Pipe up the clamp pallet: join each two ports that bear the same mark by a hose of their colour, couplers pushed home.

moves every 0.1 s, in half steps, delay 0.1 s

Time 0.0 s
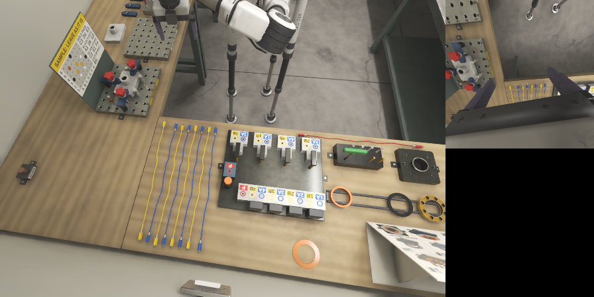C566 R452645424500600499600500501110e529611386

hold
R500494500
R500480500e500482500
R500464500e500464500
R500454500e500454500
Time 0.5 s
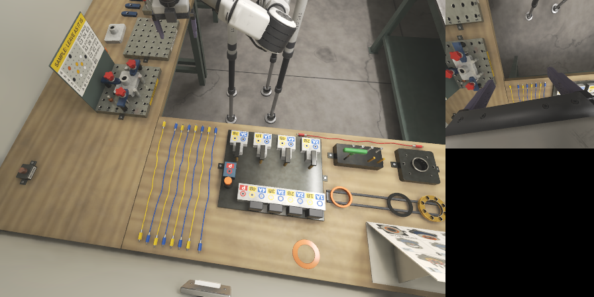C566 R452641424499600499600501501110e529607386

R500456500e500456500
R500462500e500460500
R500478500e500472498
hold
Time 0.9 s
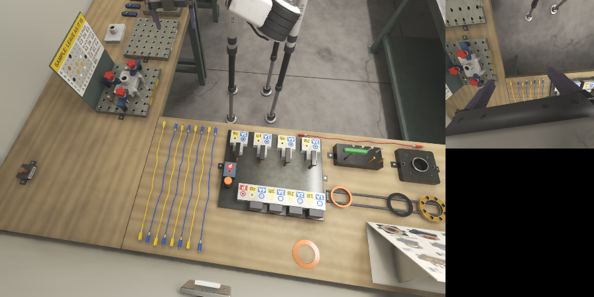C566 R452633424500600499600501501110e529600386

R500500500
hold
hold
hold
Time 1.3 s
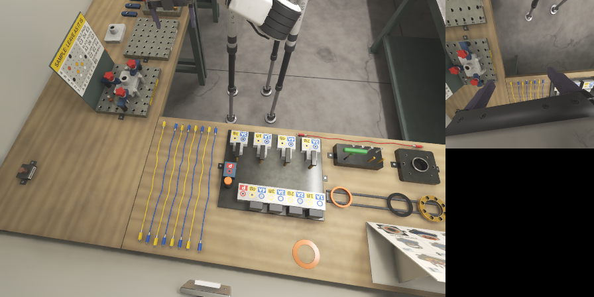C566 R452633424500600499600500501110e529599385

B500500495
B500500481
B500500464
B500500455
B500500457
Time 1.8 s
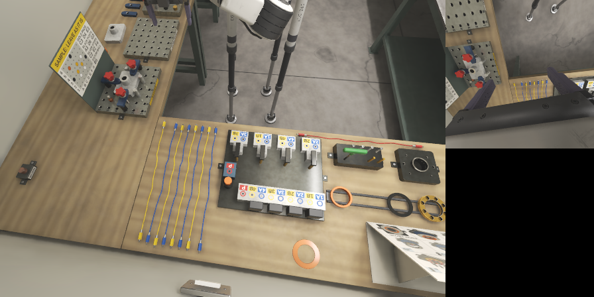C566 R447633429499600499600501496110e522599386

B500500471
hold
hold
hold
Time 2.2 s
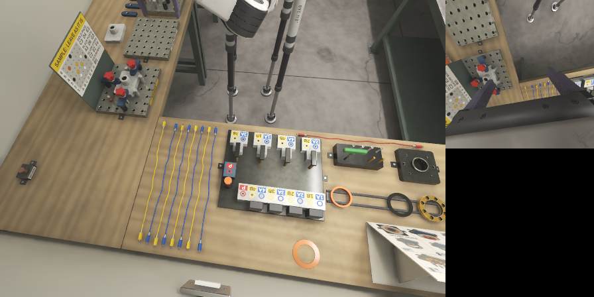C566 R438633438500600499599500487110e509599388

hold
hold
hold
R502502502502500500500
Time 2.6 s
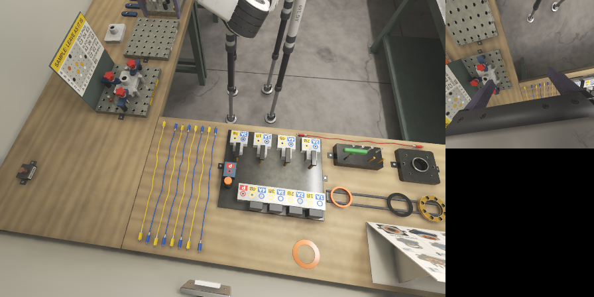C566 R438633437499600499599500487110e510599388

R502504506506498500500e506500498
R505506512512496499500e512498497
R508508519516494499500e518498497
R508508525522490500500e524498496
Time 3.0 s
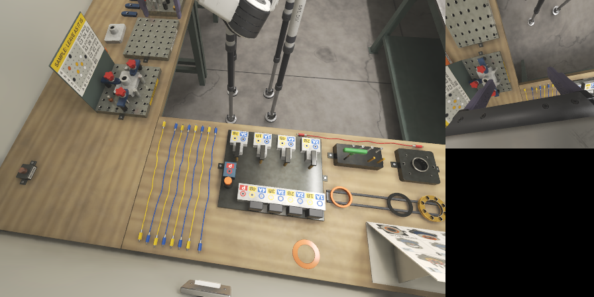C566 R439634439500600506599501489110e512599388

R509506531528488500500e528500494
R511506535534484497500e534500493
R509504539538480497500e540500493
R508496544544476498500e544498494
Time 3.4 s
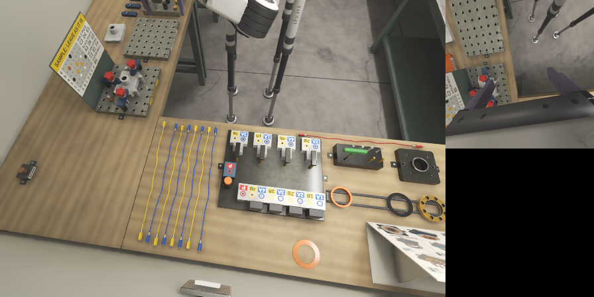C566 R441635445499597524600501498110e517599387

R504486546548470498500e550498494
R497478542552464496500e552498496
R489468537558458495500e558500497
R480458526562450495500e564502499
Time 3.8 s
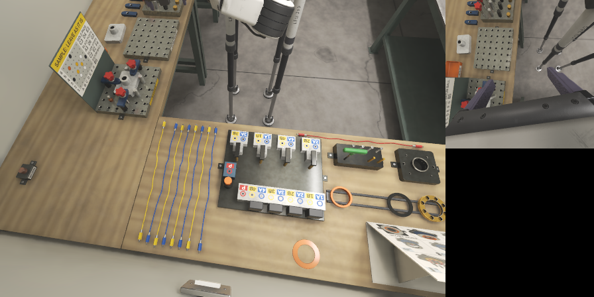C566 R442633455492584554598497519110e527598386

R471450512564444493500e566502501
R459444491565438491500e569498504
R449442464567430490500e573500508
R444444434567422488500e575502512
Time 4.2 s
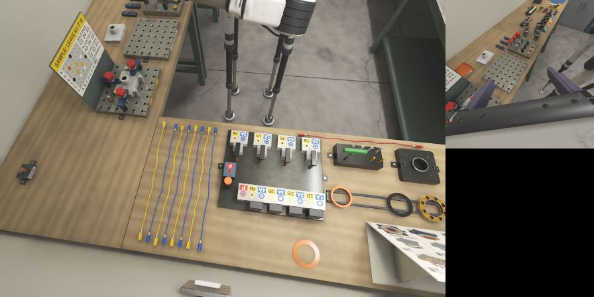C566 R435623458468553579583475551110e541597386

R444454402569418484500e575502514
R449468370569412482500e576500520
R463490339570408478500e578502524
R487518312570404476500e577500530
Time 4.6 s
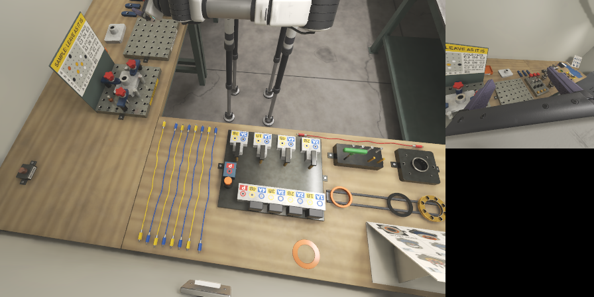C566 R424613438426520564540437567110e557597390

R515548296570400472500e577498534
R549578293570398468500
R588604302569398466500e572498542
R626628323569400462500e570498546
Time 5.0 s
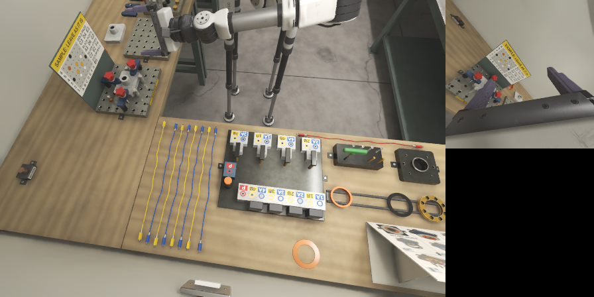C566 R427622395402519507484406532110e573597397

R661644354567404458500e566498549
R687646386565406459500e562500551
R703632411559410459500e558508549
R708604423551420462500e558520547
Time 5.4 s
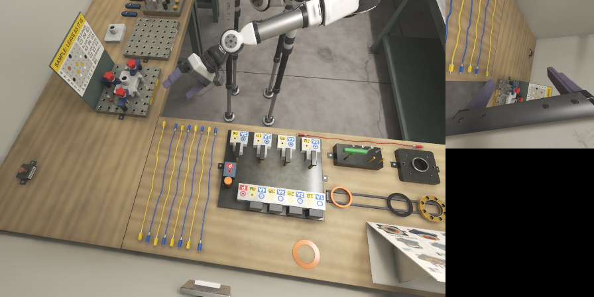C566 R465655361432559456461420454110e591598410

R707570425543432466500e560536545
R703540427538446473500e562552545
R696520438537460481500e560560547
R685512461539470489500e554568546
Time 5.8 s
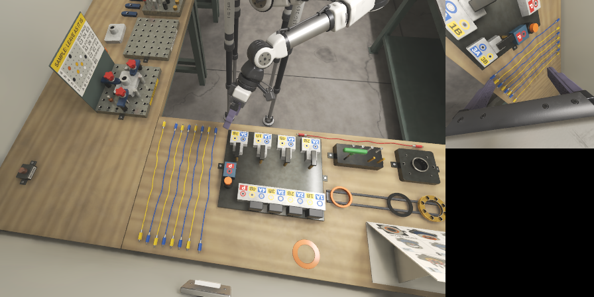C566 R504668347466583455475446420110e601605418

R667510486540478497500e546568544
R649508508539488505500e540562547
R630506523537494513500e534560545
R613500533532498517500e528552544
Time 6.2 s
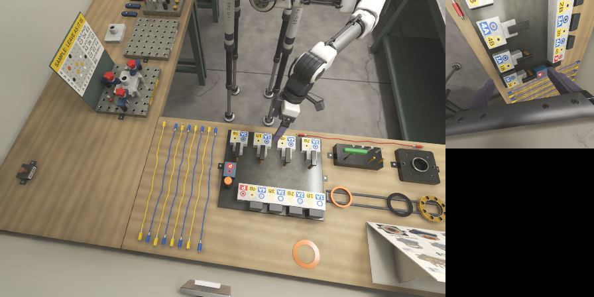C566 R541671344474594477489473404110e612619428

R595498536528502522500e524546544
R581496537522504522500e517542535
R567494537518504523500e517540531
R553492534514506521500e512534527
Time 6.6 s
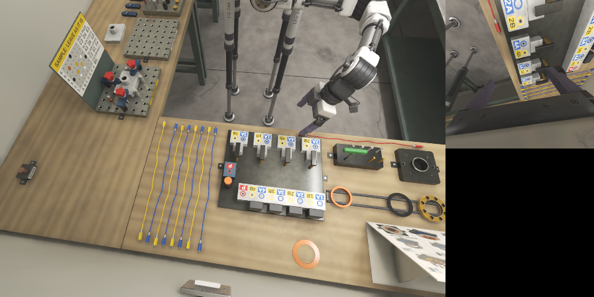C566 R562670353460592497491493401110e617629437

R542494529509506517500
R532494523505504514500
R521496516503502510500
R511498507502502506500
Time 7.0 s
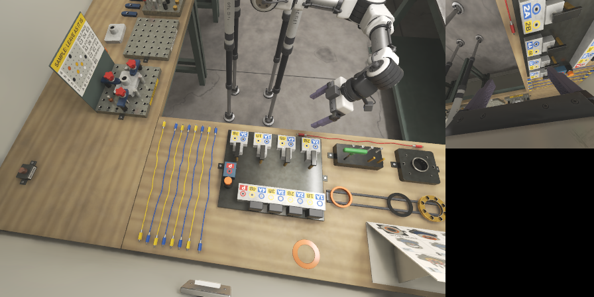C566 R572669359448585505488499401110e619635443

R502500502
hold
hold
R500506500500498500460
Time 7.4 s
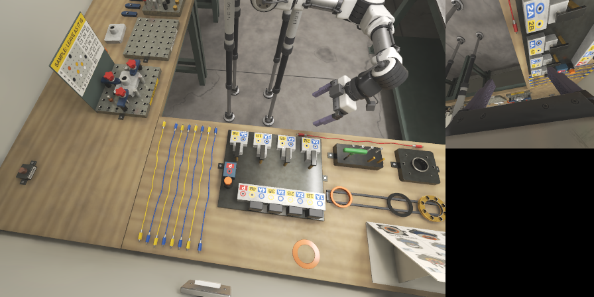C566 R573669360446584507487500401110e619637444

R500514500500500500460
R500526500500500500460
R500536500
R500542500
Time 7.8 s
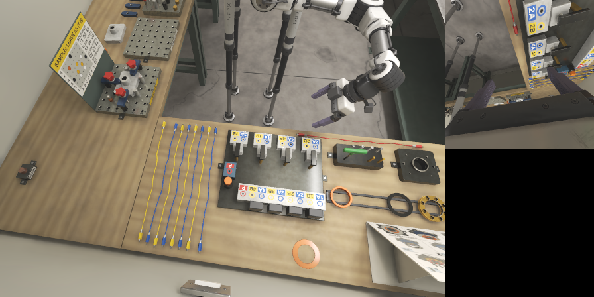C566 R573673360446584507488500401103e619638444

R500544498500500500460e500514504
R500548500500500500460e498518500
R500546500500500498460e498522502
R498546500500500498460e498520502
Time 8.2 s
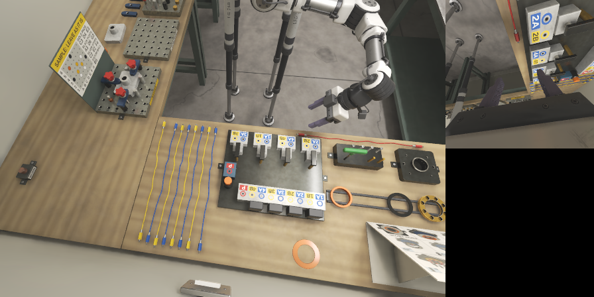C566 R573682360446584507488500401063e619643444

R500546500500500500461e498522502
R500546500e498520504
R500546500e496524500
R500546500e496524502
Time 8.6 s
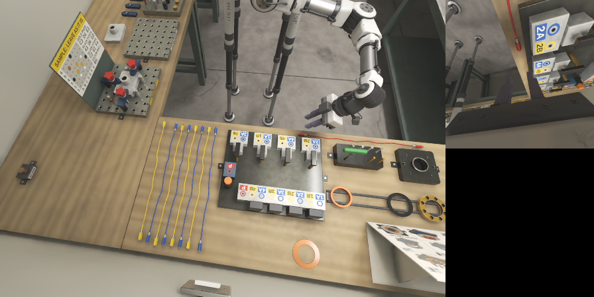C566 R573693360446584507488500401030e619648445

R500546500
R500544500
R500540500
R502530500
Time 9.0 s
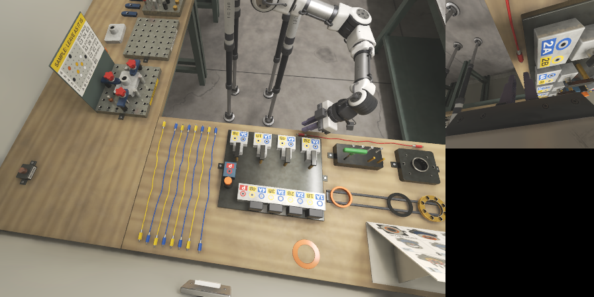C566 R573702360446584507488500401017e618653445

R500518500
R500508500
hold
hold
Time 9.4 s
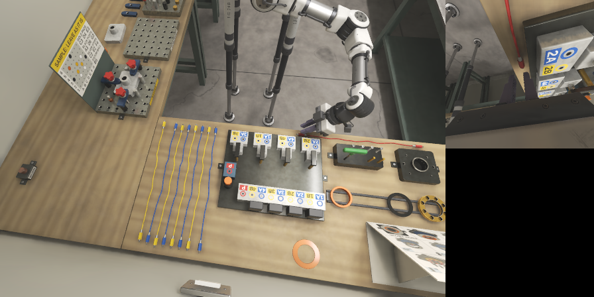C566 R573706360446584507488500401017e617656445

hold
R520502496
R536504493e502490498
R528502496e502490498
R510502499
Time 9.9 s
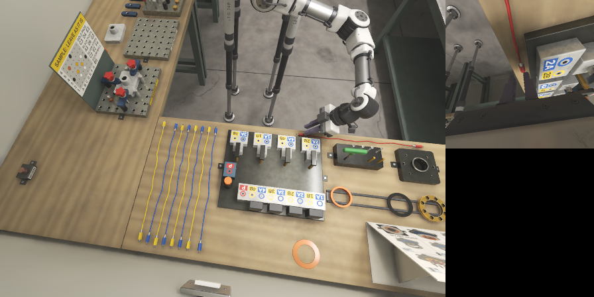C566 R578706359446584507488500401017e617655445

R500514500
R498526500
R498528500
R500524500
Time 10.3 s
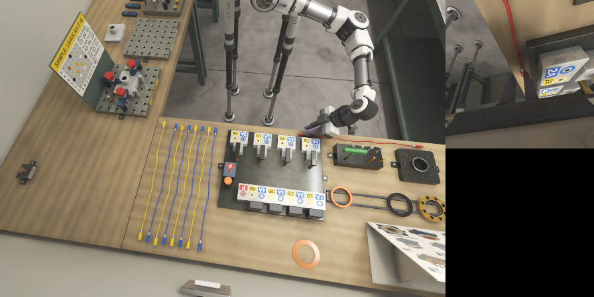C566 R578710359446584507488500401017e617656445

R500516502
R500506504
hold
hold
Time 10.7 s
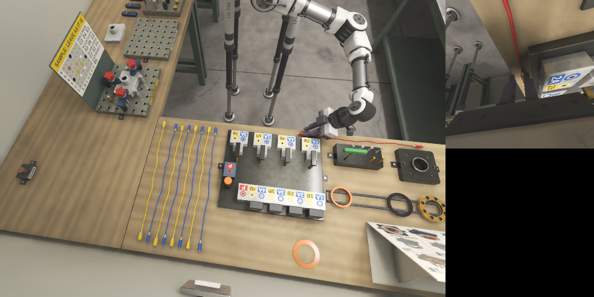C566 R578712360446584506488500401017e616658445

R494504502
R488506501
R484508501
R484508501
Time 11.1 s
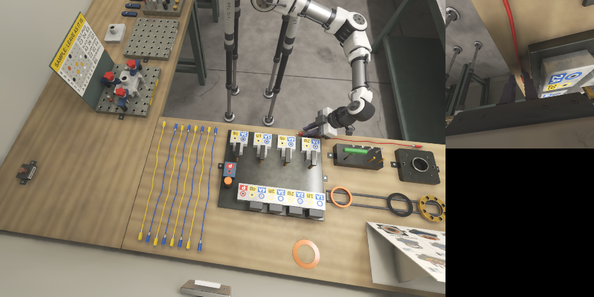C566 R577712360446584506488500401017e616658445

R486508501502500500500
hold
R494508500
hold
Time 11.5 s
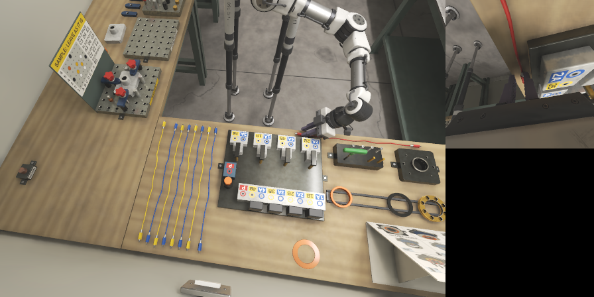C566 R576712360446584506488500401017e616658445

R496506500
R496494500
R496478500e504484500
R498468500e506478500
R500466500e506478503
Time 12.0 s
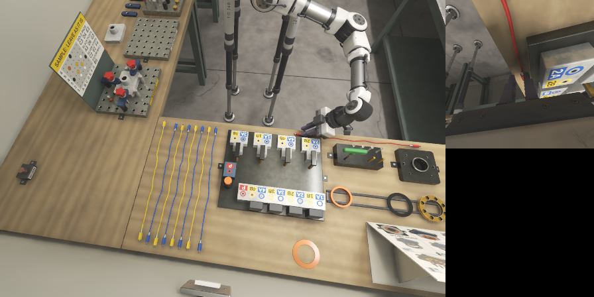C566 R575710360446584507488500401017e616657445

R500478500e502490502
hold
hold
hold
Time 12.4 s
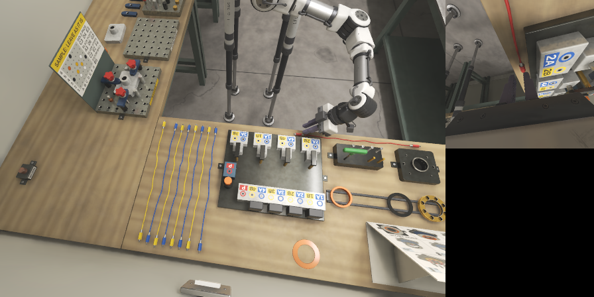C566 R575705360446584507488500401017e617654445

R481512508500498500500
R465522515500496500500
R473524512
R490520505
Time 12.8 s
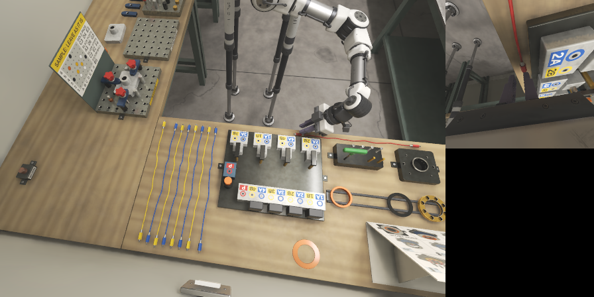C566 R572708361446584506489500401017e617656447

R498516500
R502510500
R508506503
R515506507
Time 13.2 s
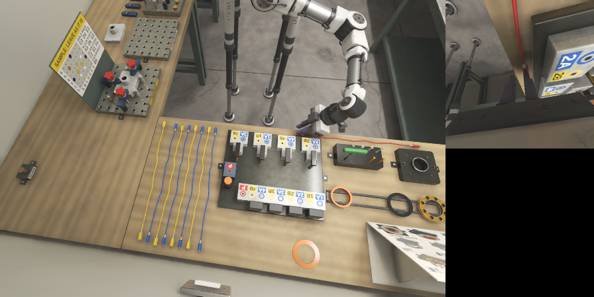C566 R571711362446584506490500401017e617658447

R521506508e505494510
R523504508
R516498505
R508492499
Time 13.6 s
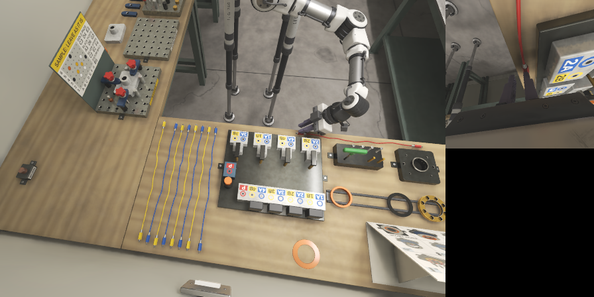C566 R574711364445584506490500401017e617658449

R509484487
R512480477
R510488481
R503496492
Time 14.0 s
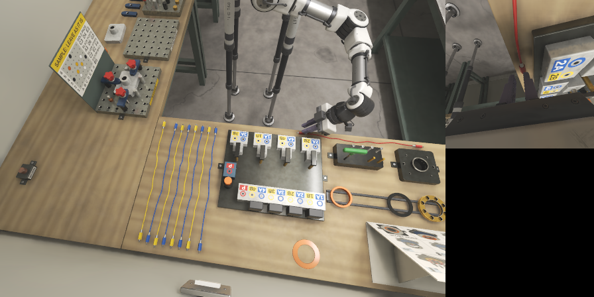C566 R576708361446584506490500401017e617656447

hold
hold
R498506498
R496514496
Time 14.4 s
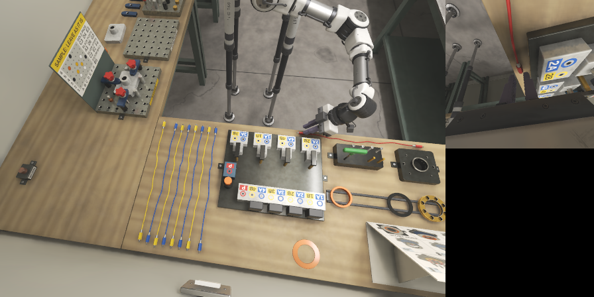C566 R576707360446584506490500401017e617656446

R496522498
R498524500
R500520500e500500500
R500514500e500498498
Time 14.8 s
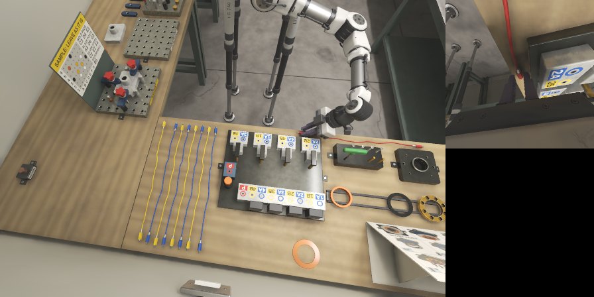C566 R576712360446584506490500401017e616658446

hold
hold
hold
R500500500500500500483
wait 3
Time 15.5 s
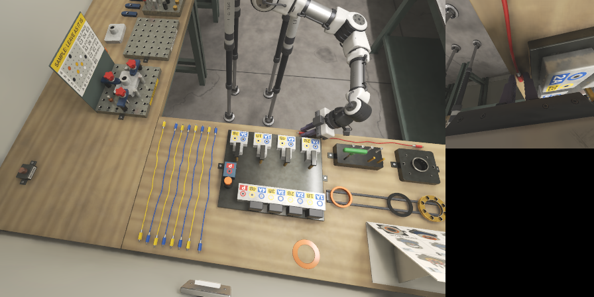C566 R575713360446584506490500401017e616658445

hold
hold
R500496500
R500488500
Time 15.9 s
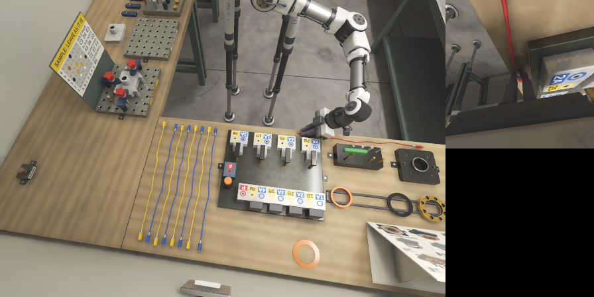C566 R575713360446584506490500401011e616658445

R502476500
R502460500
R500462500
hold
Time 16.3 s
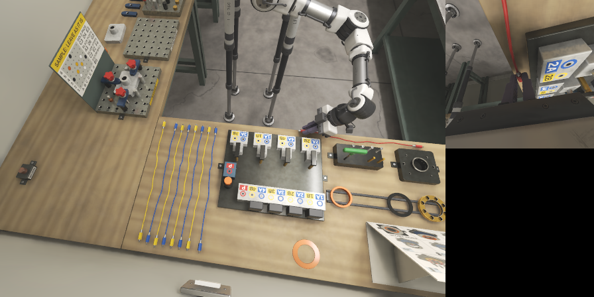C566 R576707360446584506490500401011e617656445

hold
hold
R500500500
R500496500
R500484500
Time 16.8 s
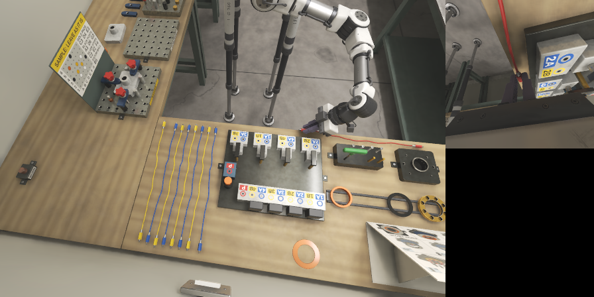C566 R576705360446584506490500401011e617655445

R494470500e504482498
R462458505e506474500
R427454510
R399468512500500496500
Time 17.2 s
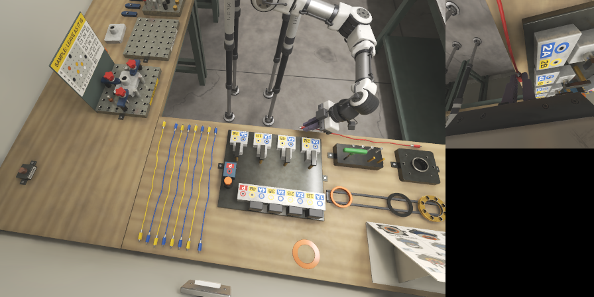C566 R570699360446584506490500401011e618651445

R387484513499500492500e494490474
R383492516499502486500e493474462
R385494516498500478500e488464447
R389496515496500470500e478448428
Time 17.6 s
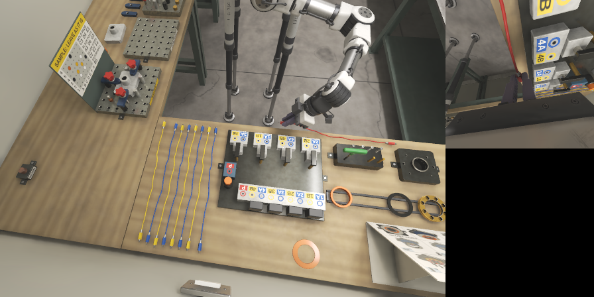C566 R549695363452587506489501401011e617648440

R393494515495500462500
R395492517495500460500
R397492515495500460500
R399492514497500460500e406432381
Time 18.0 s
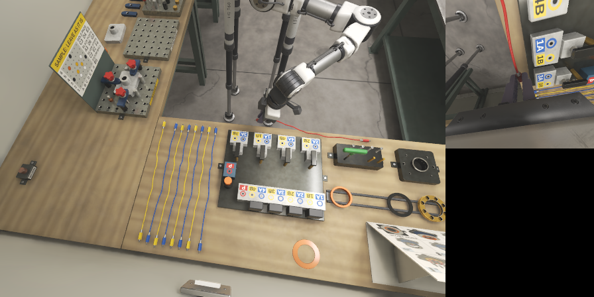C566 R525694366476597503489500401011e609635421

R397488517495502458500e380434379
R397486517495508458500e362440389
R397488515495512460500e345448402
R399488512493516460500
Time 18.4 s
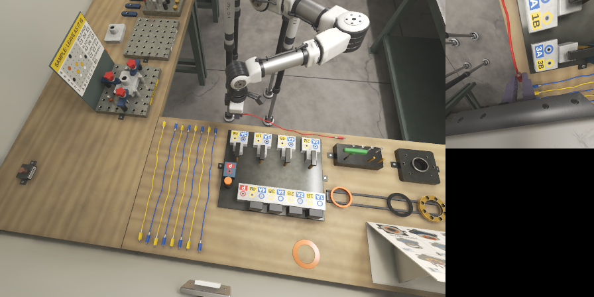C566 R503692369506600499487500401011e585622396

R398484508491520461500
R401480494489522461500
R410478473487522461500e333480476
R441478439487524461500e365478493
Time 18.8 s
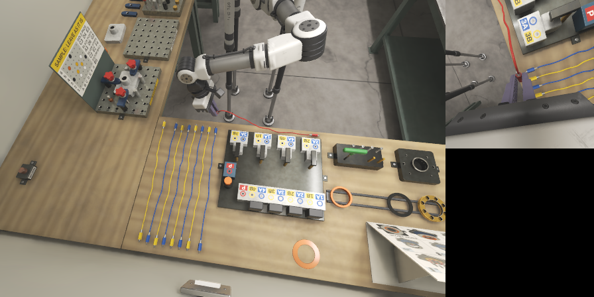C566 R481688370534593490474500404011e549615382

R478476407485524461500e402484502
R515480394481524461500e440486505
R539484394479526462500e468484507
R555488393479522464500e484492503
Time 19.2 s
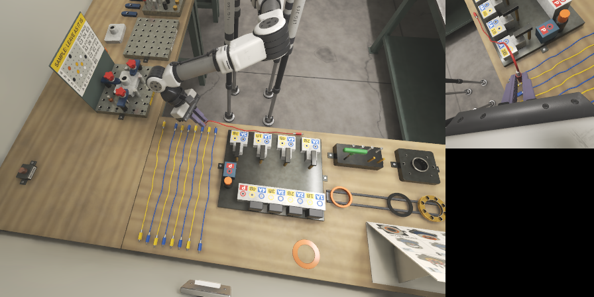C566 R476683350559575470456499410011e525610382

R561490391481518467500e496494502
R563496390486510477500e504500500
R563506392491504487500
R557532407495502492500
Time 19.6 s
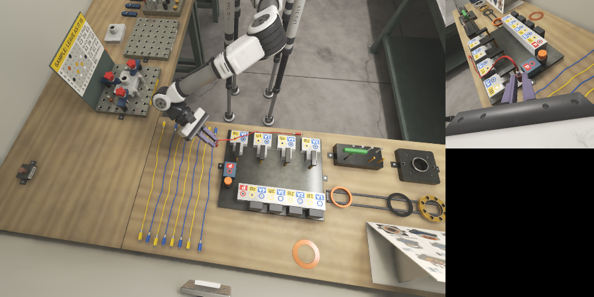C566 R487681330569558457447500415011e524610382

R544552430
R525554460
R511544485
R502526500
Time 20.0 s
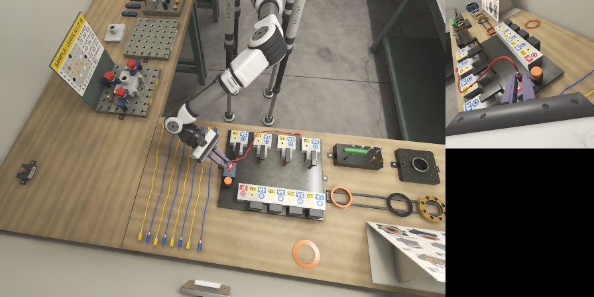C566 R496689315571554455447500415011e525618380

hold
hold
R502502500
hold
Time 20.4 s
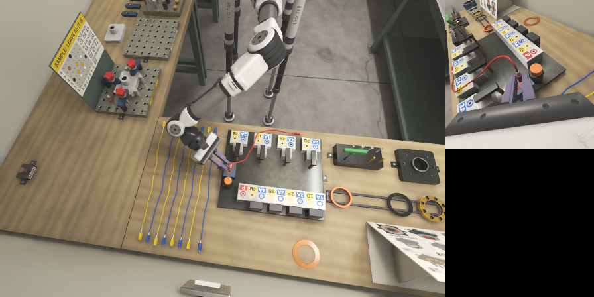C566 R496692315571555455447500416011e525620380

hold
R502510498498500498500
R505518494e490508499
R504518496498500498500
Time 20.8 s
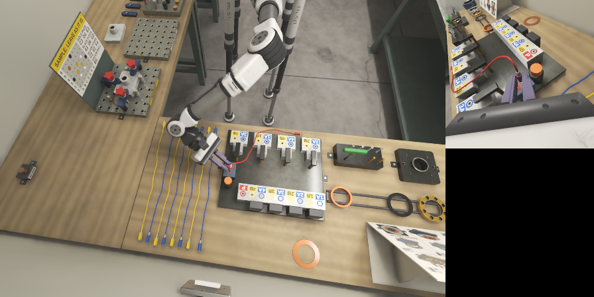C566 R496693315571554455447499416011e525620380

R502512498
R500510502
R500510502
R498514500502500502500
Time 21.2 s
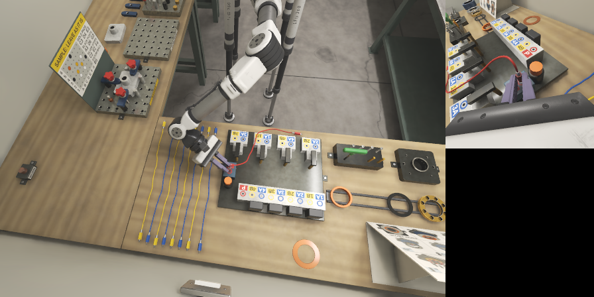C566 R497696314571553454447499415011e523622379

R498518498
R498520500504500504500
R500522500
R500522500
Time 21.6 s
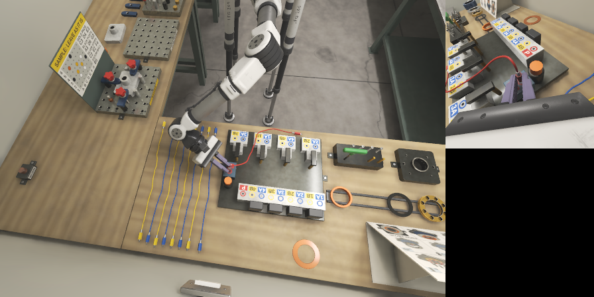C566 R497697314572553455447499415011e523623379

hold
hold
R500526500507502507500
R500532500509502509500
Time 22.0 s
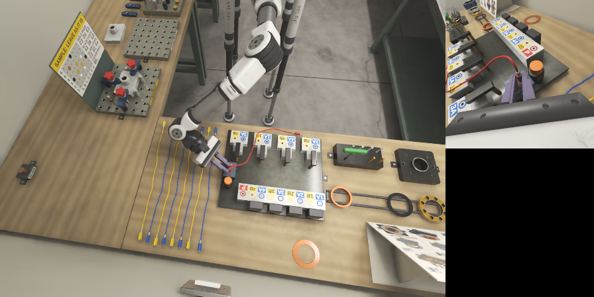C566 R497697314572553455447499415011e523623379

R500536500
R498540500509500507500
R498540500
hold
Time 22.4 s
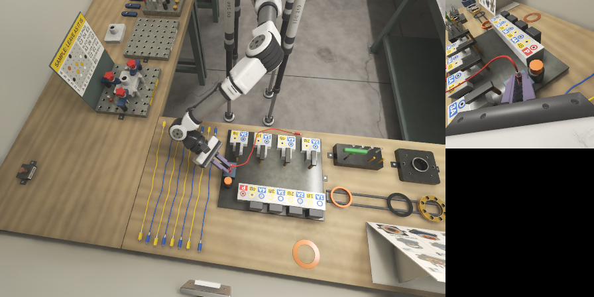C566 R497698314571555456447499415011e524624379

hold
hold
R500522500504502504500
R500512500502502502500
R500504500502502500500
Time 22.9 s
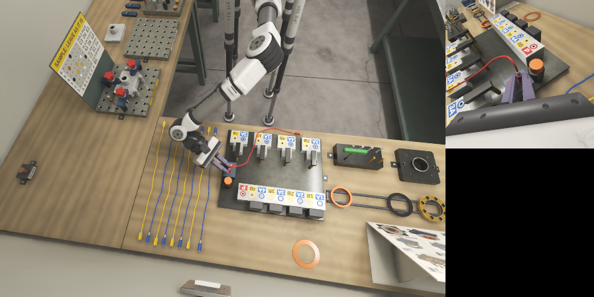C566 R497698314571555455447500415011e524624379

R500496500500502500500
hold
R500496500500500500500
hold
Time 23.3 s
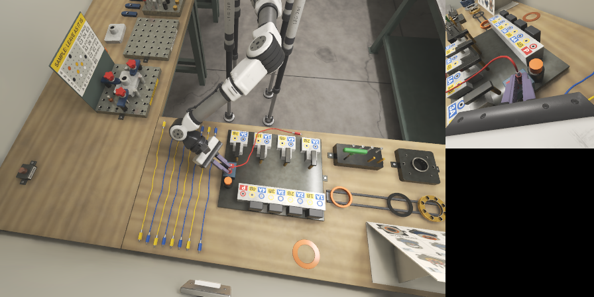C566 R497698314571555455446500416011e524623379

hold
R500498500
R500500500500500500510
R500500500500500500509
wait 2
R498500502
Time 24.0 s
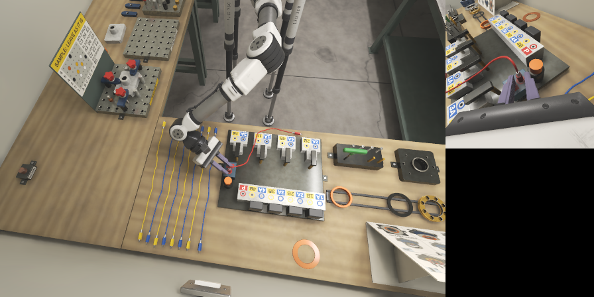C566 R497698314571555455446500416021e524623379

R489490507
R481476516e486480503
R489450531496496502500
R505430542493492507500
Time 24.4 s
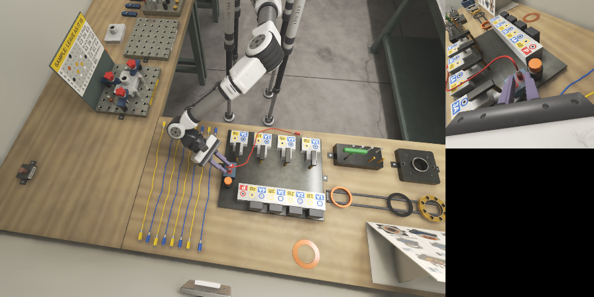C566 R495695315571555455446500416020e523621380

R527430540481480518500
R543442531470468527500
R550458526466462529500e561462511
R550468524464460531500
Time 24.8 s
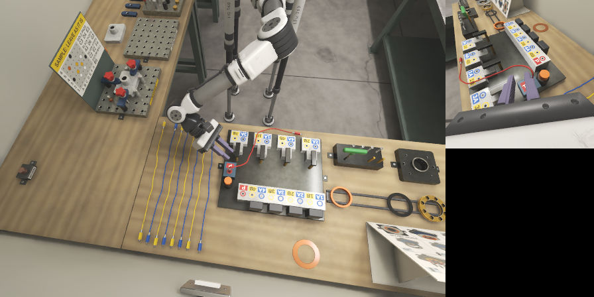C566 R499682323570557457459482410020e533611381

R548476526464460531500
R550482526464460529500
R552486526464458529500
R552488526464456529500e560486517
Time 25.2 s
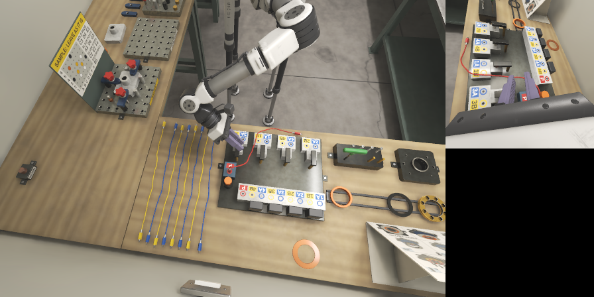C566 R510676329568562461493452412020e546605384

R552492526464456527500
R552494528466456527500
R552498528466456527500
R552498528466456525500
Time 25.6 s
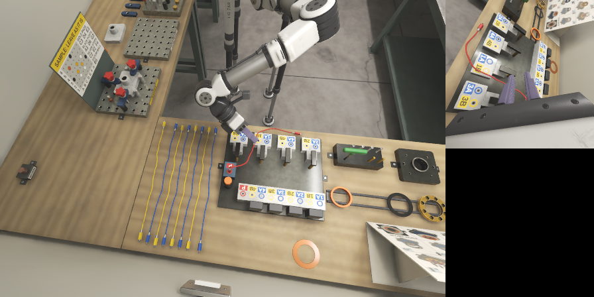C566 R521674335566566465531434432020e559603388

R552498528466454525500e556496525
R552500528468454525500e554496528
R552502526468454523500
R552504526468452523500
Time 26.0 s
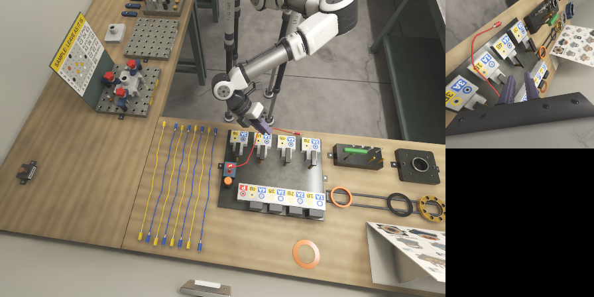C566 R532673341564571470562429465020e572603393

R552504526468452523500
R552506528468452523500e555508536
R552510528468450521500e551510536
R552514526470450521500e549514536
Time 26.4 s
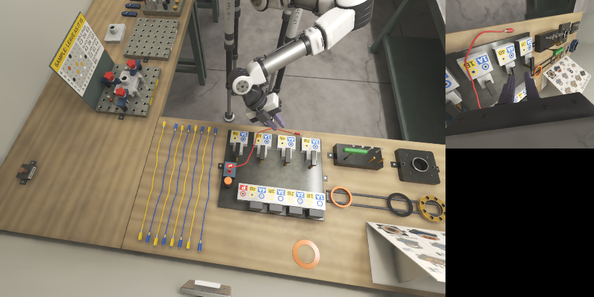C566 R544674347561575474578438507020e584605400

R550518526469450519500
R548518526469450519500
R546524524471450518500
R546530522471448516500e541526535
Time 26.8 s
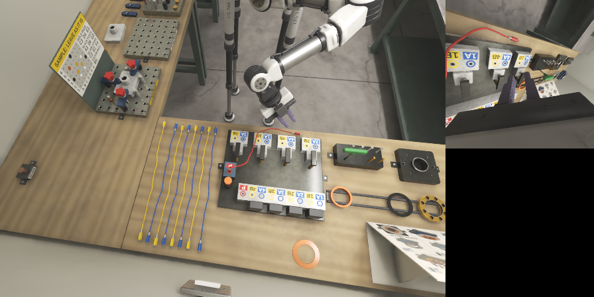C566 R555678353559578479575456549020e595609408

R542538521471448516500e533526529
R536542519471448516500e524504528
R534546519471446514500e520508522
R532550517473448514500e522532520
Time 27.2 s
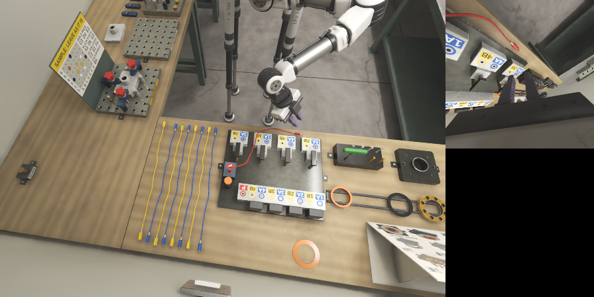C566 R564686357556582484554479582020e602614415

R525566514477454512500e521548514
R521578510483464509500
R510566505490480505500
R504546502
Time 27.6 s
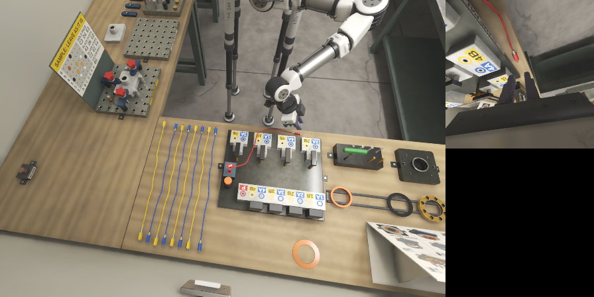C566 R570699360553584488524498597020e607622418

R500522502
hold
R498500500
hold
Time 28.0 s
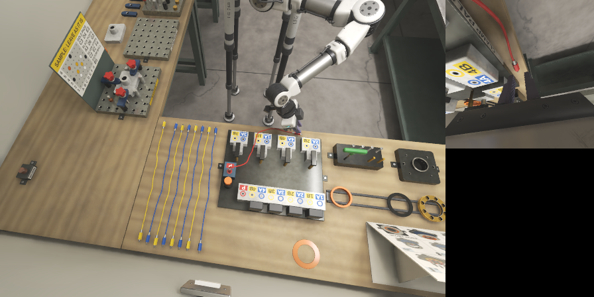C566 R570706361553584489521500598020e607627418

hold
R500500498
R498502496
R498502496
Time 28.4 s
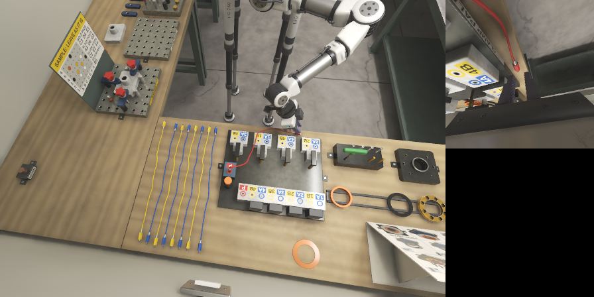C566 R570706360553584489521500598020e607627418

R500504498
R500514500
R500526500
R500528500e498512494
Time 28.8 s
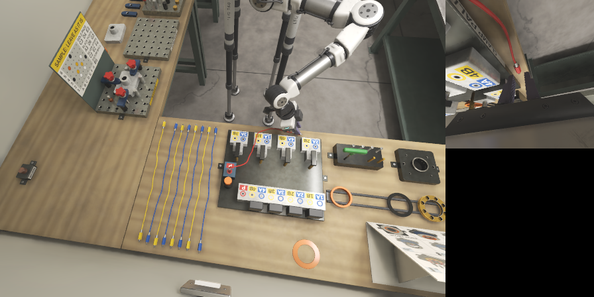C566 R570709360553584489521500598020e606629417

R500526500e498508496
R500518500
R498510500
hold
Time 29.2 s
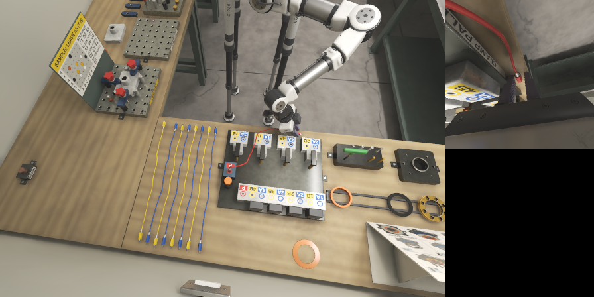C566 R570713360553584489521500598020e606631416

hold
hold
R500502500500500500480
hold
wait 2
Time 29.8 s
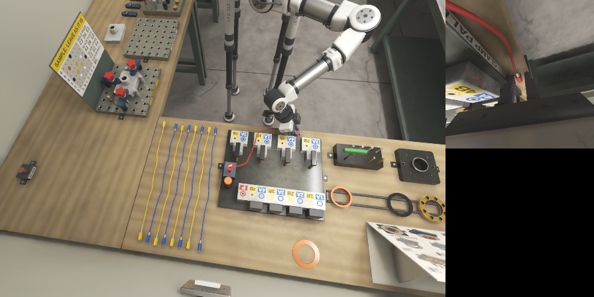C566 R570713360553584488521500598015e606631416

hold
hold
R500496500
R500488500
R500474500
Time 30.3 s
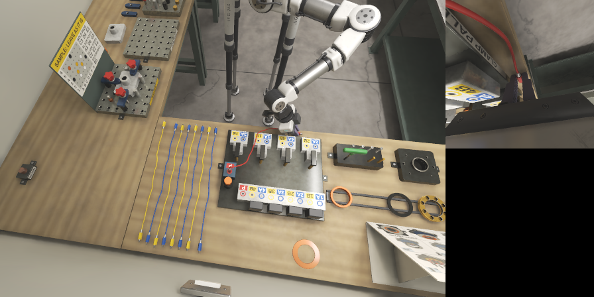C566 R570713360553584489521500598011e606631416

R500460500
R502464500
R502480500
hold
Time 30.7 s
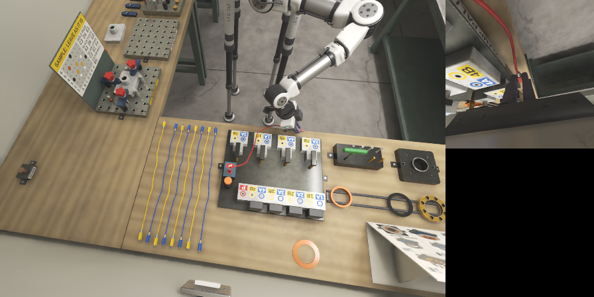C566 R570706360553584488521500598011e606627417

hold
hold
R500484500
R498464498500502500500e500472506
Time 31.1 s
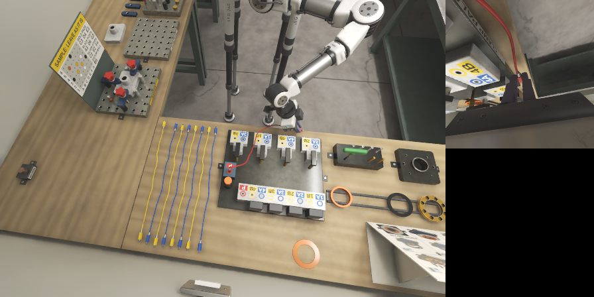C566 R570705360553584489521500598011e607627418

R487440491506516502500e496456504
R477424484512532501500e494450504
R470428480516548501500e492452505
R468444483518558499500e495460506
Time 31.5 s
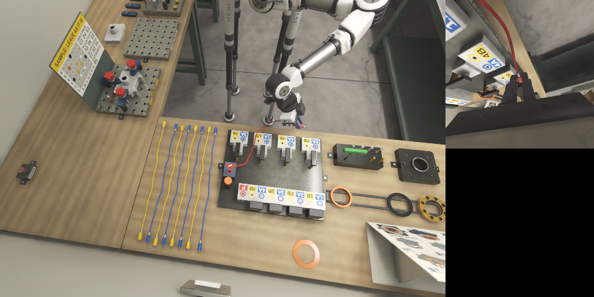C566 R566692358550585485537495593011e606619419

R470452482520562498500e495462508
R472456482520562496500e497466510
R472456480518562495500e499472510
R470458480516564495500e497472510
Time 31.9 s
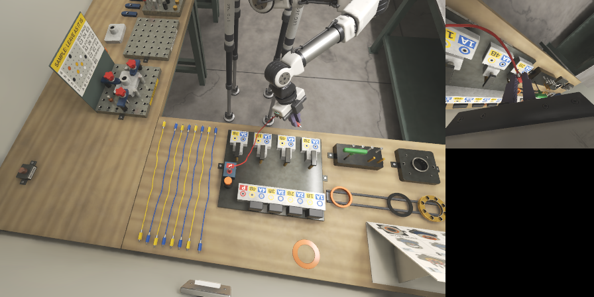C566 R560681354543587476574482565011e605611420

R470458480513564493500e499478510
R468460481513564491500e506510503
R468460479511564489500e506516500
R468462477511564487500e500498500
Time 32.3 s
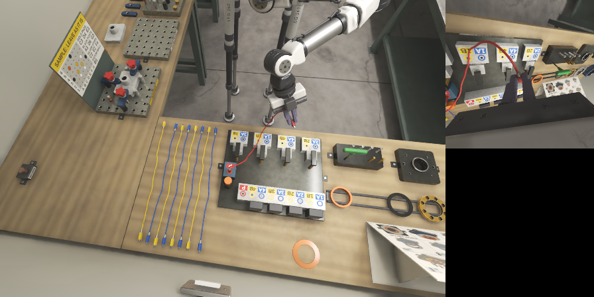C566 R553672350534588466593472521011e605608422

R468462475509564485500e496484500
R468464475507564485500e492484499
R467468471507564483500e492484497
R467470469505564484500e492490495
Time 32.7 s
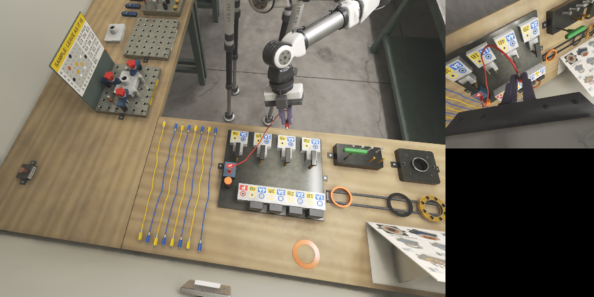C566 R546664344526587458589461475011e604606421

R465472467503564482500e497512488
R465474465500562480500e499526482
R465480463500562478500
R467482461498562478500
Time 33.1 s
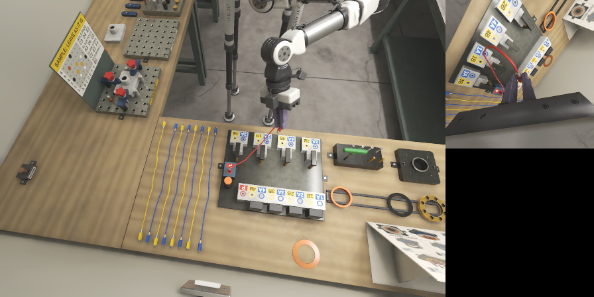C566 R539658337516585450561451438011e603608419

R466484459496562476500
R468488456496560474500
R470494454494560474500e487498485
R470496454492560475500e489498487
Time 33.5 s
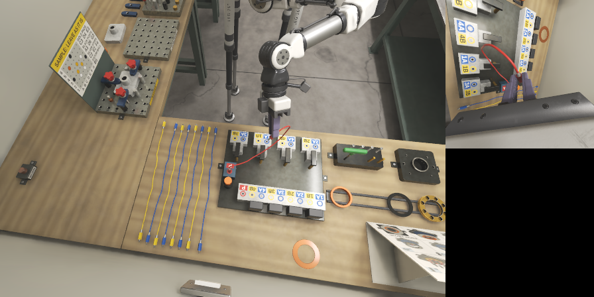C566 R532655327507582443518442420011e600608415

R470498454490560473500e489500487
R470502454490558471500
R470506454487558469500
R470506454485558469500
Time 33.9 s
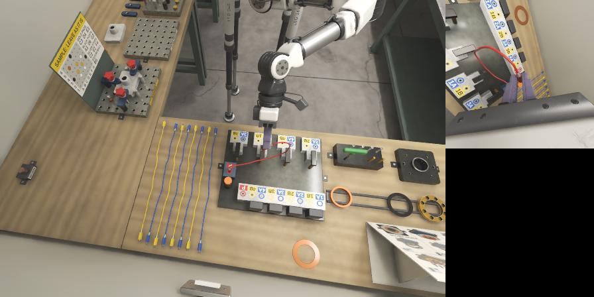C566 R525655317498577436471438427011e597609412

R472508454483556469500e489506485
R472512456483554469500e487504485
R472518456481554467500e487508483
R472522458479552466500
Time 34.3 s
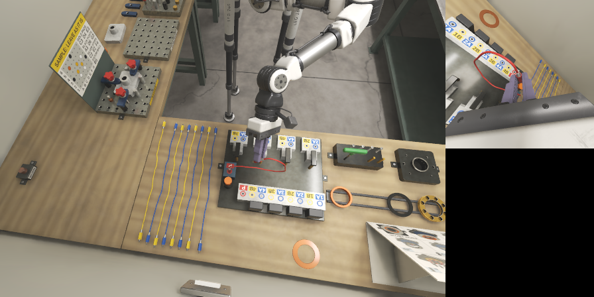C566 R519658306486570430427445459011e594611407

R475526460477552466500
R477532464477550464500
R479538468475550464500
R482544471473548464500e491516487
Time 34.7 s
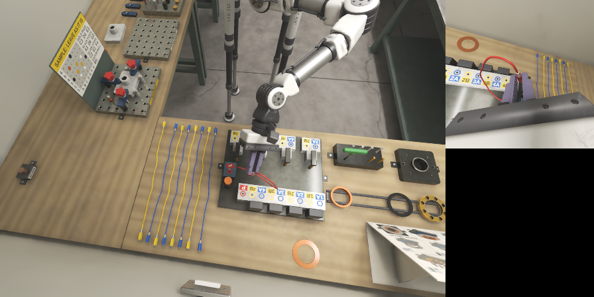C566 R514664299478564426408461494011e592613404

R484550473473546464500
R484558477473544464500
R486576479478534472500
R489588483484524479500
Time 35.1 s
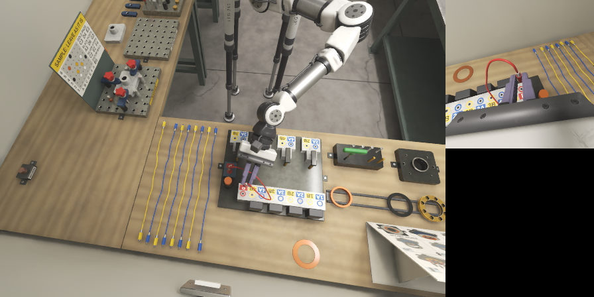C566 R510675293469556423405489530011e589617401

R493574491491512489500
R498550498
R500524502
hold
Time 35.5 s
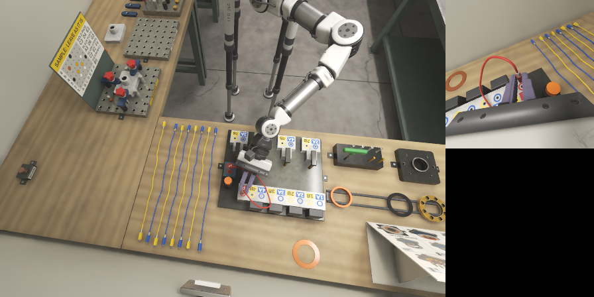C566 R509690291467554423408498538011e588629398

R500500500
hold
R500502500
R502510504498500498500
R506520505498500496500
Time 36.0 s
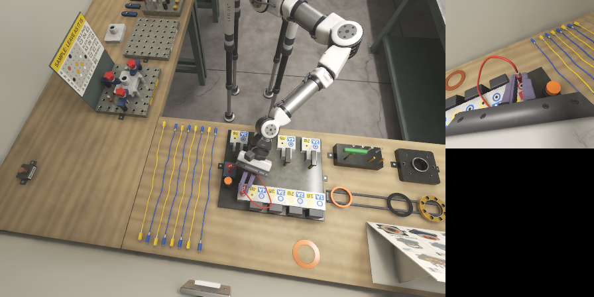C566 R509690292467554423407498538011e588630398

R504520504
R502514502500500498500
R502510500
R502510500
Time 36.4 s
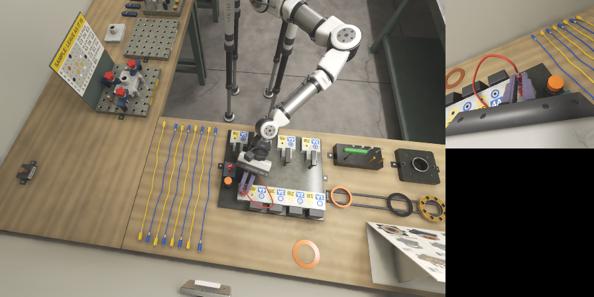C566 R510694292468554422407500538011e589634398

R500514502502500500500
R498516502504500498500
R498520502506500498500
R500522500
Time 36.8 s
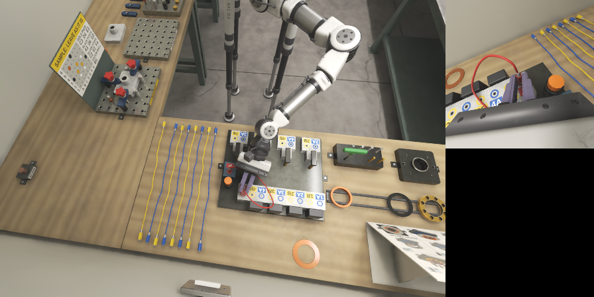C566 R510695292468554422407501538011e589635398

hold
hold
R500524500508500497500
R502530500510500497500
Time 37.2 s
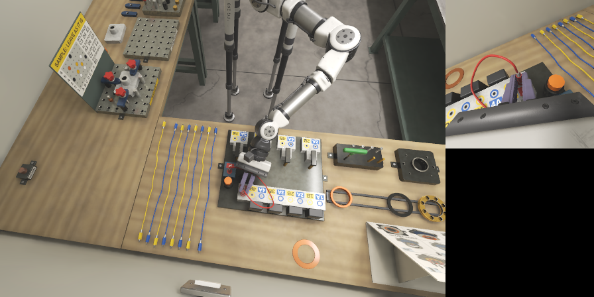C566 R510695292468554422408500538011e589635398

R502534500510500497500
R502538500510498495500
hold
R502532500
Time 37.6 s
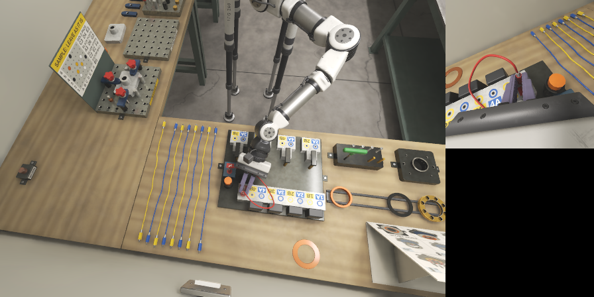C566 R510696292469556423408501538011e587633397

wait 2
R502522500506500500500
R500512500502500500500
R500502500500498500500
R500496500
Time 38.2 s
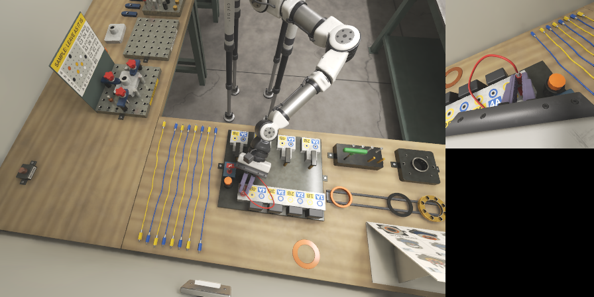C566 R510696292468555423408500538011e588634397

R500494498500500500500
hold
hold
R500496500
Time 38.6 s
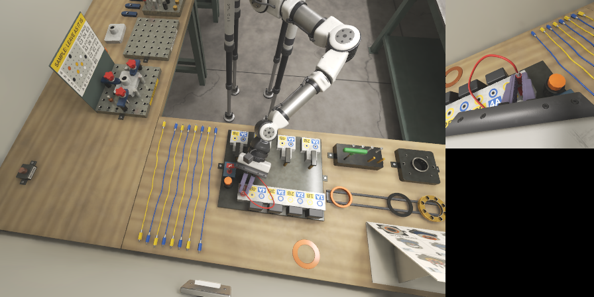C566 R510696292469556423407500538011e588633397

R500500500498500502510
R500500500498500502509
hold
R500500498500500500500
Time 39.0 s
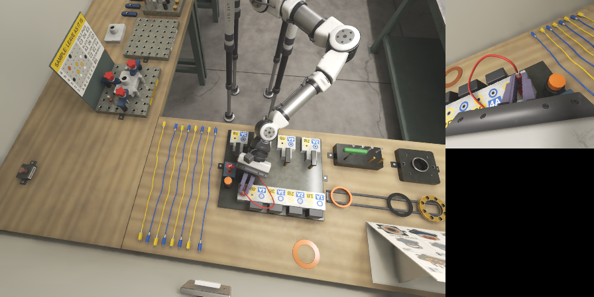C566 R510696292468555423407500538011e588634397

hold
hold
R502500504
R507490513
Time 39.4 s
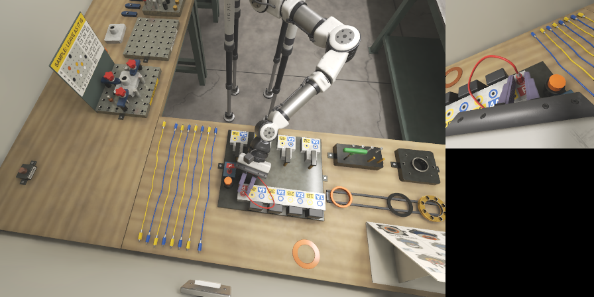C566 R510696292468555423407500538020e588634397

R510474523
R513444533
R511420535
R487412513
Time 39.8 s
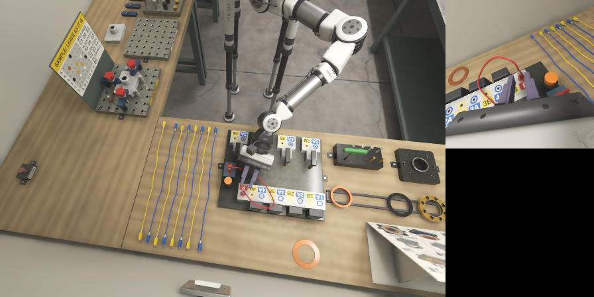C566 R512685298468555423407500538020e593624402

R461420489
R456444480
R469468485
R483484491
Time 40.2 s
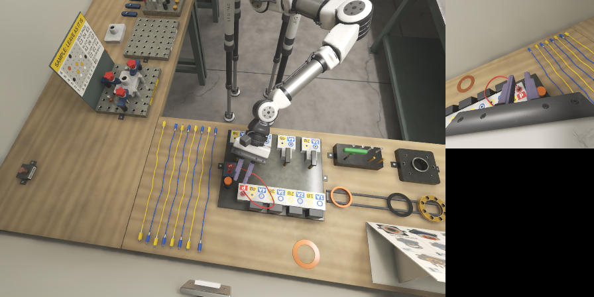C566 R505672296468555423407500538020e586614399

hold
hold
hold
B504502500
B515506500
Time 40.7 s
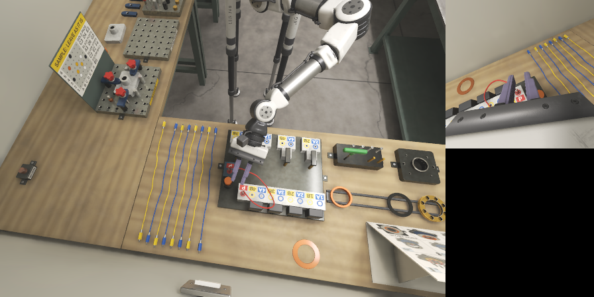C566 R504671295468555423407500538020e586613399

B529512501
B542518501
B548521501
B546520501
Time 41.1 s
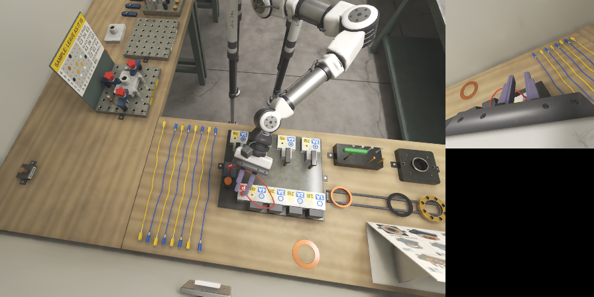C566 R507671284468555423407500538020e589613388

B538516501
B525511500
hold
hold
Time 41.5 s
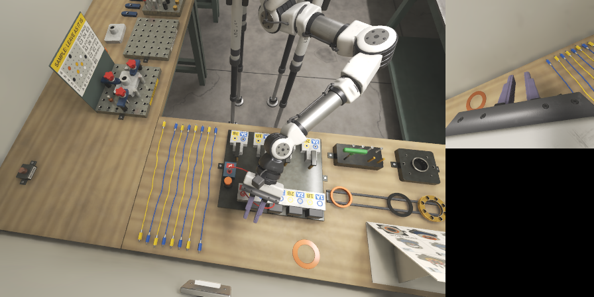C566 R513672266468555423407500538020e595613370

hold
hold
hold
hold
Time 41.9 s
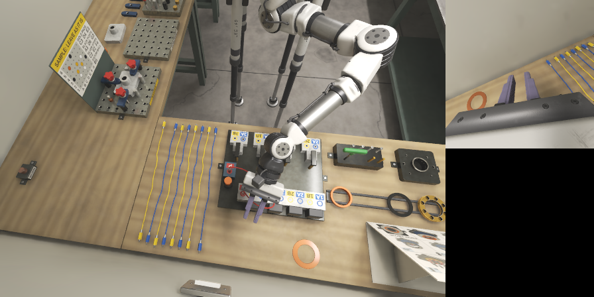C566 R513671267468555423407500538020e594613370

hold
hold
hold
R498484498
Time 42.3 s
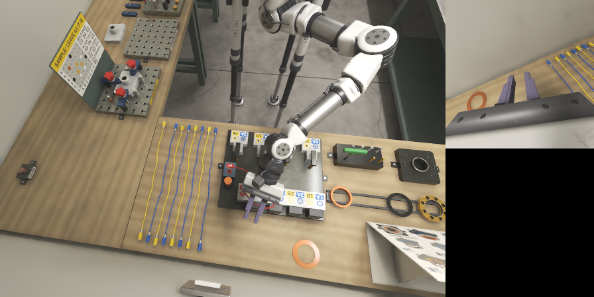C566 R513671267468555423407500538020e595613370

R490472495
R461476483504494506500
R434492471509488515500
R436502473514476527500
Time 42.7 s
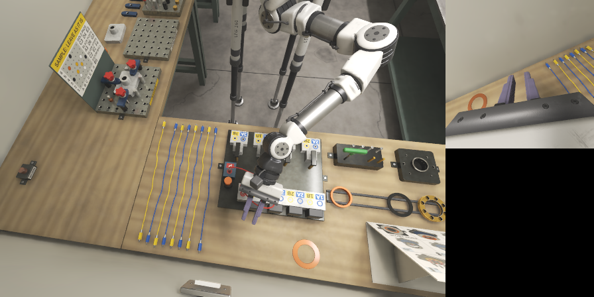C566 R510667265469555423407498536020e591611369

R454508482519466537500
R467506487521462542500
R469508486524460544500
R469510486524460544500
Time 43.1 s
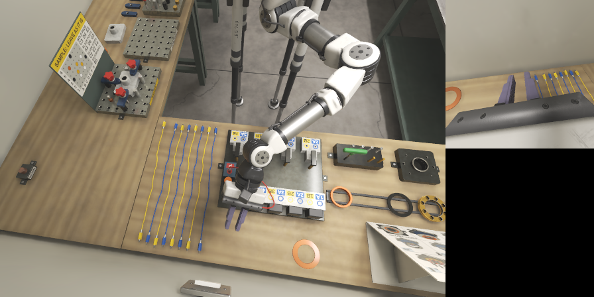C566 R498668260471558424405470513020e583619361

R469510488521460542500
R471508488519458541500e464530481
R469508486519458543500
R469510486519458543500
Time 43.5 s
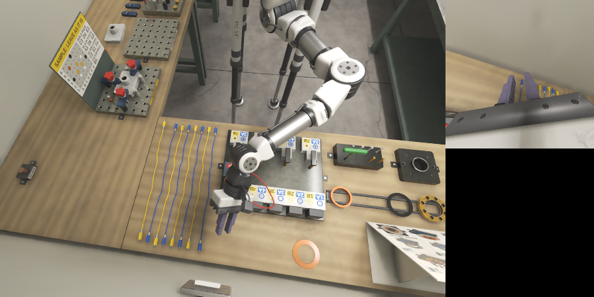C566 R492670257475562425421442479020e577628357

R471512486519458541500
R471512488519456541500
R471514488517456541500
R473516488517456541500
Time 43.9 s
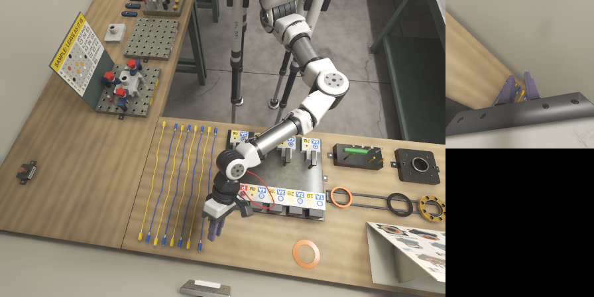C566 R485673254478565427459426446020e566637353

R473518488517456541500e459524491
R475520490517454541500e457522491
R475522492515454541500e459526493
R479526492515454539500
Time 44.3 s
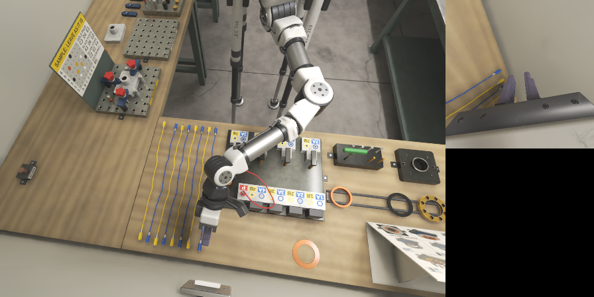C566 R480676252481568429498428431020e559641351

R479526492515454539500
R483526493513452539500
R485528493513452539500
R487530493513452539500
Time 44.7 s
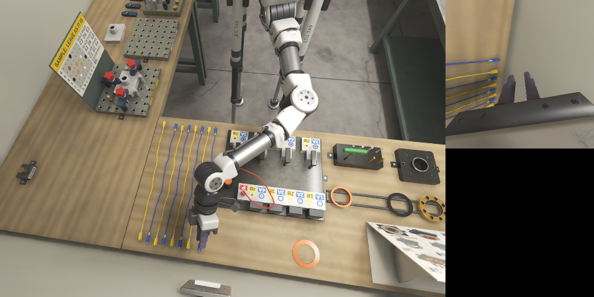C566 R475683250485571431547444432020e549649351

R486532495513452537500e466520503
R488532497513452537500e468518503
R490530495511450537500e466518503
R492534497511450537500
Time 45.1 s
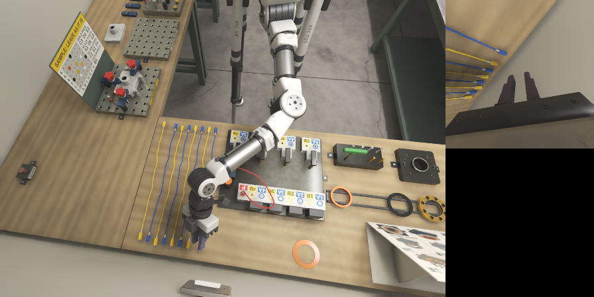C566 R473689249488574433578465448020e543653351

R492534497509450535500
R494542496509454533500
R494550498508460529500
R498550500503476518500
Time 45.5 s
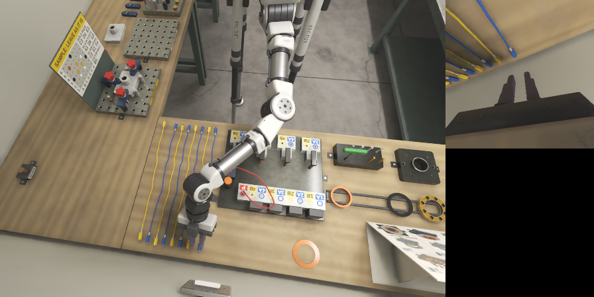C566 R471697248492576435597492479020e536658352

R498540500500492506500
R500522500
hold
hold
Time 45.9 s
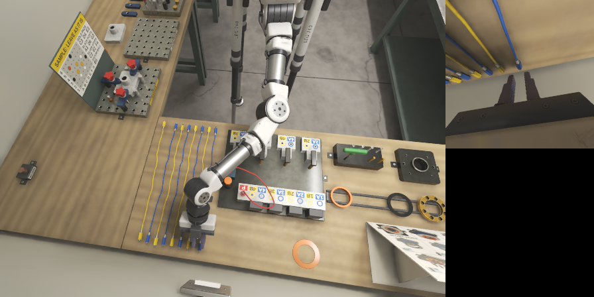C566 R471705248493577436599500490020e533662354

R502512498
R504524496500498500500
R502530498
R500526500
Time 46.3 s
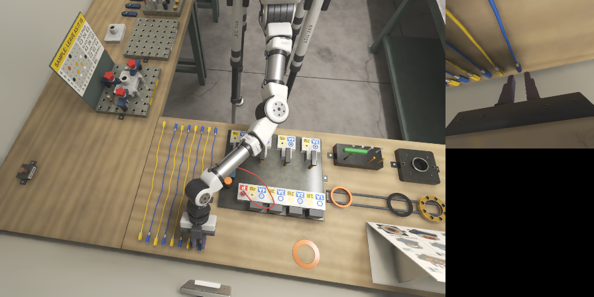C566 R471708247493576436599500490020e533662354

R502520500
R500512500
R500506500
hold
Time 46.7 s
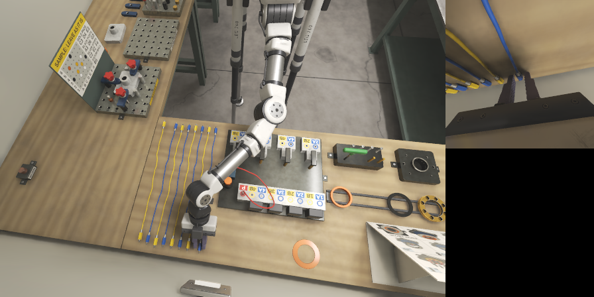C566 R471712247494576436600500490020e532664355

hold
R500500500500500500480
hold
hold
hold
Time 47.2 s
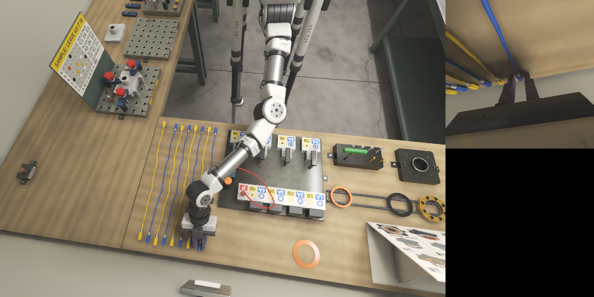C566 R471712247494576436600500490012e532664355

hold
hold
R500496500e504492498
R500488500
R502474500
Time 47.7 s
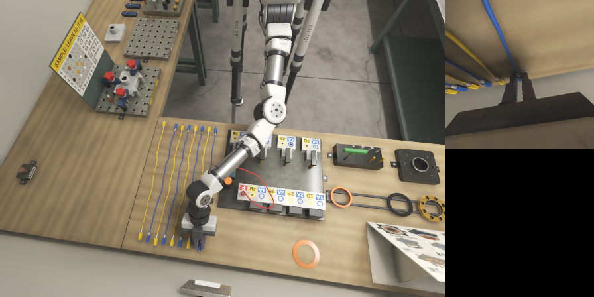C566 R471712247494577436600500490011e532664355

R500462500
R500464500
R500480500
hold
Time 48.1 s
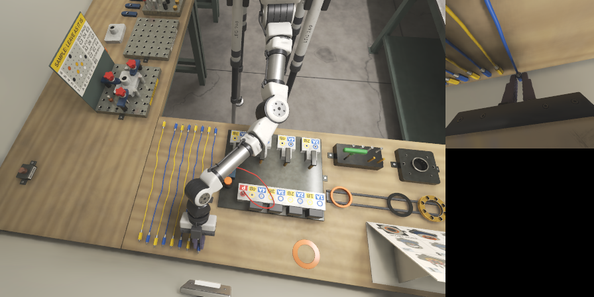C566 R471705247494576436600500490011e533661354

hold
hold
R498484500
R500466502500502498500
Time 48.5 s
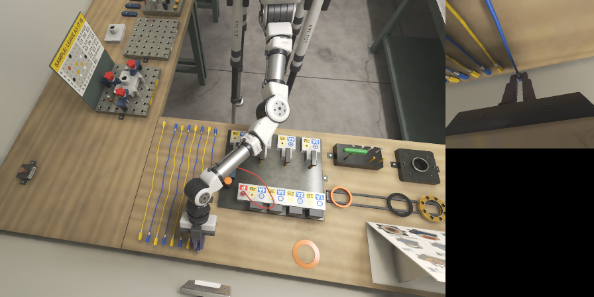C566 R471705247494577436600500490011e533661354

R510440505499510488500
R521424510496522476500e533464487
R529424514495532466500e543460489
R533438517497538458500e544462493
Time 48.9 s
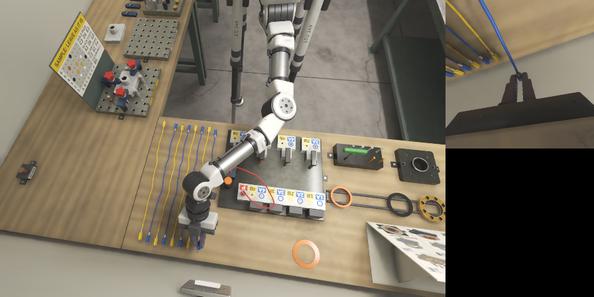C566 R475689249496576435596484476011e540654351

R538448521496542454500
R542452523496542452500
R548460526498540452500
R552468528500540454500
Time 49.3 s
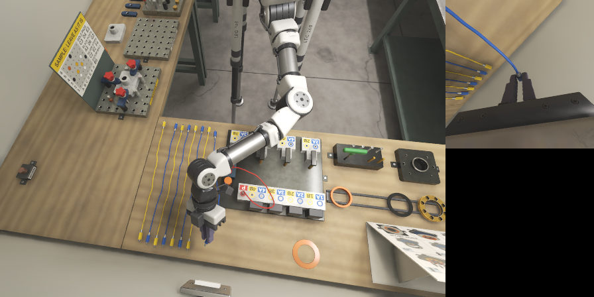C566 R484679255502574433573453450011e551647351

R557476530500540454500e563464505
R559482531500540454500
R559488531502540452500
R559492531504540452500
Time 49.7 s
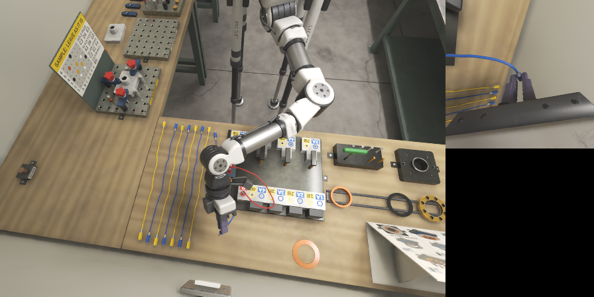C566 R496675262508573432535434434011e564640353

R559494531504540452500
R561496533504538454500
R561498533504538454500e552462520
R561500531506538451500e552456524
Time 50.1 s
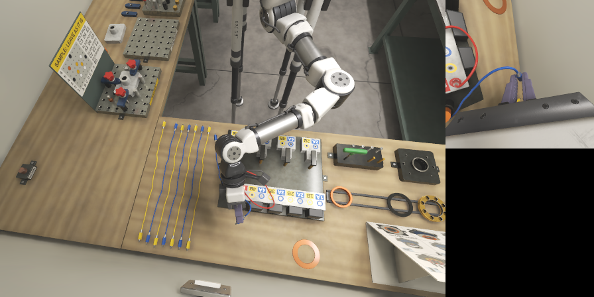C566 R507674268513571431495431428011e574636356

R561502531508538451500e546456524
R561502533508538451500e544458527
R561502533508536451500e542456529
R559502533510536451500
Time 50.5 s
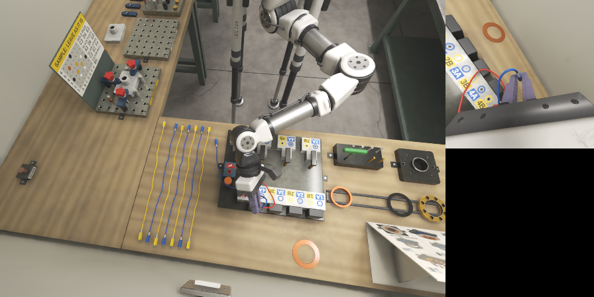C566 R520674275519568430451445433011e584626361

R559504533512536451500
R561506531512536451500
R561512531512536451500
R559522531512534453500
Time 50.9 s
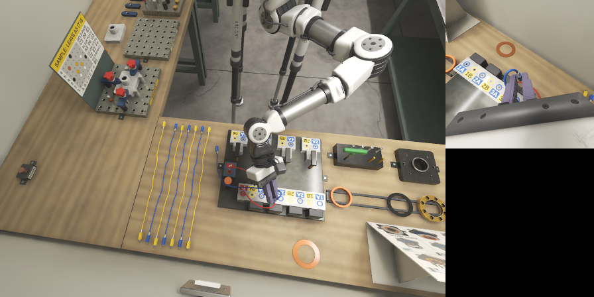C566 R533675282525566429419474447011e592617368

R548550528511526463500e515482517
R536572519508518475500
R519568511505508488500
R504548504502502496500
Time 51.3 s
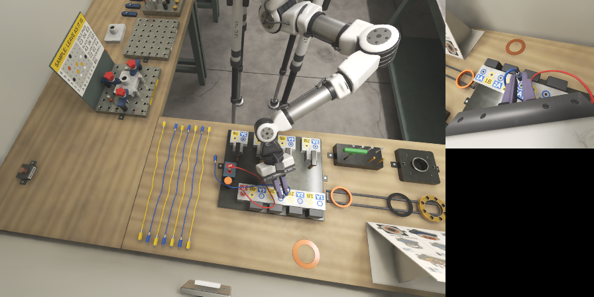C566 R542687287529564429408499461011e596614372

R500522502
hold
R500500500
hold
hold
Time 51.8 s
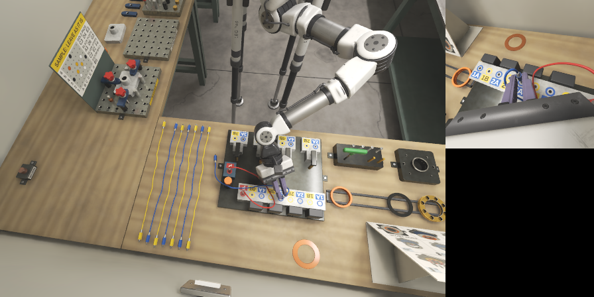C566 R543691288530564429408500461011e596617371

R498508502500500498500
R498514504498500496500
R500516502498500496500
R500514502
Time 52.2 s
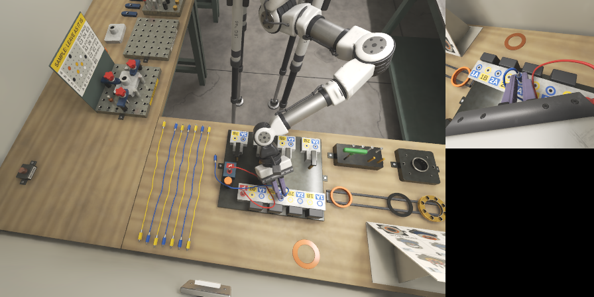C566 R542693288531563429408501461011e596618370

R502512502
R502510502502500500500
R500512502
R496516500504500502500
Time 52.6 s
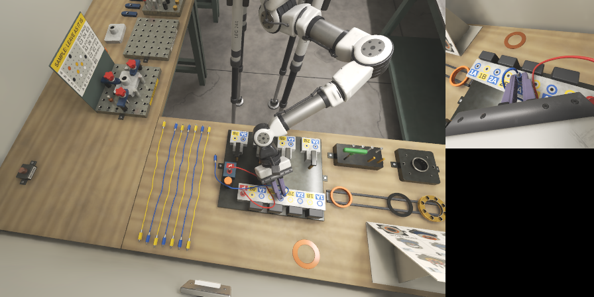C566 R543695288531563429408502461011e595620369

R498520500
R498522500506500504500
hold
hold
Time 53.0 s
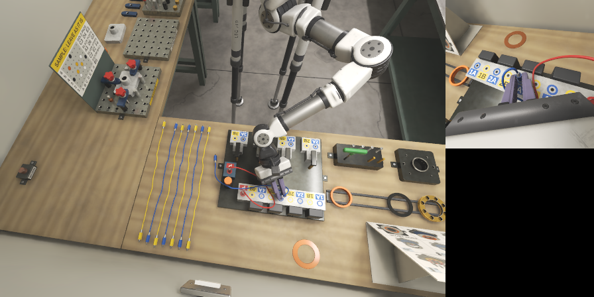C566 R543695288531563429408502461011e595620369

R498524500508502503500
R498530500
R498534500510502505500
R498538500
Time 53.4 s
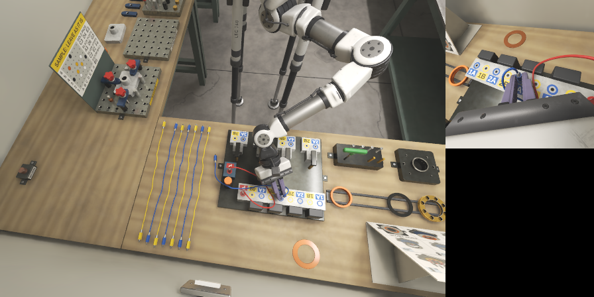C566 R543696288531564429408502461011e595620369

hold
R498532502508500503500
hold
hold
R498522500506500502500
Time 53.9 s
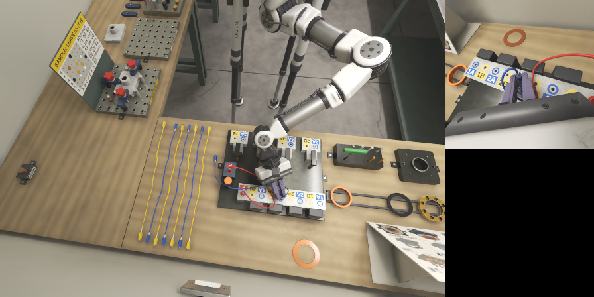C566 R543697288531564430408502461011e595621369

R498510500502500502500
R498502500502502502500
R498496498500502500500
R498494498
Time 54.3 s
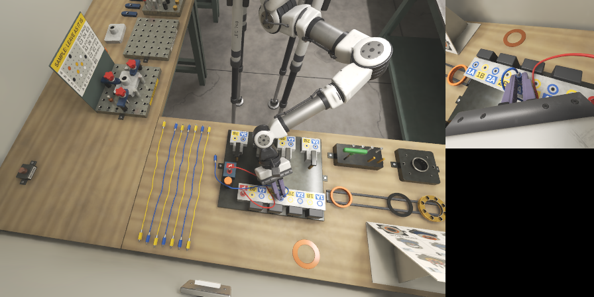C566 R543697288531564430408502461011e595621369

hold
hold
R498496500
R498498500498500500510
R498500500500500500509
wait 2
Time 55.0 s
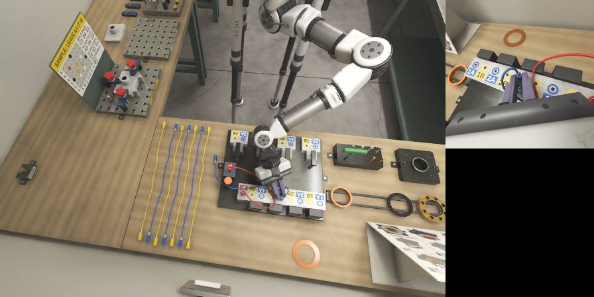C566 R543697288531564430408502461011e595621369

R500500500
hold
R500498502e498492500
R497488510
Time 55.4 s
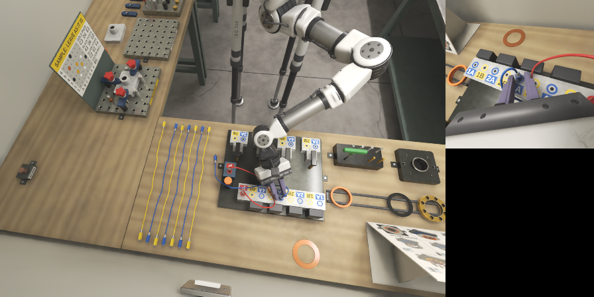C566 R542697288531564430408502462020e595621369

R490472523
R475450538502500502500
R460434549508500501500
R446428550522502502500
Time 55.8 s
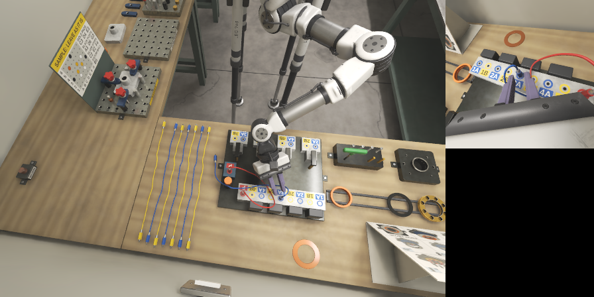C566 R540690293530565430408502462020e595616370

R434430547537504505500e480466496
R424446550547506508500e477498484
R416466555553506510500
R408482557553508510500
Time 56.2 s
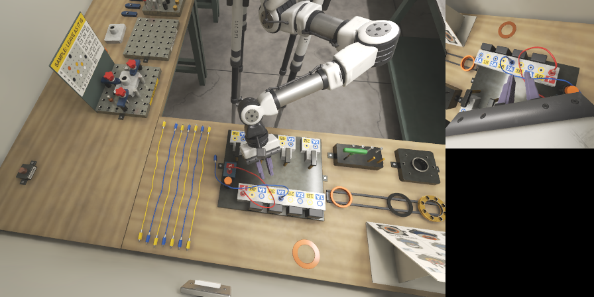C566 R526676304526580446407507465020e592610369

R404492560551508512500
R406504560551508514500e441526461
R410514559551508514500e439520465
R412532557549510514500e441532467
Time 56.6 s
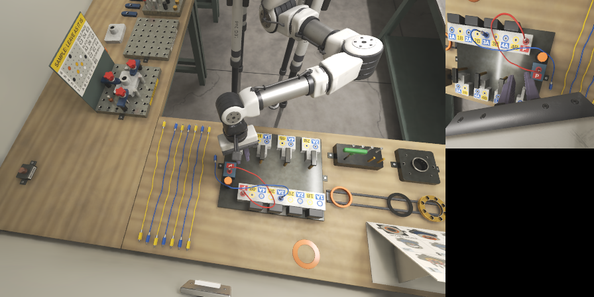C566 R506674316516597480404510474020e580613361

R418548553549510516500e449558468
R433570543548508518500e458580471
R449584534546508518500e466590479
R464594525537506515500e473584486
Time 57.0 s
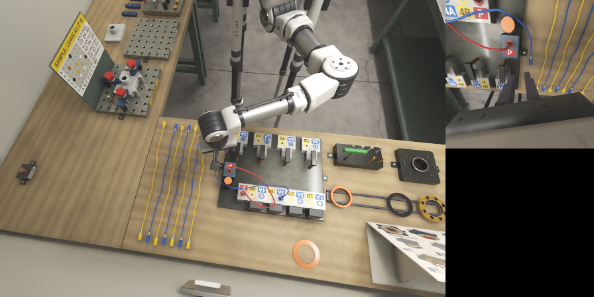C566 R489684327504599515401506484020e569624354

R477594516527504512500
R489572507515502507500
R498546502
R500522500
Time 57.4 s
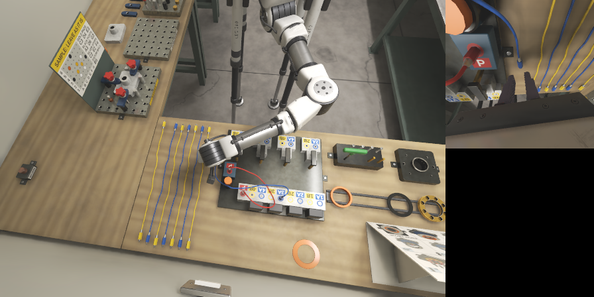C566 R483703331496593536401500489020e564641353

hold
hold
hold
R500504500494502500500
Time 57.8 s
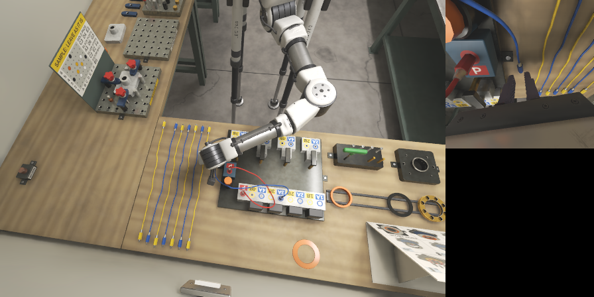C566 R483706331496593536401500488020e564642353

R498510498486506499500
R496516496476510498500e508480501
R496520496468514499500
R498522498476510500500
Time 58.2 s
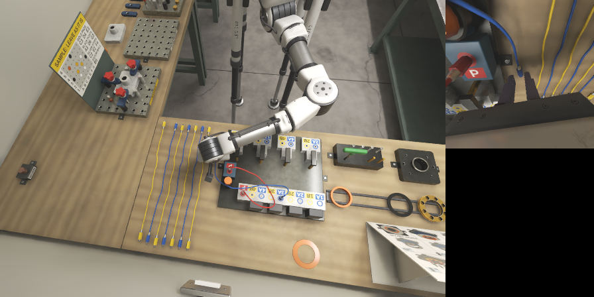C566 R483708330499597523400500494020e565641353

R500524500490504499500
R500520498
R500512500498500500480
hold
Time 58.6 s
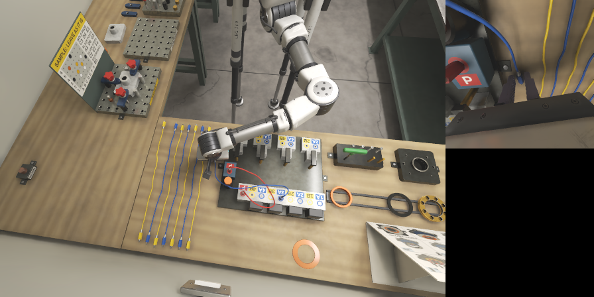C566 R482713330500599516400500497020e565641353

hold
hold
hold
hold
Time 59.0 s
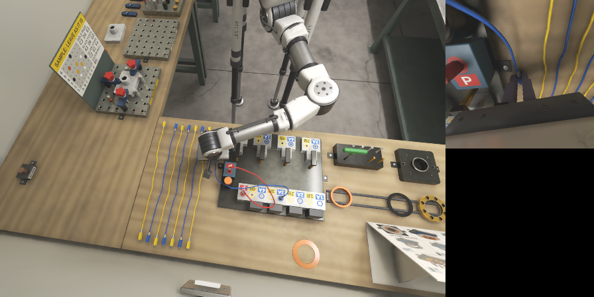C566 R483713330500599515400500497011e566641353

R500498498
R500492498
R500482500
R500468502
R500460500
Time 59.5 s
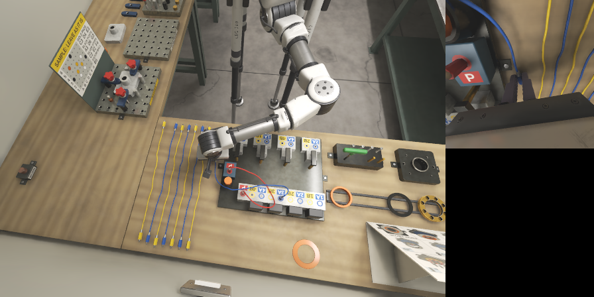C566 R483710330500599515400500497011e566640353

R500472500
R500490500
R500498500
Re496490498
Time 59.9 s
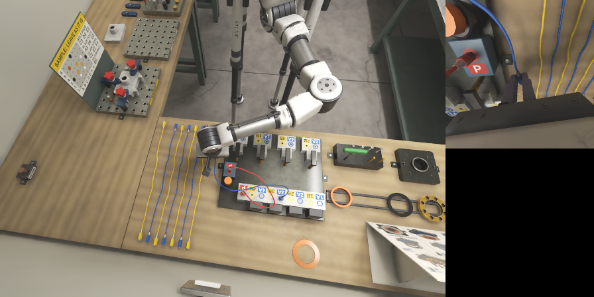C566 R483705330500599515400500497011e566638353

hold
hold
hold
R500500498 B499500500
R500500496 B498500500
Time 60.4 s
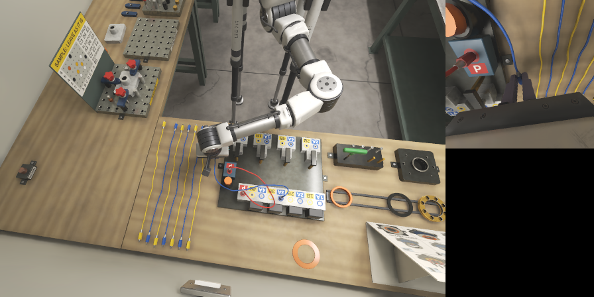C566 R483705330500599515400500497011e566636353

R498500494 B497500500
R497500490 B495500500
R499500486 B493500500
R499500484 B491500500
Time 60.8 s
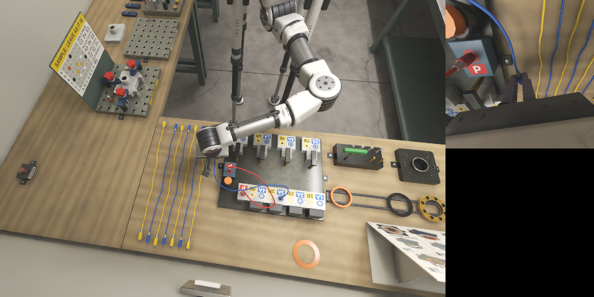C566 R482705330500599515400500497011e565637354

R498500480 B490500500
R496500478 B489500500
R496500474 B488500500
R496500472 B487500500
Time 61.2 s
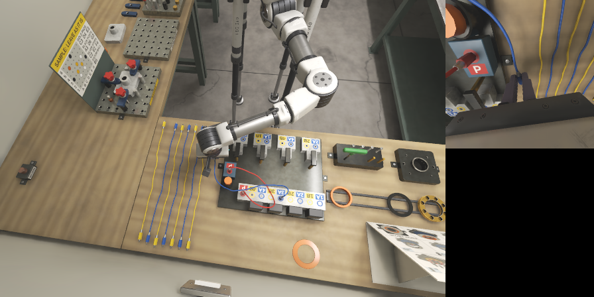C566 R483705330500599515400500497011e564637358

R496498470 B486500500
R496500470 B485500500
R496500470 B484500500
R497500468e480498496 B484500499
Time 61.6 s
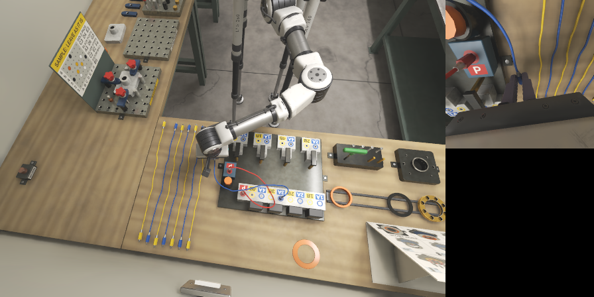C566 R482705330500599515400500497011e561638363

R497500466e475494494 B483500499
R495502466 B483500500
R495502468 B483500500
R495496466 B484500500
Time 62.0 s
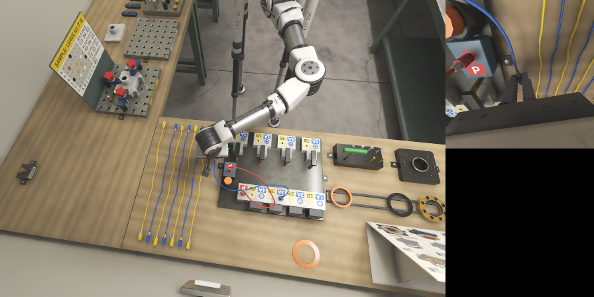C566 R482705330500599515400500497011e558638369

R495500468 B484500500
R496500470 B485500500
R496502472 B486500500
R496500472 B486500500
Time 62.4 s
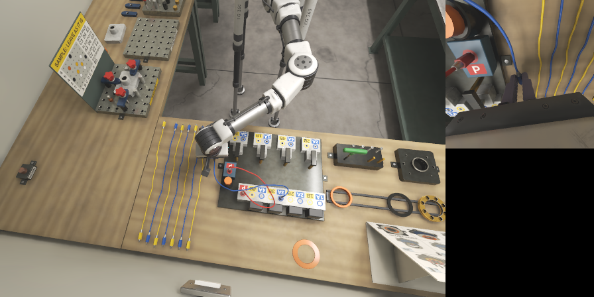C566 R482705330500599515400500497011e553639375

R496500474 B487500500
R498500478 B489500500
R496500480 B490500500
R499502482e482494497 B491500500
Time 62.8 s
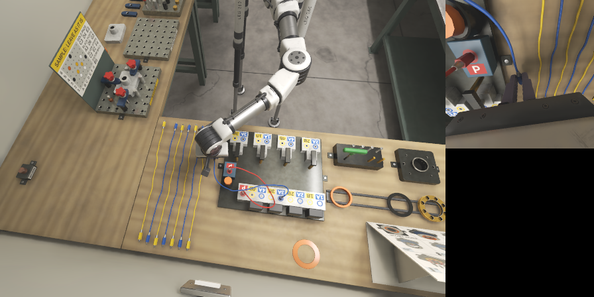C566 R482705330499599515400500497011e549639381

R499500486 B493500500
R499498488 B495499500
R497500490 B496500500
hold
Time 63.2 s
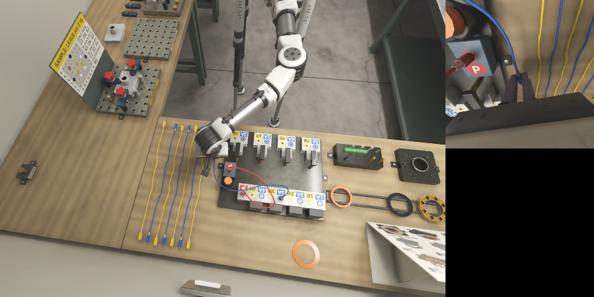C566 R482705330499599515400500497011e547639383

hold
hold
hold
hold
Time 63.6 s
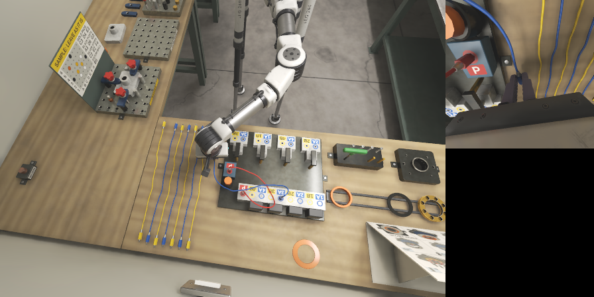C566 R482705330499599515400500497011e546639384

hold
R500484500
R502464498498500500500
R513434491490500499500
R527412482480498498500e538442501
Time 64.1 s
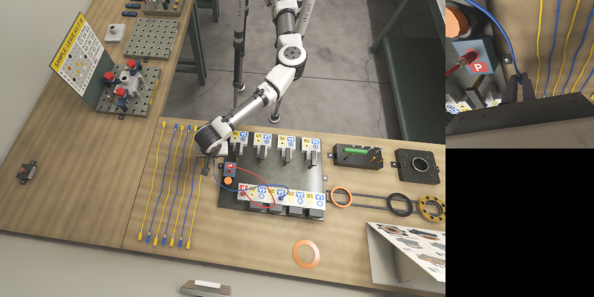C566 R482702330499599514400500497011e547637384

R538400473468496497500e559426509
R547402466457496495500e570422516
R553404464453498494500
R557406465451498494500
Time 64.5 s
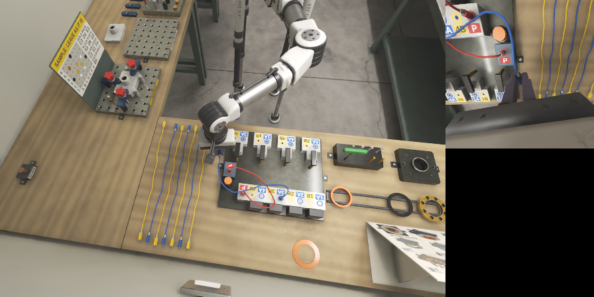C566 R490682324502600492400502495011e558623386

R560406473452496496500
R561410491452496496500
R552428528452496496500e584460543
R543454565454498496500e586480545
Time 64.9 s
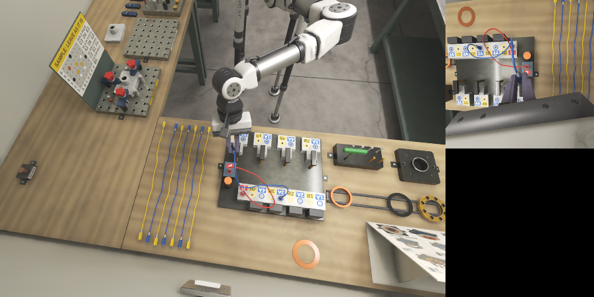C566 R503661319507590457400503492011e575609393

R531492586455498496500e575512534
R519526591456498498500e552522522
R510560575456498498500e527528506
R509582559457498495500
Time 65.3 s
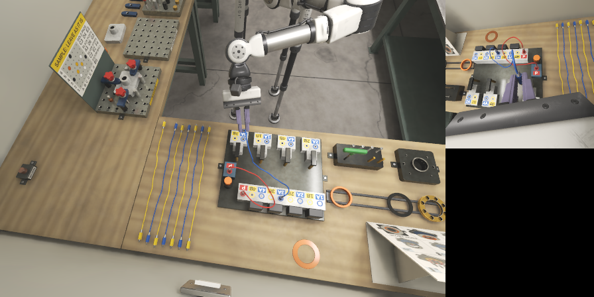C566 R510659338510566426401502489011e591611401

R506596544458498497500
R503600532458498499500
R500602524468500499500
R499598516480500500500
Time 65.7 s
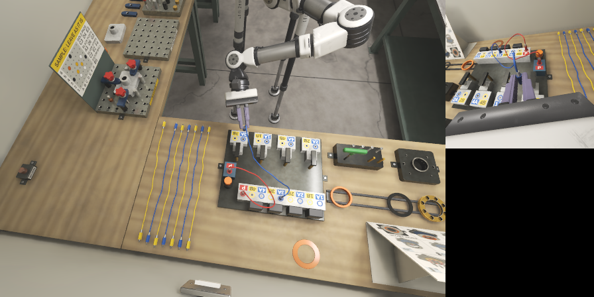C566 R511677346512543411401501487011e588620396

R501576508
R500550502
R502524500
hold
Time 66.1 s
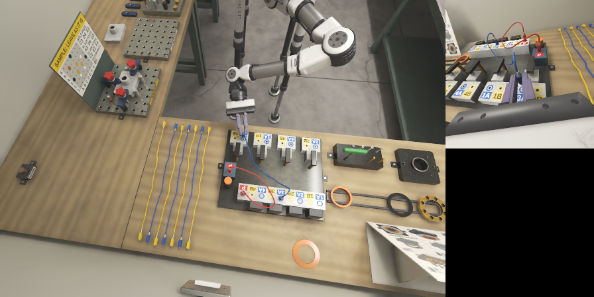C566 R511694348512535407401500487011e583632392

hold
hold
hold
R498506500498500498500
R498514502496500496500
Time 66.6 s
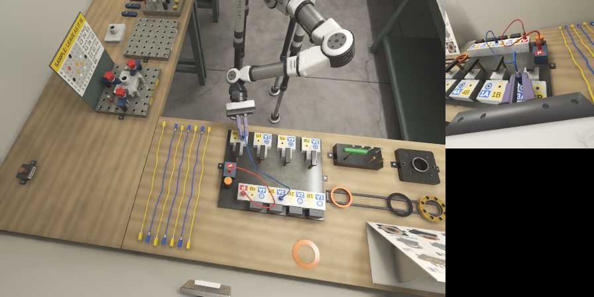C566 R512695348512535407401500487011e583633392

R498516502
R500512502
R502510502
R502510502
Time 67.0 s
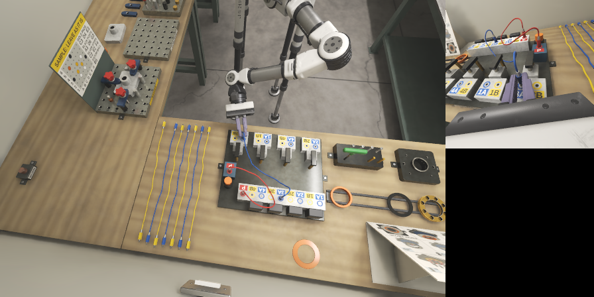C566 R511698348513533406401501487011e581635391

R500514500502500500500
R496516500504500500500
R498520500506500502500
R500522500
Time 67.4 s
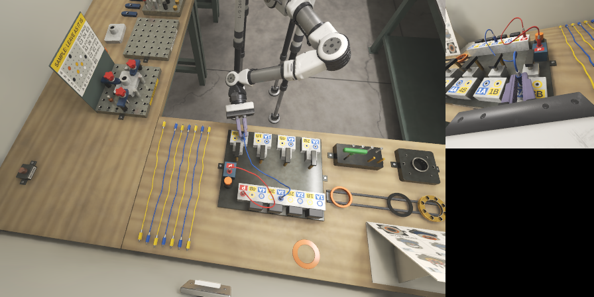C566 R511699348513532406401501487011e581636391

hold
hold
hold
R500526500512500501500
R500530498514500501500
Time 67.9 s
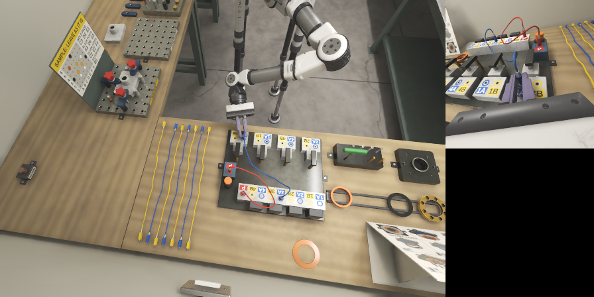C566 R511699348513532406401500487011e581636391

R500536500514502501500
R500540500514502501500
R500540500
hold
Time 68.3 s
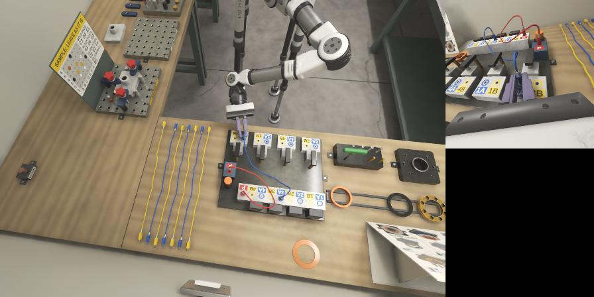C566 R511700348512534407401500487011e582636392

hold
R500522500508500499500
R500510500504500500500
R500502500504500500500
R500496498502500500500
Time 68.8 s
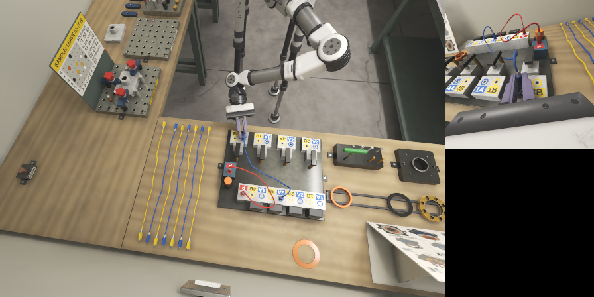C566 R511700348513534407401501487011e581636391

R500494498
hold
hold
R500496500
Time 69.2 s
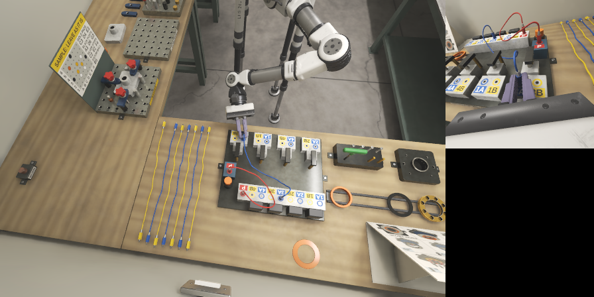C566 R511700348513536407401501487011e582636392

R500498500498500498510
R500498500498500498509
hold
hold
hold
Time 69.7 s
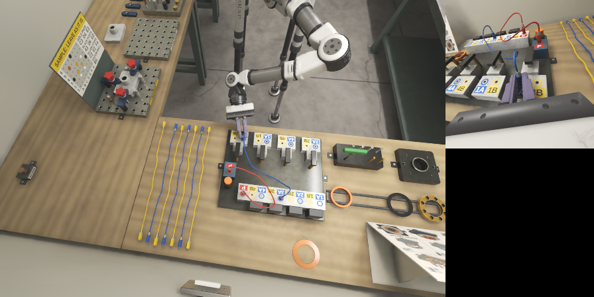C566 R511700348513535407401501487011e581636392

hold
R498502502
R497496512
R496484526
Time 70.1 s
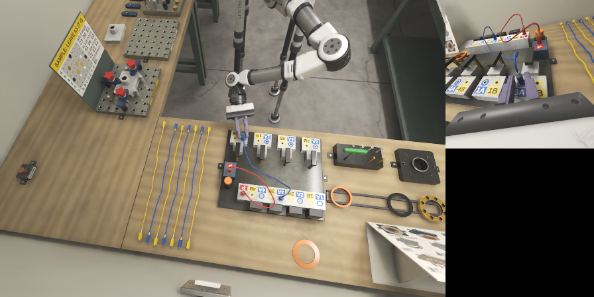C566 R511700348513534407401501487020e581636391

R495462541
R496442545e500466500
R494422525
R490408499500500500500
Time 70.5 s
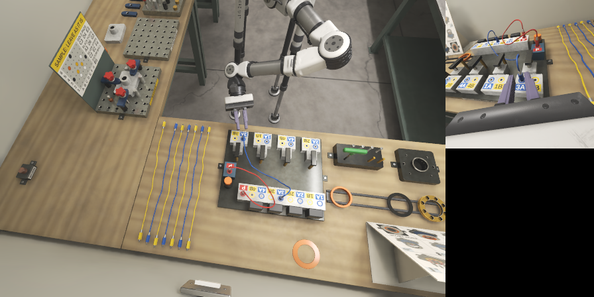C566 R510692356513535407401501487020e581632391

R484412473
R477426462
R479448464
R486468475
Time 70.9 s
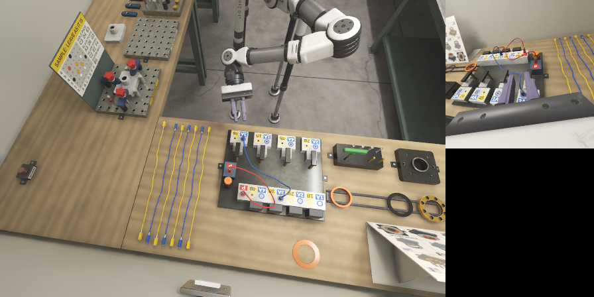C566 R506673351513535407401501487020e582621393

R493486489
R498496496
hold
hold
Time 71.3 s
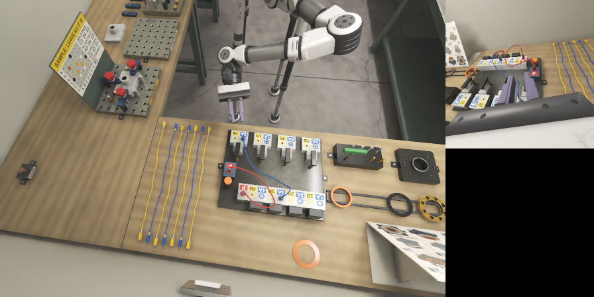C566 R505670349513535407401501487020e582620393

B504500500
B516500500
B531500500
B545500500
B553500500
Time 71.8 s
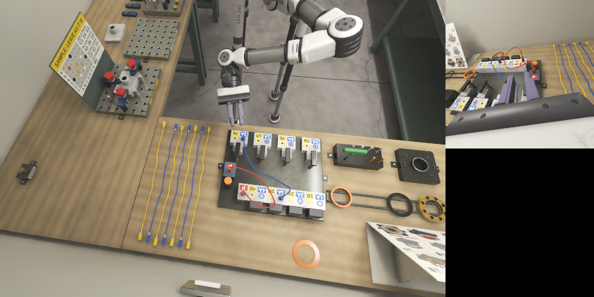C566 R504669343513534407401501487020e581620387

B554500500
B549500500
B538499500
B523499500
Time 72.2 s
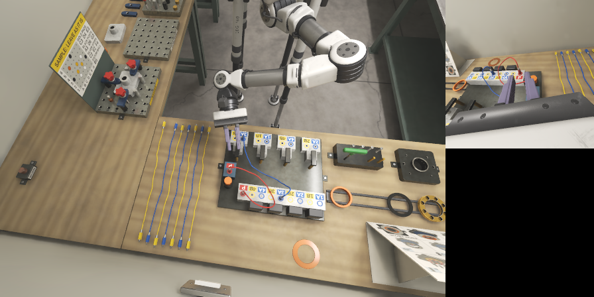C566 R501670320513535407401501487020e578620365

hold
hold
hold
hold
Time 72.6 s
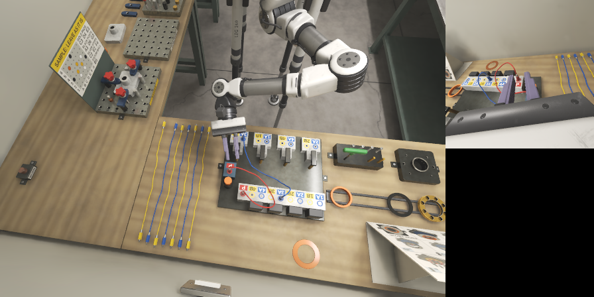C566 R500670314513535407401501487020e577620359

hold
hold
hold
R498486496
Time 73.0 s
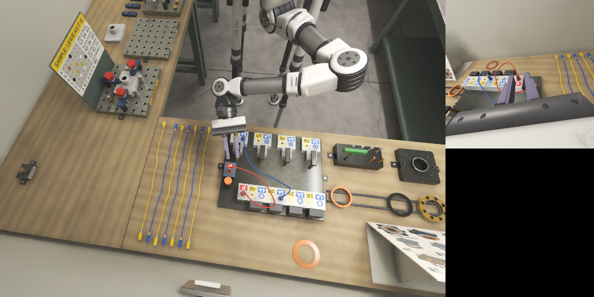C566 R500670315513535407401501487020e577620359

R493474487
R475476458500498506500
R454486431501496516500
R452500428503490534500
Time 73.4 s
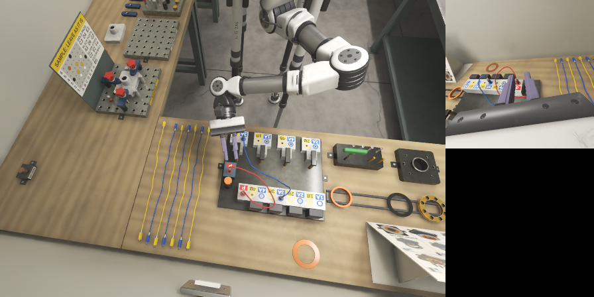C566 R497666308513535407401498486020e574620358

R461504439502484550500
R468506450503480558500
R470508454505478558500
R470510454505476558500e479560492
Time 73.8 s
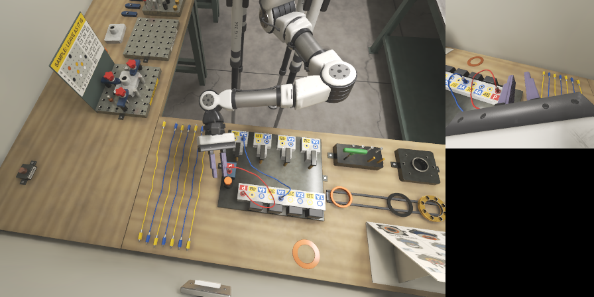C566 R489666296510542410411464473020e571634355

R468510454505476558500e479556494
R470510454505476558500e473552494
R470512456507474558500
R470510456506472556500
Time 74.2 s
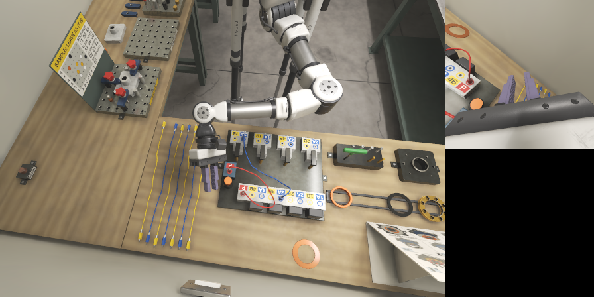C566 R483668287507548412436435459020e567642354

R470510456506472554500
R472512456508472554500
R472512456508470554500
R470514456508468554500
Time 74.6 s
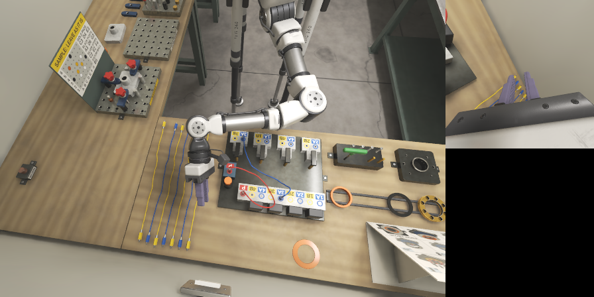C566 R477670277504555417477419446020e559653353

R470516456508468552500
R470518456508466552500e452520500
R473518458510466551500
R473520460510466549500
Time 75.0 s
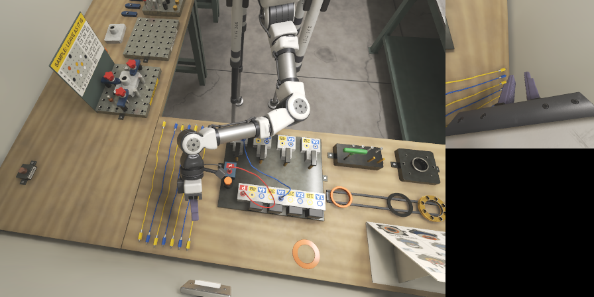C566 R471674267501562421523423440020e548660353

R475526460510464549500
R475530462512462547500
R477532464512462547500
R479538470512462547500
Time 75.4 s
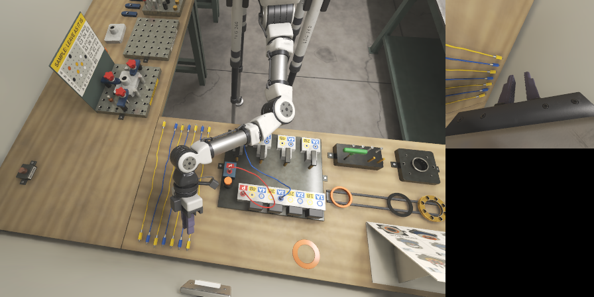C566 R466679258497568426564445447020e537663354

R482542471514460545500
R484544473514458545500
R484548477514458543500
R488560481513464537500
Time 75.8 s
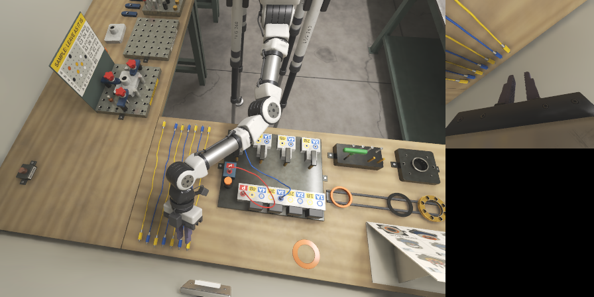C566 R461690251494574433593481470020e523664356

R491568485510470529500
R495562492505482518500
R498544498
R500520500
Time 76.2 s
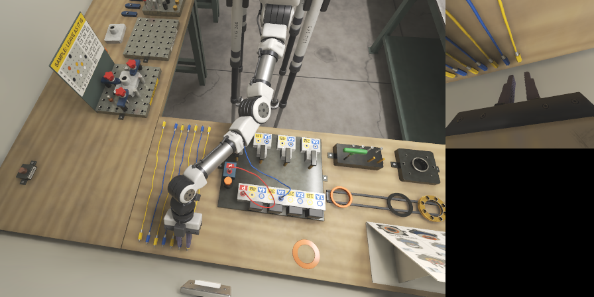C566 R459702249492577437599500487020e519665358

R500506500500500500500
hold
hold
R504514502e508504499
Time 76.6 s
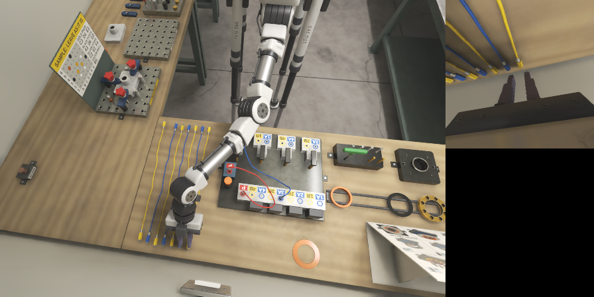C566 R459705249492577436599500487020e518666358

R508528503500498500500e510510501
R506532504
R502526502
R502518500
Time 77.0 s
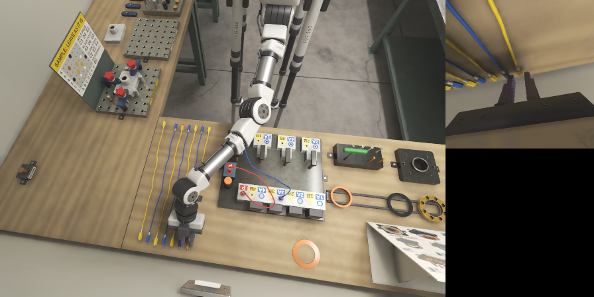C566 R460710249492577436599500488020e520668358

R500512500
R500508500
hold
hold
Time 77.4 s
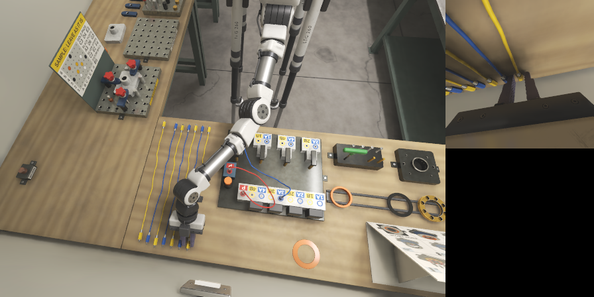C566 R460712249492577436599500488020e519669359

R500500500500500500480
hold
hold
hold
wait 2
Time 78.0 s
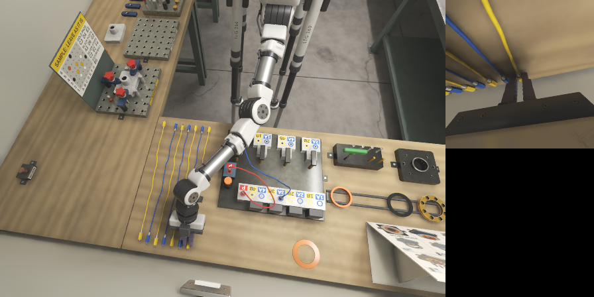C566 R460712249492577436599500488011e519669359

R500498500
R500492500
R500482500
R500468500
R500458500
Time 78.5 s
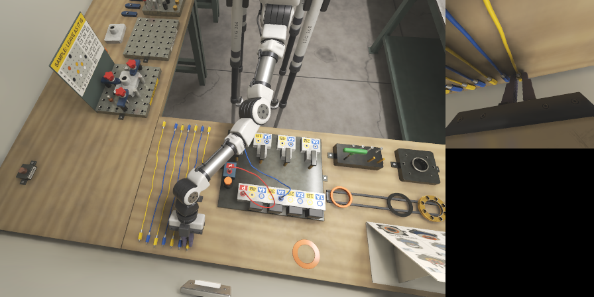C566 R460710249492577436599500488011e520668358

R500470500
R500488500
hold
hold
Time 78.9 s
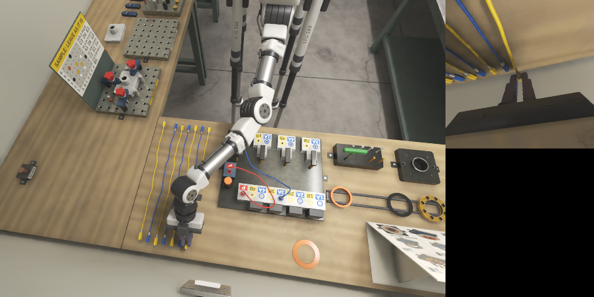C566 R460705249492577436599500488011e520667358

R500484500
R502464500500502498500
R510438503497514488500
R519426509494526478500
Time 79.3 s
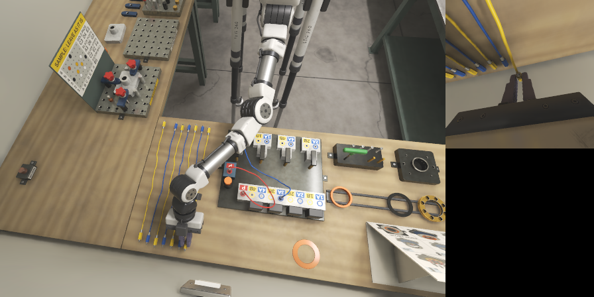C566 R461700249492577436599498486011e521666357

R525428514493538468500e547486486
R529440516493546462500e553486488
R534450517493548458500e554490492
R537456517491548459500e555490492
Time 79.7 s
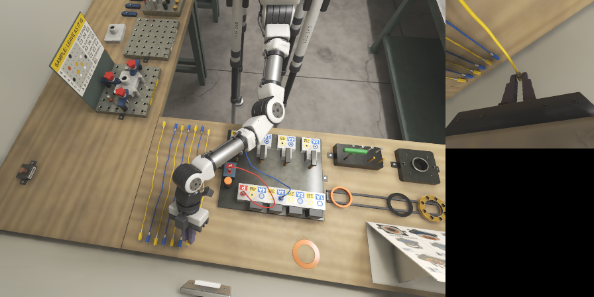C566 R467685252492575434587474459011e530663355

R542462521491548459500
R546468522493548458500
R550474524493546458500
R552480526490546457500
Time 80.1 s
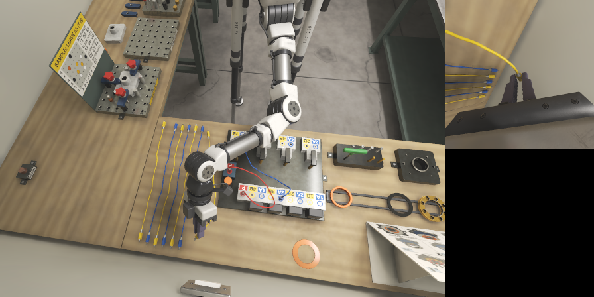C566 R476677257492573432555447436011e543662354

R554486528490548457500
R554490528492546456500
R554492526492546456500e573484512
R554494528490546457500e575480514
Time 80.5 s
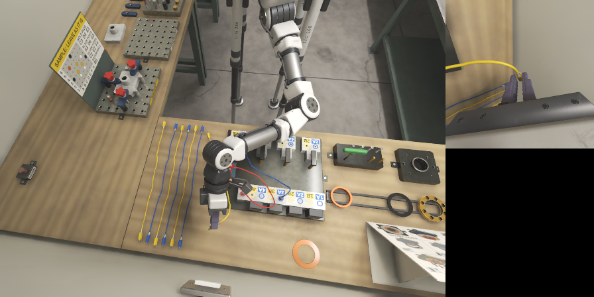C566 R487674263492571430511431428011e558662355

R556496528490546457500
R554498528492544456500
R554500528492544456500
R554502528490544455500
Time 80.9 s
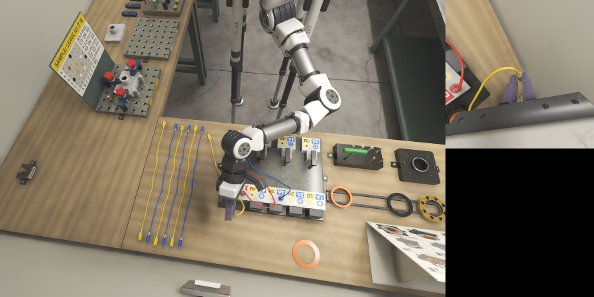C566 R499673269491569429465431437011e574658359

R556502528490544455500
R556502528492544454500
R556502528492544454500
R554502528490544455500e565460539
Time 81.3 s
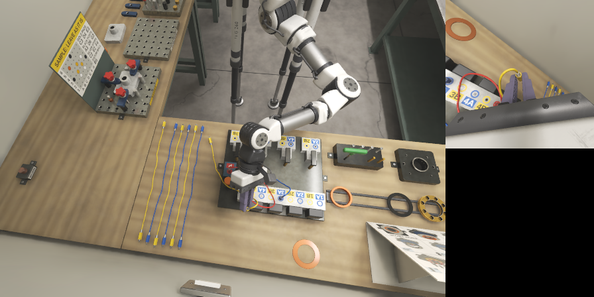C566 R511674276491567427426446460011e589653366

R554504528490544455500
R556506528490542453500
R556512528490542453500
R554522526490540455500
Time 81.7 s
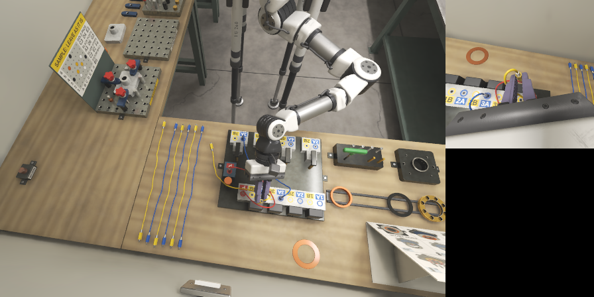C566 R523675282491565425404475491011e602645374

R544550523493532462500
R534572517496522474500
R517568511497512486500
R506548504
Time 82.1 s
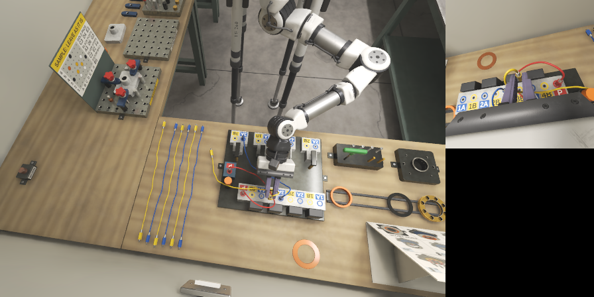C566 R532687286491564424401500512011e610642383

R500524500
hold
hold
hold
R502510502
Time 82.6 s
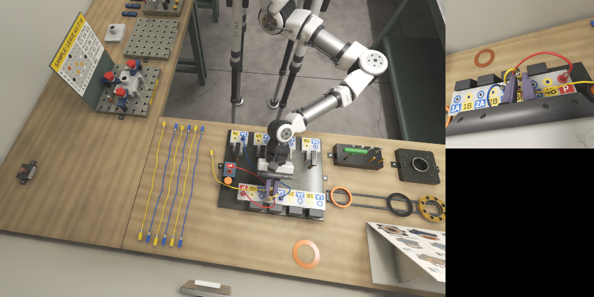C566 R532691286491564423401501513011e610646383

R504518506
R509514509
R513504513
R515500517
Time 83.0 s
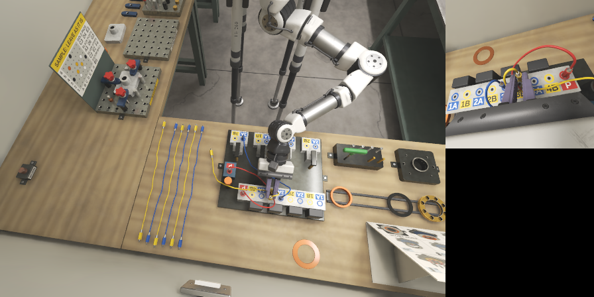C566 R534694288491564423401501513011e611647385

R513500517
R513500515
R513500515
R513500517
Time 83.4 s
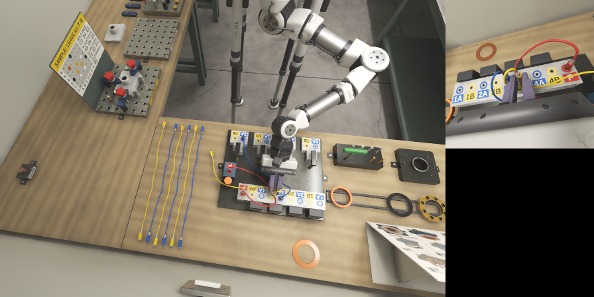C566 R537694291491564423401501513011e614647388

R515500515
R509500509
R502498502
R491498489
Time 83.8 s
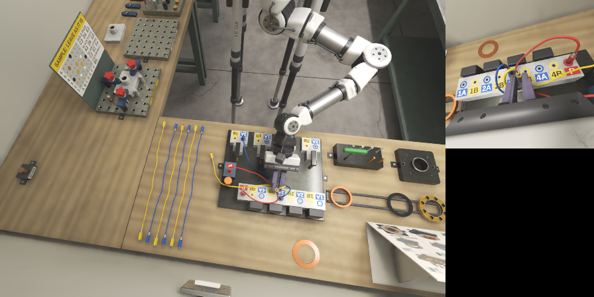C566 R539694294491564423401501513011e616647392

R482496479
R480490480
R485486483
R491490491
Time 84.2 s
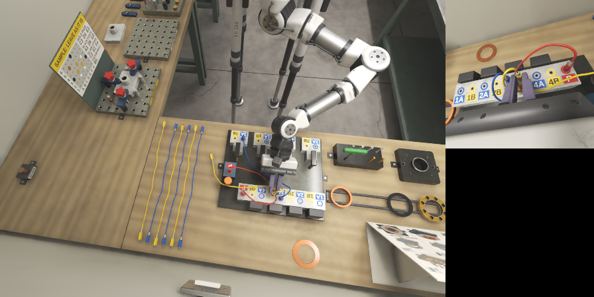C566 R536692290491564424401501513011e614646388

hold
hold
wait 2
R500508498500500498500
R502516498500500496500
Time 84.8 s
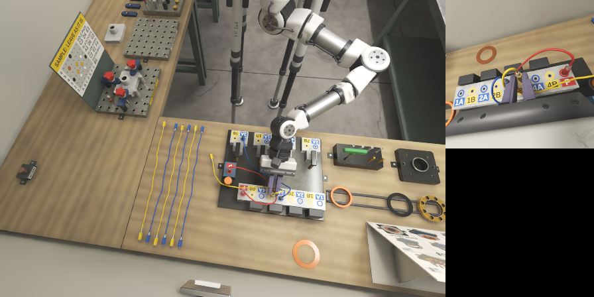C566 R535691289491564423401501513011e613645387

R502516500
R500512500
R500510500
R502512502
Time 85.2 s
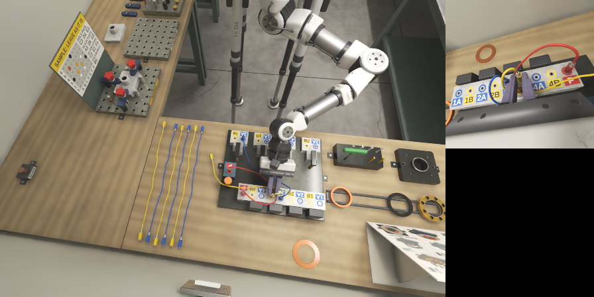C566 R535694289492564423401503513011e612647386

R500514502502500500500
R498516502504500500500
R498520502506500500500
R500522500
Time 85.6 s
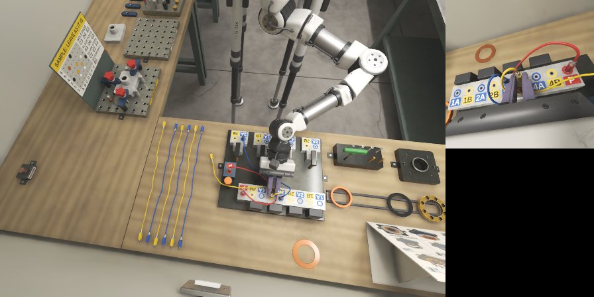C566 R535695289492563423401503513011e612648386

R502522500
hold
hold
R500526500510500497500
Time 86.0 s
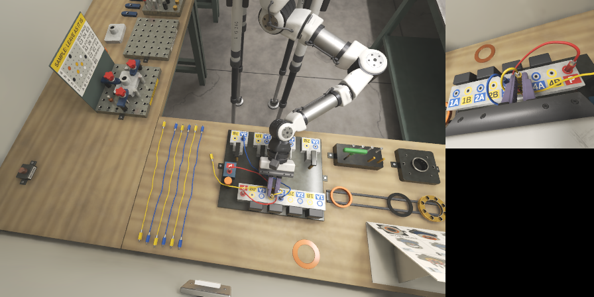C566 R535695289491563423401502513011e612648386

R500532500512500497500
R502536500512500499500
R502540500512500499500
R502540502
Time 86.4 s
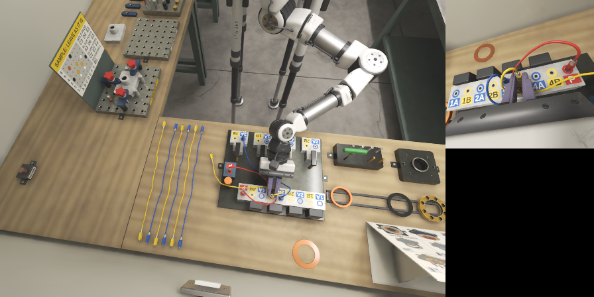C566 R535696289491564424401503514011e612647386

hold
hold
R500522500506498500500
R500512500504498500500
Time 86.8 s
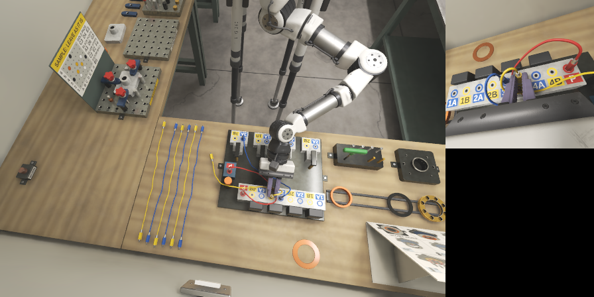C566 R535697289491564424401503513011e612648386

R502504500502500500500
R502496500
hold
R500496500500500498500
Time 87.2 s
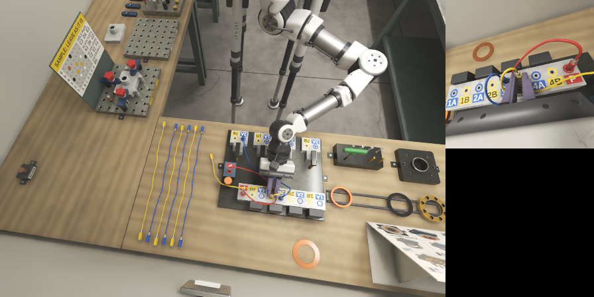C566 R535697289491565424401502513011e612648386

hold
hold
R502498500
R502500500498500500510
R502500500498500500509
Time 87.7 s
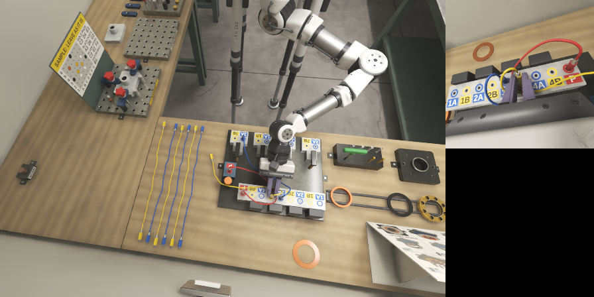C566 R535697289492565424401503513011e612647386

hold
hold
hold
hold
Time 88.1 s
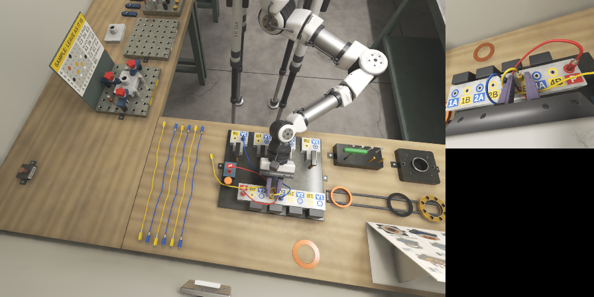C566 R535696289492564424401503513020e612647386

R498500502
R499488512
R502472524
R505444534
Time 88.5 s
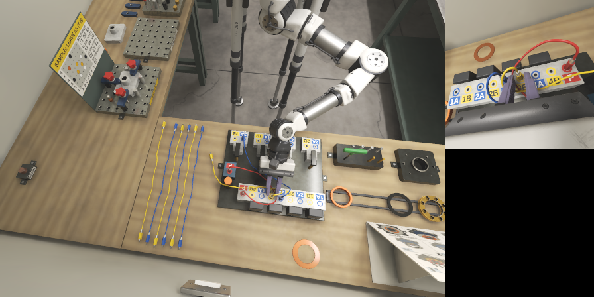C566 R535694292492564424401503513020e613646387

R501422536
R478412526
R455420516
R450444508
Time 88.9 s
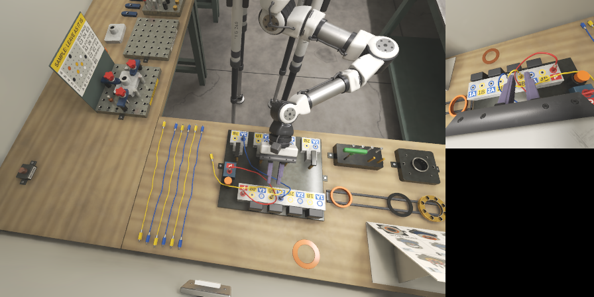C566 R532678297491564424401503513020e615638389

R464468503
R482486501
hold
hold
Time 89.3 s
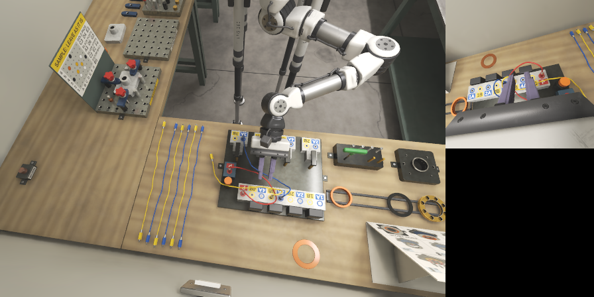C566 R526672298491564424401503513020e611633384

hold
B498504500
B494511500
B490520500
B487527500
B485533500
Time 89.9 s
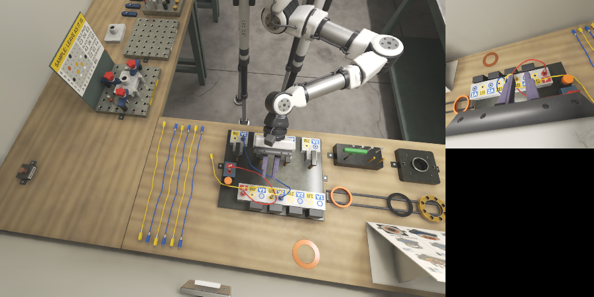C566 R532672300492564424401503513020e619633386

B484536501
B483538501
B482538500
B483537500
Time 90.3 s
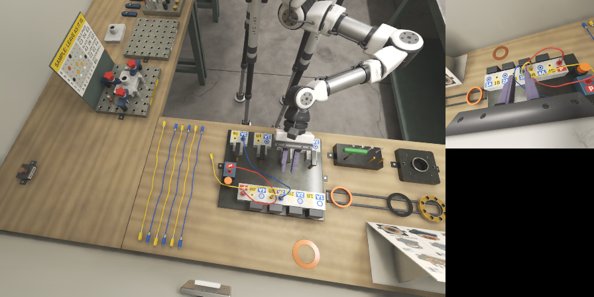C566 R547672304492564424401503513020e632633390

B484533500
B487528501
B490522500
B494514500
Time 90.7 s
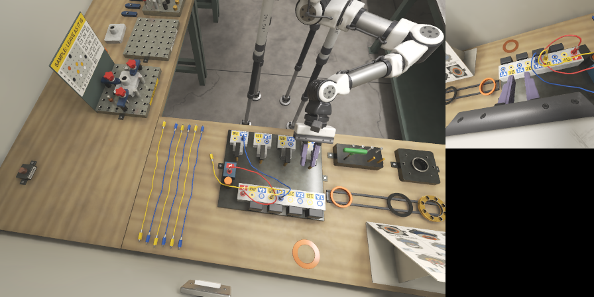C566 R564672310492564424401503513020e649633396

B497506500
hold
hold
hold
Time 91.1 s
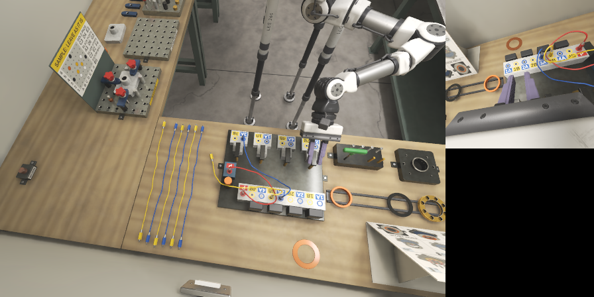C566 R566672311492564424401503513020e651633397

hold
R496486500
R486474503
R451474514502500500500
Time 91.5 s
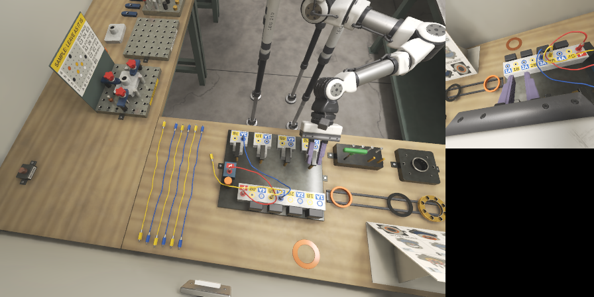C566 R566671311492564424401503513020e651632396

R416484523508500501500
R398498526523498506500
R394506526535494509500
R394508526545492509500
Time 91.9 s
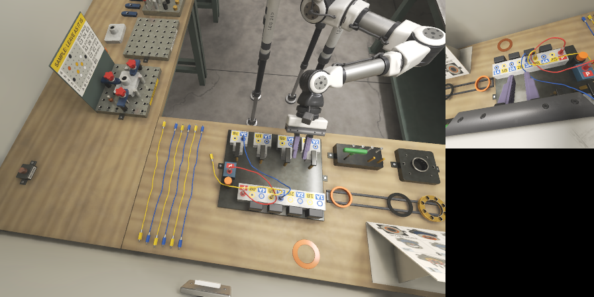C566 R551668315491570429401499513020e641629386

R396510526549492508500
R396512528549492508500e399500444
R398514528549490508500e394502450
R398514526549490506500
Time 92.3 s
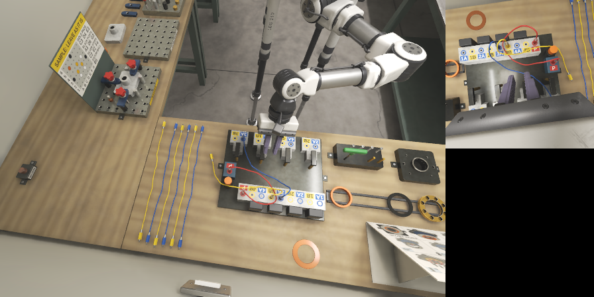C566 R528670320489589456401490504020e620628372

R398518526548490504500
R400524526548490502500
R404532526548488500500
R408542523548488500500
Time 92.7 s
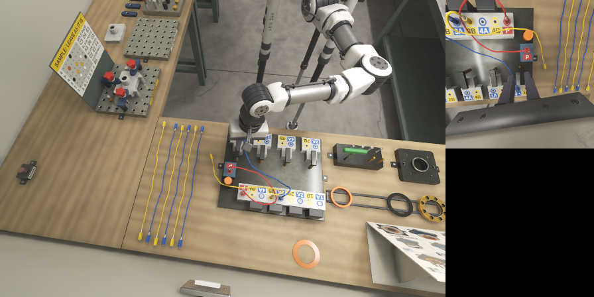C566 R503674326488599495401487491020e589634363

R413552521548488498500e386528499
R423566518548488496500
R435576515544490497500
R453588512536492495500
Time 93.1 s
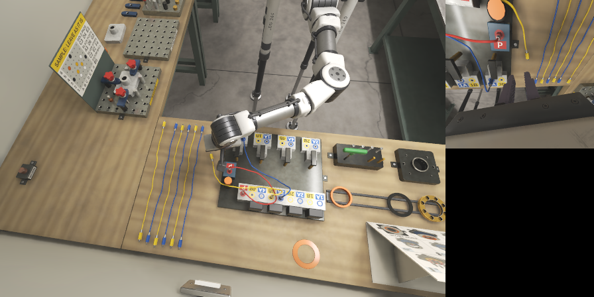C566 R485687331488595530402495479020e563642364

R468590506526494496500
R486572503512496499500
R496546500502498500500
R502520498
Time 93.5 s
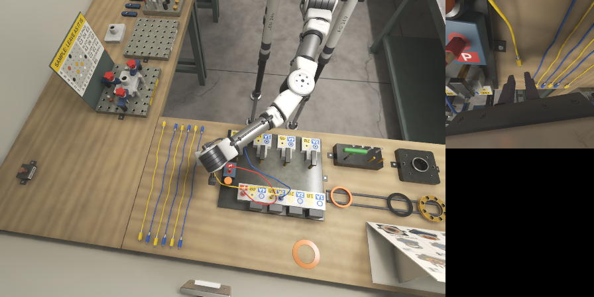C566 R479703333489589545403500475020e552649368

hold
hold
R500500498
hold
hold
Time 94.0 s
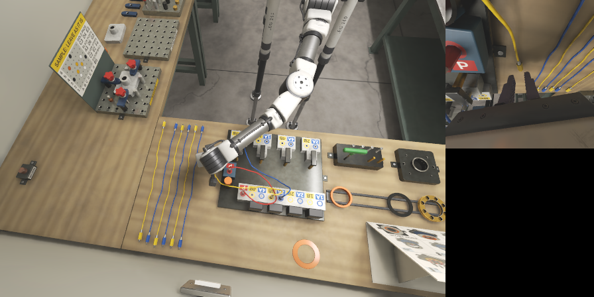C566 R479705332489589544403500475020e552650368

R500504498496502500500
R498510498492504499500
R498520496484506495500e510492497
R498524496479506494500e512492495
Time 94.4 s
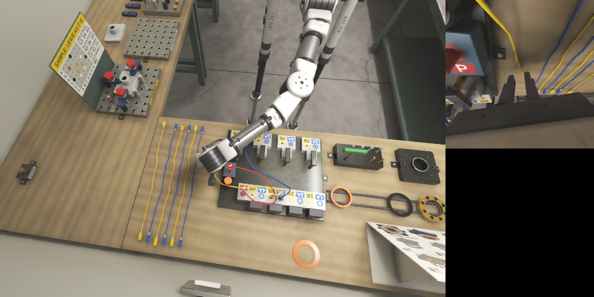C566 R479707332490591540403500476020e552650368

R498524498486504497500e510504497
R498522500
R500518500
R500510500
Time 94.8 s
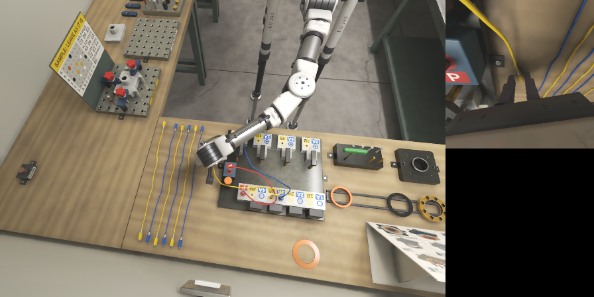C566 R479712331493594533402500479020e554651368

hold
hold
R500500500500500500480
hold
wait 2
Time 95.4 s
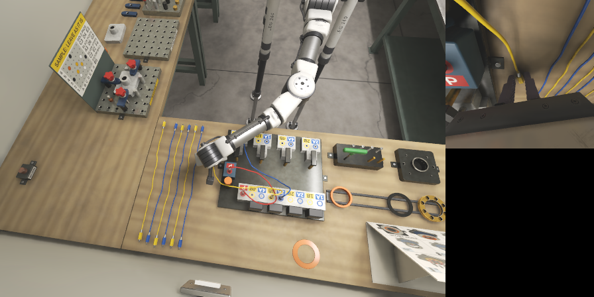C566 R479713331493594533402500479018e554651368

hold
hold
R500498500
R500492500
R500482500
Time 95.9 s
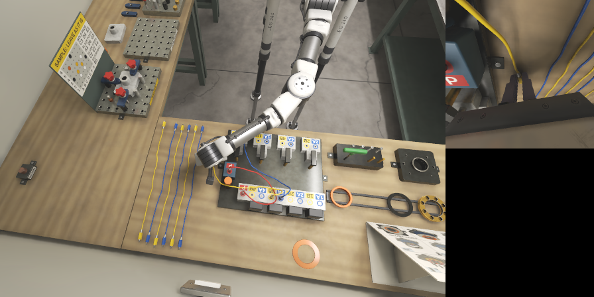C566 R479712332493594533402500479011e554651368

R500468500
R500460500
R500472500
R500488500
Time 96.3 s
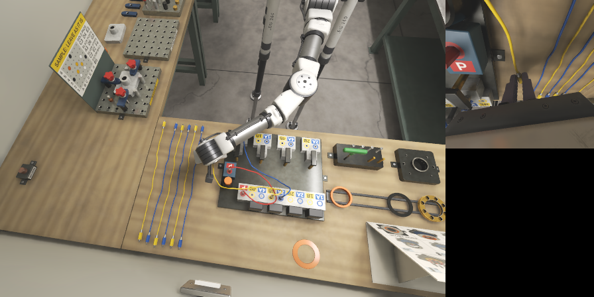C566 R479706332493594532402500479011e554649367

hold
hold
R500484498
R502464498498500500500
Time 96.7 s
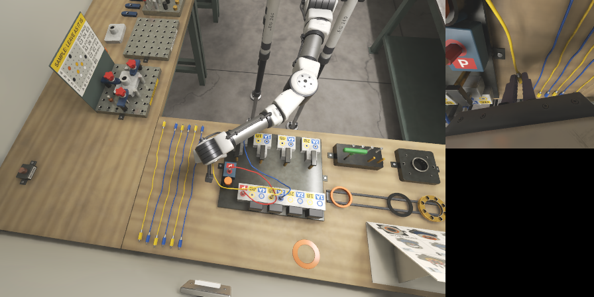C566 R479705332493594533402500479011e554648367

R511434491488502501500e529462488
R525412482478504504500e555448482
R536402473466508505500e575440482
R544404467456510505500e583438485
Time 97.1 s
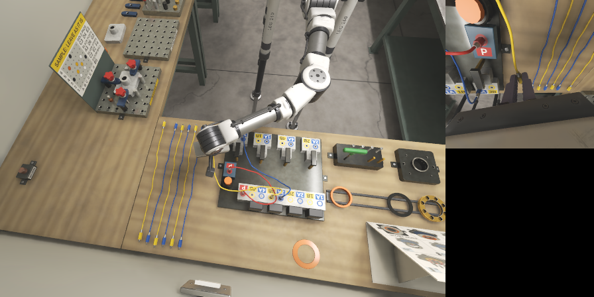C566 R483687328492598517402495482011e565637364

R547408462450510504500e588440493
R551408464448510504500e588442499
R554408474448510502500e585440505
R553408488450510502500e583440512
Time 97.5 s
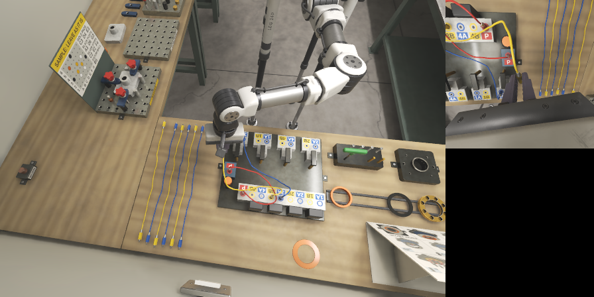C566 R493669321489598485401488492011e579628363

R544426527450510500500e580442518
R533452564452508498500
R521492587454508496500
R511526589454506496500
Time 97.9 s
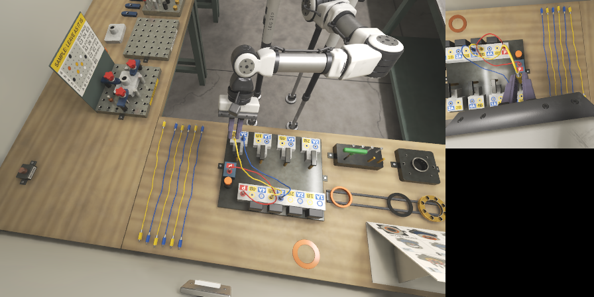C566 R502656332488584447401488504011e598614367

R504558578453506494500
R503580560453506494500
R501594544453506494500
R503598534455504493500
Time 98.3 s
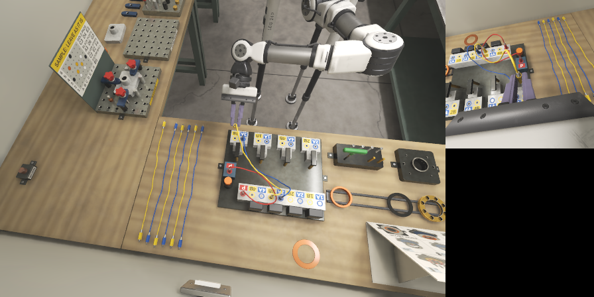C566 R503669345488564424401495511011e596614367

R500600524465502495500e429544484
R499598516480502498500e441552489
R501578508490500499500e465546491
R502550502e482532495
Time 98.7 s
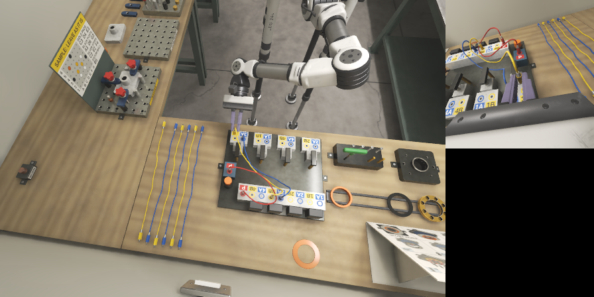C566 R503690349489546412401500513011e582623363

R500524500
hold
hold
hold
hold
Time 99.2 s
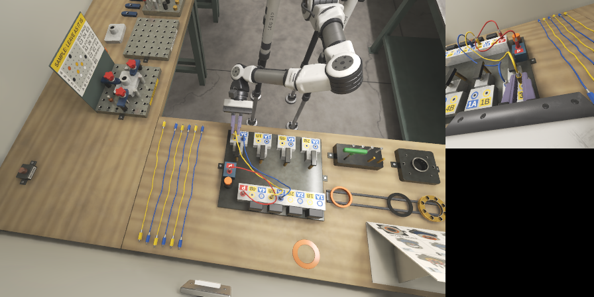C566 R503695349489545412401501513011e579628363

R500508502
R500514504498502500500
R500514502
R500512500
R500510500
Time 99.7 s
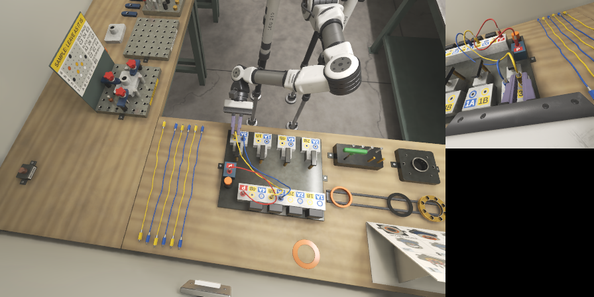C566 R503697350488545411401501513011e579629363

R500510502
R500512502502500500500
R498514502
R498518502506500498500
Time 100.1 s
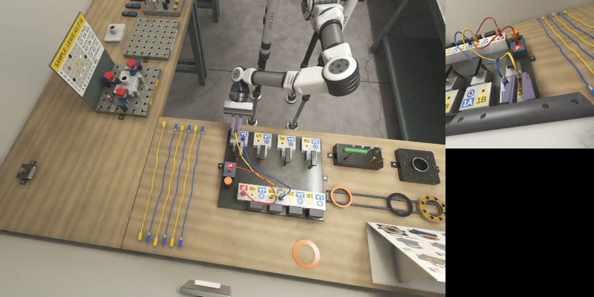C566 R503698350488544411401500513011e578630363

R500518502
R500518500506500500500
hold
hold
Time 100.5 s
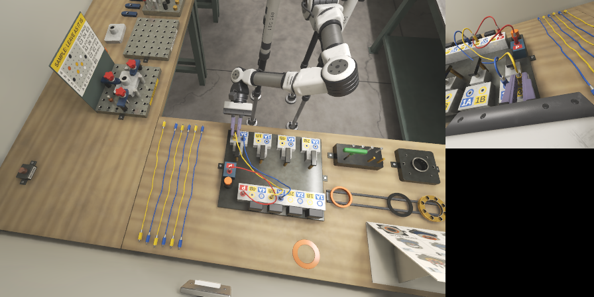C566 R503699349489544411401501513011e578631363

R500522500508500499500
R500528500510500499500
R500530500512502499500
R500530500
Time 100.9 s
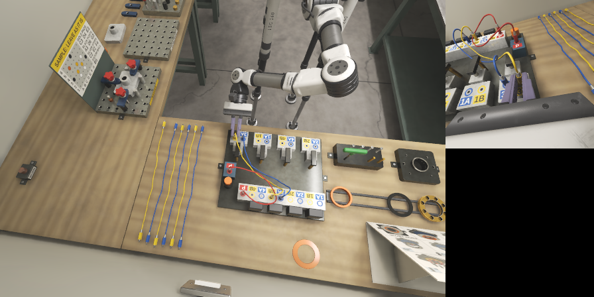C566 R503700349489545411401500512011e578632363

hold
R500532500
R500532500512500497500
hold
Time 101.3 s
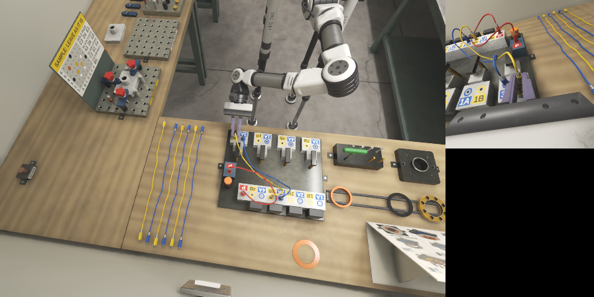C566 R503700349488545411401500513011e578632363

hold
R500520500508502497500
R500512500504502498500
R500502500502500498500
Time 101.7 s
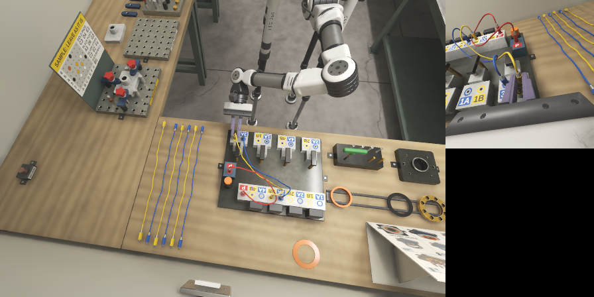C566 R503700349489545411401500513011e578632363

R500496498
hold
hold
R500496500498500500500
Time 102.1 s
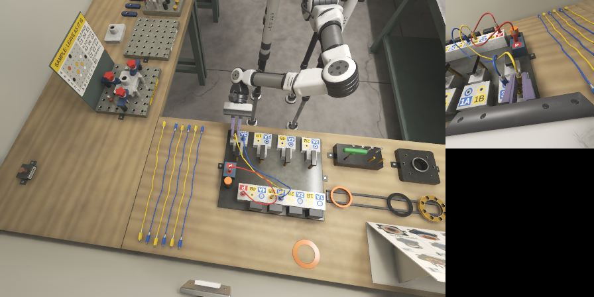C566 R503700349489546412401501513011e579631363

R500498500498500500510
R500498500498500500509
hold
hold
hold
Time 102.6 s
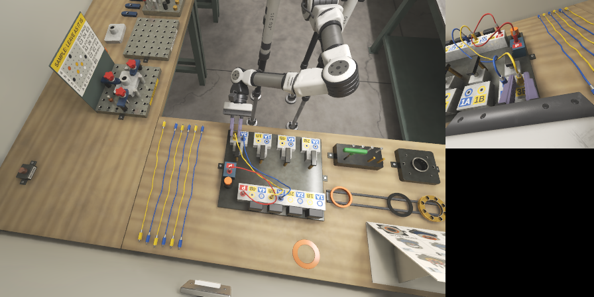C566 R503700349489546412401501513021e578631363

hold
hold
R503494512
R504482524
R505462538
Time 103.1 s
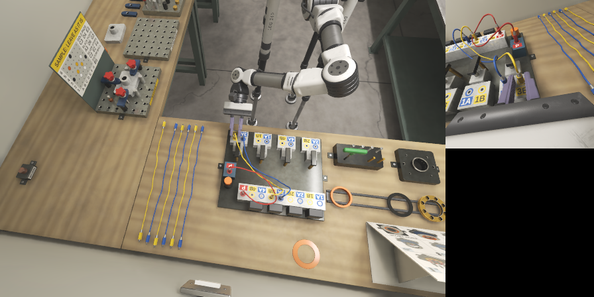C566 R503699351489546412401501513020e578631363

R505442542
R504422524e510452503
R504412496
R502416470
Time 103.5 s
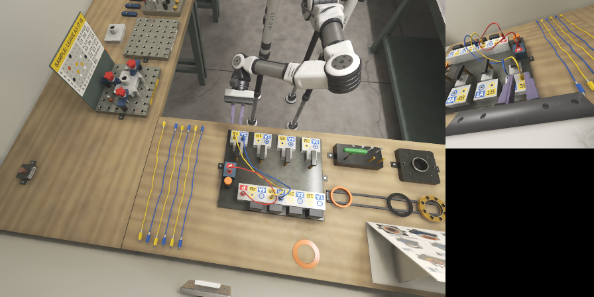C566 R504687357489546412401501513020e579625363

R503432456
R503452458
R502470470
R499486486
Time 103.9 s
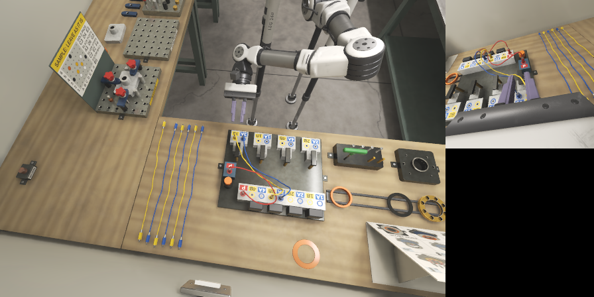C566 R504672350489546412401501513020e587615365

hold
hold
hold
B501496500
B503491500
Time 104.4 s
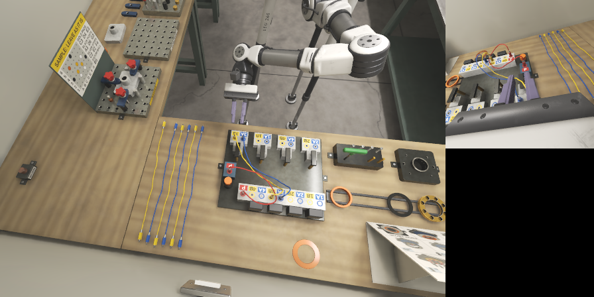C566 R504670348489545412401501513020e588614365

B505484500
B507478500
B508473500
B510469500
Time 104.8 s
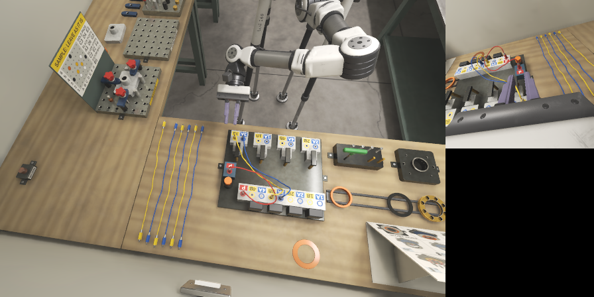C566 R497671347489545412401501513020e582614364

B511465500
B512461501
B512459501
B513458500
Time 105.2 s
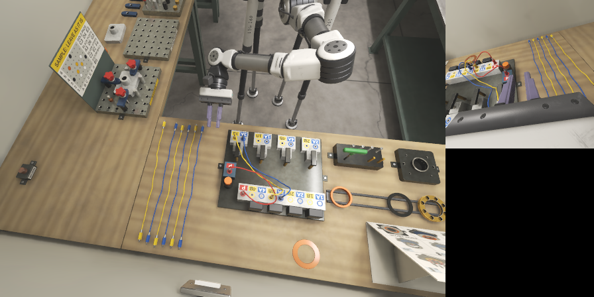C566 R481671344489546412401501513020e567614362

B513459500
B512460500
B512462500
B511465500
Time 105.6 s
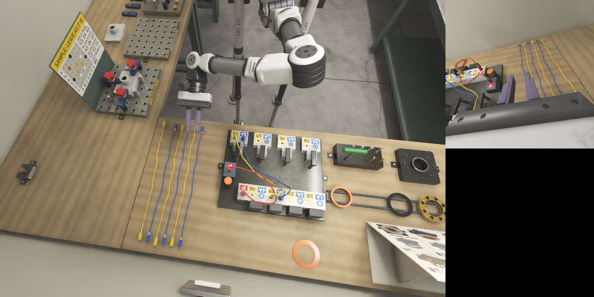C566 R462671341489546412401501513020e548614358

B510469500
B508474500
B506479500
B504485501
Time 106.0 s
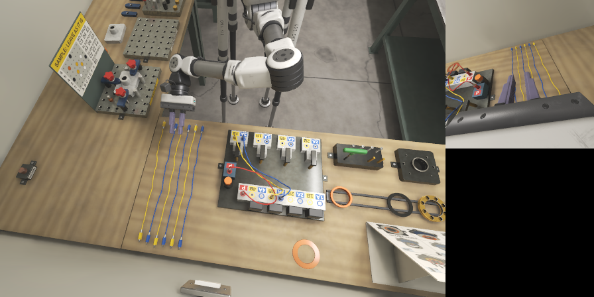C566 R449671338489546412401501513020e534614356

B503492501
hold
hold
hold
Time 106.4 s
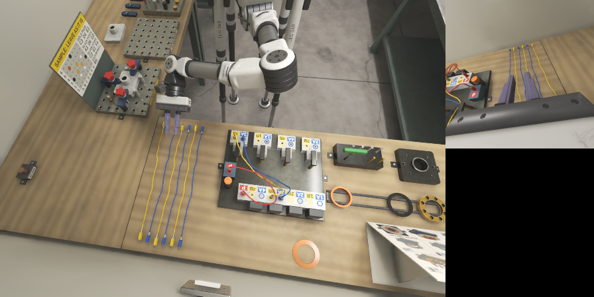C566 R446671337489546412401501512020e530614355

hold
hold
hold
R500484496
R501472484
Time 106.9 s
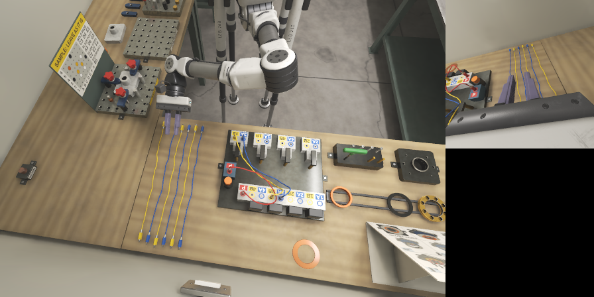C566 R447670338489546412401501513020e531614355

R504476446502496506500
R505488411505492516500
R505498407510484531500
R504504423514474547500
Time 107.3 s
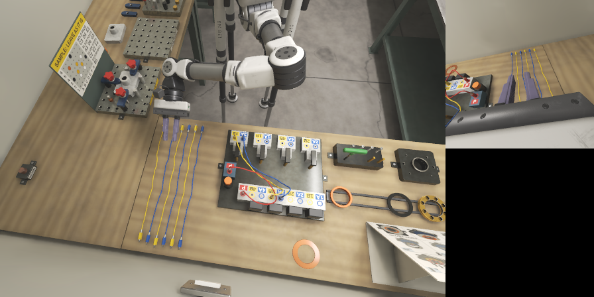C566 R447666327490547412401496509020e536614356

R503506434516468553500e530554496
R501508438518466553500
R502508440518466553500
R502508442516466553500
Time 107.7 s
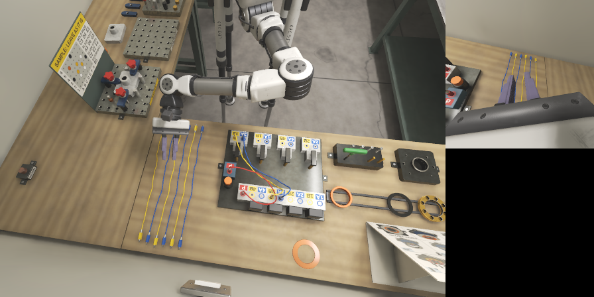C566 R448667310490554416412456482020e543628355

R504508442516464553500
R504508442516462551500
R504510440516460549500
R502510442516460549500e484546499
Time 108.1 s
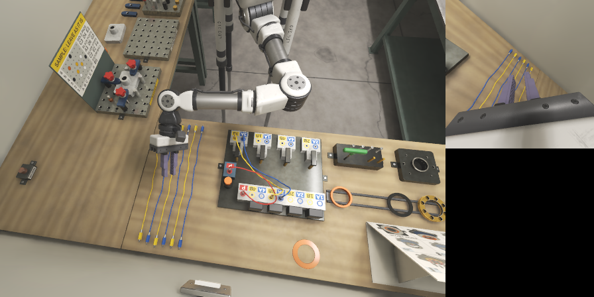C566 R449669299490559420439433458020e544638355

R502510442516460549500e482538499
R502510442516460547500
R504514442517458545500
R504514442517456545500
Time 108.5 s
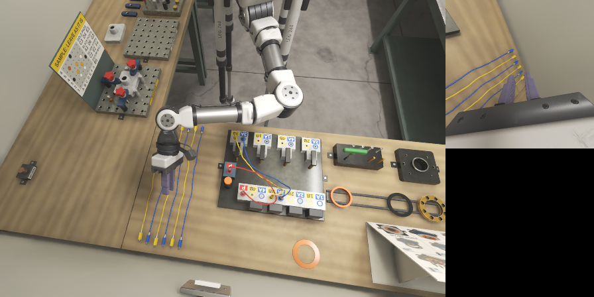C566 R450671286491566425482425437020e540648355

R504516442515456545500
R502518444515456543500
R502520444515454543500
R502522446515452543500
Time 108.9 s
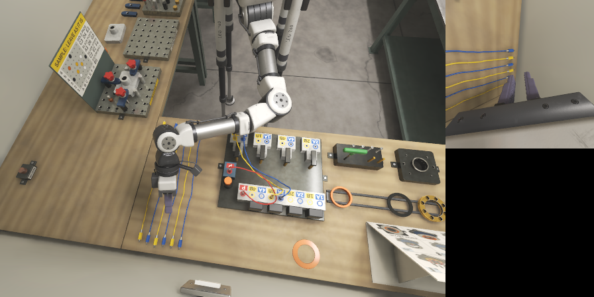C566 R451675273491572431528435429020e532655355

R502528448515452541500e458508499
R502532450515452539500
R503536454515450537500
R503540458515448537500
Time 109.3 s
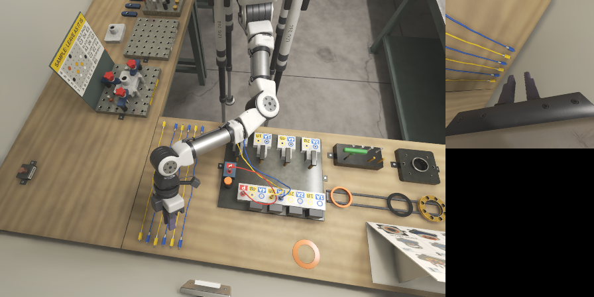C566 R451681261492577437569459441020e523657355

R503546462515448537500
R501550464513450535500
R502564470512454529500
R500574478510462523500
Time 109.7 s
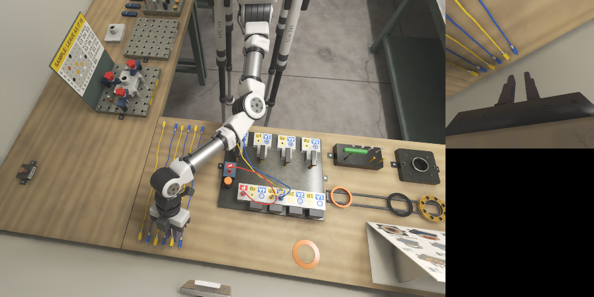C566 R452691253493582443594488470020e512658355

R501564488505478514500
R500544496
R500522498
hold
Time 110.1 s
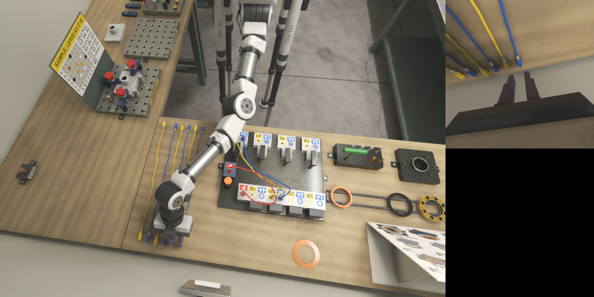C566 R452704250493584446599500487020e505660357

R500500500500500500500
hold
R502502502
R504512504
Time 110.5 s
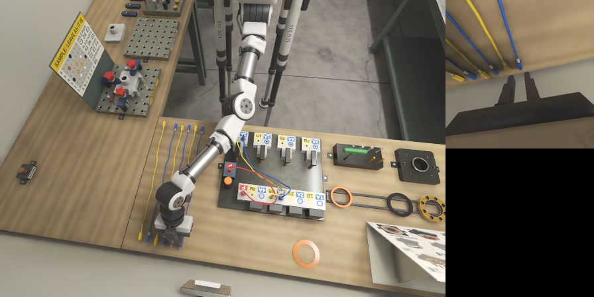C566 R452705250493584446599500487020e505660357

R508524505
R506530504500498500500
R502528502
R500520500
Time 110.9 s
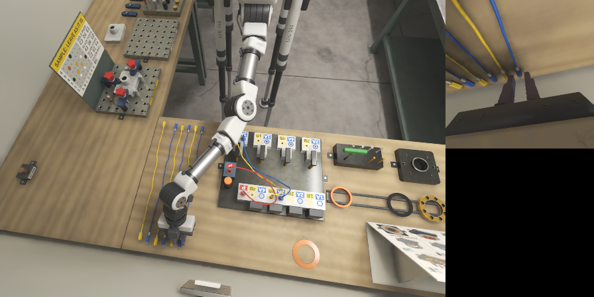C566 R453710250494584446599500488020e506663358

R500512500
R500506500
hold
hold
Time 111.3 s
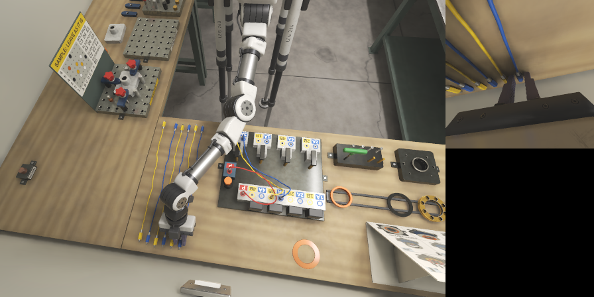C566 R453712250494584446599500488020e506664358

R500500500500500500480
hold
hold
hold
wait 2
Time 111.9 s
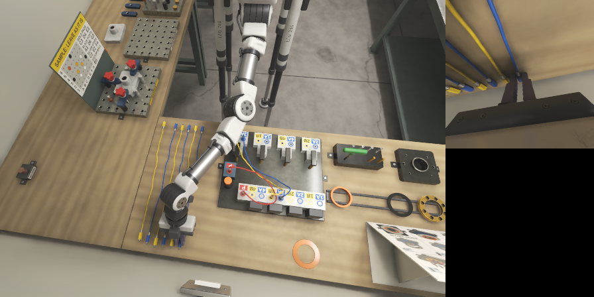C566 R453712250494584446599500488011e506664358

hold
R500492500
R500482500
R500468500e510484493
R500460500
R502470500
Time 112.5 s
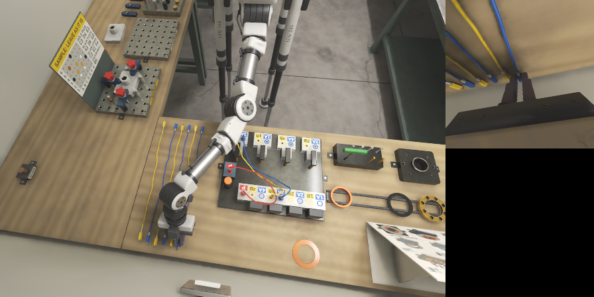C566 R453709250494584446599500488011e507663357

R500490500
hold
hold
R500496500
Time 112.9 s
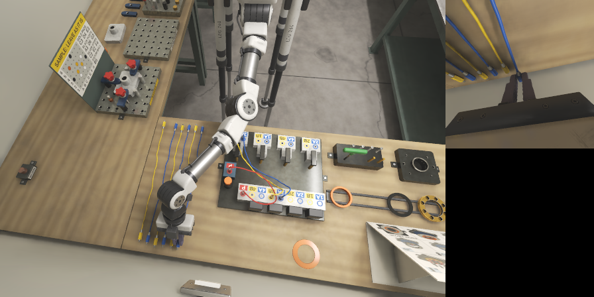C566 R453705250494584446599500488011e507661357

R500484500
R502466500500502498500
R510442505497514490500
R519424511493526482500
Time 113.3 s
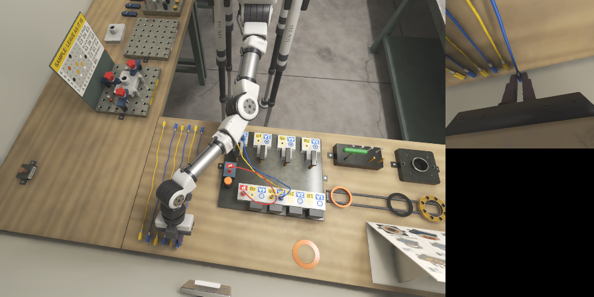C566 R453702250494584446599499487011e508660356

R527428514490536473500
R529440516489544467500
R533450518489546463500e560488496
R540454519489546463500
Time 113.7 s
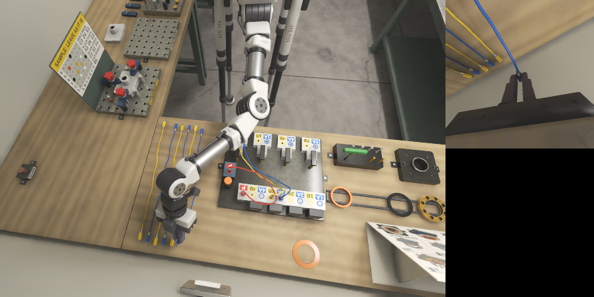C566 R458687253495581442591479464011e518658355

R544460523491546461500
R546468525491544461500
R550476526491544461500
R554480528491544459500
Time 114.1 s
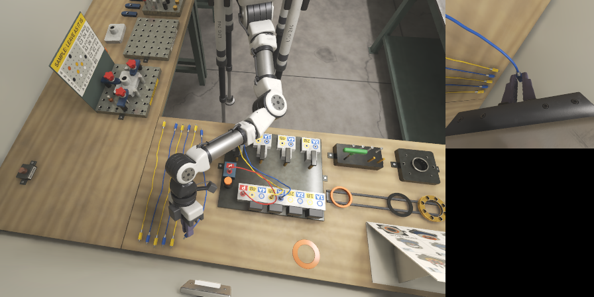C566 R467678258498577437564452440011e532656355

R556484528491542459500e575484512
R554488530491542459500
R554494530493542456500
R556496530493542456500
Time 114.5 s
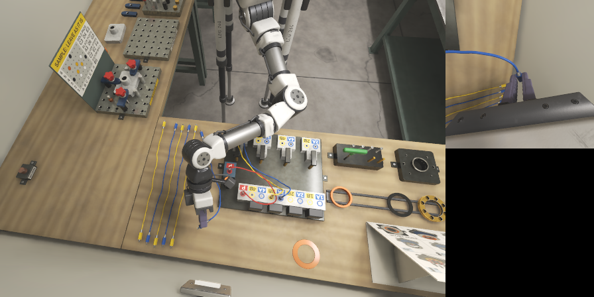C566 R479674265500573431524433429011e548654358

R556498528493540456500
R556498528493538454500
R556498530494538452500
R556500530494538452500e565464531
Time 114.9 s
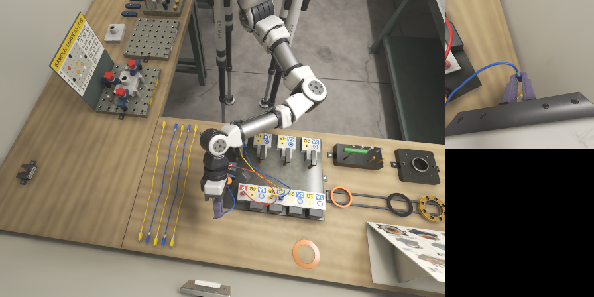C566 R491674271503568427479429433011e563651363

R556502530495538454500e565460535
R556502530494536452500
R556502530496536452500
R556504530496536450500
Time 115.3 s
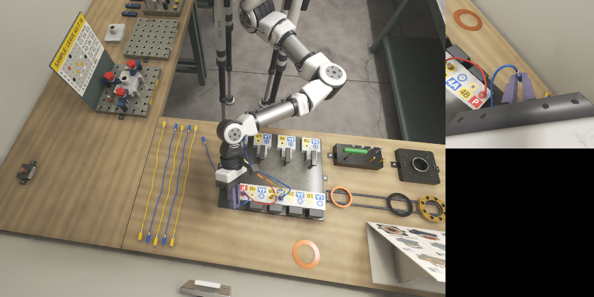C566 R503674278506563423438441447011e576643370

R556506530496534450500
R556506528496532450500
R556512528496532450500
R554524530496530452500
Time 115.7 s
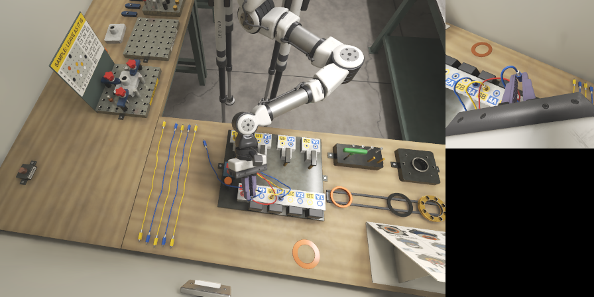C566 R515675284509558419410469468011e586634379

R546550525499524462500
R533572518500516472500e513506515
R517568509499508486500
R504546504
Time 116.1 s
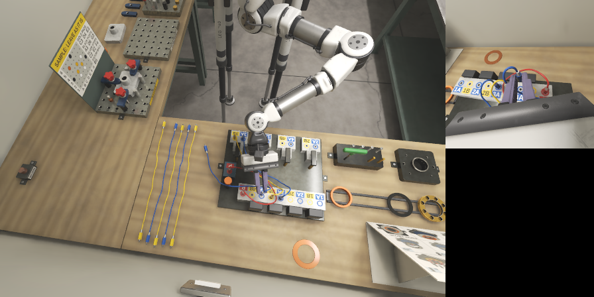C566 R525685290510554417401497486011e592630386

R500522500
hold
R500500500
hold
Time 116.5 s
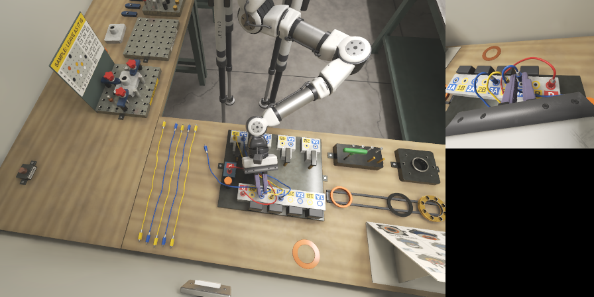C566 R526691290510554416401499487011e592634385

hold
R500500500
R500504502500500498500
R502512504500500496500
R502514504500500496500
R502514502
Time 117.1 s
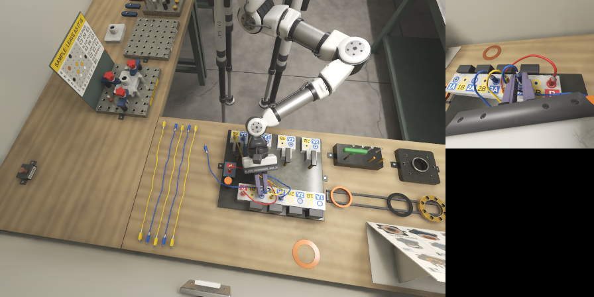C566 R526693291511554416401501487011e592634385

R502512500
R502510500
R500512502502500500500
R498516502
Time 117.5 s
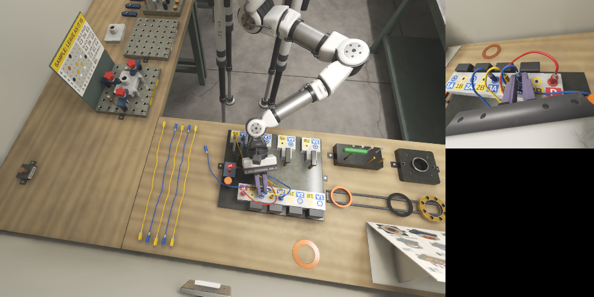C566 R526694291512553416401501487011e592636385

R498518500504500500500
R500522500506500502500
R500520502508500501500
R500520502
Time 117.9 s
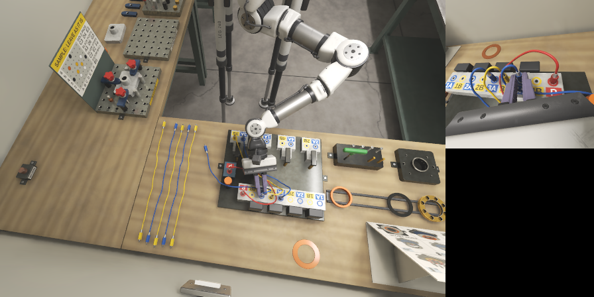C566 R526695291512553416401501487011e592636385

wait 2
R500526500508500501500
R500532500510500501500
R500536500512500501500
R500540502
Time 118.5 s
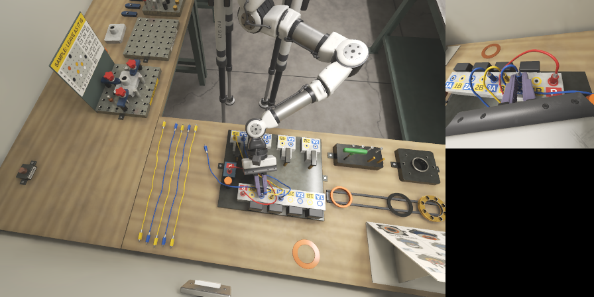C566 R526695290512553416401501487011e591636384

R500536502
hold
hold
R500522500508500501500
R500512500504500502500
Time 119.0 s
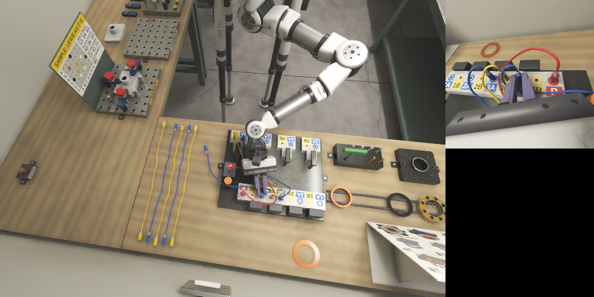C566 R526696290512554416401501487011e591637384

R500504500502500500500
R500496500
hold
R500494500500500500500
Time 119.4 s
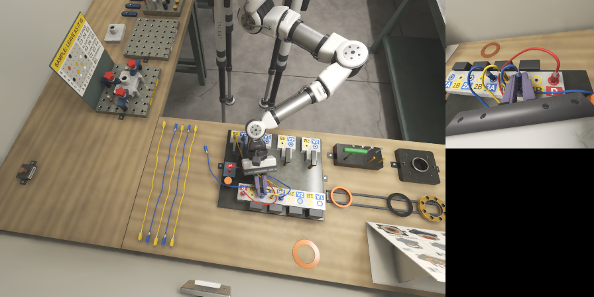C566 R526696290512554417401501487011e592636385

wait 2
R500496500
R500498500498500500510
R500500500498500500509
hold
R500500500
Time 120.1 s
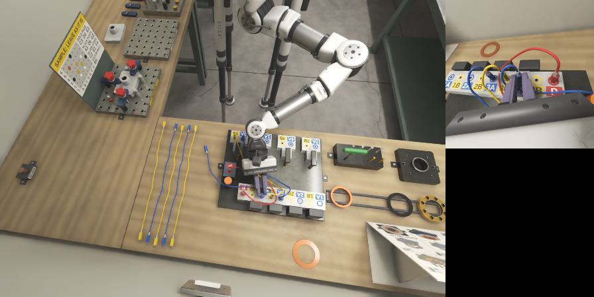C566 R526696290511554417401501487014e592636385

R500500502
R499492514
R496476528
R495446536
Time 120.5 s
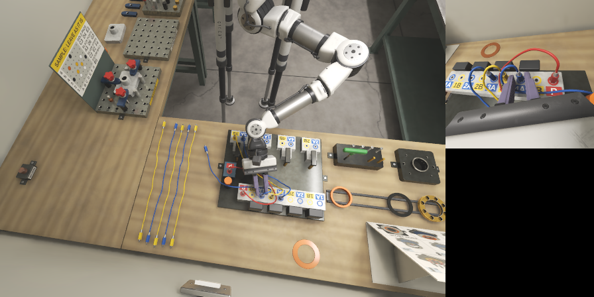C566 R526695291511554417401501487020e592636385

R491420539
R472410524
R452416508
R452442498
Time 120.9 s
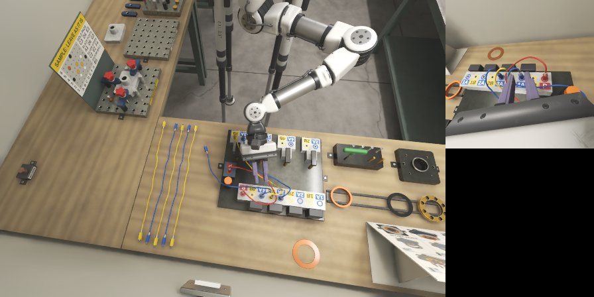C566 R523680299511554417401501487020e593626388

R464466499
R482484499
hold
hold
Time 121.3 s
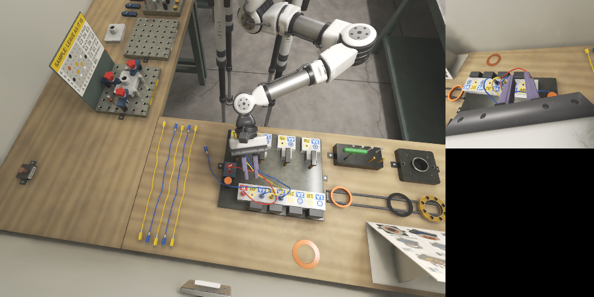C566 R515671299511554417401501487020e589621383

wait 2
B499500500
B491500500
B477501500
B461501500
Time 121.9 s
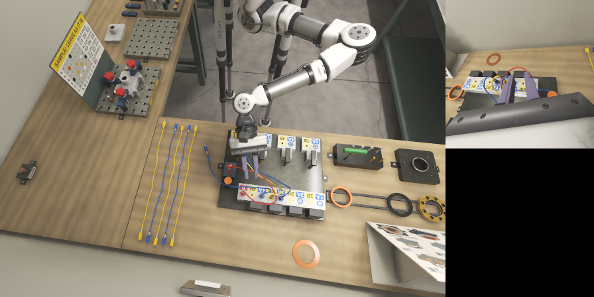C566 R515672300512554417401501487020e589621384

B450501500
B445501500
B447501500
B455500500
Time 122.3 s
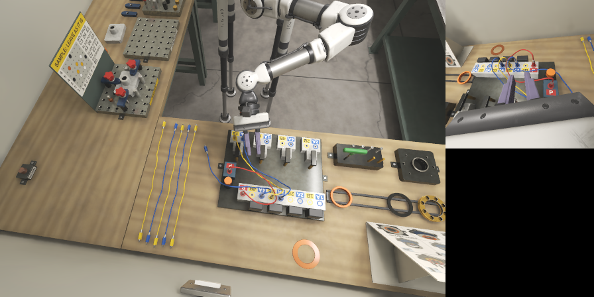C566 R519671325511554417401501487020e593621409

B468500500
B485500499
hold
hold
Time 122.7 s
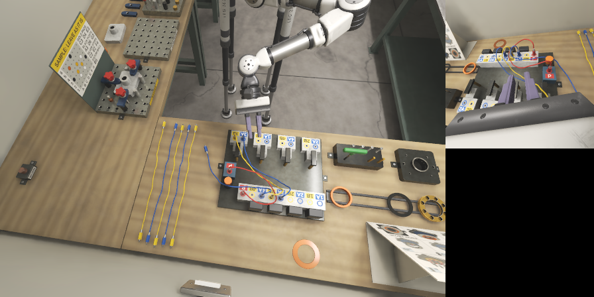C566 R520671334511554416401501487020e594621418

hold
hold
hold
hold
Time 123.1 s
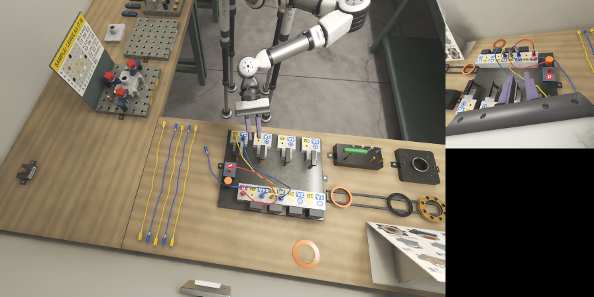C566 R520671333511554417401501487020e593621417

hold
hold
R498486500
R488474501
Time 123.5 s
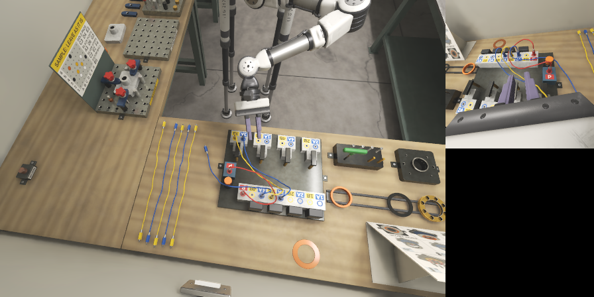C566 R520671333511554417401501487020e593621418

R457476509504500502500
R425490516512500503500
R415504515531498506500
R421512514547498510500
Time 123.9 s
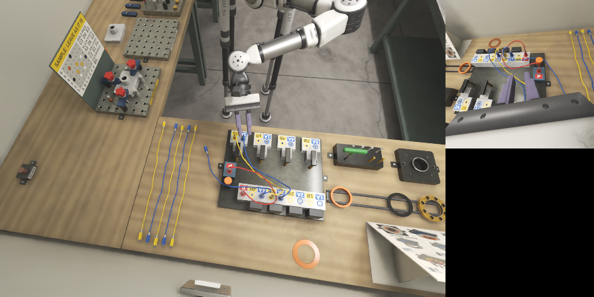C566 R509668335510560421401500487020e588619413

R427516514553498514500
R431518515555498514500
R431522515557498514500
R435528513557498512500
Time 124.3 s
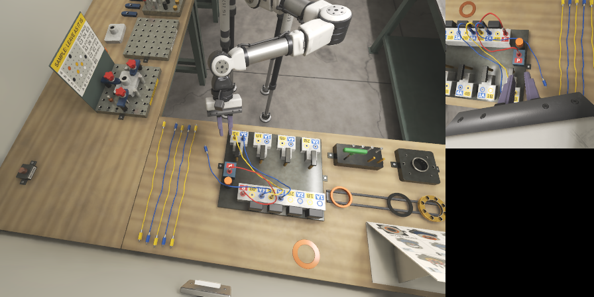C566 R493671338505587450401496484020e575620402

R439536513557496512500e433530461
R443544512557496512500
R451550510557496510500
R461558509555496508500
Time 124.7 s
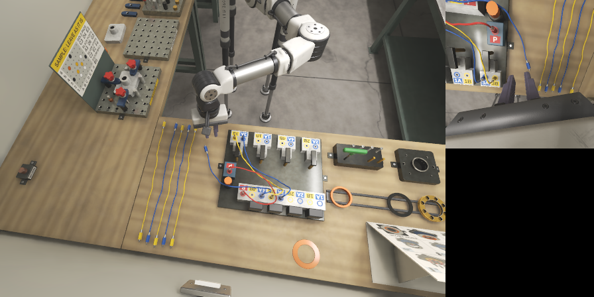C566 R480679340497600491402495480020e560627394

R468564506555496508500
R476568504555496508500
R482572503549496506500e427552490
R488574503538496505500e433544493
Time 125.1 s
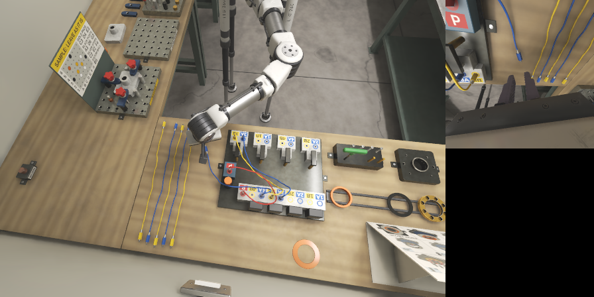C566 R474693342490594532403498476020e544640388

R496560500520498502500
R500542498
R502522498
hold
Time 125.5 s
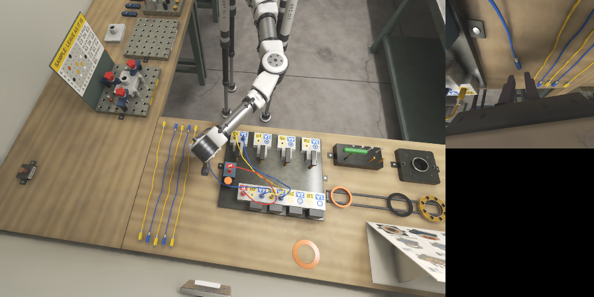C566 R473705342488589544403500475020e534647387

hold
hold
hold
R502514498500496500500
R502530494500494500500
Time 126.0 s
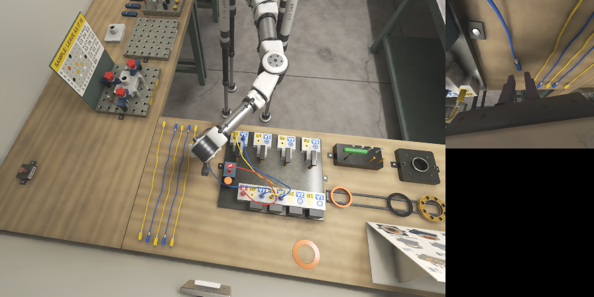C566 R473705342488589543403500474020e534648388

R502534496500494500500
R500526498
R500520500500500500500
R500514500
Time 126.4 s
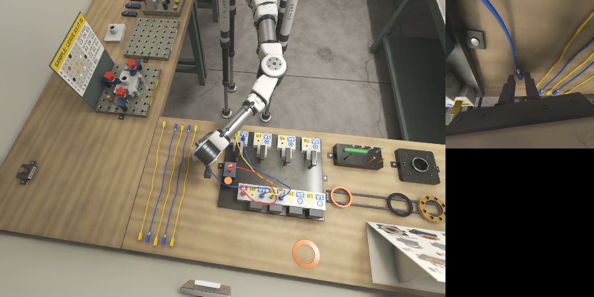C566 R473712341487589543404500471020e534651388

hold
hold
R500500500500500500480
hold
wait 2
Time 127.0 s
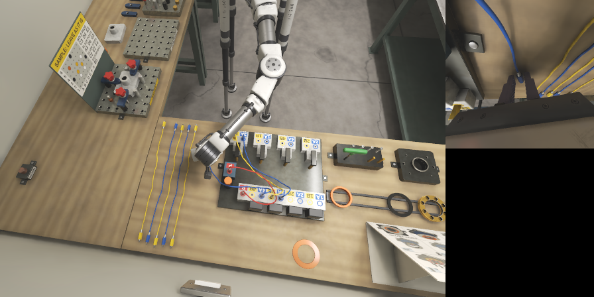C566 R473713341487589543404500471013e533652388

hold
hold
R500498500
R500492500
R500482500
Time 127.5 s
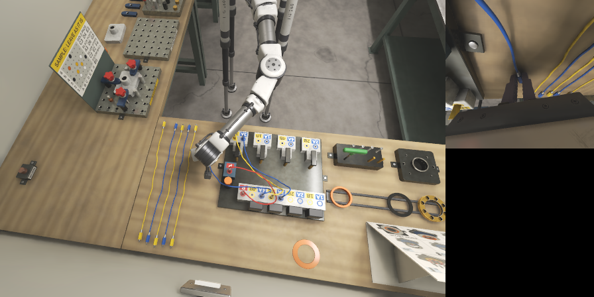C566 R473713341487589543404500471011e533652388

R500468500
R500460500
R500470500e502482498
Re500486498
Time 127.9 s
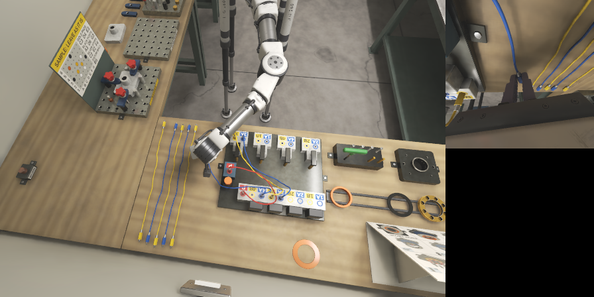C566 R473705341487589543404500471011e534649388

hold
hold
R500484500
R502464498
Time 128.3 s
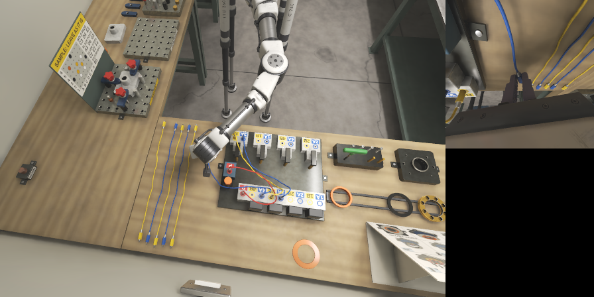C566 R473705341487589543404500471011e534648388

R511434489494500496500
R522410478485500493500
R536400467475498490500
R543400459467498486500e539420507
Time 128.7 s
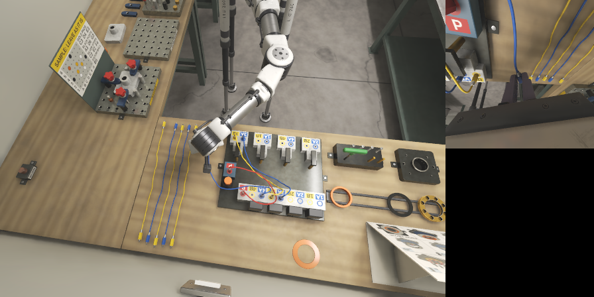C566 R476690338490593536404501471011e537641387

R549402454461498483500
R555406454459498483500
R567412461457498483500
R580420470457498483500e571434531
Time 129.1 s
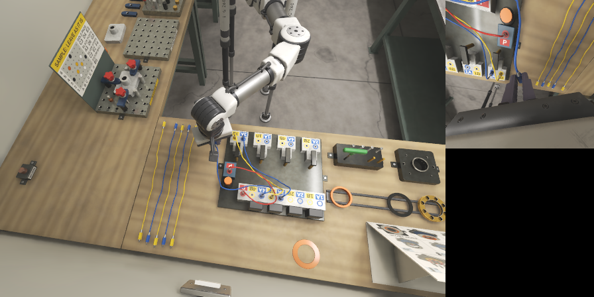C566 R487669328501600508405503469011e545625389

R593436487459498483500e590442543
R604452500459498485500e602450554
R609470514459498485500
R612484524459498485500
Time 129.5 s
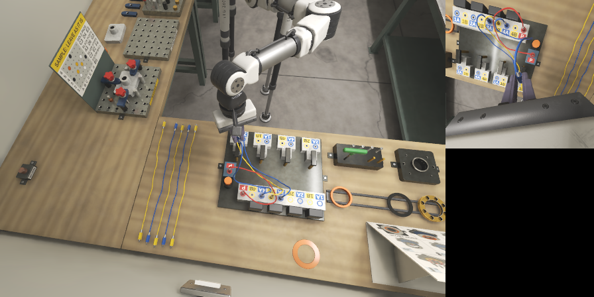C566 R508656326513596476406505466011e564612398

R611498532459500485500
R609510536461500487500e601492589
R605524534461498487500e591498591
R601538532459498487500
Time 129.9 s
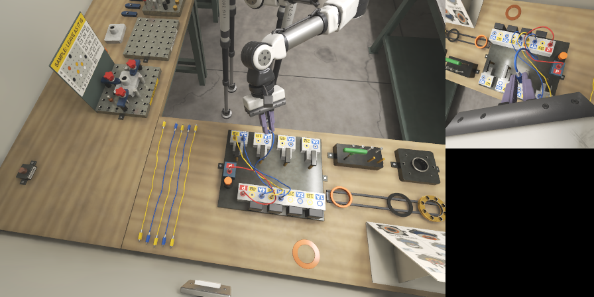C566 R535657334525580445407504463011e592609420

R590556529459498487500
R578570526461498487500
R564586521461500487500
R551594516463500489500
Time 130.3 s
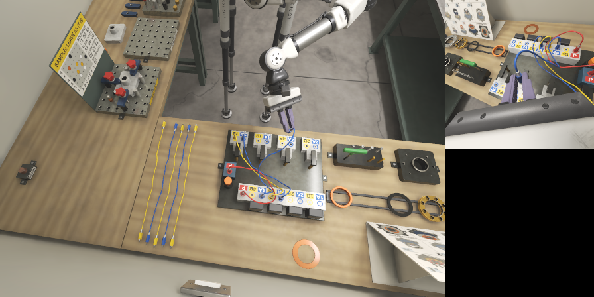C566 R552672340532558425408502462011e605619435

R535600511473500492500
R523598508486500495500
R510576503
R504548502
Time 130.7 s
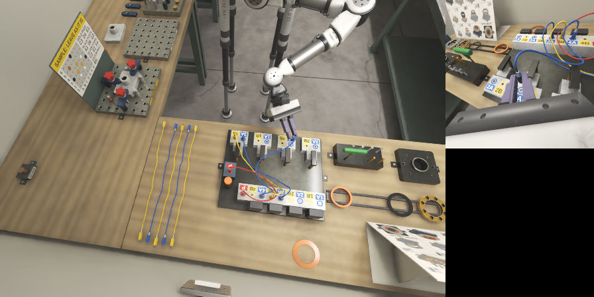C566 R558691342534546418408500462011e608632437

R500522500500500500500
hold
hold
hold
hold
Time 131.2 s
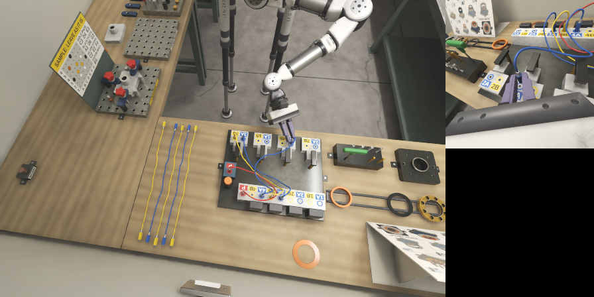C566 R558695342534546418408500462011e608636437

R506508504498500498500
R511516507498500496500
R508518505
R502512502
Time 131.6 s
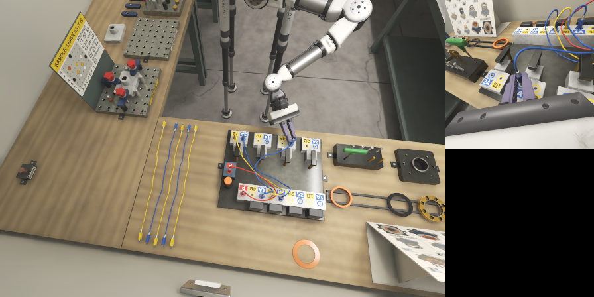C566 R559697343535545417408501462011e608637438

R502510502
R502512502
R500514502502500502500
R496516500504500502500
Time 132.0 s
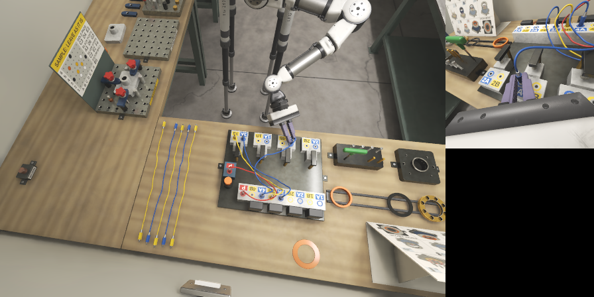C566 R559698343535544417408501462011e608639438

R498520500506500502500
R500522500
hold
hold
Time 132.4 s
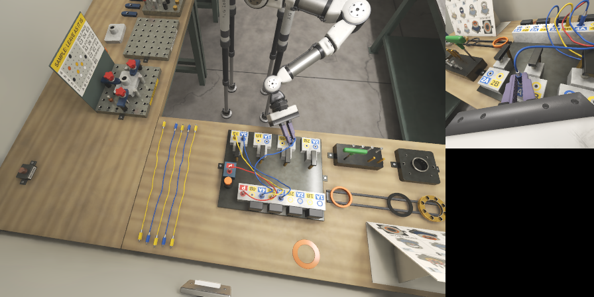C566 R559699343535543417408501462011e608640438

R500526500510500505500
R500532500512500505500
R500536500512500505500
R500540500512500505500
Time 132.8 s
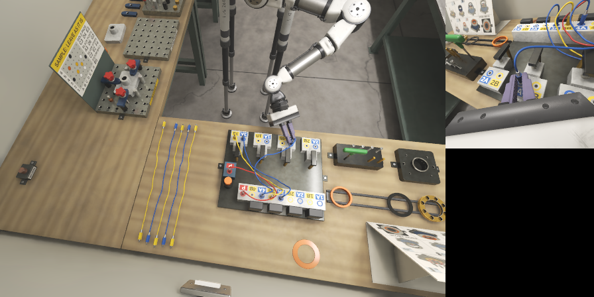C566 R559699343534545418408501462011e608640438

R500540500
hold
hold
R500522500506500502500
R500512500504500500500
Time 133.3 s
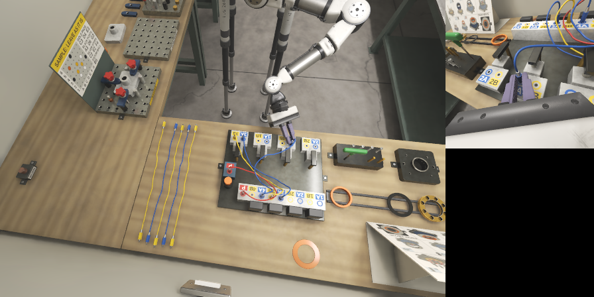C566 R559700343534546418408501462011e608640437

R500502500504500500500
R500496500502500502500
hold
R500494500
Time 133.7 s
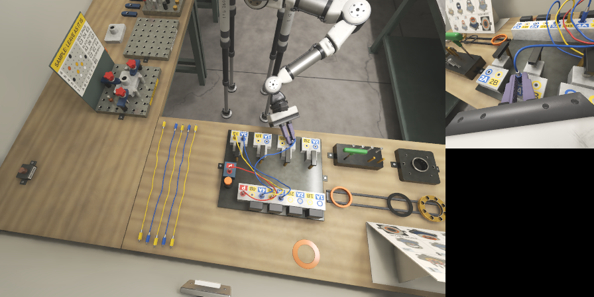C566 R559700343534546418408501462011e608640438

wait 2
R500496500
R500498500498500498510
R500498500498500498509
hold
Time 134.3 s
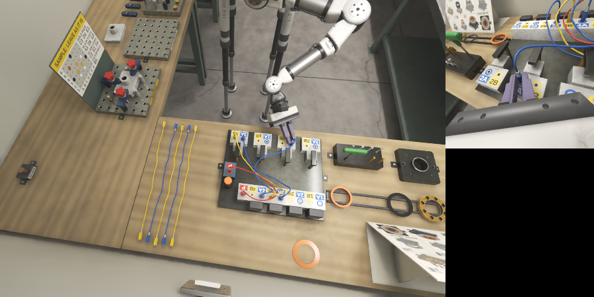C566 R559700343534546418408501462011e608639438

hold
hold
hold
R498502502
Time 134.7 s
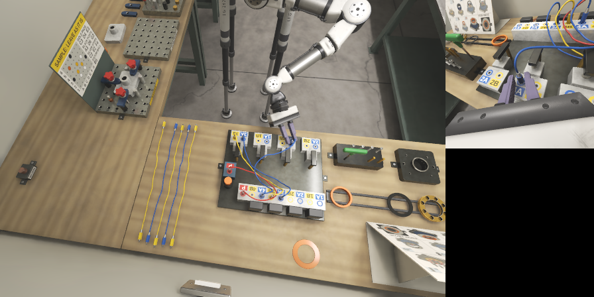C566 R560700343534546418408501462020e608639438

R495494514
R486480527
R467454539504500500500
R447434542508500499500
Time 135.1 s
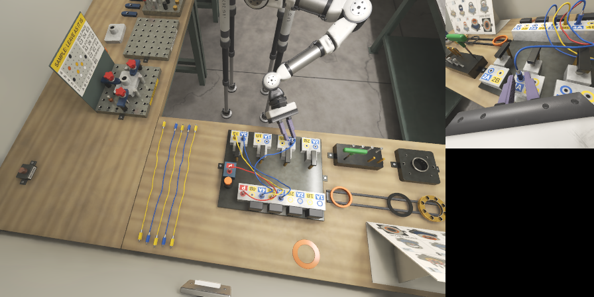C566 R557697347534546418408501462020e609638438

R432424533522500498500
R423424520536502497500
R411436515546504496500
R401450516550504498500
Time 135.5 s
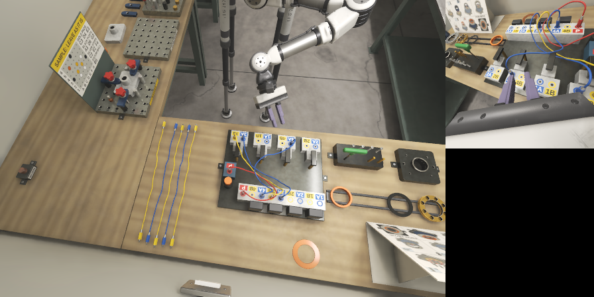C566 R542681353534560428407509464020e604627431

R395466516552506500500
R391478518554506500500
R389488519554508502500e410486419
R387494521552510504500e404470431
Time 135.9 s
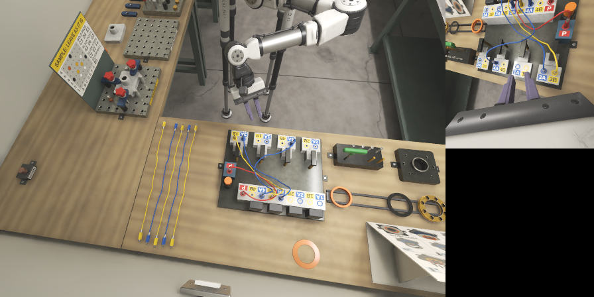C566 R519674356532583455406522474020e588620413

R387500521551510506500e405478439
R387504519551510508500e404486445
R387512519553510512500e404500451
R389518519551510512500e404524453
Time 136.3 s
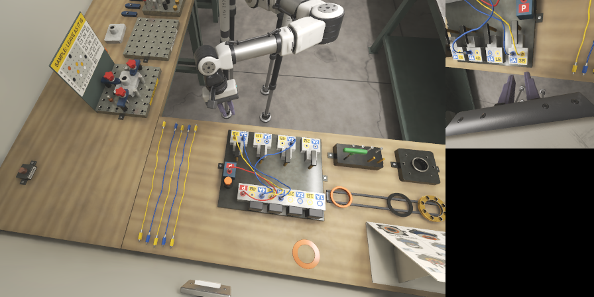C566 R495674360525596488403524491020e567616399

R393530518549512514500e408550457
R397546516549512516500e409566463
R409564515548512518500e420580472
R423578514546510519500e424584480
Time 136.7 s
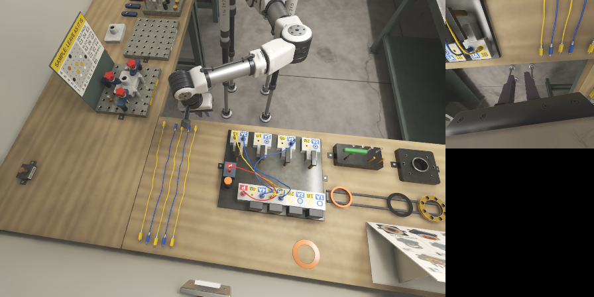C566 R472682364514596523401513506020e547624390

R441590511535508515500e441578490
R458594507523504512500e458572497
R480576504511502507500e480554502
R494548500e494526502
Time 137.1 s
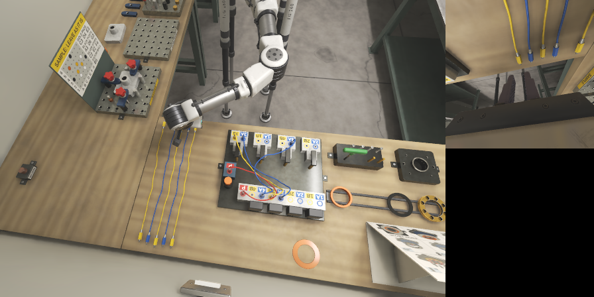C566 R460701366506589545401500513020e533642387

R500524500
hold
hold
hold
hold
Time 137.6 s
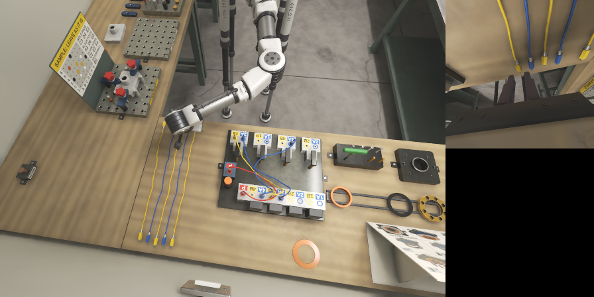C566 R460705366506589544401500513020e532645387

R500514498500498500496
R500530498
R500534498
R500526500
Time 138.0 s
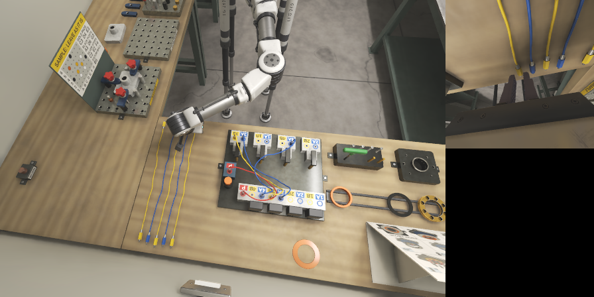C566 R460709366506589545401500513016e532647387

R500518500
R500514500
R500508500
hold
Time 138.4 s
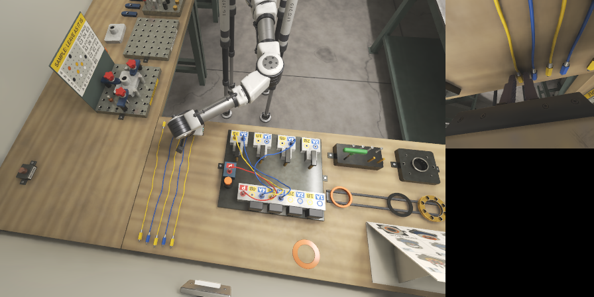C566 R460713366506589545401500513016e531650388

hold
R502500500500500500484
hold
R500500500
hold
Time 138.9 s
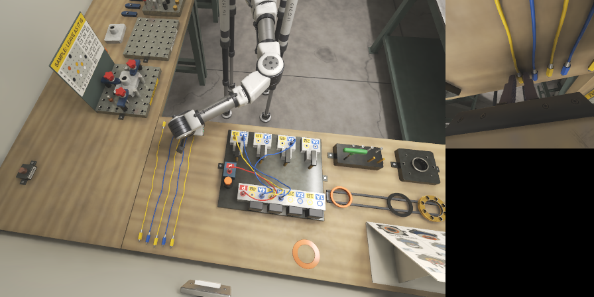C566 R460713366506589545401500513016e532650388

hold
hold
R500496500
R500488500
R500474498e502482498
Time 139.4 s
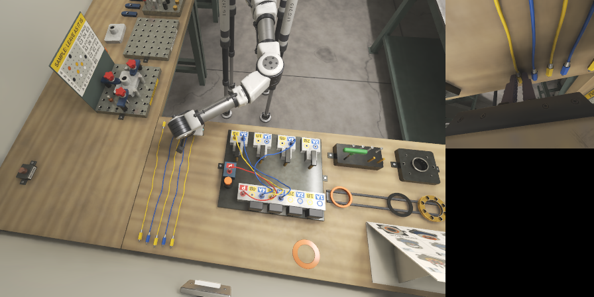C566 R460713366506589545401500513011e532649388

R500460500e502474496
R500464500
R500480500
hold
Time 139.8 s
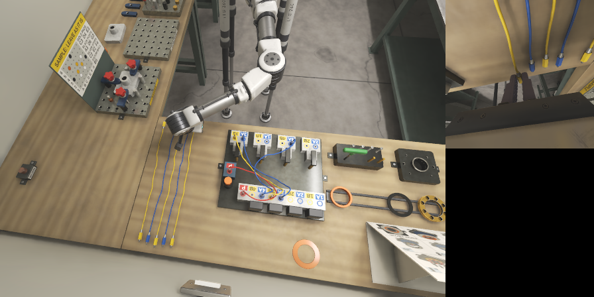C566 R460706365506589544401500513011e532646387

hold
hold
R500486500
R502466498
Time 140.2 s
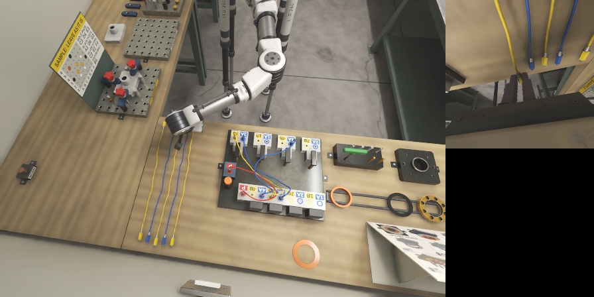C566 R460705366506589545401500513011e532645387

R513436487494498498500
R528416474486498497500e528442500
R547410460476498496500e544428505
R560418447465496495500e555426510
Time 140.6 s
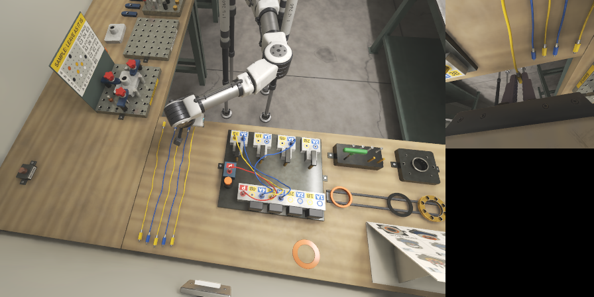C566 R464691362506592538401502511011e535638387

R571432436458496495500
R579448430456496495500
R585462425456494495500e570454525
R586474423456494497500e572464529
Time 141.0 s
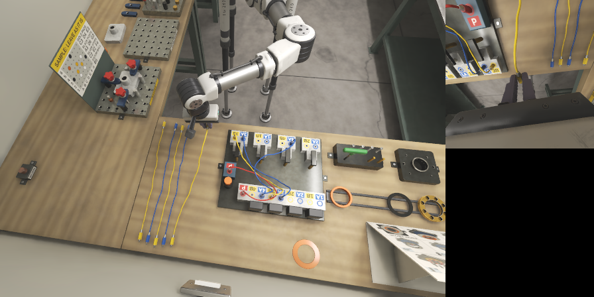C566 R480677348509599508401509506011e549625390

R588482421454496498500e571472531
R590488421454496498500e571484533
R590496421456494499500e569492535
R590500421454494500500e565496535
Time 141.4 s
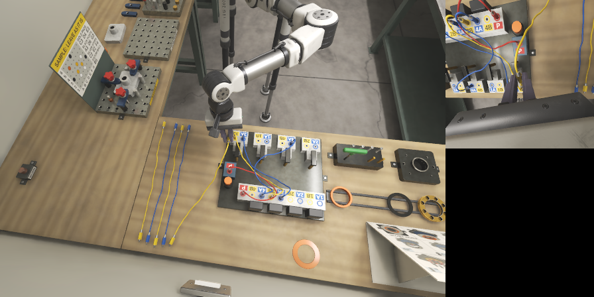C566 R500674331512596475401512499011e564619397

R590500421454496500500
R588500421454498502500
R588504421454496504500
R588504421454496504500e551530532
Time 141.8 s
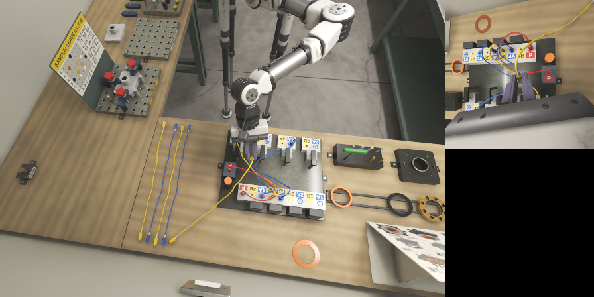C566 R522674312513580442401509491011e581622406

R588506421456498503500e547534533
R588508423456498503500e542546531
R586514423456498505500e534562523
R583526425460498505500e525570518
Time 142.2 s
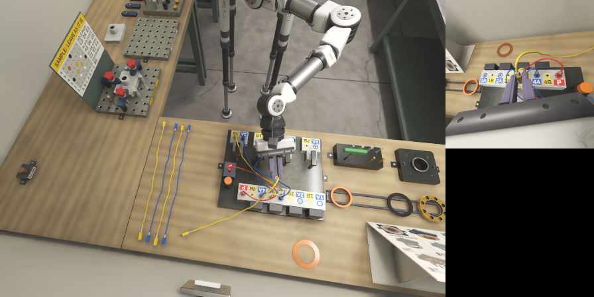C566 R538675298512561422401504488011e588627411

R564552441472500502500
R543576461484500501500
R521568480
R506548496
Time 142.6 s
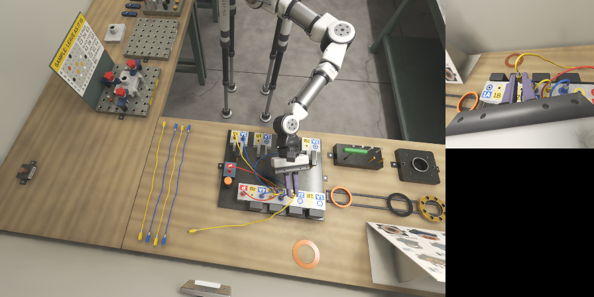C566 R551686287511546412401500487011e591642413

R498526500500500500500
R498512500
hold
hold
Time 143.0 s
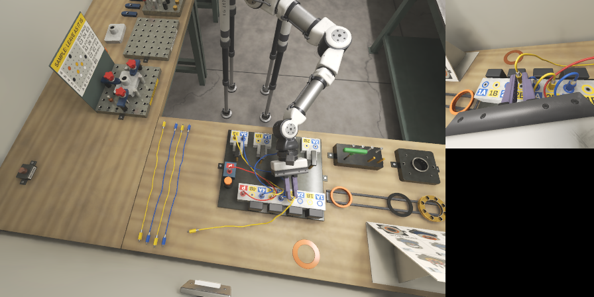C566 R551691286511546412401500487011e590647414

R502510502498500500500
R504518504
R504518502498500498500
R502512500
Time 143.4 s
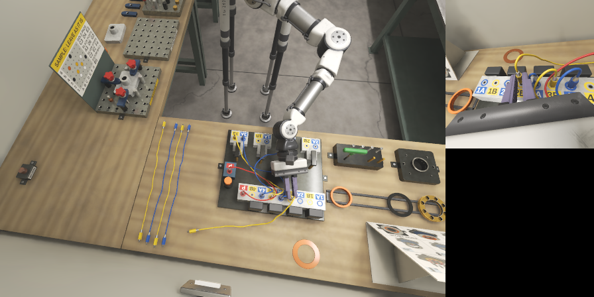C566 R552693287511545411401500487011e591649414

R502512502500500500500
R502514502
R500516502504500502500
R498520500
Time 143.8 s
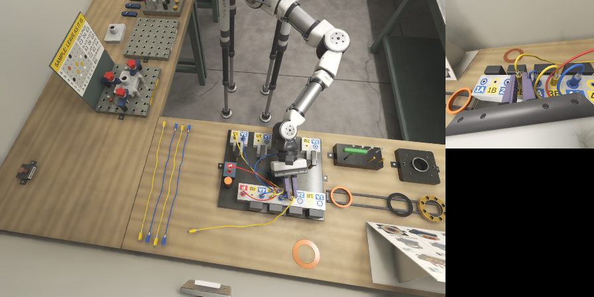C566 R552694287511544411401500488011e591651415

R498524500506500500500
R498526500
hold
R500524500
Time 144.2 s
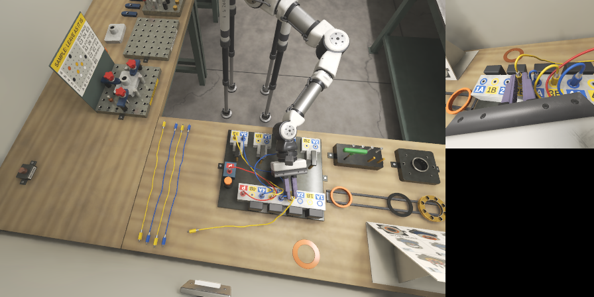C566 R552694287512544411401501487011e590651414

R500524500508500501500
hold
hold
R500530500508498501500
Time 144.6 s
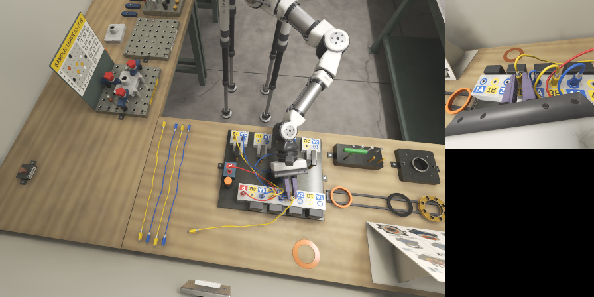C566 R552694287511544411401501488011e590651414

R500536500510498501500
R500540500510500501500
R500544500512500501500
R500546500
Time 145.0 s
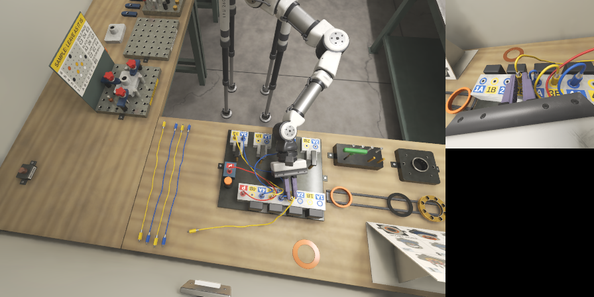C566 R552695287512545411401501487011e590651414

hold
hold
R500540500
R500544500
hold
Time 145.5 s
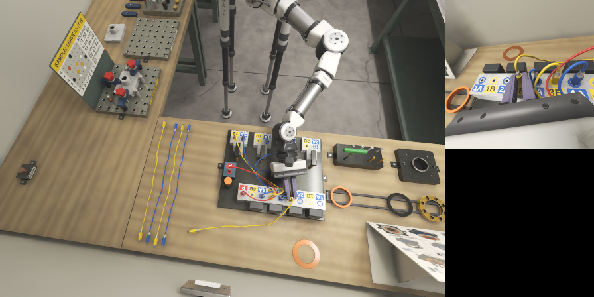C566 R552696287512545412401501487011e590651414

hold
R500528500506500502500
R500514500504500502500
R500506500504500502500
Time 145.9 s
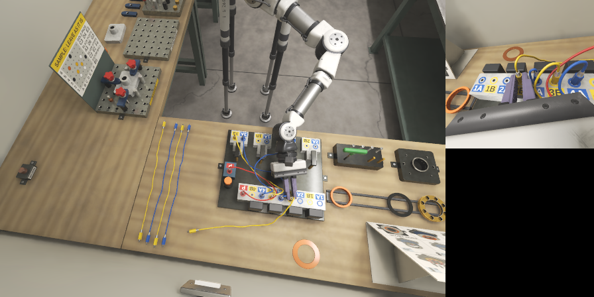C566 R552696287512544411401500487011e590652414

R500498498502500500500
hold
R500496498
hold
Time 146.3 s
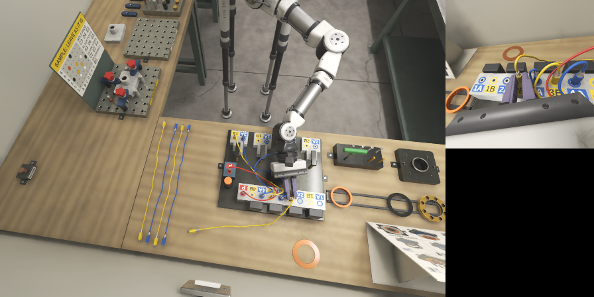C566 R552696287512545412401500487011e590651414

hold
R500500500
R500502500498500500510
R500502500498500500509
hold
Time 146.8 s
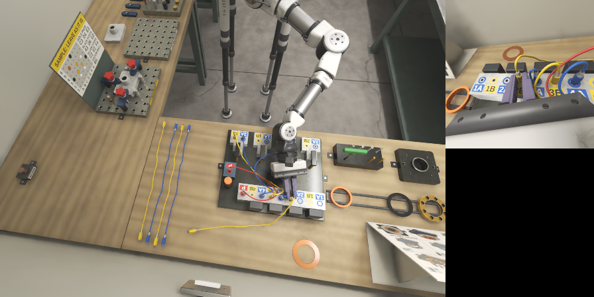C566 R552696287512545412401500487011e590651414

hold
hold
hold
R498500502
R497490514
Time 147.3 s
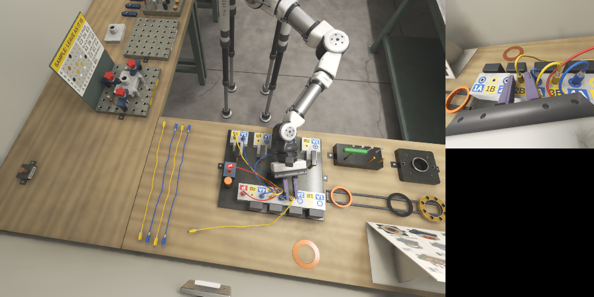C566 R552696287512545411401500487020e590651414

R496476528
R495446538
R491418541
R472406530
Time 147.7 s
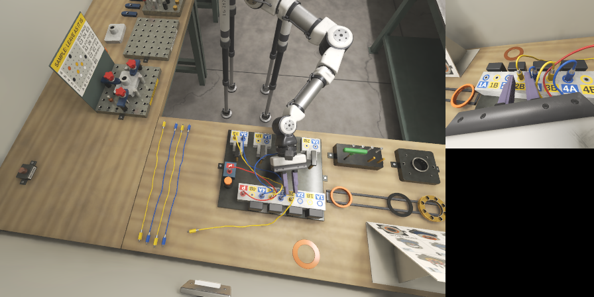C566 R551690292512545411401500487020e594648417

R453414516
R452438508
R464464505
R482484501
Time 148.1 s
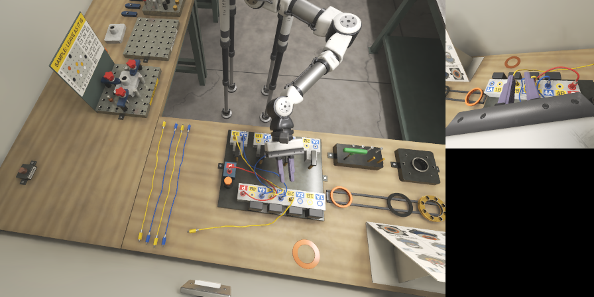C566 R543673297511545411401500487020e594637417

hold
hold
hold
B503502500
B510507500
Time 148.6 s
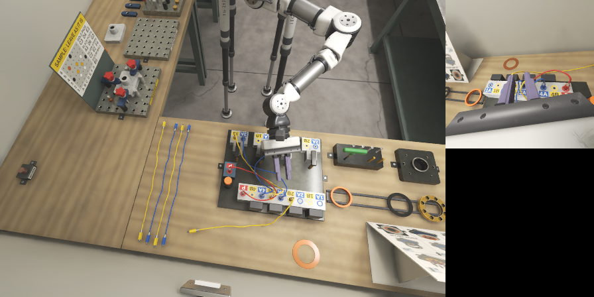C566 R541671297512545411401500487020e594636415

B520514500
B531521500
B540527500
B547532500
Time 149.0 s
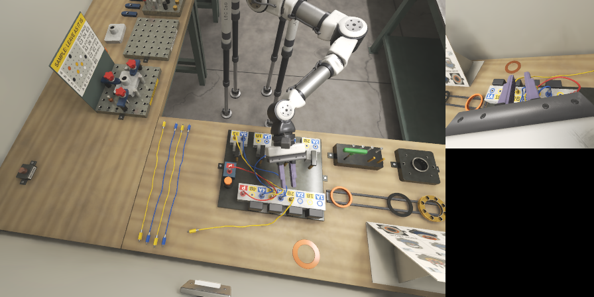C566 R545670289512545411401500487020e598636407

B551535499
B552537499
B551536500
B549534500
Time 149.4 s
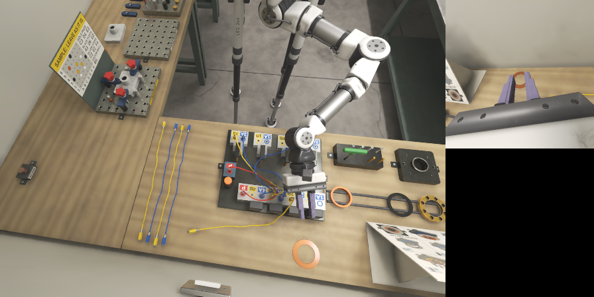C566 R558671263511545411401500487020e613636378

B544530500
B537525499
B528519500
B517512500
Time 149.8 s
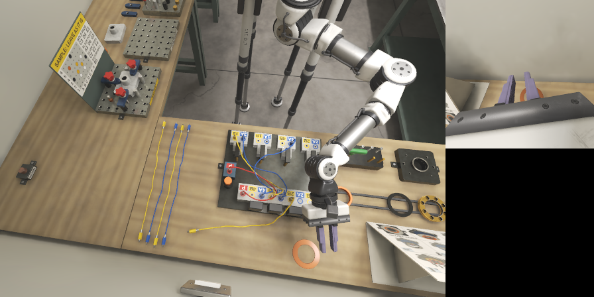C566 R567671244511545411401500487020e620636364

B507505500
hold
hold
hold
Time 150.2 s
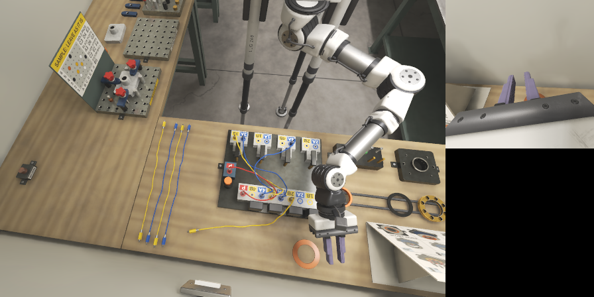C566 R570671240511545411401500487020e623636359

hold
hold
hold
R496486500
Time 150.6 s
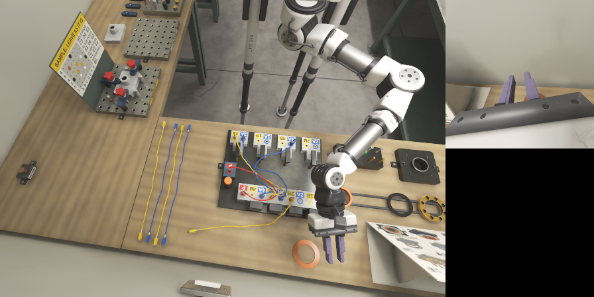C566 R570671240511545411401500487020e623636359

R484474503
R449474510500500502500
R415484517503498508500
R399496520510496523500
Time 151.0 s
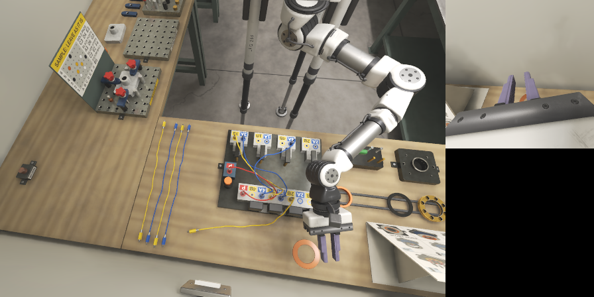C566 R562666241511545411401499487020e621634357

R399502520515492541500
R405506520518490549500
R409508517522488550500
R411510517524486550500e460524471
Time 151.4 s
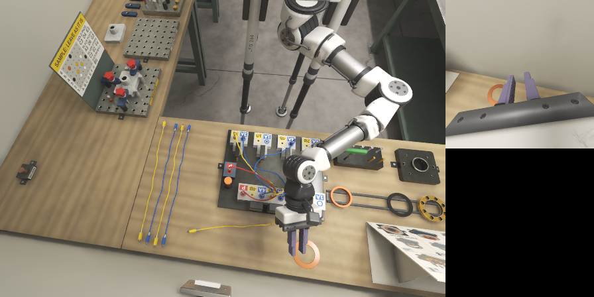C566 R541667245500557418406472480020e613639349

R413510517526484550500
R413510519528482548500
R411510517530482548500
R411512517530480546500
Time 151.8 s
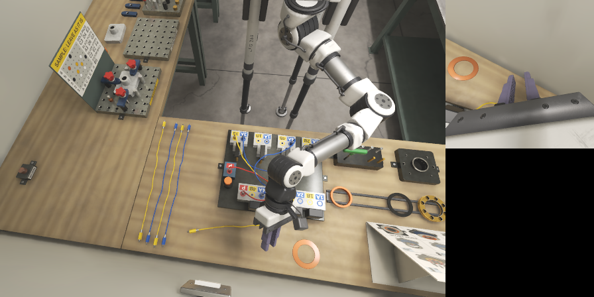C566 R520669249484571431429443458020e600646342

R413512517531478542500
R413514519533478540500
R413516519535476539500e438514477
R415518517537476537500
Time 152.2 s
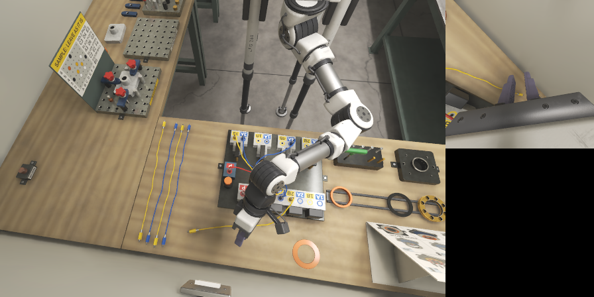C566 R503672253473578444453438437020e590651337

R415520517539476535500
R417526517541474533500
R419532516542474529500
R421538516542474527500
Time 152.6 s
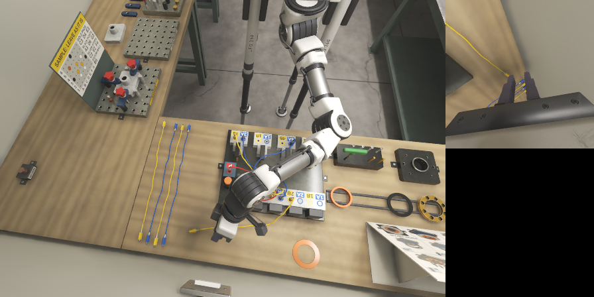C566 R485677256460584462483453414020e576655334

R425546516544472525500
R433556513544472523500
R441566511544474521500e442520503
R453578510535480515500e452524506
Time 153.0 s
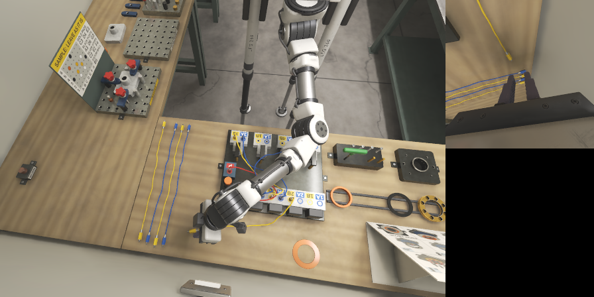C566 R469688259451585481508483402020e561659333

R464584507525486510500e463528509
R480570506514492505500
R494546500
R500520500
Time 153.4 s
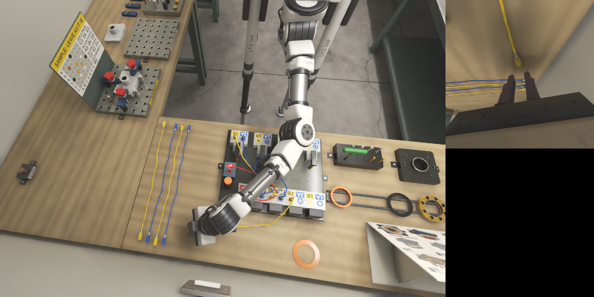C566 R463704260446584491517500402020e552664334

R500506500
hold
hold
R506514500
R510526499
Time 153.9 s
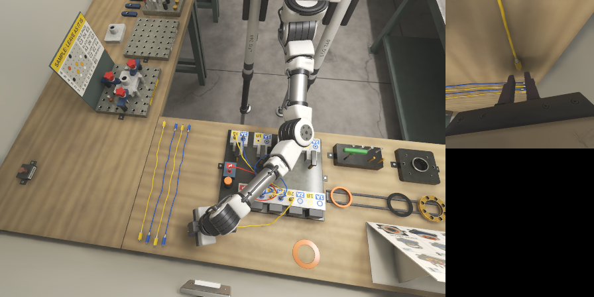C566 R463705260446584491517500401020e552666335

R508530499
R502526500
R500520500
R500514500
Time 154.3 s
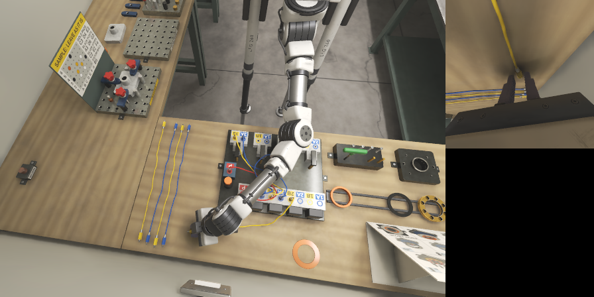C566 R464711260446584491517500401020e552668336

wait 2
R500500500500500500480
hold
R500500500
hold
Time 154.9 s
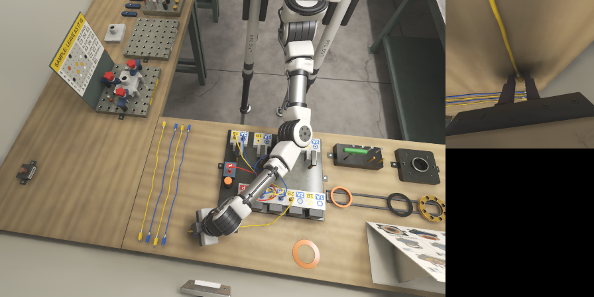C566 R464713260446584491517500401020e552669336

hold
hold
R500498500
R500492500
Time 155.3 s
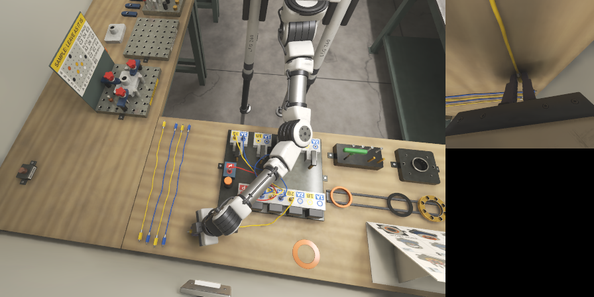C566 R464713260446584491517500401011e552669336

R500482500
R500468500
R500460500
R500472500
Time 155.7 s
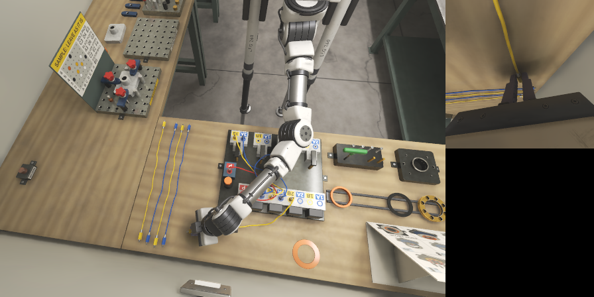C566 R464709260446584490517500401011e552668335

R500488500
hold
hold
R500484500
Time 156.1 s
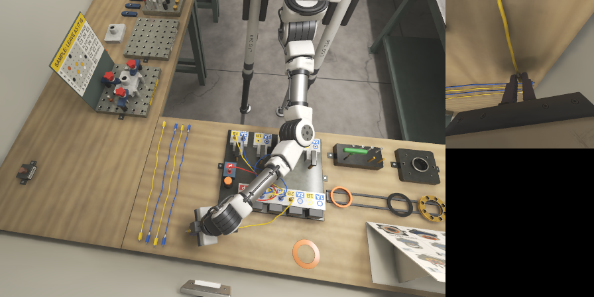C566 R464705260446584491517500401011e553667335

R502462500
R508430499496502500500e515468489
R516404501494506498500e521456486
R526384502488512497500e529452488
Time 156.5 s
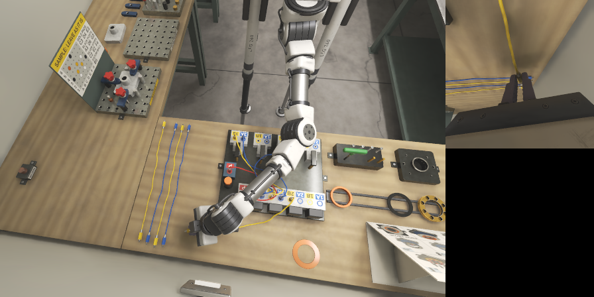C566 R465697260446584490517499401011e554663334

R528380502480516498500e533454489
R532380501474520496500e535454491
R534384503469524494500e538450493
R538386503469526492500
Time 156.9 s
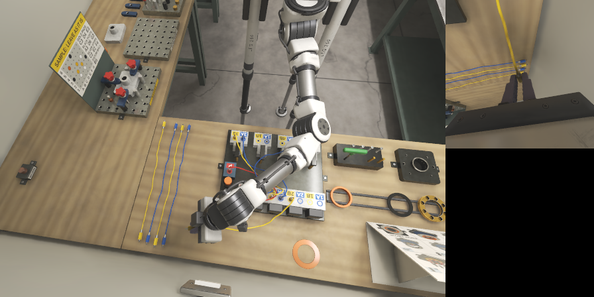C566 R471672261447583484506484401011e561653331

R546388502469526492500
R561398505469528490500
R573408506467526489500
R589422507467526489500e571470512
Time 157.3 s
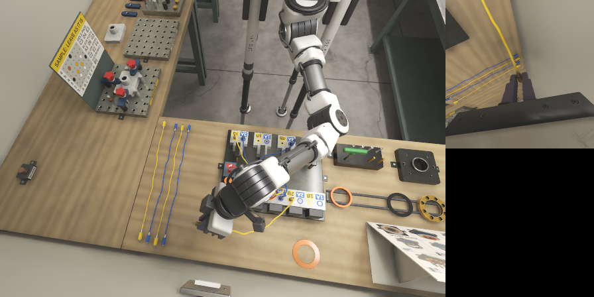C566 R481648262448582475485462409011e570643331

R601438508469526488500e582478520
R611456507471526488500e584494525
R615472509471524486500e585508531
R617488511471524484500e587520539
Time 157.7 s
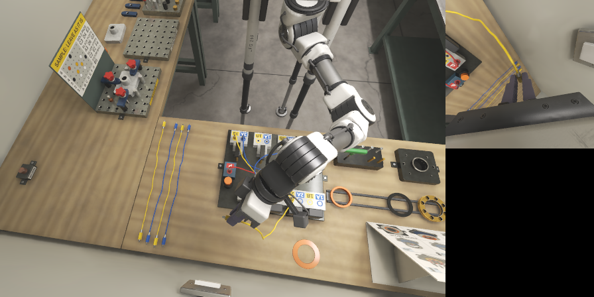C566 R506633264450579464462443428011e591639337

R619494513471524484500e588520545
R614500515471522484500
R604500516475520486500
R575500514481516487500
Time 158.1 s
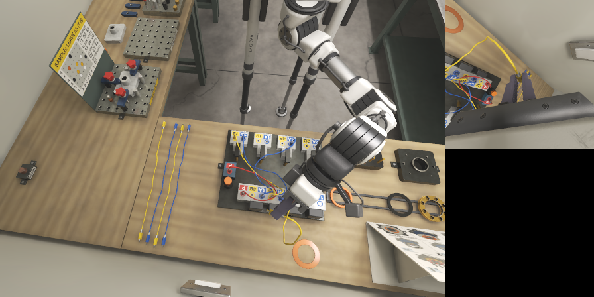C566 R528632267452576456446435447011e605643344

R547500512487510491500
R521502506
hold
R500500500
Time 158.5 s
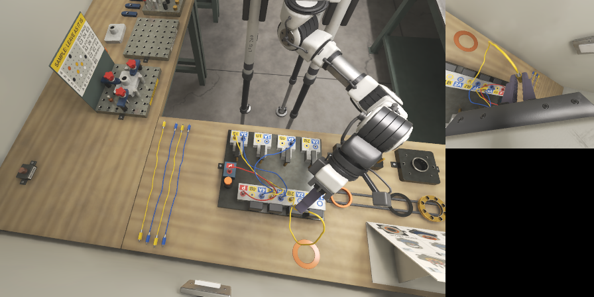C566 R539632270454574452438434458011e612647350

hold
hold
hold
R498500500
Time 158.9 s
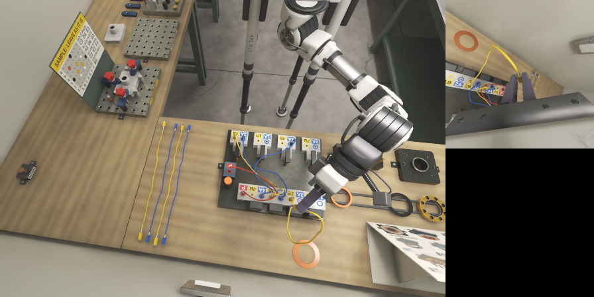C566 R539632270454574452438434458011e612647350

B499501500
R496500498 B499502500
R494500498 B500503500
R494500500 B500503500
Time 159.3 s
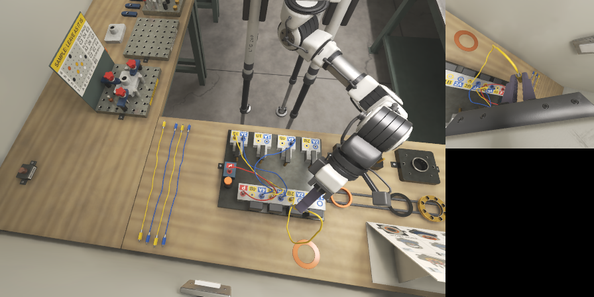C566 R539632270454574452438434458011e612647350

R492500501 B499503500
R490498501 B499504500
R490498501 B499505500
R490502499 B499506500
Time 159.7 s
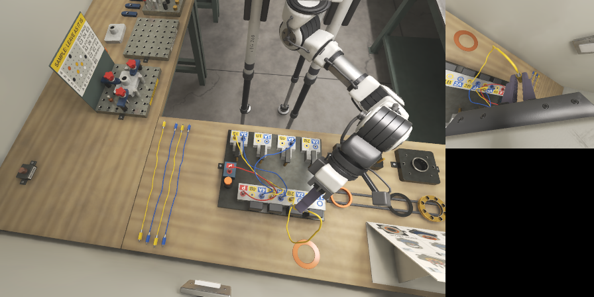C566 R539632270454574452438434458011e613646349

R488502499 B499506500
R486500501 B499506500
R486500499e496494496 B499507500
R484500499e496494496 B499508500
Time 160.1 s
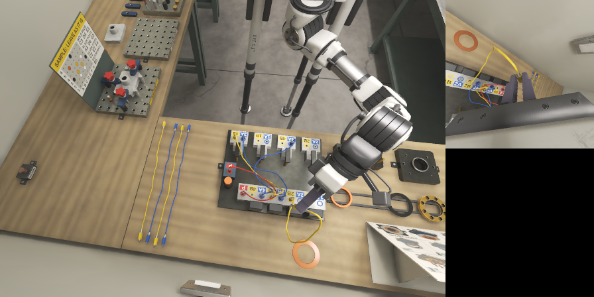C566 R539632270454574452438434458011e614646348

R484500499e496494496 B499508500
R484500499 B499508500
R482500499 B499509500
R480500500 B498510500
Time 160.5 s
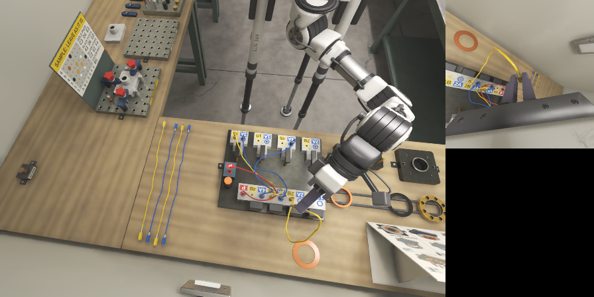C566 R539632270454574452438434458011e617645347

R480500500 B498510500
R478498500 B498511500
R476500500 B499511500
R476500500 B499512500
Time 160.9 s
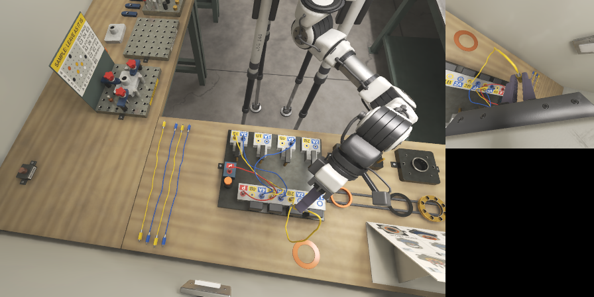C566 R539632270454574452438434458011e619644346

R476500500 B498512500
R474500500 B498513500
R474500500 B498513500
R474500498 B498513500
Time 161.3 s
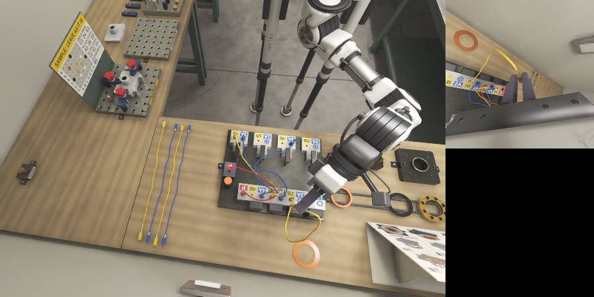C566 R539632270454574452438434458011e622643343

R472500498 B498513500
R470498500 B498514500
R470500500 B498515500
R472500500 B497515501
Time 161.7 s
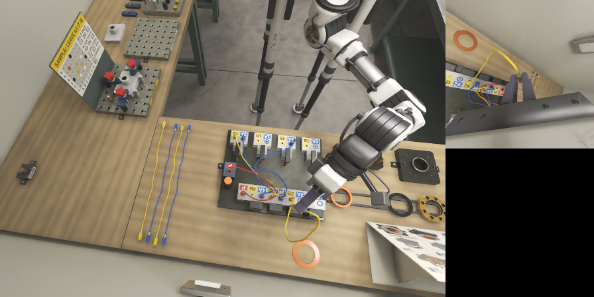C566 R539632269454574452438434458011e623642342

R470500500e487490493 B497515501
R468500500 B498515500
R468500498 B498516500
R468502498 B498516500
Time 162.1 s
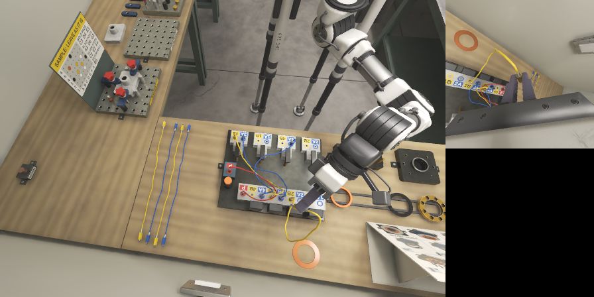C566 R539632270454574452438434458011e627640339

R468500500 B497516500
R466498501 B497516500
R466500499 B497517500
R466500499 B498517500
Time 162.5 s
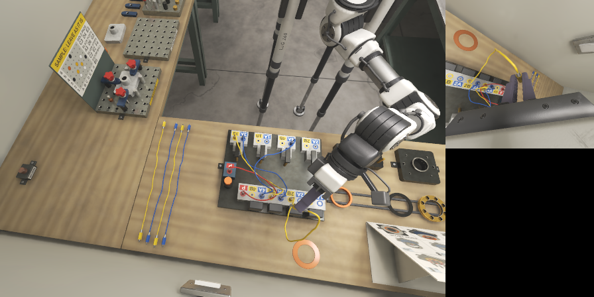C566 R539632270454574452438434458011e629640338

R466500499 B498517500
R464500501 B497517500
R464500501 B497517500
R466498499 B497518500
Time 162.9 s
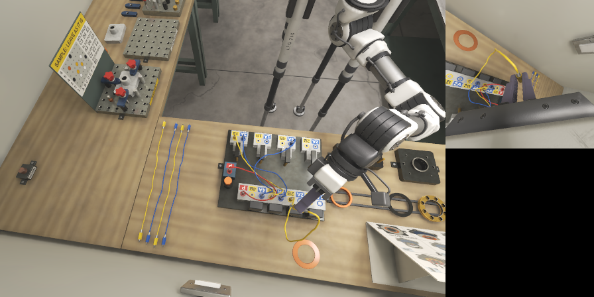C566 R539632269454574452438434458011e631638336

R466500499e479486492 B498518500
R464502499 B497518500
R464500499 B497517500
R464498501 B497517500
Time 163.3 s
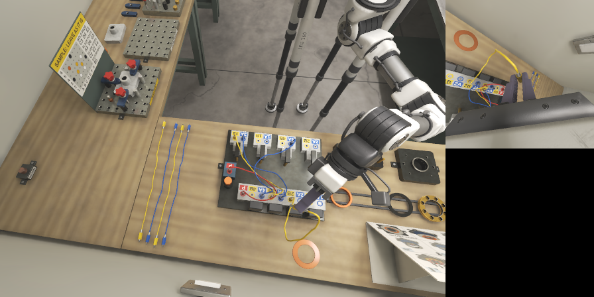C566 R539632269454574452438434458011e633636334

R464498501 B498518500
R464502499 B498518500
R466500499 B497518500
R464500499 B497517500
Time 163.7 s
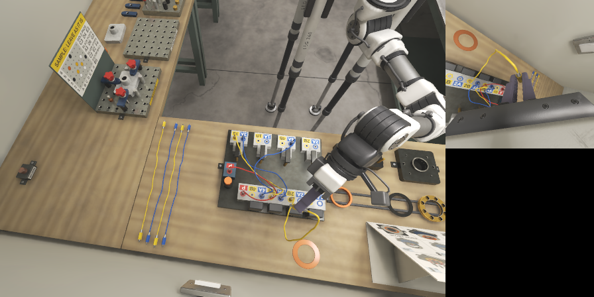C566 R539632269454574452438434458011e635635333

R464500501 B497517500
R464500501 B497517500
R466500499 B497518500
R466498499 B498518500
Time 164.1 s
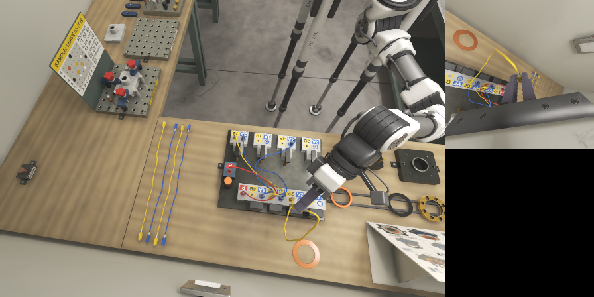C566 R538632269454574452438434458011e636634332

R466500499 B498517501
R466502499 B497516501
R464500501e476488500 B497516500
R466498501 B498517500
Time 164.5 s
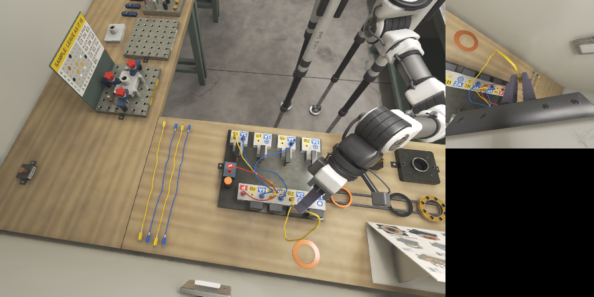C566 R539633269454574452438434458011e637632332

R468500498 B498517500
R470502498 B497516500
R468500500 B497515500
R468498500 B498515500
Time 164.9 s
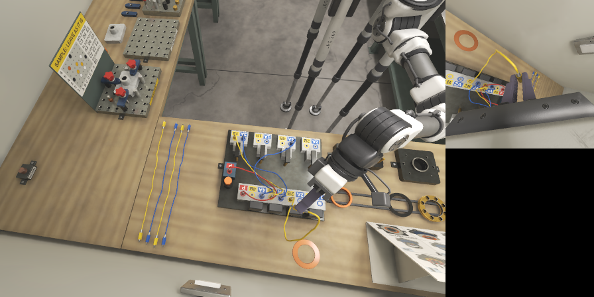C566 R539633269454574452438434458011e638630332

R468500498 B498515500
R470500498 B498515500
R470500500 B498515500
R472498500 B498514500
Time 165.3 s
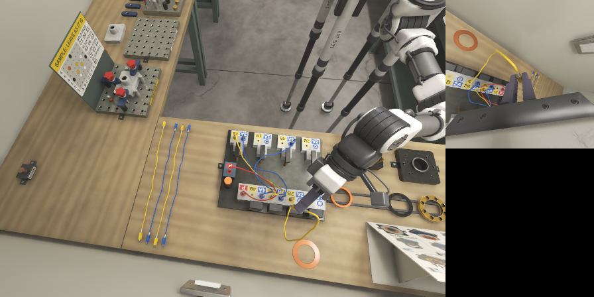C566 R539632269454574452438434458011e638629332

R474500500 B498514500
R472500500 B498513500
R474500500 B498513500
R474500500 B498512500
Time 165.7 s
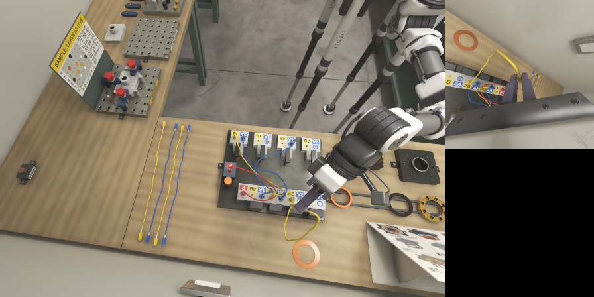C566 R539632269454574452438434458011e639628333

R476500498 B498512500
R476500500 B498512500
R478500500 B498511500
R480500500 B498511500
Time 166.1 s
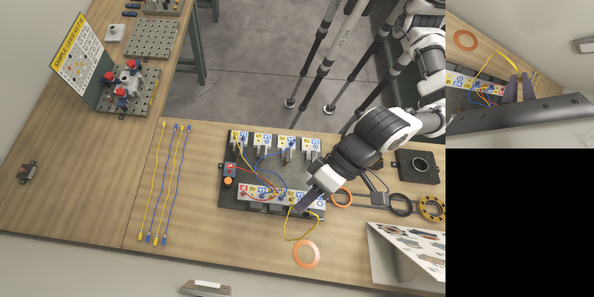C566 R539632269453574452438434458011e638627335

R480500500 B498510500
R480500500 B499510500
R480500502e482488505 B499509500
R482500499 B499508500
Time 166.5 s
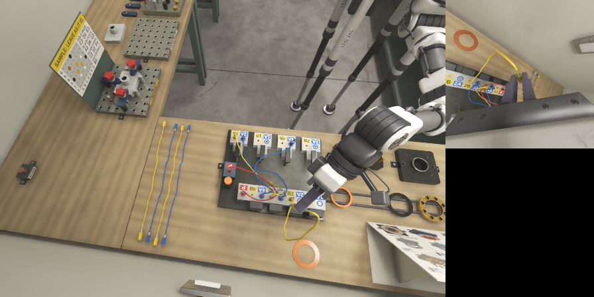C566 R539632269453574452438434458011e638626336

R484498499 B499508500
R486500501 B499508500
R488500499 B499507500
R488500499 B499506500
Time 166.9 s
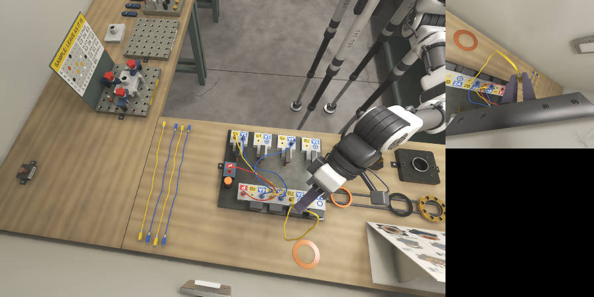C566 R539632269453574452438434458011e639624337

R486500501 B499506500
R488500501 B499505500
R492500499 B499505500
R492500499 B499504500
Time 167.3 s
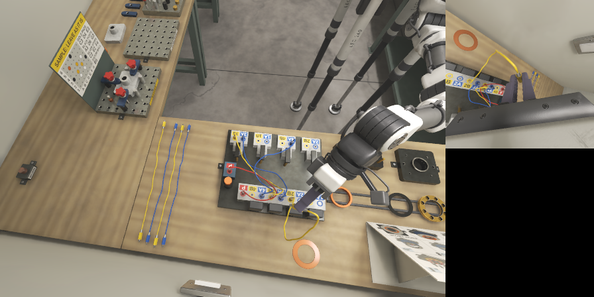C566 R539632269453574452438434458011e638624338

R492500501 B499504500
R494500500 B500503500
R496500500 B500502500
R496500498 B500502500
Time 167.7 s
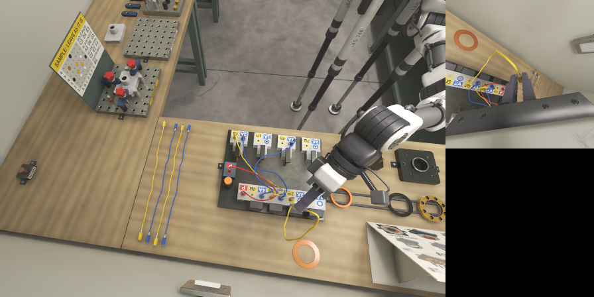C566 R539632269453574452438434458011e638624339

R496500500
hold
hold
R498500500500500498500
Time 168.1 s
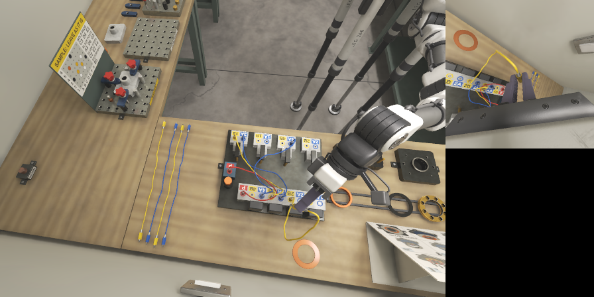C566 R539632269453574452438434458011e638623339

R500500500
hold
hold
hold
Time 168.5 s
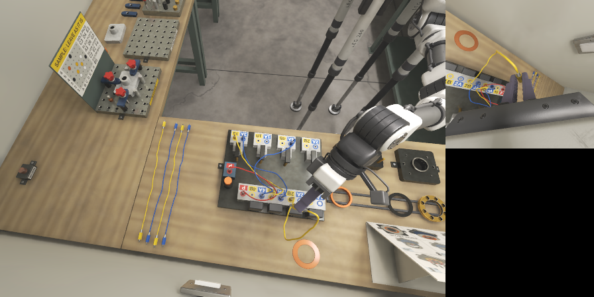C566 R539632269454575452438434458011e638623339

R509500515
R519502533
R532520554494506494500
R542542573485512489500
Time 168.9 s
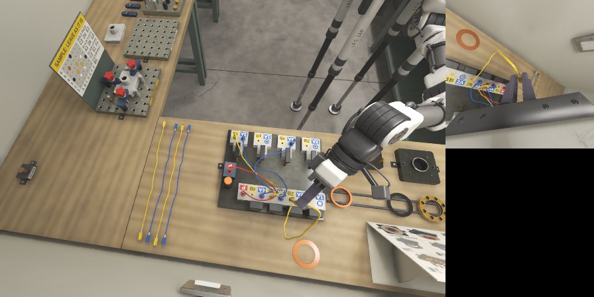C566 R541633274454574451437434459011e645626336

R546558583477518484500e585536478
R545564585472524478500e581528486
R543568585470526474500
R540570583468524472500
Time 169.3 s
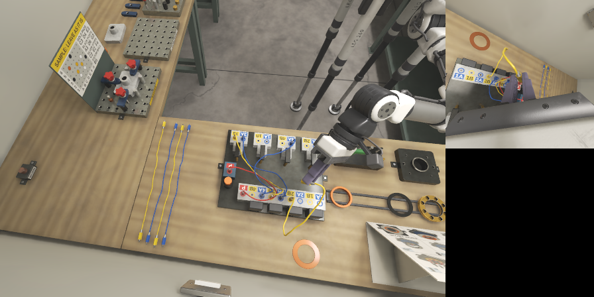C566 R551645291456570444424437481011e663633333

R540570581468524472500
R542572581470522470500
R542570581472522468500e524492500
R540568583472522468500e512484501
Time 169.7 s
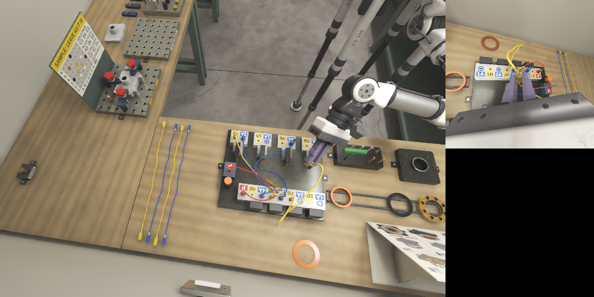C566 R559660309460565435412453508011e671635333

R541566585470520468500
R545566585470518468500
R545560587471518466500
R543560585475518468500
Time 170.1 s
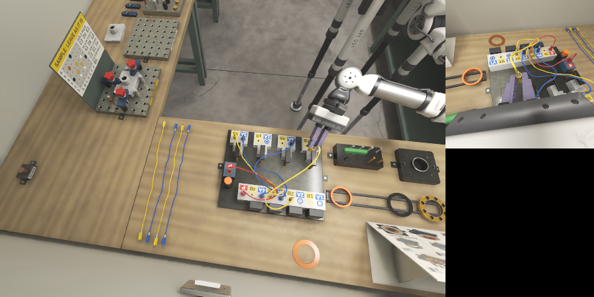C566 R567673325464559428407476527011e671632333

R533572568482514475500
R521584545487508483500
R512574521
R503550508
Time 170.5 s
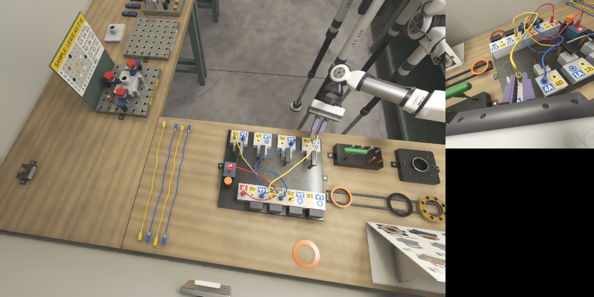C566 R574688340467554423408498538011e663634333

R500524500
R500508500
hold
hold
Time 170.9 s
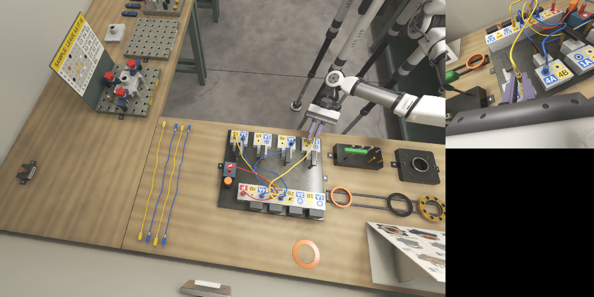C566 R575695340467554422408499538011e661638333

R498508498498500498500
R496516496
R496516498498500498500
R498512500
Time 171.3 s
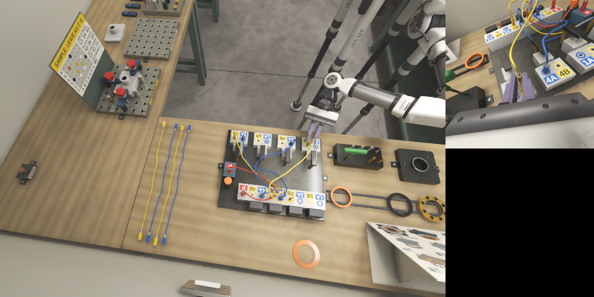C566 R574697340468553422408501538011e660638333

R502510500
R502510500502500500500
R500514502
R498518504504500498500
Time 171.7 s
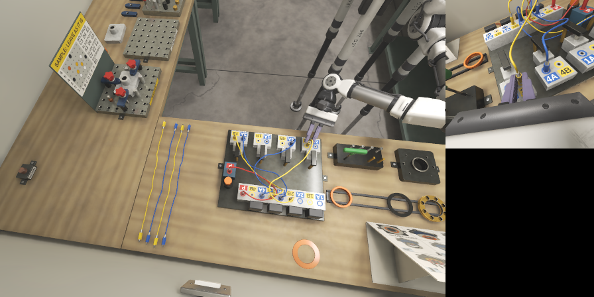C566 R574698340468553421408501538011e660639333

R498520502
R502522500508500497500
hold
hold
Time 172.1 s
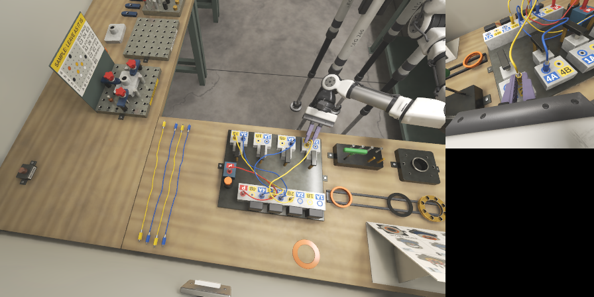C566 R574699340468553421408500538011e659640333

R500526500508500493500
R500532500510500493500
R502536500512500493500e502504500
R502540500
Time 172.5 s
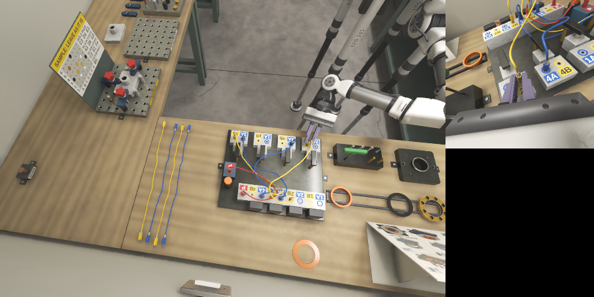C566 R574700340468554422407501538011e659640333

hold
hold
R502522500508502495500
R502510500504502496500
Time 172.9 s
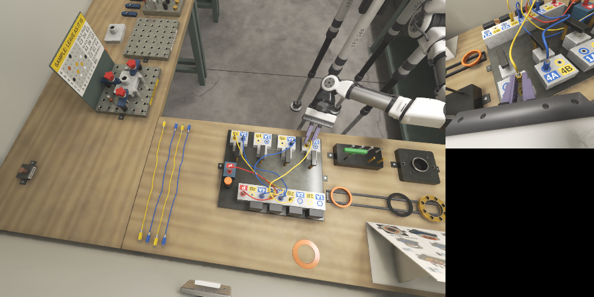C566 R574700340468554422408501538011e659640333

R500502500502500498500
R500496498
R500494498
hold
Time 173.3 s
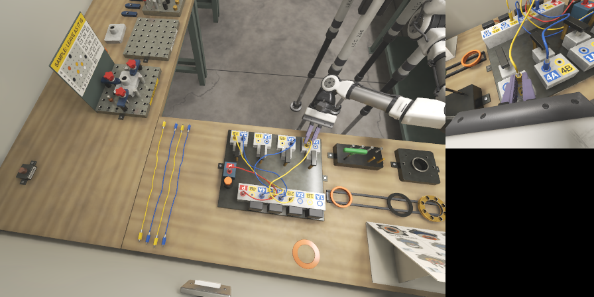C566 R574700340468555423408501538011e659639333

R500494500498500500500
hold
hold
R502496500
R502498500498500500510
R500498500498500500509
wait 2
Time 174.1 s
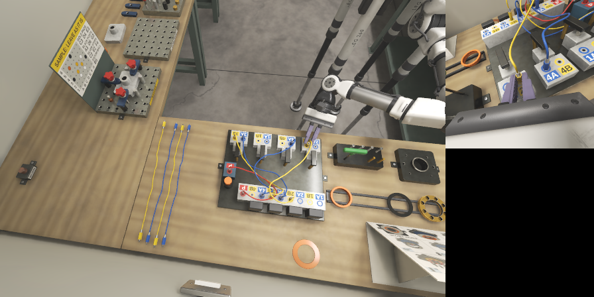C566 R574700340469555423408501538017e659639333

R502502502
R505494510
R509480519
R513460533
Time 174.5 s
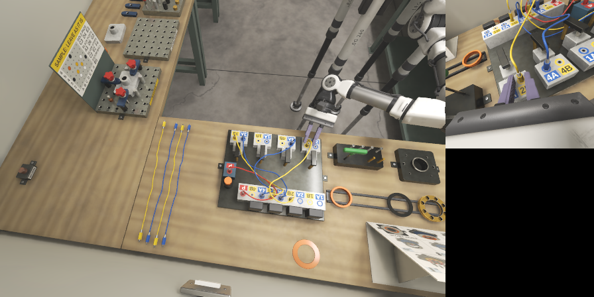C566 R574699341469555422408501538020e659639333

R515442539
R504424526
R491414509e496456502
R470420498e477432510
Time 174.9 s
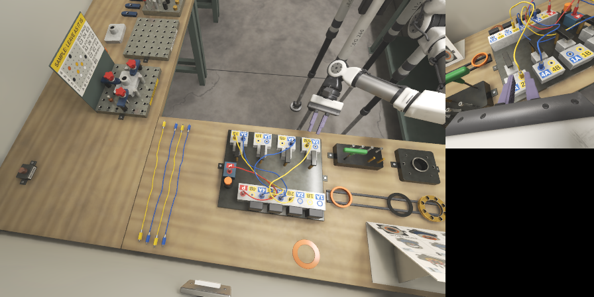C566 R576685347468555423408501539020e659632333

R456434497e467432513
R458452497e471458510
R472472498
R486488497
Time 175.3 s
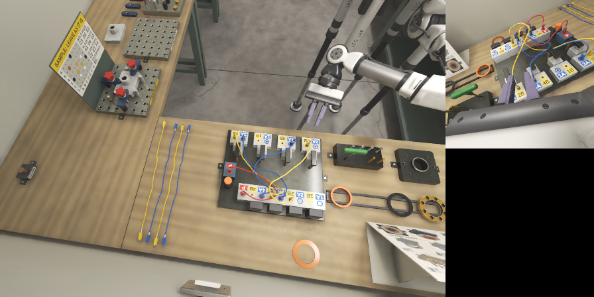C566 R569673347469555422408501538020e654623335

hold
hold
hold
B500499500
B500496500
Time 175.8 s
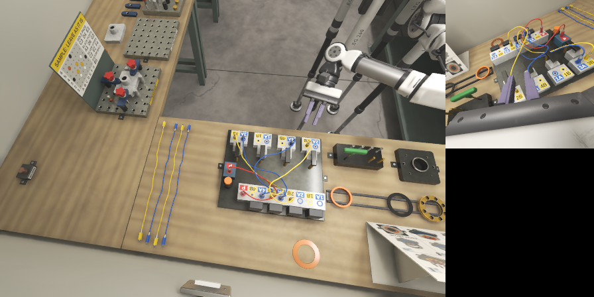C566 R567671347469555422408501538020e653622335

B500491500
B500487500
B500482500
B500478500
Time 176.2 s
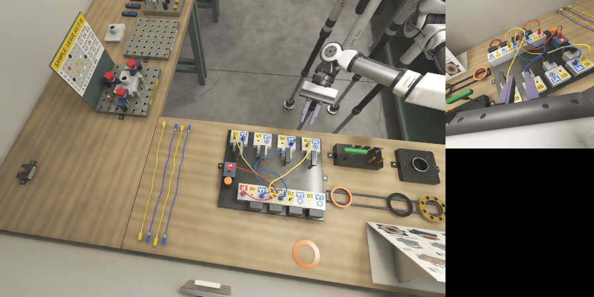C566 R563671347468555422408501538020e649622336

B500474500
B500471501
B499468501
B499465500
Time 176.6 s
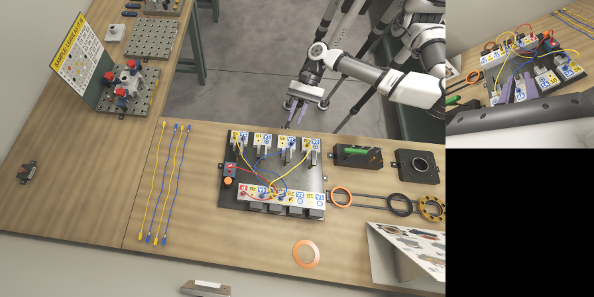C566 R552671349469555422408501538020e639622337

B500462500
B500460500
B500458501
B500457501
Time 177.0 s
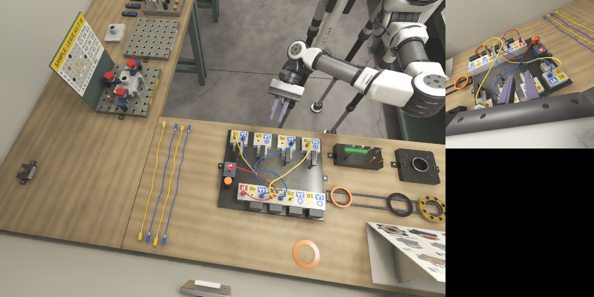C566 R535672351469555422408501538020e623622339

B500456500
B499456500
B499456500
B499457501
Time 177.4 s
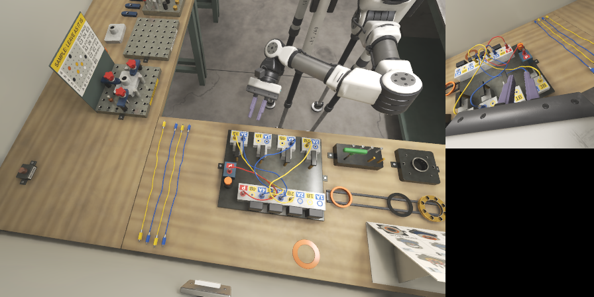C566 R517672353469555422408501538020e605622342

B500458500
B500460500
B500461500
B500464501
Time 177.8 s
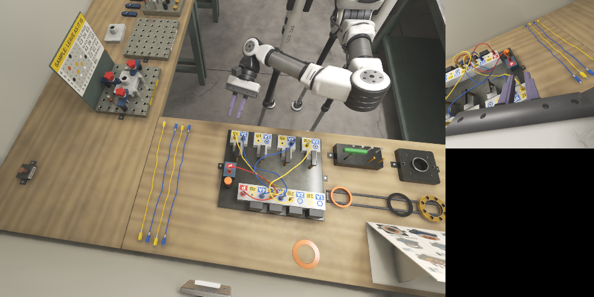C566 R497672356469555422408501538020e582622344

B500467501
B500470500
B499474500
B499478500
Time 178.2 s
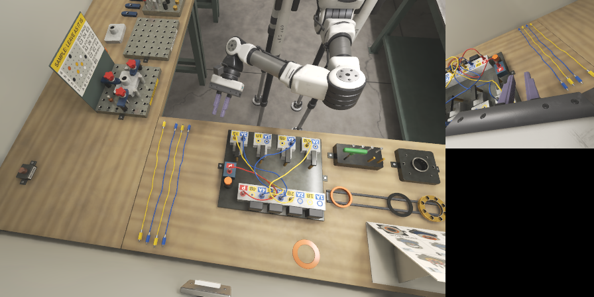C566 R484672357469555422407501538020e570622346

B500482500
B500486500
B500490500
B500495500
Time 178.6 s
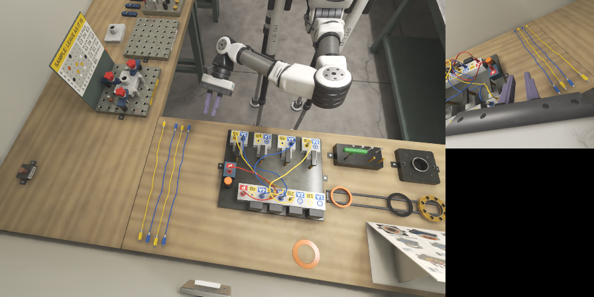C566 R478672358469555422407501538020e564622347

hold
hold
hold
hold
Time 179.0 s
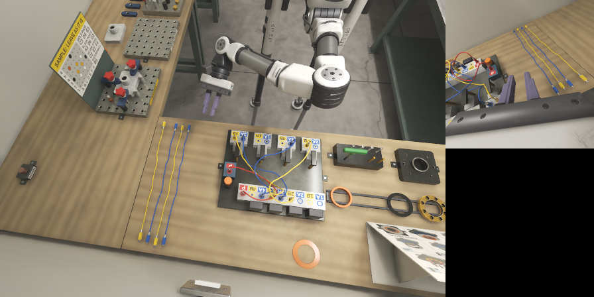C566 R477671358469555422407501538020e563622347

R498486500
R492474503502500500500
R465482513508500499500e469464514
R435502523518500497500e445474518
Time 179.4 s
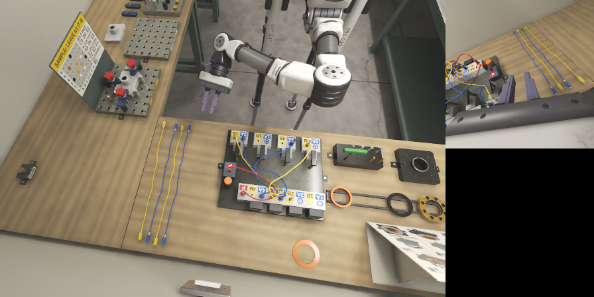C566 R476668359469556423407501538020e563621347

R434514525534498494500
R449522520552498492500
R461526515560496492500
R465530513559496490500
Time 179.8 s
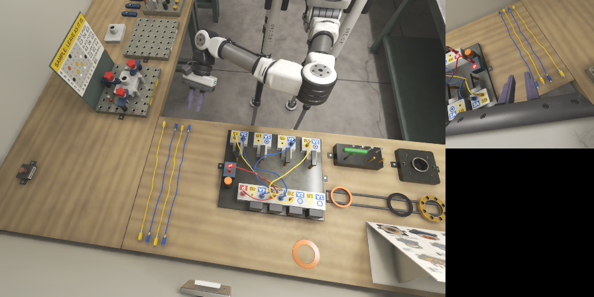C566 R463671363473577442407494536020e555621349

R467536512557496488500
R473540510557494488500
R479544510557492486500e482552503
R484546507557494484500e478554508
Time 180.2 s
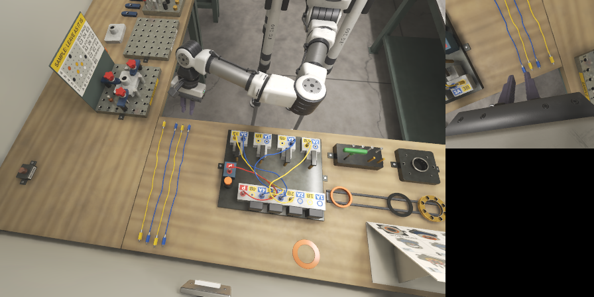C566 R457679365483596480405489528020e552633349

R486548505557494484500e477554510
R488548505557492482500
R492548503555492480500
R492548503553494480500
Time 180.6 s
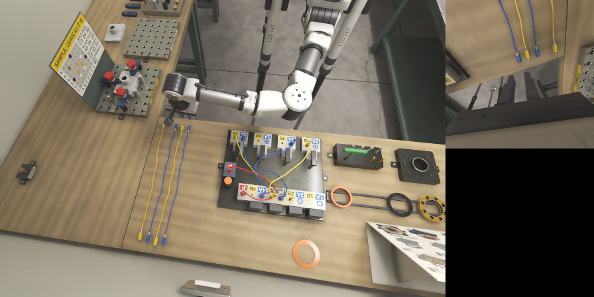C566 R454690366495598522402491518020e546645351

R494556502549494481500
R496558502543496481500
R500552500525498488500
R500538500e491512509
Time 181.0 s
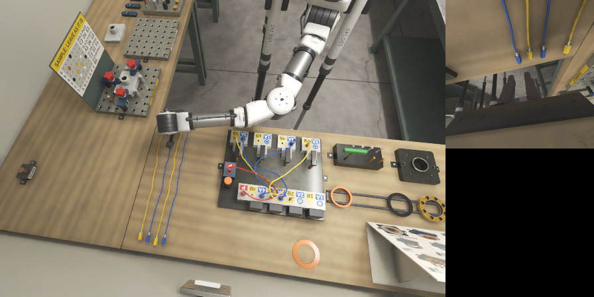C566 R453703367507584554401500513020e535657358

R500520498
hold
hold
R500500500
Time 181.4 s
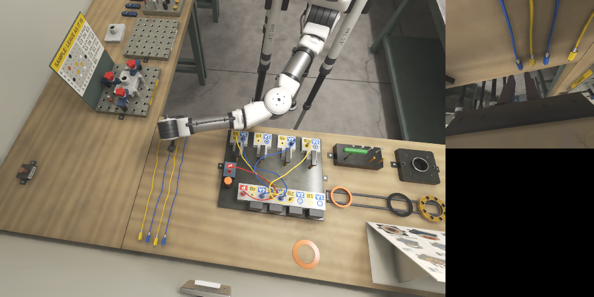C566 R453705367507584554401500513020e535657358

R500502500500500500496
R496514500
R494528498500498500500
R496530498
R500526498
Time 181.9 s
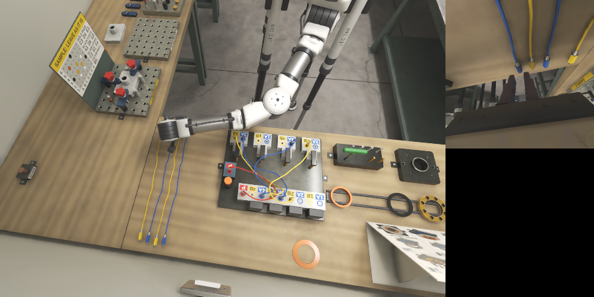C566 R452708367507584554401500513016e535658359

R500520500
R500514500
hold
R500502500
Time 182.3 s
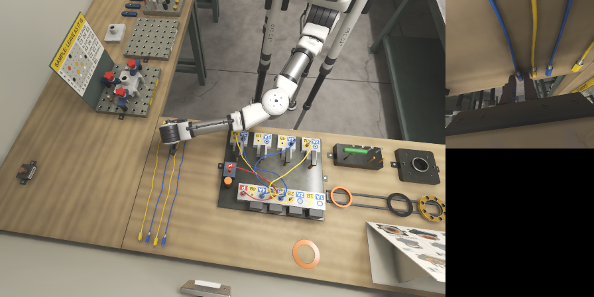C566 R452713366507584554401500512016e534660360

hold
hold
R500500500500500500484
hold
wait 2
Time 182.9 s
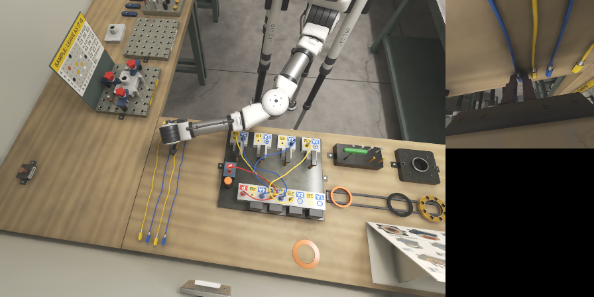C566 R452713366507584554401500512011e534660360

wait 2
R500496500
R500488500
R500476500
R500462500
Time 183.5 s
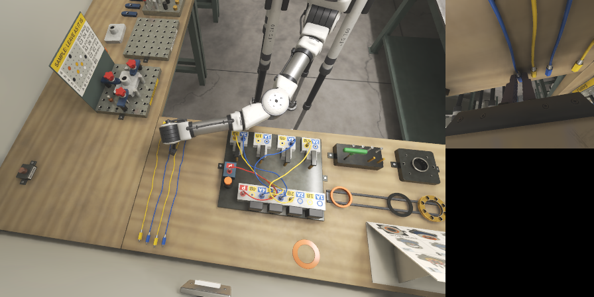C566 R452712366507584554401500512011e534660360

R500462500
R500478500
hold
hold
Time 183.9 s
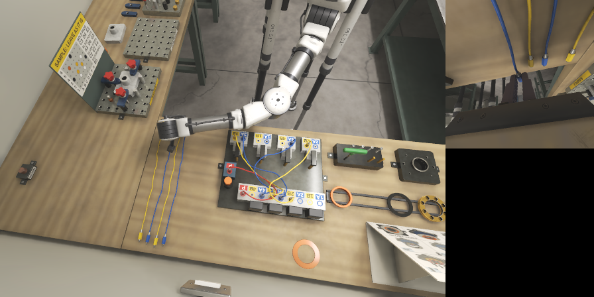C566 R452705366507584554401500512011e535657359

R500486500
R502466498498500500500e503478492
R515438487494500498500e519462483
R532418476490500497500e530456476
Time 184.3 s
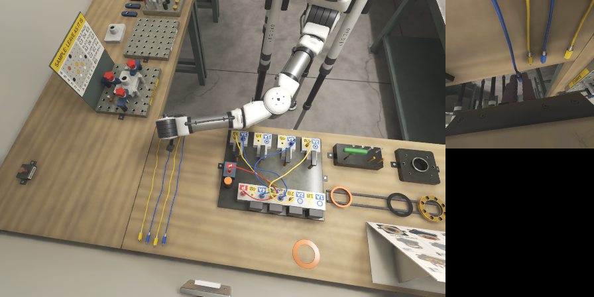C566 R452702366507584554401500512011e535655358

R551414460480498497500e550448466
R565422449468498496500e567424461
R578434440462498495500e576412463
R584446436461496493500e584408472
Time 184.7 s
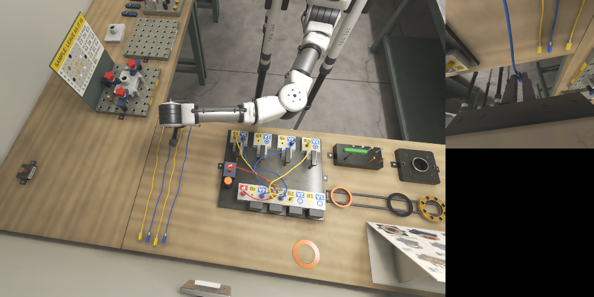C566 R462685359508591540401504511011e545643351

R589460432462496495500e585420478
R593470429460496495500e591436486
R595480429460496497500e589454490
R595488427460496497500e592464496
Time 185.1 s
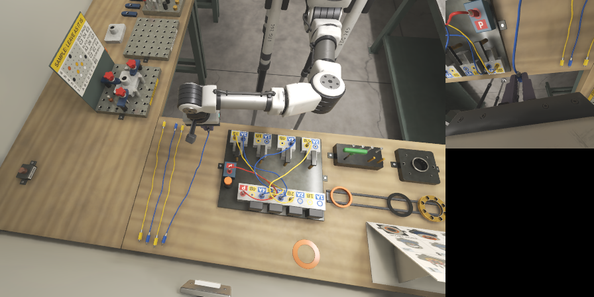C566 R481675344511599511401510505011e564626346

R595492427460496499500e592464501
R595496427458496499500e595466507
R595500427458496499500e593472511
R595500427460496501500e591480516
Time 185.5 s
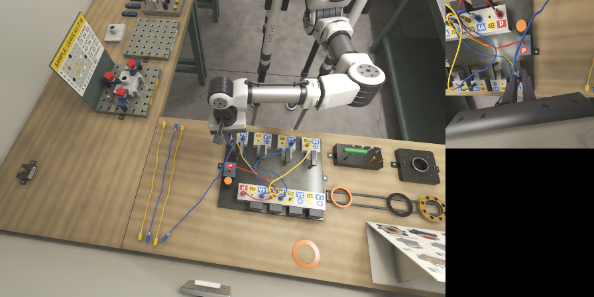C566 R502674329512597481401512499011e585619346

R595500427460496501500e592480522
R595502427458496501500e588500522
R595502427458496501500
R593504427460496503500
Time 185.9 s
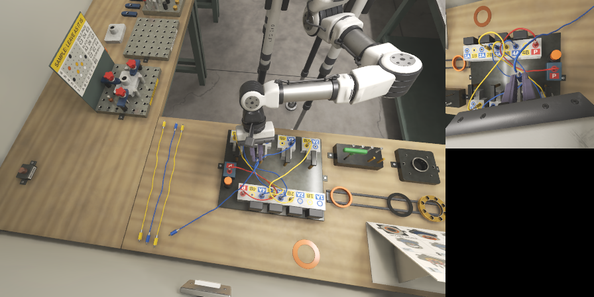C566 R523674313513587453401510492011e604616350

R593504429458498505500
R593508429458498505500
R593514429462498505500
R589526432466498504500
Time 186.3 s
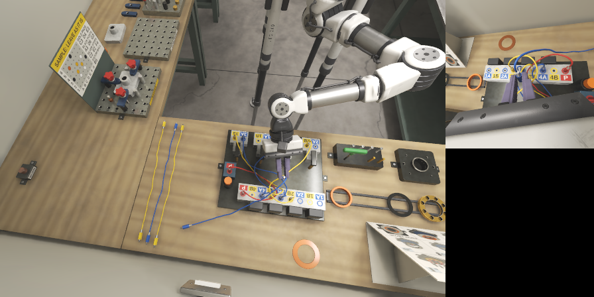C566 R543675298512569429401505488011e623618358

R570550447476500502500
R548568465486500501500e525540510
R523564482
R506546496
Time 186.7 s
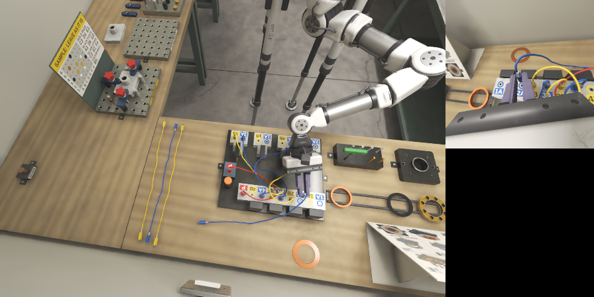C566 R559685286511556418401500487011e633626363

R500524500
hold
hold
hold
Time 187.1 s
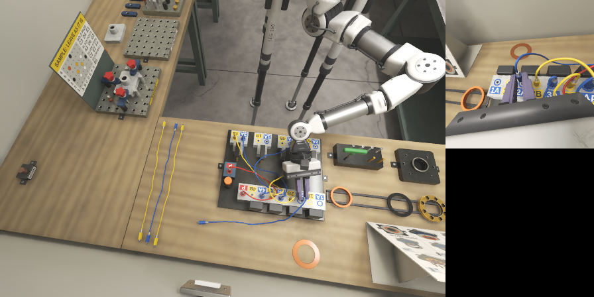C566 R560691286511555417401500487011e633629362

R500508502498500498500
R500516502496500498500
R498516500
R500512500
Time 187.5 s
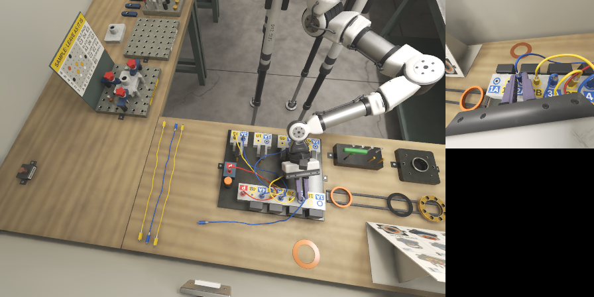C566 R560693286512554417401501487011e633631362

R502510502
R502510502502500500500
R500514502
R496516500504500500500
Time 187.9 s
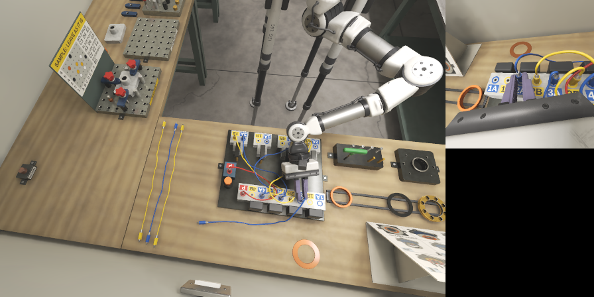C566 R560694286512554416401501487011e633632362

R498520500506500502500
R500524500
hold
hold
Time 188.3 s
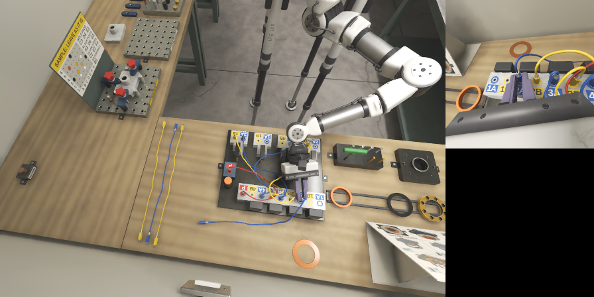C566 R560695286512553416401500487011e633633362

R500526502510500499500
R500532500512500501500
R500536502512500501500
R500540502512500501500
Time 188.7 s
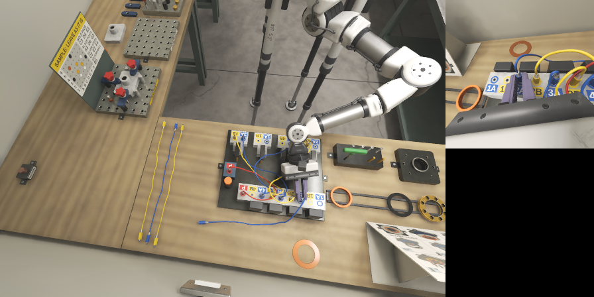C566 R560695286512554417401501487011e632633362

R500540502
hold
hold
R500522502508500499500
R500510500504500500500
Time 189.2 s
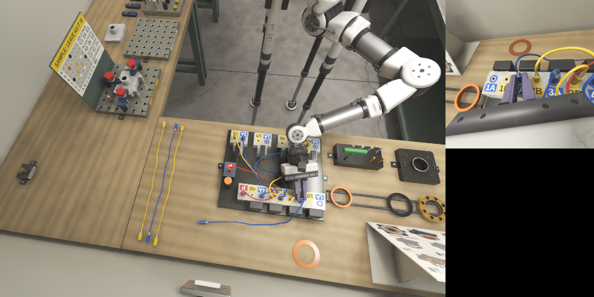C566 R560696286512555417401501487011e632633361

R500502500502500500500
R500496500
R500494500
R500494500500500500500
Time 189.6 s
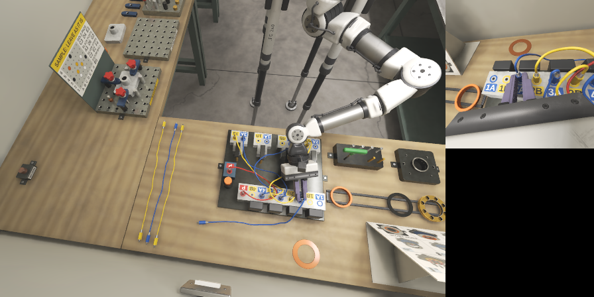C566 R560696286512555417401501487011e632633362

hold
hold
R500496500
R500498500498500500510
R500498500498500500509
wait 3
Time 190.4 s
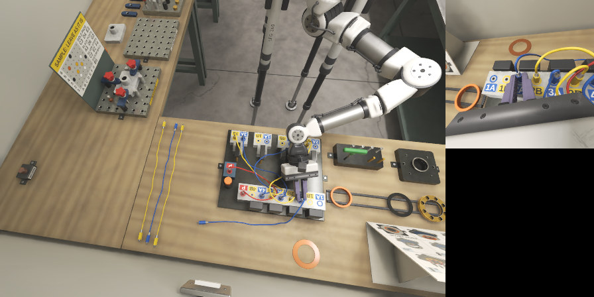C566 R560696285512555417401501487014e632633362

hold
R500502504
R499492514
R496476526
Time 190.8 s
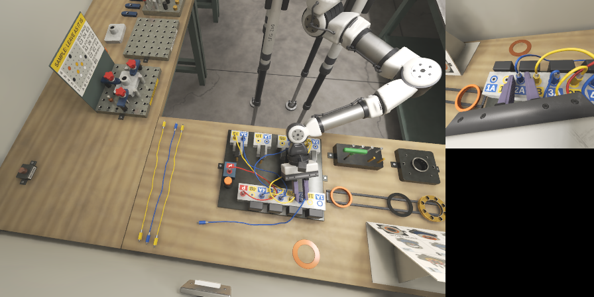C566 R560696286512555417401501487020e633633362

R495446536
R491420537
R471410520
R454418501
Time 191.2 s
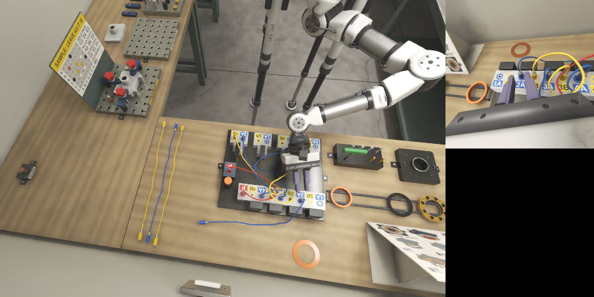C566 R558685293512555417401501487020e634626364

R453442491e463464481
R463466493
R480484495
hold
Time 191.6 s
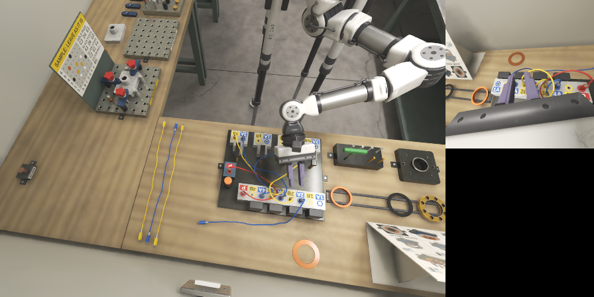C566 R550672292512555417401501487020e628619360

hold
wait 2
B501500500
B510500500
B525498500
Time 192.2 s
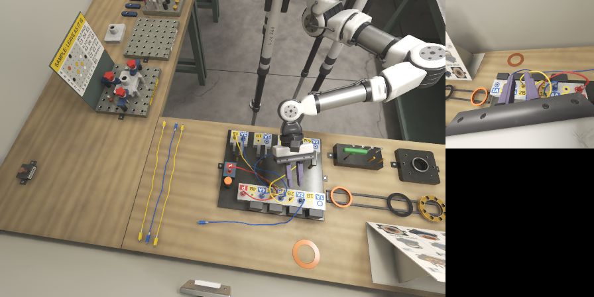C566 R549671292512555417401501487020e627619359

B537497501
B540497501
B531498500
B514499500
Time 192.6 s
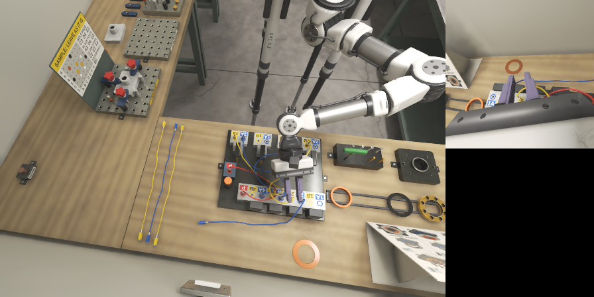C566 R546672278512555417401501486020e625619347

hold
hold
hold
hold
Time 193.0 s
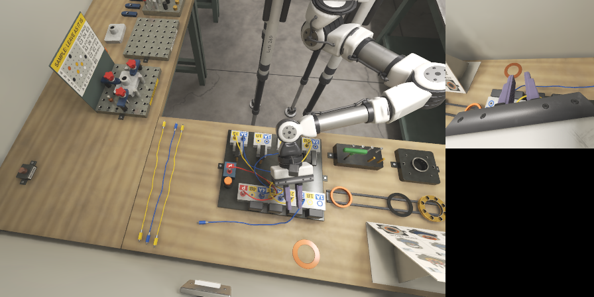C566 R546671276512555417401501486020e624619344

hold
hold
hold
hold
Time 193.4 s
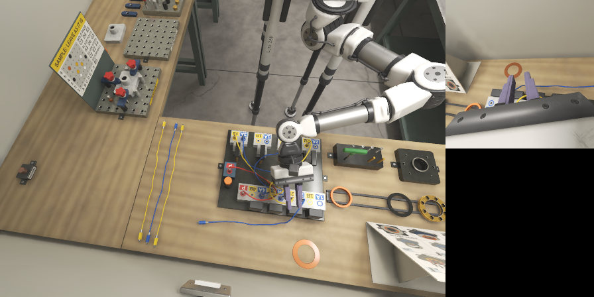C566 R546671275512555417401501486020e624619344

R496486500
R486472499
R452474495500500504500
R417488492505498512500
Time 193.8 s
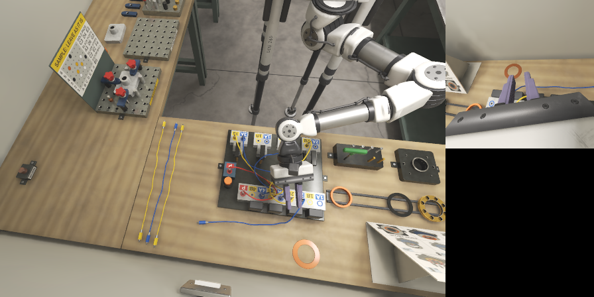C566 R544668275512555417401500486020e621618342

R407500490510494529500
R415506492515490545500
R425508493520486553500e477552482
R429508493524484554500e475554484
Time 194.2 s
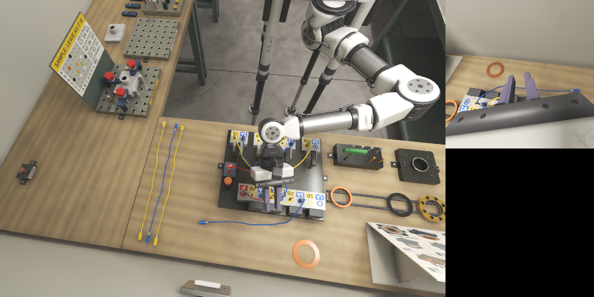C566 R527668273503562421403482482020e613624336

R429510493526484552500e475556486
R429512493528484552500e471554486
R429512493530482550500
R429512493531480546500
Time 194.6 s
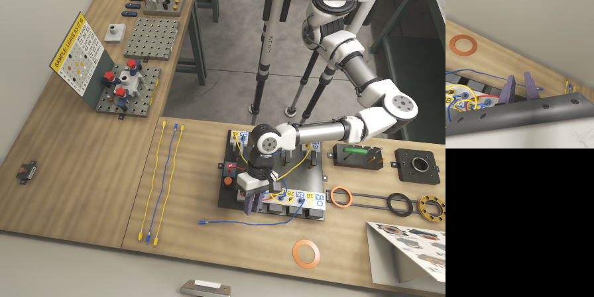C566 R512670271485573434420451464020e607635333

R431514495533478544500
R431518495535478544500
R433520495537478542500
R433524495539478537500
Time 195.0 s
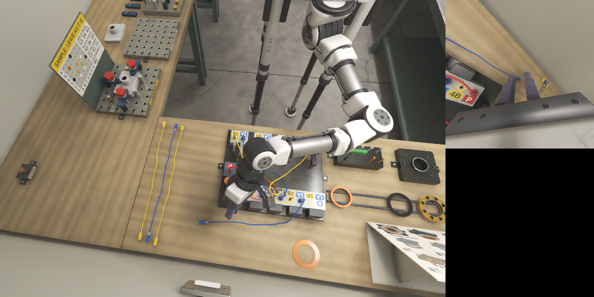C566 R497673270468580449447440439020e597646331

R437530494543478535500e450536497
R439536494544478533500e450532499
R445542494544476531500
R452548495546476529500
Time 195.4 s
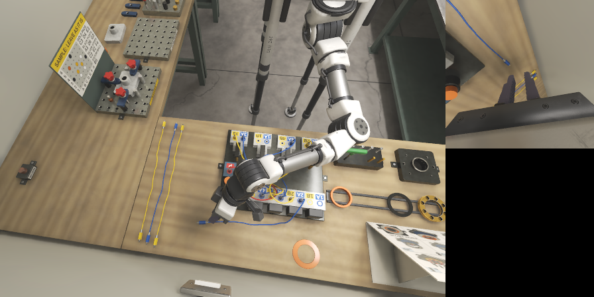C566 R483679268453582469474453416020e586654330

R458556497548478525500
R464560496548478523500
R472570498543482517500
R480576497535486512500
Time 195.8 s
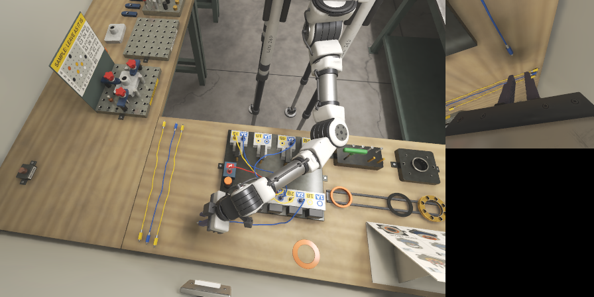C566 R473691268440579489497483401020e575663332

R488566499519492507500
R498546500e496516506
R502520500
R502506500500500500500
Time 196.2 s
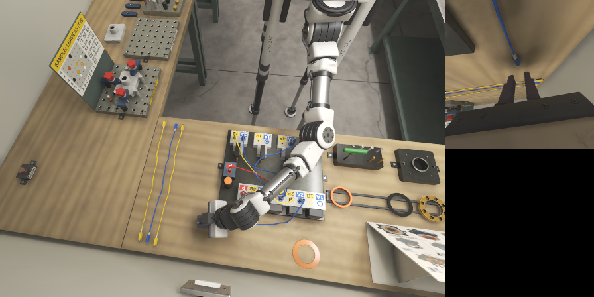C566 R470704267436577497504500400020e570668334

hold
hold
R506512500500498500500
R510524501
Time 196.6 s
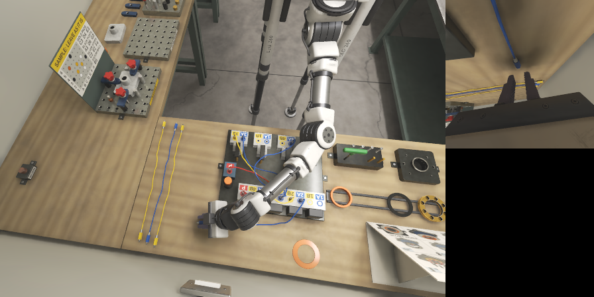C566 R471705267436577497504500400020e571669334

R508530501500498500500
R504526500
R502520500
R500514500
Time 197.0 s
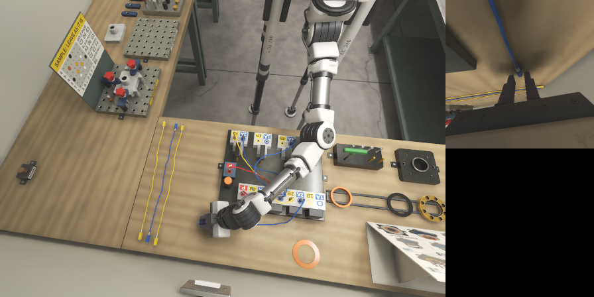C566 R472711267436577497505500400020e571672335

hold
hold
R500498500500500500480
hold
R500500500
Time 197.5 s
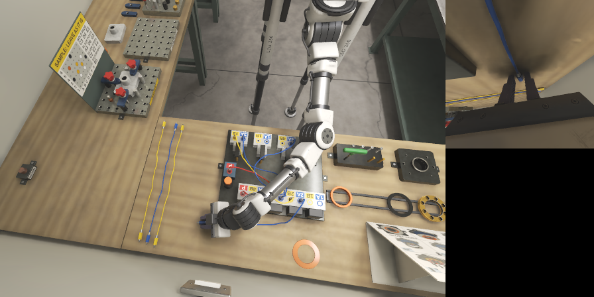C566 R472712267436577497505500400020e571672336

hold
hold
hold
hold
R500492500
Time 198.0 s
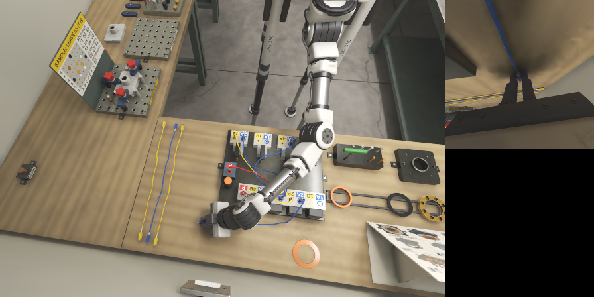C566 R472712267436577497505500400011e571672336

R500482500
R500468498
R500460498
R500470500
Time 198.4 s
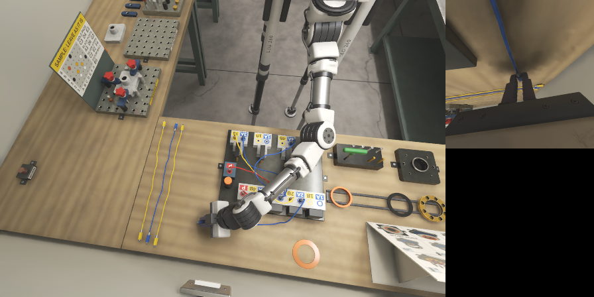C566 R472708267436577497505500400011e571671335

hold
hold
hold
R500484500
R502462500e507480491
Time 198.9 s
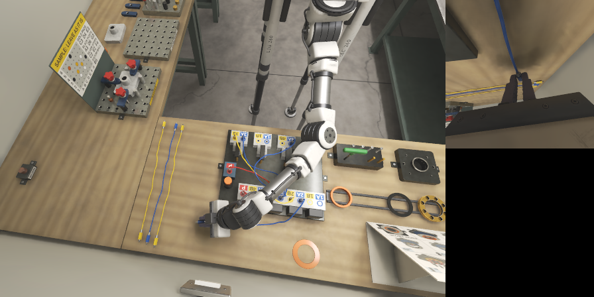C566 R472705267436577497505500400011e572670334

R508430499496500498500e515466485
R516406499494502498500e521458485
R522390500488506497500e523450482
R528384500481510493500
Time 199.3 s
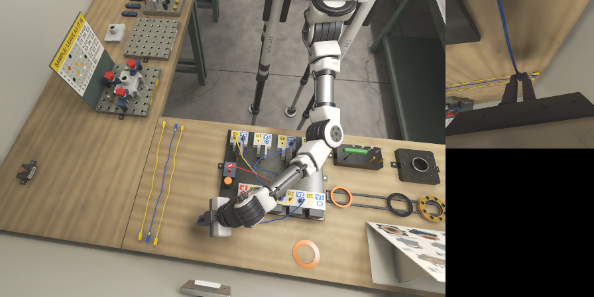C566 R474691267436577495505497400011e575663332

R530384500477512490500
R534384498473514488500
R538386499471514486500e525430490
R546390499471514486500e530426492
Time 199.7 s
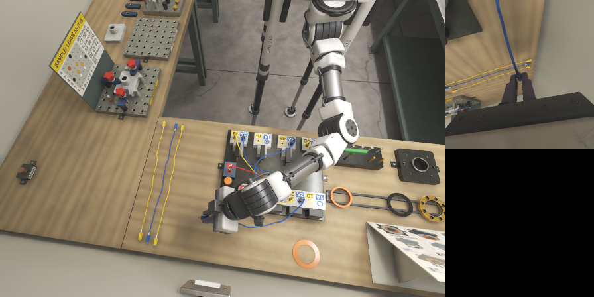C566 R480666267441580487496481402011e580651329

R558396500473516484500
R572406499473516484500
R586420498473516482500
R600436499473516482500e567460511
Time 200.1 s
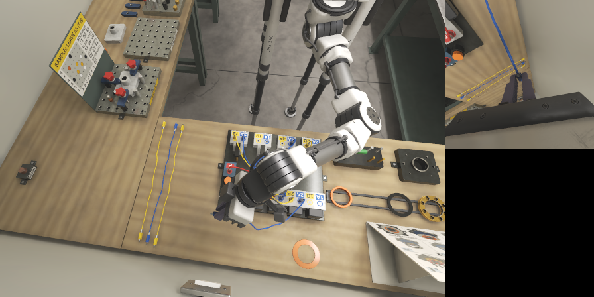C566 R493644268449582476482462409011e588637328

R610454498475516482500e579470519
R618470498475516480500
R620484500477516480500
R620494502476516478500
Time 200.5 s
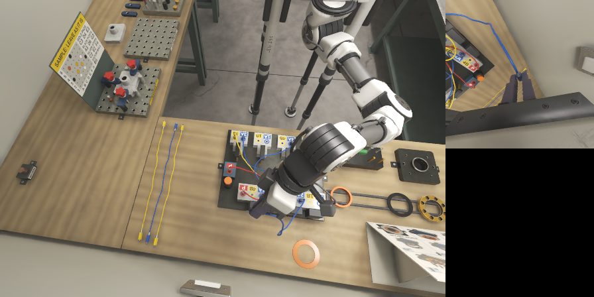C566 R516633267457583464465449422011e604631332

R617500504478514477500e581502537
R607502507481512479500e575500539
R579500509487510485500e556500532
R549500509491508491500
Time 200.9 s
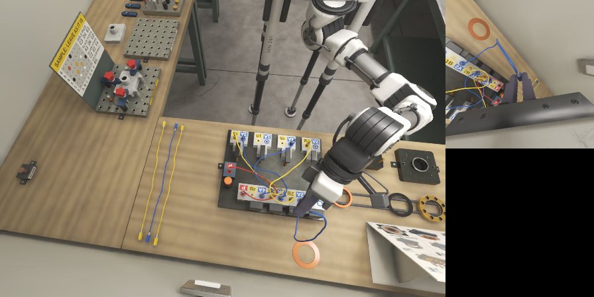C566 R541632269467583455449444435011e622632340

R520500505
R506502502500500498500
hold
hold
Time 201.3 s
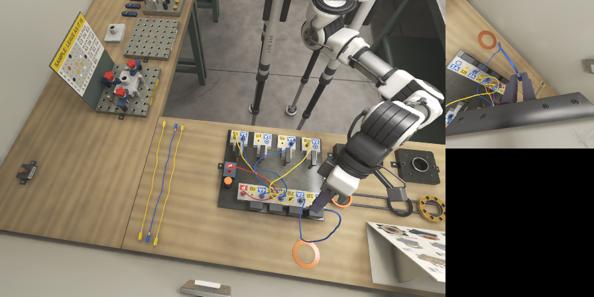C566 R548632270469582453444444439011e627633343

hold
R498500498
R496500498 B499501500
R494500498 B498502500
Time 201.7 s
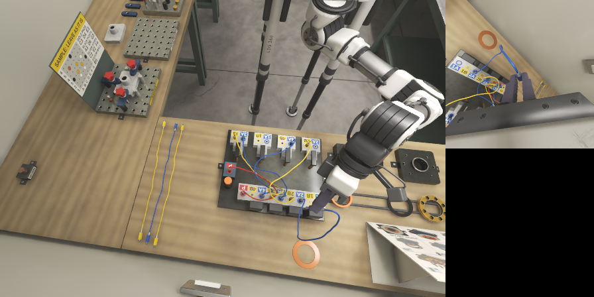C566 R547633270469583453444444439011e626633343

R494498498 B498503500
R494498496 B498504500
R492502495 B497505500
R490502495 B497505500
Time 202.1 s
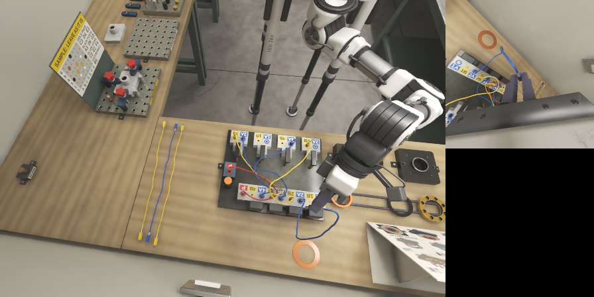C566 R547632270469583453444444439011e627632343

R488498495 B497506500
R483498493 B496507500
R483502491 B495508500
R483500493 B495508500
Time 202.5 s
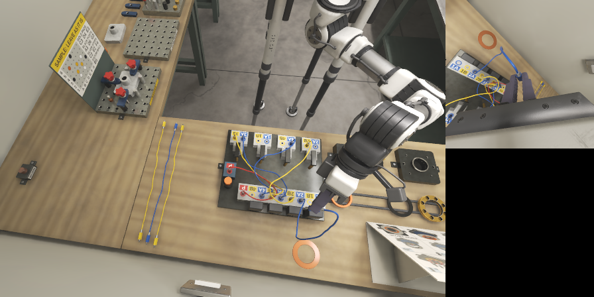C566 R547632270469583453444444439011e627632343

R481498493 B495509500
R479500491 B494510500
R479500489 B494511500
R477500490498500500500 B493511500
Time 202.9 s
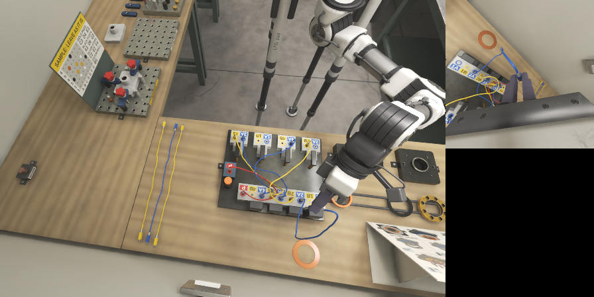C566 R547633270469583453444444439011e628631343

R475500490 B493511500
R473500490 B493512500
R473500490 B493513499
R473500488 B492513499
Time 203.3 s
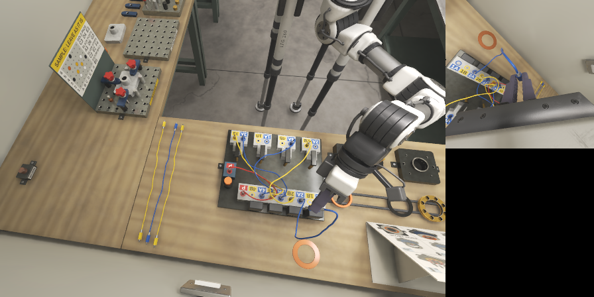C566 R547632270469582452444444439011e629630343

R471500488 B492513500
R471498488e477486492 B492514500
R471500486 B492514500
R471500486 B491514500
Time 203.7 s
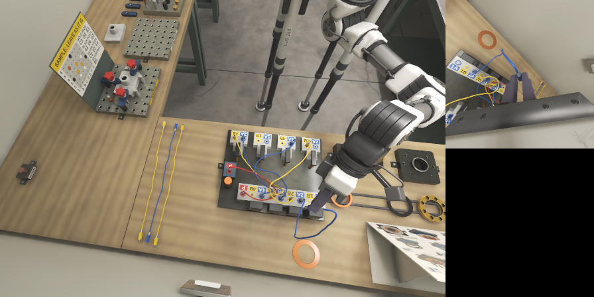C566 R547632270469582452444444439011e629628343

R467500486 B491514500
R469500486 B491515500
R469500486 B491515500
R469500486 B491515500
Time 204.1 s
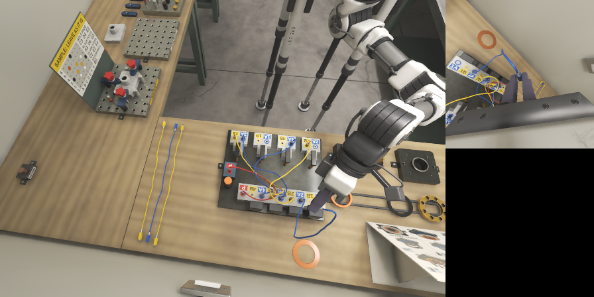C566 R547632270469582452444444439011e630627344

R467500488 B491515500
R467500488 B491515500
R471500486 B491515500
R471500486 B492515500
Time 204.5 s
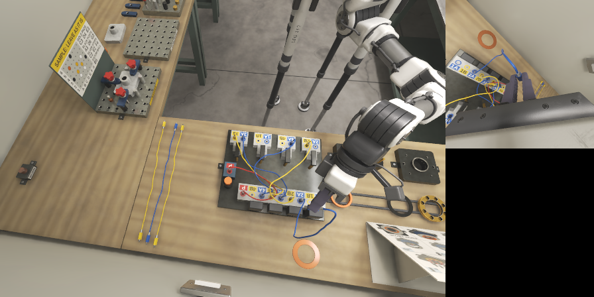C566 R547633270469582452444444439011e630626346

R469500486 B492515500
R469500486 B491514500
R469500488 B491514500
R469498488 B492514499
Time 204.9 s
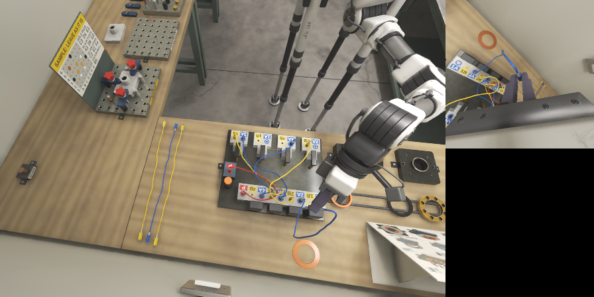C566 R547633270469582453444444439011e629625347

R471500486 B492514499
R473502486e472486500 B492513500
R475500490 B492513500
R475496490 B493512500
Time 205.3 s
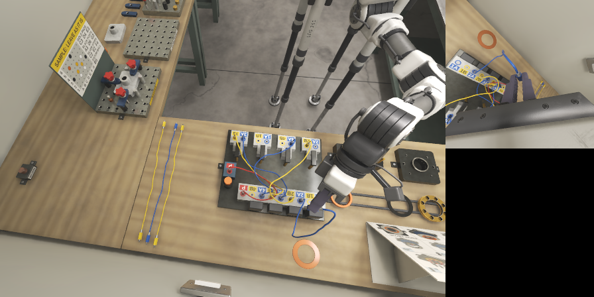C566 R547633270469582453444444439011e628623350

R473500490 B493512500
R475502490 B494511500
R477500492 B494511500
R481498491 B494510500
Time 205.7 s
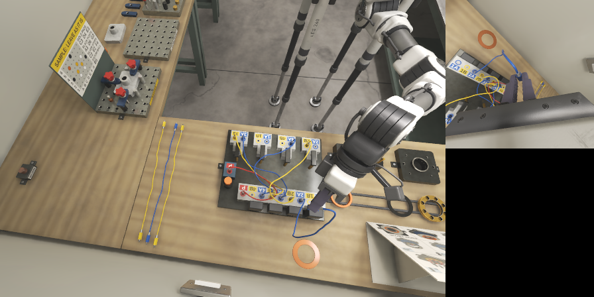C566 R547633270469582453444444439011e627621352

R479500491 B494509500
R481500491 B495508500
R481500493 B495508500
R485500493 B496508500
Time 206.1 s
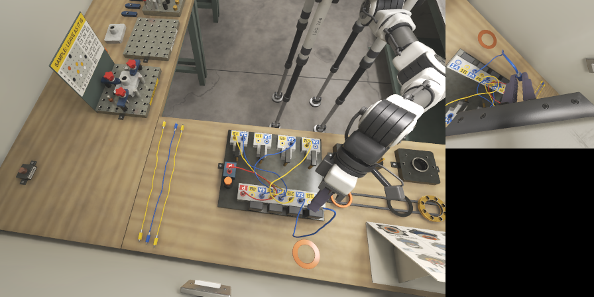C566 R547633270469582453444444439011e626620355

R488498495 B496507500
R490500495 B497505500
R490502495 B497504500
R490500497 B497504500
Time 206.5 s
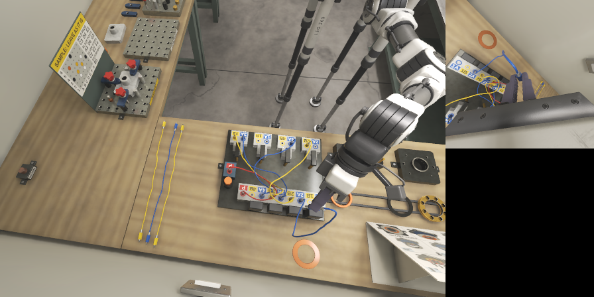C566 R547632270468582452444443439011e625620356

R494500496 B498504500
R496498498
B499501500
hold
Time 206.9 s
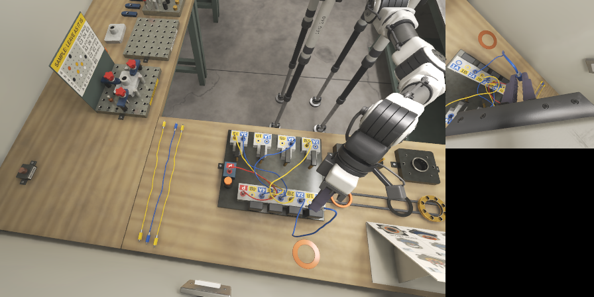C566 R547632270468582452444443439011e624619357

R500500500
R500500500
hold
hold
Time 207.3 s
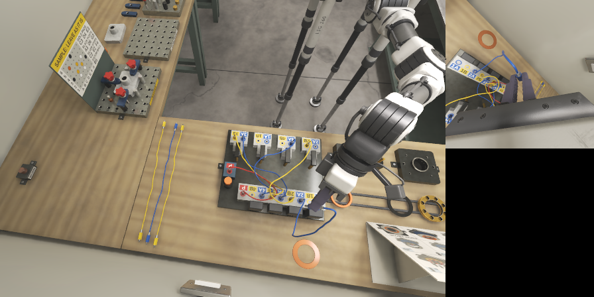C566 R547632270469582452444443439011e624619357

hold
hold
hold
R509500513
R520504529
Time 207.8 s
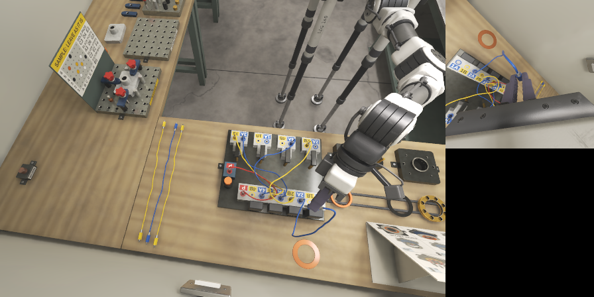C566 R547633270469582452444443439011e624619357

R534520550496504494500
R541540569491508487500
R544558581484512479500e598532499
R542566583482516473500
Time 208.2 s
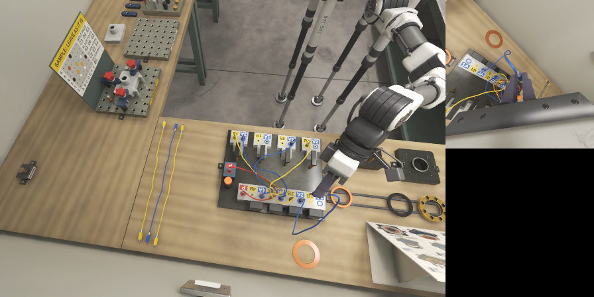C566 R553637280471581450440444443011e639625356

R540570583482518469500
R540570581482516467500
R540570579482516467500
R540570581481516465500e545500511
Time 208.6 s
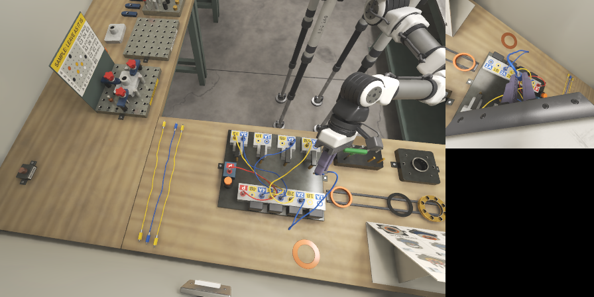C566 R562651298482578441423451459011e656630357

R540570581483516465500e533492510
R542570581485514463500e521492507
R542568581485514463500e510488505
R540566583485514463500
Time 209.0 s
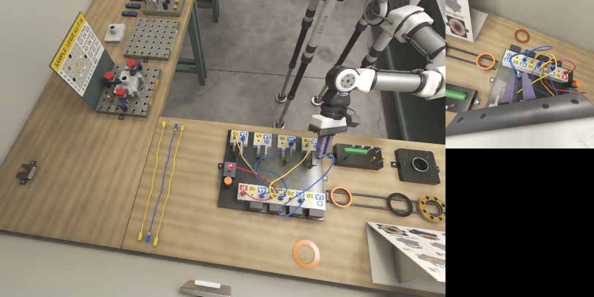C566 R570666316494573432409469474011e663629359

R542562583487512463500
R540562581489510465500
R531574562494508472500
R519584541497504482500
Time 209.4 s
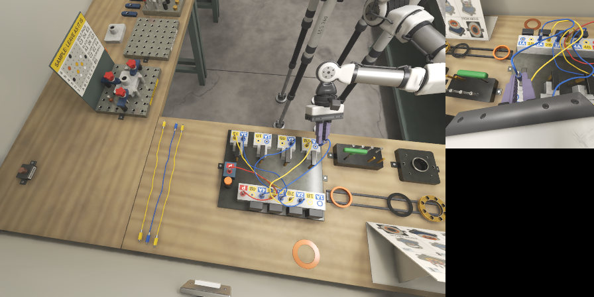C566 R580682335507565425401495486011e661629358

R509572519
R502548506500500498500
R500524500
hold
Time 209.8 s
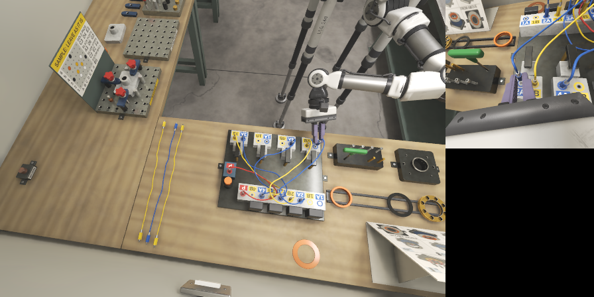C566 R582695339510564424401500487011e658633357

hold
hold
R504508504
R506514506
R504514504
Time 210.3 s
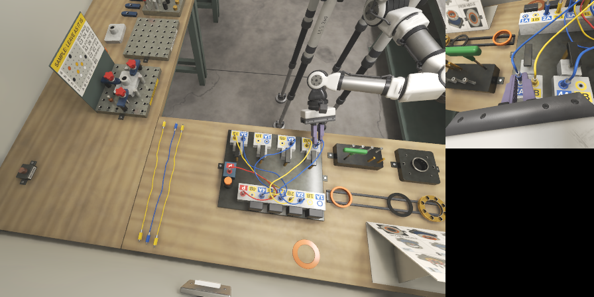C566 R582696339510564424401500487011e658634357

R502512500
R502512500
R502510502502500500500
R498512502
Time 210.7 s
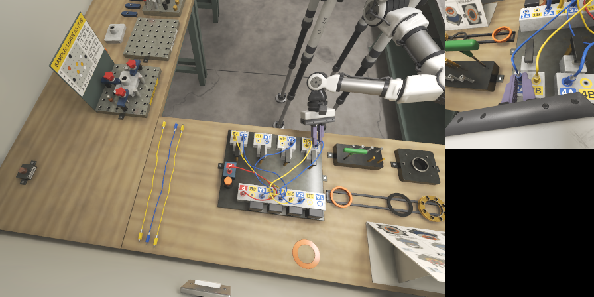C566 R583699340510564424401500487011e658636357

R496516502504500500500
R498520500506500500500
R500522502
R500520502
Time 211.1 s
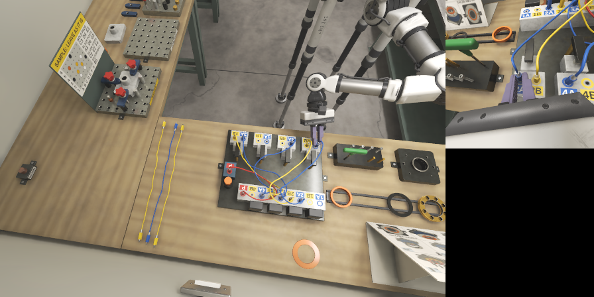C566 R582700339510564424401500486011e658636357

hold
hold
R498524502510502501500
R498530502512502501500
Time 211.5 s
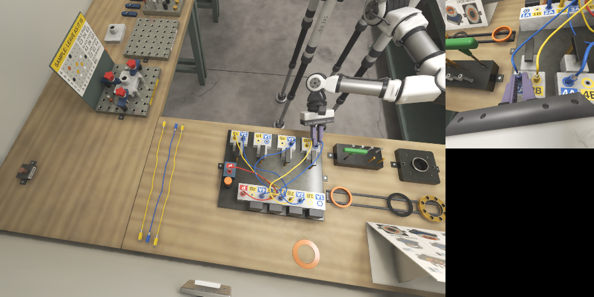C566 R583700339510563423401500487011e658637357

R500534502512502499500
R500538502514500499500
R498536502
hold
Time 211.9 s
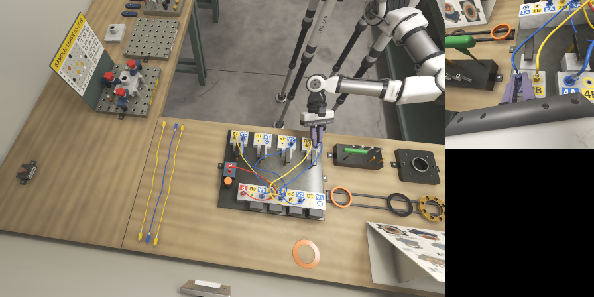C566 R582701339510565425401500486011e658637357

hold
R500522502506502500500
R500510502504502500500
R500502500504502500500
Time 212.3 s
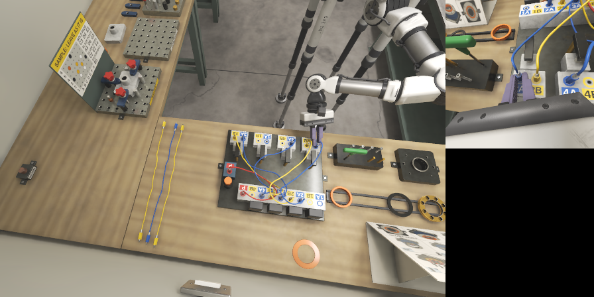C566 R582701339510564424401500487011e658637357

R500496500502500500500
R500494500
hold
hold
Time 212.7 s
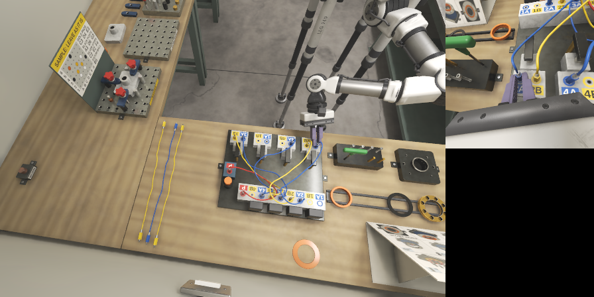C566 R582701339510565425401500487011e658637357

R500496500
R500498500498500500510
R500498500498500500509
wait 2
R498502504
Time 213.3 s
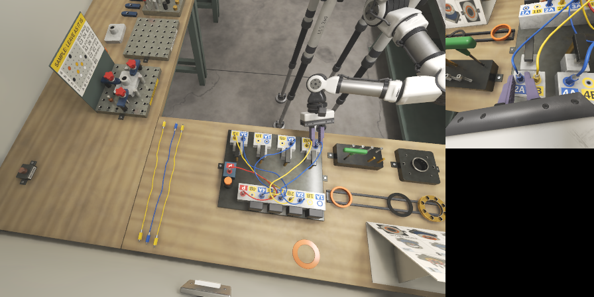C566 R583700339510565425401500487021e659637357

R499492510e494492498
R497478520
R496456530e484450497
R495440536504500500500e480412499
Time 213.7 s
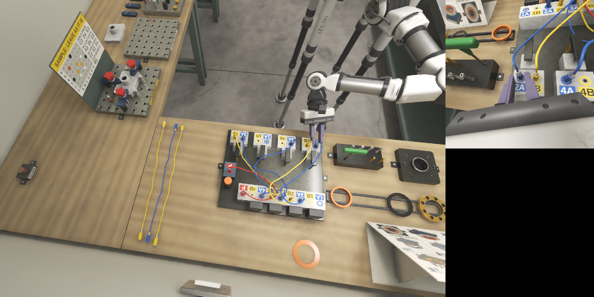C566 R582698341510565424401500487020e658635357

R494424523514500501500e495404512
R490420503524500502500e523430518
R481430481528500504500
R474442468526500504500
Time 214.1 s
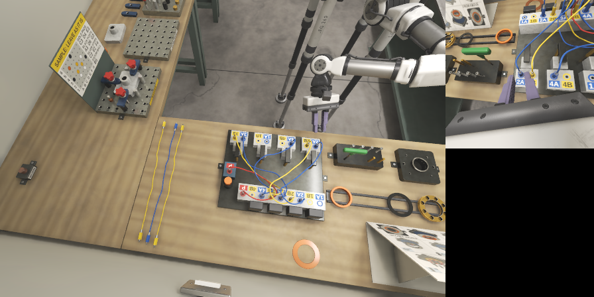C566 R580683346509572431401500487020e657618359

R476460470516500501500
R482476479508500501500
R491488489
R500496494500500500500
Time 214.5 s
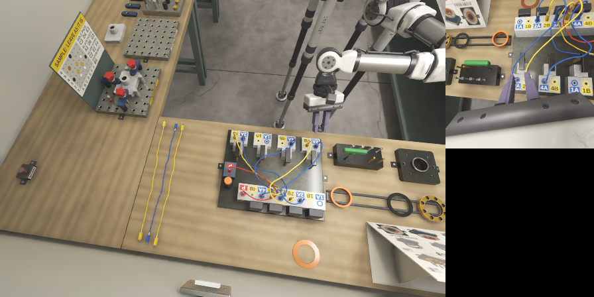C566 R575673340508581441401500487020e659616360

hold
R500502500
hold
hold
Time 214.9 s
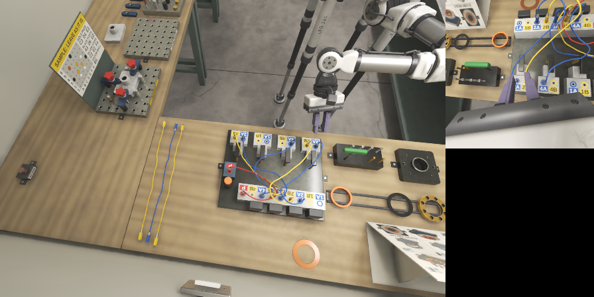C566 R576673340508581441401500487020e659616360

B500499500
B501496500
B503492500
B505487500
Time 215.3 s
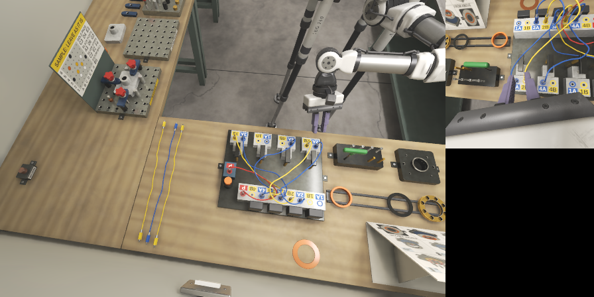C566 R575673340508580441401500487020e658616360

B506483500
B508479500
B509475500
B510472500
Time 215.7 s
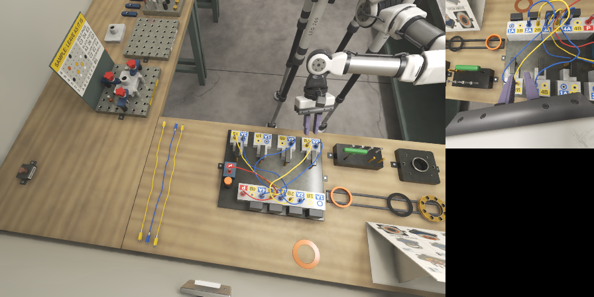C566 R566673338508580441401500487020e651616358

B511468500
B512465501
B513463501
B514461500
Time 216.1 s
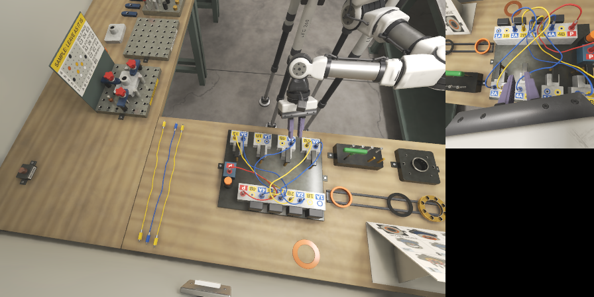C566 R552673335508581441401500487020e637616355

B515459500
B516457500
B516457500
B516456500
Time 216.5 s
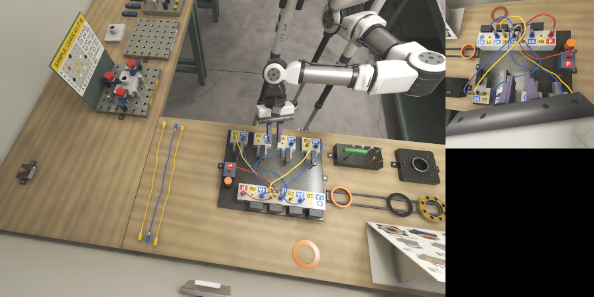C566 R533673330508581441401500487020e619616351

B516456501
B516456501
B515457500
B515458500
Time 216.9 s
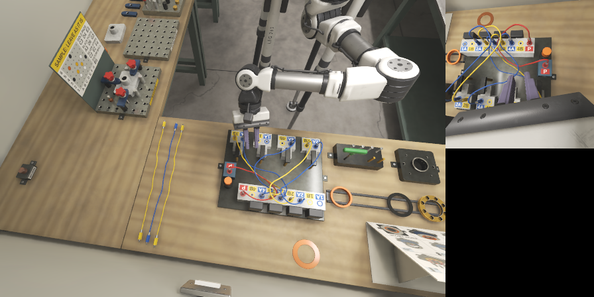C566 R514674325508581441401500487020e600616346

B514460500
B514462500
B513464500
B512467501
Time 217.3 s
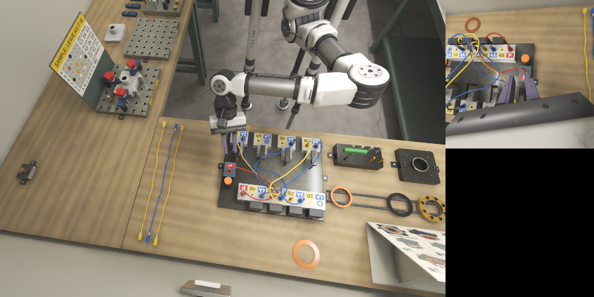C566 R494674321508581441401500487020e578616341

B510470501
B509473500
B508477500
B507481500
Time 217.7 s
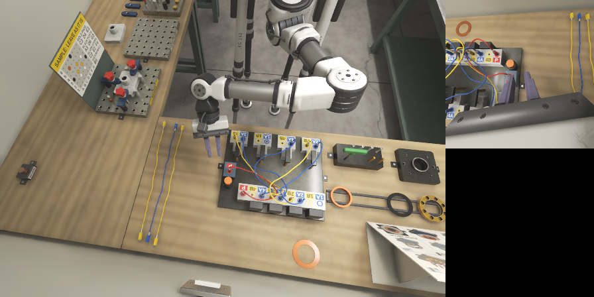C566 R483673319508580441401500487020e568616339

B505486500
B504490500
B502494500
hold
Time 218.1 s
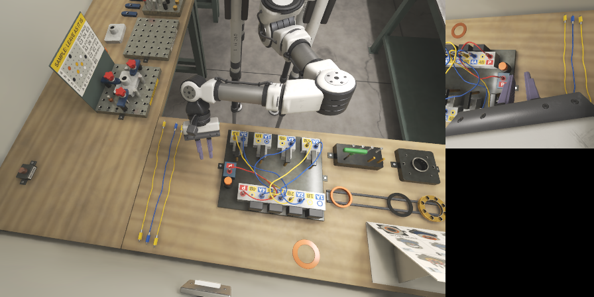C566 R478673317508580441401500487020e561616338

hold
hold
hold
hold
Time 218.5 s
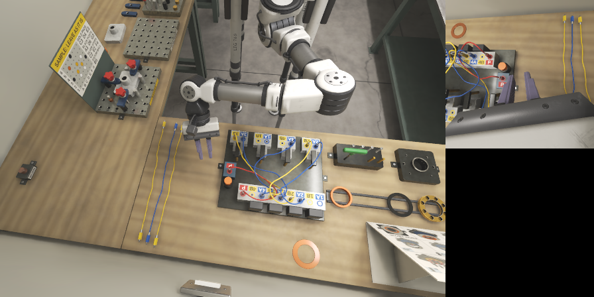C566 R477673317508580441401500487020e561616338

R498484496
R491472487
R469476458498494504500
R447488429499486512500
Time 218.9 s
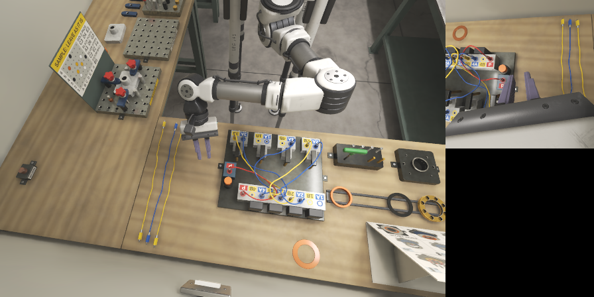C566 R476670315508580441401500486020e560615338

R445498426498472524500
R454502437494458534500e465524488
R460504447493450541500
R463506450493450543500
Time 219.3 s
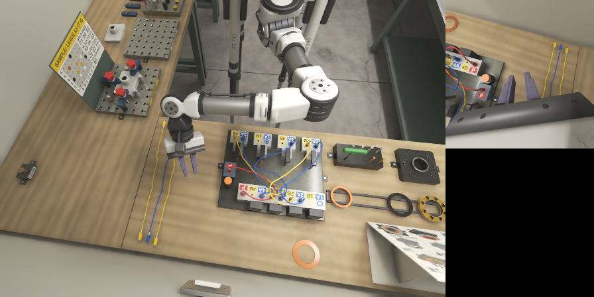C566 R464669299506580441412477459020e550620335

R463508450495450542500
R465506450495450542500
R465506450495450542500
R465506450497450542500
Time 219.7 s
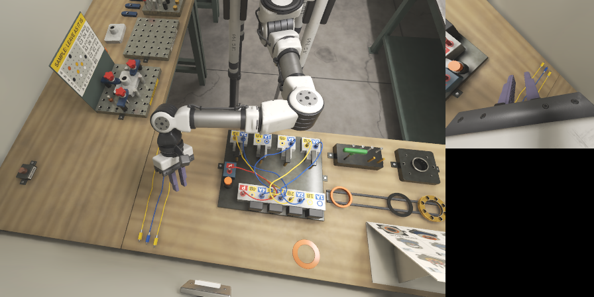C566 R458670289504580440439454435020e545627333

R463508452497450542500e464532496
R463508452497452542500e466526498
R465508452497452542500
R465510452497450542500
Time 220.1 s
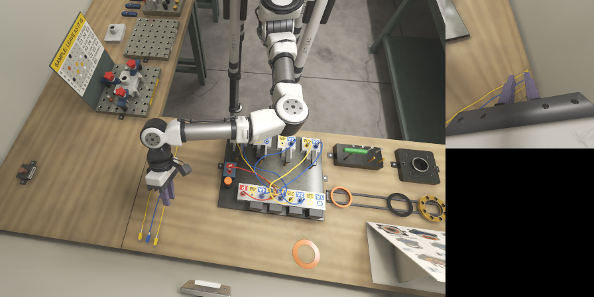C566 R450672279501579439484440422020e538634332

R463514452497450542500
R465516452499452544500
R467520454499452544500
R467522454499452542500e456522507
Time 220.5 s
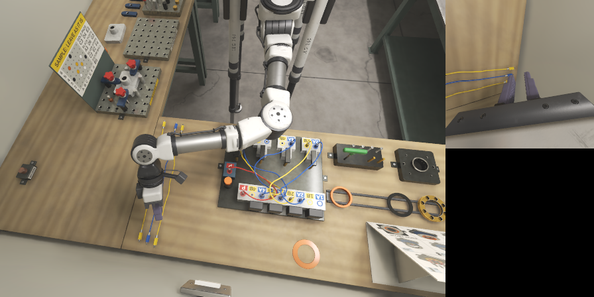C566 R442675268498579438532442425020e529641333

R467528456499452542500
R469532458501452544500
R472538464501452544500
R474542468501452544500
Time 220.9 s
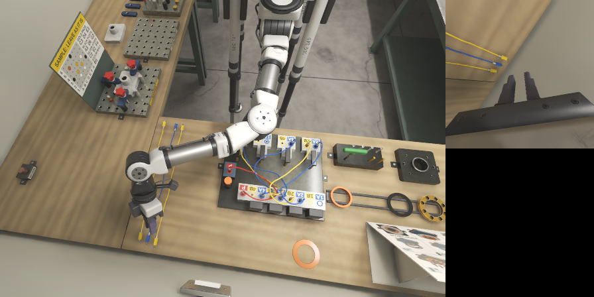C566 R436682259495578438573460444020e519647335

R476548470501452544500
R480552473501452544500
R485564479503458540500
R487574483502466532500e479532515
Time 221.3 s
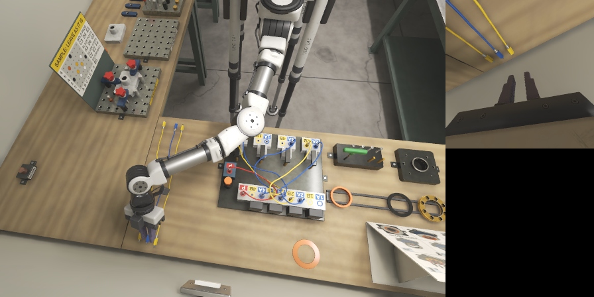C566 R431693253493577437596488475020e511654338

R493566490501480518500e485524511
R496546498
R500522500
hold
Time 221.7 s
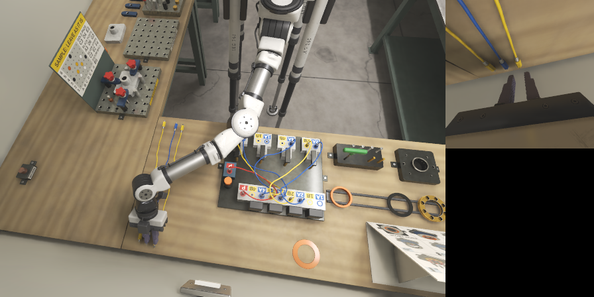C566 R430705251492577436599500487020e508660341

hold
hold
R502512502
R504522506500498500500
R504528504
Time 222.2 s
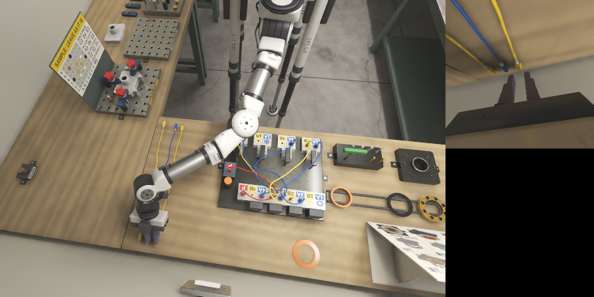C566 R430707251492577436599499487020e508662341

R502526502
R500520502
R500512500
R500506500
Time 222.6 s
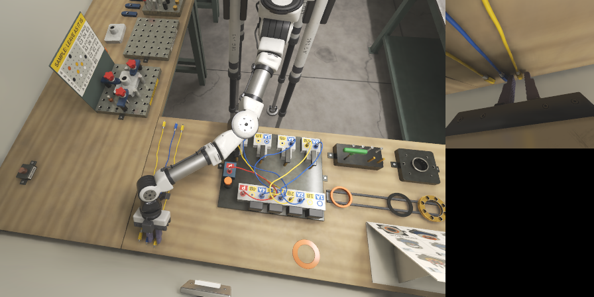C566 R430711252492577436599499487020e508663342

hold
R500500500500500500480
hold
hold
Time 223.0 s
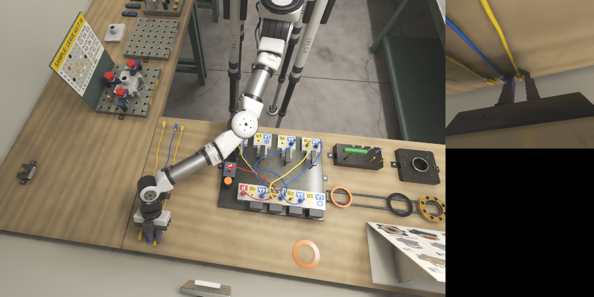C566 R430712251492577436599499487018e508664342

hold
hold
R500492500
R500482500
R500468500
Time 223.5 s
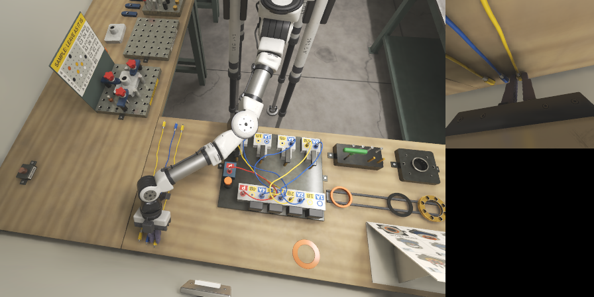C566 R430712251492577436599499487011e508663342

R500460500
R500470500
hold
hold
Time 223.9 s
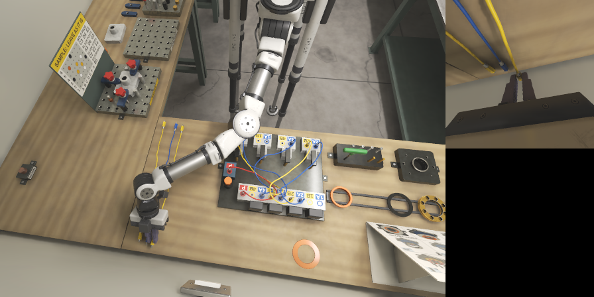C566 R430705252492577436599500487011e509661341

hold
hold
R500484500
R502464500500502500500e509482491
R511434507497510492500e527472484
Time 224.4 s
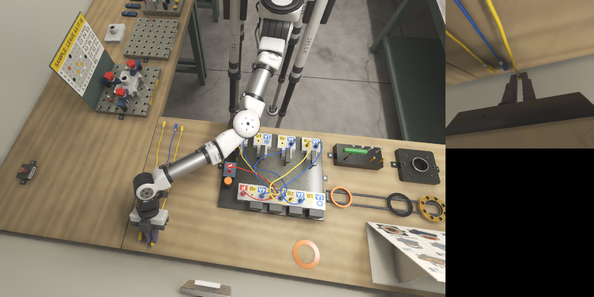C566 R430704252492577436599499487011e509661341

R521416515497520480500e537466481
R530418524494530470500e545466479
R536430528493538462500
R544444533493544458500
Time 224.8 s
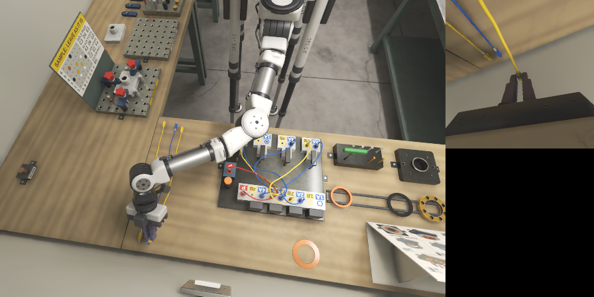C566 R434688255493576435596486474011e516654337

R549454539493544456500
R555466542495544456500
R557474544495544454500e567468489
R561482546495542454500e572466493
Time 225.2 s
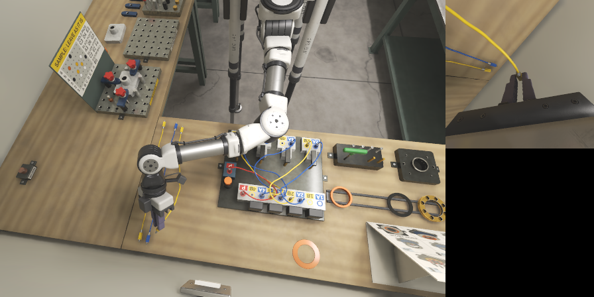C566 R446677264496574433570454445011e534647333

R561486548495542454500
R563490548497542456500
R563494548497542456500
R563498548497542454500
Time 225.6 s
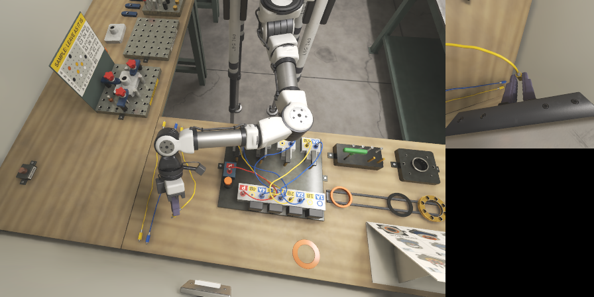C566 R458674273498572431536436432011e546643333

R561498548497542452500e559458508
R561500546497540452500e559454512
R563500546499540454500e559450516
R565502546499540454500
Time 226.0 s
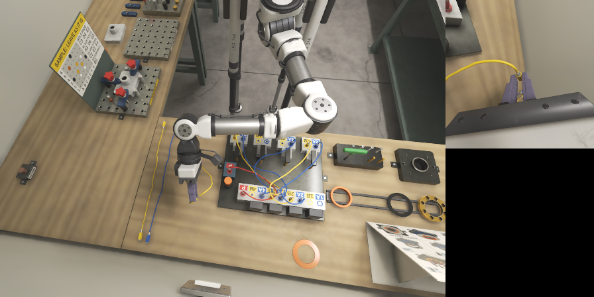C566 R471673284501570428491429430011e559634335

R567498544499540454500
R567500542499540452500
R569500535499540452500
R572500529501538452500
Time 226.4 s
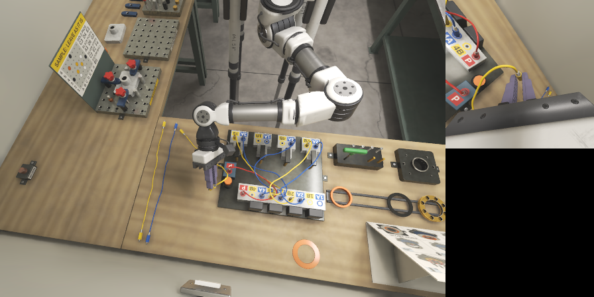C566 R485674293504568427447439441011e572624340

R574500521501538452500e553440541
R574500501501538454500e549440545
R575502483501538454500e547452545
R574510473501538452500e551488539
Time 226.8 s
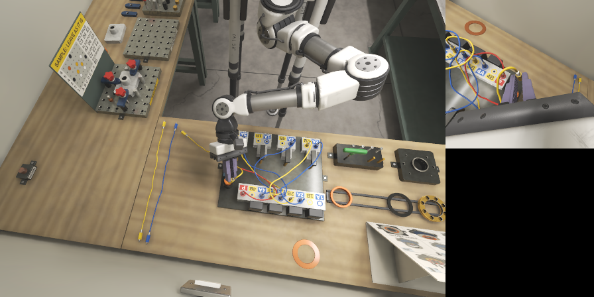C566 R501674297507566425415465461011e583612348

R570524471501534454500e544502531
R553554476502526466500
R533578486501518478500
R516574495499508488500
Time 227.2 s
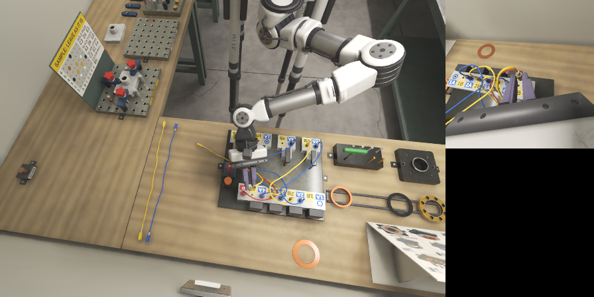C566 R516682292509564424401497485011e592613354

R504550498500502496500
R500524500
hold
hold
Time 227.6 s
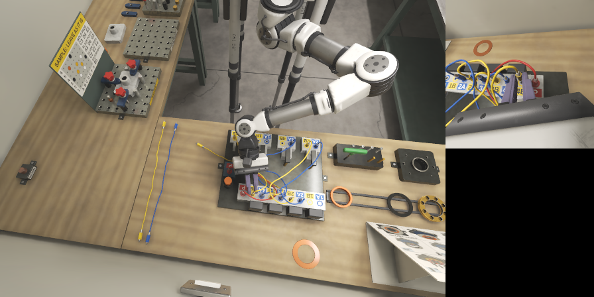C566 R517691291510564424401500487011e591617352

hold
R498508504500500498500
R500514506
R500514504500500498500
R500512502
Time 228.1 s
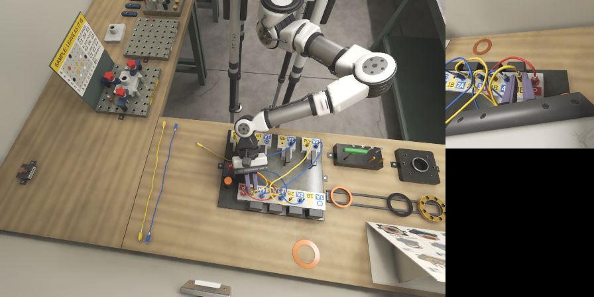C566 R517693292510564424401501487011e591618352

R500510502
R502510502
R500514502502500500500
R498518500504500500500
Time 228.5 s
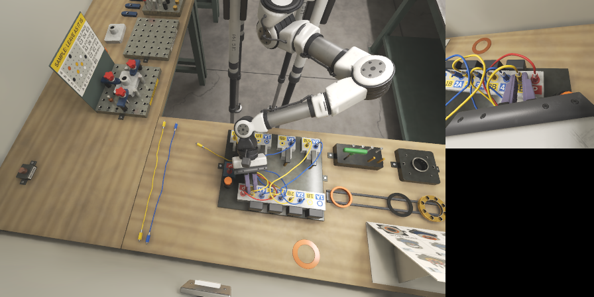C566 R517694292511563423401501487011e591619351

R500522500508500499500
R500524500
hold
R500520502
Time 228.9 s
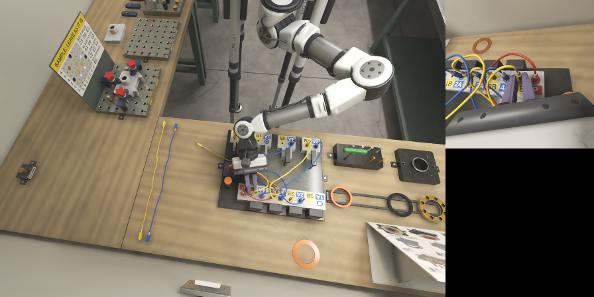C566 R517695292512563423401502487011e590620351

hold
hold
R500526502510500503500
R498532502514500505500
R498536502
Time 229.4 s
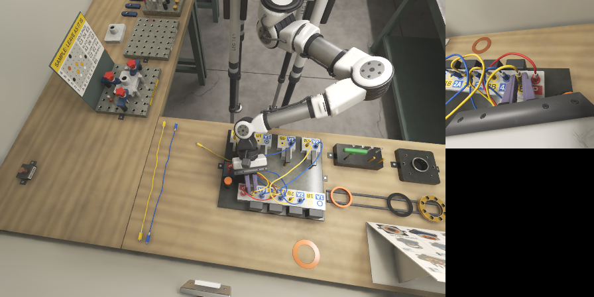C566 R517695292511564424401501487011e591620351

R500540502514502503500
R500540502
R500540502512500501500
hold
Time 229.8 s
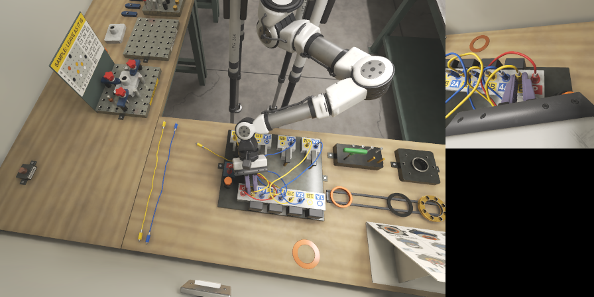C566 R517697292510565425401500487011e591621351

hold
R500520502508500501500
R500510502504500502500
R500502500502500500500
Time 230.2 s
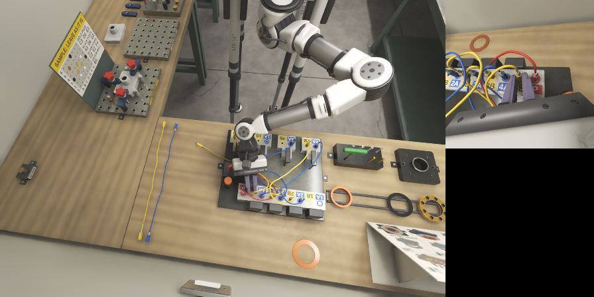C566 R517697292510565425401501487011e591621351

R500496500
R500494500500500500500
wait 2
R500496500
R500498500498500500510
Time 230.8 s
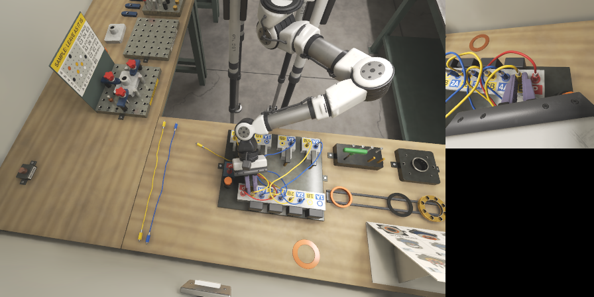C566 R517697292510565425401501487011e591620351

R500498500498500500509
hold
hold
R500502502
hold
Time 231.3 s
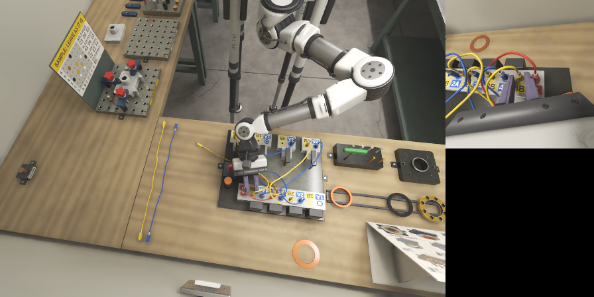C566 R517696291510565425401500487020e591620351

R500500504
R499488512
R497472522
R494444532e503456514
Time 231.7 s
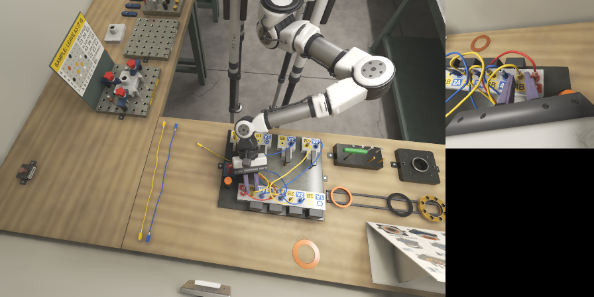C566 R517695293510565425401501487020e591620351

R490420535e501440520
R473414514e494468506
R457422489e485496489
R456446479e477500482
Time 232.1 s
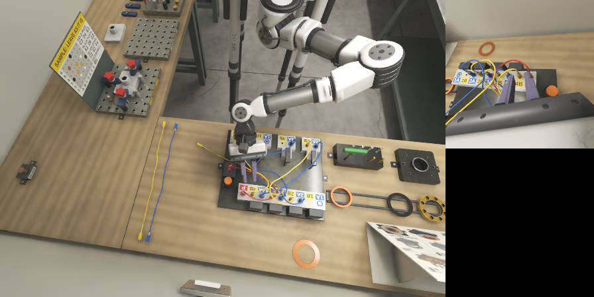C566 R513678298510565424401500487020e591611354

R467468484
R483486491
hold
hold
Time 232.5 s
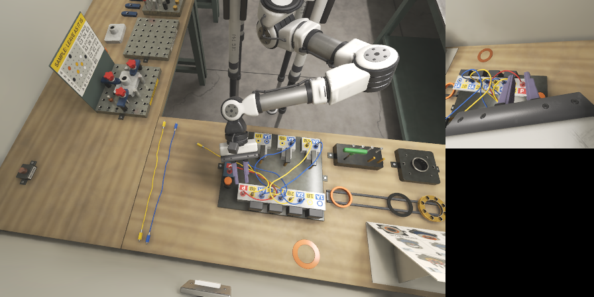C566 R507672295510565425401501487020e587611351

R500500500
B499500500
B493498500
B481494500
B468490500
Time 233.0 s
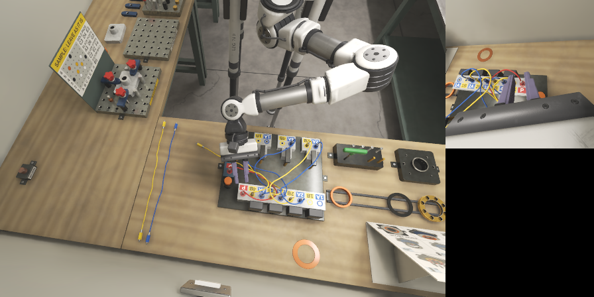C566 R507673297510565425401500487020e587611352

B456486500
B448483500
B442481500
B441481500
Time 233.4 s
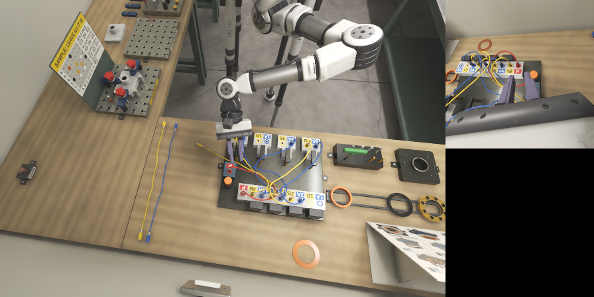C566 R503672317510565425401500487020e583611370

B443481500
B448483500
B456486500
B466489500
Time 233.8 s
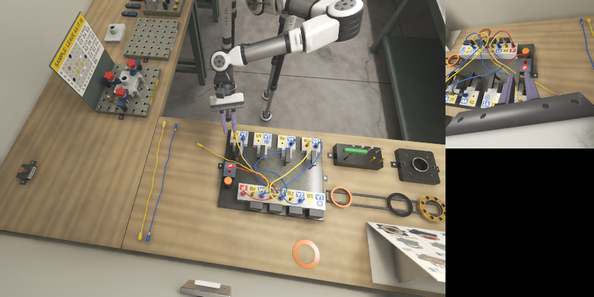C566 R498672342510565424401501487020e578611395

B479493500
hold
hold
hold
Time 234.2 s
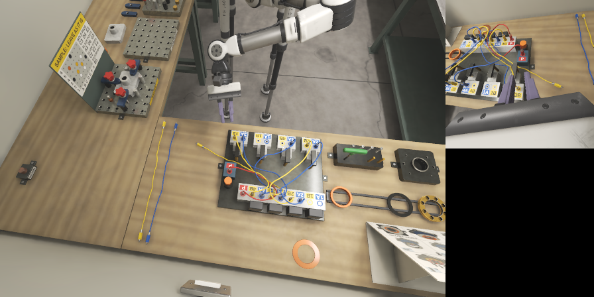C566 R496672350510565424401501487020e576611406

hold
hold
hold
hold
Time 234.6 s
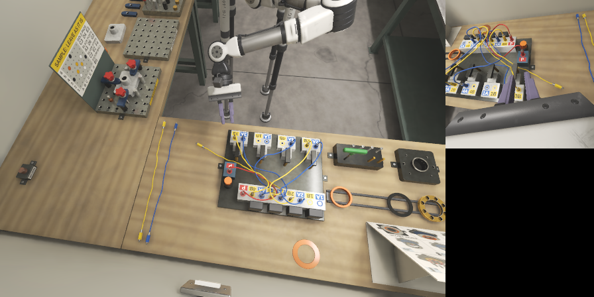C566 R496672349510565425401500487020e576611405

hold
R500496500
R498484500
R490474499
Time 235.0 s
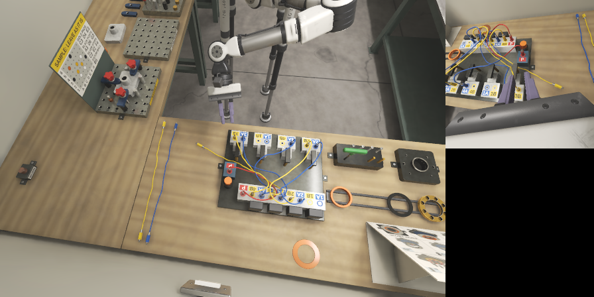C566 R496672349510565425401500487020e576611405

R460482495504498506500
R429498491511496515500
R425512491524490526500
R439516494533484538500
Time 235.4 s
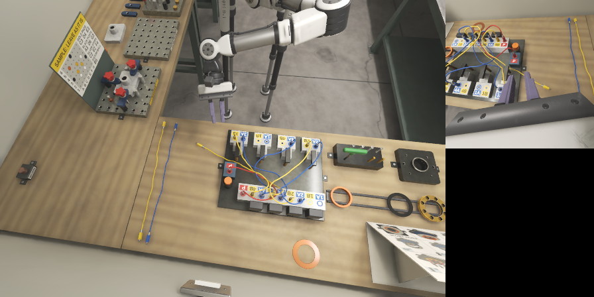C566 R486669348507570429401494484020e571611402

R450520495539480541500
R454526495541480541500e493556484
R458532495543478539500e491554487
R464536496542476535500
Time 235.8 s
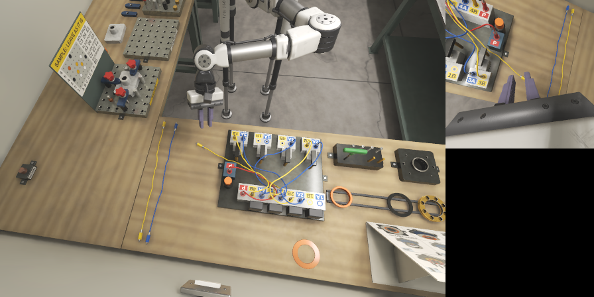C566 R475674347492587452411472465020e567622397

R470542498544474531500
R476546498546474529500
R482550497548474527500
R484550499550474523500
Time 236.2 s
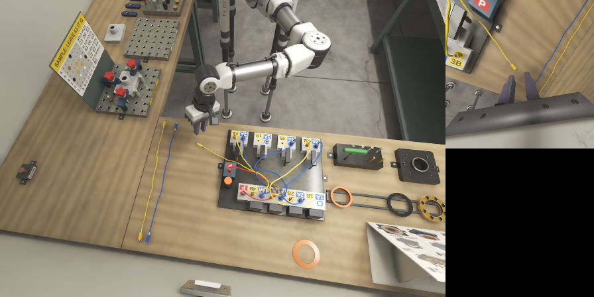C566 R469683346477595480427469439020e565636395

R486552499551474519500e476552494
R490554499551474515500
R492556501549476511500
R496560500543480509500
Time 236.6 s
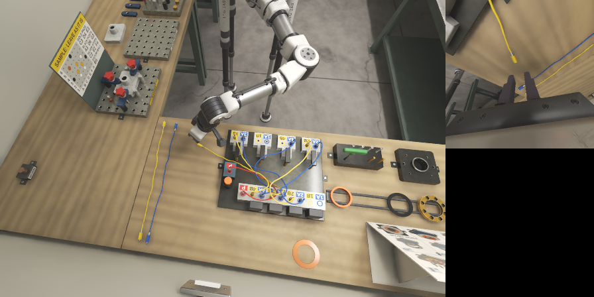C566 R467695346464593511445488418020e559648393

R498552500524488504500
R500540500508496501500
R500522500
hold
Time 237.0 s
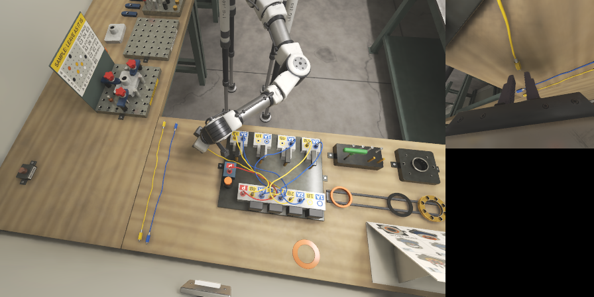C566 R466705346460589523451501413020e555657393

hold
hold
R502514500e502500500
R504530500e504506504
R502532500500498500500
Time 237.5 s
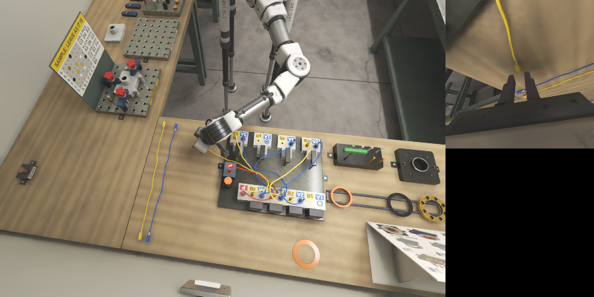C566 R466706346460589523451500413020e555657394

R500526500
R500520500
R500514500
hold
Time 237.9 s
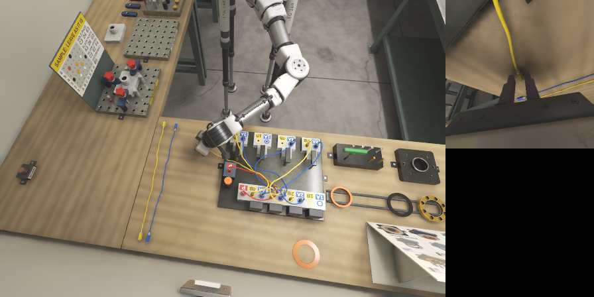C566 R467712346460589522452500412020e555660394

hold
R500500500500500500480
hold
hold
hold
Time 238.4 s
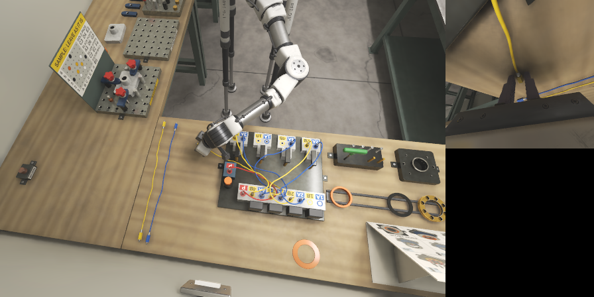C566 R467713346460589522452500412020e555660394

hold
hold
R500498500
R500492500
R500482500
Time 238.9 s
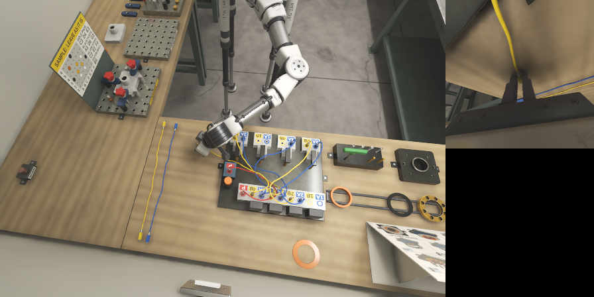C566 R467713346460589522452500412011e555660394

R500468500
R500460500
R500470500
hold
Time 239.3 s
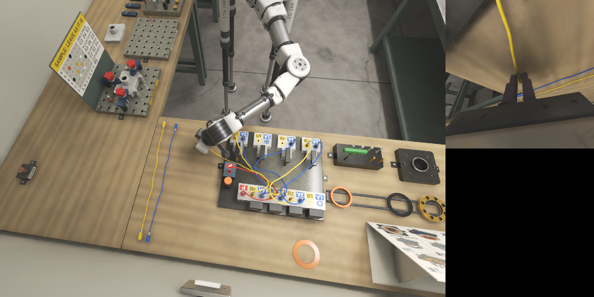C566 R467707346460589522452500412011e556658394

hold
hold
R500484500
R502464498498500500500e506474496
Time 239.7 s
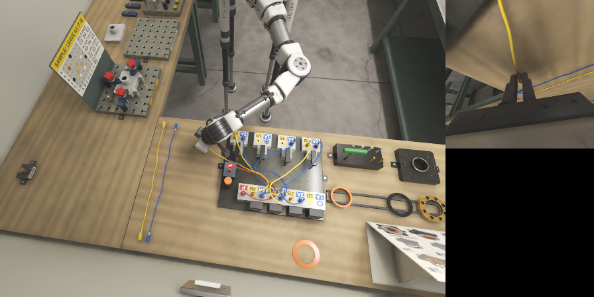C566 R467704346460589522452500412011e556657394

R511434487492502497500
R522410476486504495500
R534400466473508490500
R541402455463512484500e520420501
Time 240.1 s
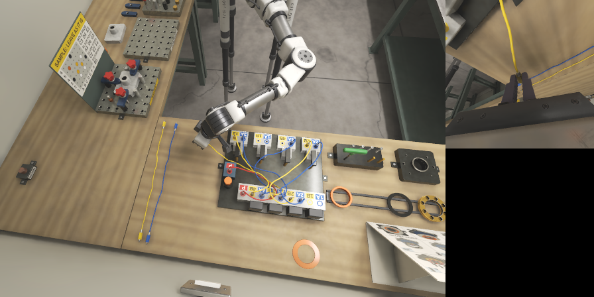C566 R470690342463592516450494414011e557649393

R545404451459514481500e520416505
R549408453459514481500e521422509
R561414458458514479500e529426516
R576422465460512477500
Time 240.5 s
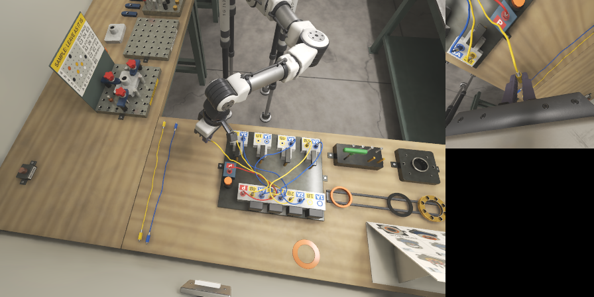C566 R482667331479597486438476426011e563629394

R591432478460512475500
R602448493462514472500
R609468509462512470500e582462559
R610484521464512470500e585468568
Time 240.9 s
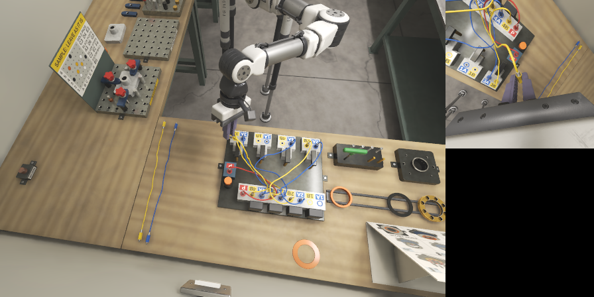C566 R500656329493593463427470438011e573621401

R610498529466512468500e583478575
R610510531468510468500e577488577
R608524529470508466500e571494577
R602540529470508466500e561498576
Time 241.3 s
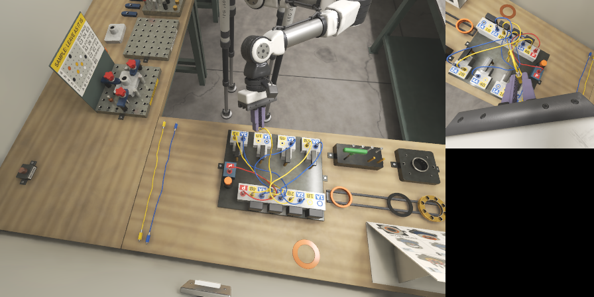C566 R524656335510580440416475452011e591616417

R590558526470506464500e550512563
R576572523472506464500e535522544
R561586518474504466500
R551596515476502468500
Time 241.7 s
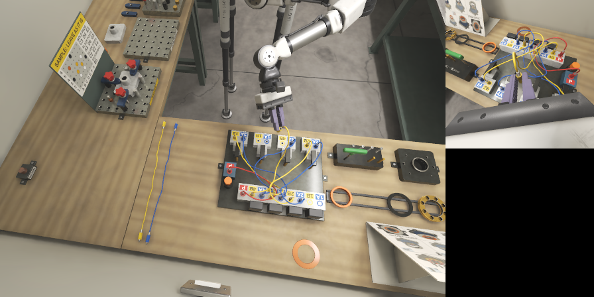C566 R542670341526560424409489460011e602618430

R537600512482502475500
R522598507491502487500
R510576503496500494500
R502550502
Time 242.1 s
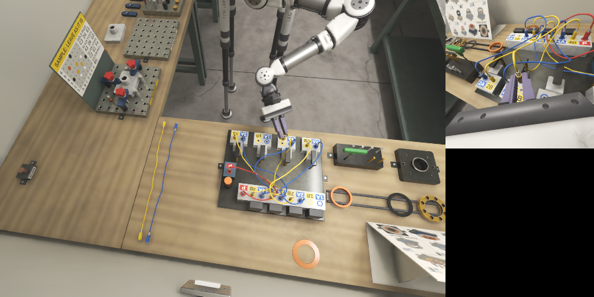C566 R550691343533547418408499462011e604629430

R500524500
hold
hold
hold
hold
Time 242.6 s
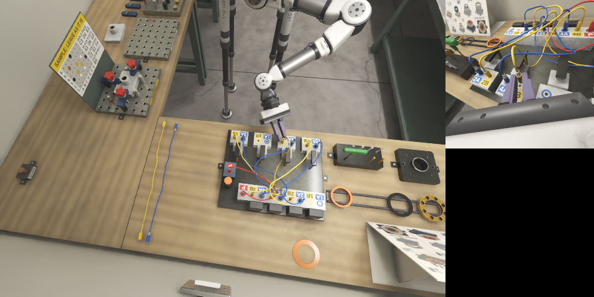C566 R550695343533546418408499462011e604634429

hold
R500498498
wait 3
R506506506500500498500
R509514509498500496500
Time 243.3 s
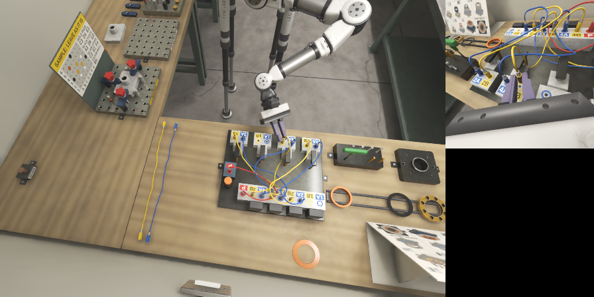C566 R550695343533546418408499462011e604634429

R507514508
R502512502
R502510500
R502512502502500500500
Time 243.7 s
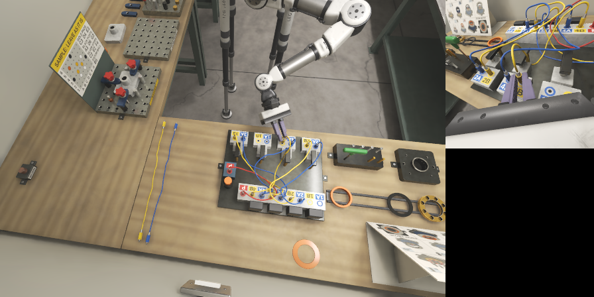C566 R551698344534545417408500462011e604636429

R500514502
R496516500504500502500
R498518500
R500520500506500502500
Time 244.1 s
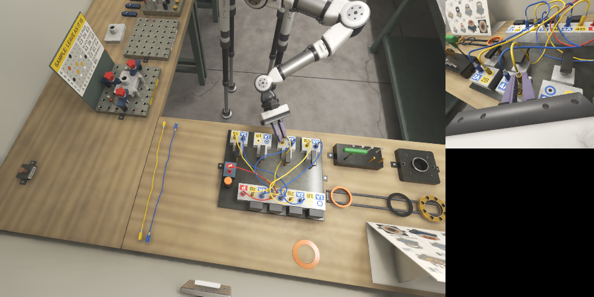C566 R551699344534545417408500462011e604636429

hold
hold
R500524500508500503500
R500530500
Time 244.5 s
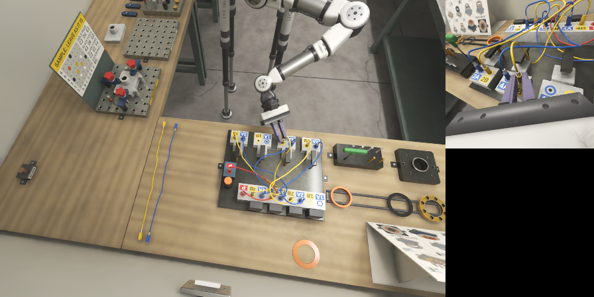C566 R551699344535545417408501462011e604637429

R500534500510500503500
R500534502510500503500
hold
hold
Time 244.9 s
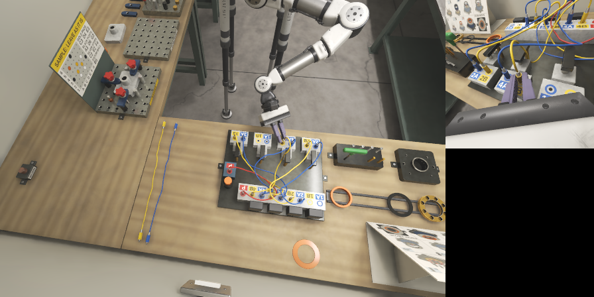C566 R551700344534545418408500462011e604637429

R500522500508500503500
R500512500504500502500
R500502500502500500500
R500496500
R500494500
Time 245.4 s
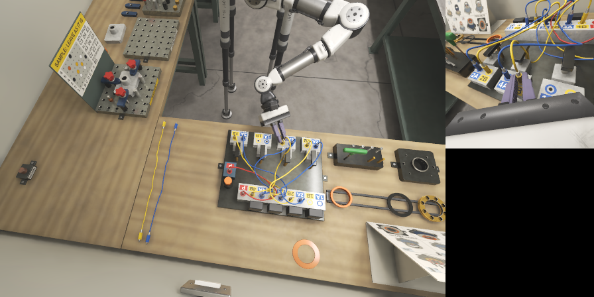C566 R551700344534545418408500462011e604637429

hold
hold
R500496500
R500498500498500498510
R500498500498500498509
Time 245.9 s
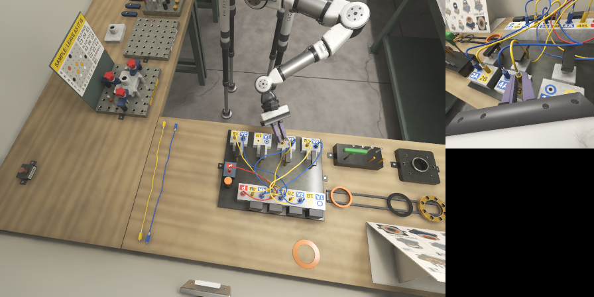C566 R551700344534546418408500462011e604637429

hold
hold
hold
hold
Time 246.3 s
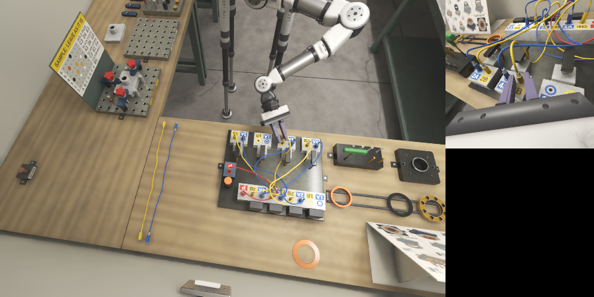C566 R551700344535545418408501462020e604637429

R500502502
R495492514
R486480529
R465458538502500500500
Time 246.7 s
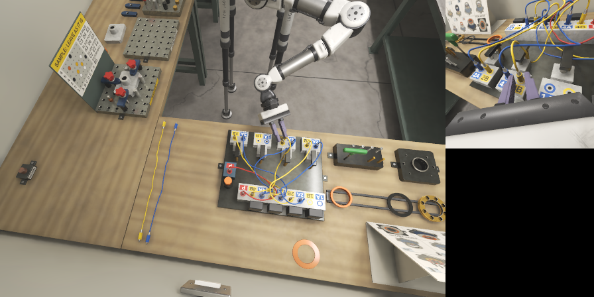C566 R550699346534545418408501462020e604636429

R443438542506500500500
R428426533520500499500
R419426521534500496500
R411438516544500495500
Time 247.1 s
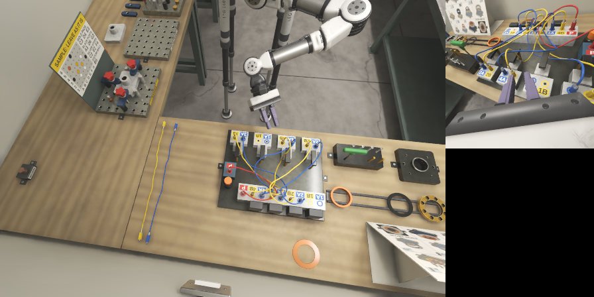C566 R537685353535553423408505462020e601631425

R403450515548502497500e425460425
R397464515550504499500e411452426
R393474517552504499500e403450430
R389484519552506500500e400452439
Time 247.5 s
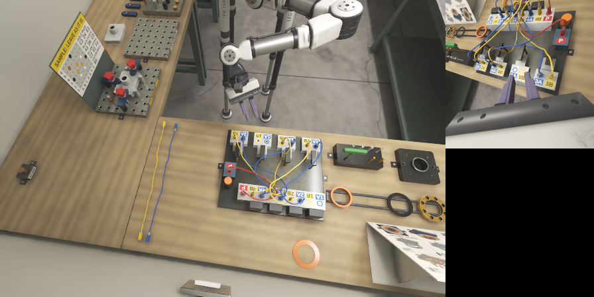C566 R513675357535579449407521470020e580618406

R387490520550506503500e398464447
R387496520550506505500e402490450
R387502520551508507500e401500457
R389506517551508509500e399502463
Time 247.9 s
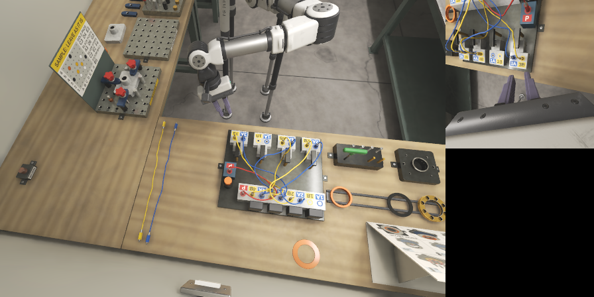C566 R492673361531592476405527482020e563614397

R387508518551508511500e400518467
R387514518549510513500e398526471
R389522517549510513500e396528479
R393530517547508515500e399546483
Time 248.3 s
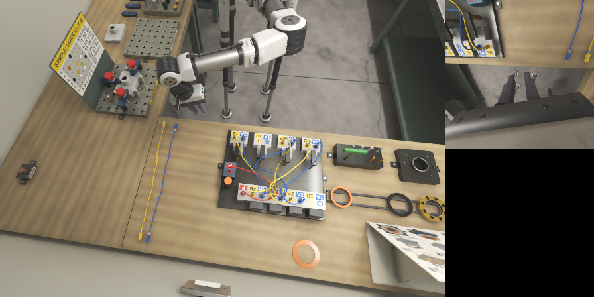C566 R467675364523597510403523499020e541617390

R397544517547508517500e403570488
R407560514545508519500e405578494
R419574511541508519500e414582504
R438588508531504516500e428582509
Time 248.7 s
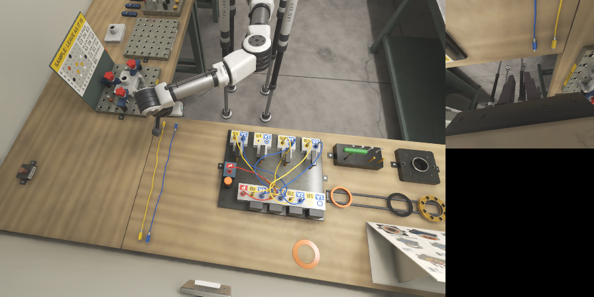C566 R446686368513590542401509511020e519630387

R458594507521502511500e445572512
R478576503511502507500e471544510
R494550500
R500522498
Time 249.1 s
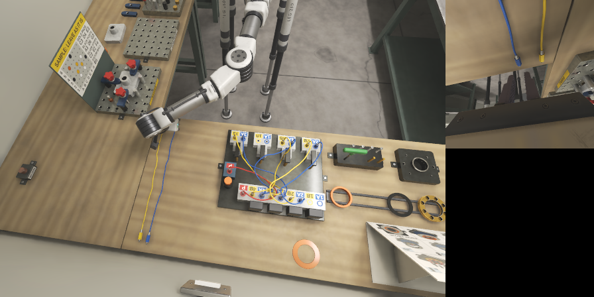C566 R438704369507584555401500514020e506645390

hold
hold
hold
R500514498500498500500
R498530498
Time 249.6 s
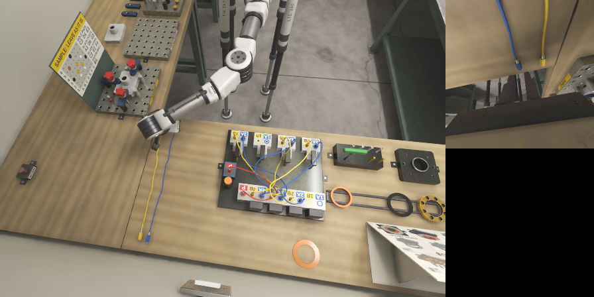C566 R438705369507584554401500514020e506646390

R498534498500498500500
R498526500
R500518500
R500514500
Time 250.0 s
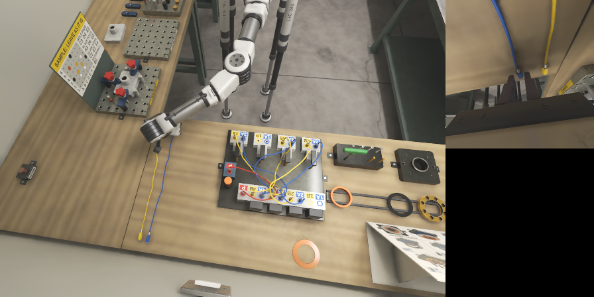C566 R437711369506584554401500512020e505649390

hold
R500502500
R500500500500500500480
hold
hold
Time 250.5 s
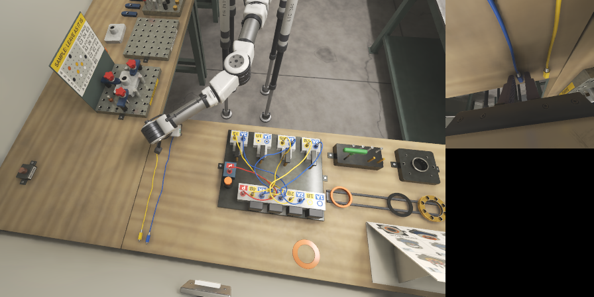C566 R437713369506584554401500512020e504650391

hold
hold
hold
hold
hold
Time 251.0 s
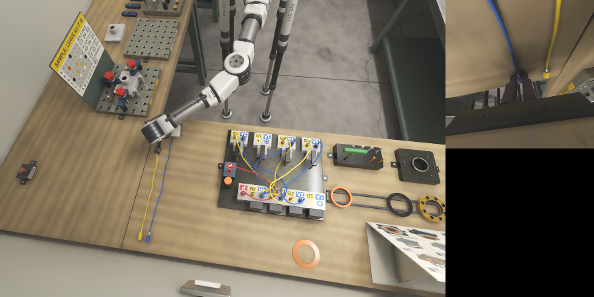C566 R437713369506584554401500512011e504650391

R500498500
R500492500
R502482500
R502468500
R500460500
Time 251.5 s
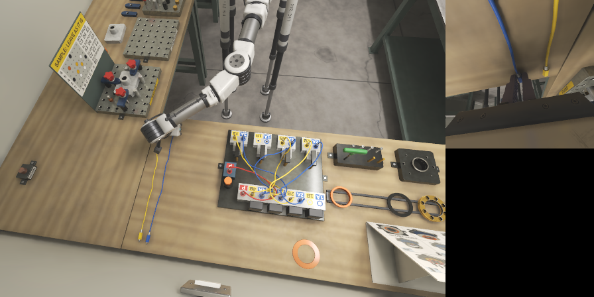C566 R438711369506584554401500512011e505649390

R500472500e500478496
R500488500e498488498
hold
hold
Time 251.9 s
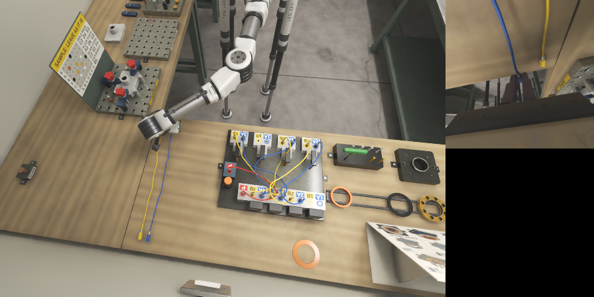C566 R438705368507584554401500513011e506646390

hold
hold
R500502500
hold
hold
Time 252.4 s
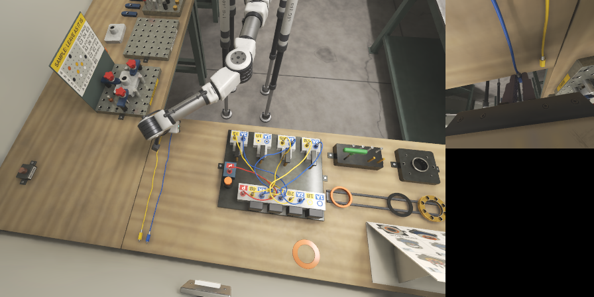C566 R438706369506584554401500512011e506646390

hold
R500484500
R502464500498500498500
R516434497492498495500
R534412492483496491500e547438487
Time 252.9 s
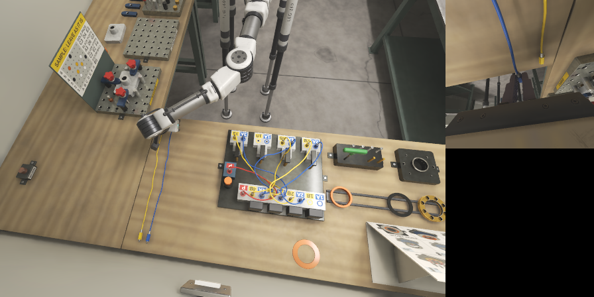C566 R438702368507584554401500512011e506644389

R553408486471494488500e571418489
R569416483461494485500e582414494
R583430478455492483500e588416502
R595446476455490483500e593424510
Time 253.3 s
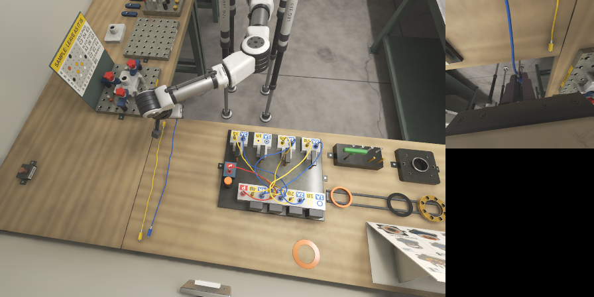C566 R451682366514594532401513506011e525624387

R603464475453488485500e597432517
R608474473453490487500e598434525
R610484473451490489500
R610490473451490489500
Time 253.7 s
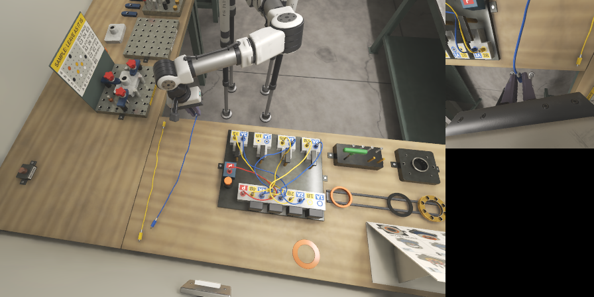C566 R470675361522598503403522493011e541613391

R611498475451490491500
R611500475451490493500e595490540
R608502473450490497500e595500544
R608506473450492499500e593514546
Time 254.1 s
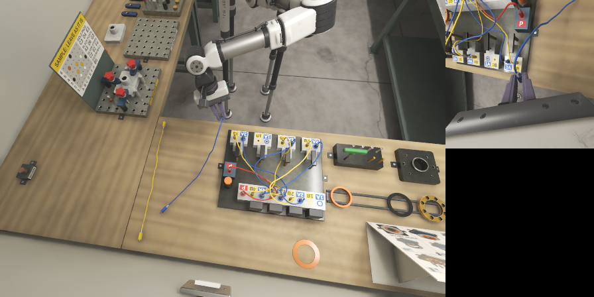C566 R494674355529591469405523477011e562607399

R608510473450492499500e598528550
R608514473450494501500
R604526473450494501500
R597538475454496503500
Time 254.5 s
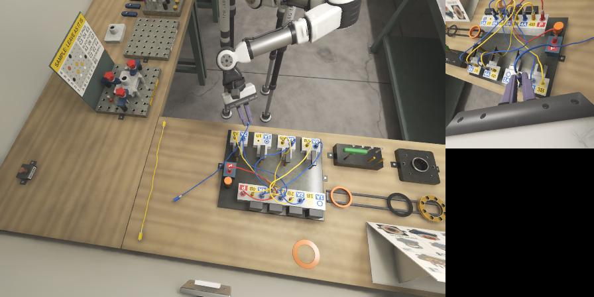C566 R518676349531574440407511465011e583611410

R573562481466498502500
R549580489480500501500
R524572494490500501500
R506548498
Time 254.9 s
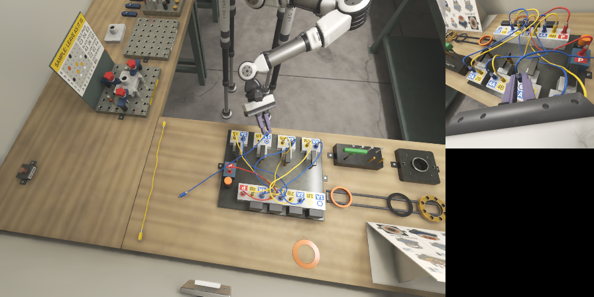C566 R534688346532557424408501462011e594620418

R500522500
R500506500
R500500500
hold
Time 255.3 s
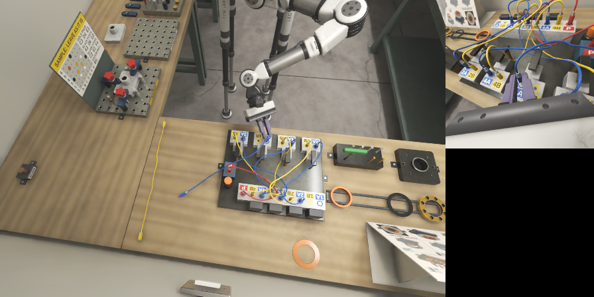C566 R535695345532556423408500462011e594625417

hold
hold
R500508502498500498500
R502516504498500496500
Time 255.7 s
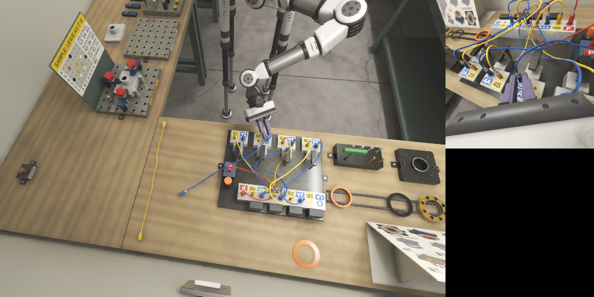C566 R535695345532556423408500462011e594625417

R502518502
R500514500
R500512502
R502510502
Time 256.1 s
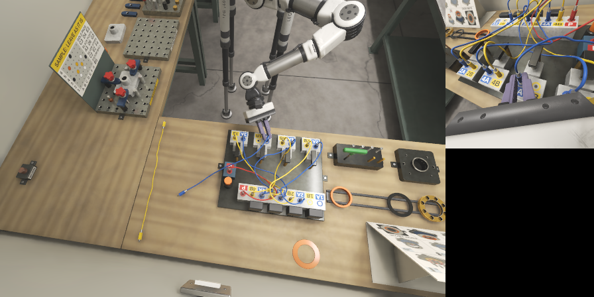C566 R535698346533554423408501462011e593627416

R500514502
R498516500504500502500
R498518500
R500520500506500502500
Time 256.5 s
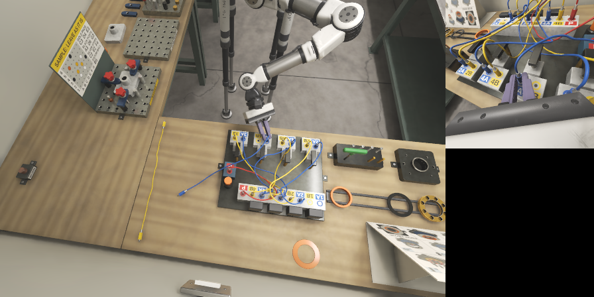C566 R535699346533553422408501462011e593628415

R500520500
hold
R500520500506500504500
hold
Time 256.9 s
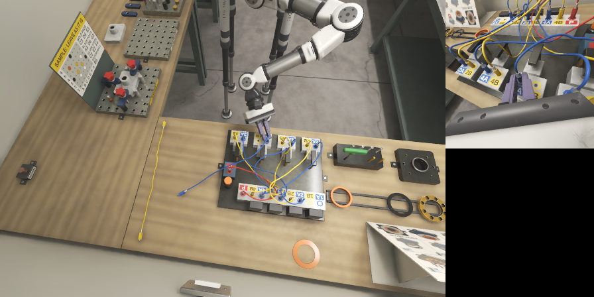C566 R535699346533554422408501462011e593629415

hold
R500524500508500503500
R500528500510500505500
R498532500
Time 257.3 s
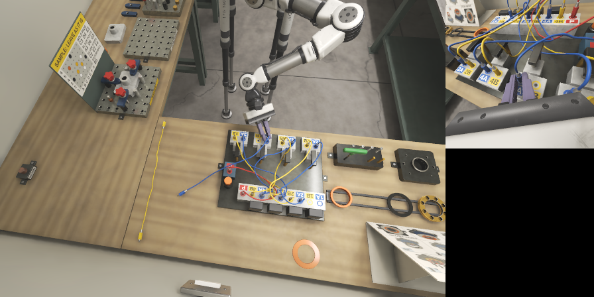C566 R535700346533555423408501461011e593629415

R498532500510500503500
R498534500
hold
R498534500510502503500
hold
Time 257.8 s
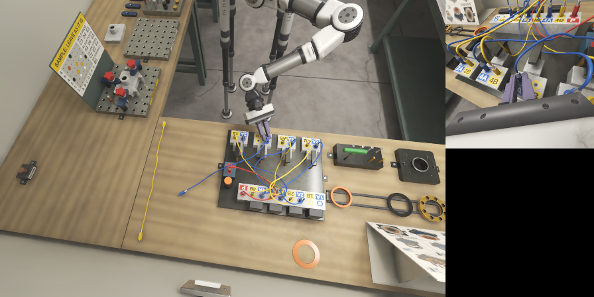C566 R535700346533555423408501461011e593629415

R500532500
R500522500508502503500
R500512500504502502500
R500502498502500500500
R500496498
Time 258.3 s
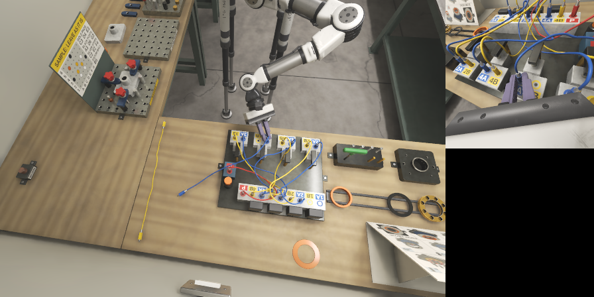C566 R535700346532555423408501462011e593629416

hold
hold
hold
R500498500498500500510
R500500500498500500509
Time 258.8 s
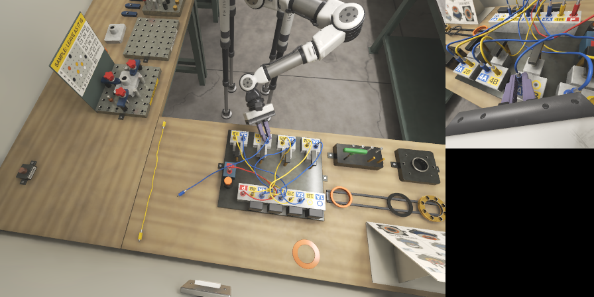C566 R535700346532556424408501461011e593629416

hold
hold
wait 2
R498498502
R495490512
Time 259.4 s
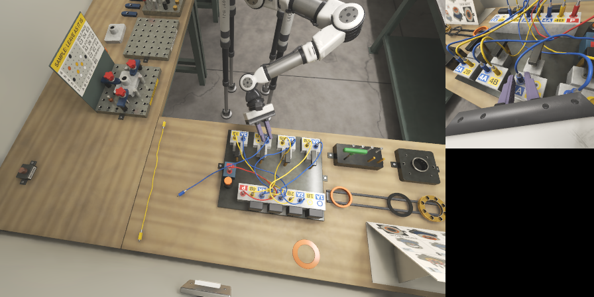C566 R535700346532555423408501461020e593629416

R485476521
R467450520500500502500e489472493
R449428509499498508500e481466485
R439424488500492524500
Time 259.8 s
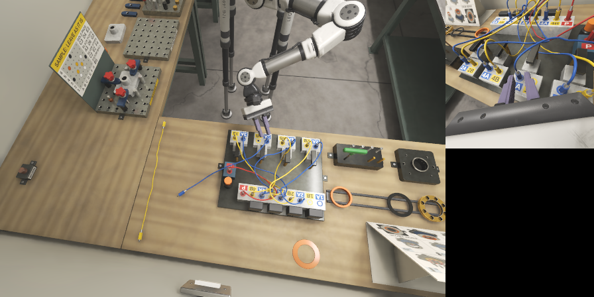C566 R532694349532556423408500462020e592626415

R438430466501486540500
R435444454501482550500
R431458453502480554500
R429472451504478554500
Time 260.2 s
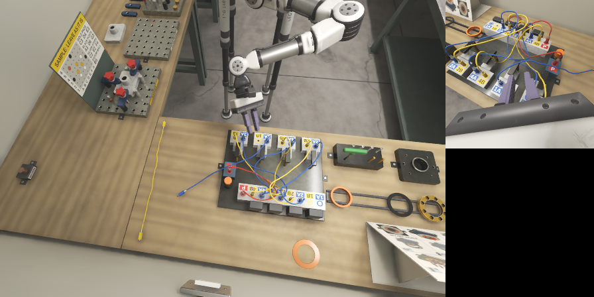C566 R516678342521564426417472452020e588628411

R428480449506476554500
R426486447508476554500
R424490447509476551500e454542465
R424496447511474549500e445536464
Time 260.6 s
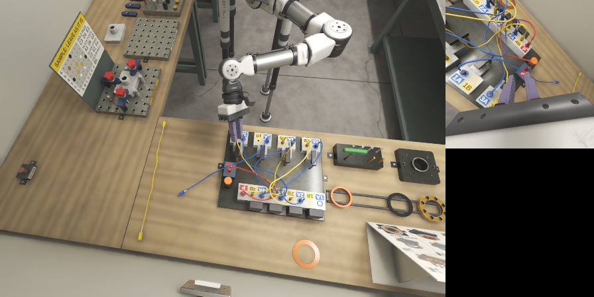C566 R503674332508572431440449439020e582637405

R422498447513472549500
R424502447515472549500
R424504447517472547500
R424508449519470545500
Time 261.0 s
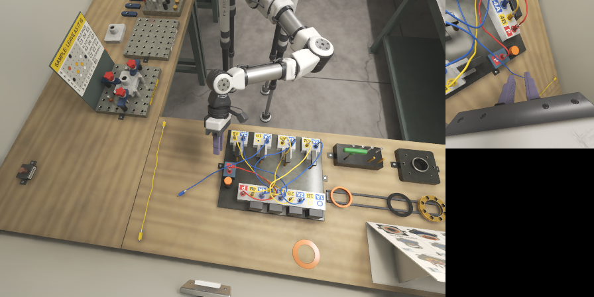C566 R486674321493579440475440424020e569645397

R424512449521470545500
R426518447523470543500e426522479
R428524449525468542500e425516481
R431532453527468540500
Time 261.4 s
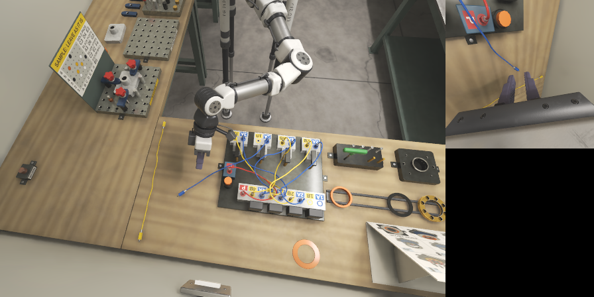C566 R470676309478584450513451414020e552651391

R435544454529468538500
R443556458530468536500
R449566463530470534500
R460580471526474526500
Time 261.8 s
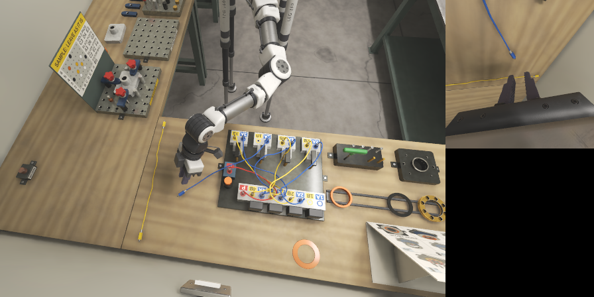C566 R456686300464585462544480413020e535655389

R470588478519482519500
R485572487509490509500
R496548496
R502522500
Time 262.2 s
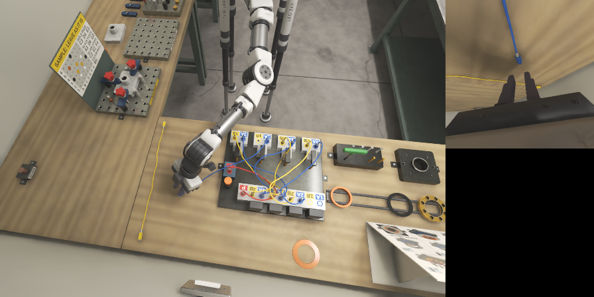C566 R449704295455584469558500419020e522661390

hold
hold
hold
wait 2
R500498498
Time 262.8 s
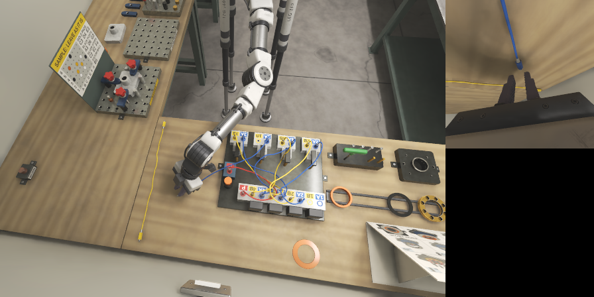C566 R450705295456584468558500418020e523662390

hold
hold
hold
R508514501
R512526501
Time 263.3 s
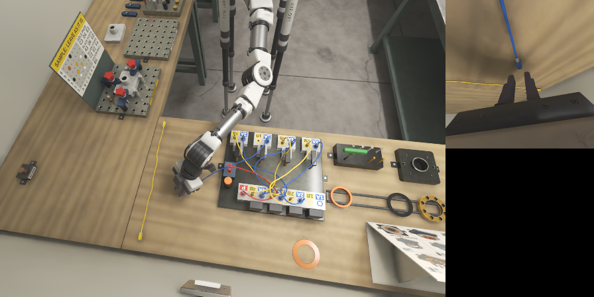C566 R450705295456584468558500418020e523662390

R510530501
R502526500e502506504
R500520500e500502500
R500512500e500502500
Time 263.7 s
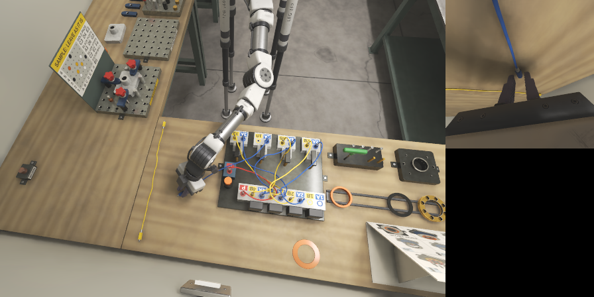C566 R451711295456584468558500419020e524664391

R500508500
hold
hold
R500500502500500500480
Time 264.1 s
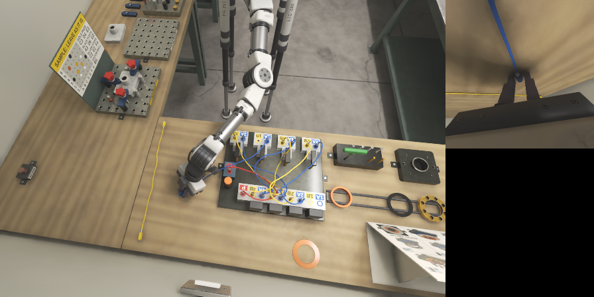C566 R451713295456584468558500418020e523664391

hold
R500500500
hold
hold
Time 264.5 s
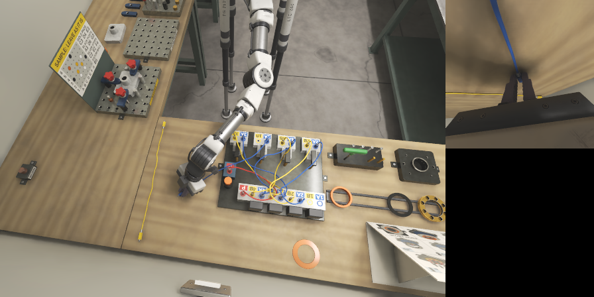C566 R451713295456584468558500419011e524664391

hold
R500498500
R500492500
R500482500
R500468500
R500458500
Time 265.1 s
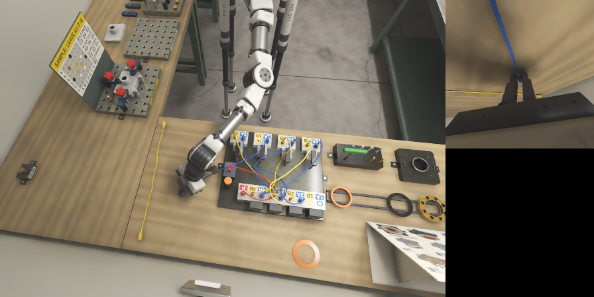C566 R451711295456584468558500418011e524664391

R502470500
hold
hold
hold
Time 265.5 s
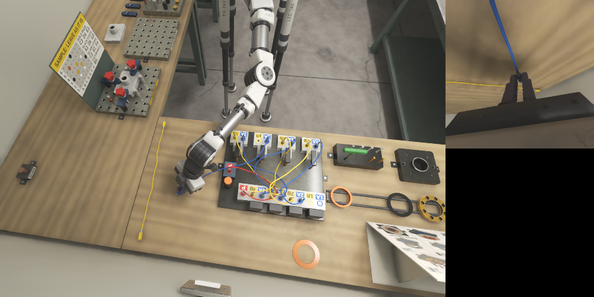C566 R452705295456584468558500418011e525662390

hold
R504484502
R510464505
R523436514496504496500
R536414522489510493500e560478496
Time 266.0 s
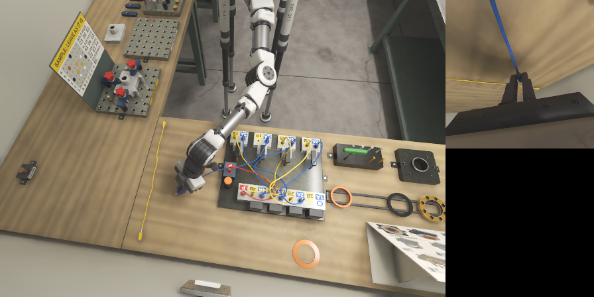C566 R453700296456584468558499418011e529660390

R546406527481518487500e574474499
R552408533475526480500
R559416536472530474500
R565420538470532472500
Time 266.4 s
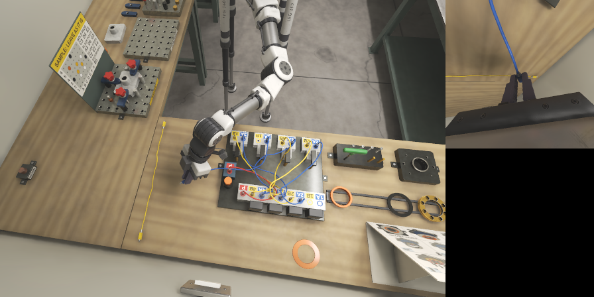C566 R462682301460583462547483413011e542657390

R573428535470534470500
R578432529470534470500e579462519
R585438518472532468500e576464523
R595446510474532466500e570466525
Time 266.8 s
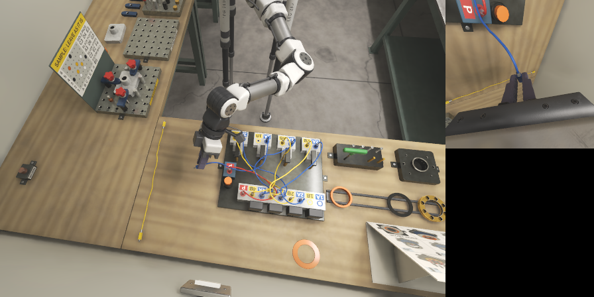C566 R477666309468581452519456412011e558650393

R600458497474530464500e568468529
R603468489474530464500
R605478479475530464500
R604486473477530463500
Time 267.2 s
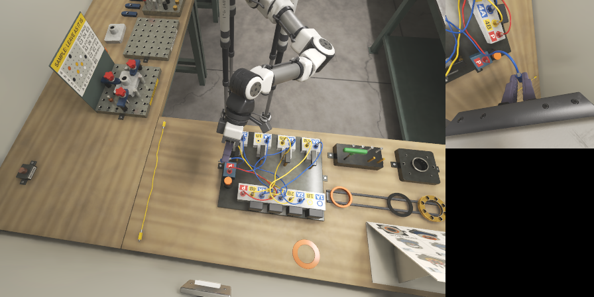C566 R498657309477578442485438423011e573644399

R604492467477528461500e548484533
R604498465479528459500e544484533
R604502463479526457500e538488530
R604506463481526457500e536488530
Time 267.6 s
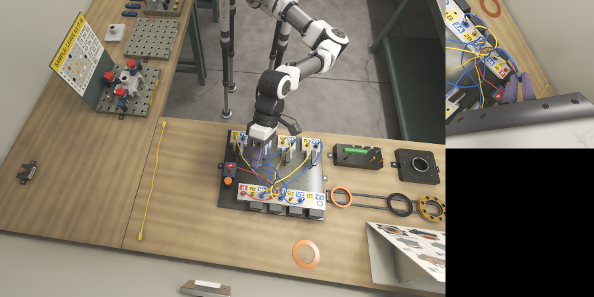C566 R523655302487573433448437442011e586640408

R604508461483526457500
R604510461483526455500
R600522463483524453500
R598530465485522453500
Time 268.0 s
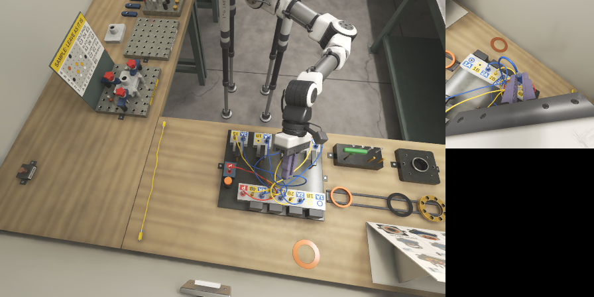C566 R543656295495567426423451460011e590639412

R592542468487522455500e519506521
R586554468489522455500e515508517
R580570471491518455500
R570582475491516458500
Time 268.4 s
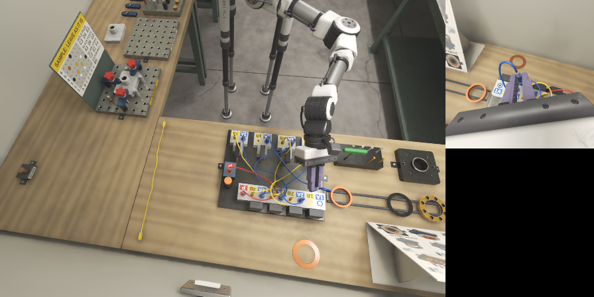C566 R563665287505560420405478478011e594641417

R555592482494512470500
R537596487497506484500
R518576493
R504550498500500498500
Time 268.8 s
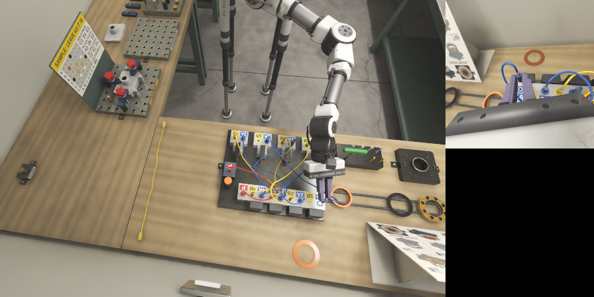C566 R575684283511555417401500487011e595649418

R500522502
hold
R500500500
R500500500
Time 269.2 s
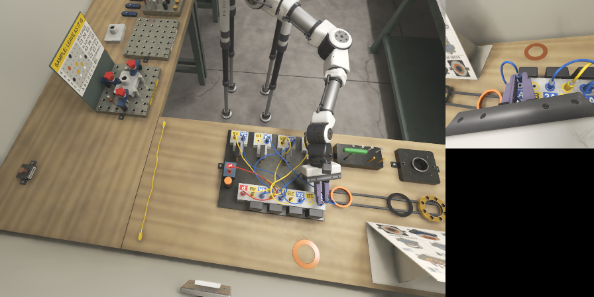C566 R576691283511555417401500487011e594653418

hold
R506506506498500500500
R511512509498500498500
R509514507
R502512502
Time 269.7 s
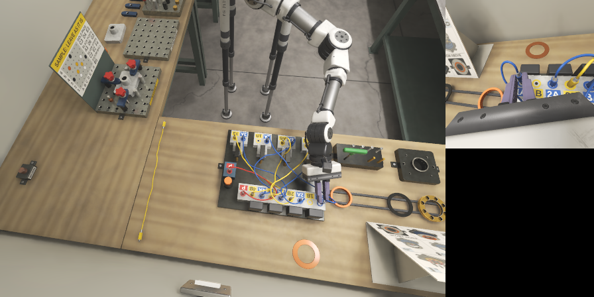C566 R578693284512554417401501487011e595654419

R500512500
R500510500
R498514502502500500500
R496518500504500502500
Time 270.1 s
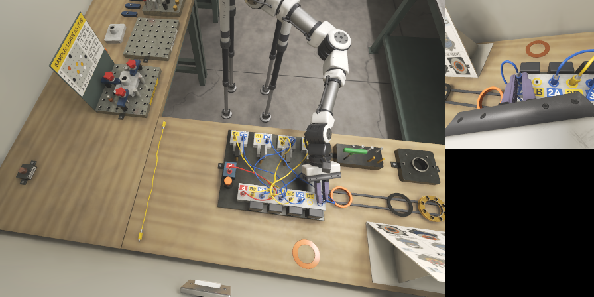C566 R578694284512553416401501487011e595655420

R498522500506500502500
R500524500
R500526500
hold
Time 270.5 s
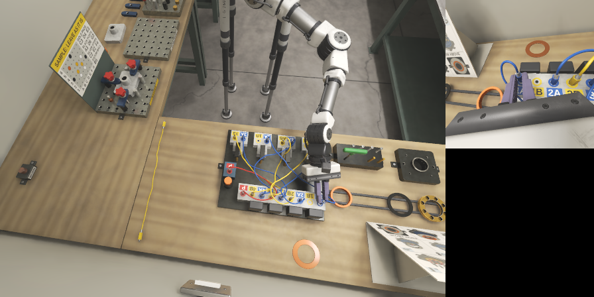C566 R578694284511553416401501487011e594656419

hold
hold
R500528500510500501500
R500532500512500501500
R500538500512498499500
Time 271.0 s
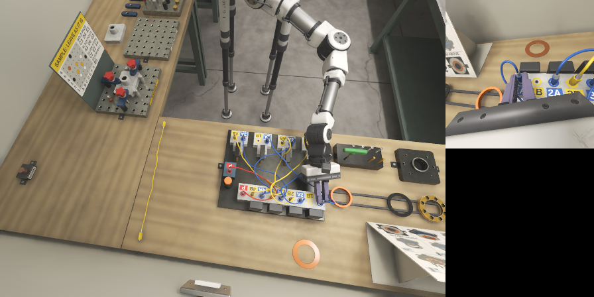C566 R578695284511554416401501487011e594655419

R500542502
R500542502510500501500
hold
hold
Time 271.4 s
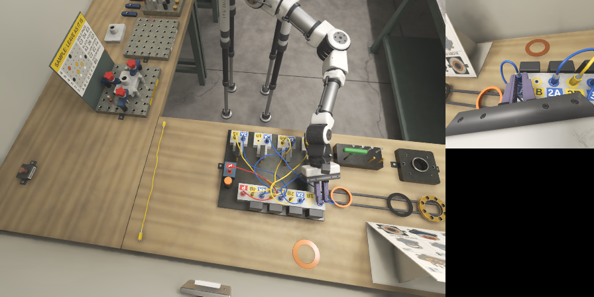C566 R577695284511554417401502487011e594655419

R500546502
R500548502
hold
hold
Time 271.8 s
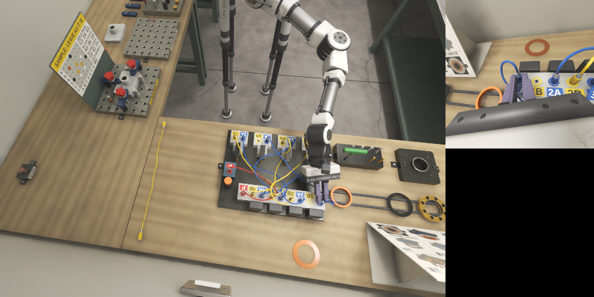C566 R577695284511554417401502488011e594656419

hold
R500526500508498501500
R500514500504498500500
R500504500502498500500
R500498500
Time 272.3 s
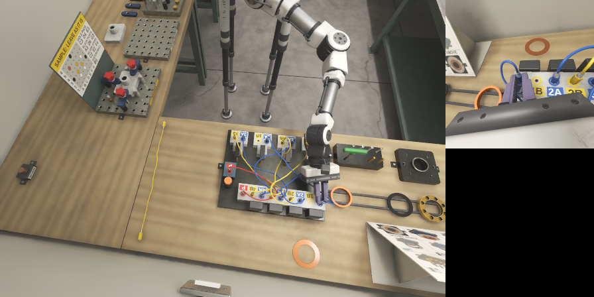C566 R577696284512554417401502487011e594656419

R500496500
R500496500500500500500
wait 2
R500498500
R500500500500500500510
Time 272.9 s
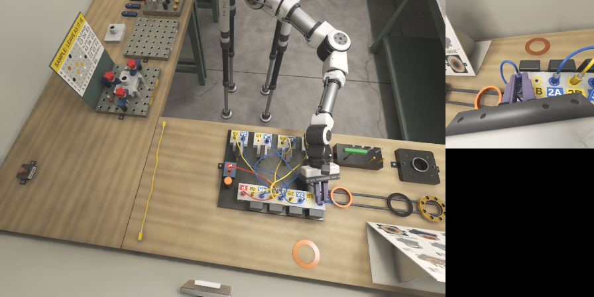C566 R577696284512555418401501487011e594655419

R500500500500500500509
hold
hold
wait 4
R500500502
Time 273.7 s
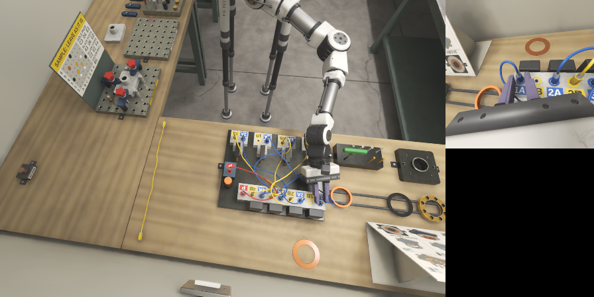C566 R577696284512555417401501487020e594655419

R499490514
R492478529
R471460546
R448448560502500500500
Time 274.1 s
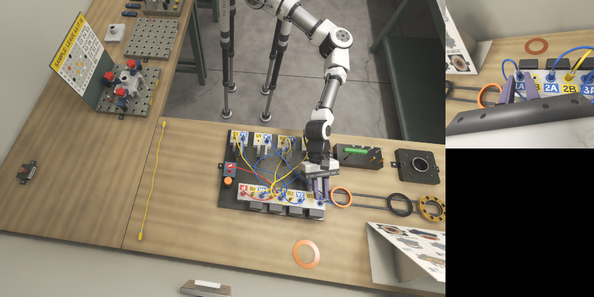C566 R576693288512555417401501487020e596655421

R424444563510500499500
R408446560518502499500
R400452557526502498500e488438473
R395460555530500498500e475430460
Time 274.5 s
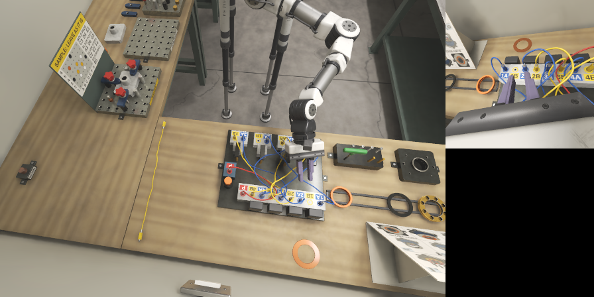C566 R557680303512564424401504488020e599645422

R390468558534502498500e463440450
R388476560536502500500
R388484560536502500500
R386490560536502500500
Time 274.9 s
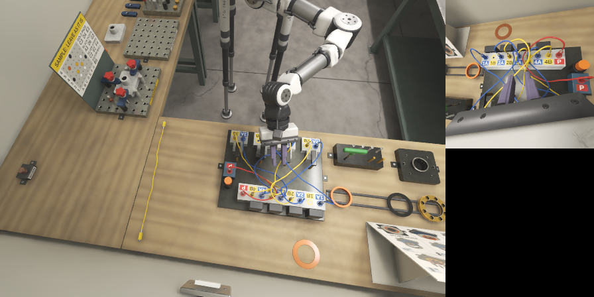C566 R536674313512578439401507489020e593636415

R386494560534502500500e432468444
R386498560534502500500
R386498560534504500500
R386500560534504500500
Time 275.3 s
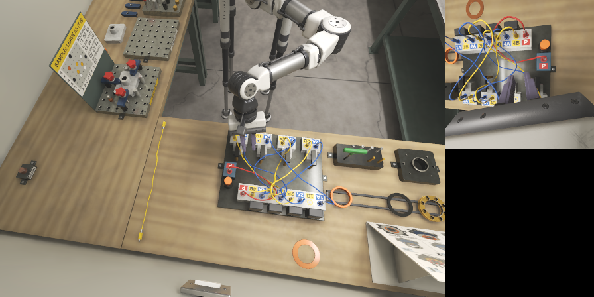C566 R511673326511591460401509493020e579630403

R388500560534504500500e413492454
R388500560534502502500e409496458
R388500560534502502500e407500464
R386504562534504502500e402500469
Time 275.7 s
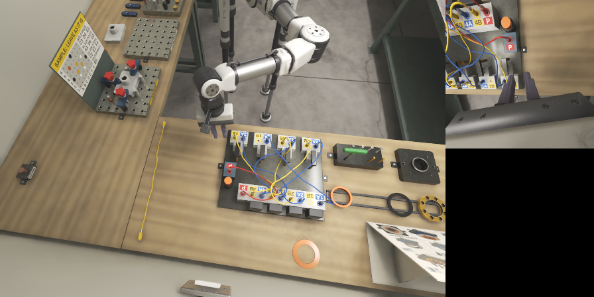C566 R487673339510598484400509498020e561628393

R386506560534504504500e402486477
R388510560534502504500e403494483
R390518560532502504500e399514485
R390528560532504504500e399528491
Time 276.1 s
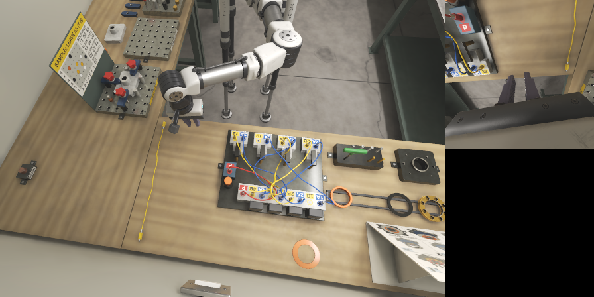C566 R462675352507599510400507502020e539627388

R394536557532504504500e400538497
R397544555532502504500e396544503
R401558553530502504500e400546511
R409570548528502504500
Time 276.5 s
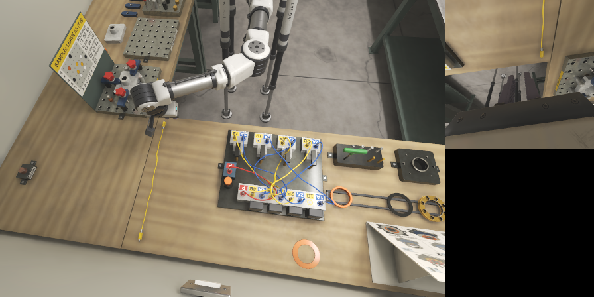C566 R439683364505594533400504506020e517635387

R426580539520502505500
R448586528510500503500
R473570514504500502500
R490548505
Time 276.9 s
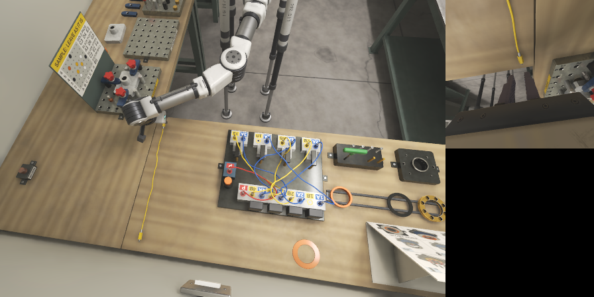C566 R425701371504589546400501507020e500646391

R500524500
hold
hold
hold
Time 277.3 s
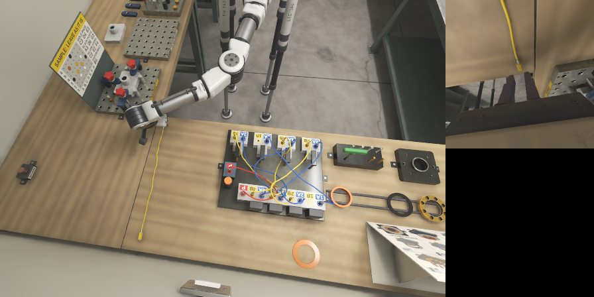C566 R425705372504589546400500508020e499650392

R498516498e496500502
R496530498e492506505
R496532498
R498528500
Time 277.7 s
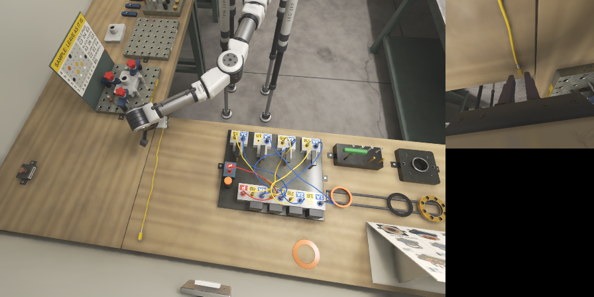C566 R424710371504589546400500508020e497651393

R500520500
R500512500
R500506500
hold
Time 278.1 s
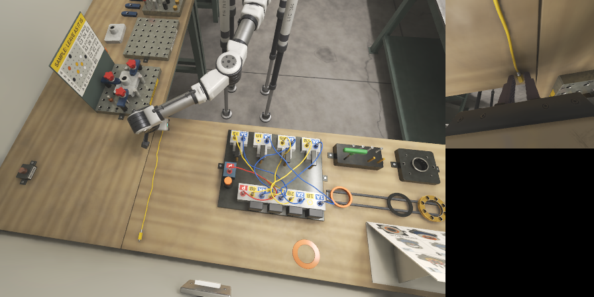C566 R424713371504589546400500508020e497652393

hold
R500500500500498500480
hold
hold
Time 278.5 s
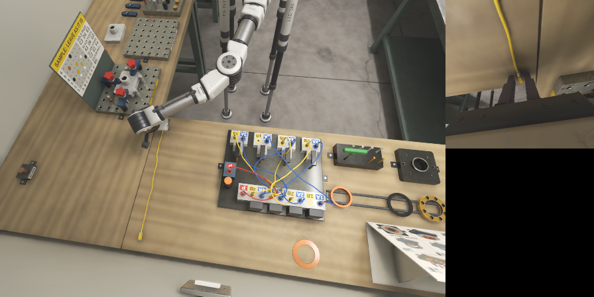C566 R424713371503589546400500507020e497653393

hold
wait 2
R500498498
R500492498
R500482500
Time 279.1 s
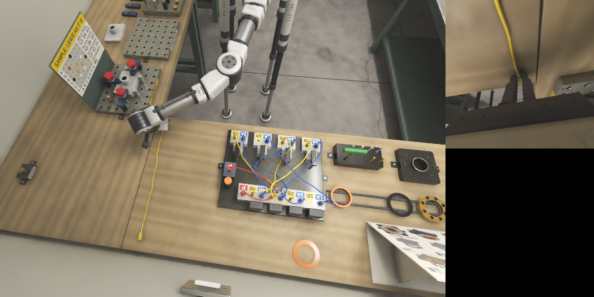C566 R424713371503589546400500507011e497653393

R500468500
R500458500
R500470500
hold
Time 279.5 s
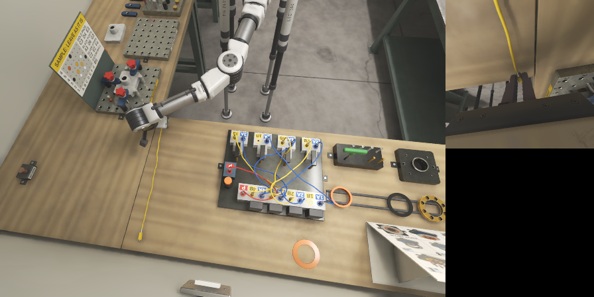C566 R424707371503589545400500507011e498650393

hold
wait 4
R500500502
hold
hold
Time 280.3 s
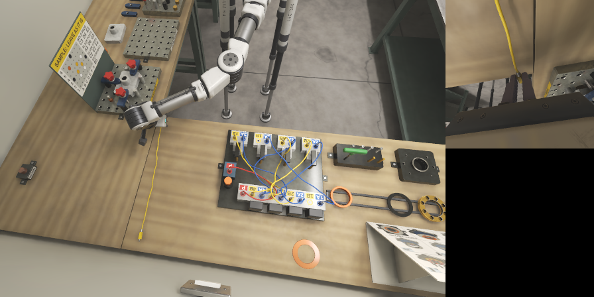C566 R424706371503589546400500507011e498650392

hold
R500484500
R502462498498500500500e506472494
R518432495492498495500
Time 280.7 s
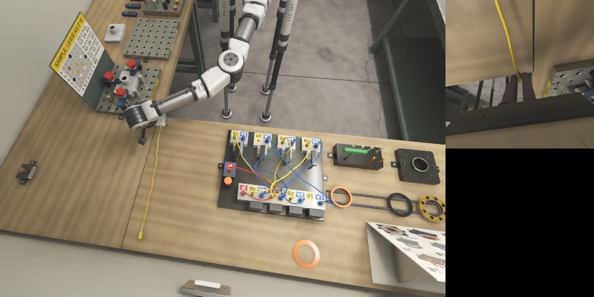C566 R424703371503589546400500507011e498649392

R538410491485494487500
R559408484475490480500e551432483
R575416479464488474500e559410486
R589432478460486471500e568390495
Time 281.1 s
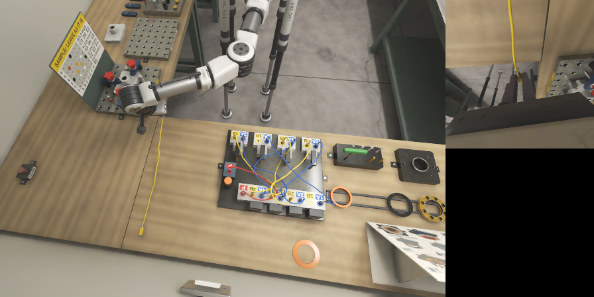C566 R433685369511594532401512500011e506638389

R603448475458484471500e572394503
R610462471456484475500e579410509
R614476470454484477500e581434511
R614486472452484479500e579444515
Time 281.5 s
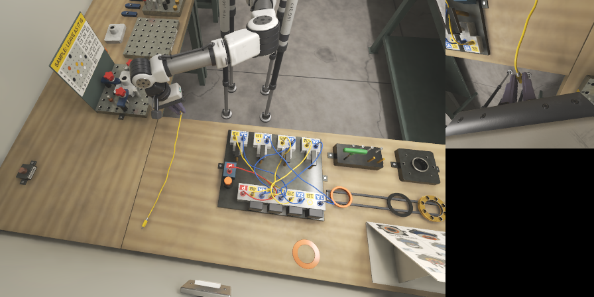C566 R459675363530595499407529479011e527613390

R614492472453484481500e579458517
R614496472453486483500
R614498470451486485500
R614502470449488487500
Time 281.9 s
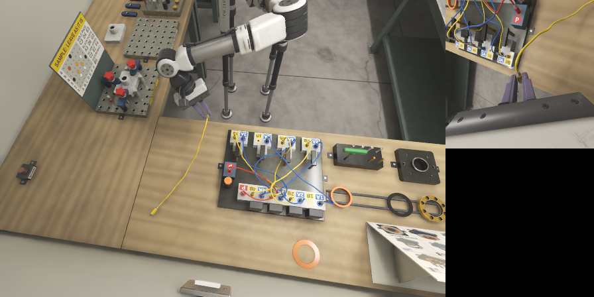C566 R481674358542587474413530461011e540606393

R612506472449490489500
R612510472449490491500e574498523
R610514473449492493500e572510521
R608526473450494495500
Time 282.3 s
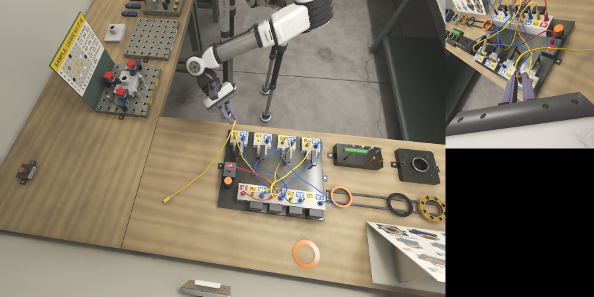C566 R505675352551568447419518445011e555602398

R601538475452496497500
R579562481464498498500
R553582486478498499500
R526572492
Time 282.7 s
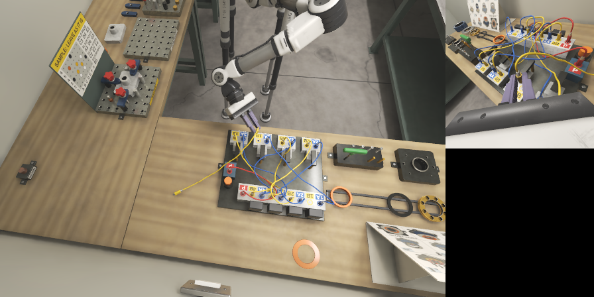C566 R525686347554548431420501439011e567607401

R506548498e491530487
R500524502
hold
R500500500500500500500
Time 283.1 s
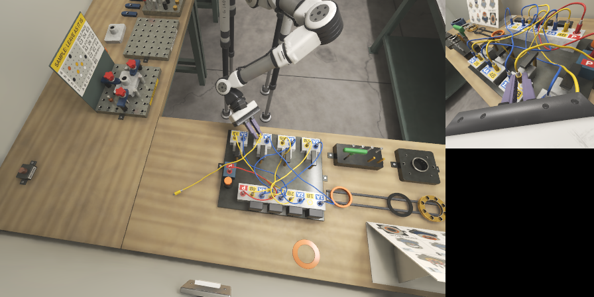C566 R527695347554547430421500439011e567615398

hold
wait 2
R500506502498500498500
R498514504496500498500
R498516502
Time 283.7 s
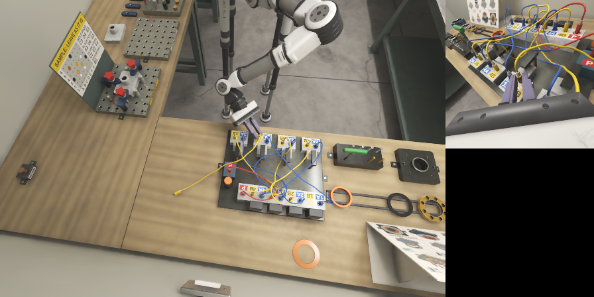C566 R527695347554546430421500439011e566615398

R500512500
R502510502
R500510502
R498512500502500502500
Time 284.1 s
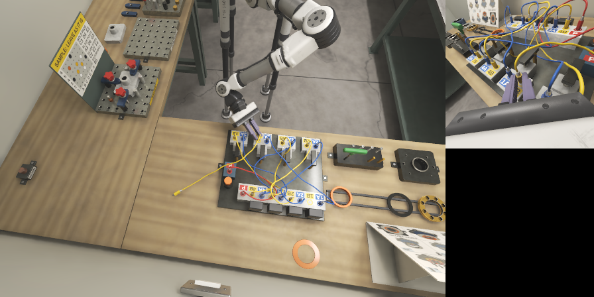C566 R527698347554545429421499439011e566618397

R496516498504500502500
R498518500
R498520500504502504500
hold
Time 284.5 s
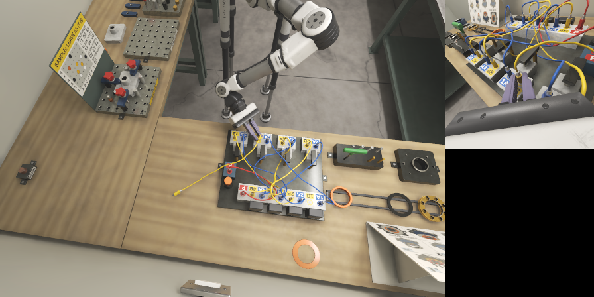C566 R527699347555544429421500439011e565619397

R498518500
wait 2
R498522500508502505500
R500526500510502505500
R500530500510500505500
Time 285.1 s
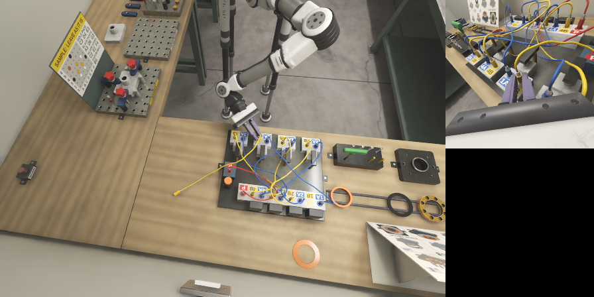C566 R527699347554545429421499439011e565619397

R498534500510500505500
R498532500
R498532500509502507500
R498534500
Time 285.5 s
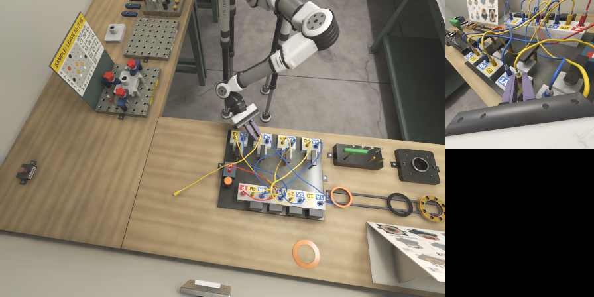C566 R527700347555546430421500438011e566620397

hold
hold
R500522500508502503500
R500512500506502502500
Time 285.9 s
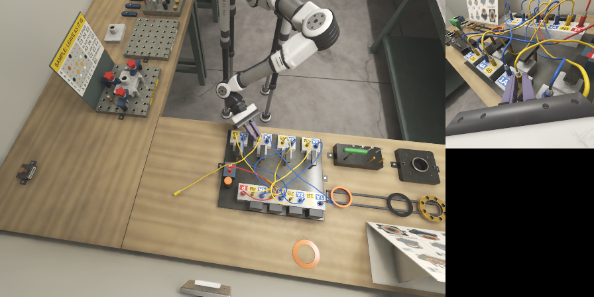C566 R527700347554546430421499439011e566620397

R500504500504502500500
R500496500
hold
R500496500500500500500
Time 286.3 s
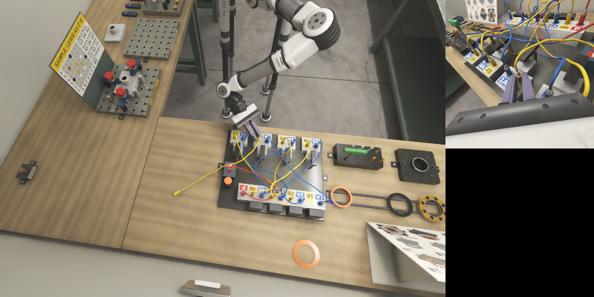C566 R527700347554547430421500439011e566619397

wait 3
R500498500498500498510
R500500500498500498509
hold
hold
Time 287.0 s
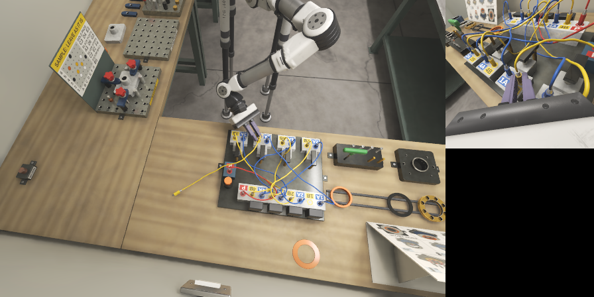C566 R527700347554547430421500439011e566619397

hold
hold
R498500502
R491492511
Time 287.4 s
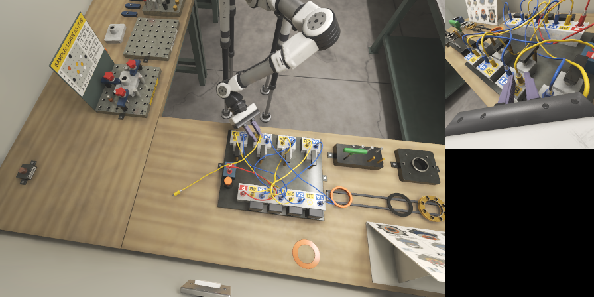C566 R527700347554546430421500439020e566619397

R479478519
R461456519500500504500e484474499
R444436508499498508500e476466498
R439426488495496522500
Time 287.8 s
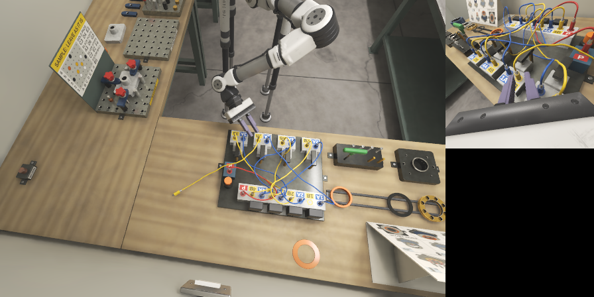C566 R521693350553547430421499439020e564617397

R442428470495494538500
R443440458495490550500
R439454452496490554500
R434468448498488554500
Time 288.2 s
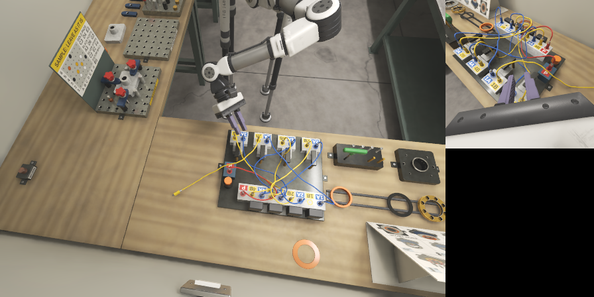C566 R508679343541559431428474435020e565612399

R430476447500486554500e497532490
R428484447502484554500e491536487
R428490447504484554500e483544483
R428496447505482552500e477546482
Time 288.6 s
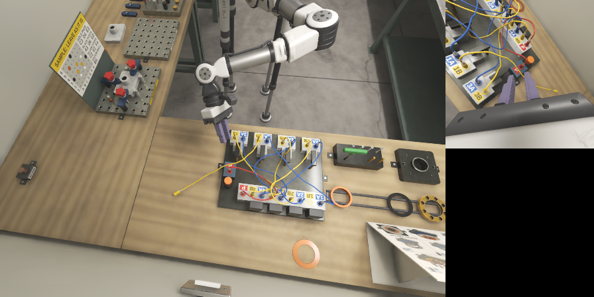C566 R493674332522572434452449428020e565619397

R428498445507480552500e469546480
R426502445511480551500e465548480
R428504447513480551500e459546481
R428508447515478549500
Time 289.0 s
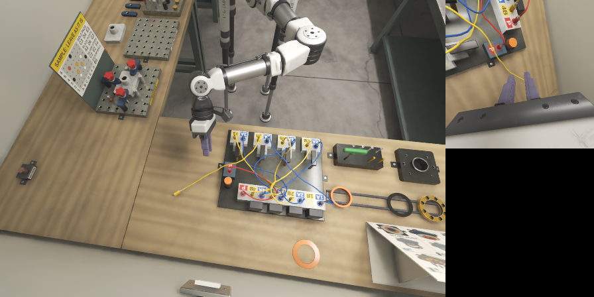C566 R477674320502581442485443420020e559629393

R428514447517476547500
R428520447519476547500
R430526449521476545500
R435536450525476542500
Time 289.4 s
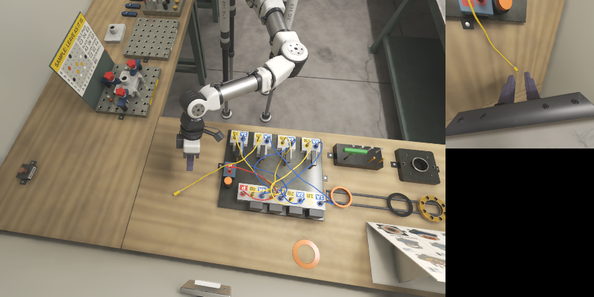C566 R461677307479586453523458412020e544641388

R437546454527476542500
R445558460529476540500e432536499
R452568465528478536500e430530501
R462582472524482528500
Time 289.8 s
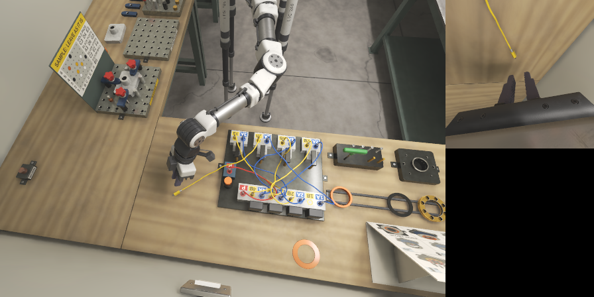C566 R450687299462586465545484412020e532648387

R473590482517486521500
R485572491509492511500
R496546496
R500522500
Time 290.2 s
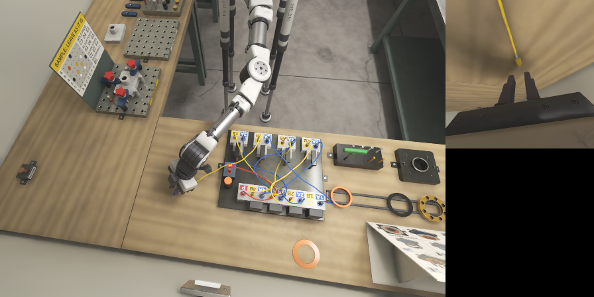C566 R445703295453584471553501415020e520655389

hold
hold
hold
R506514500
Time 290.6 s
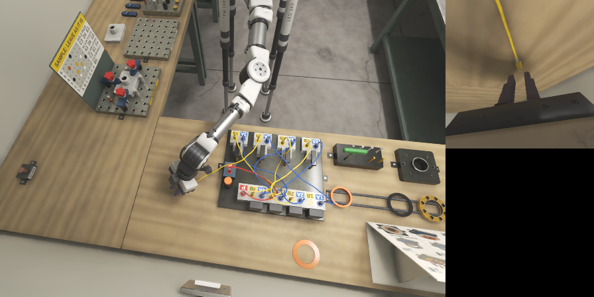C566 R445705295453584471553500415020e520656389

R510526501
R510530501
R504526500
R500520500
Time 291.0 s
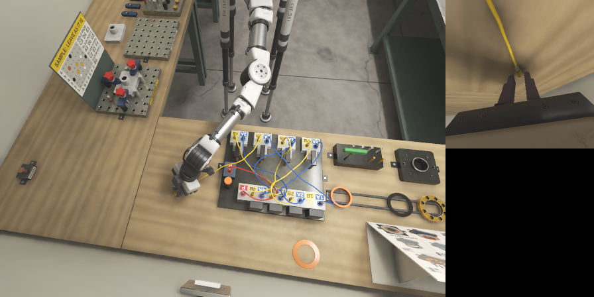C566 R447710295453584471553500415020e521659390

R498514500
R500506500
hold
R500500500500500500480
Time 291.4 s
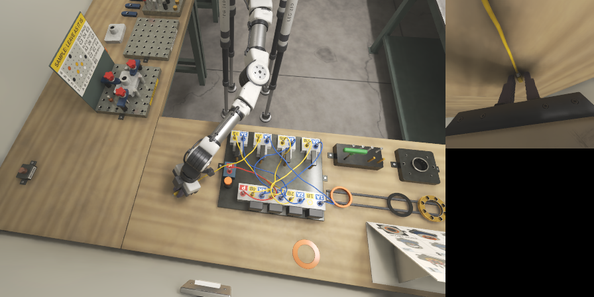C566 R447713295453584471553500415020e520660390

hold
hold
hold
hold
hold
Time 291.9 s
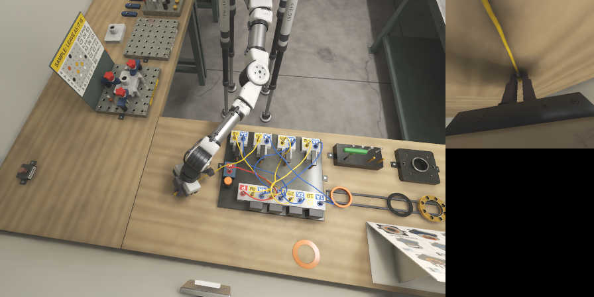C566 R447713295453584471553500415011e520660390

R500498500
R500492500
R500482500
R500468500
R500460500
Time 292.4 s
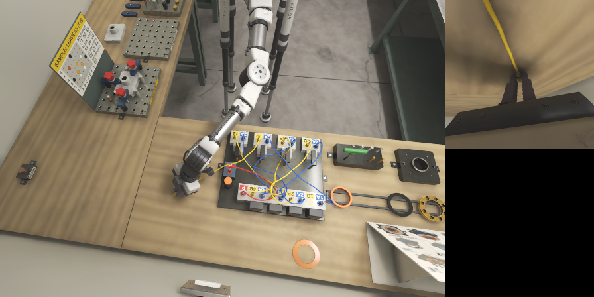C566 R447711295453584471553500415011e520659390

R500472500
R500488500
hold
hold
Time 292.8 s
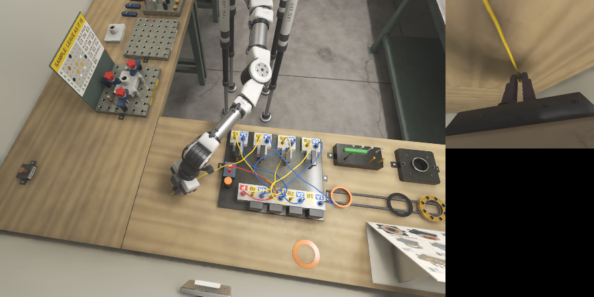C566 R447705295453584471553500415011e521657389

R504486504e512490495
R511466507500500498500
R521436511496504496500
R527414518489510493500
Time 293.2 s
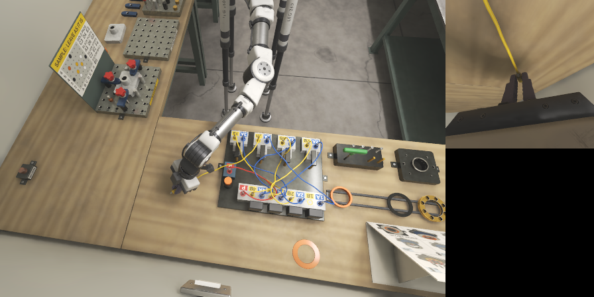C566 R448702296454584471553499415011e524655389

R542404525481518487500
R552410535475526482500e586468502
R561418538470530476500e591462508
R563424540468530474500e587460512
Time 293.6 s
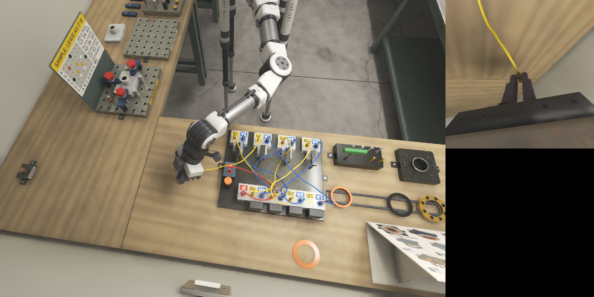C566 R456683301458583465542483411011e540650388

R567428536468532472500
R574432529470532470500
R584438520472530470500
R591446510472530468500e572460527
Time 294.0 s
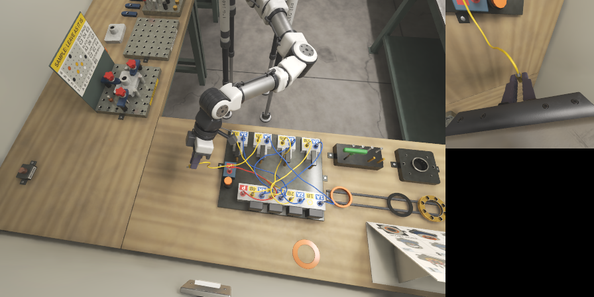C566 R471667309466582454515456411011e557642392

R598456499474530466500
R602466491474530466500
R603476483475530464500
R605486475475528462500e552476535
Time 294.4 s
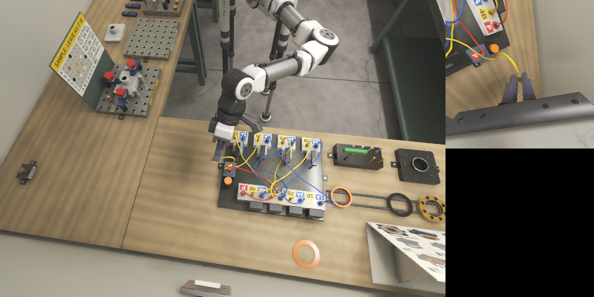C566 R491657310475579444482439423011e572635399

R602492467477528461500e548480535
R604496465477526461500e542490531
R604502463479526459500e540490533
R602506463479526459500e534492528
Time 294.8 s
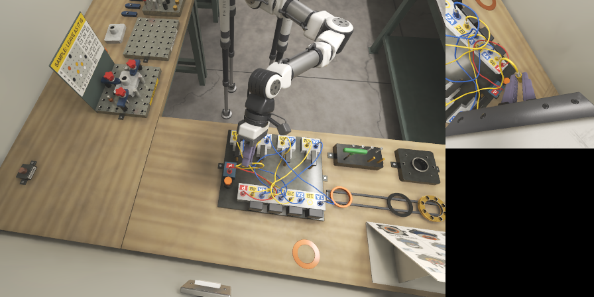C566 R514655304485574435450437440011e583631406

R600508463481524457500e530494526
R602514465483524457500e528494526
R600522465483524455500e526502524
R598528465485522455500e521504521
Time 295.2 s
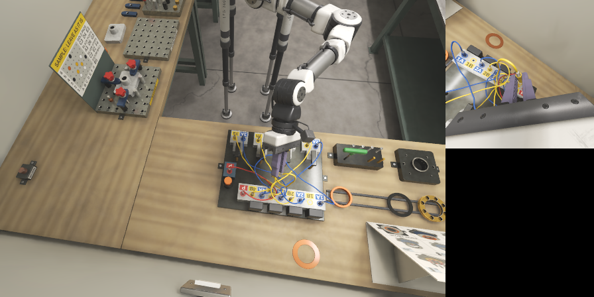C566 R536657296495568427422451460011e590630412

R592540468487520455500e517506517
R586554470487520455500
R578570471489518455500
R570582475491516460500
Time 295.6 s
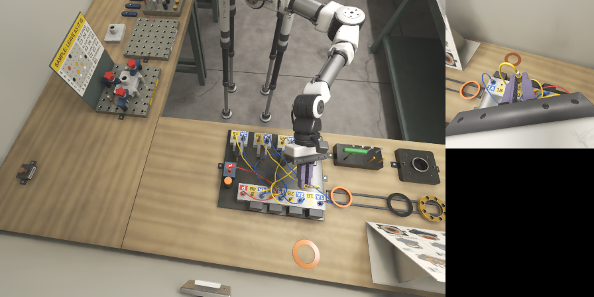C566 R556665289505560420405478478011e594632416

R553590482494510472500
R535594488497506484500
R516576493
R504548500
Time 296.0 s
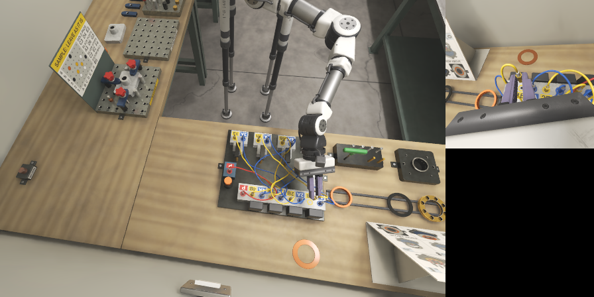C566 R568686285511555417401499487011e594643416

R500522502
hold
hold
hold
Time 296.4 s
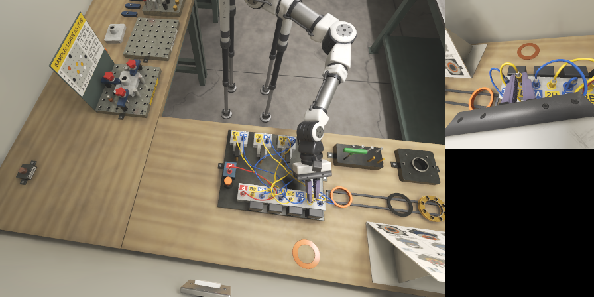C566 R569691285511555417401499487011e594645416

hold
R500508500498500496500
R502514502496500494500
R500516502
R502512502
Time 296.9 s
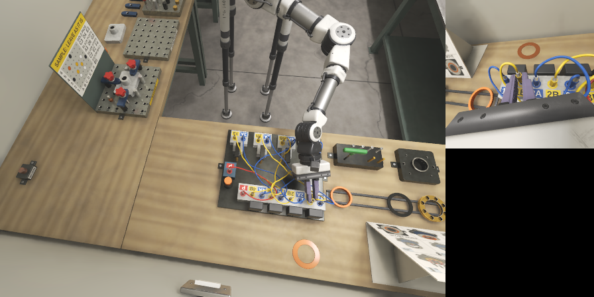C566 R569693285512553416401502487011e594646417

R502510500
R502510500502500500500
R498512502
R496516502504500500500
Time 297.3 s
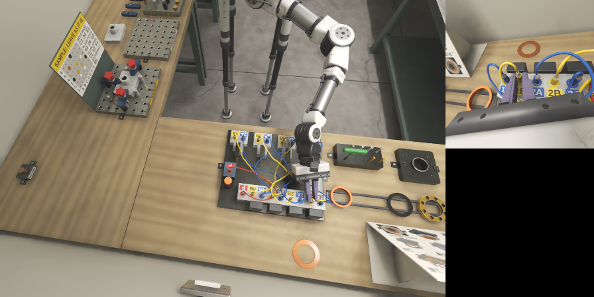C566 R569694285512554416401502487011e594648417

R498518500
R500522500506500502500
hold
hold
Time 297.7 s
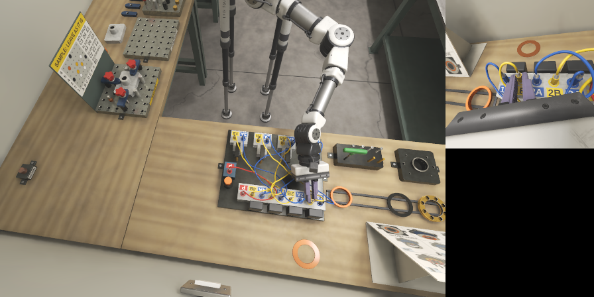C566 R569695285512554417401502487011e593648416

R500522500506500502500
R500526500508500501500
R500530500
R500534500508500501500
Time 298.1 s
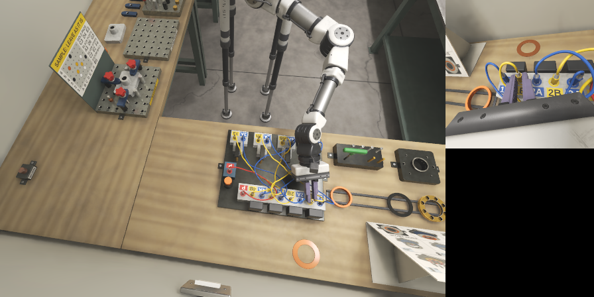C566 R569695285511555417401501487011e593648416

R500534502
R500532502508498501500
R500534502
hold
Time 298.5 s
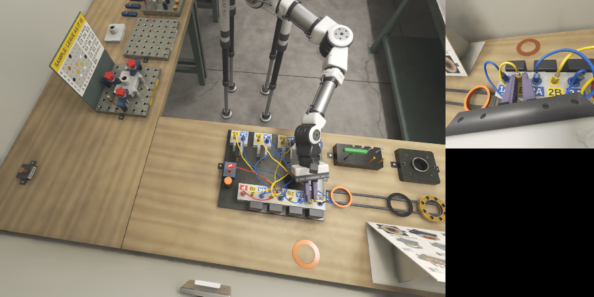C566 R569696285511555417401501487011e593649416

hold
R500522500504500502500
R500510500502500500500
R500502500502500500500
R500496500500500500500
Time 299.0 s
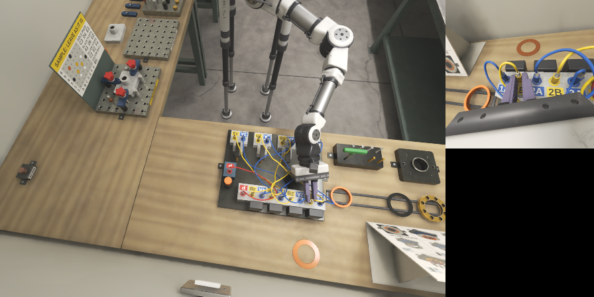C566 R569696285512554417401501487011e593649416

R500494500
hold
hold
R500496500
R500498500498500500510
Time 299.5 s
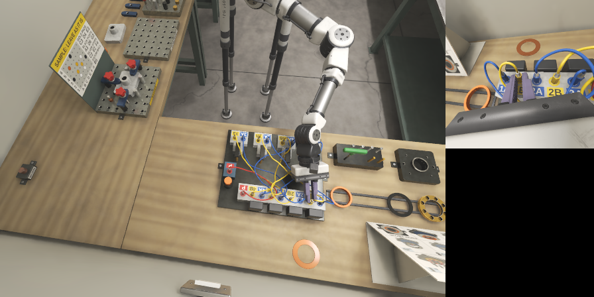C566 R569696285511555417401501487011e593648416

R500500500498500500509
hold
hold
hold
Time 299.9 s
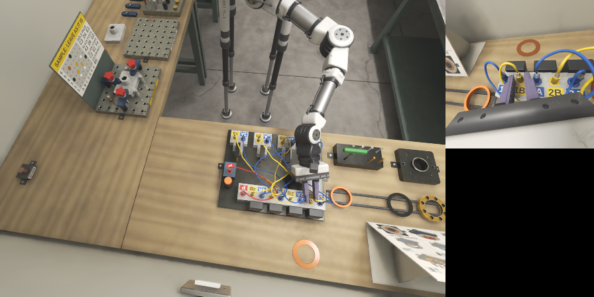C566 R569696285511554417401501487021e593649416

R500502500
R500500502
R499490512
R496476524
R494450536
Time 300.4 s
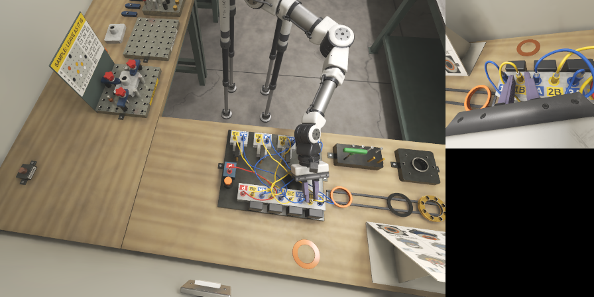C566 R569695286511554417401501487020e594648417

R497426540e530448530
R498406530
R497396518502500500530
R497396518
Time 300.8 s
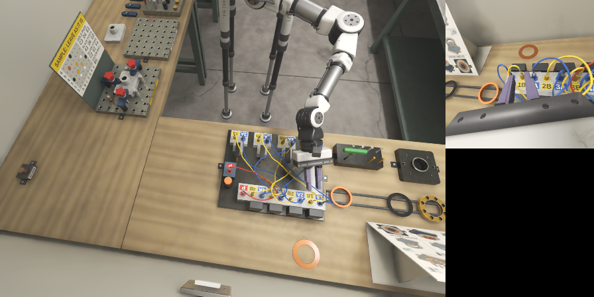C566 R568680293511554416401501487020e600639423

R496408526500500500500
R498432526
R499458518
R501482508
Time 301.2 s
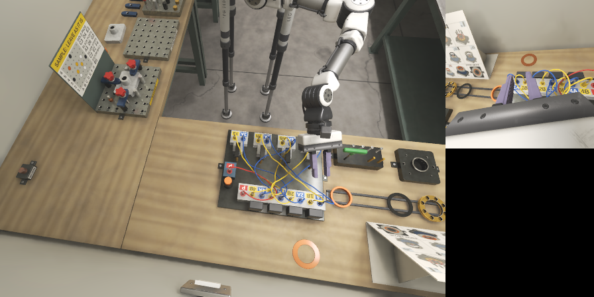C566 R567661298512554417401501487033e602627427

hold
hold
hold
hold
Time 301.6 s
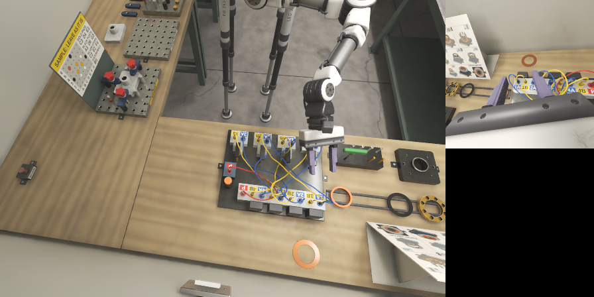C566 R567659299512554417401501487050e602625428

hold
hold
hold
hold
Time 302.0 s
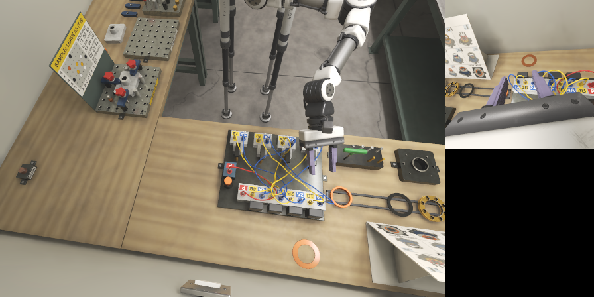C566 R567659299511554417401501487050e602625428

hold
hold
hold
hold
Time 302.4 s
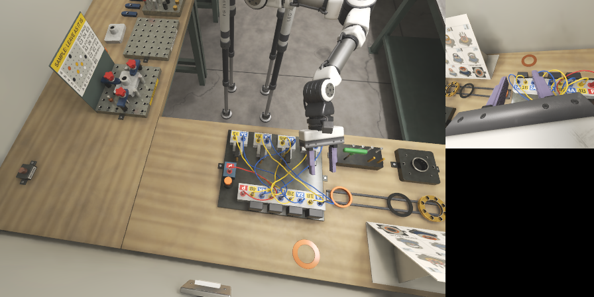C566 R567659299511554417401501487050e602625428

done
